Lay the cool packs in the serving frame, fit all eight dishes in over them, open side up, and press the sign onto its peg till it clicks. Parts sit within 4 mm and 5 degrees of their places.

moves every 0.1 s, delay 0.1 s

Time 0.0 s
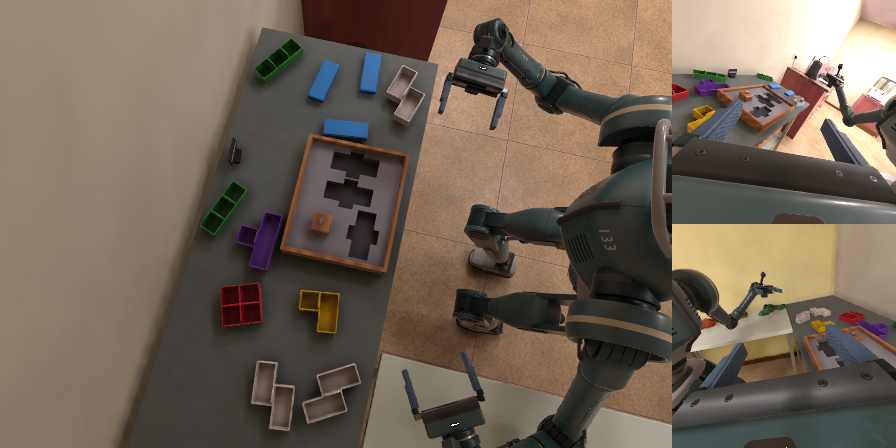C575 R577738375471508405404495529110e650780416 L553740246472507596594482529110e629779203

hold
B504500501
B514500503
B528499507
B541499510
B551499512
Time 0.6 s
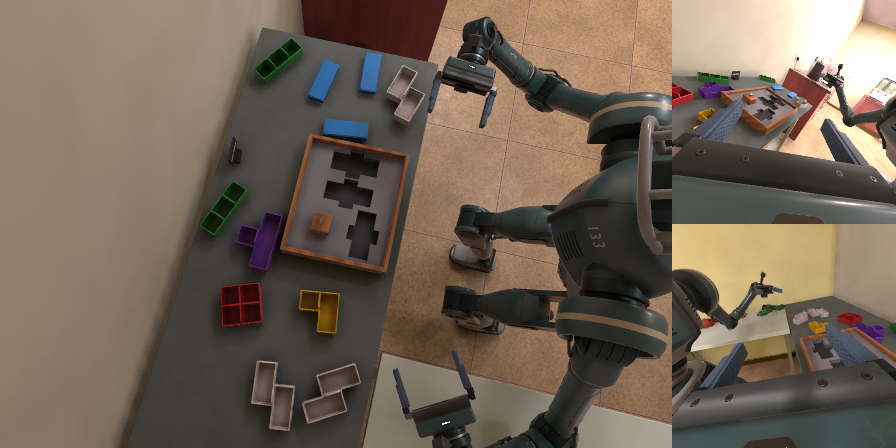C575 R568738376472508404404495527110e643780417 L546740247471507595594482530110e625779205

B558499514
B560498515
B558498514
B554499513
B546500511
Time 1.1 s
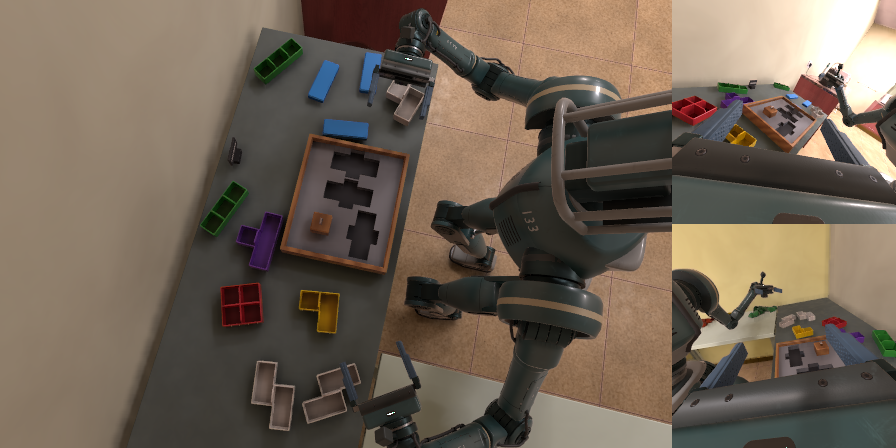C575 R534738381477508403403495522110e608780425 L518740250466507594592482535110e600779212

B537499509
B523499506
B509500502
hold
hold
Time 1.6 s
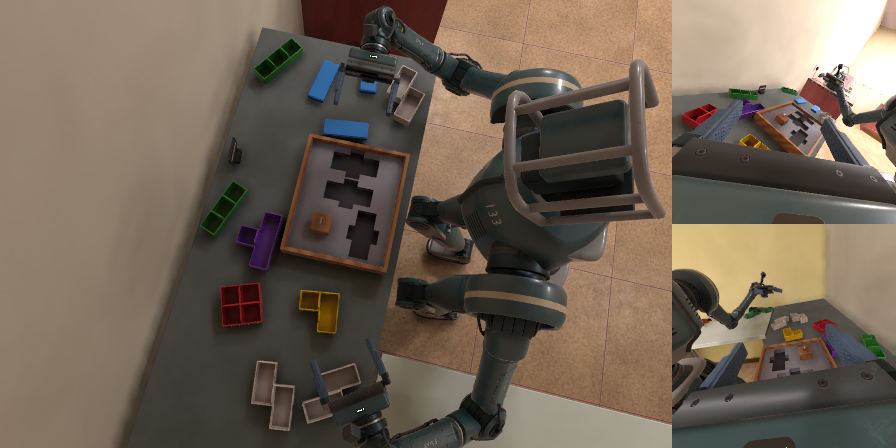C575 R519738382480508402402495520110e588780429 L507740251464507593591482537110e587779215

hold
hold
hold
R499501502501502500460
R498502504501505500460
R496504508502509499460
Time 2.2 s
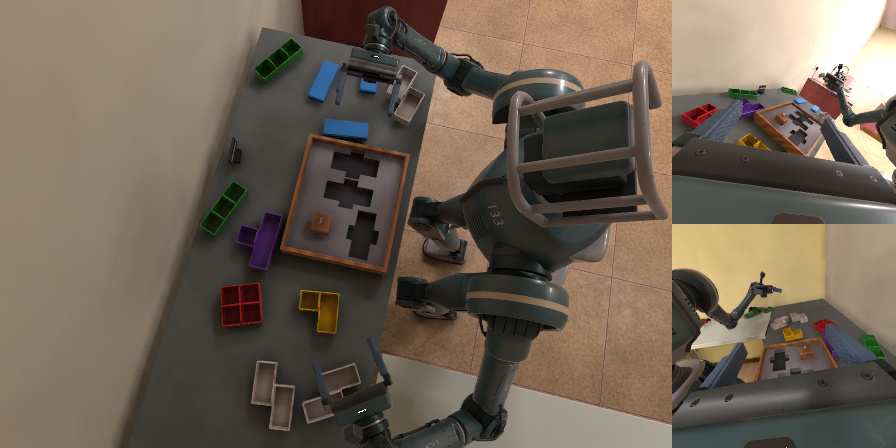C575 R519738382479508403402495521106e589780429 L507740251463507593591482537110e587779215

R494506511504513498467
R492507513504516498500
R492508514504517498500
R492509515505517498500
R493510515505518497500
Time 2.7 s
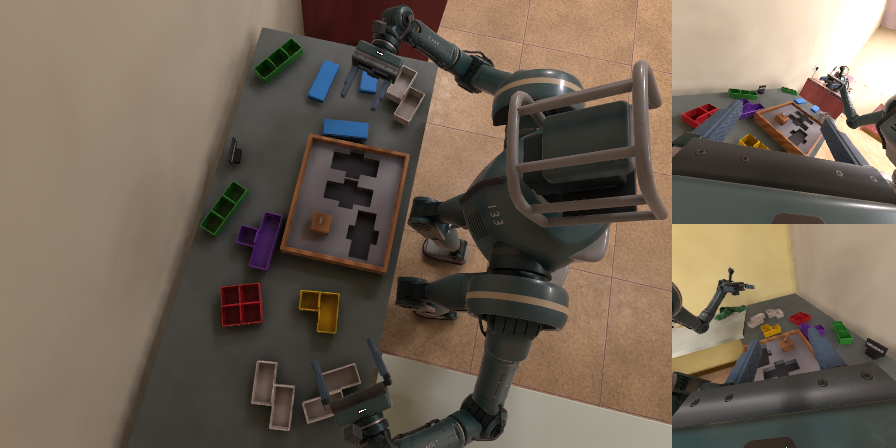C575 R515742388455515412411496545064e598780431 L507740251463507593591482537110e587779215

R493510515504518497500
R493510516503517497500
R494511516503517496500
R494511516504517496500e514501500
R495511515503517496500
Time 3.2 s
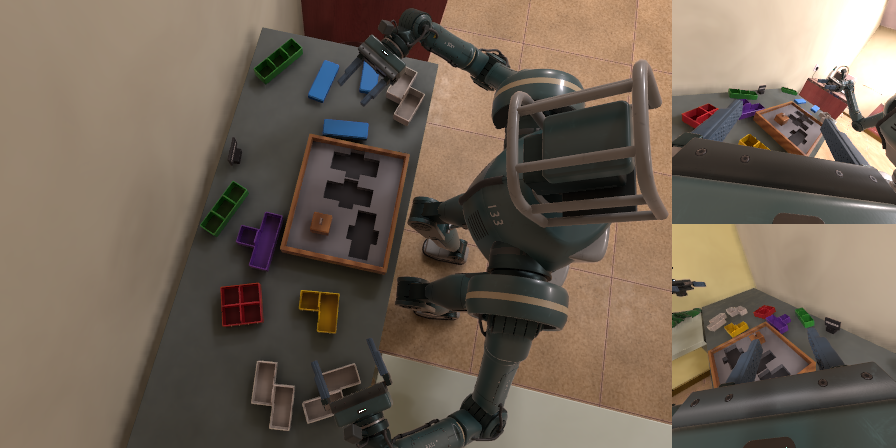C575 R511747397430526433430496571064e609780433 L507740251463507593591482537110e587779215

R495511515503518496500
R496512516503518495500
R496512516502517495500
R497512516501517495500
R497512515501517495500
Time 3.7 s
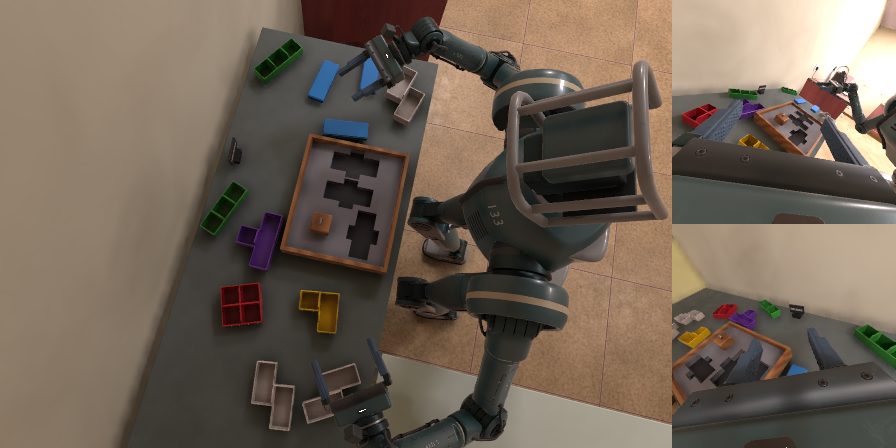C575 R509754406415535461457496590064e614780433 L507740251463507593591482537110e587779215

R498512515502517495500
R499512515502517494500
R499512514501517494500
R499512515500518495500
R501512515500518495500
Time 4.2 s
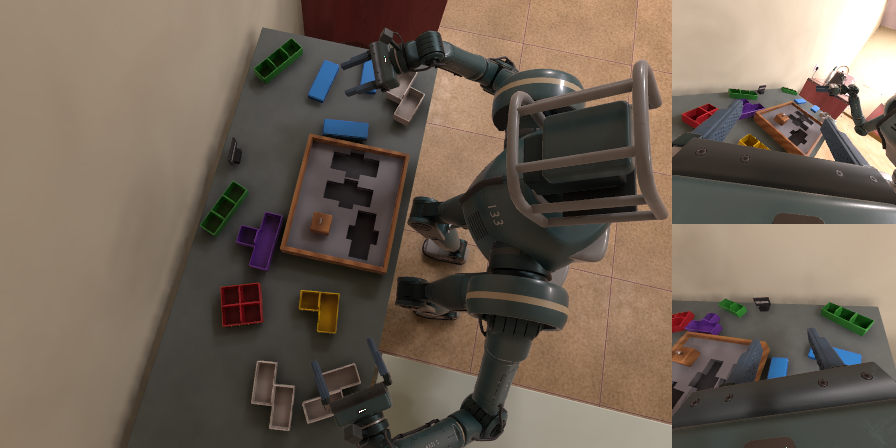C575 R508760414411545491488496599064e614783430 L507740251463507593591482537110e587779215

R502512514499517495500
R502512514499517494500
R502511513499517494500
R502511512499516495500e489503495
R502510511499515496500e497484521
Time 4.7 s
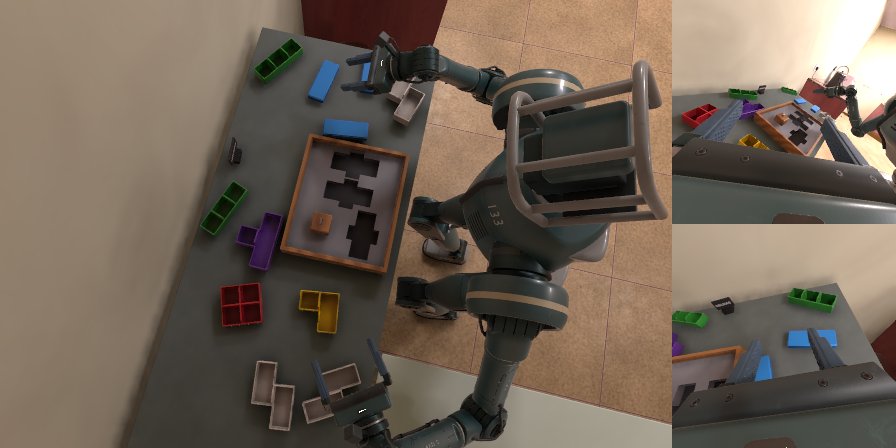C575 R509767422419554522524497597064e608787424 L507740251463507593591482537110e587779215

R503510510498515496500e502455553
R505511511497516495500e498442557
R506513512497517495500e491454537
R506513512497517495500e487472519
R506512512496517495500e485485509
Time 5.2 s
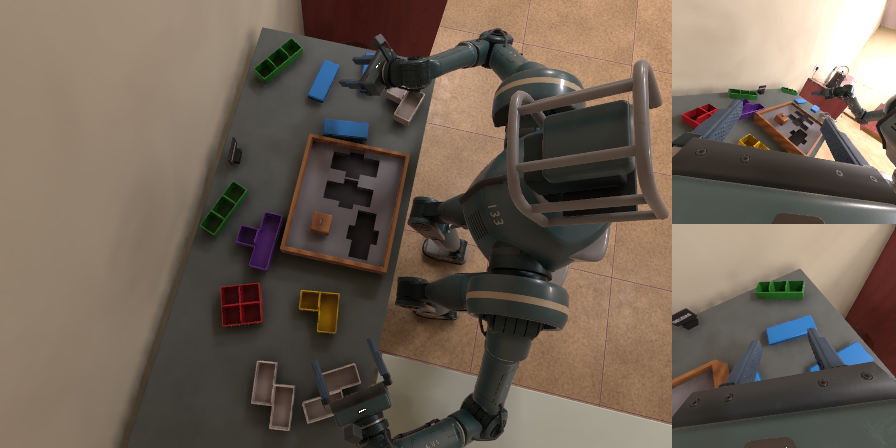C575 R511773428432561541550497586064e606767444 L507740251463507593591482537110e587779215

R507511511496517496500e485493503
R507512509496517496500e486499499
R507512508495517496500e486502496
R507511509495517497500e488500497
R508512509495517497500e488495500
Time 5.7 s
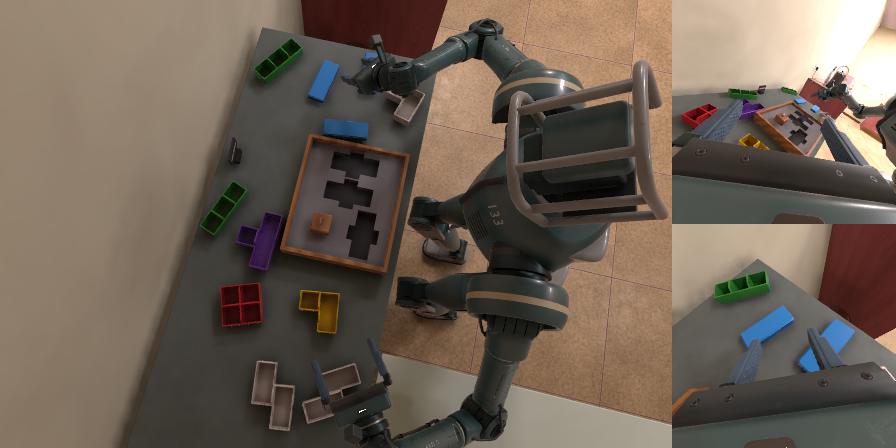C575 R515779434454569556576498565064e598763446 L507740251463507593591482537110e587779215

R509512508495517497500e489492503
R509511508495517497500e490491503
R508510508495517497500e491490503
R509510508495517498500e492489503
R509510507495517498500e493489504
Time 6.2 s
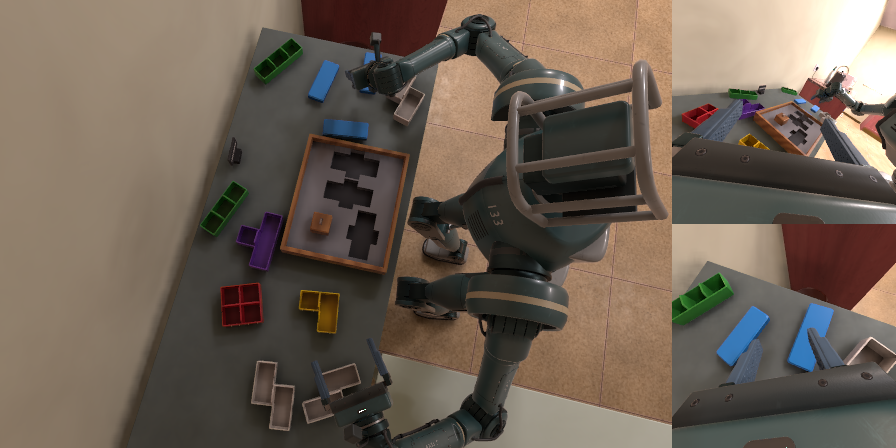C575 R521786439479577561594498534064e592758447 L507740251463507593591482537110e587779215

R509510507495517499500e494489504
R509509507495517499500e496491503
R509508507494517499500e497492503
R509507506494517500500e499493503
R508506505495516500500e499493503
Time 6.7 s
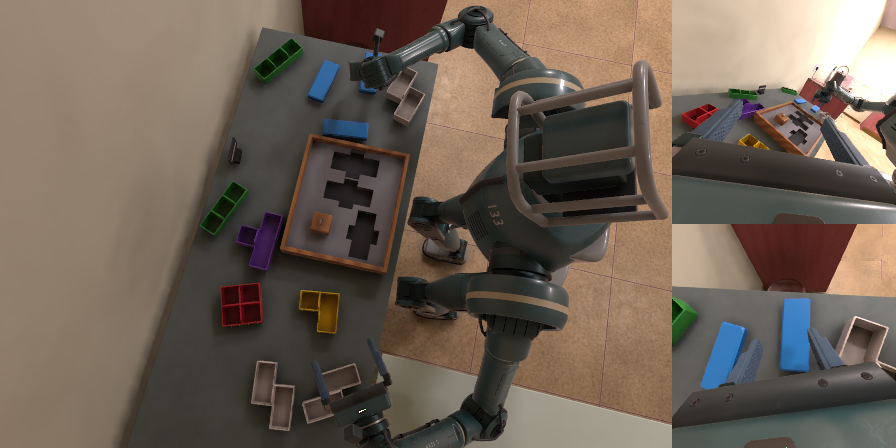C575 R525791443499582557600498505064e590754449 L507740251463507593591482537110e587779215

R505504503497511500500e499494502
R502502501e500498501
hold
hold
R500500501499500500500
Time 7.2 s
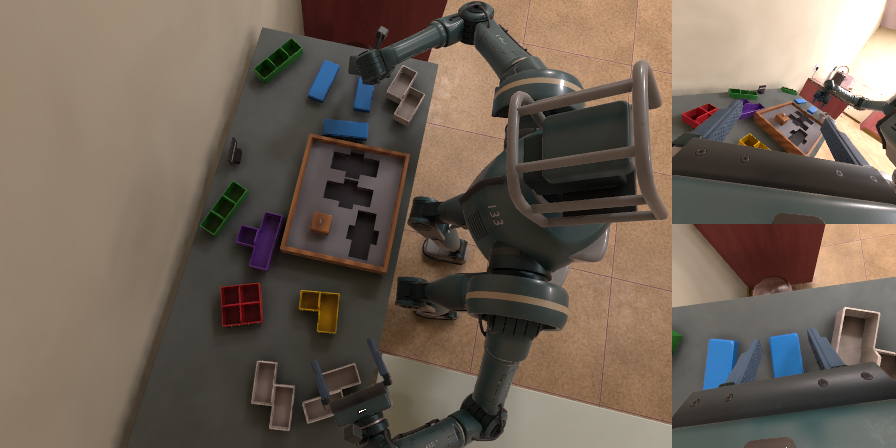C575 R528793444507585553599499488064e590752450 L507740251463507593591482537110e587779215

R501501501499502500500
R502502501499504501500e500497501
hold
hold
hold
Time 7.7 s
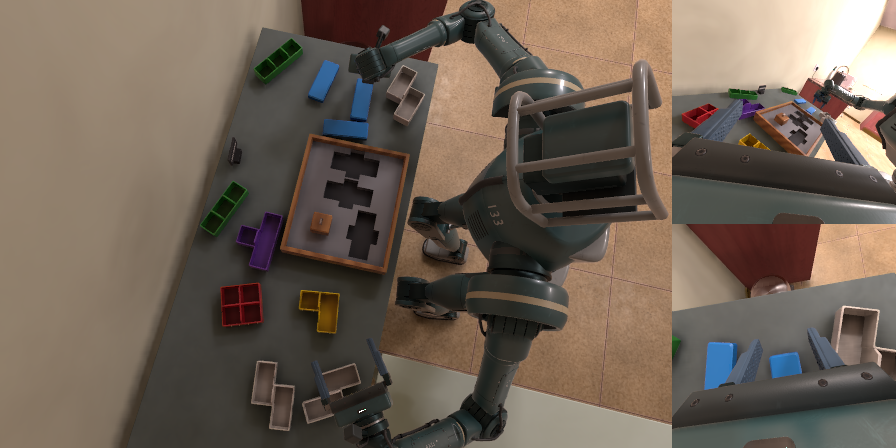C575 R528793445509585551599499485064e590751450 L507740251463507593591482537110e587779215

R498501494e495498499
R496502487500501499500e489496498
R494503479e484499495
R493504473e480498493
R492505471500501500500e477495492
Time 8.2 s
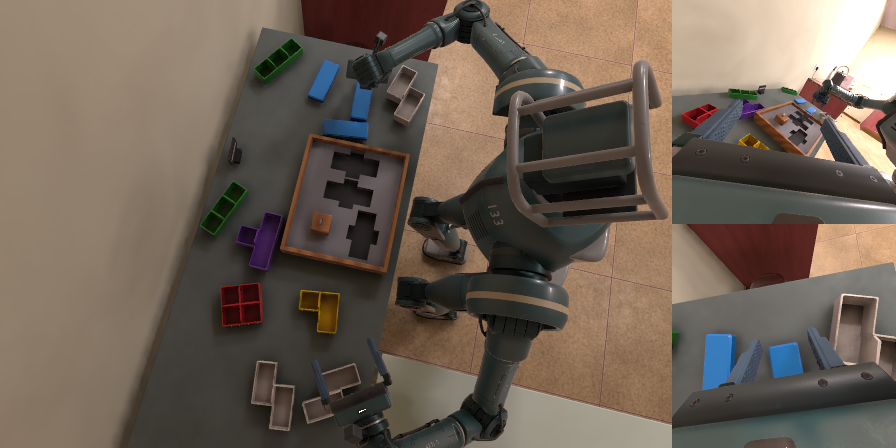C575 R527794438510585551599498484064e583750448 L507740251463507593591482537110e587779215

R492505471e476494491
R494504477499501499500e481496492
R495504484e486496494
R497510492e492496497
R499516498e498497500
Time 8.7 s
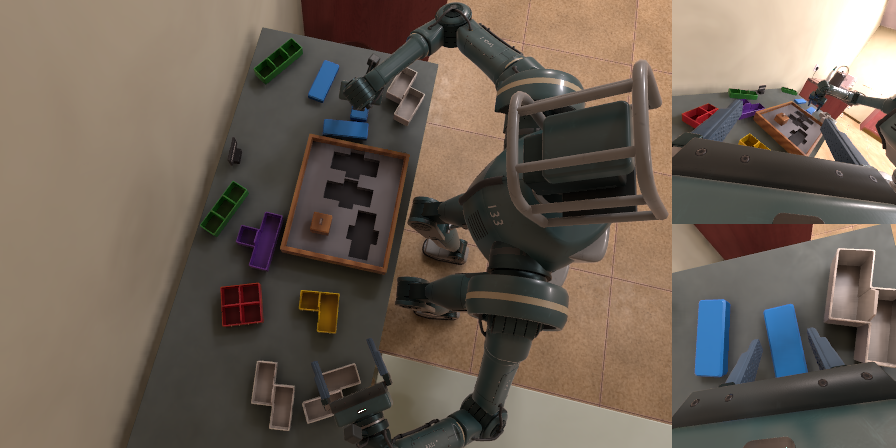C575 R523797425511585551598498482064e574747445 L507740251463507593591482537110e587779215

R500516500e499496501
R500511500e499498500
R501506500
hold
hold
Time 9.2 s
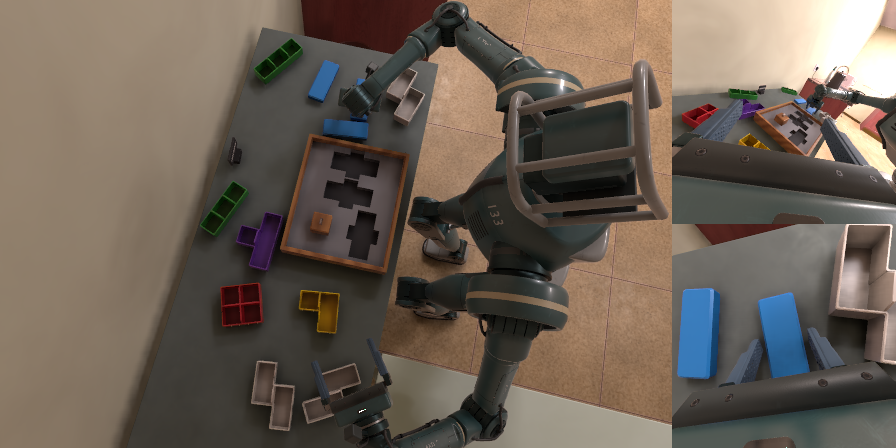C575 R523803425511586551598498482064e574746445 L507740251463507593591482537110e587779215

R500500500500500500479
hold
hold
hold
hold
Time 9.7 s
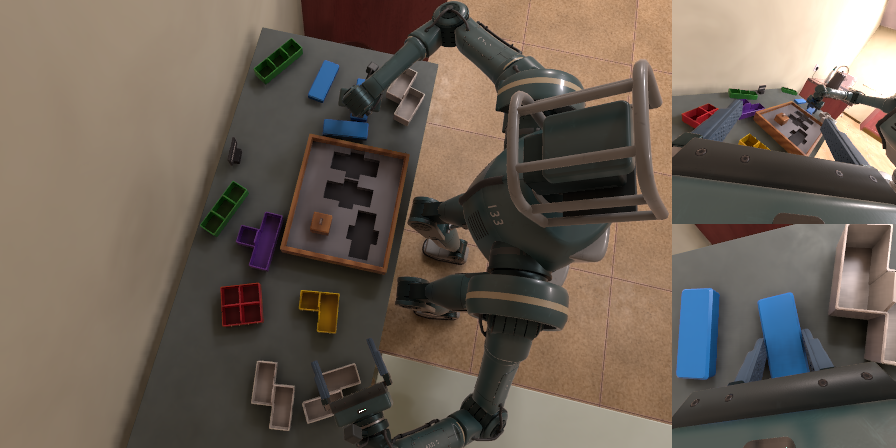C575 R523803425511586551598498482048e574747445 L507740251463507593591482537110e587779215

R500500500500500500493
R500500500500500500504
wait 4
R500494500
R500488500e498489503
R500483500e497483504
R500480500e496481503
R499482497500498500500e496483502
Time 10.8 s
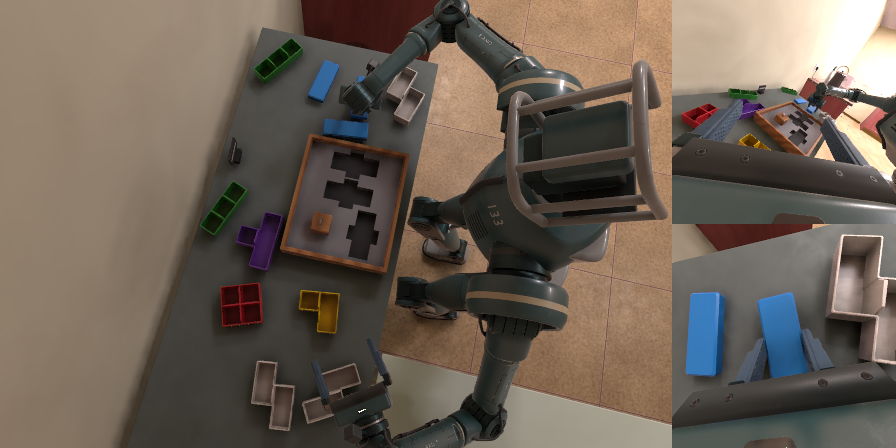C575 R523799425511586551598498482048e573742446 L507740251463507593591482537110e587779215

R499484494500495500500e497485502
R499488490500491500500e496485501
R498490485500487500500e495489499
R497491482501484500500e494490498
R496493481500483500500e493489497
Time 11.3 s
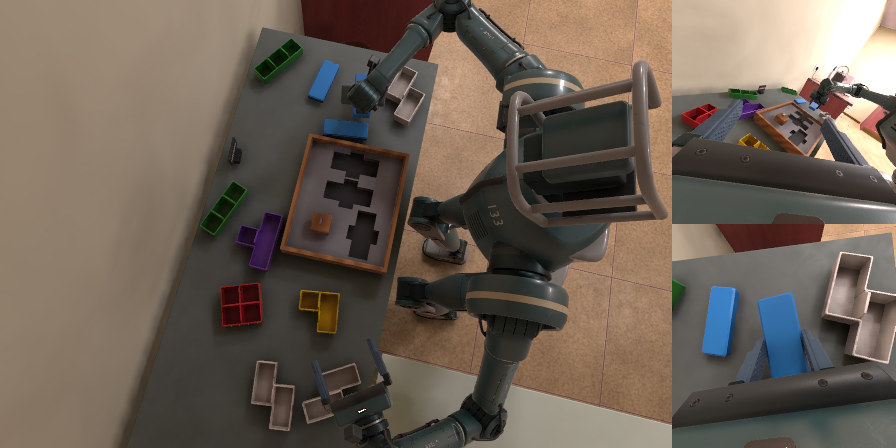C575 R522791421504586551600498495048e571734446 L507740251463507593591482537110e587779215

R496495480500483500500e494491498
R497496480500482500500e495494498
R498497480500482500500
R497497480500483500500
R497498480500483500500
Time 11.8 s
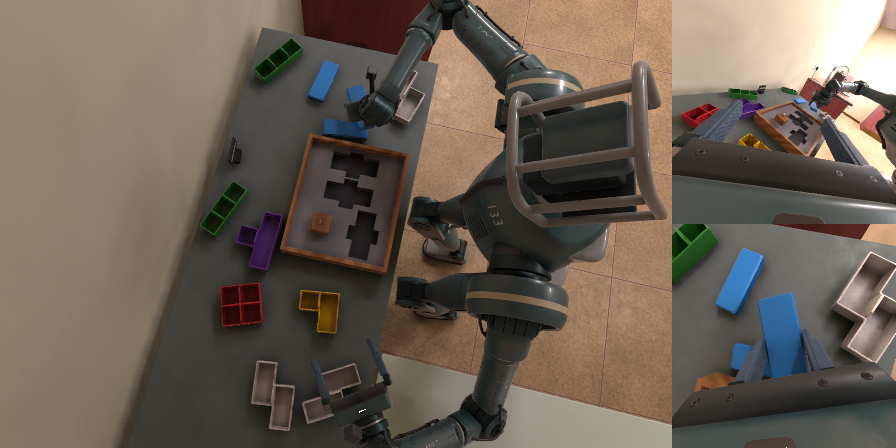C575 R520788410487586550596498529048e568730445 L507740251464507593591482537110e587780215

R497498480500483500500
R497498480499483500500
R498499479499483500500
R498499479500482501500
R497500479500482501500
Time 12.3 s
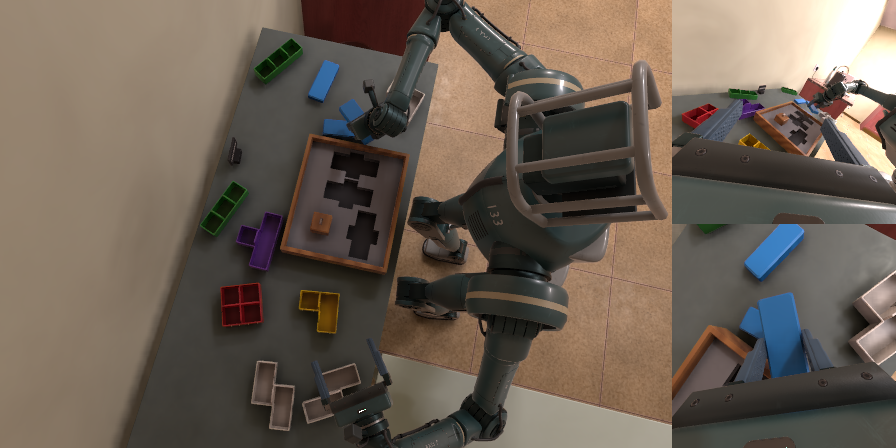C575 R519787399471586542581499559048e565730443 L507740251463507593591482537110e587779215

R497500479500483500500
R498500479500483500500
R498500479500483500500e495497496
R498501479500483500500e495497496
R498501478500482500500e495496496
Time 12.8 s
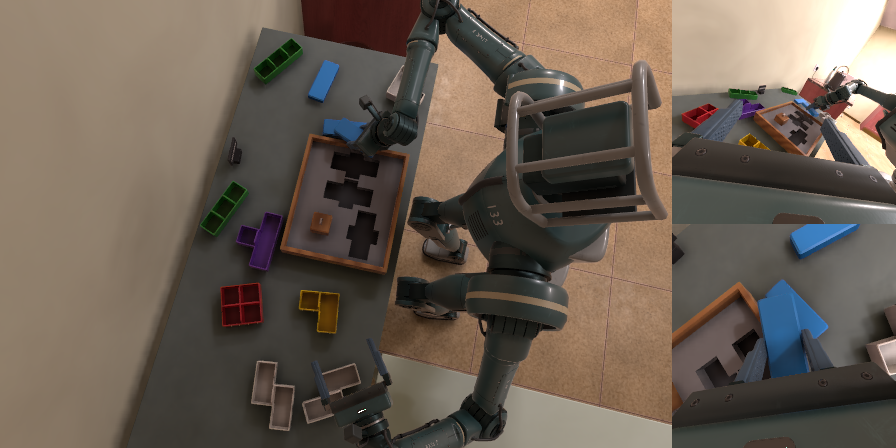C575 R517787387459586530557499582048e562730441 L507740251463507593591482537110e587779215

R499502479500483500500e496498497
R499502480500484500500
R499503481500485500500
R500504486499489499500
R500504492499493499500
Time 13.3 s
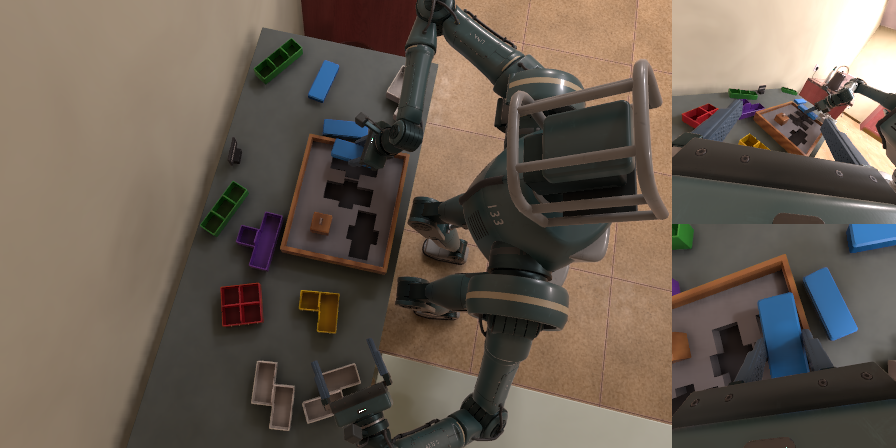C575 R516789376451586515528499596048e560729439 L507740251463507593591482537110e587779215

R500505497500497500500
R500506499
hold
hold
R500500501
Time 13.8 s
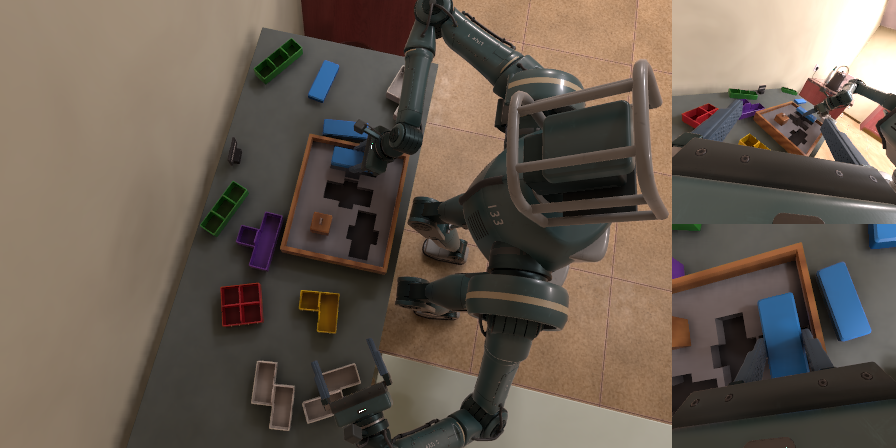C575 R516791373451586511522499598048e560731439 L507740251463507593591482537110e587779215

hold
hold
R499502499
R498505498
R499509499500500501500
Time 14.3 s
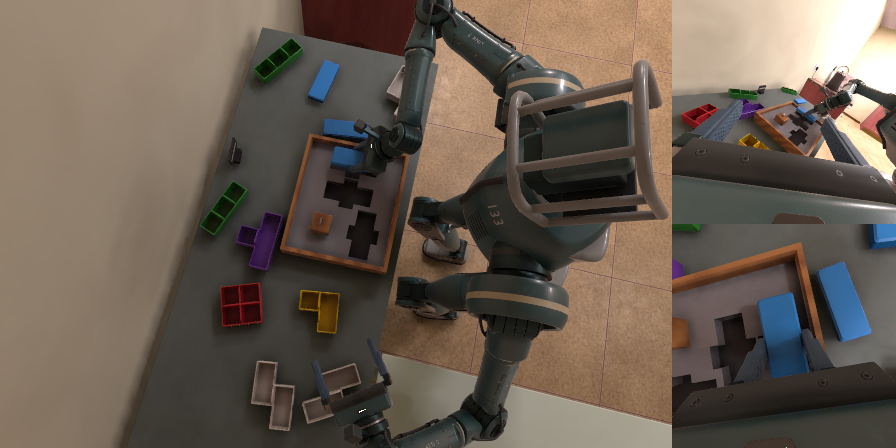C575 R516792373451586512522499598048e559731438 L507740251463507593591482537110e587779215

R500512500
R500512500
R500511500
R500510500
R500512500
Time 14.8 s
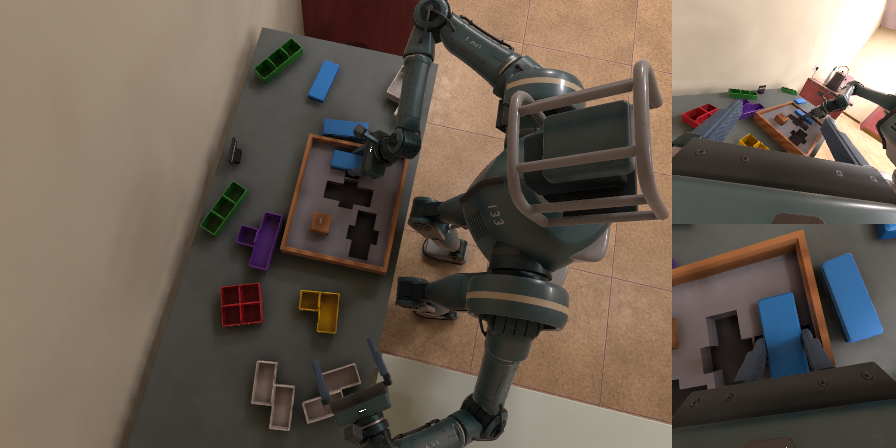C575 R516798373450586512522499598048e560735438 L507740251463507593591482537110e587779215

R500507500
R500503500
hold
hold
R500502500500500500510
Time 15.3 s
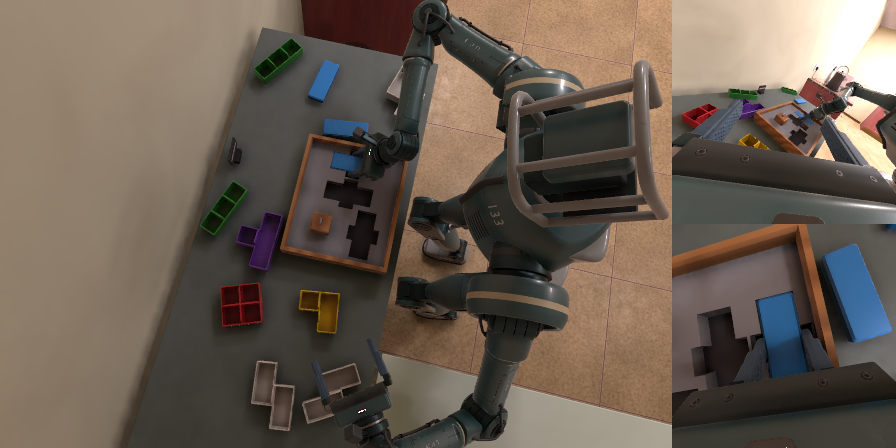C575 R516800373451586512522499598048e560736437 L507740251463507593591482537110e587779215

R500502500500500500503
R499497500
R500488500
R500480500e499487502
R500474500e499482503
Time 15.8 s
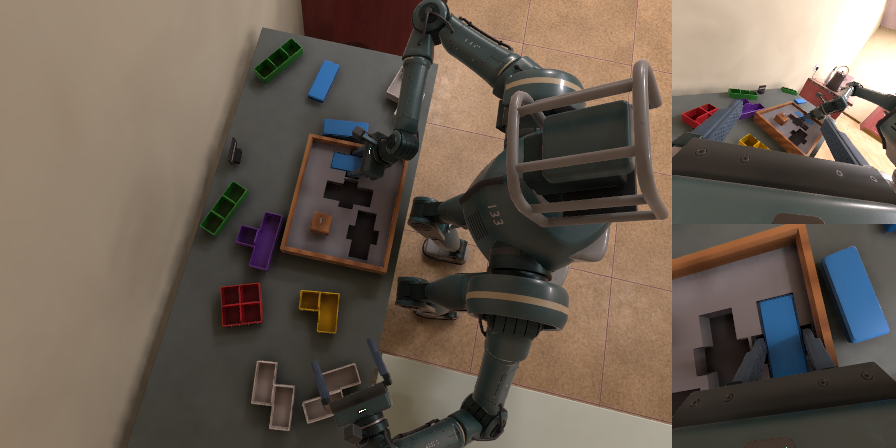C575 R516797373451586511522499598051e559733438 L507740251463507593591482537110e587779215

R500475503500500500512
R499482509
R496491518500499500500
R494496526500497500500
R493500531500496500500
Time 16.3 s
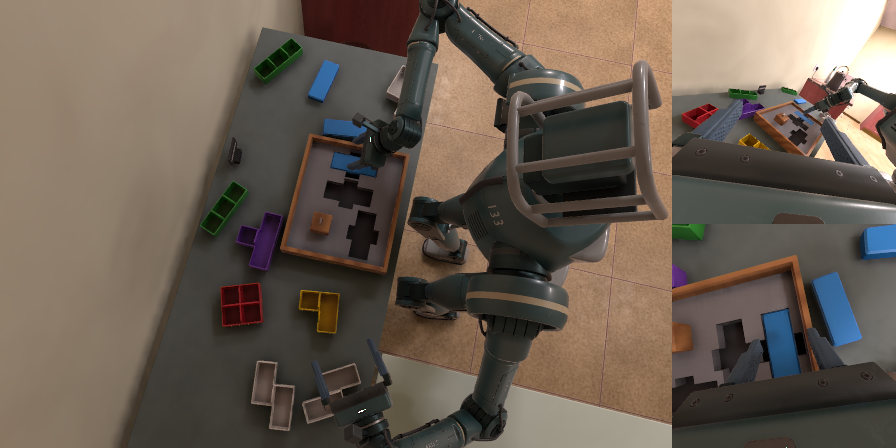C575 R514788379451586511520499598063e566728444 L507740251463507593591482537110e587779215

R492503533500496500500
R492505533500496500500
R493506532500497500500
R494506528500497500500e522497510
R496505520e515496507
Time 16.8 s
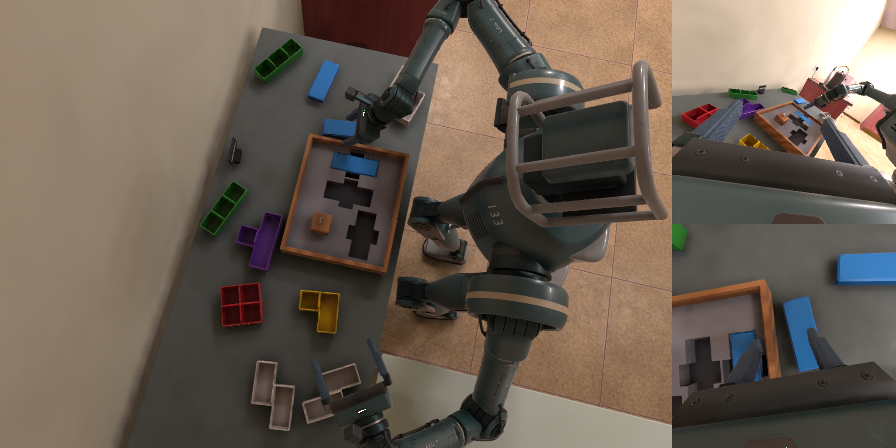C575 R511790397450586507513500599063e581727452 L507740251463507593591482537110e587779215

R497502513500499501500
R499501505
hold
hold
hold
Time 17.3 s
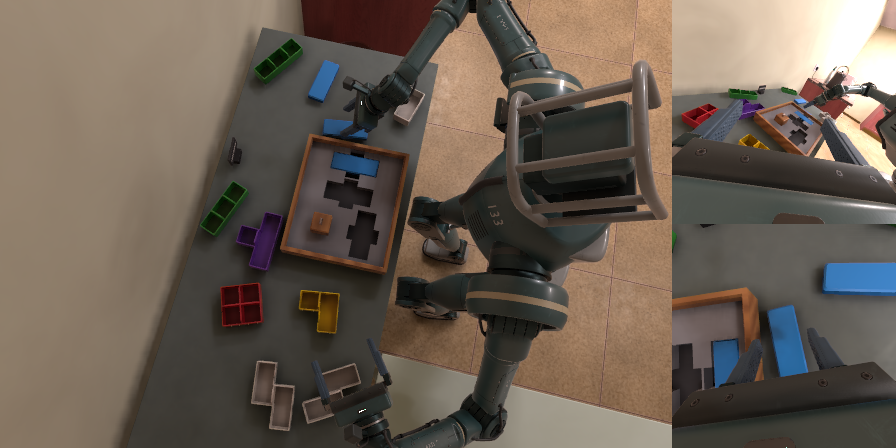C575 R510791401449586506512500599063e584726453 L507740251463507593591482537110e587779215

R500500500
R500502500
R500509500500500499500
R500517500500499499500
R500523500
R500524500
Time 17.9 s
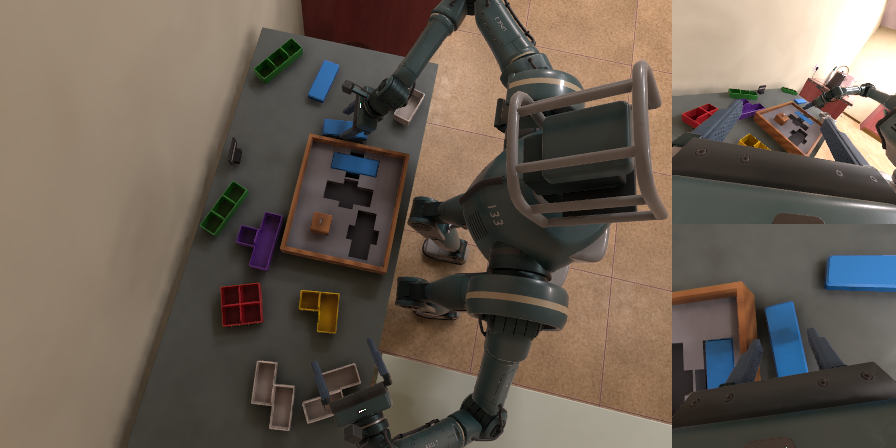C575 R510796401450586506511500599063e583728453 L507740251463507593591482537110e587779215

R500519500
R500512500
R500505500
hold
hold
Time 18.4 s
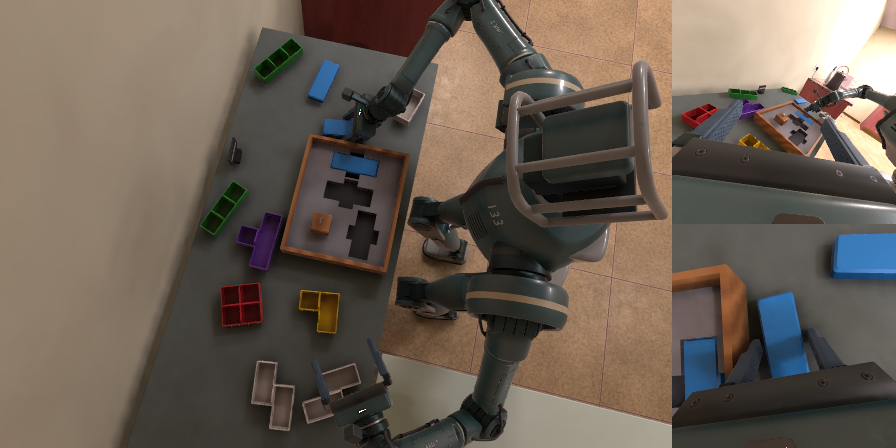C575 R510804401450586506511500599063e582732452 L507740251463507593591482537110e587779215

R500500500500500500479
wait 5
R500500500500500500494
hold
hold
hold
hold
R500489500
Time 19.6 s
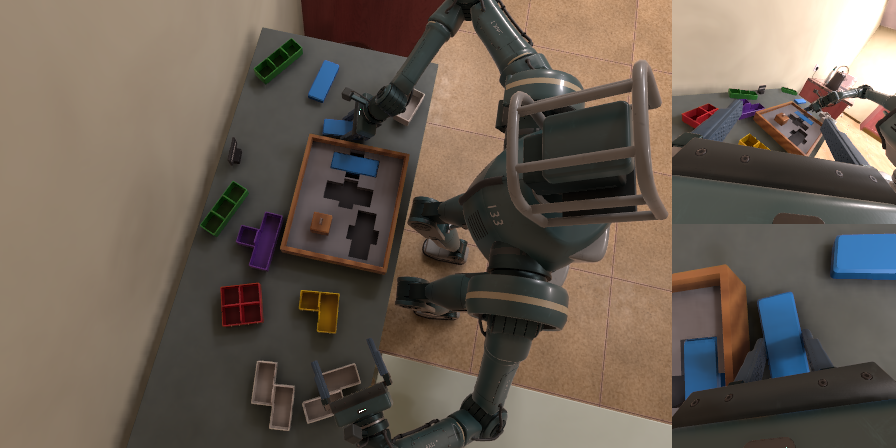C575 R510804401450586506511500599048e582732452 L507740251463507593591482537110e587779215

R500477500
R500467500e503484502
R500464499
R501470493501501500500
R501480486
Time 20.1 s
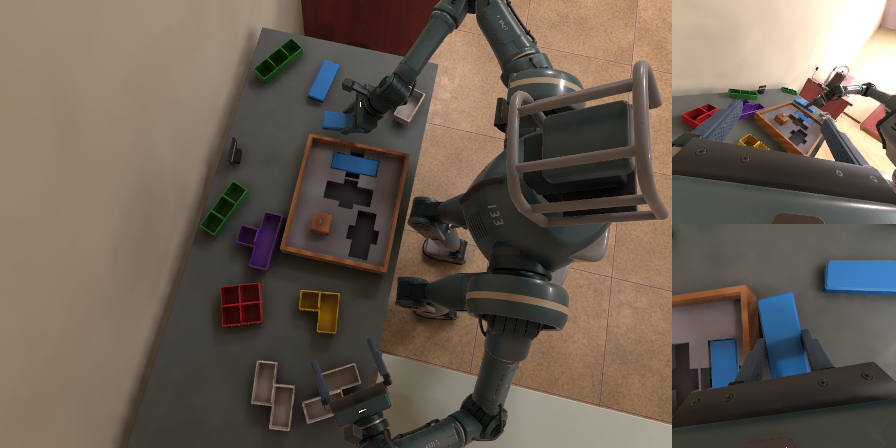C575 R510789401450586506511500599048e583725453 L507740251463507593591482537110e587779215

R501489473500502500500
R501496461500503500500
R502502453500503500500e456501475
R502506450500503500500
R502510448500503500500
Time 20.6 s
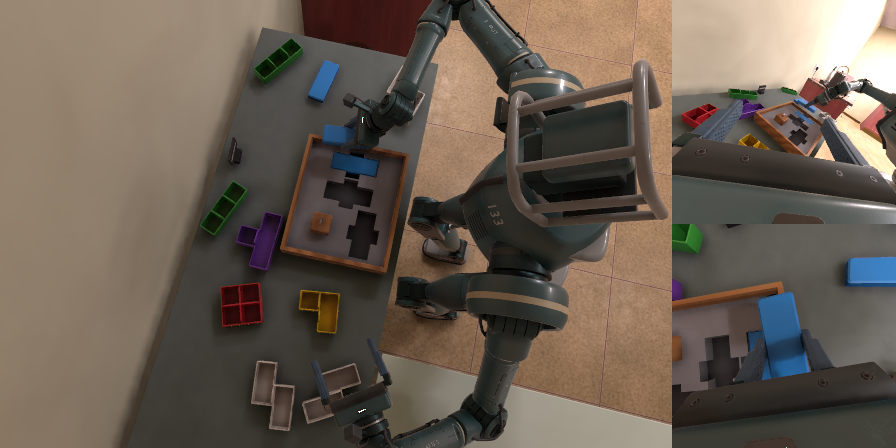C575 R510785384450586508515499599048e569725446 L507740251463507593591482537110e587779215

R502513448500503500500
R502513452499503500500e464513457
R502513457499503501500e471511460
R501512468
R501508482500501500500
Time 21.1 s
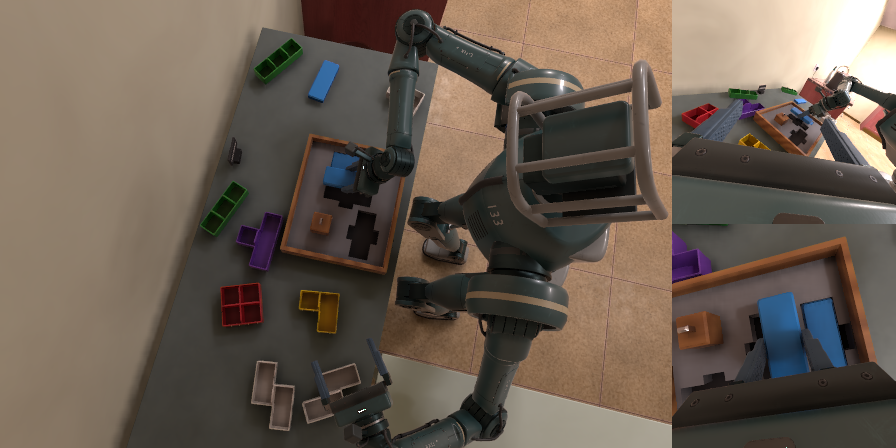C575 R511793355450586512521499598048e545733421 L507740251463507593591482537110e587779215

R501504492
hold
R500500500
hold
R500501500
R500508500
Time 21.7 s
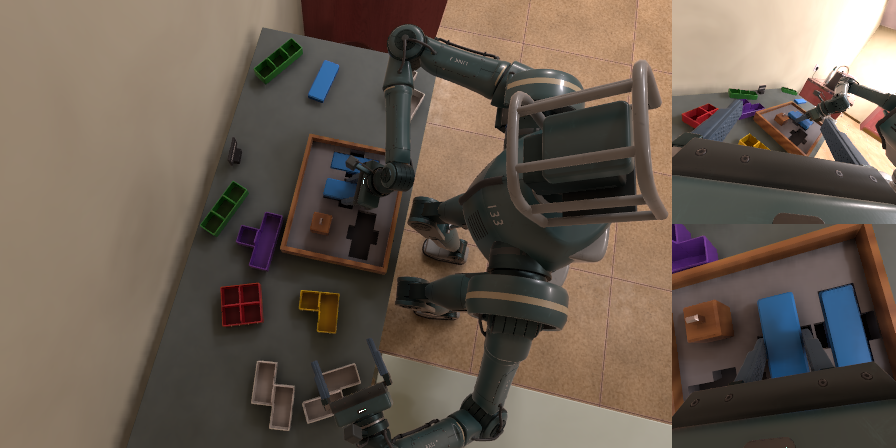C575 R511794352451586512522499597048e544734419 L507740251463507593591482537110e587779215

R500516501500499500500
R500515501
R500510501
R500505500
R500503500
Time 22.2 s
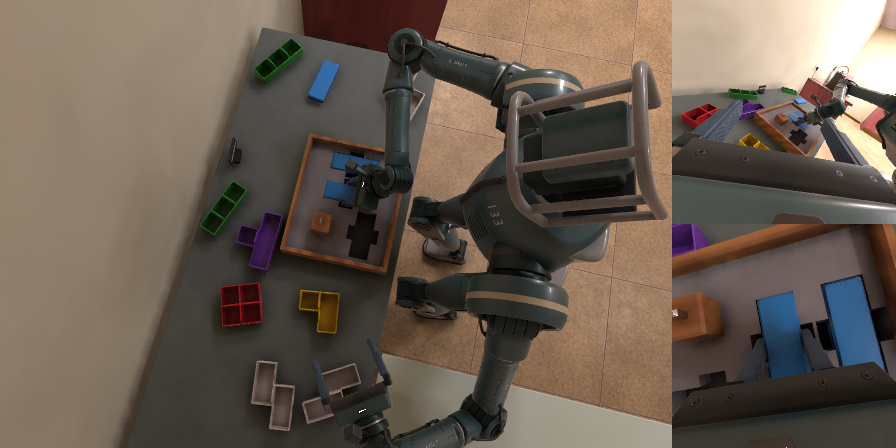C575 R511800352451586512521499598048e545737419 L507740251463507593591482537110e587779215

hold
R500501500
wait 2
R500501500500500500510
R500501500500500500506
hold
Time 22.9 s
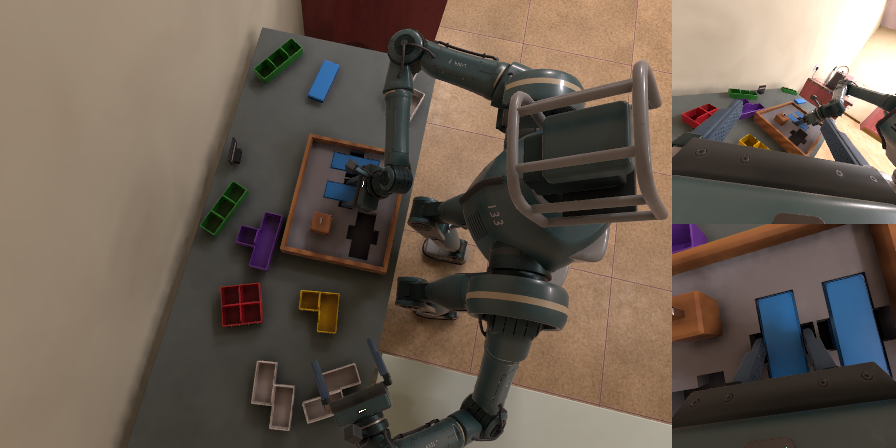C575 R511801352451586511521499598055e545738419 L507740251463507593591482537110e587779215

hold
R500498500
R500493500
R500487500
R500483500
R499483503500499500510
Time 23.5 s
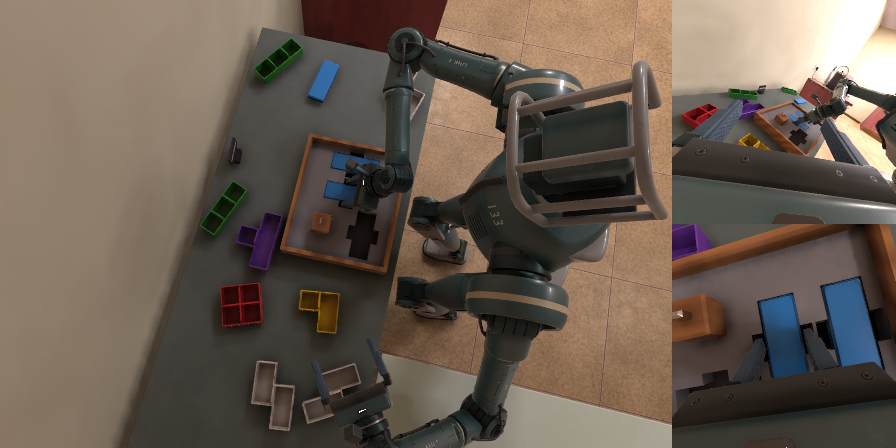C575 R511797352451586511521499598054e544735419 L507740251463507593591482537110e587779215

R498486507500497500500
R496489516500493500500
R494490526500488501500e521485532
R492492533500485501500e529485538
R492495536500484501500e536487541
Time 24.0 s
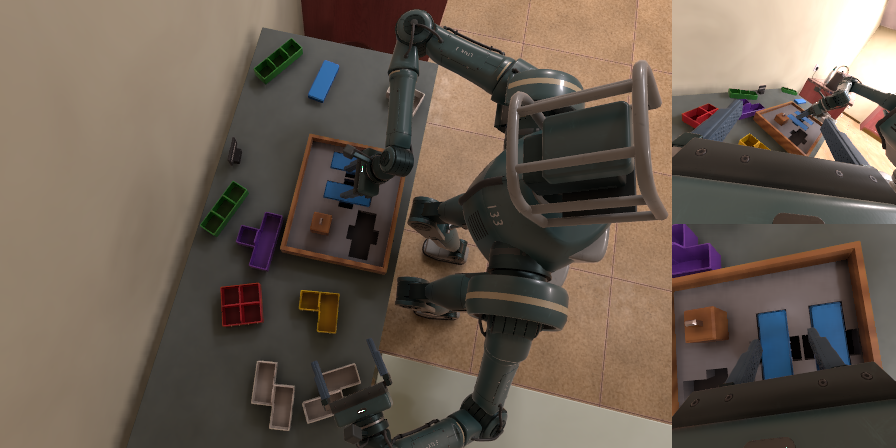C575 R509790361449586504507500600064e553729433 L507740251464507593591482537110e587779215

R492496536500483501500
R491497537500482501500
R491498537500482501500
R492500537500483501500
R492501537500483500500
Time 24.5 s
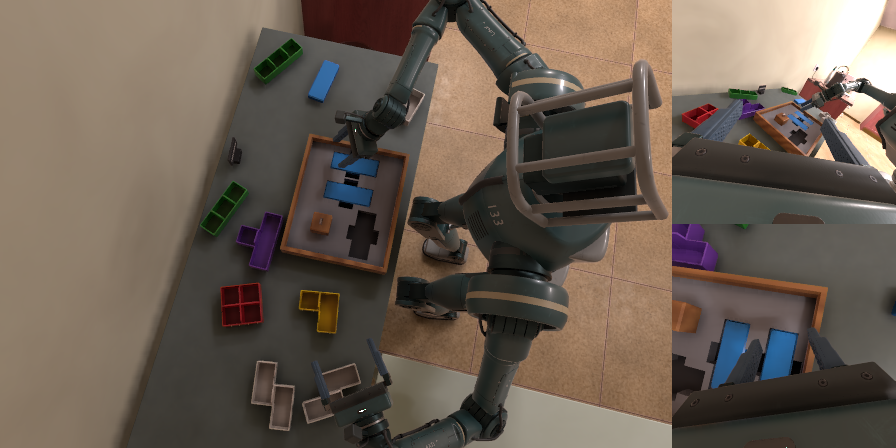C575 R505789379449585488478500598064e571725447 L507740251463507593591482537110e587779215

R492501537500482500500
R492502537500482501500
R492503538500483501500
R492505538500482501500
R493506537500482501500e507500503
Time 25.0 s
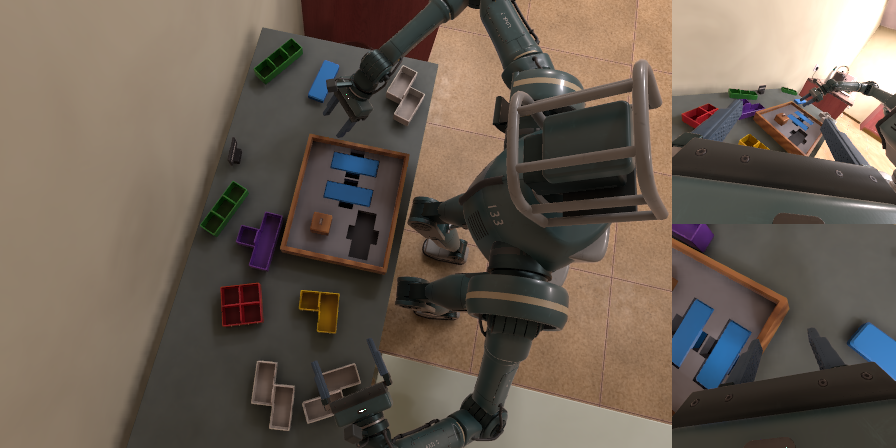C575 R500790402455584470445501584064e588724455 L507740251463507593591482537110e587779215

R493507537500482501500e501503500
R493507537500482501500
R494508536500482500500
R494508536500483500500
R493508535500483501500
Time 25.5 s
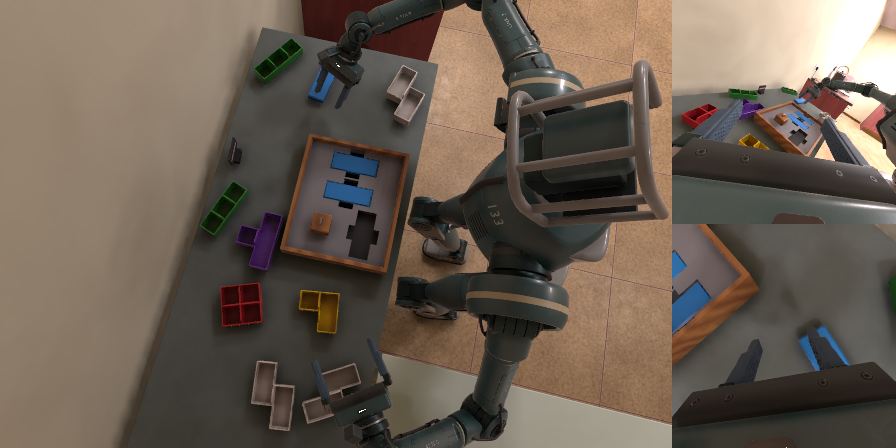C575 R497793421466583457423501563064e587726454 L507740251463507593591482537110e587779215

R494507535499483501500
R495505529499486500500
R496504519500491500500
R498502510501496501500
R500501505
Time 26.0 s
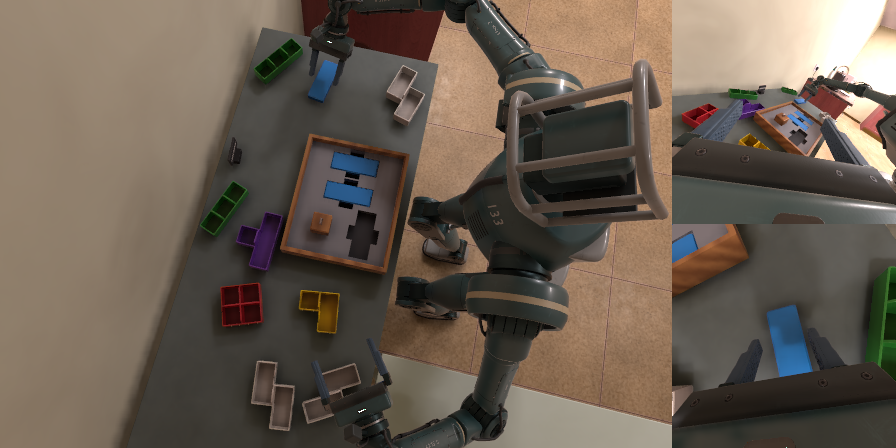C575 R494797438478582447408501540064e576732450 L507740251463507593591482537110e587779215

R500500502501500500500
hold
hold
R500509499500499500500
R499517499
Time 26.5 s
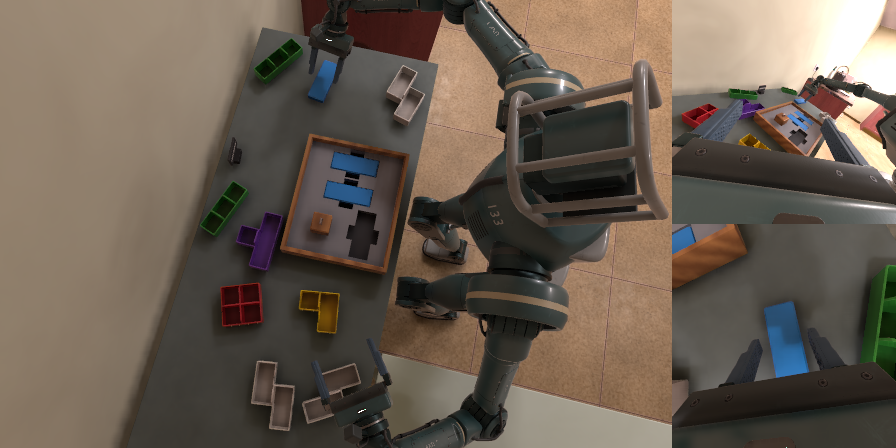C575 R494797438478582448408501539064e576732450 L507740251463507593591482537110e587779215

R499517499
R500511500500500501500
R500506500
hold
hold
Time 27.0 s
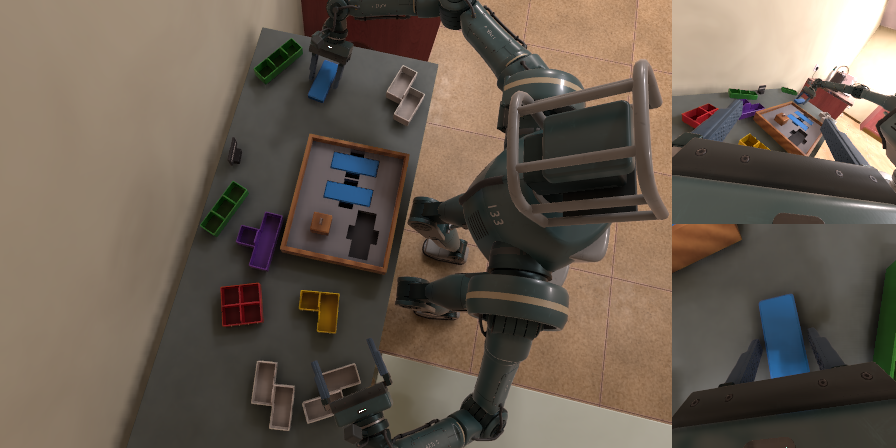C575 R494804438478582447408500538064e575735448 L507740251463507593591482537110e587779215

R500499500500500500479
hold
hold
hold
hold
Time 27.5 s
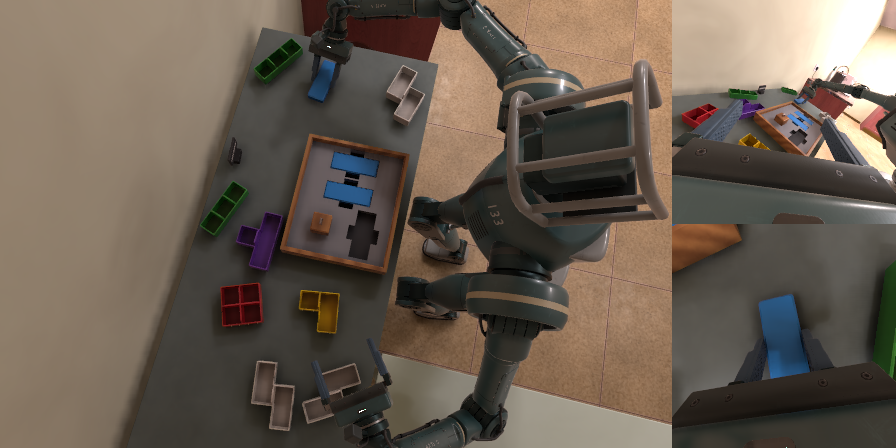C575 R494803438478582447408500538048e575735448 L507740251463507593591482537110e587779215

hold
R500500500500500500494
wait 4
R500495500
R500489499
R502484494
R504482486
R507481474499499500500
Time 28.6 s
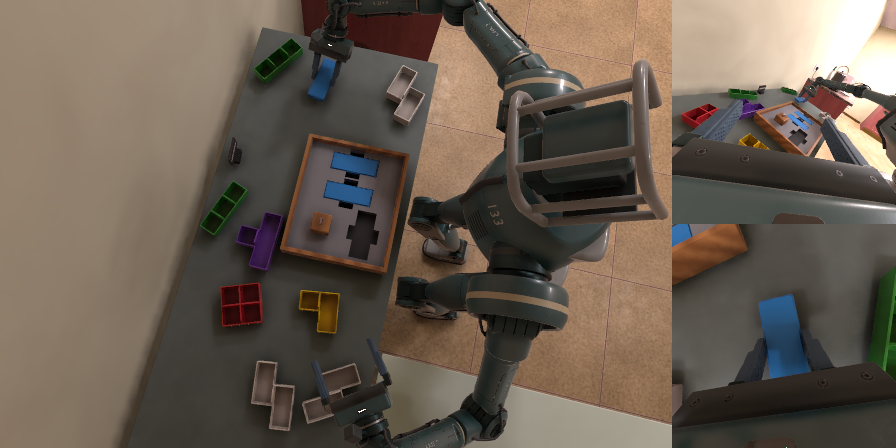C575 R495798436478582448408500538048e576733449 L507740251463507593591482537110e587779215

R509480462499498500500e511486507
R511481454500498500500
R513483450500497500500
R513487450
R512491451499498500500
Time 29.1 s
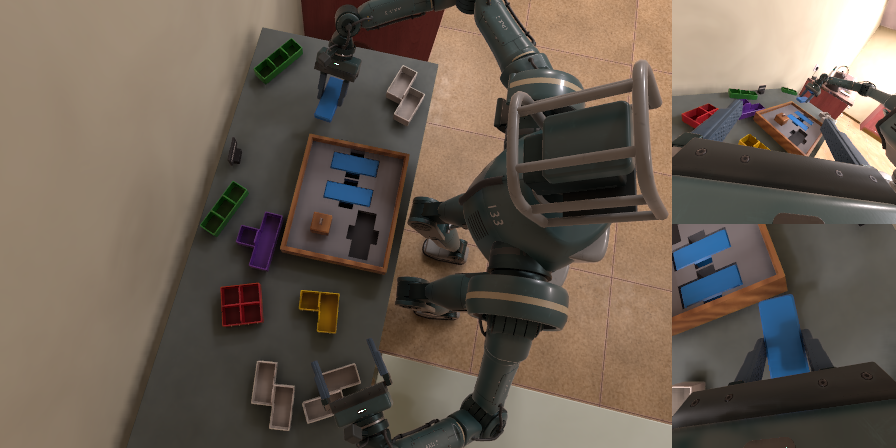C575 R500789413480582447406500535048e583727453 L507740251464507593591482537110e587779215

R512494450499497500500
R512496449
R512498449500498500500e488496495
R513500450500497500500e484495493
R513501449e480496490
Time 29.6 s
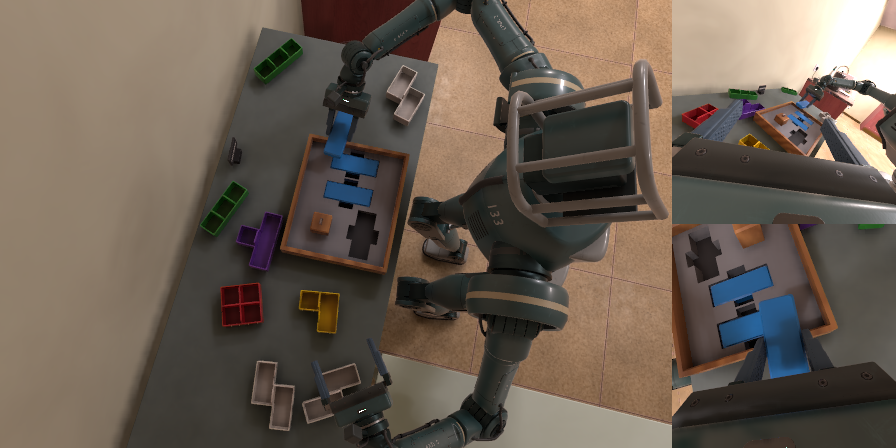C575 R506786385482582446405500531048e580725452 L507740251463507593591482537110e587779215

R512502450499498500500e479497489
R512502450499497500500
R512503450500497500500
R512503451500498500500
R512503450500498500500
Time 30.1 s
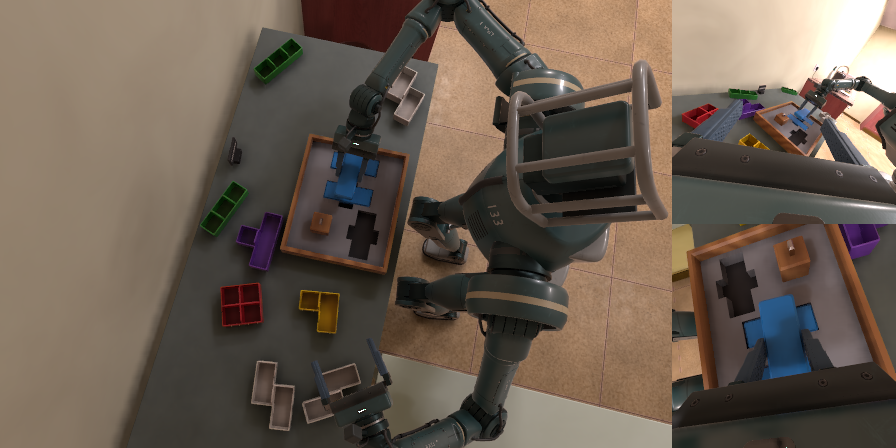C575 R513788356485582445404500526048e567723445 L507740251463507593591482537110e587779215

R512503451500498500500
R512503451499498500500
R512503454499498500500e473499470
R511503457
R508502469500499500500
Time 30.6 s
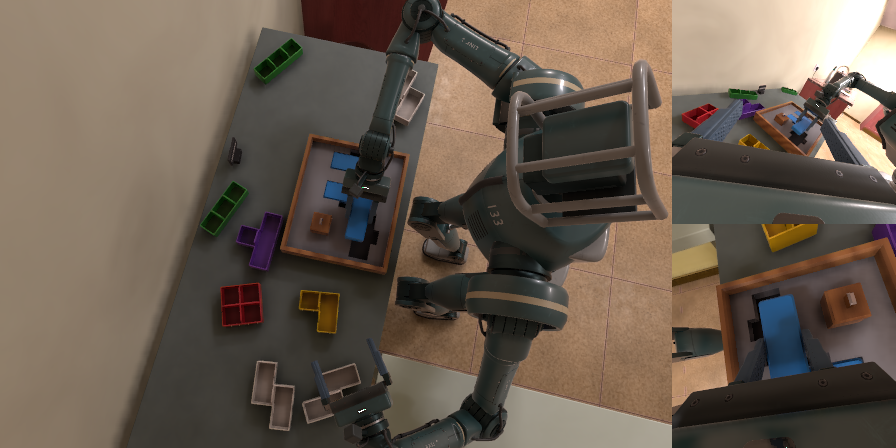C575 R519790330487582444403500523048e551723430 L507740251463507593591482537110e587779215

R505501482
R502500492
hold
hold
hold
R500502499500499500500
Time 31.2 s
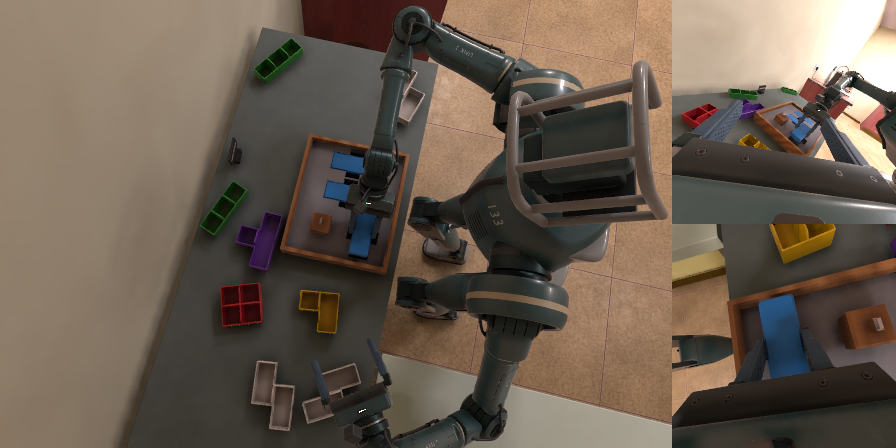C575 R521790322487582444402500522048e545724423 L507740251463507593591482537110e587779215

R501505498
R501509499
R500513500
R500514500
R500513500
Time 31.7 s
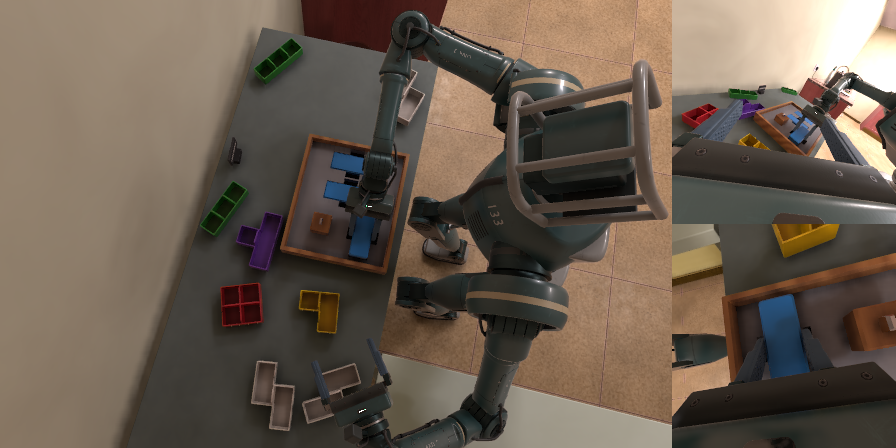C575 R521795322488582444402500521048e545726422 L507740251463507593591482537110e587779215

R500512501
R500510500
R500506500
R500503500
hold
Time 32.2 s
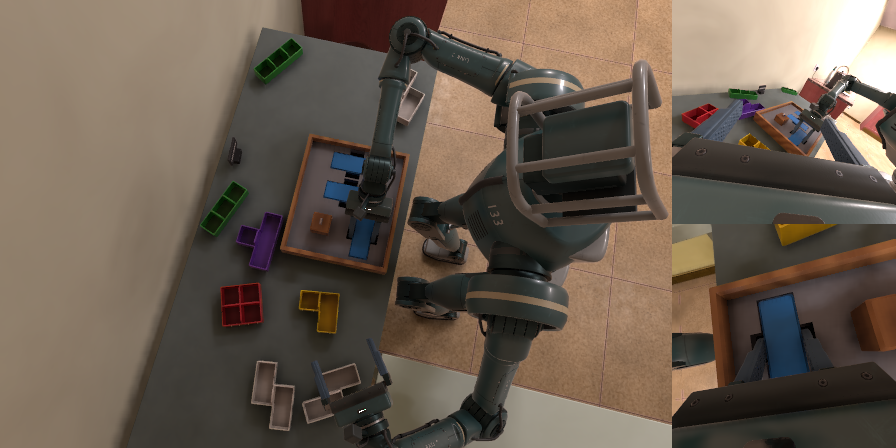C575 R521800322488582444402500521048e545730421 L507740251463507593591482537110e587779215

R500501500500500499500
hold
hold
R500501500500500500510
R500501500500500500506
hold
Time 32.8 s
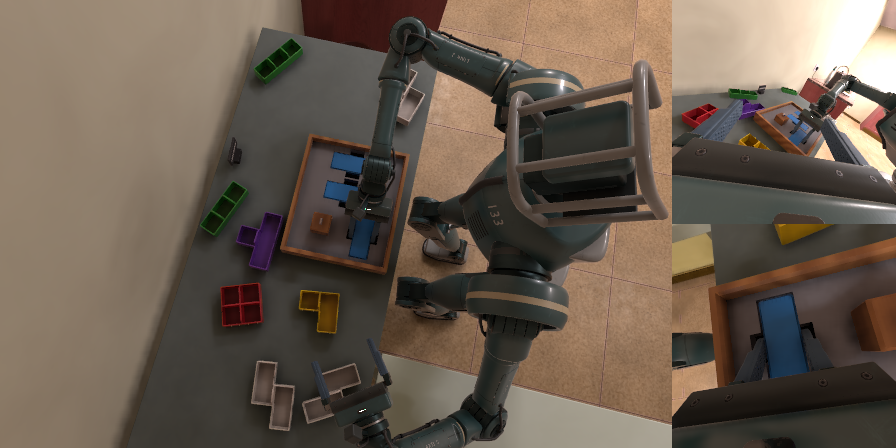C575 R521800322488582444402501521050e545730421 L507740251463507593591482537110e587779215

hold
R500499500 L500500500500500500460
R500495500 L499502499499498500460
R500491500 L498504498497496499460
R500486500e500489502 L498508495494492498460
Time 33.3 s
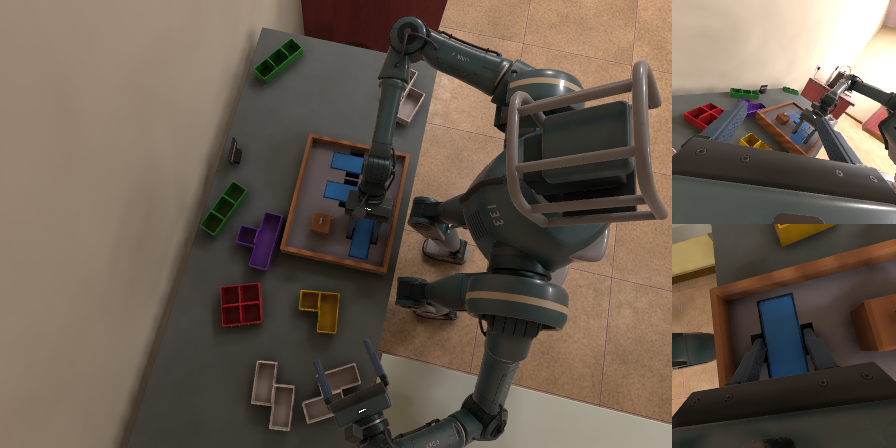C575 R521799322488582444402501521054e545730421 L506741250462508592590482539093e587779215

R500482501e501486504 L496511493492489498460
R500481506500502500500e504486508 L496513492492487497460
R500483513500505500500 L495515492491486496460
R500484524499510500500 L495517492491485495460
R499484535499514500500 L496518491491485495500
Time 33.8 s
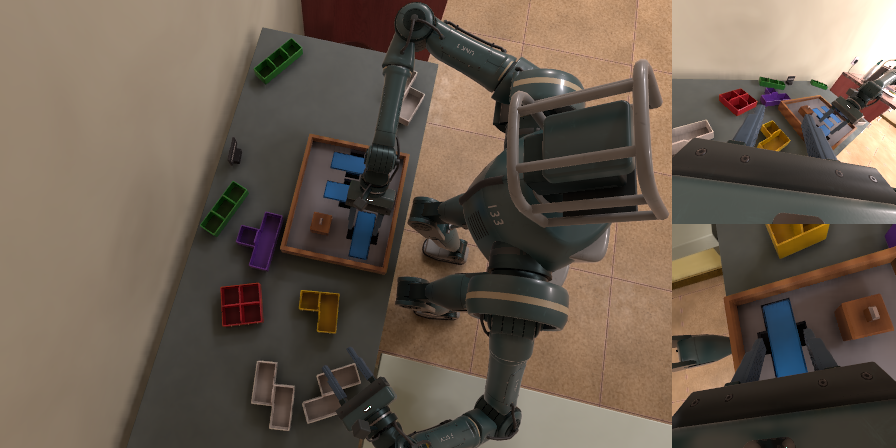C575 R521790326485582445404501527054e547723424 L504748247443524578577485561048e595779215

R498484542499516500500 L497518491491486494500
R499484544500517500500 L497519490492486494500
R499485545500517501500e536491531 L496520490492486493500
R499486545499517501500e539493529 L497520490492486493500
R499486546499517500500e540494525 L497520490493485493500
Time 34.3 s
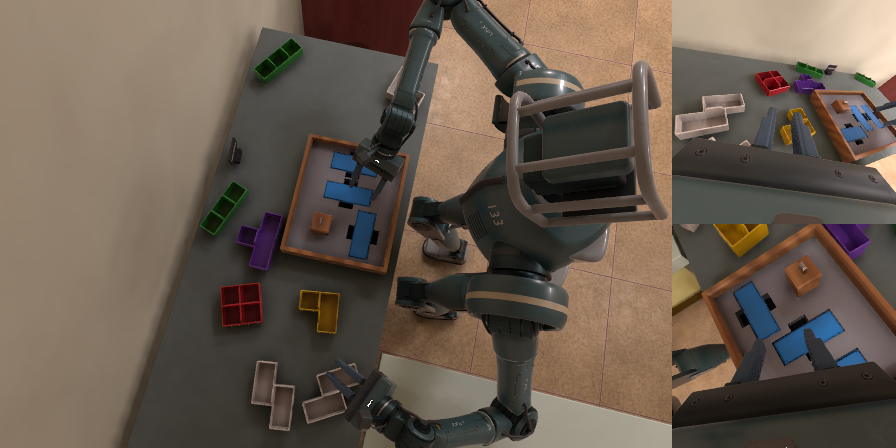C575 R521781350467581451417500556054e564719442 L502759241428543555556489582022e603778215

R499486546500517500500 L498520491494485492500
R499486546500517500500 L498521490494486492500
R499486545500517500500 L498520490494486491500
R499487545500517500500 L498520491495486491500
R499487546500518500500 L499520491496486491500
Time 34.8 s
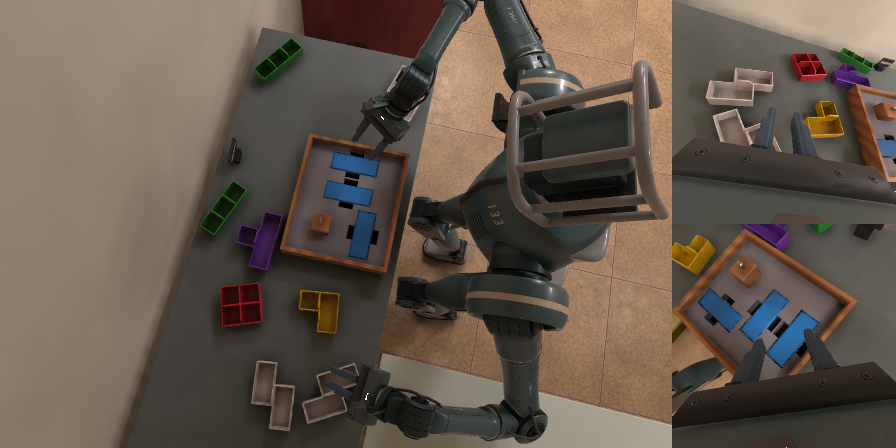C575 R520772378452581466443501582054e592718456 L500771236425561525526493596022e607775214

R499488546500518501500 L500519490496486491500
R499488547500517501500 L499519490496485490500
R500488547500517500500 L499518491497485490500
R500488547500517500500 L500517491498486490500
R500490548500518501500 L501516491499486490500
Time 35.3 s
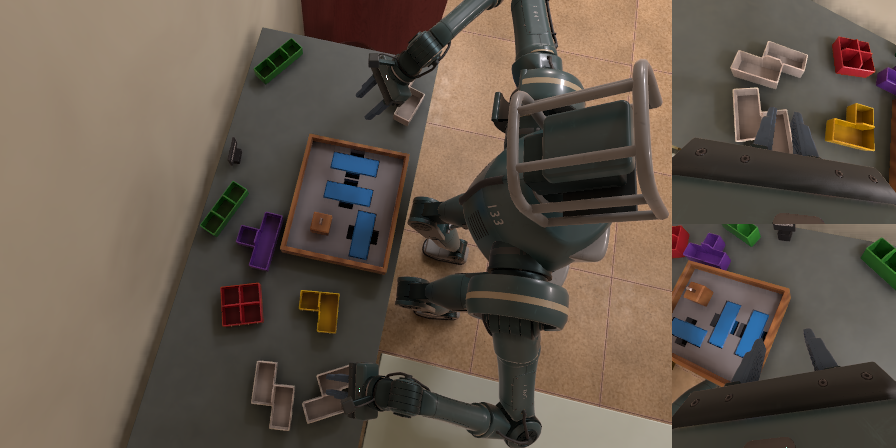C575 R521766402443580482470501595054e609720458 L500780231432573503501496600022e603774212

R500491546500518501500 L500514492499486490500
R500492544500517500500 L500513492499486490500e481493491
R500493541500515500500 L500511492500487491500e482493492
R501495530500511500500 L501508495500491493500
R501496518500507500500 L501505498500495496500
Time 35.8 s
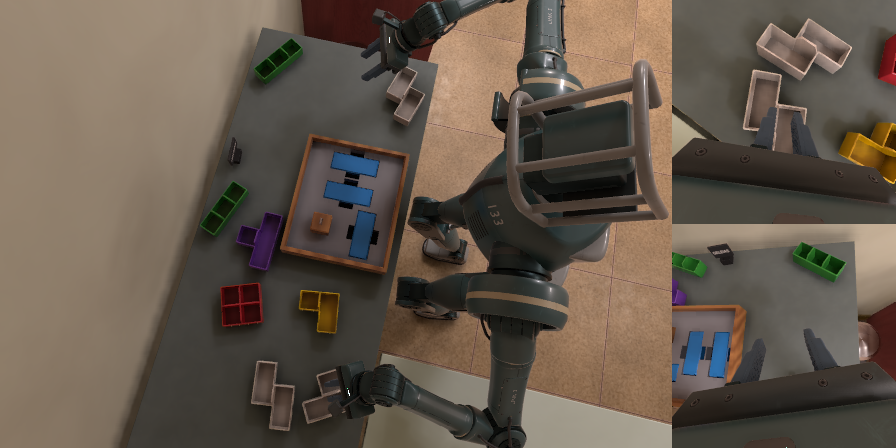C575 R521762427440580500502501600054e622723457 L500788226449585486474500597022e592771208

R500498509 L500503499500497498500
hold
hold
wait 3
R500500499
hold
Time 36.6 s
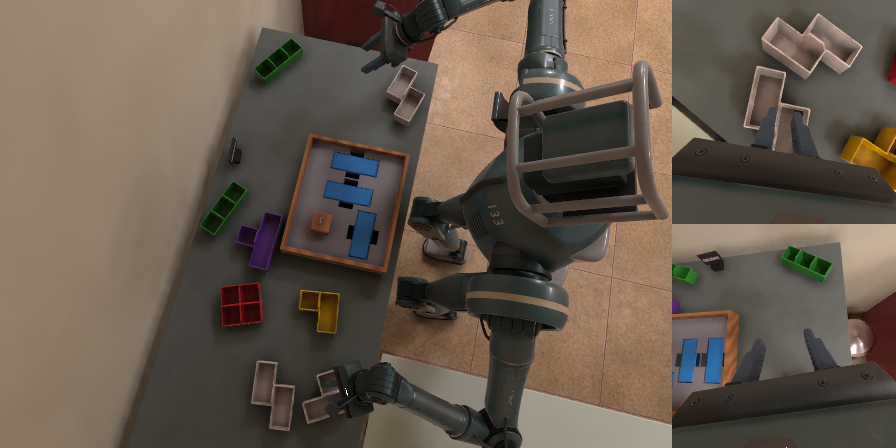C575 R521761429440580502505501600054e623723457 L500789226451586485471501596022e591771208

hold
hold
L500504497501500500500
L500509494
L500517496
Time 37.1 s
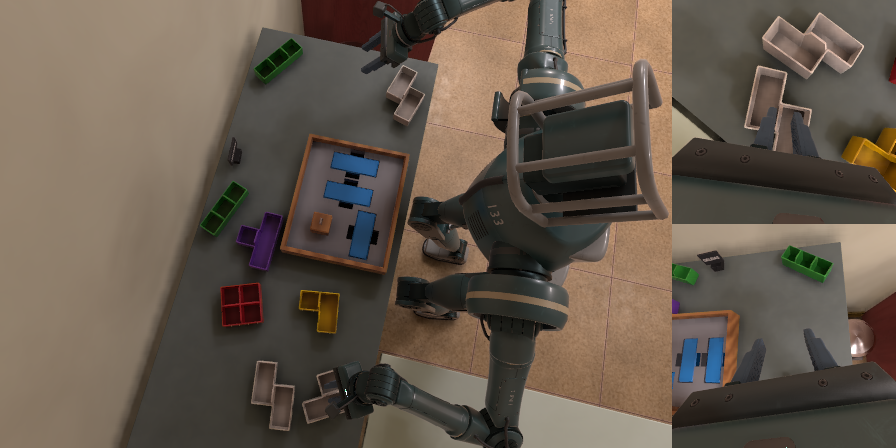C575 R521761429440580502505501600054e623723457 L500790225451586486471500596022e593772208

L501523499
L500519500500499500500
L500511500
L500505500
hold
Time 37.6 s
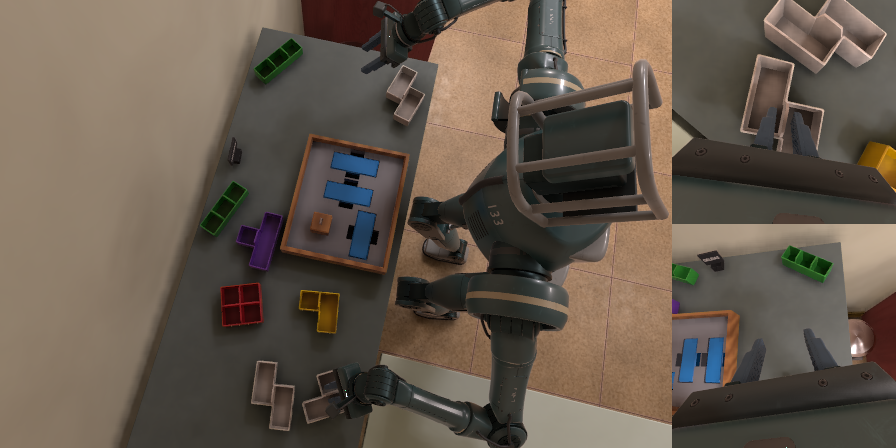C575 R521761429440580502505501600054e623723457 L500798224451586485471500596022e595774210

hold
L500500500500500500478
hold
hold
hold
hold
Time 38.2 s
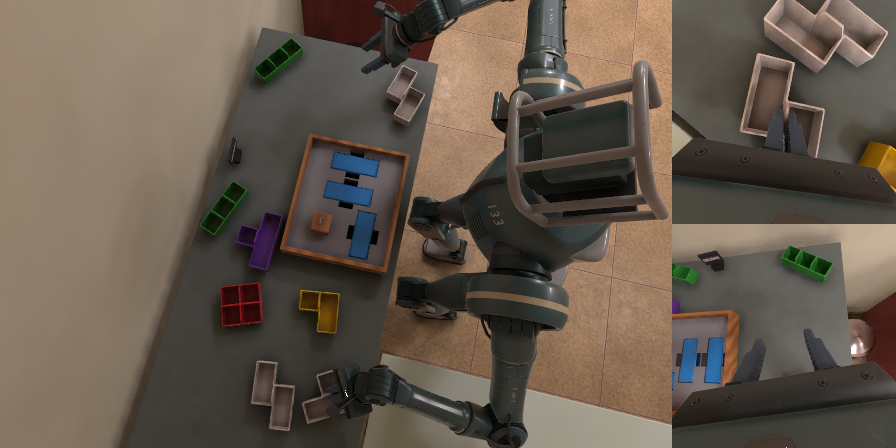C575 R521761429440580502505501600054e623723457 L500799224451586485471500596004e596774210

hold
L500492500
L500484501
L498476506500501500500
L496471514500503500500
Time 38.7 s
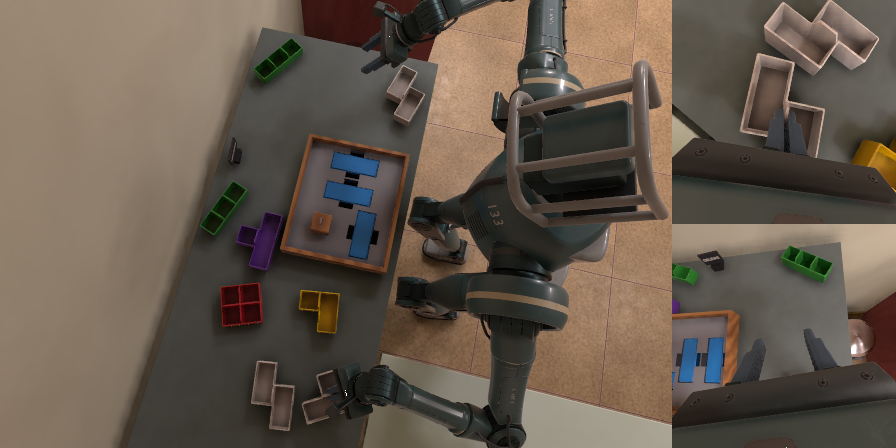C575 R521761429440580502505501600054e623723457 L500794225451586485471500596004e594773209

L493474527500504500500
L490479540500506500500
L488484549500507501500e459483491
L488488552501508501500e456480494
L490491553501509500500e456490504
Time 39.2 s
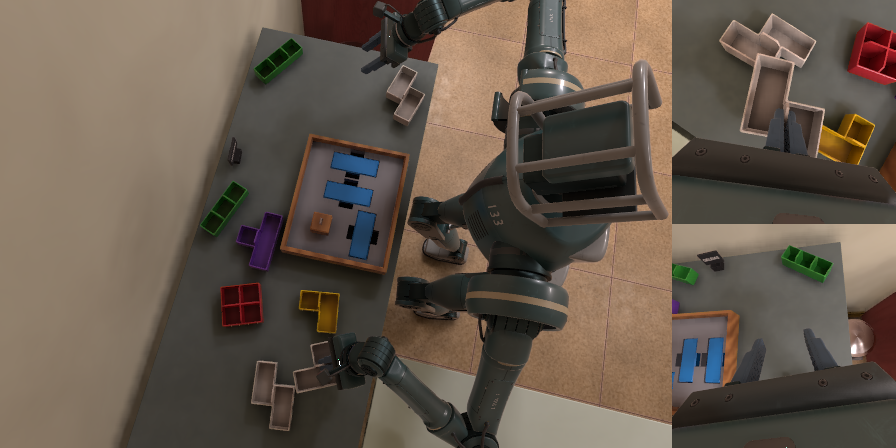C575 R521761429440580502505501600054e623723457 L495782245449586490480500598004e578767205

L491493555501509500500e454495512
L493495556501508500500e454495516
L495496555501508500500e457496520
L499498556501509500500e459497524
L503499556500509500500e461496526
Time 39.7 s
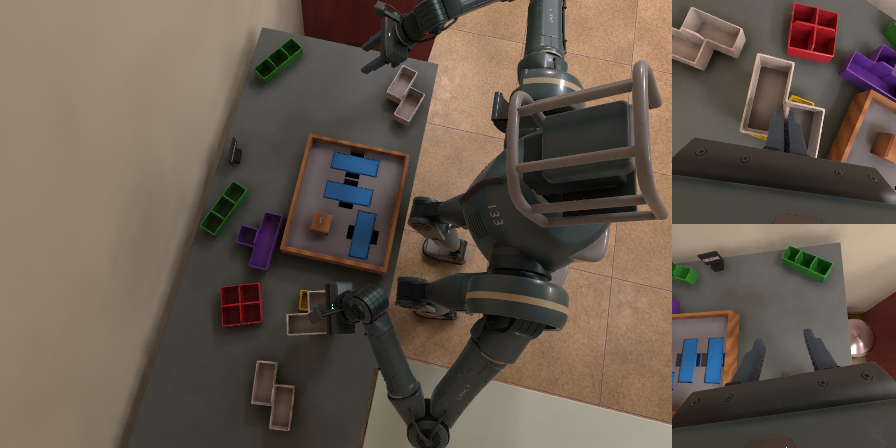C575 R521761429440580502505501600054e623723457 L492779277449586499497500600004e548762215

L506500555500509500500e463494527
L509500555501509500500e465492529
L513501553501509500500e468491530
L516501552501509500500e469487532
L517501548500508500500e470482531
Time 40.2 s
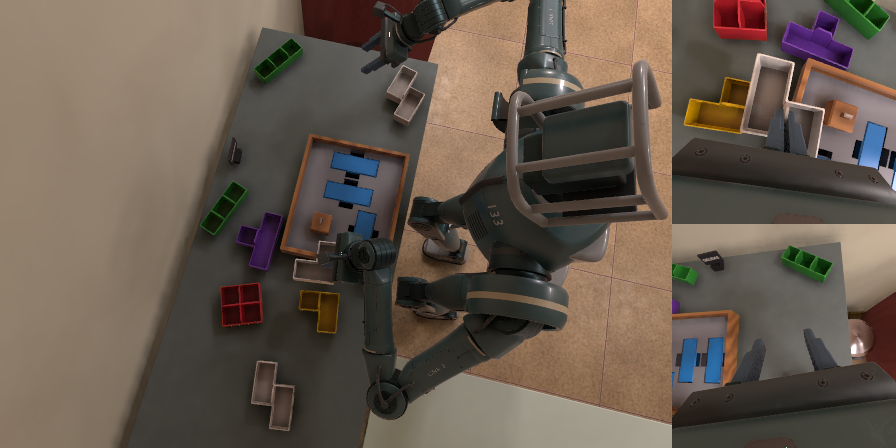C575 R521761429440580502505501600054e623723457 L498780307449586507514500599004e529757232

L517502541500507500500e475481529
L513502530501505500500e483485522
L508502518501503500500e489487513
L504501508
hold
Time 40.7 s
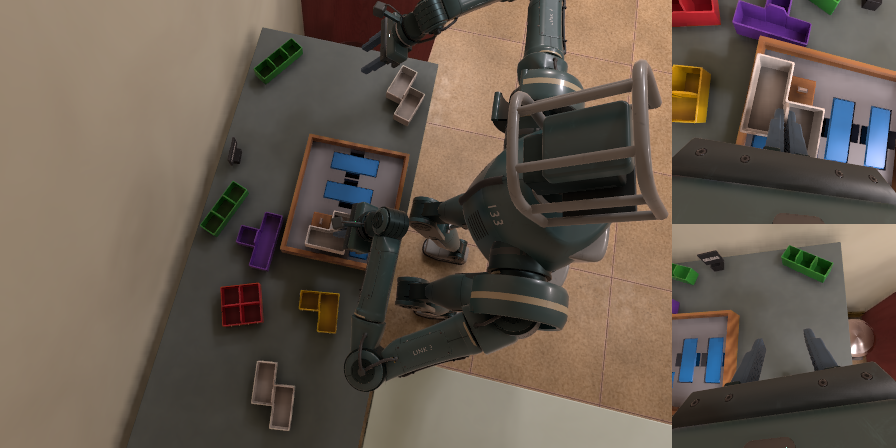C575 R521761429440580502505501600054e623723457 L504781321449585511521500598004e521750242

hold
hold
L498501498
L497502496499499500500
L498508497
L499514499
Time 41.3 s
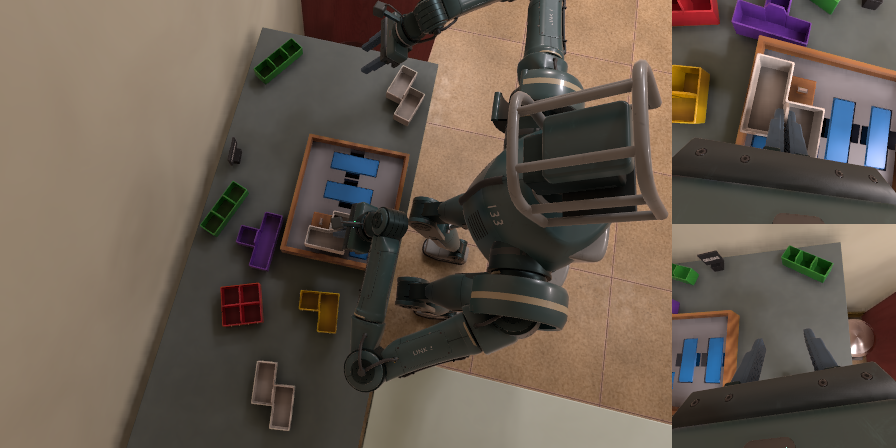C575 R521761429440580502505501600054e623723457 L503781320449586511521500598004e520750242

L500517499
L500515500
L501513500
L501510500
L500507500
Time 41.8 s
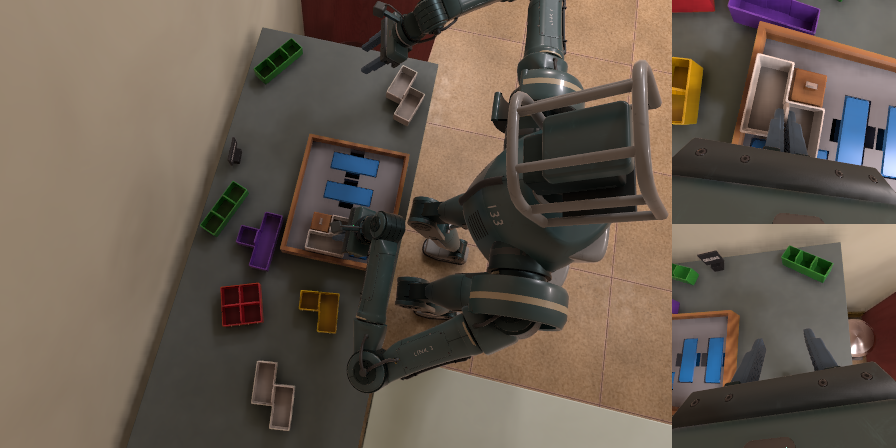C575 R521761429440580502505501600054e623723457 L503790320449586510521501598004e522754241

L500504500
hold
hold
L500501500500500500513
hold
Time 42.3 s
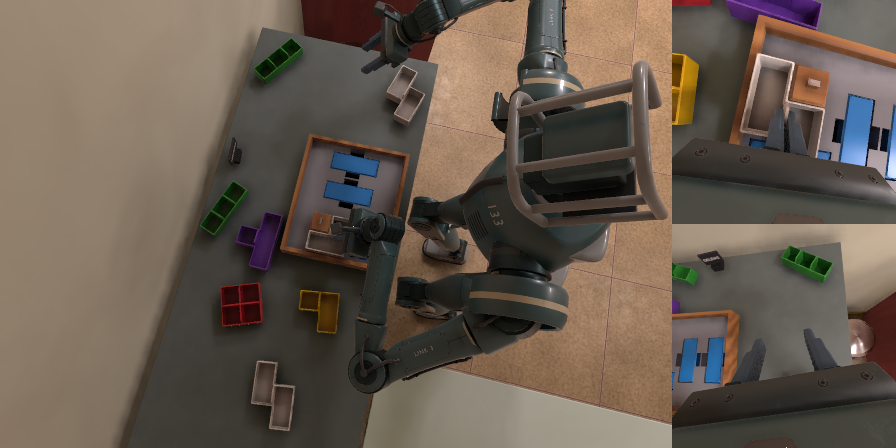C575 R521761429440580502505501600054e623723457 L503791320450586511521500598004e523754240

hold
hold
L500496500
L500489500
L500482500
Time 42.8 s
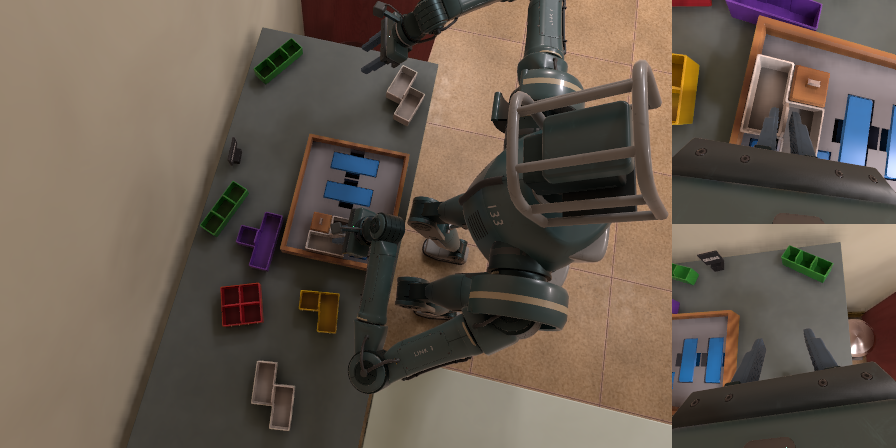C575 R521761429440580502505501600054e623723457 L503790320450586511521500598017e523754240

L500478500
L498480497
L495487491500499500500
L490496481500498500500
L484502469500497500500
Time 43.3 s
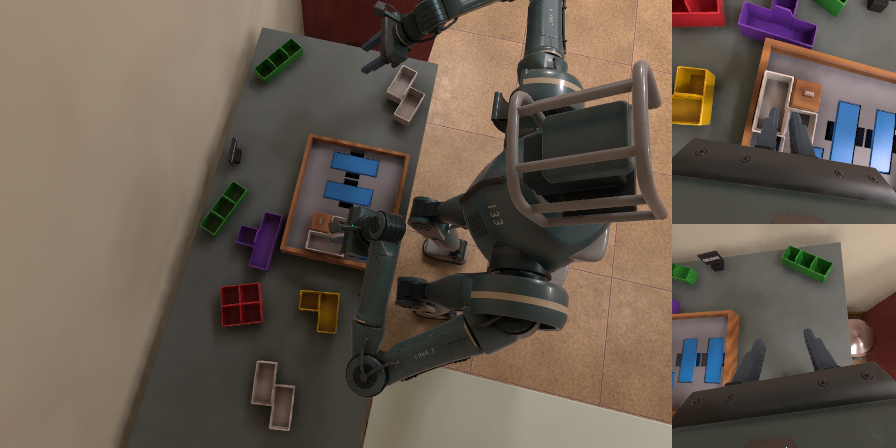C575 R521761429440580502505501600054e623723457 L502781317449586510520500598017e521750239

L480506460500496499500
L478510455500495499500e523489460
L477513454499495500500e525489461
L478514457499495500500e524491468
L483513465500496500500
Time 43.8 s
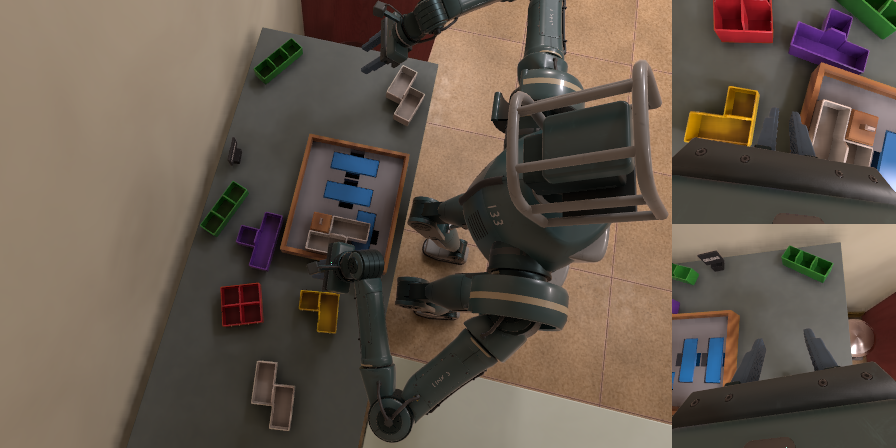C575 R521761429440580502504501600054e623723457 L490786294449586506511500599017e532745220

L489511477
L494507488500499500500
L498502496
hold
L500500500
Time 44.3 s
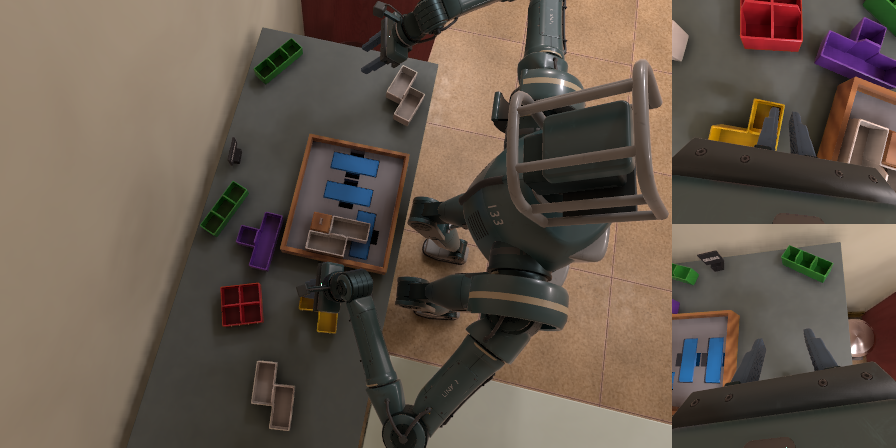C575 R521761429440580502505501600054e623723457 L486790285450586504508500600017e539743212

hold
L500504500
L501511500500499501500
L502514500
L501513500
L500510500
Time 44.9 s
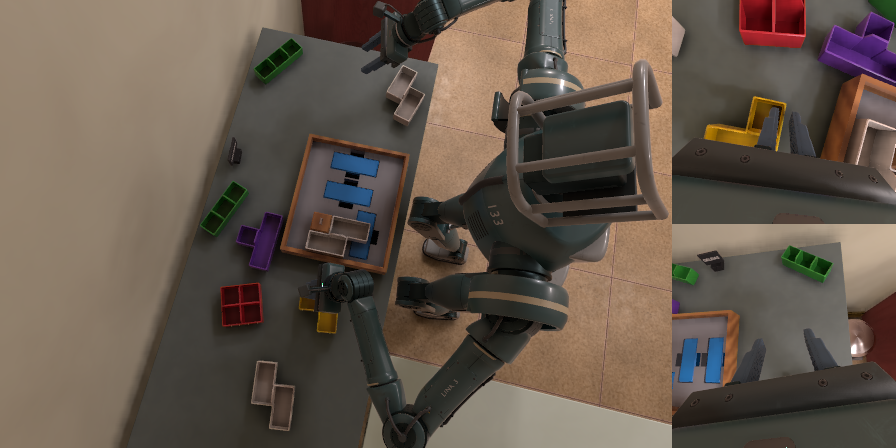C575 R521761429440580502505501600054e623723457 L486794285449586504507500600017e539745212

L500510500
L500507500
hold
hold
L500500500499500500483
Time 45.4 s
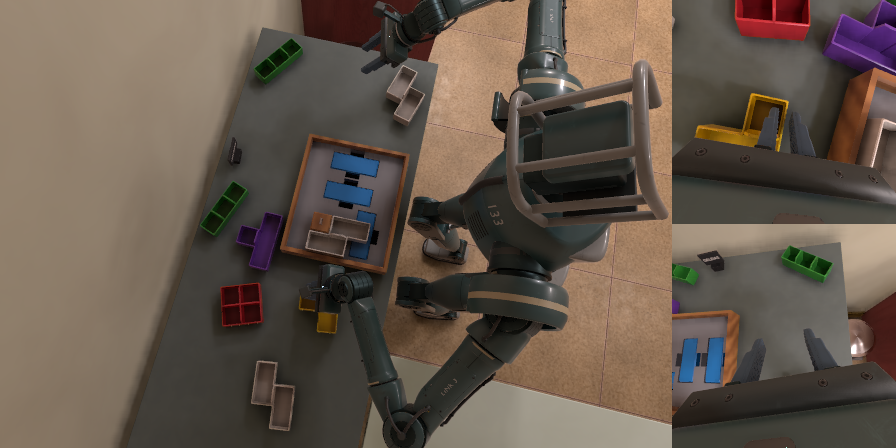C575 R521761429440580502505501600054e623723457 L486798285449586504508500600017e540747213

hold
hold
hold
hold
hold
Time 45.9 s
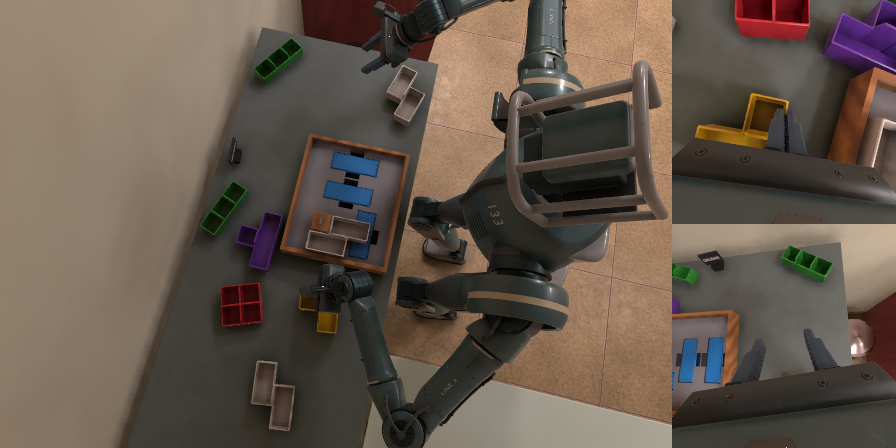C575 R521761429440580502505501600054e623723457 L486798285449586503508501600002e539747213

L500495500
L500489500
L502486502500502500500
L505485504500505500500
L509484507500509500500
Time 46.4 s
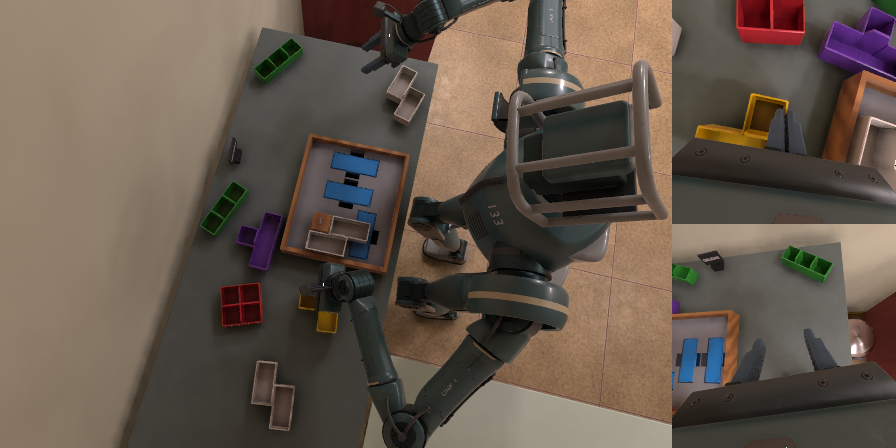C575 R521761429440580502505501600054e623723457 L487794286449586504510501600002e539746213

L513484510500514500500
L515485513500516500500
L517485514500517500500
L517485514500518499500
L517485513500518499500
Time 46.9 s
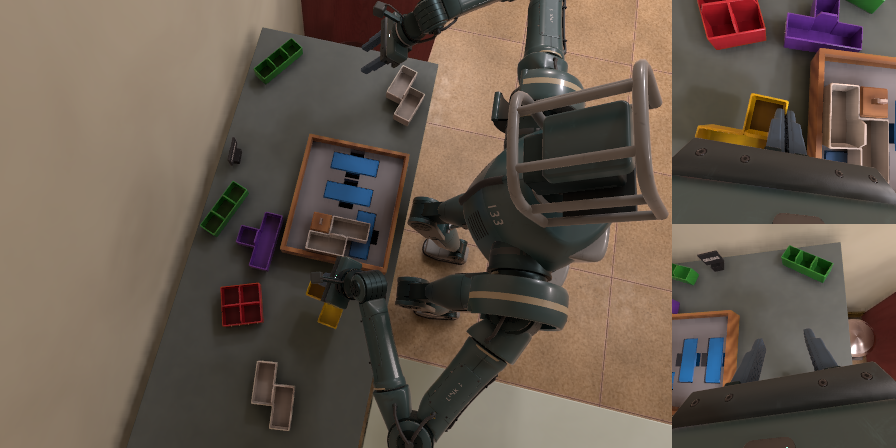C575 R521761429440580502505501600054e623723457 L496784293453586520541501591002e541741209

L517487514501518500500
L518488514501518500500
L518490513500518500500e501492497
L518493513500518500500e500493499
L518495513500518500500
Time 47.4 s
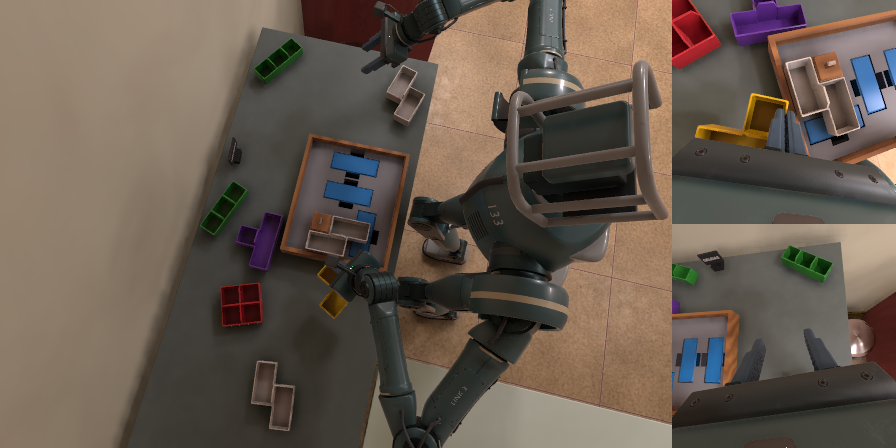C575 R521761429440580502505501600054e623723457 L506778300463586536569500572002e542737208

L518496513500518500500
L518496513500517500500
L519497513500517500500
L519499513500518500500
L518499513500518499500
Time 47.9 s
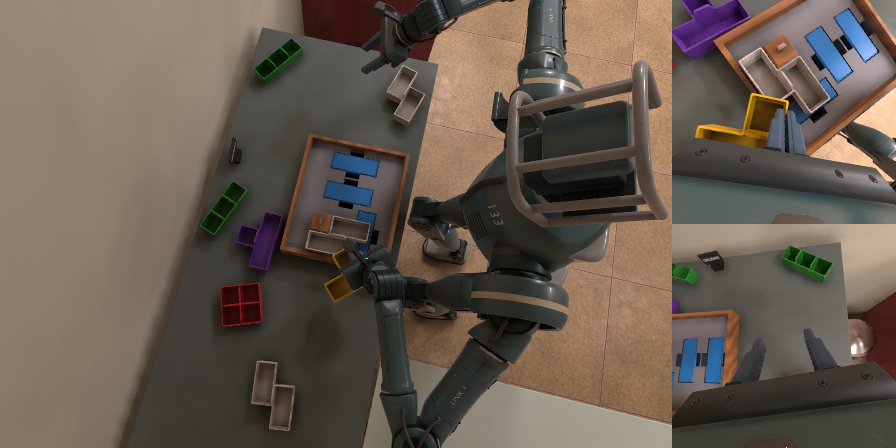C575 R521761429440580502505501600054e623723457 L516777307477586546589500545002e541737208

L519500513500518499500
L518500512500517500500
L519500512500518500500
L519500512500518500500
L519501511500517500500
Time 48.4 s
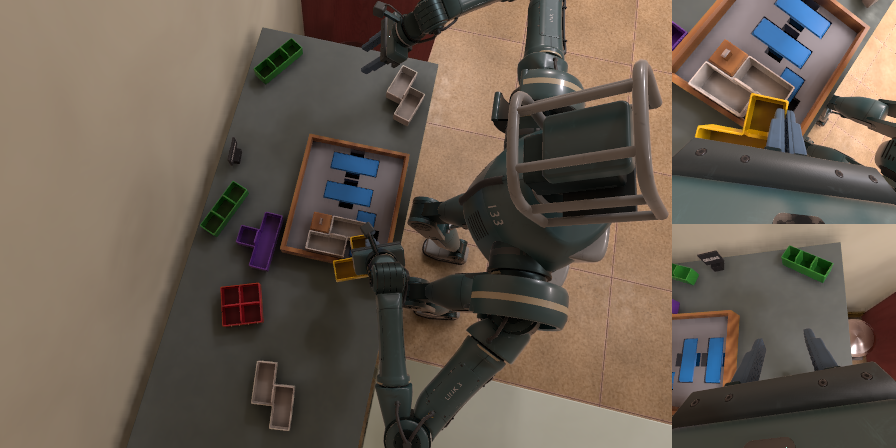C575 R521761429440580502505501600054e623723457 L527777314495586551599499511002e537739212

L519501511500517500500
L518501511500517500500e490502509
L515501510500515500500e490500510
L511501507500511500500
L507501504500507500500
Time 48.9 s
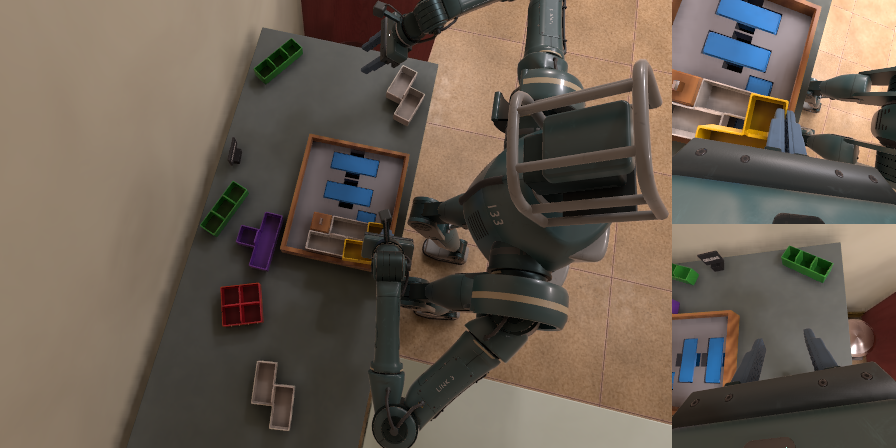C575 R521761429440580502505501600054e623723457 L535777319509586551599499484002e533740217

L503501502
L501500500
hold
hold
L501502501499501501500
L502504502
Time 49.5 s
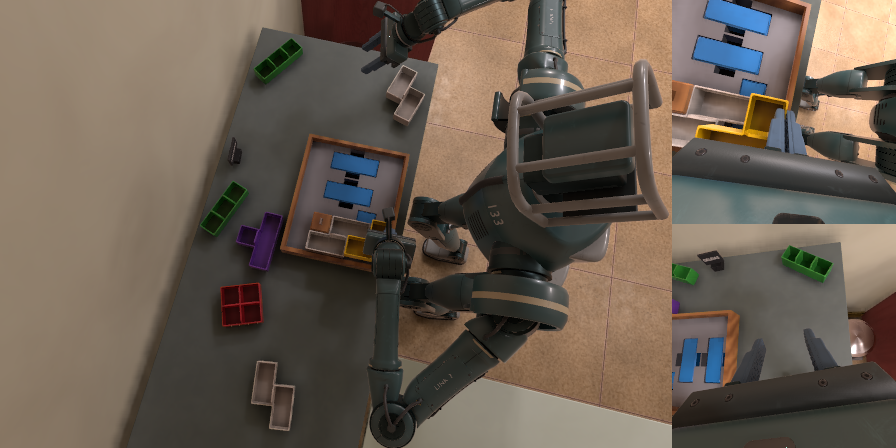C575 R521761429440580502505501600054e623723457 L536778320511586551598499480002e532741218

L501508502
L500512500
L500512499
L500511500
L500513500
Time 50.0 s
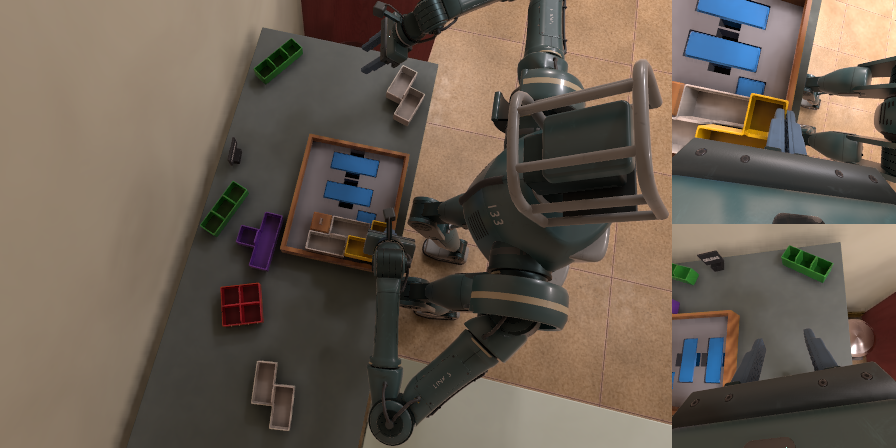C575 R521761429440580502505501600054e623723457 L537782320511586550598500479002e532743219

L500515500
L500514500
L500511500
L500507500
L500503500
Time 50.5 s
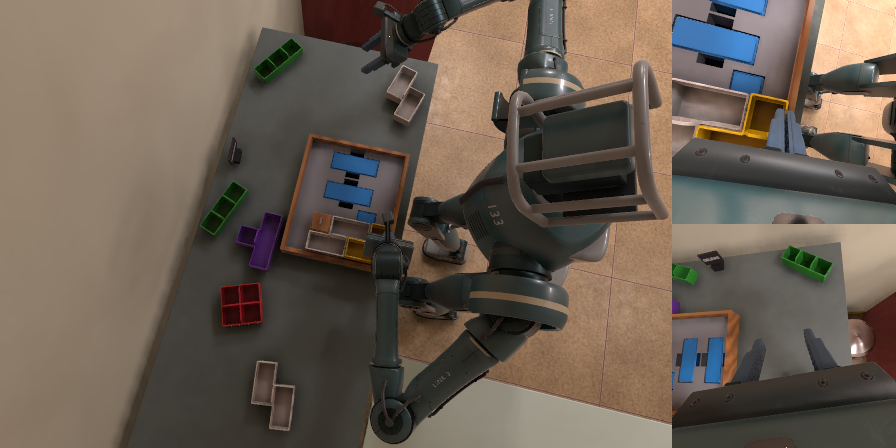C575 R521761429440580502505501600054e623723457 L537790320511586550598500479002e534746218

hold
hold
L500500500500500500513
hold
hold
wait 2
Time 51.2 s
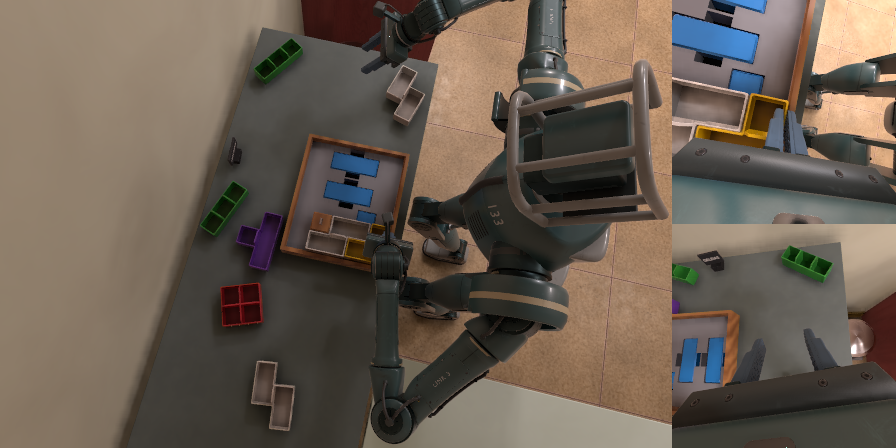C575 R521761429440580502505501600054e623723457 L537790321511586550598500479009e534747218

hold
L500498499
L500494499
L500489500
L500485501
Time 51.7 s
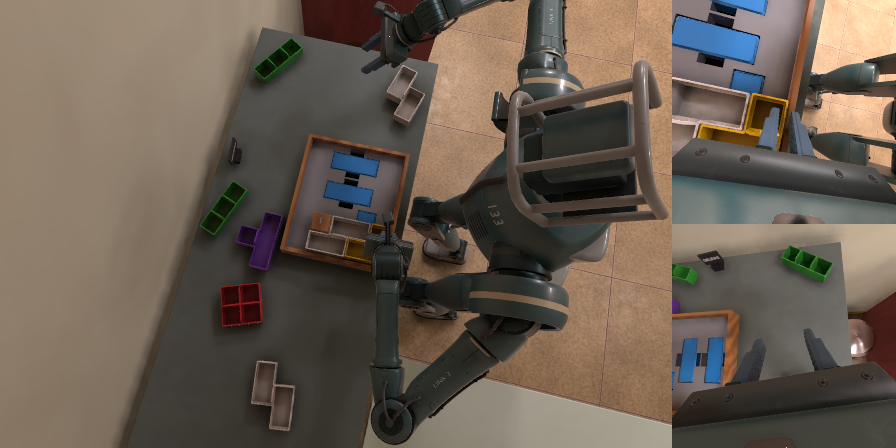C575 R521761429440580502505501600054e623723457 L537789320511586550598500479015e534746218

L497484501500500500507
L491487500
L479491500
L465493500
L455495500501501500500
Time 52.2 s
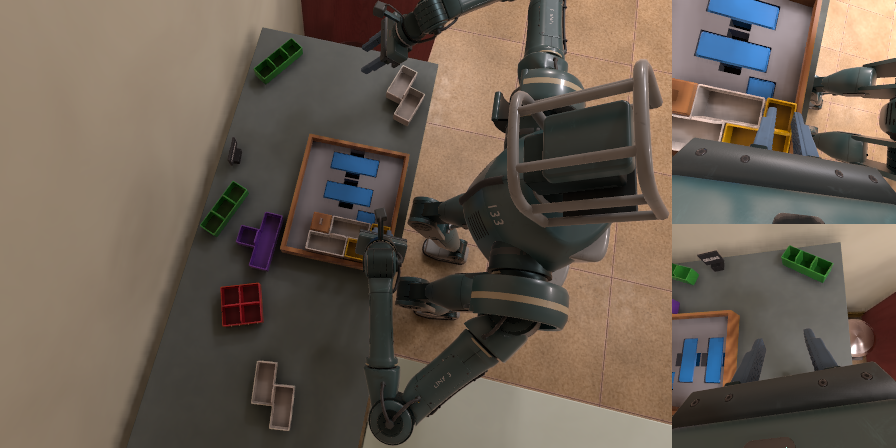C575 R521761429440580502505501600054e623723457 L530782321511586550598500479022e532743219

L451497500
L449499500501500500500
L447501500502500500500e489497513
L447503500
L448504500501500500500
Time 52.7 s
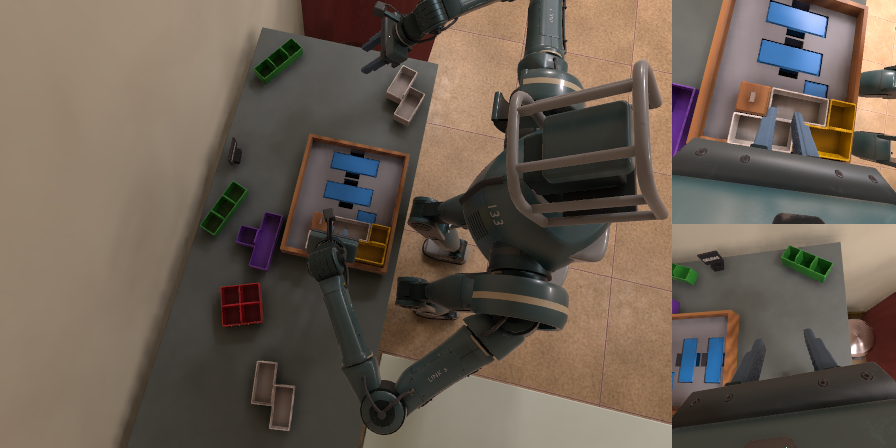C575 R521761429440580502505501600054e623723457 L502781321512584552598500478022e527742224

L448506500501500500500
L449508500501500500500
L448510500501501500500
L447510500
L450510500501500500500
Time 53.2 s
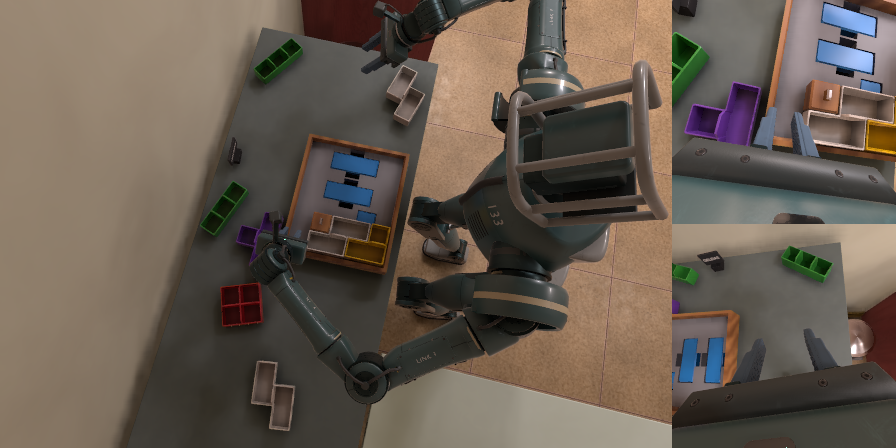C575 R521761429440580502505501600054e623723457 L473785321514583554597499476022e520743237

L454510500
L462509500
L474508500500500501500
L486505500
L494502500
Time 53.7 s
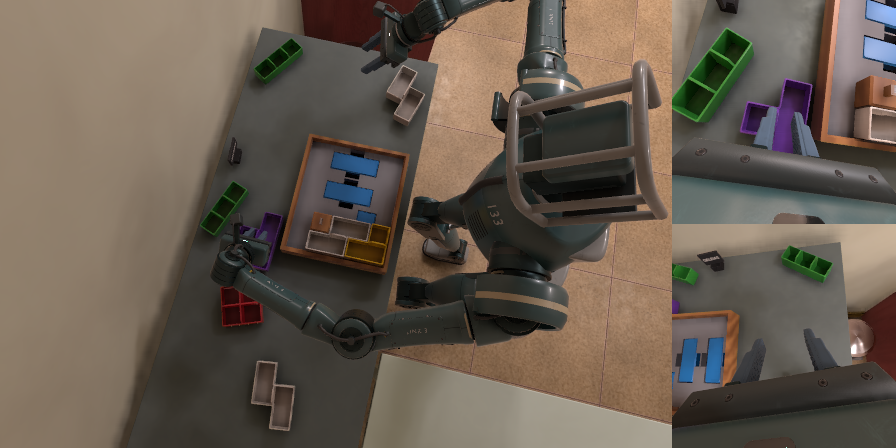C575 R521761429440580502505501600054e623723457 L453789321514582555597500476022e513741258

hold
hold
L499507499
L498513498
L498516499
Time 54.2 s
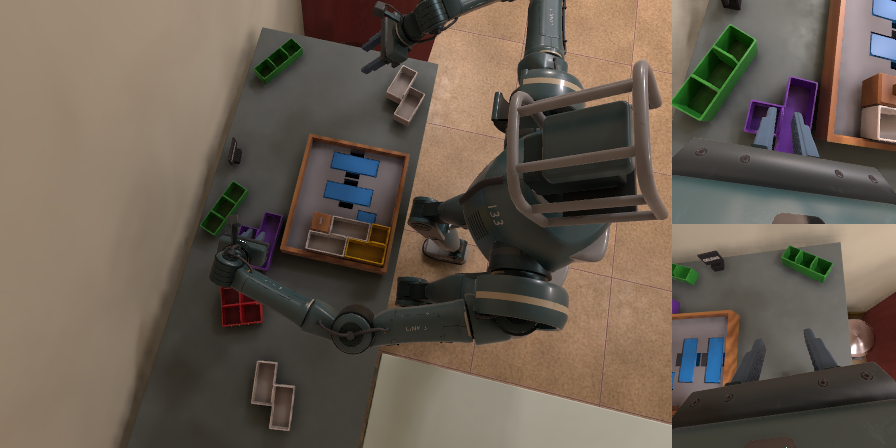C575 R521761429440580502505501600054e623723457 L452792321513582555597500476022e513742262

L499516500
L500514500
L500510500
L500505500
L500502500
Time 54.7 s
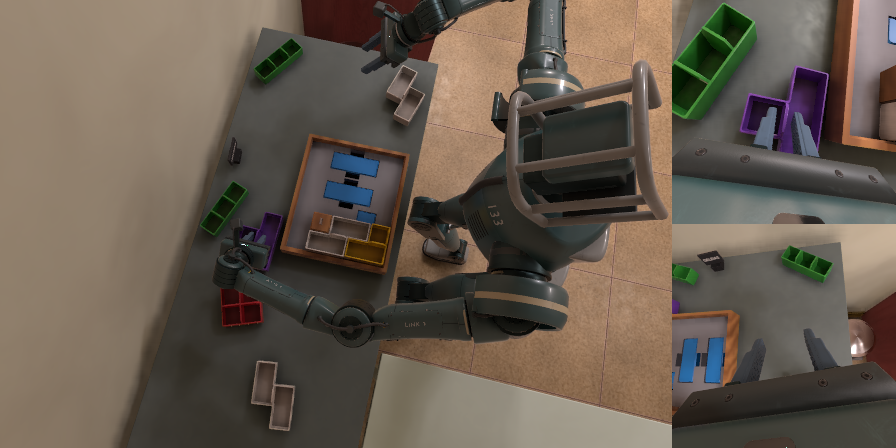C575 R521761429440580502505501600054e623723457 L451798321513582555597500476022e514744264

hold
L500500500500499499478
hold
L500499500500500500500
hold
L500500500
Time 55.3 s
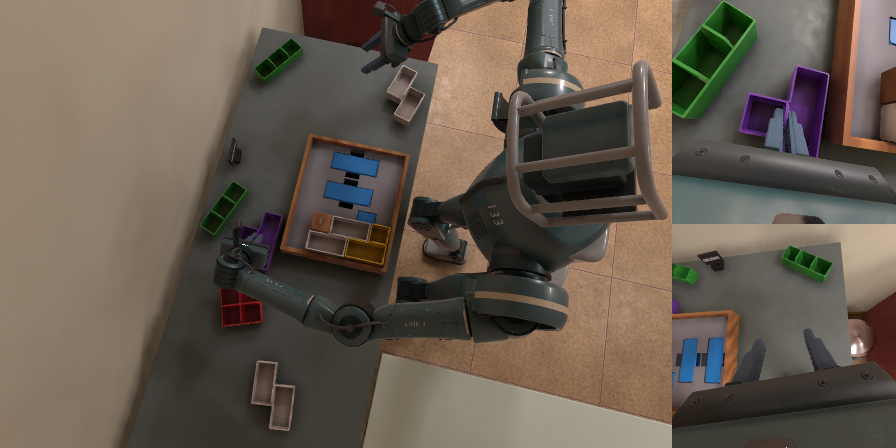C575 R521761429440580502505501600054e623723457 L451798321513582555597499477004e514744264

hold
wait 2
L500490500
L500478500
L502467502500498500500
L505462506501495500500
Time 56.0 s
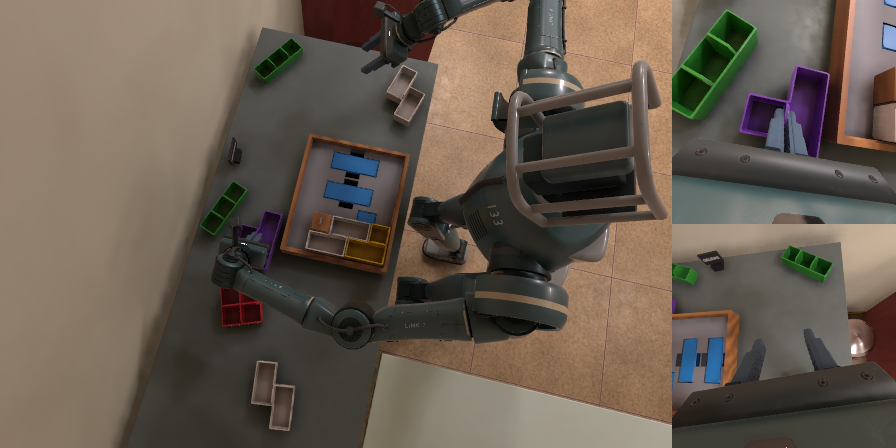C575 R521761429440580502505501600054e623723457 L451792321513582555597500477004e513741260

L509467512501490500500
L513473517500486500500
L517481520500484500500
L519486521501483500500
L521491522501482500500
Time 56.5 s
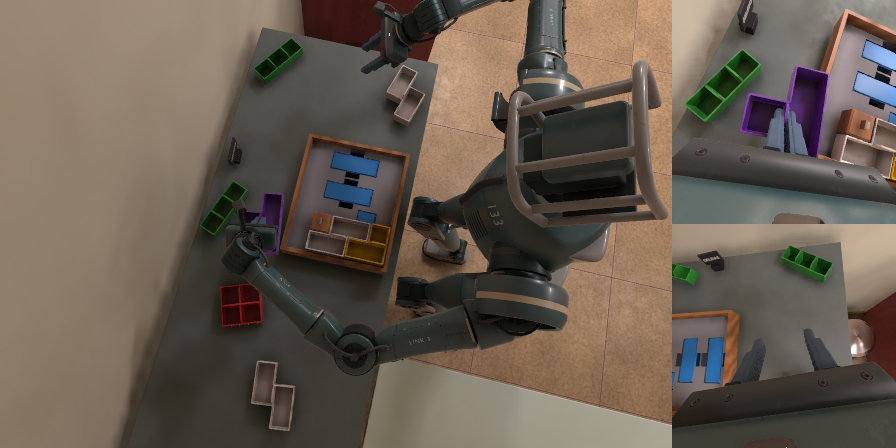C575 R521761429440580502504501600054e623723457 L457778328501582557600500498004e514739250

L520493522500481500500
L520495522500481499500
L519498521501482499500
L519501521501482500500
L520502521500482500500
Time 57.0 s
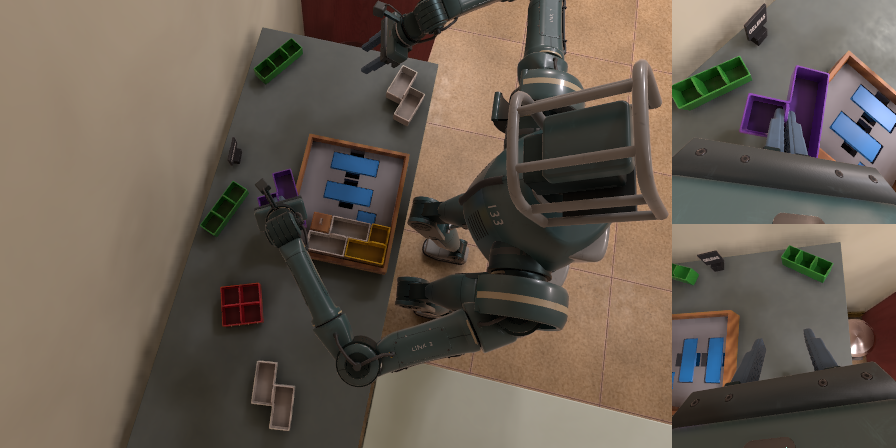C575 R521761429440580502505501600054e623723457 L468775340482582554595500532004e515737246

L520503521500481500500
L519504521500481499500
L520505520500481499500
L520506520500481500500
L520507520501482500500
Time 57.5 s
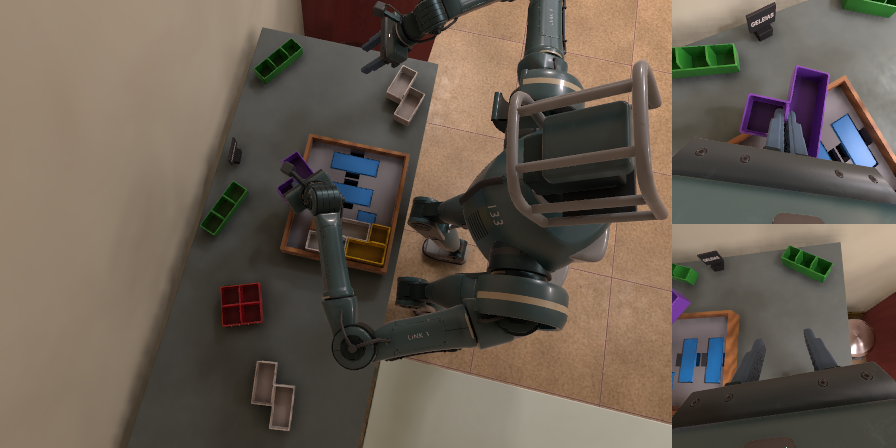C575 R521761429440580502505501600054e623723457 L479777351464582544578500563004e513738254

L520507520501482500500
L521507520500481500500
L521507520500481499500
L521507519500481499500
L521506518500482500500
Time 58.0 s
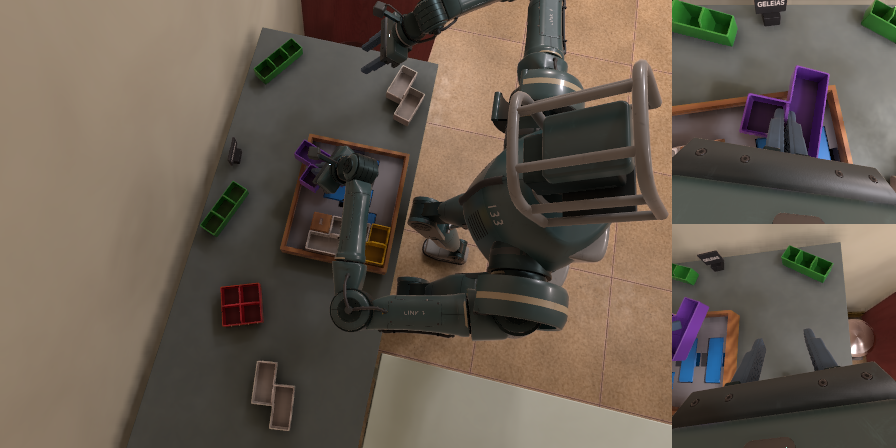C575 R521761429440580502505501600054e623723457 L491781363451582529551500586004e513742272

L520505518500483500500
L518505516500485500500
L513504512500489500500
L508502507500493500500
L504501503
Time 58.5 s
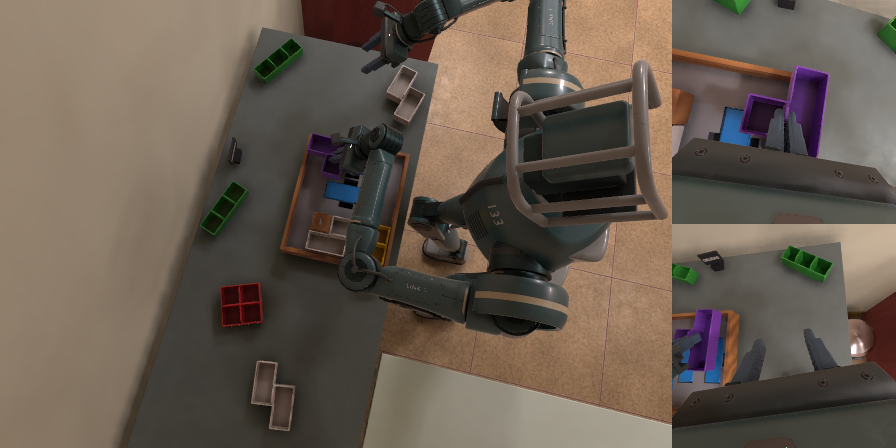C575 R521761429440580502505501600054e623723457 L501784371444582513523500597004e517745291

hold
hold
hold
L499502500501500500500
L498504500
L498509500
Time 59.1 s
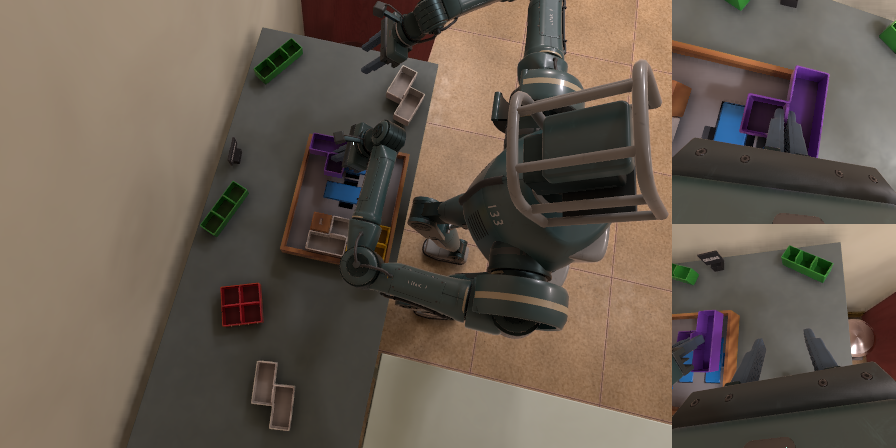C575 R521761429440580502505501600054e623723457 L501785372444582512521500598004e518746292

L499513500
L500513500
L500509500
L500506500
hold
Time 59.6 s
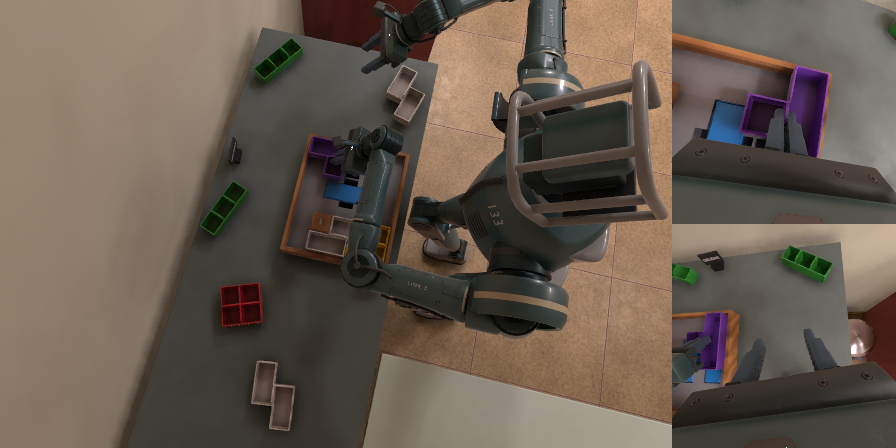C575 R521761429440580502505501600054e623723457 L501791372444582512521500598004e519748292

L501501500
hold
hold
L500501500
L500501500500499500513
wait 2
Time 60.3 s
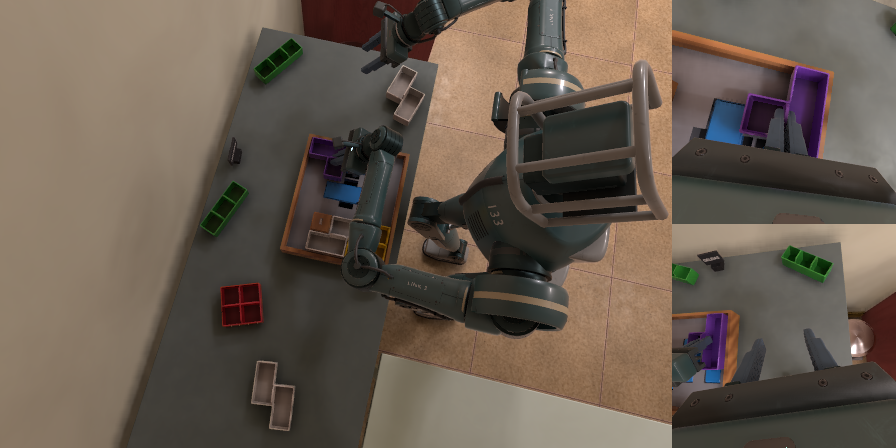C575 R521761429440580502505501600054e623723457 L501792372444582512520500598004e519748292

hold
L500499500
L500493500
L499485500
L499479500
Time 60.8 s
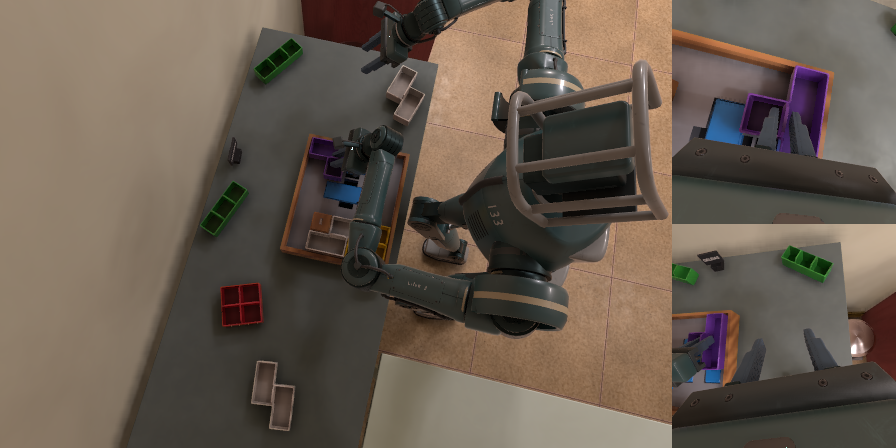C575 R521761429440580502505501600054e623723457 L501791372444582512520499598017e519748292

L499476500500501500505
L495480498
L486487495500502500500
L473493490500504501500
L463497486500505501500
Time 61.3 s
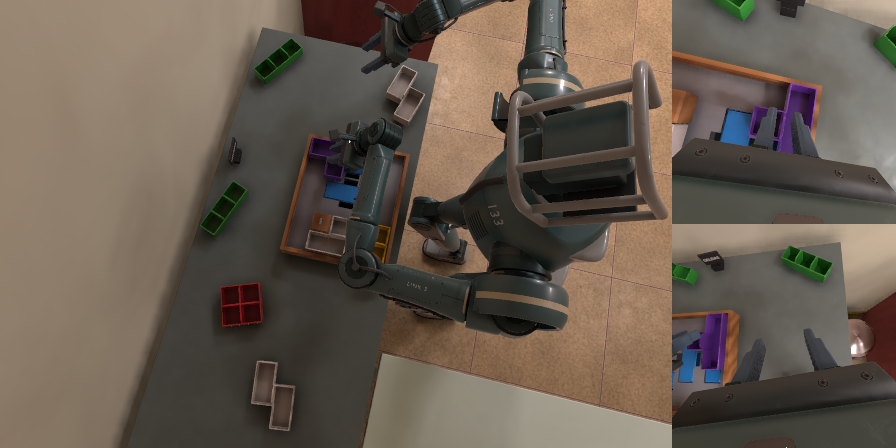C575 R521761429440580502505501600054e623723457 L498780371445582513522499598022e517743291

L458500485500506501500
L459503485500506502500
L459505484500506502500
L458507484501506501500
L458508484501506501500
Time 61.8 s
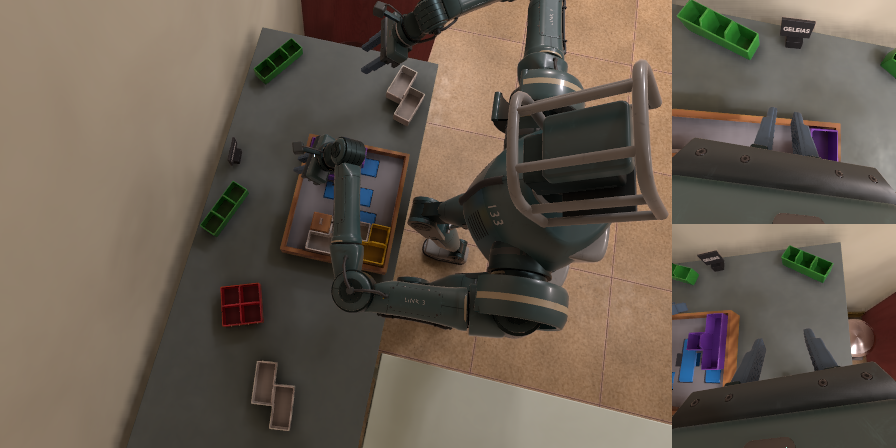C575 R521761429440580502505501600054e623723457 L474781362444581519533500594022e513741276

L459509484500506501500
L459510484500506501500
L459510485501506502500
L459509485501506502500
L459508484500506501500
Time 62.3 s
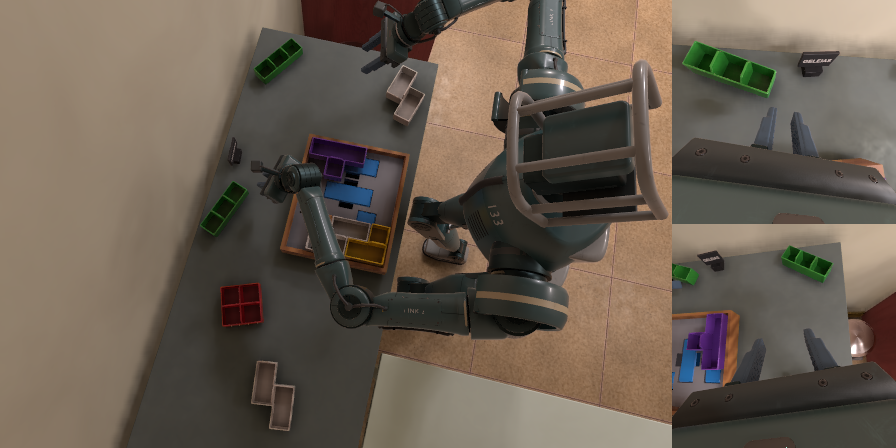C575 R521761429440580502505501600054e623723457 L453786355445580526543500590022e513742272

L460508484500506501500
L461507486501506502500
L471505490501505501500
L483503494
L492501497500501501500
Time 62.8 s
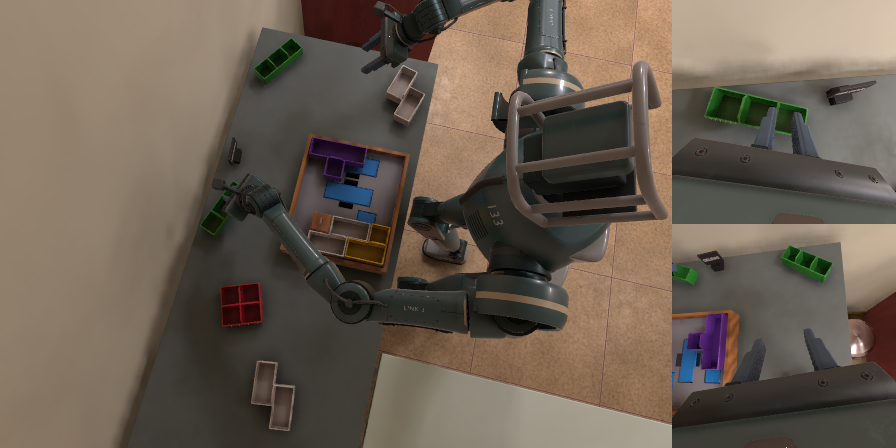C575 R521761429440580502505501600054e623723457 L431790346447578533553500585022e513742276

hold
hold
hold
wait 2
L501500501
hold
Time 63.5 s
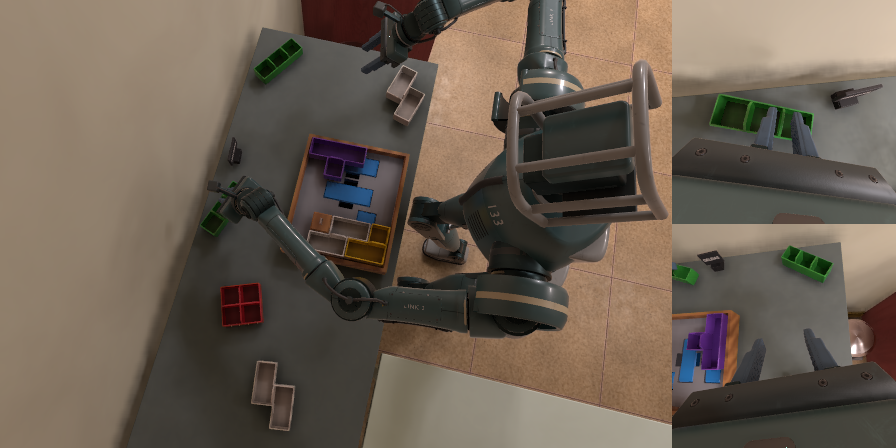C575 R521761429440580502505501600054e623723457 L430790346447578533553500585022e513742276

hold
hold
L499503500
L499507500
L499514500
L500519500
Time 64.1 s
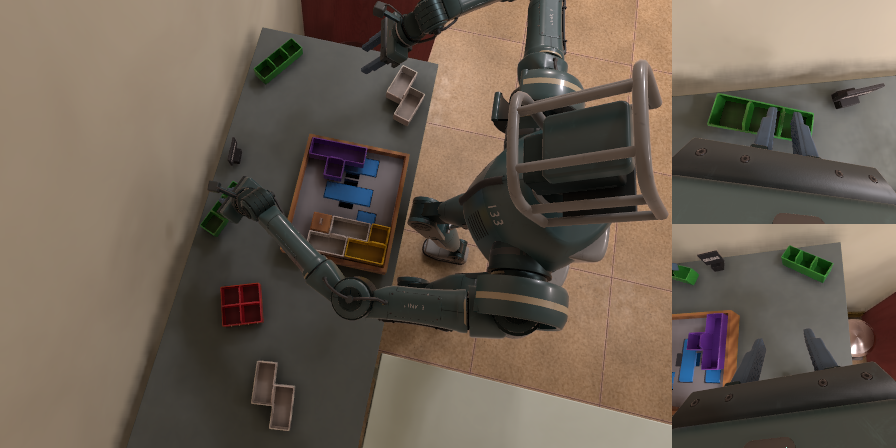C575 R521761429440580502505501600054e623723457 L430792346447578533553500585022e514743277

L500517500
L500511500
hold
hold
L500500500500500500478
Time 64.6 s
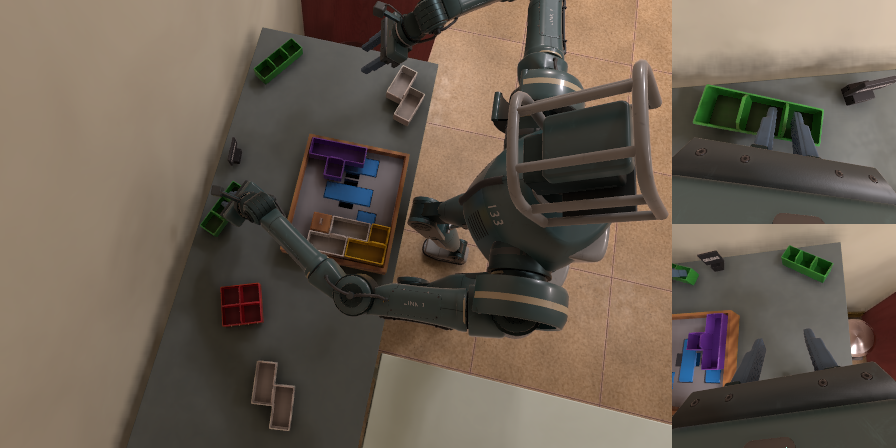C575 R521761429440580502505501600054e623723457 L430798346447578533553500585022e515745279

hold
hold
hold
hold
hold
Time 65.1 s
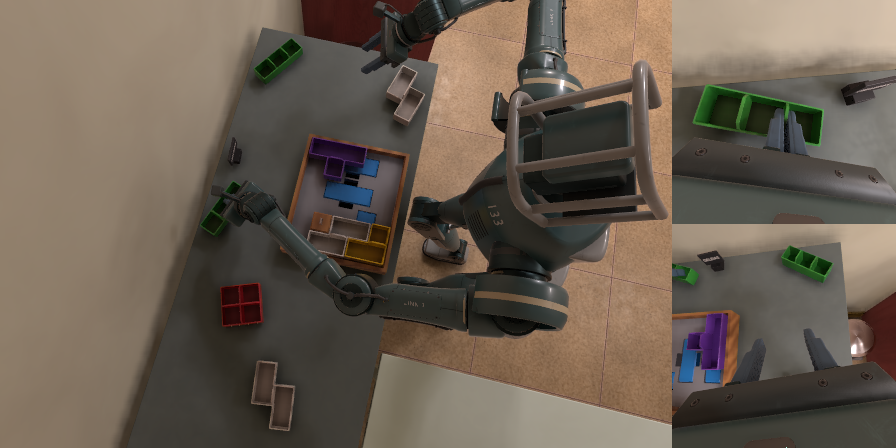C575 R521761429440580502505501600054e623723457 L430798346447578533553500585004e515746279

L500495500
L501491500
L506487499500499500500
L513486498500497500500
L524484495500495500500
L534484494500493500500
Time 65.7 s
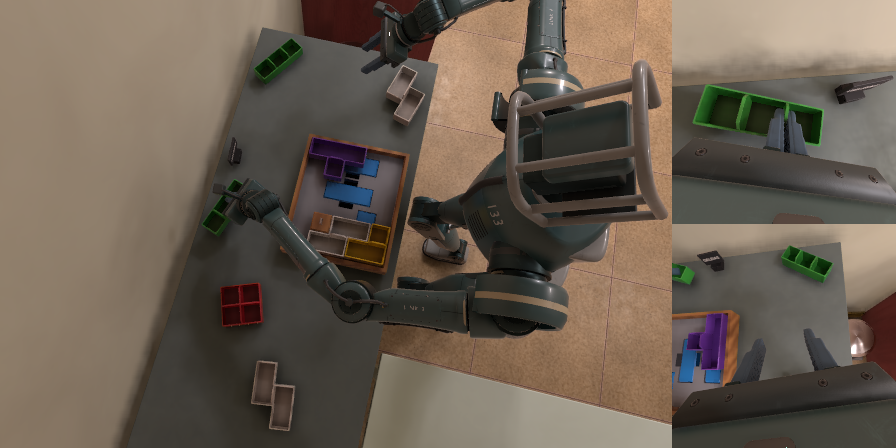C575 R521761429440580502504501600054e623723457 L433794346446578532551500586004e514744274

L539484493500492500500
L539485494500492500500e500494477
L540486494500492500500
L540487493500492499500
L539489493500492499500
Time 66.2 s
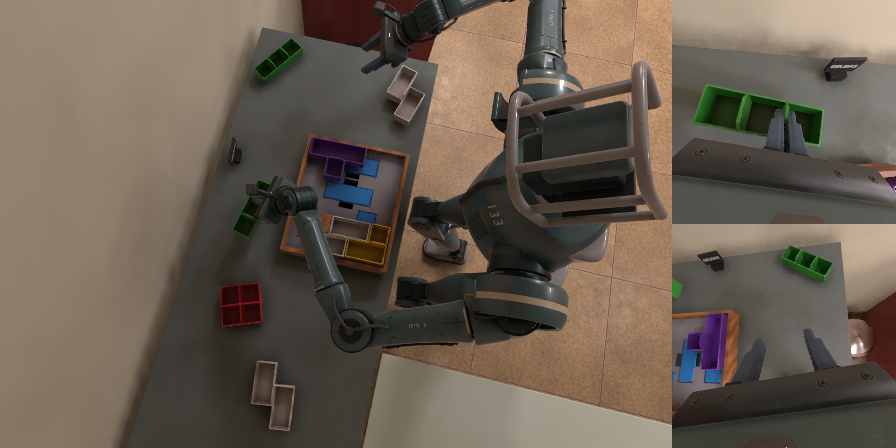C575 R521761429440580502505501600054e623723457 L454785342442578524538500592004e513742259

L540490494500492500500
L539493493500492500500
L538496494500493500500
L529499495499494499500
L519500497499496499500
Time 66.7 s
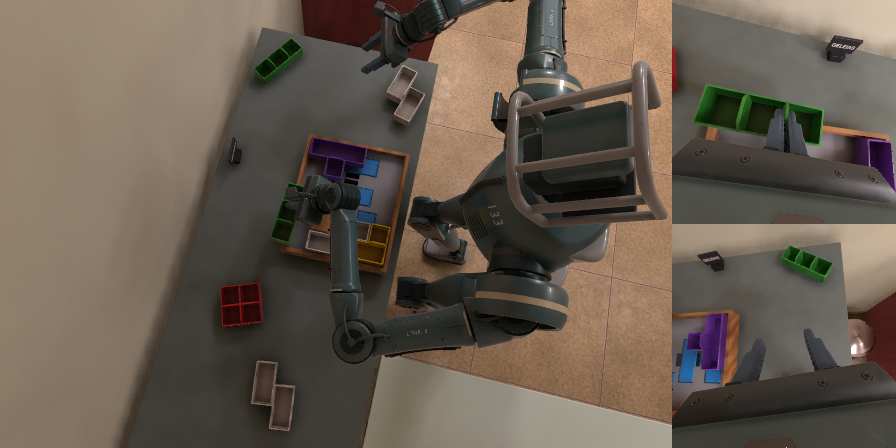C575 R521761429440580502505501600054e623723457 L477780338439577515524500597004e514743255

L508500499
hold
L500500500
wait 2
L501502501500499500500
L502505501
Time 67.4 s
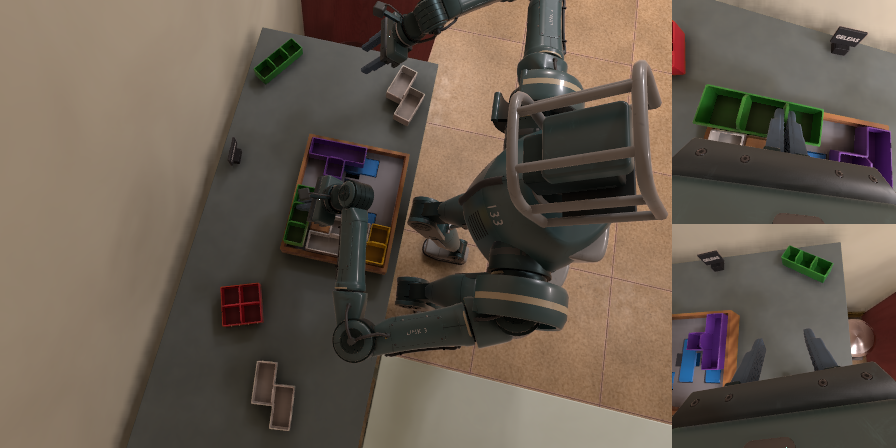C575 R521761429440580502505501600054e623723457 L480781337439578513521500598004e514743256

L502510501
L501514501500500501500
L500515500
L500514500
L500513500
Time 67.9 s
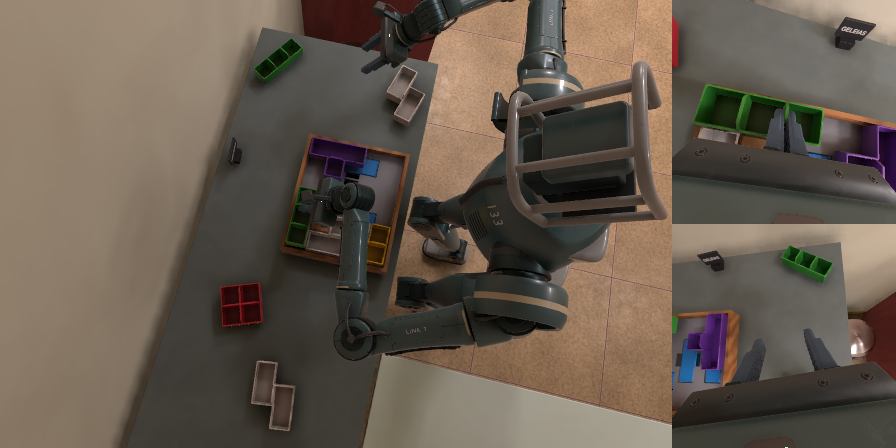C575 R521761429440580502505501600054e623723457 L481787338438578513520500598004e515747256

L500510500
L501506500
L500503500
L500501500
hold
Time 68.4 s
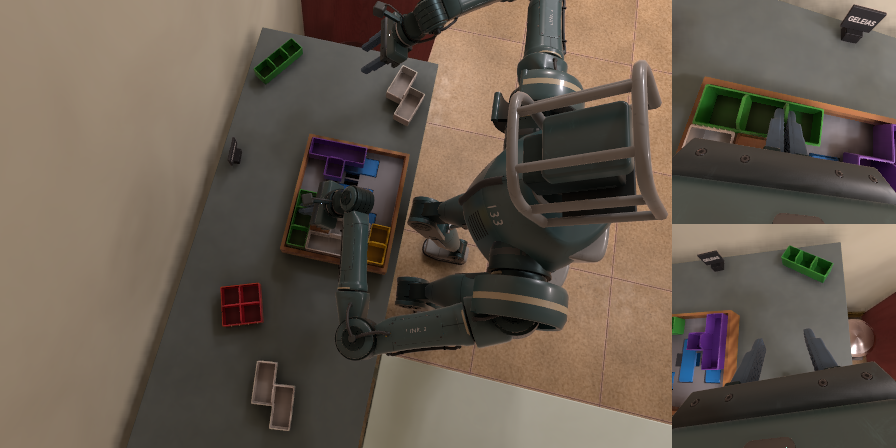C575 R521761429440580502505501600054e623723457 L481791338438578513520500598004e516749256

hold
L500501500499500500513
hold
hold
L500500500500500500500
L500496500e498494500
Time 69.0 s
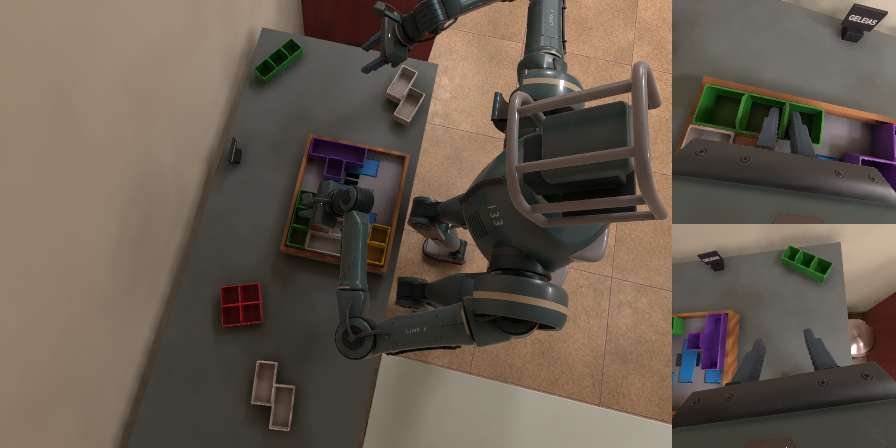C575 R521761429440580502505501600054e623723457 L481792338438578512520501598017e516749256

L500489500
L500482500
L500477500
L498477497500499500506
L495483492
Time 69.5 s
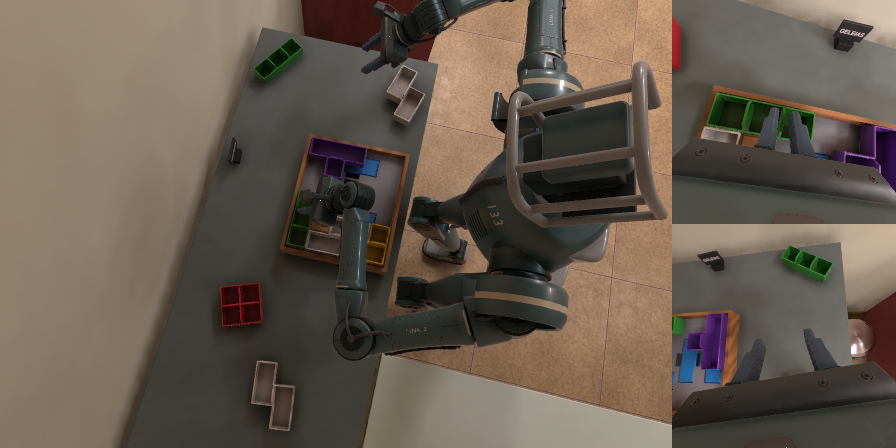C575 R521761429440580502505501600054e623723457 L481783338438578512520500598017e515745256

L489491482500497499500
L483496469500495499500
L479500461500494499500
L478503458499494498500
L478506458499494498500
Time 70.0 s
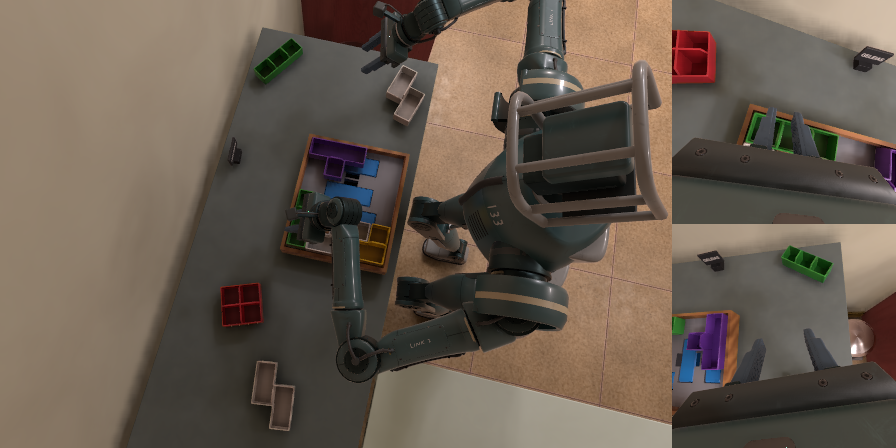C575 R521761429440580502504501600054e623723457 L473779323439579507512500599023e516742247

L477508458500493499500
L477509459500493499500e510497477
L478510458500494499500e511496477
L478511457500494499500e511498480
L478511458500493498500e510499483
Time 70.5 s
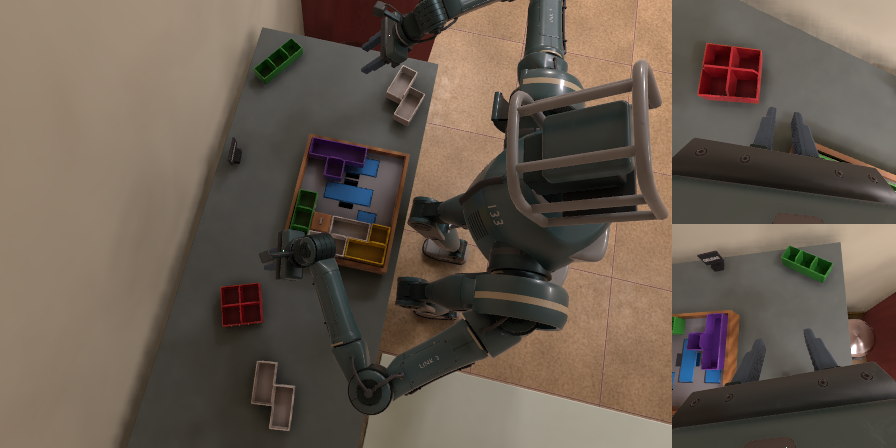C575 R521761429440580502505501600054e623723457 L460784299440580500500500600023e522740232

L478509459499493498500
L479508461499494499500
L482507466500495499500
L488505478500497499500
R500500500 L494503488500498500500
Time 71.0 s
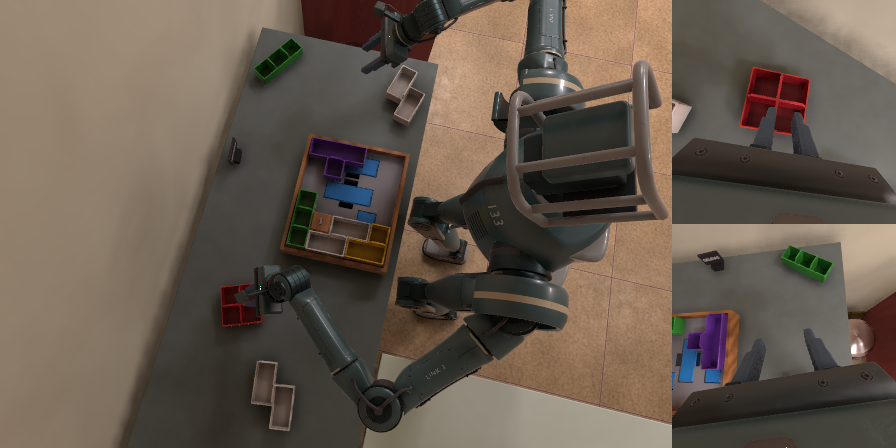C575 R521761429440580502505501600054e623723457 L449789279443582493489501599023e526740225

hold
hold
hold
L501509500
L502517500
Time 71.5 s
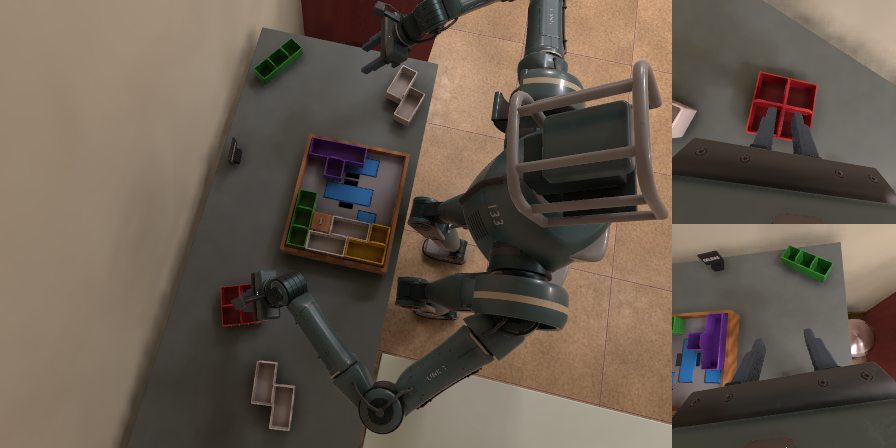C575 R521761429440580502505501600054e623723457 L448790277443582492488501599023e527740224

L501517500
L500513501
L500511501
L500509500
hold
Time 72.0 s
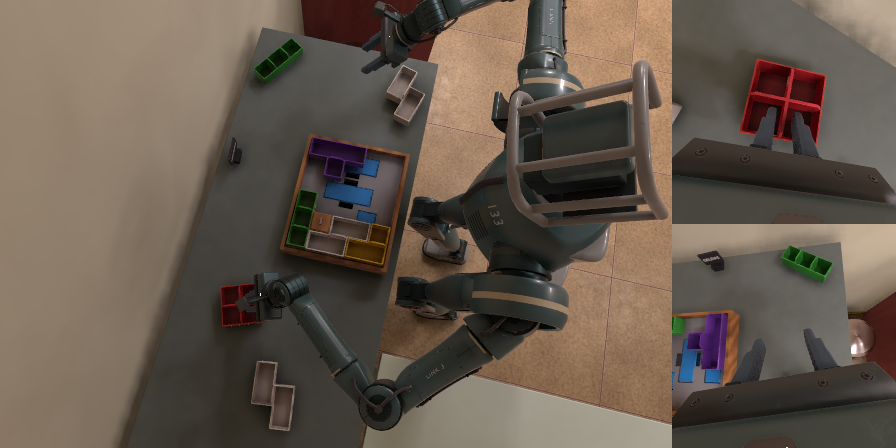C575 R521761429440580502505501600054e623723457 L448798277443582492488501599023e527743225

hold
L500500500501500500478
hold
hold
hold
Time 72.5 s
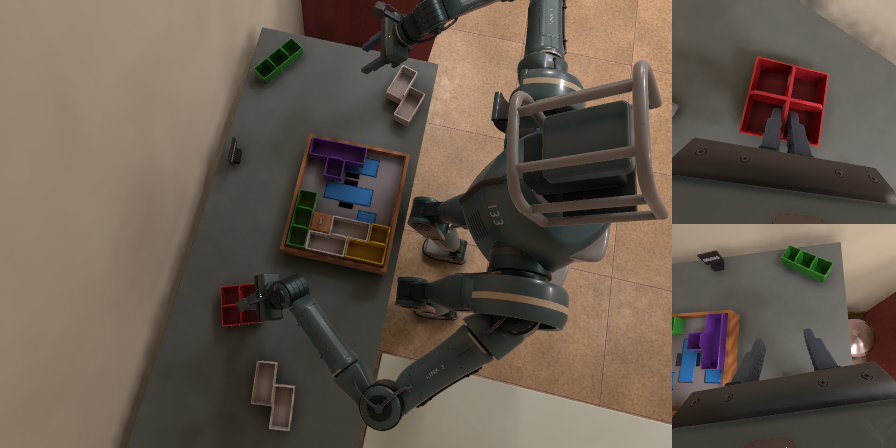C575 R521761429440580502505501600054e623723457 L448799277443582493488500599004e528744225

hold
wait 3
L500495500
L501488501
L505480504
L511476510500501501500
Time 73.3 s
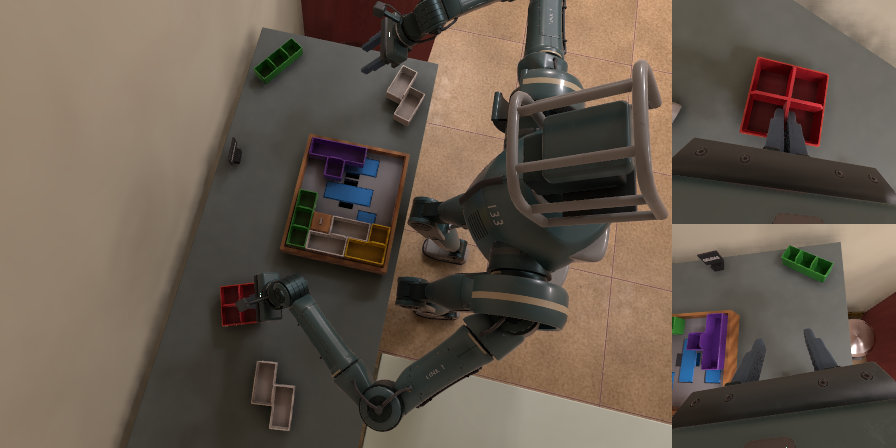C575 R521761429440580502505501600054e623723457 L448796277444582493488500599004e527743224

L520473519500503501500e498489498
L529473527500504500500
L535476532500504500500
L537480535500505500500
L539483536500505500500
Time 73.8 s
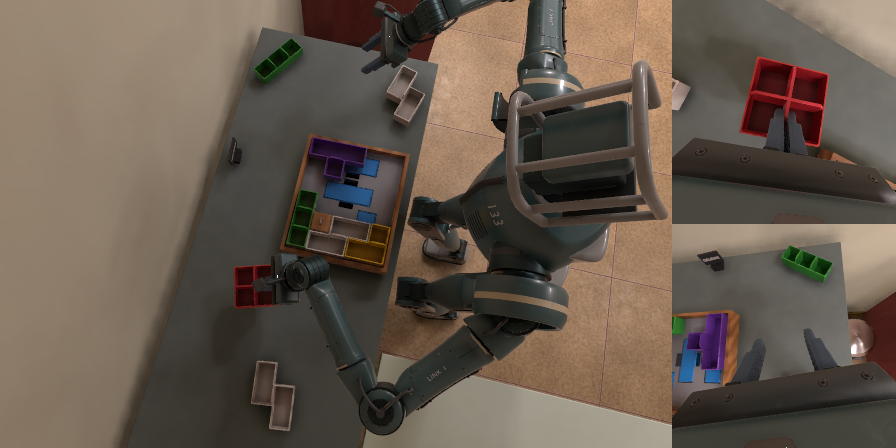C575 R521761429440580502505501600054e623723457 L461783289443582496493500600004e526739224

L539486537500505500500
L539489537500506500500
L539491536500505500500e487499523
L540493536500505500500
L540495537500505500500
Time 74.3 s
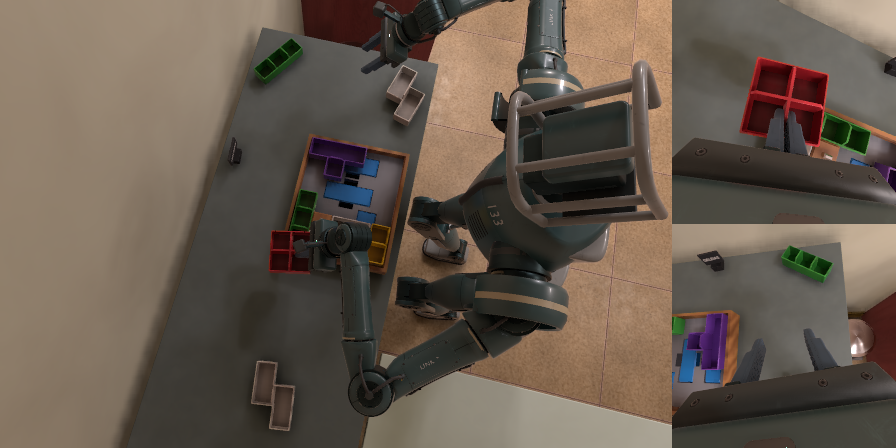C575 R521761429440580502505501600054e623723457 L483776308442582501503500600004e521739233

L539497536500505500500e486502535
L538498536500506500500e486492538
L539500536500506500500e485478539
L540503536500505500500e486472543
L537506533500505499500e491474544
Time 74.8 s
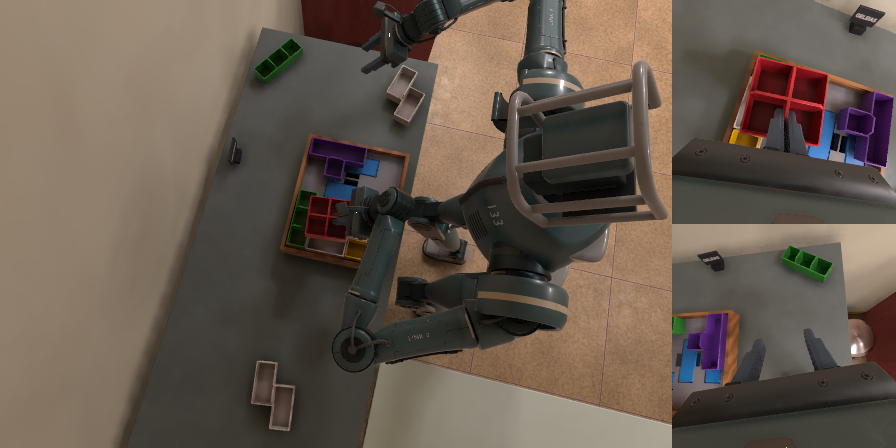C575 R521761429440580502505501600054e623723457 L505774328443582507514501599004e513735254

L533509530500505499500e496481543
L524513521500503500500e499487534
L514514512e500497520
L506509506501501500500
L502503502
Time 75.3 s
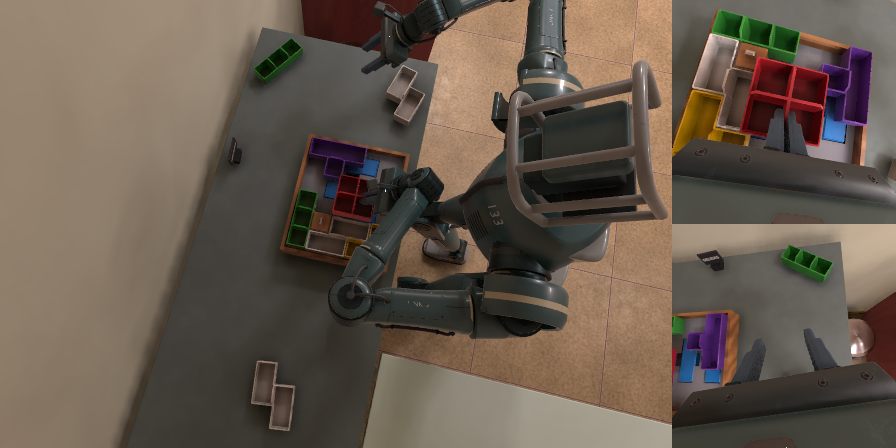C575 R521761429440580502505501600054e623723457 L520780342443582510519501598004e511726274

hold
hold
hold
L500508500
L500517499
L500518500
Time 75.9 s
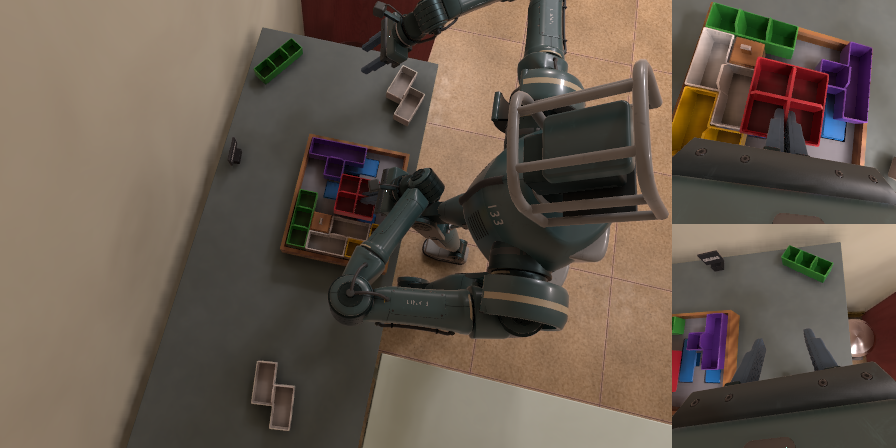C575 R521761429440580502505501600054e623723457 L521783342444582511520501598004e511728274

L500515500
L500511500
L500509500
L500506500
L500503500
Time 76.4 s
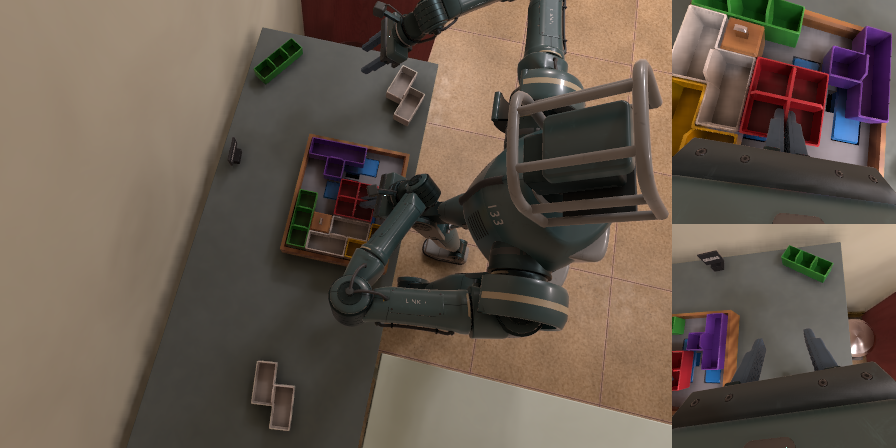C575 R521761429440580502505501600054e623723457 L521791342444582511520500598004e511733274

hold
hold
L500501499499500500512
hold
L500501500
hold
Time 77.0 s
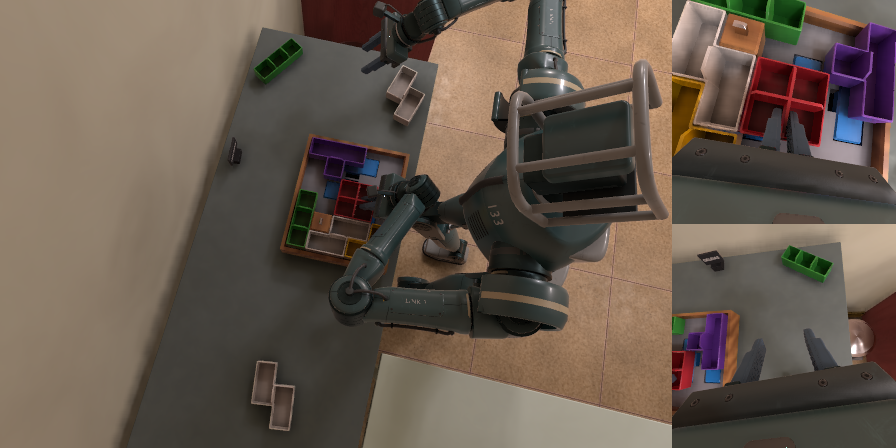C575 R521761429440580502505501600054e623723457 L521792342444582511520501598016e512733274

L500496500
L500489500
L500483500
L500478500
L498477497500499500506e498486495
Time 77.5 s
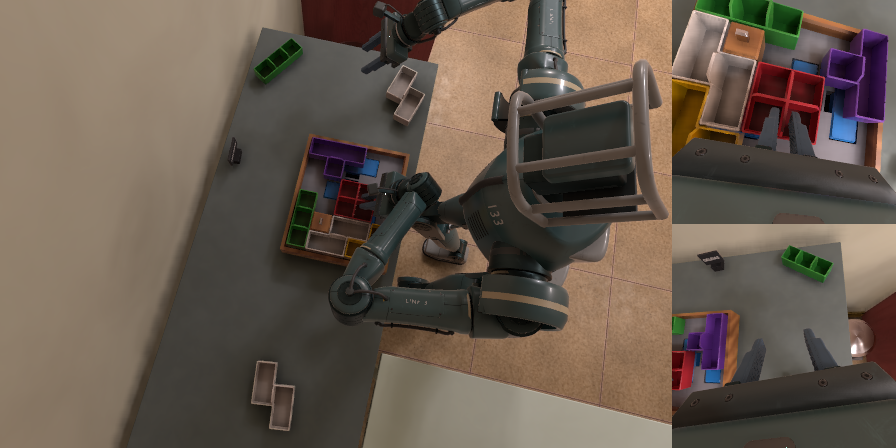C575 R521761429440580502505501600054e623723457 L521787342444582511520501598016e511731274

L495481492500497500500e498487491
L491487482500493500500e499492485
L485491470500488500500e499491474
Re500499500 L481494461500485500500e501482469
L479498456500483500500e503485465
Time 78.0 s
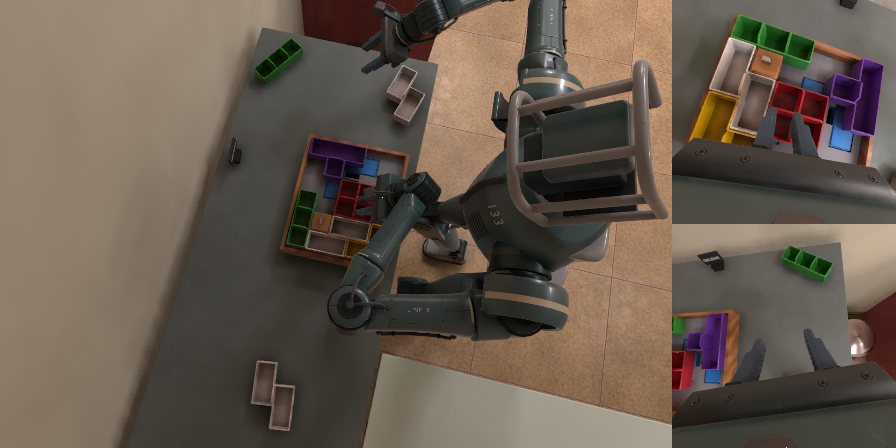C575 R521761429440580502504501600054e623722457 L516778334443582505510501600022e511725267

L478499455500482500500e506493465
L479501455499482500500e507499465
L479502455499482500500e508500463
Re500496500 L479503455500482500500e511500464
L479505455500482500500
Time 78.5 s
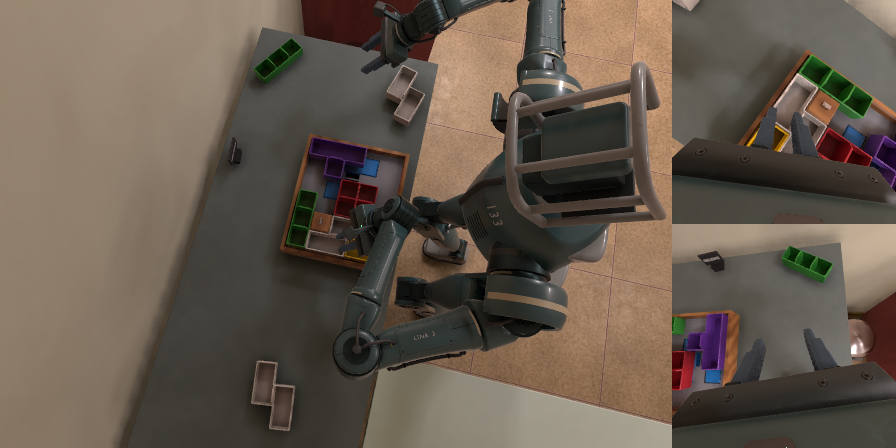C575 R521761429440580502505501600054e623722457 L503778307445582484473501596022e515721243

L480506456499483500500
L480505455499483501500
L480506455499482500500
L480506455500482500500e515501476
L480506457500483500500e515500477
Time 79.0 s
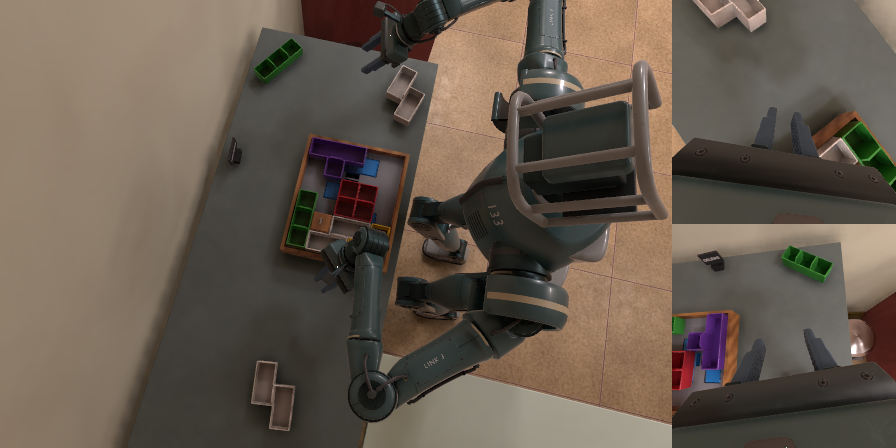C575 R521761429440580502504501600054e623723457 L492781282454582466442501582022e523722226

L481506456499483501500e514501480
L481507456499482501500e512501484
L481506457500483500500
L481506457500483500500
L481506457500483500500
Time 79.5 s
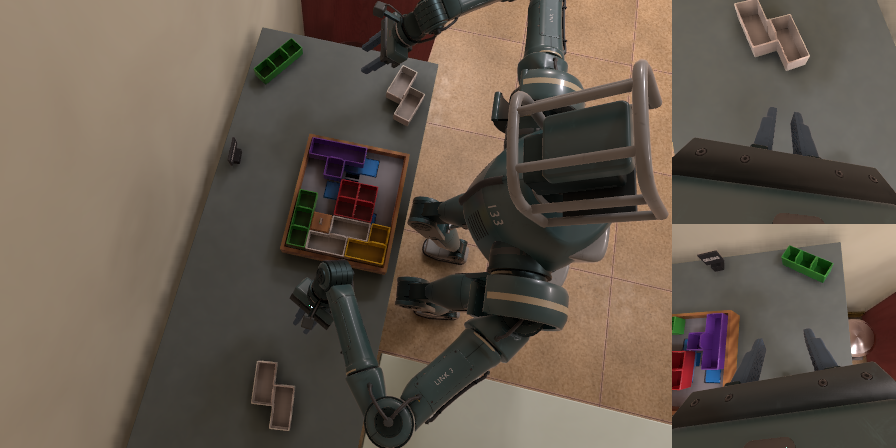C575 R521761429440580502505501600054e623723457 L482784260466582453420501560022e529723218

L481506457500482500500
L482506458499483501500
L481505458499483501500
L482505459500483500500
L483505460500484500500e497500503
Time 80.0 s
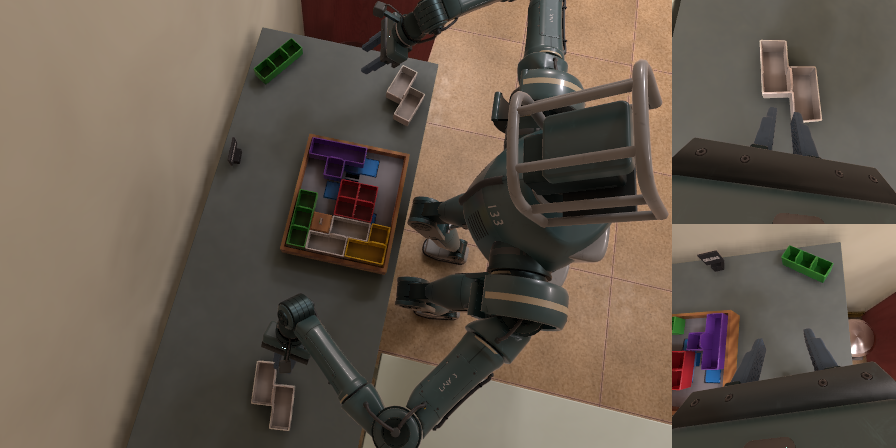C575 R521761429440580502505501600054e623723457 L470788234485581444404501527022e532726215

L486503468499487501500
L491501480500492501500
L495501490500496500500
L498500496
hold
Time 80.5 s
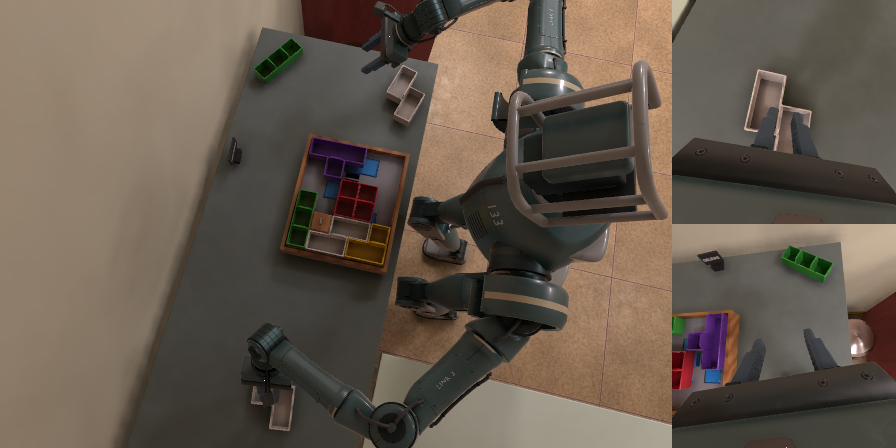C575 R521761429440580502505501600054e623723457 L465789221495582442400501510022e530726217

hold
L502505500500500501500
L504511500501499501500
L503516500
L501519500
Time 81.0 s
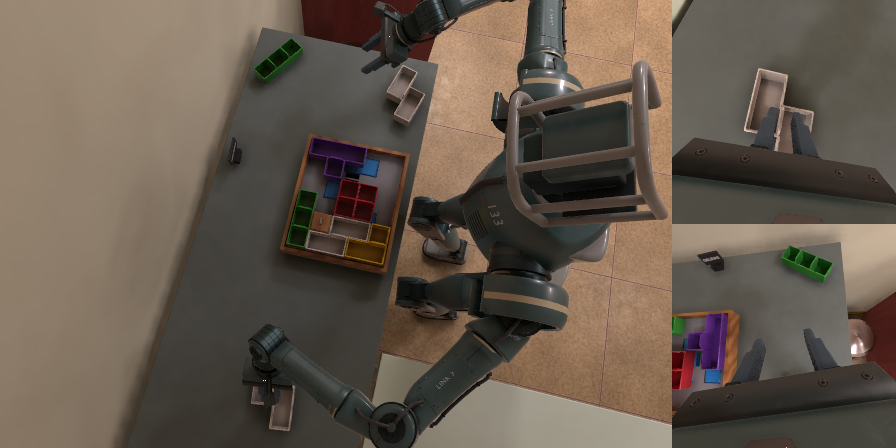C575 R521761429440580502505501600054e623723457 L466793221495582443400500509022e531727217

L500516500
L500511501
L500505501
hold
L500500500
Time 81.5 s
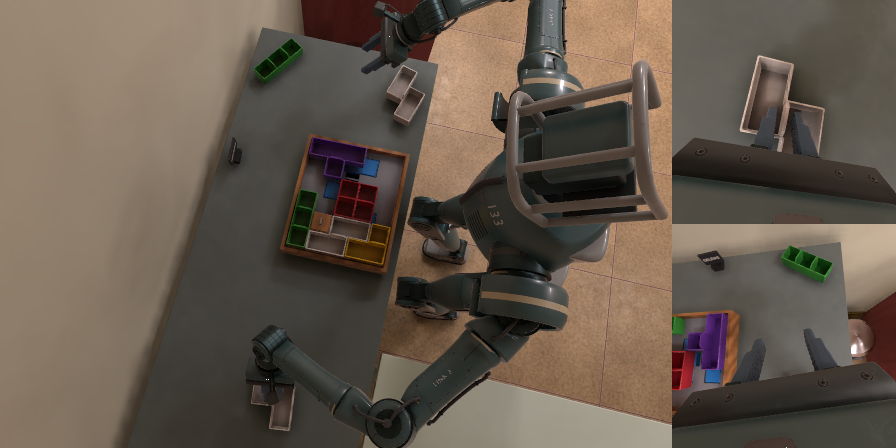C575 R521761429440580502505501600054e623723457 L466799221495582443400500509022e530729217

L500500500500500500478
hold
hold
hold
hold
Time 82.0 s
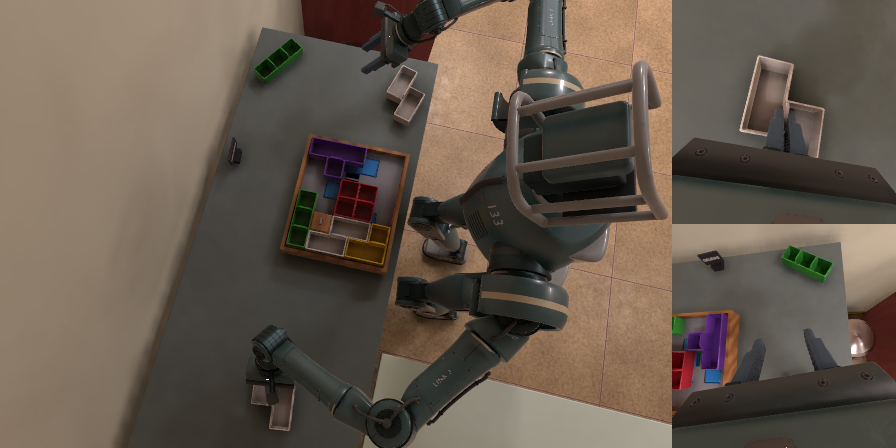C575 R521761429440580502505501600054e623723457 L466799221495582443400500509004e530729217

hold
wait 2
L500495500
L500490501
L502487506500502500500
L505486513500505500500
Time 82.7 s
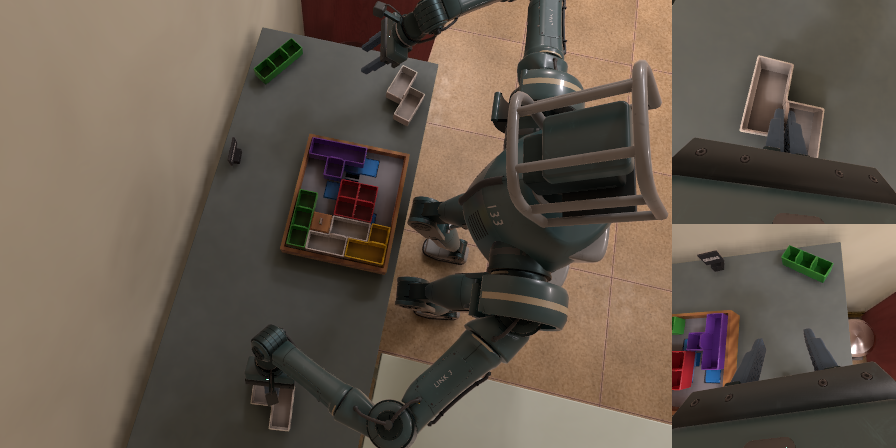C575 R521761429440580502505501600054e623723457 L466795222494582443401500510004e530728217

L510486525500509500500
L515486536500512500500
L518487543500514500500e500491499
L519487547500516500500
L519487549500516500500
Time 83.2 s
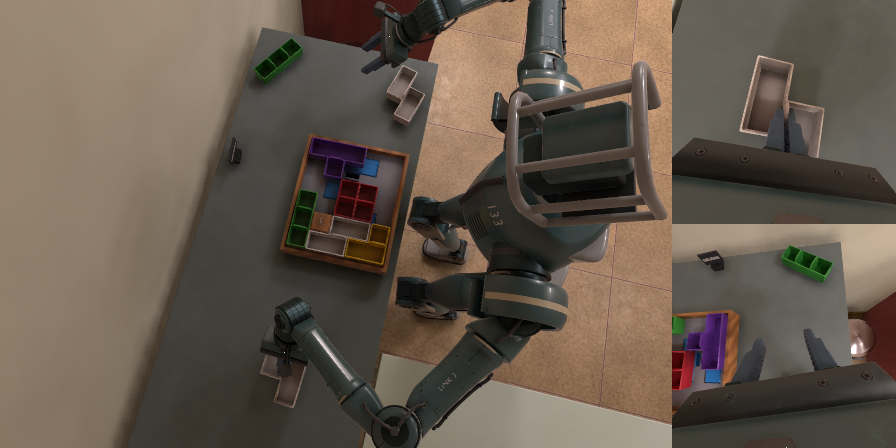C575 R521761429440580502505501600054e623723457 L474789239482582445405500530004e531725215

L519487550500516500500
L519488549500516500500
L519488549500517500500
L519489548500516500500
L520490549500516499500e484495522
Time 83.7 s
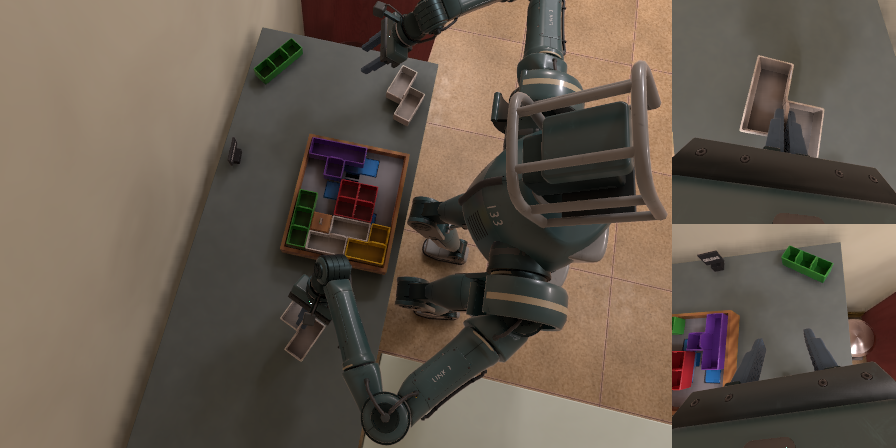C575 R521761429440580502505501600054e623723457 L485782267465581453419499559004e527723221

L520491549500516499500e483494526
L520492550500517500500e482487532
L520494549500516500500e483485534
L520495549500516500500e484483538
L521496550500516500500e486483542
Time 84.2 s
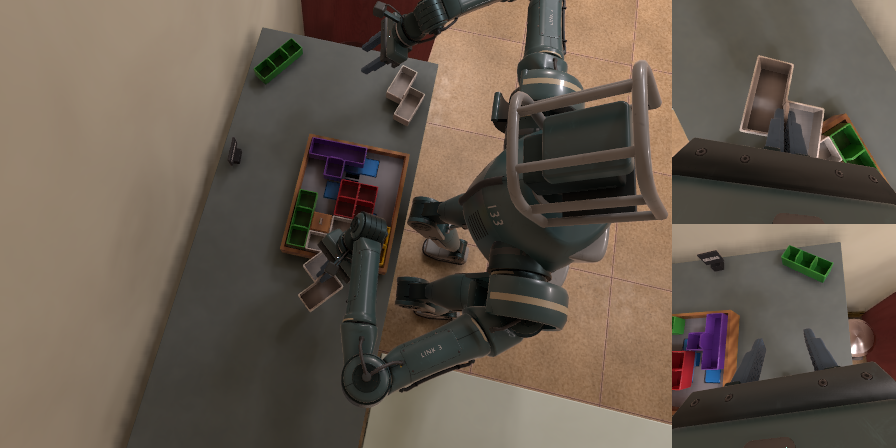C575 R521761429440580502505501600054e623723457 L496778294453581466441500581004e517718237

L520497549501516500500e489489541
L521499549500517500500e491497540
L521499550500517500500e493499542
L521500551500516500500e495501542
L520500550501516500500e499501542
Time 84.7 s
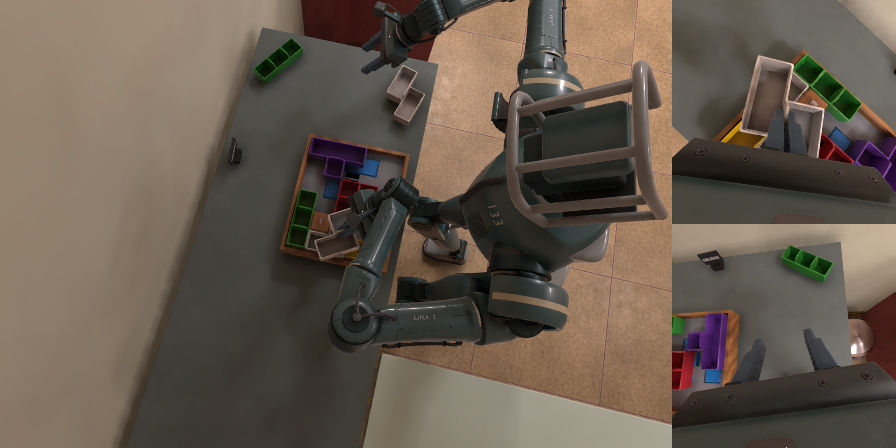C575 R521761429440580502505501600054e623723457 L508776321444581482470500595004e511713262

L521500550500517500500e501500541
L522500549500517500500e504501541
L522501550501516500500e506502540
L521502549501516500500
L520502546500516500500
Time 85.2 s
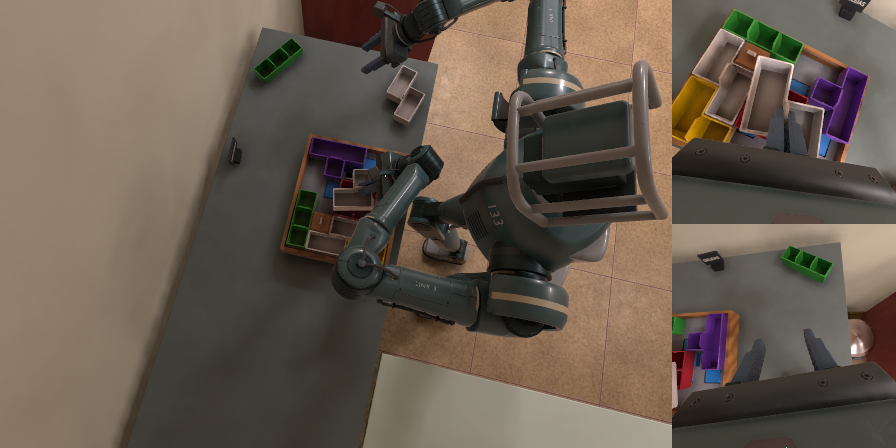C575 R521761429440580502505501600054e623723457 L521777352442581503504500600004e514715290

L519502541500514500500
L514502530501510500500
L508502518501506500500
L503502508
L501501502500501500500
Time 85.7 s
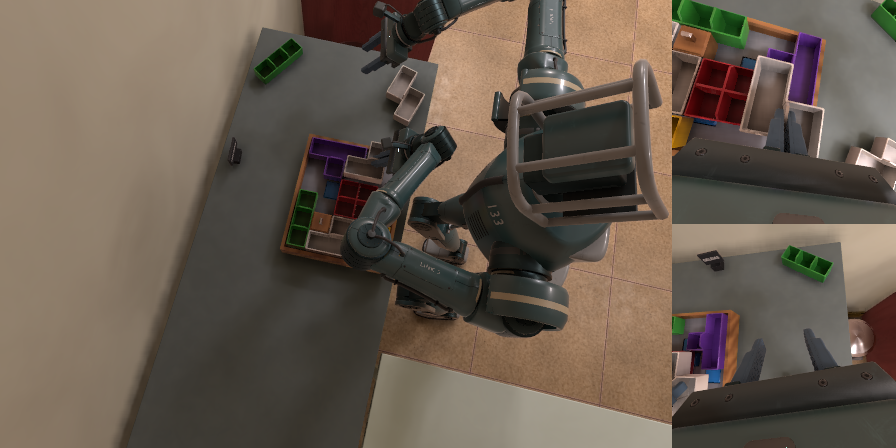C575 R521761429440580502505501600054e623723457 L527778366443581512520500598004e518716300

hold
hold
hold
hold
L497500501500499500500
L495502501
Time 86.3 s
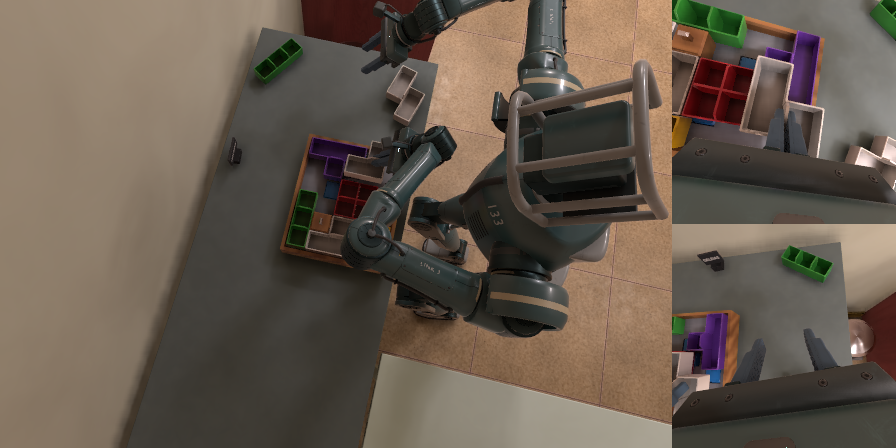C575 R521761429440580502505501600054e623723457 L527778366443581512520500598004e518716300

L497508500
L499513500
L500514500
L501513500
L500514500
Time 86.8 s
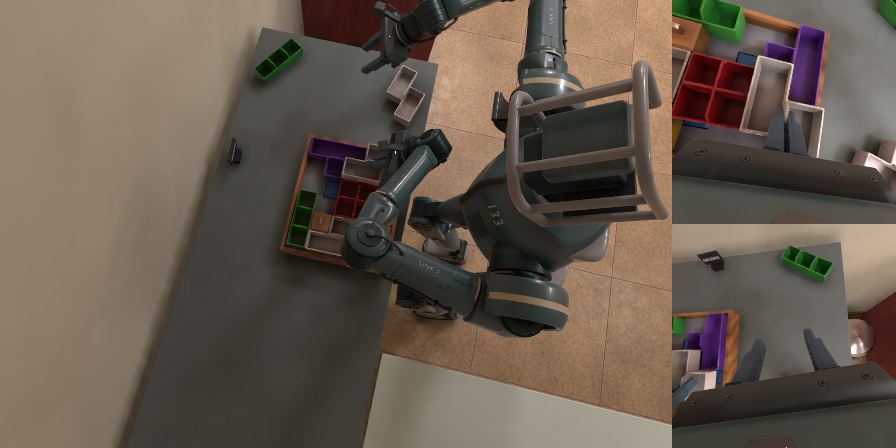C575 R521761429440580502505501600054e623723457 L526785367443581512520500598004e518720300

L500515500
L500513500
L500510500
L500507500
L500504500
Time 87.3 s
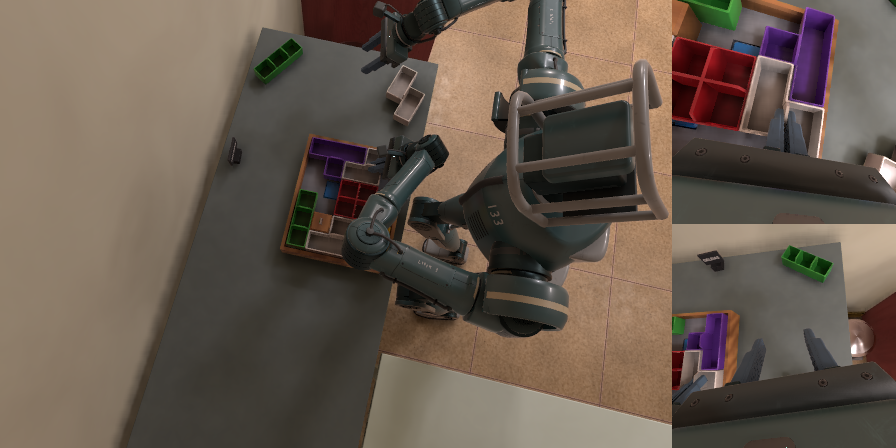C575 R521761429440580502505501600054e623723457 L526791367443581512520500598004e518723301

hold
L500501500
hold
hold
L500501500500500500513
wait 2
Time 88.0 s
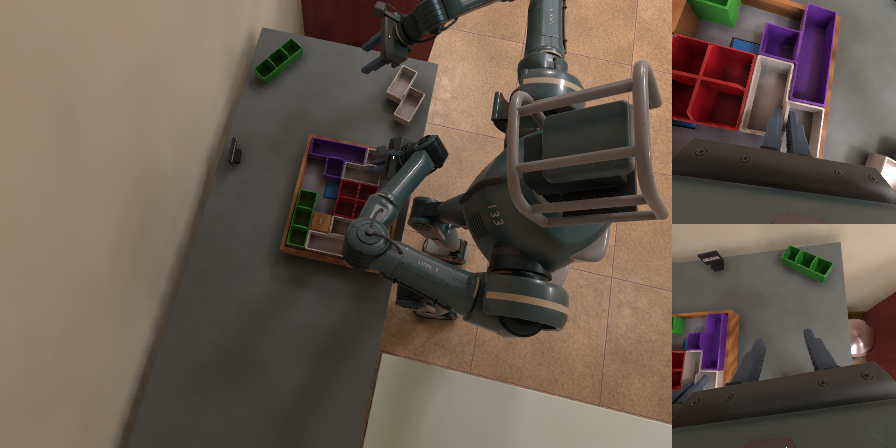C575 R521761429440580502505501600054e623723457 L526792367443581512520500598013e518724301

hold
R497501501501501500468 L500496500
R491504504500503500500 L500490500
R482509510500507498500 L500483500
R470513516500512497500 L500477500e501484500
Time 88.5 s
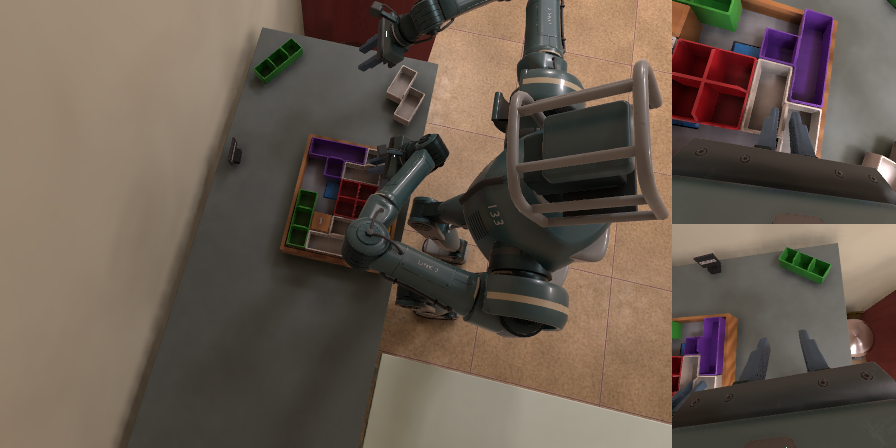C575 R519762430440580505508500600037e621722458 L526789367443581512520500598017e518723301

R463516519499514497500 L498476497
R461518520499515496500e455488497 L496477492
R462520520499515496500e454486494 L491481481
R461521520500515497500 L484484469499501501500
R462523520499515497500 L480486461499502501500
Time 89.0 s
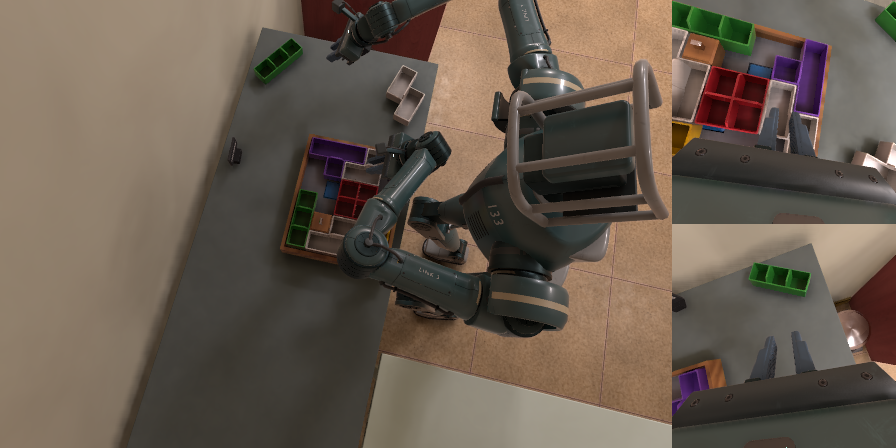C575 R496774442450585520537500593022e593717456 L522776358443581512521500598017e515713291

R461523520498515497500 L478487457500502500500
R462521519498515497500 L476489456500502500500
R462520519498514497500 L475490456
R462519519498514497500 L475491455500501501500
R462517519498515498500 L476492456500502501500e510493442
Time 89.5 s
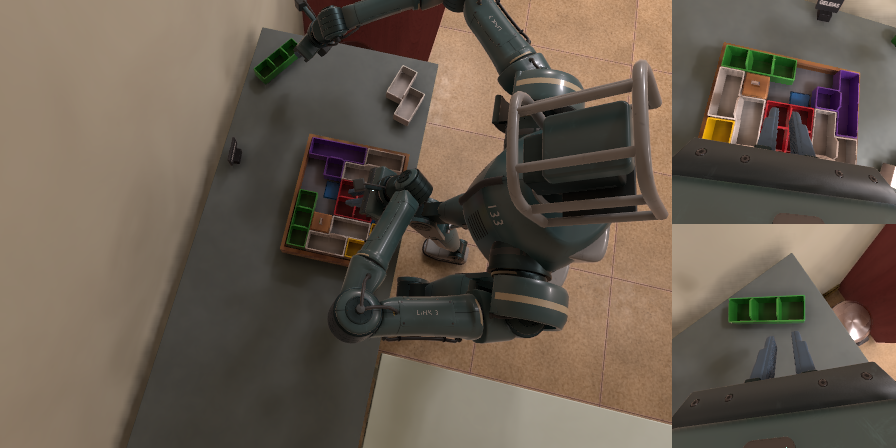C575 R477785452462588528559500581022e573720448 L510770336443581514524500597017e512709266

R468513515498513498500 L476492457
R478509510499508499500 L476492456499501500500
R487506507500505500500 L476493454499502500500
L478494454e529503445
L479494453500501501500e534503448
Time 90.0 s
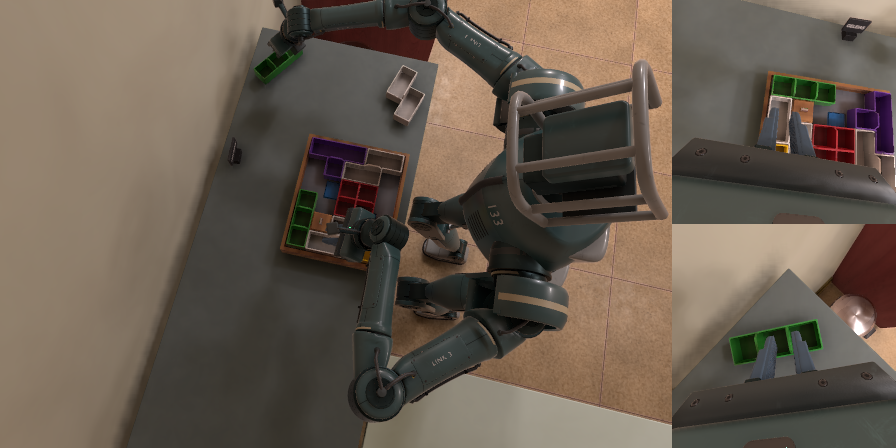C575 R465791459470590532572500569022e555725434 L497766312443580516528500596017e521708233

R500499500500500500500 L481493453500502501500
L484494451
R500500500 L487495450499502500500
L491495449
L495495449500502500500
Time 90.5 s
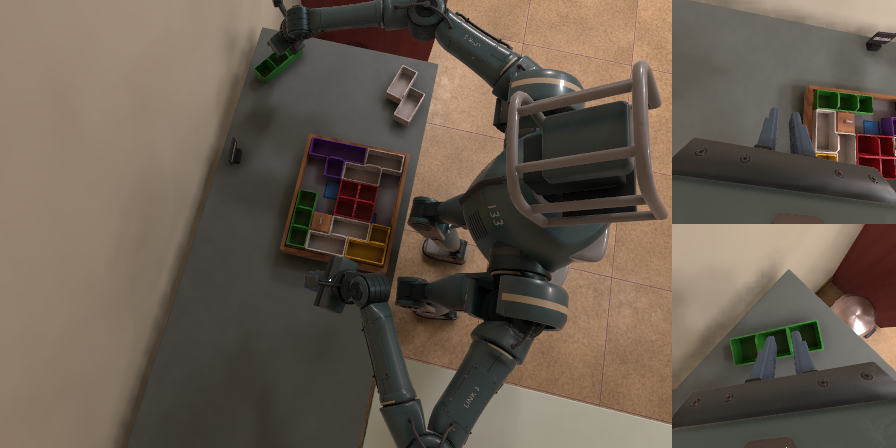C575 R465791459470590532572500569022e554726434 L488763285443580518531500595017e542713207

L497496449
L500497453500501501500
L502498462499501501500
L502498473499501500500
L501499485
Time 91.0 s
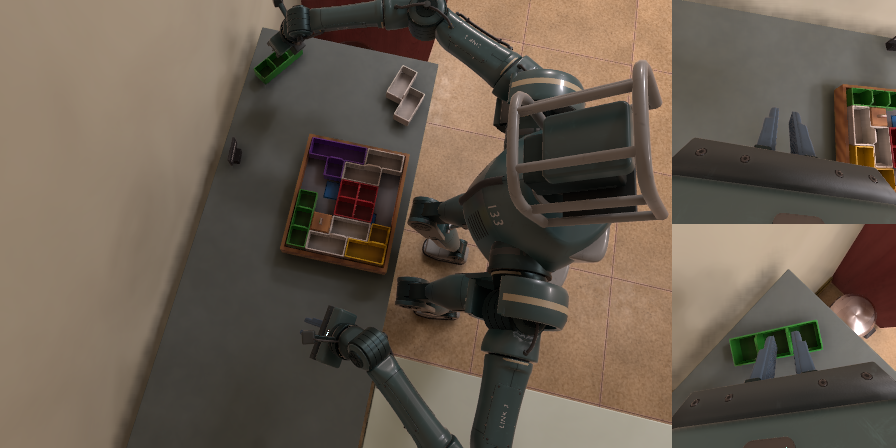C575 R465791459470590532572500569022e554726434 L488761261443579520534500594017e567722194

L500500494
hold
hold
hold
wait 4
R502505502
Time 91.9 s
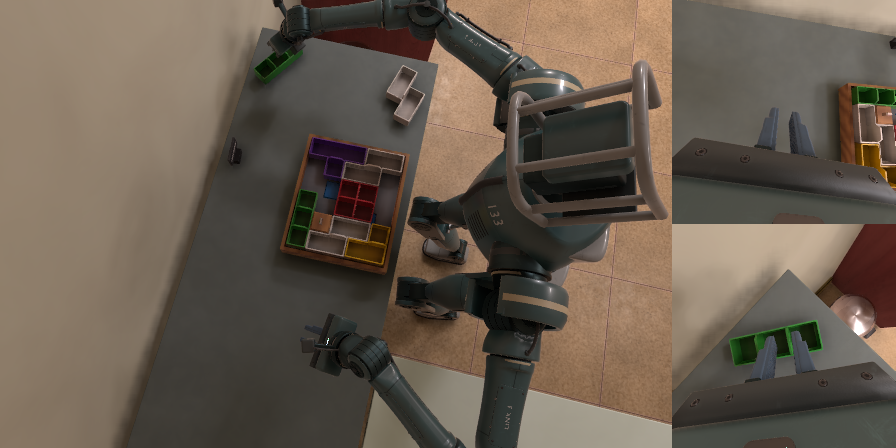C575 R465791459470590532572500569022e554726434 L488760258443580520534501594017e570723193

R503511504500500499500
R502519503
R500523500
R500519500
R500511500
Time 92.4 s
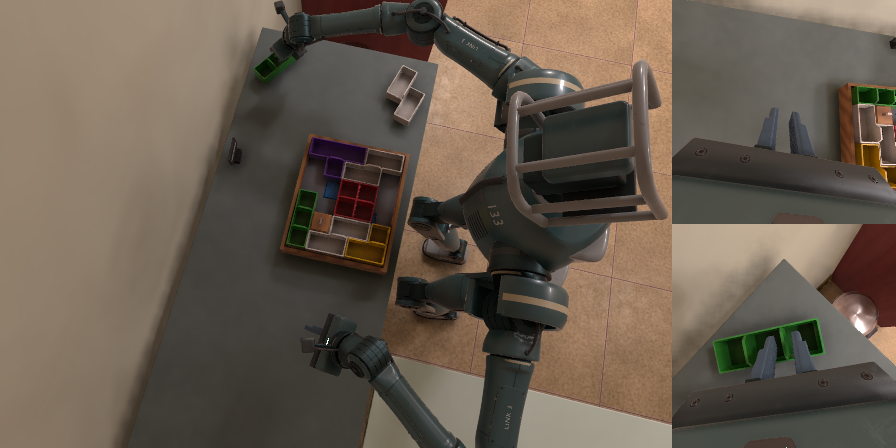C575 R466799460471590532572499569022e554730433 L488761258443580520534501594017e570723193

R500505499
hold
hold
R500500500500500500478
hold
hold
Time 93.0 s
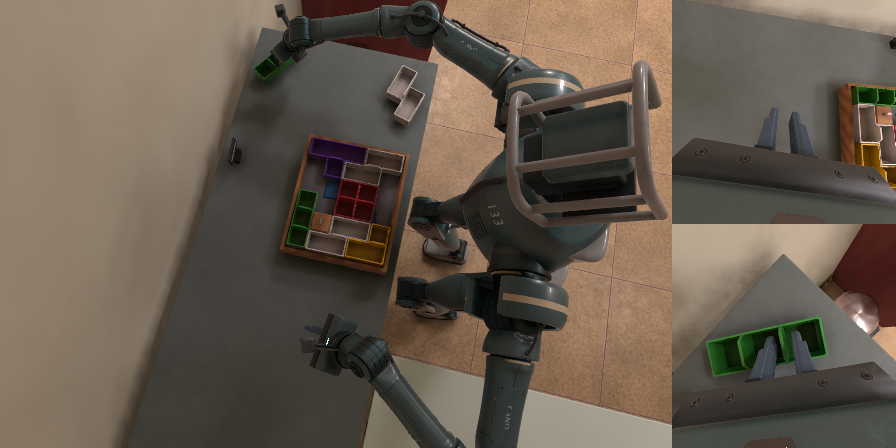C575 R466801460471590532572499569020e553731432 L488760258443580520534501594017e570723193

hold
hold
hold
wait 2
R500495500
R501489499
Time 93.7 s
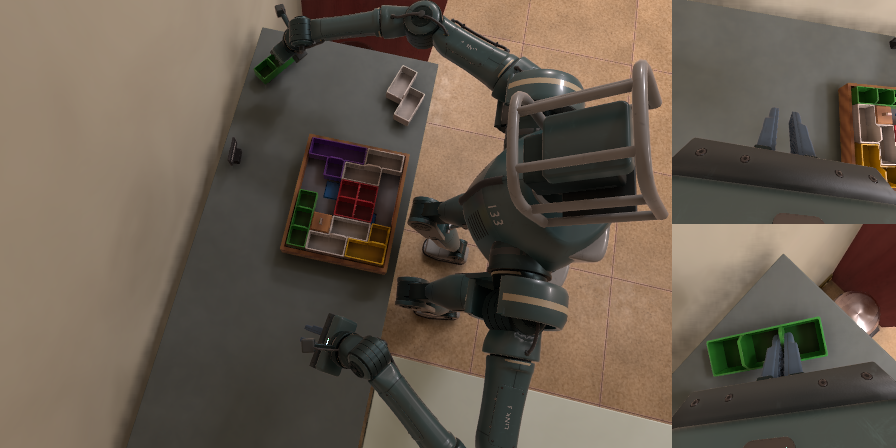C575 R466801460471590532572499569003e553731432 L488761258443580520534501594017e570723193

R504486495500499500500
R509486489500498500500
R515485478500497500500
R522485468500495500500e521481521
R527485462500494500500e523482519
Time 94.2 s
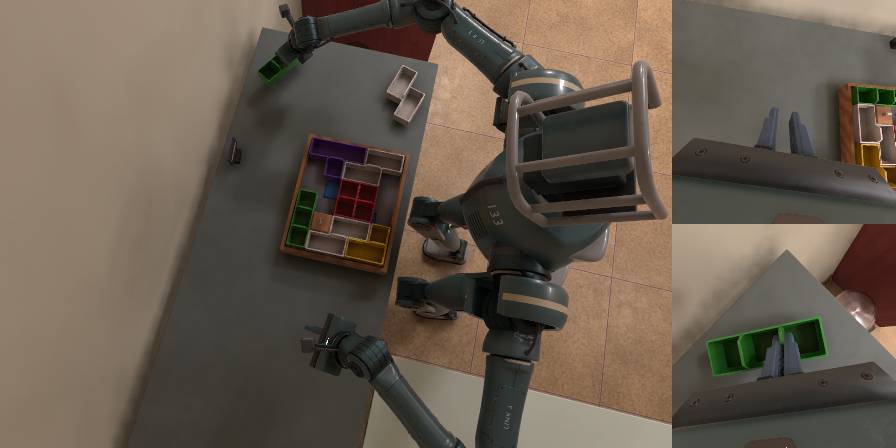C575 R472792450469590531569499573003e561723440 L488760258443580520534501594017e570723193

R530485459499493499500e521484516
R529485458499493499500e519489513
R529486458500493500500e516490510
R529487458500493500500
R529487457499493499500
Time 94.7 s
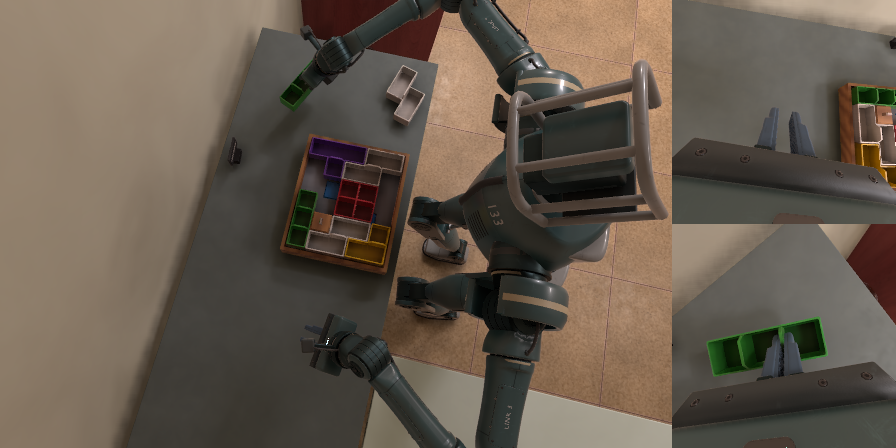C575 R486785429465590527559499580003e570718446 L488761258443580520534501594017e570723193

R529488458499494499500
R530490458500494500500
R529492458500493500500
R529495457500493499500
R529497457500493499500e491494494
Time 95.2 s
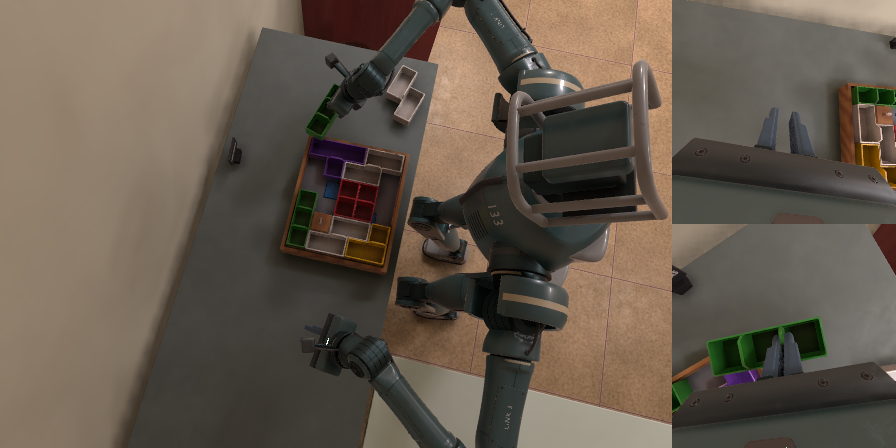C575 R502779406462590522549499587003e573715448 L488760258443580520534501594017e570723193

R529498457500493500500e488494492
R529499457499493500500e485496489
R529501458499493499500
R529501458500493499500
R529502458500493500500
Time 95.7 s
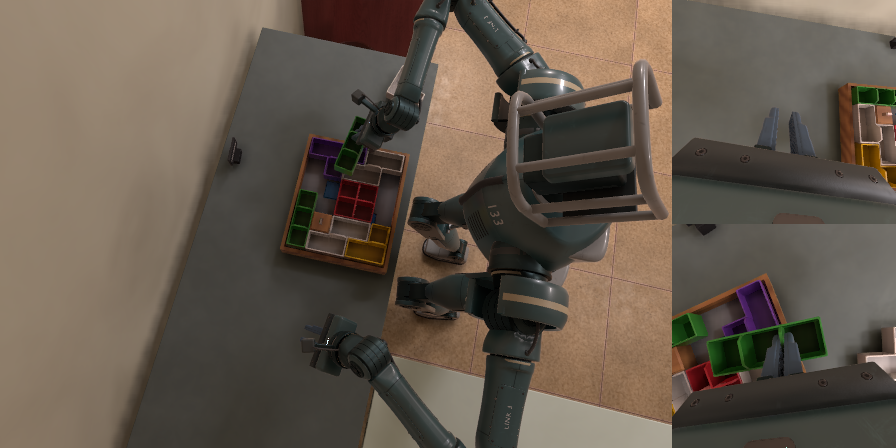C575 R520778380460590516535499594003e563712441 L488761258443580520534501594017e570723193

R529503458500493500500
R528503459500494499500e470498469
R527503461499494499500e472498466
R525503464499494500500
R519504474500496500500
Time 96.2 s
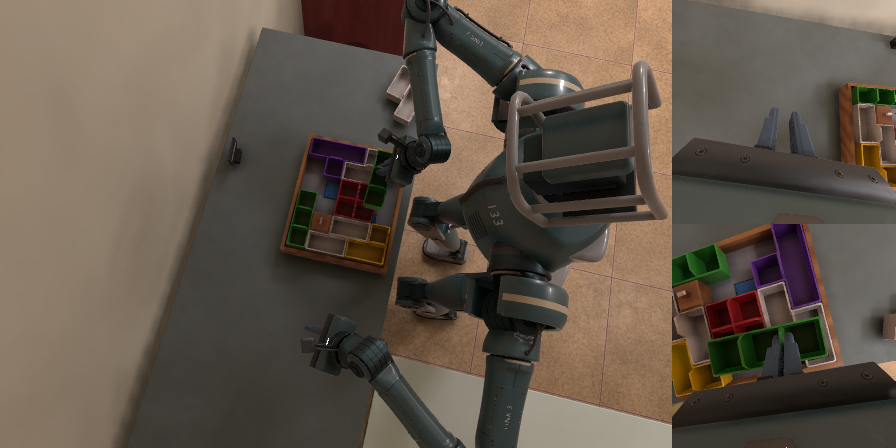C575 R533780359458590511525499597003e550712427 L488761258443580520534501594017e570723193

R511504484500497500500
R505502492
hold
hold
hold
R499502500
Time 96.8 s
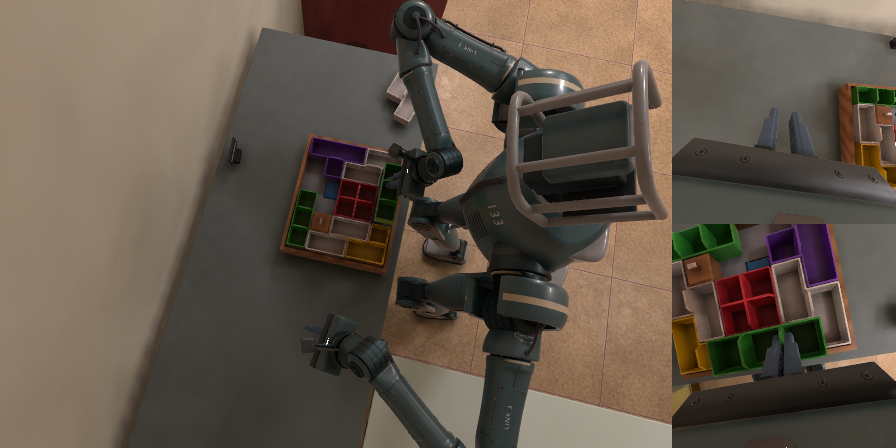C575 R538781353458590510521499598003e543714418 L488760258443580520534501594017e570723193

R498505500500501499500
R498510500
R499515500
R500517499
R500517500
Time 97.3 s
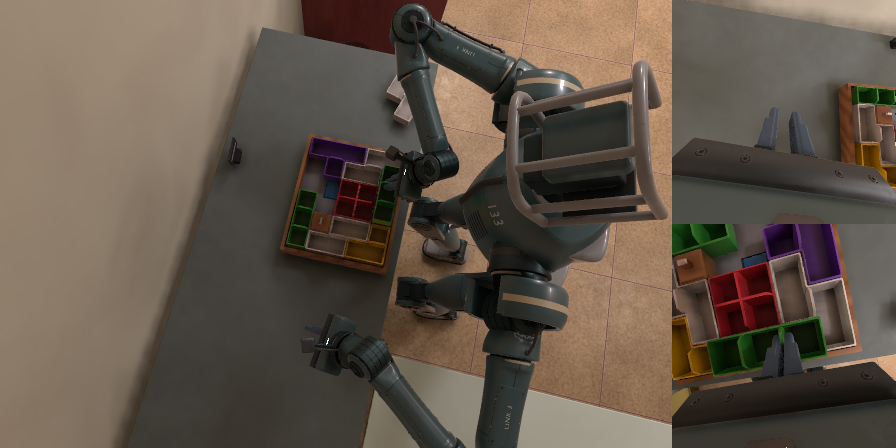C575 R537786353459590510522499598003e543718418 L488761258443580520534501594017e570723193

R500515500
R500511500
R500506500
R500503500
R500502500
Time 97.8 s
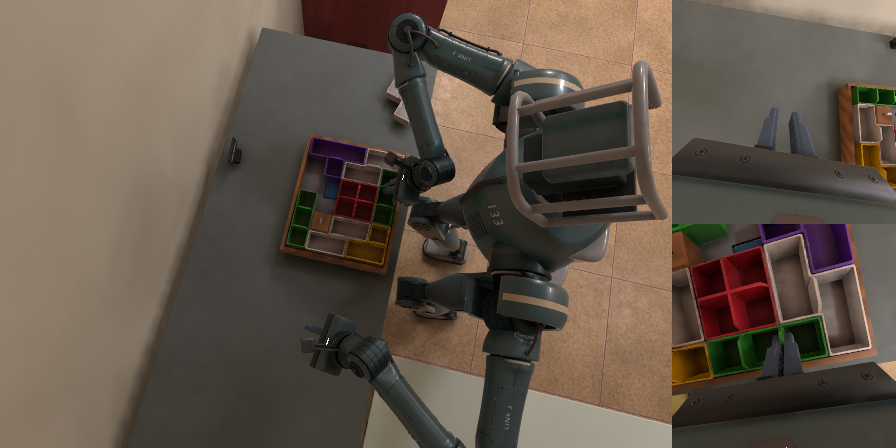C575 R537792353459590510522499598003e542722417 L488760258443580520534501594017e570723193

R500501500500500500500
Re499498500
Le500500500
hold
hold
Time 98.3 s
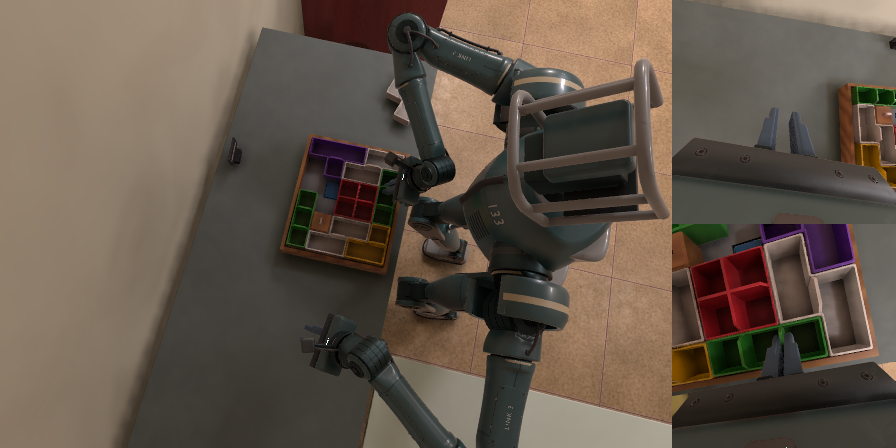C575 R537793353458590510522499598003e542722417 L488761258443580520534501594017e570723193

R500501500500500499513
hold
hold
hold
R501499500
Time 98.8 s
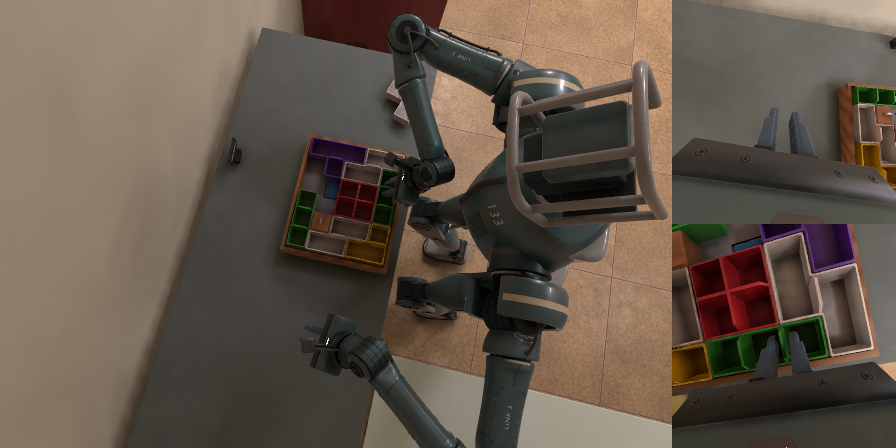C575 R537793353458590510522499598016e542722417 L488761258443580520534501594017e570723193

R500493500
R500486500
R500480500e502485501
R499477501500500500506e503482504
R495480504500498500500e507484509
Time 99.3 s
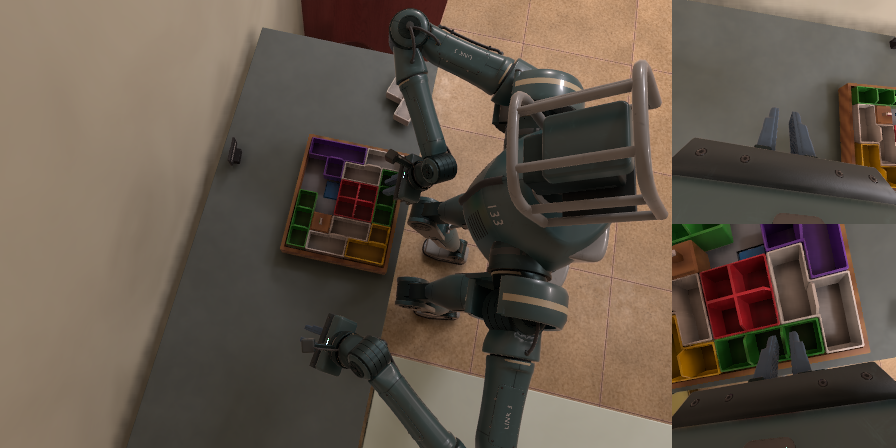C575 R537786353458590510522499598016e543716418 L488761258443580520534501594017e570723193

R489486508500497501500
R478491515500494501500
R468493522500491500500
R464497528500488500500
R465499530500487501500e531498533
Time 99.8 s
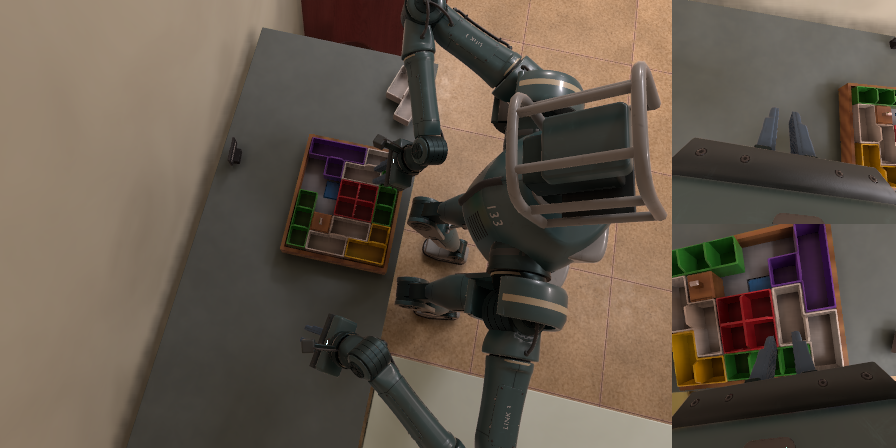C575 R528780359457590506513500599022e551713429 L488760258443580520534500594017e570724193

R469501533500486502500e534498532
R474503535500484502500
R483505536500483501500
R493505534500483501500
R504506533500483502500
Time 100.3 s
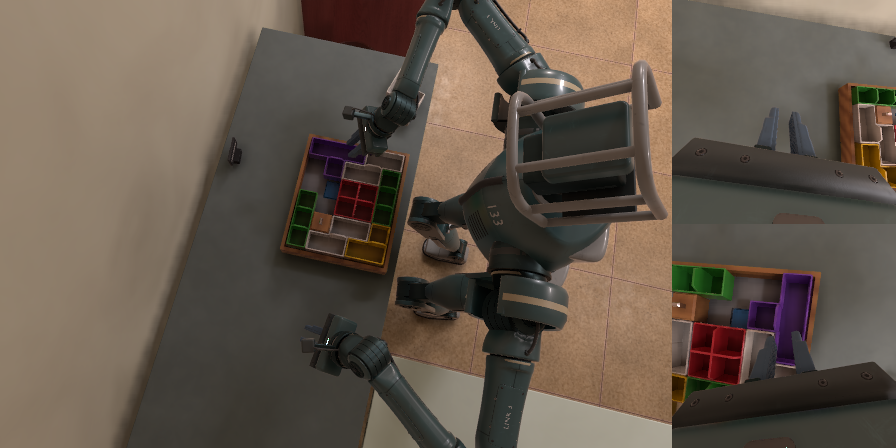C575 R513781378456589493485501599022e571714446 L488761258443580520534500594017e570723193

R512506533500483502500
R519507532500483501500
R524507530500483501500
R529508530500483501500
R533508531500483501500
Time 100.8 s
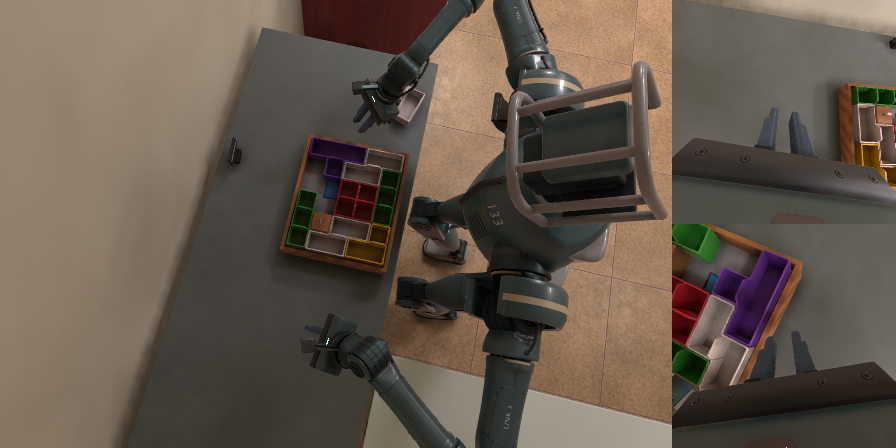C575 R520785396458588478454501589022e597719457 L488760258443580520534500594017e570723193

R534508530500483500500
R534508530500483500500
R534507531499483501500
R533507531499483501500
R530506529500483500500
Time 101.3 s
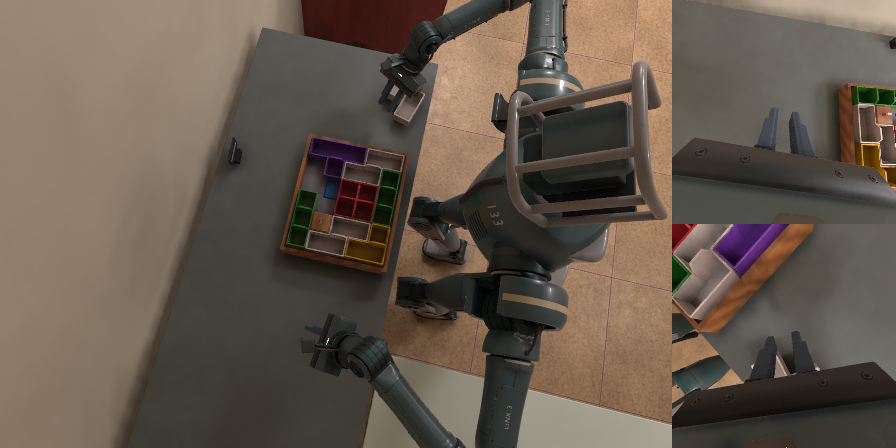C575 R541789414467586462427501568022e631726455 L488760258443580520534500594017e570723193

R527505527500484500500e523507492
R520504521500488500500e516508494
R511502513500493500500
R504501506
R501501502500499500500
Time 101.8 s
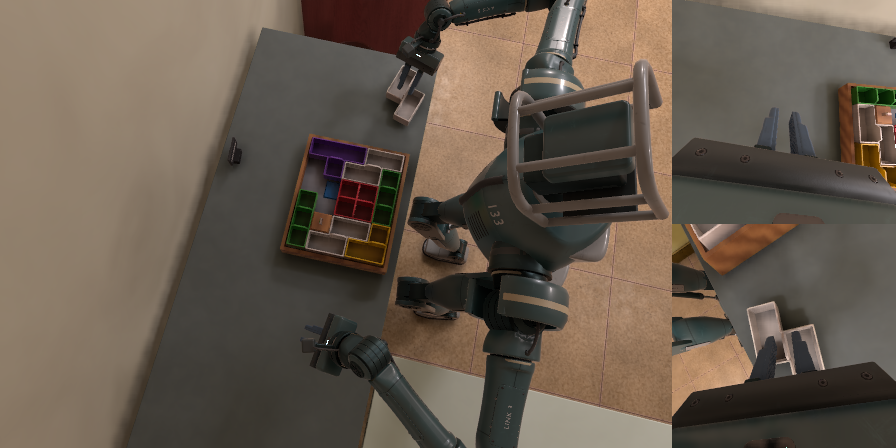C575 R552791425475586455414501551022e639729453 L488760258443580520534501594017e570723193

hold
hold
R500508498501500500500
R501515498
R501516499501499500500
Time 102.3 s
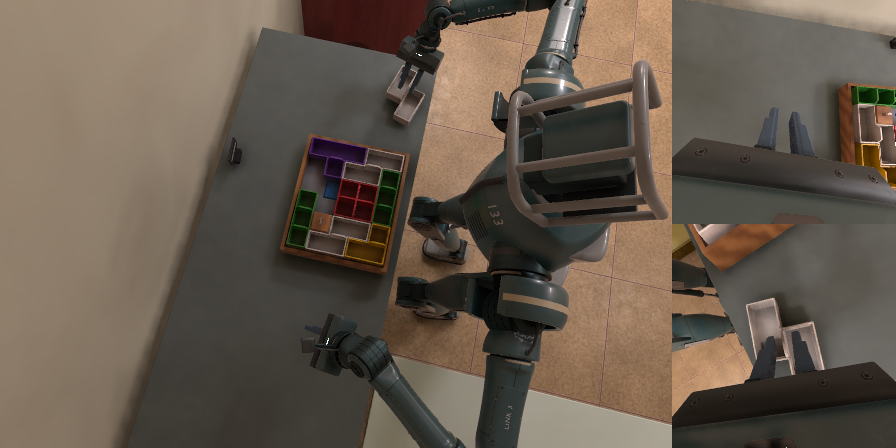C575 R552794425475586455414501550022e638728453 L488761258443580520534501594017e570723193

R500514500
R500512500
R500509500
R500505500
hold
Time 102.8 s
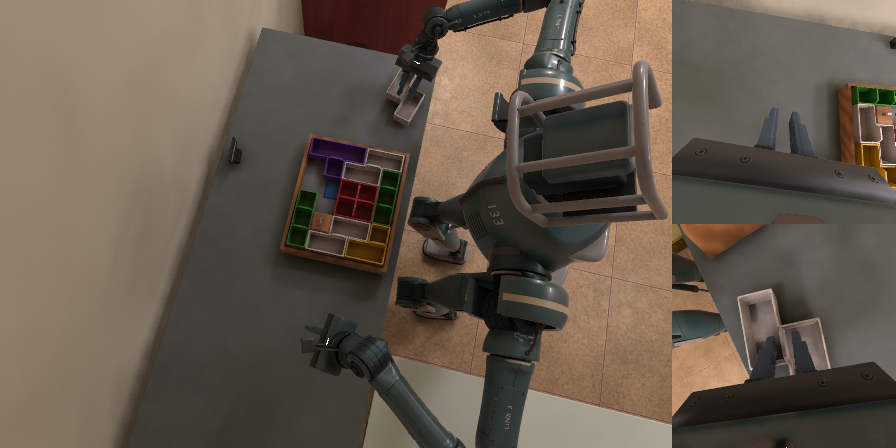C575 R553800425476586456413501549022e636728454 L488760258443580520534501594017e570723193

hold
R500500500500500500478
hold
hold
hold
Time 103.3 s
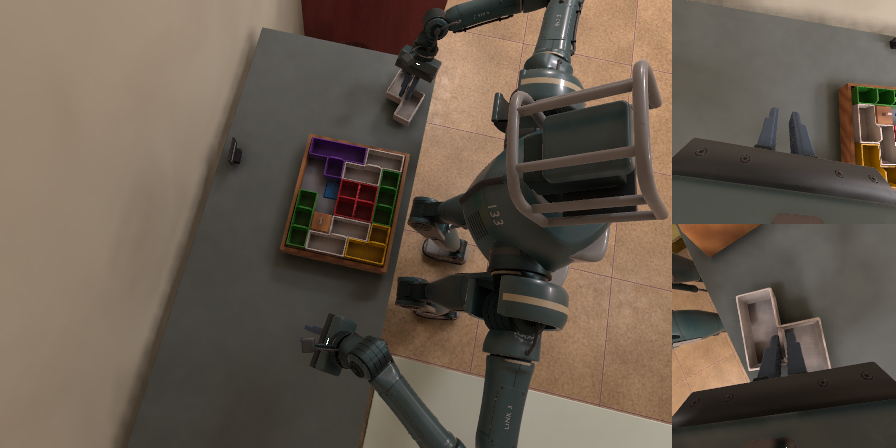C575 R553800425475586456413501550005e636728454 L488760258443580520534501594017e570723193

hold
hold
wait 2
R500495500
R500489499
R496483495
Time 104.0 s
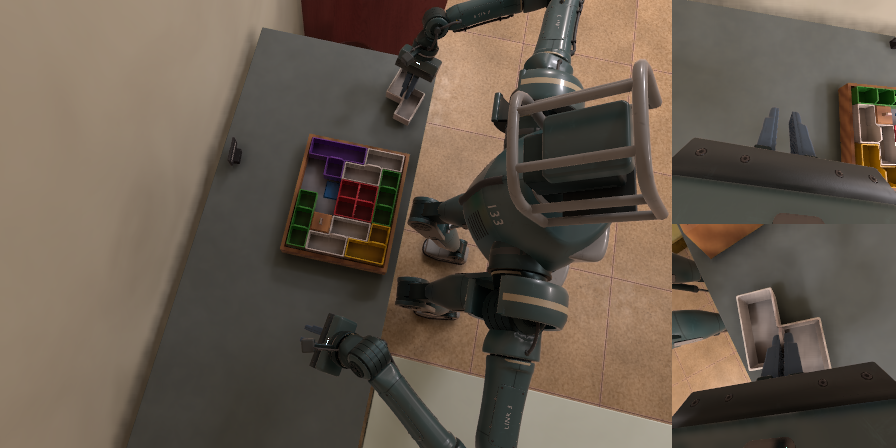C575 R553799425476586456413501549003e636728454 L488760258443580520534501594017e570723193

R491479489500499500500
R483475479500497500500
R475474470500496500500
R471475464500496500500
R470477461499496500500
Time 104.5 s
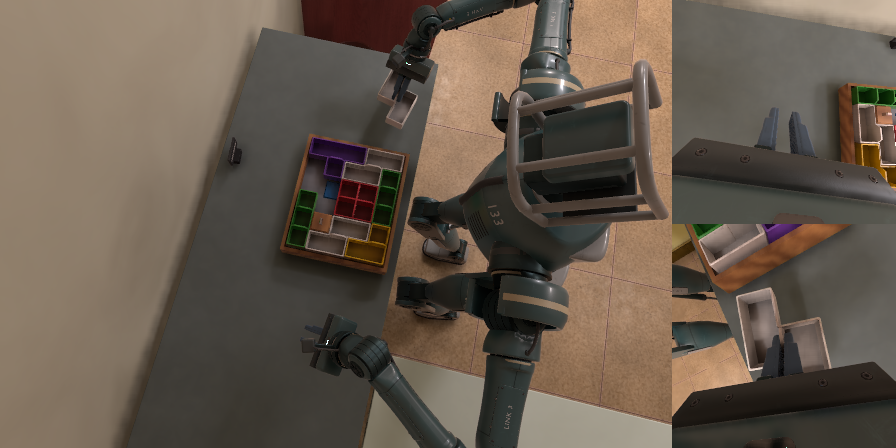C575 R542785412478587455411501545003e624724457 L488760258443580520534501594017e570723193

R469482461499495501500
R468487462500495501500e448485500
R469491462500496500500e447483496
R469493462499496500500e448485492
R469496462499495501500e448486487
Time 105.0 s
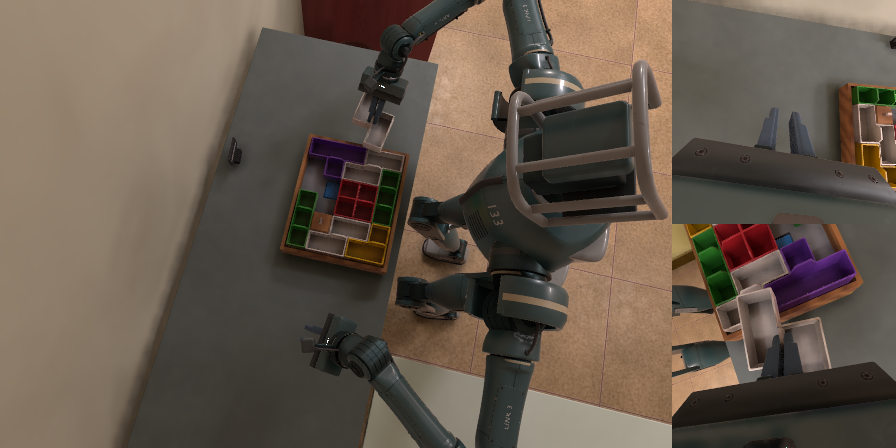C575 R526779393482586453407501538003e601718458 L488761258443580520534501594017e570723193

R469498462500495501500e449490483
R469499462500496501500e452493480
R469501463500496500500
R468502463500495500500
R469502463500495501500
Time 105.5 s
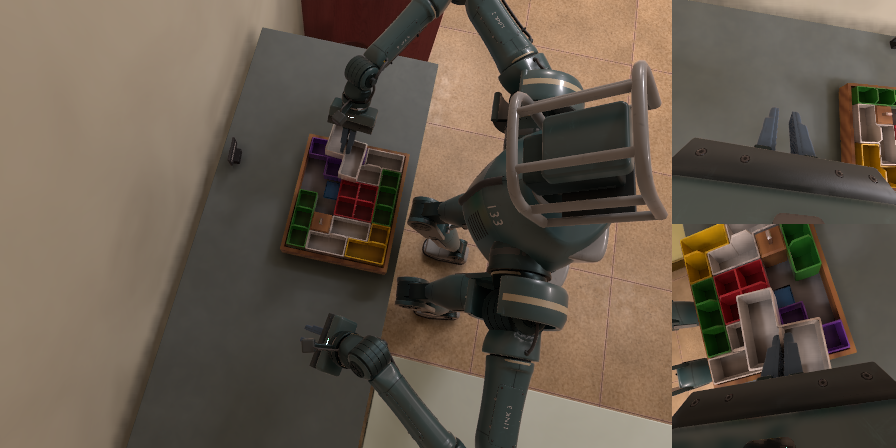C575 R508778372486586451404501529003e573713447 L488760258443580520534501594017e570723193

R471503464499496501500
R473502467499496501500
R480502476
R488501486500499500500
R495500495
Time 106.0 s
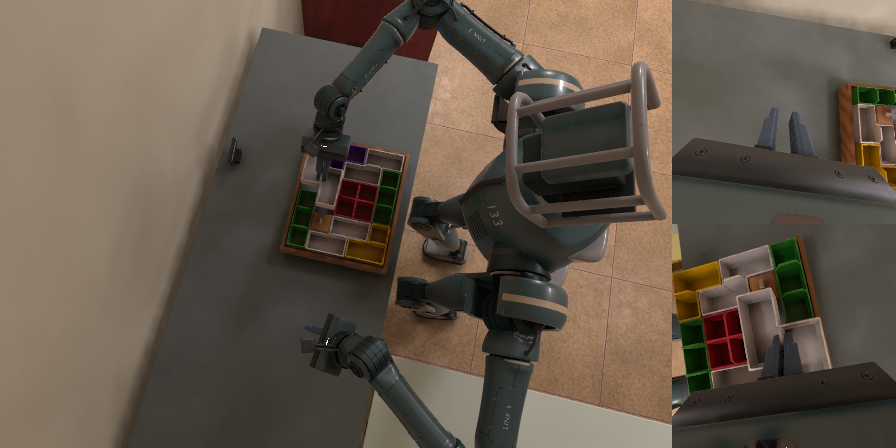C575 R494780354489586450402501522003e553715431 L488761258443580520534501594017e570723193

R498500499
hold
hold
R500508500500499500500
R500516500
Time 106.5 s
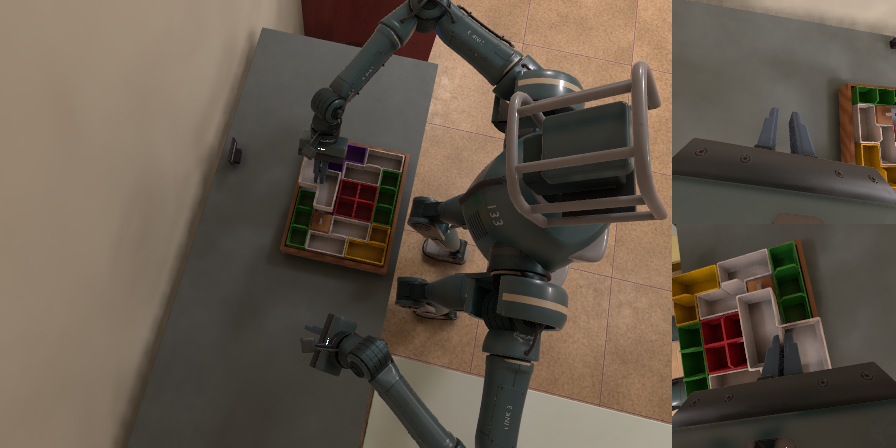C575 R493780354489586450402501522003e552715431 L488760258443580520534501594017e570723193

R500518500e498504498
R501515500e498502498
R500513500e498505498
R500514501e499509500
R500512501e499507499 Le500498500
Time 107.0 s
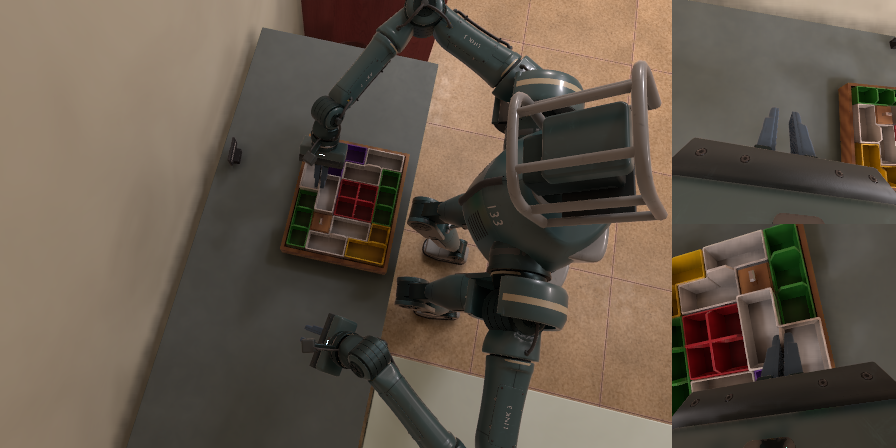C575 R493789354490586450402501521003e551718430 L488761258443580520534501594017e570724193

R500509501e499503499
R500506500e499504499
R500502500
hold
hold
R500500500500500500500
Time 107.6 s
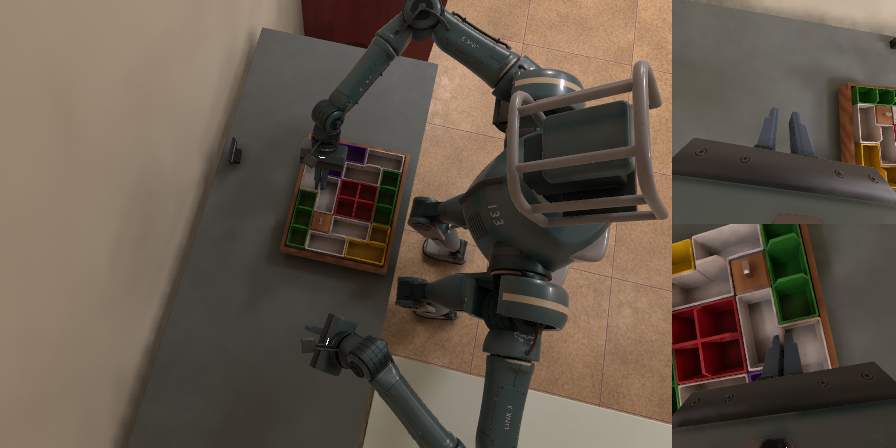C575 R493793354490586450402501521003e550721430 L488761258443580520534501594017e570723193

hold
R500501500500500500513
hold
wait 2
R500498500
R500492500
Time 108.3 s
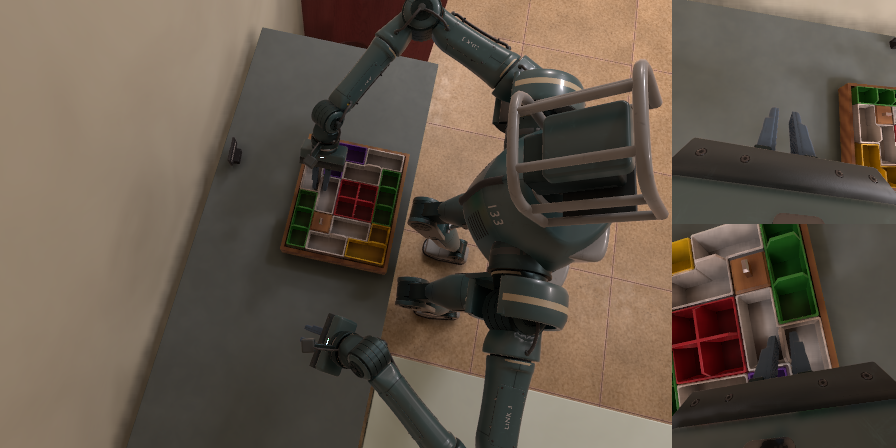C575 R493793354490586450402501521016e550721430 L488760258443580520534501594017e570723193

R500486500
R501480500
R500476500500500500540
R497479501500502500540
R492483502499505500540
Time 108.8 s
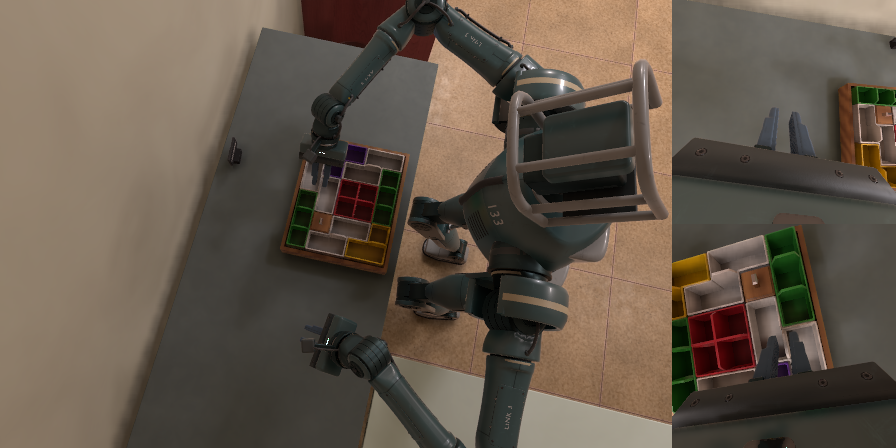C575 R493784354489586450402501522021e552716431 L488760258443580520534501594017e570723193

R485488504498509501540
R479492507498513501540
R475494508498516501540
R475497508498517501532
R474499509498517501500
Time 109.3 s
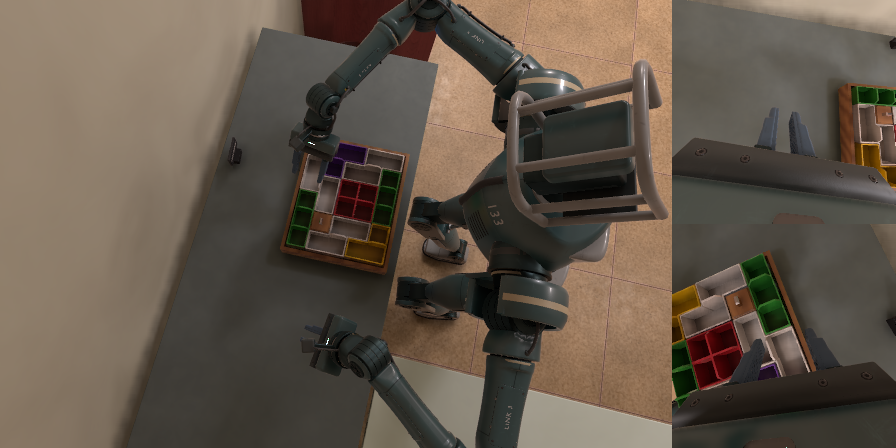C575 R483778358477584451410500543066e551713430 L488760258443580520534501594017e570723193

R473500510498517502500e496495494
R474502510498517502500e496493493
R474502509498517502500
R474503509498517502500
R474504510498516502500
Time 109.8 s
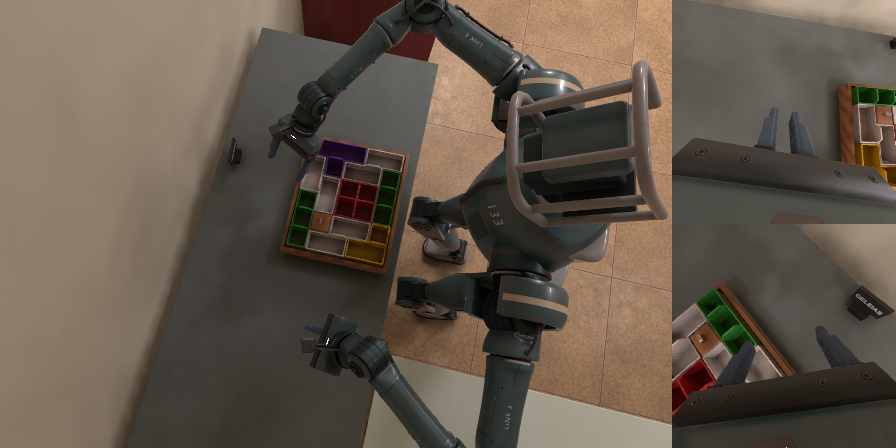C575 R468779363460582459429500570085e549711426 L488761258443580520534501594017e570723193

R473504511498517502500
R474505510499517502500
R474505510499517503500
R474505511499517503500
R475505511499517502500
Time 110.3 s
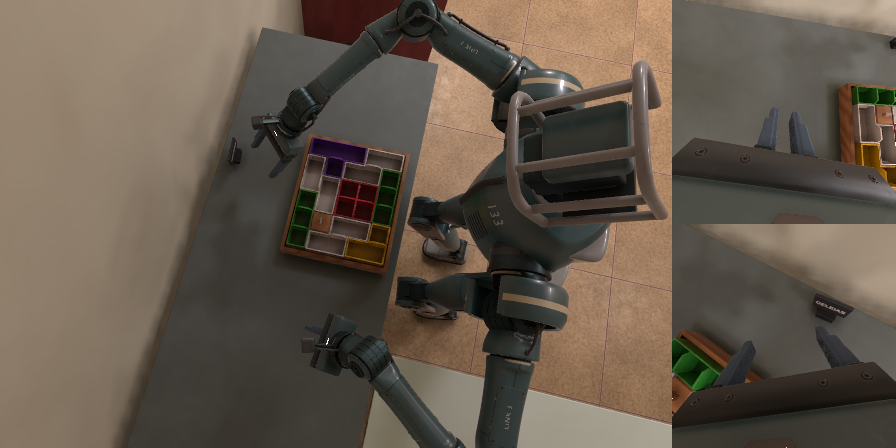C575 R455782368447579471452500588085e545710420 L488760258443580520534501594017e570723193

R475504510499517502500
R475505510499517503500e491507482
R475505511499517503500e491511482
R475505511500517502500e490515479
R475503511500517502500e490517477
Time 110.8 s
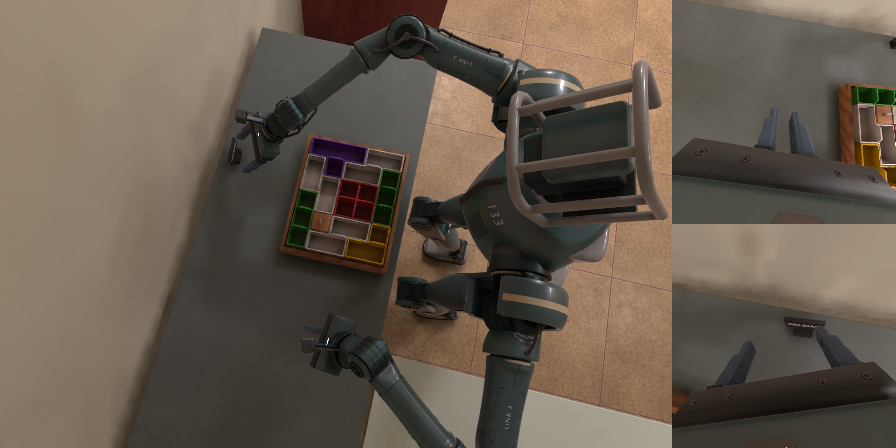C575 R440785375436576491486500599085e538715407 L488760258443580520534501594017e570723193

R476503511500516503500e491516475
R479503510500515503500e492516474
R485502507500511502500
R491501504500507501500
R496500502
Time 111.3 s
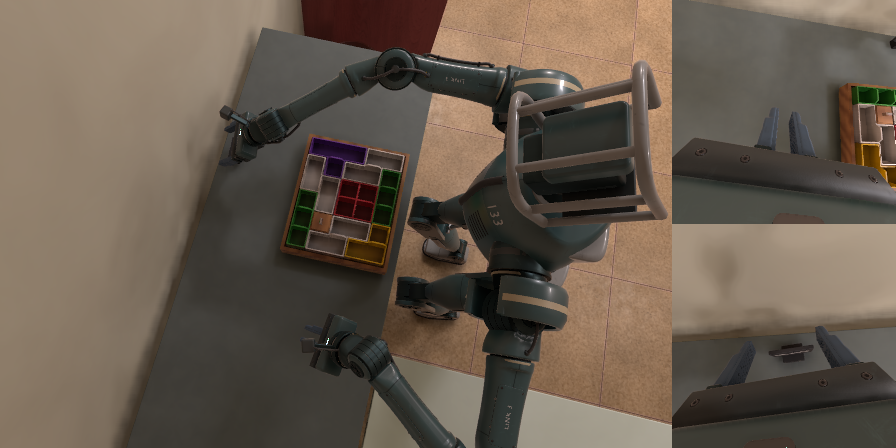C575 R429787380433574507511500599085e535722396 L488761258443580520534501594017e570723193

hold
hold
hold
R499509502
R498518503501501500500
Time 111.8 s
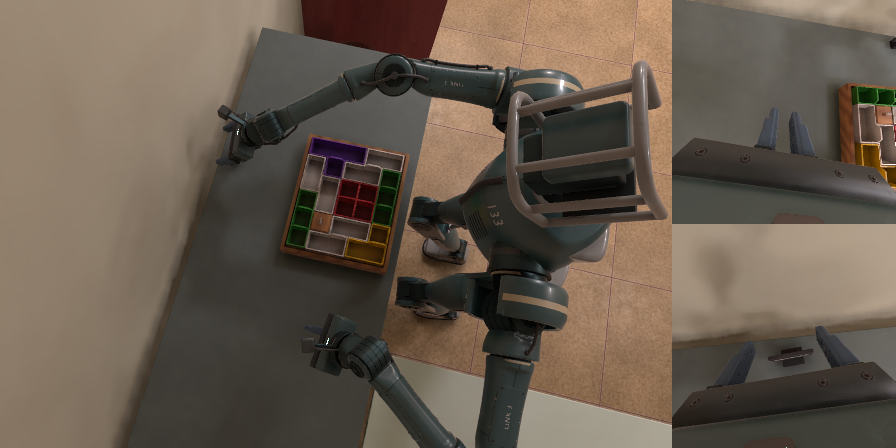C575 R428788381433574509513500599085e534725394 L488760258443580520534501594017e570723193

R499526501
R499528500
R500522501
R500513500
R500505500
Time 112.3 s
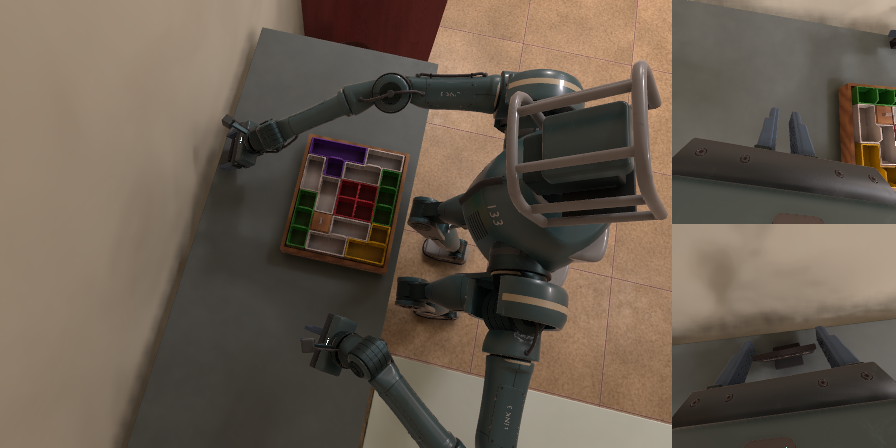C575 R428800382433574510514499599085e534734389 L488760258443580520534501594017e570723193

hold
R500500500
R500500501500500500470
hold
R500500500
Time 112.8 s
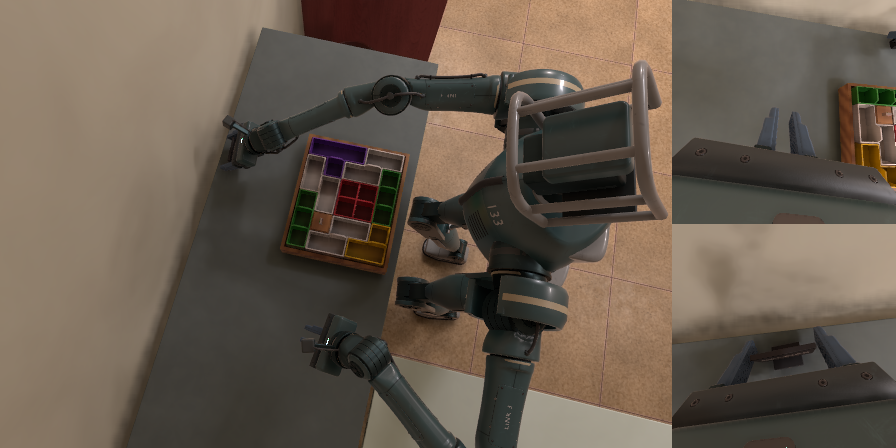C575 R428800382433574510514499599075e534735389 L488760258443580520534501594017e570723193

hold
hold
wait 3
R500494500
R501488499
R505484496
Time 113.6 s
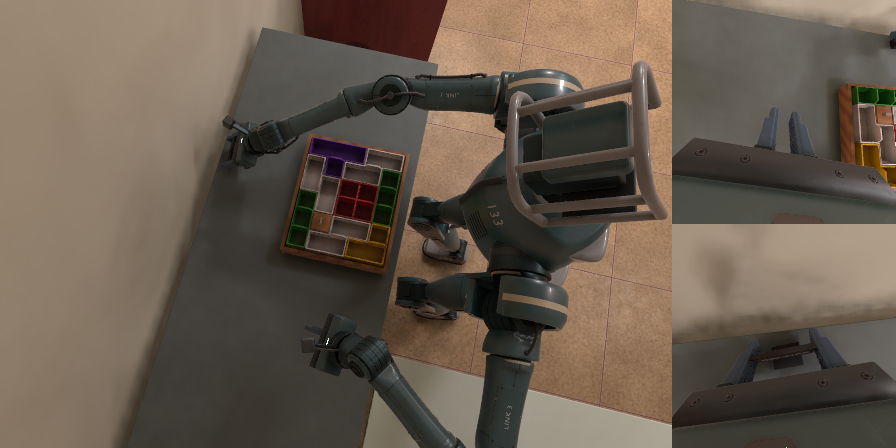C575 R428799382433573510514499599068e534732390 L488761258443580520534501594017e570723193

R511484492
R521482483e503470521
R531482476500501500500e506470524
R536481472e505475520
R538482470500502500500
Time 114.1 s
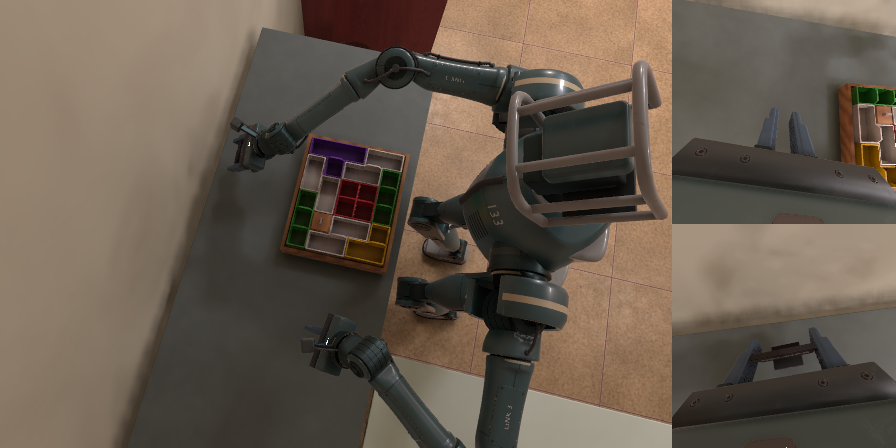C575 R439789373433573511515499599067e536717401 L488760258443580520534501594017e570723193

R538483469
R537485470
R538487470499501500500
R538489469499502500500e501483492
R537492469500502499500
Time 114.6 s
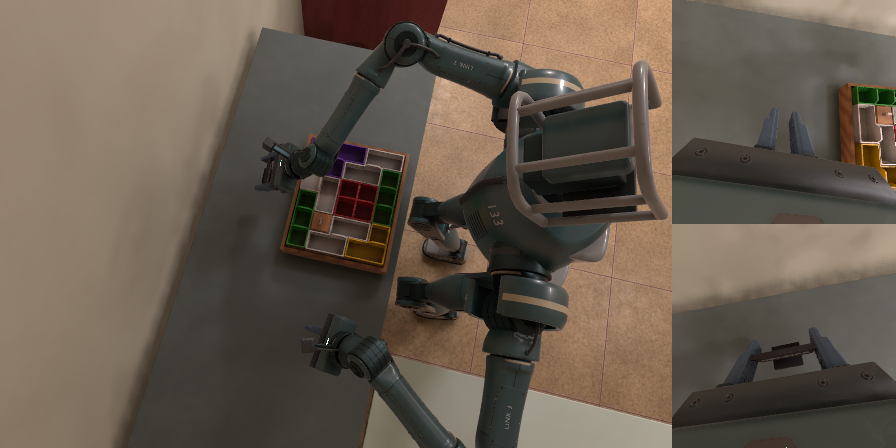C575 R457781358432573512517500599068e538708403 L488761258443580520534501594017e570723193

R537496469
R537499470500501500500
R537500471500502500500e498494482
R536502471e497496478
R533503473500501500500e497499478
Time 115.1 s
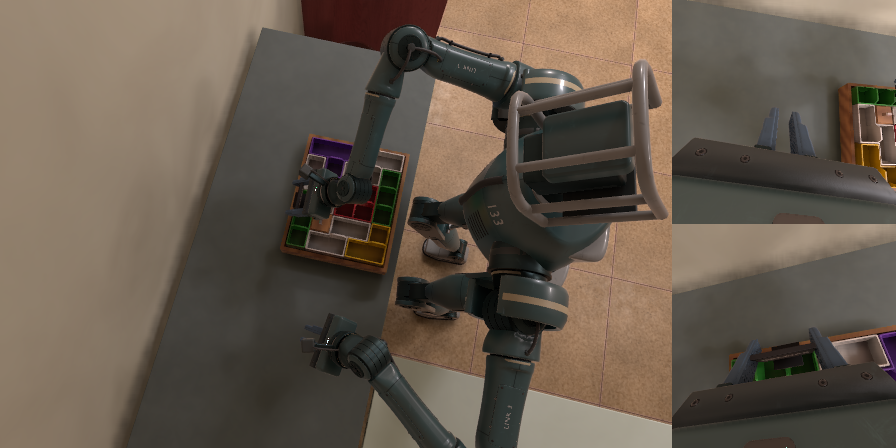C575 R480778339433573514520500598068e537702393 L488761258443580520534501594017e570723193

R524503480
R514502488
R506501494
R502501498
hold
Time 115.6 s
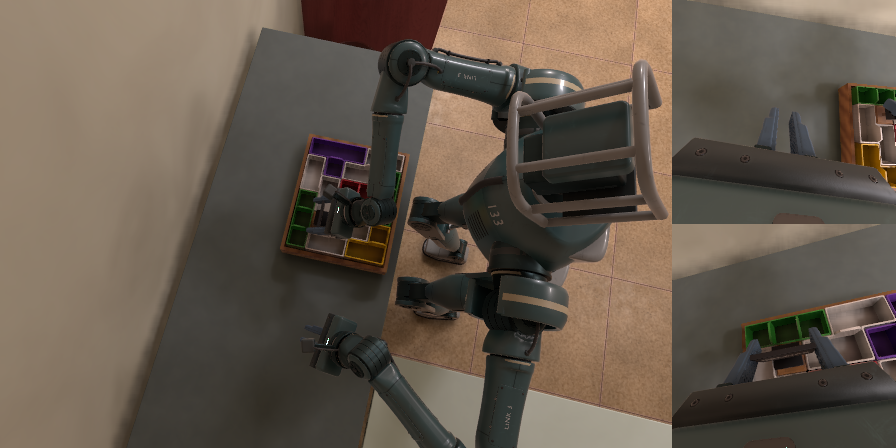C575 R489779331433573515521500598067e536703388 L488761258443580520534501594017e570723193

hold
R499501500500501499500
R498503500500502499500
R498506500
R500509500
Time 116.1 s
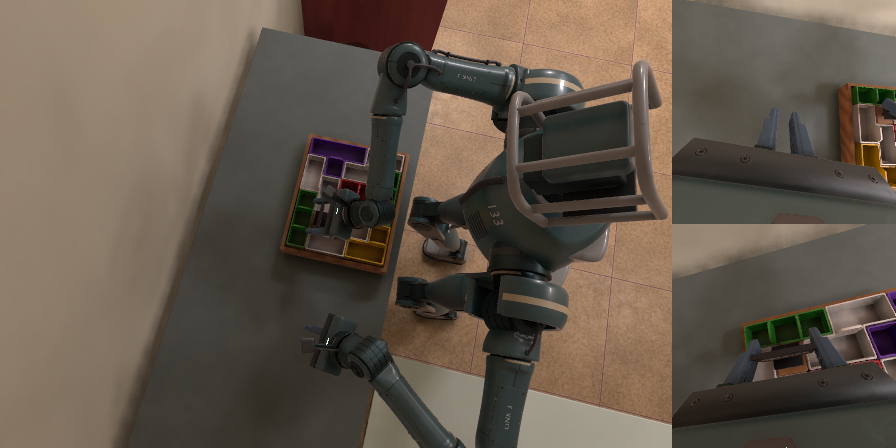C575 R489780331434573516523500597067e536703387 L488760258443580520534501594017e570723193

R500509500
R499509500
R500509500
R500511500
R500516500
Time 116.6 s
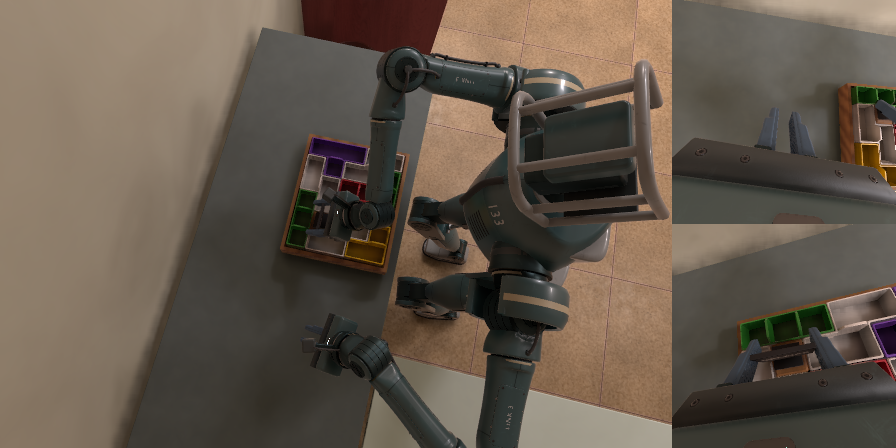C575 R489783331433573516523499597068e535706386 L488760258443580520534501594017e570723193

R499519500
R499522500499500499500
R499525500
hold
R497502500500500499500
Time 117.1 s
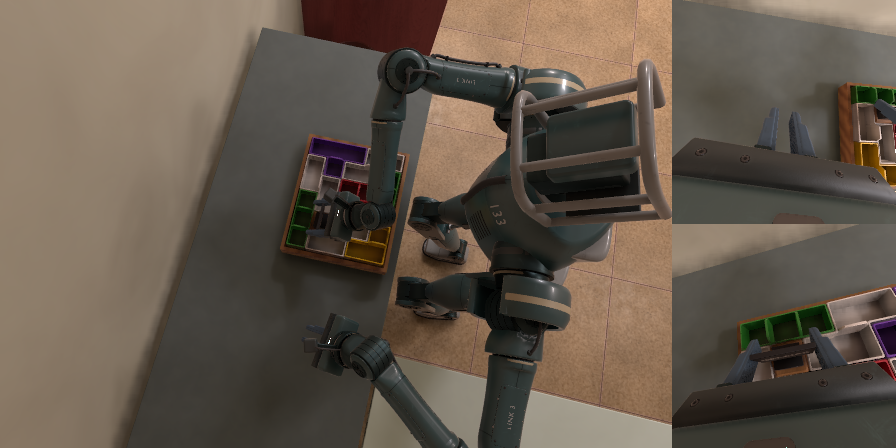C575 R489784331432571516523500597068e535707386 L488760258443579520534501594017e570723193

hold
L499500500
hold
hold
R498502500
R499501500
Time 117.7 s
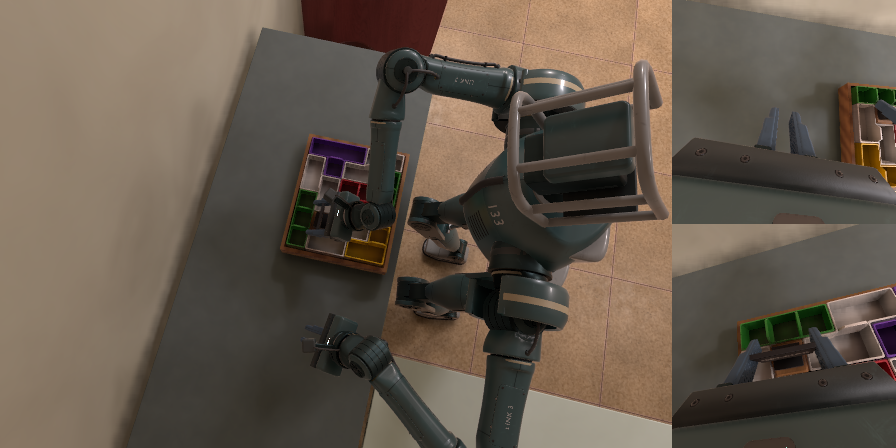C575 R489784331432572516523500597067e535707386 L488761258443580520534501594017e570723193

R500501500
hold
R500501500499500498500
R500501500499499497500
hold
hold
R500499500
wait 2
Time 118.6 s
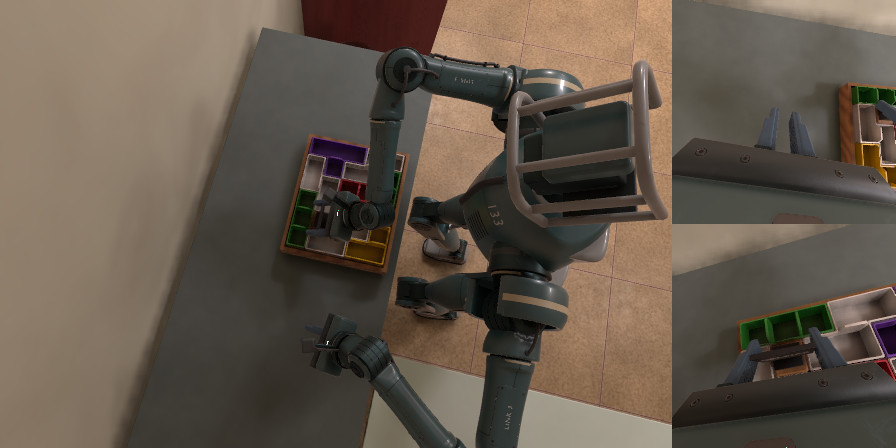C575 R489784331433573516523500597068e535706387 L488761258443580520534501594017e570723193

R500500501500500499512
hold
R500493501
R500483500500500499505
R501474500 L500500500
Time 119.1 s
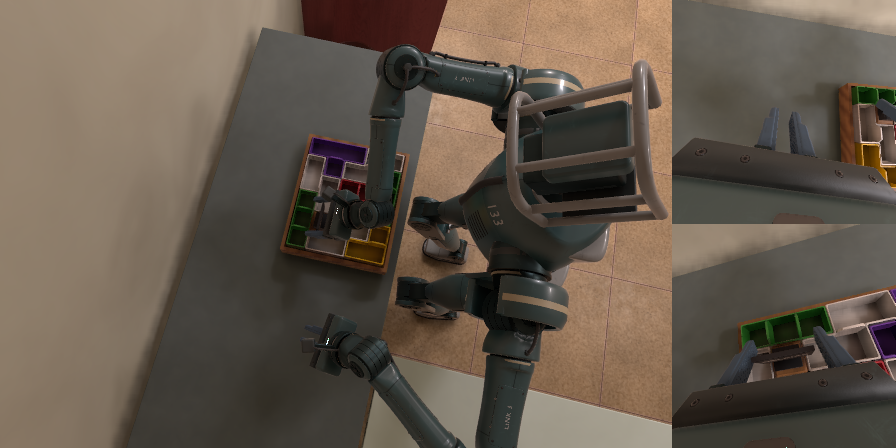C575 R489780331434573516523499597085e536704388 L488761258443580520534501594017e570723193

R501467501
R506468503e508477508
R513471506
R524475510
R533479515
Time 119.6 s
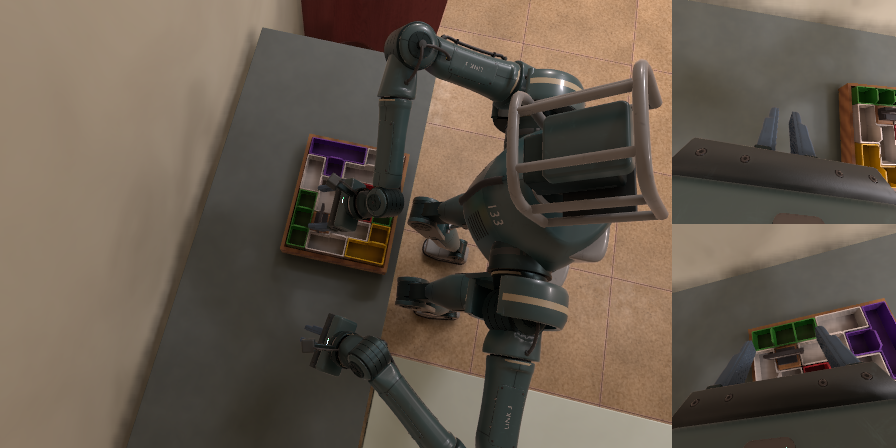C575 R493764333434573516523499597085e539695391 L488761258443580520534500594017e570723193

R537483517
R536486516
R527491513500500500500
R517495508
R508498504
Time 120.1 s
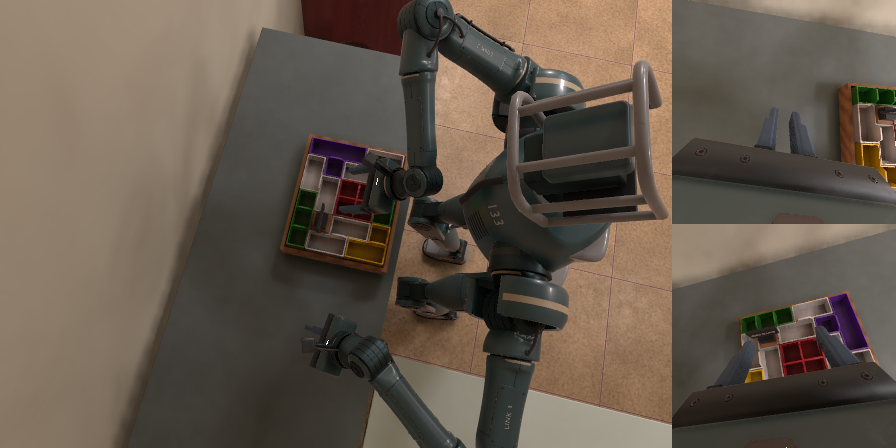C575 R511756341433573515522500597085e545687401 L488761258443580520534501594017e570723193

hold
R500500500
hold
hold
hold
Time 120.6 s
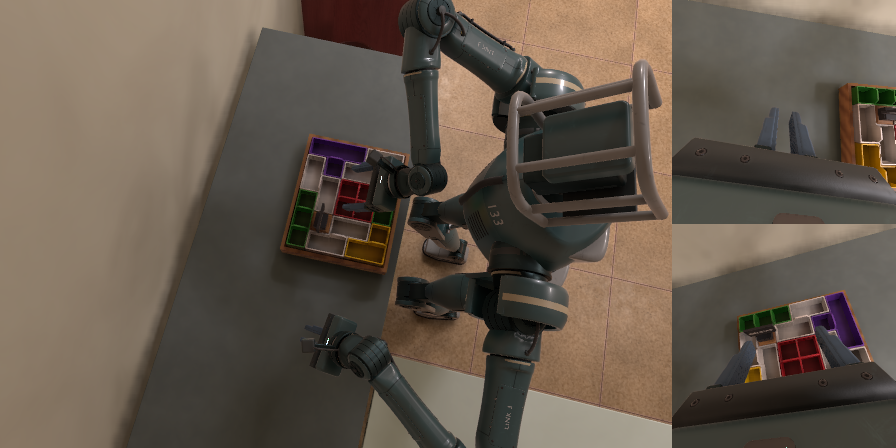C575 R511756341434573516523500597085e545687402 L488761258443580520534501594017e570723193

hold
hold
hold
hold
hold
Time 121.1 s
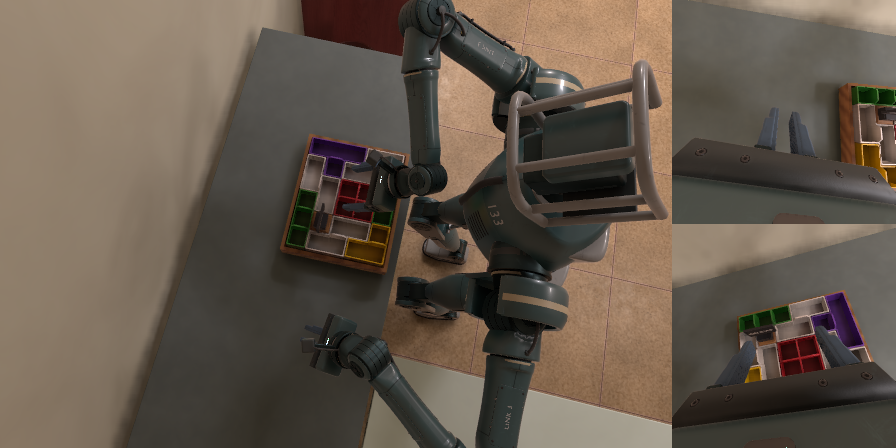C575 R511756341434573516523500597085e545687402 L488761258443580520534501594017e570723193

done
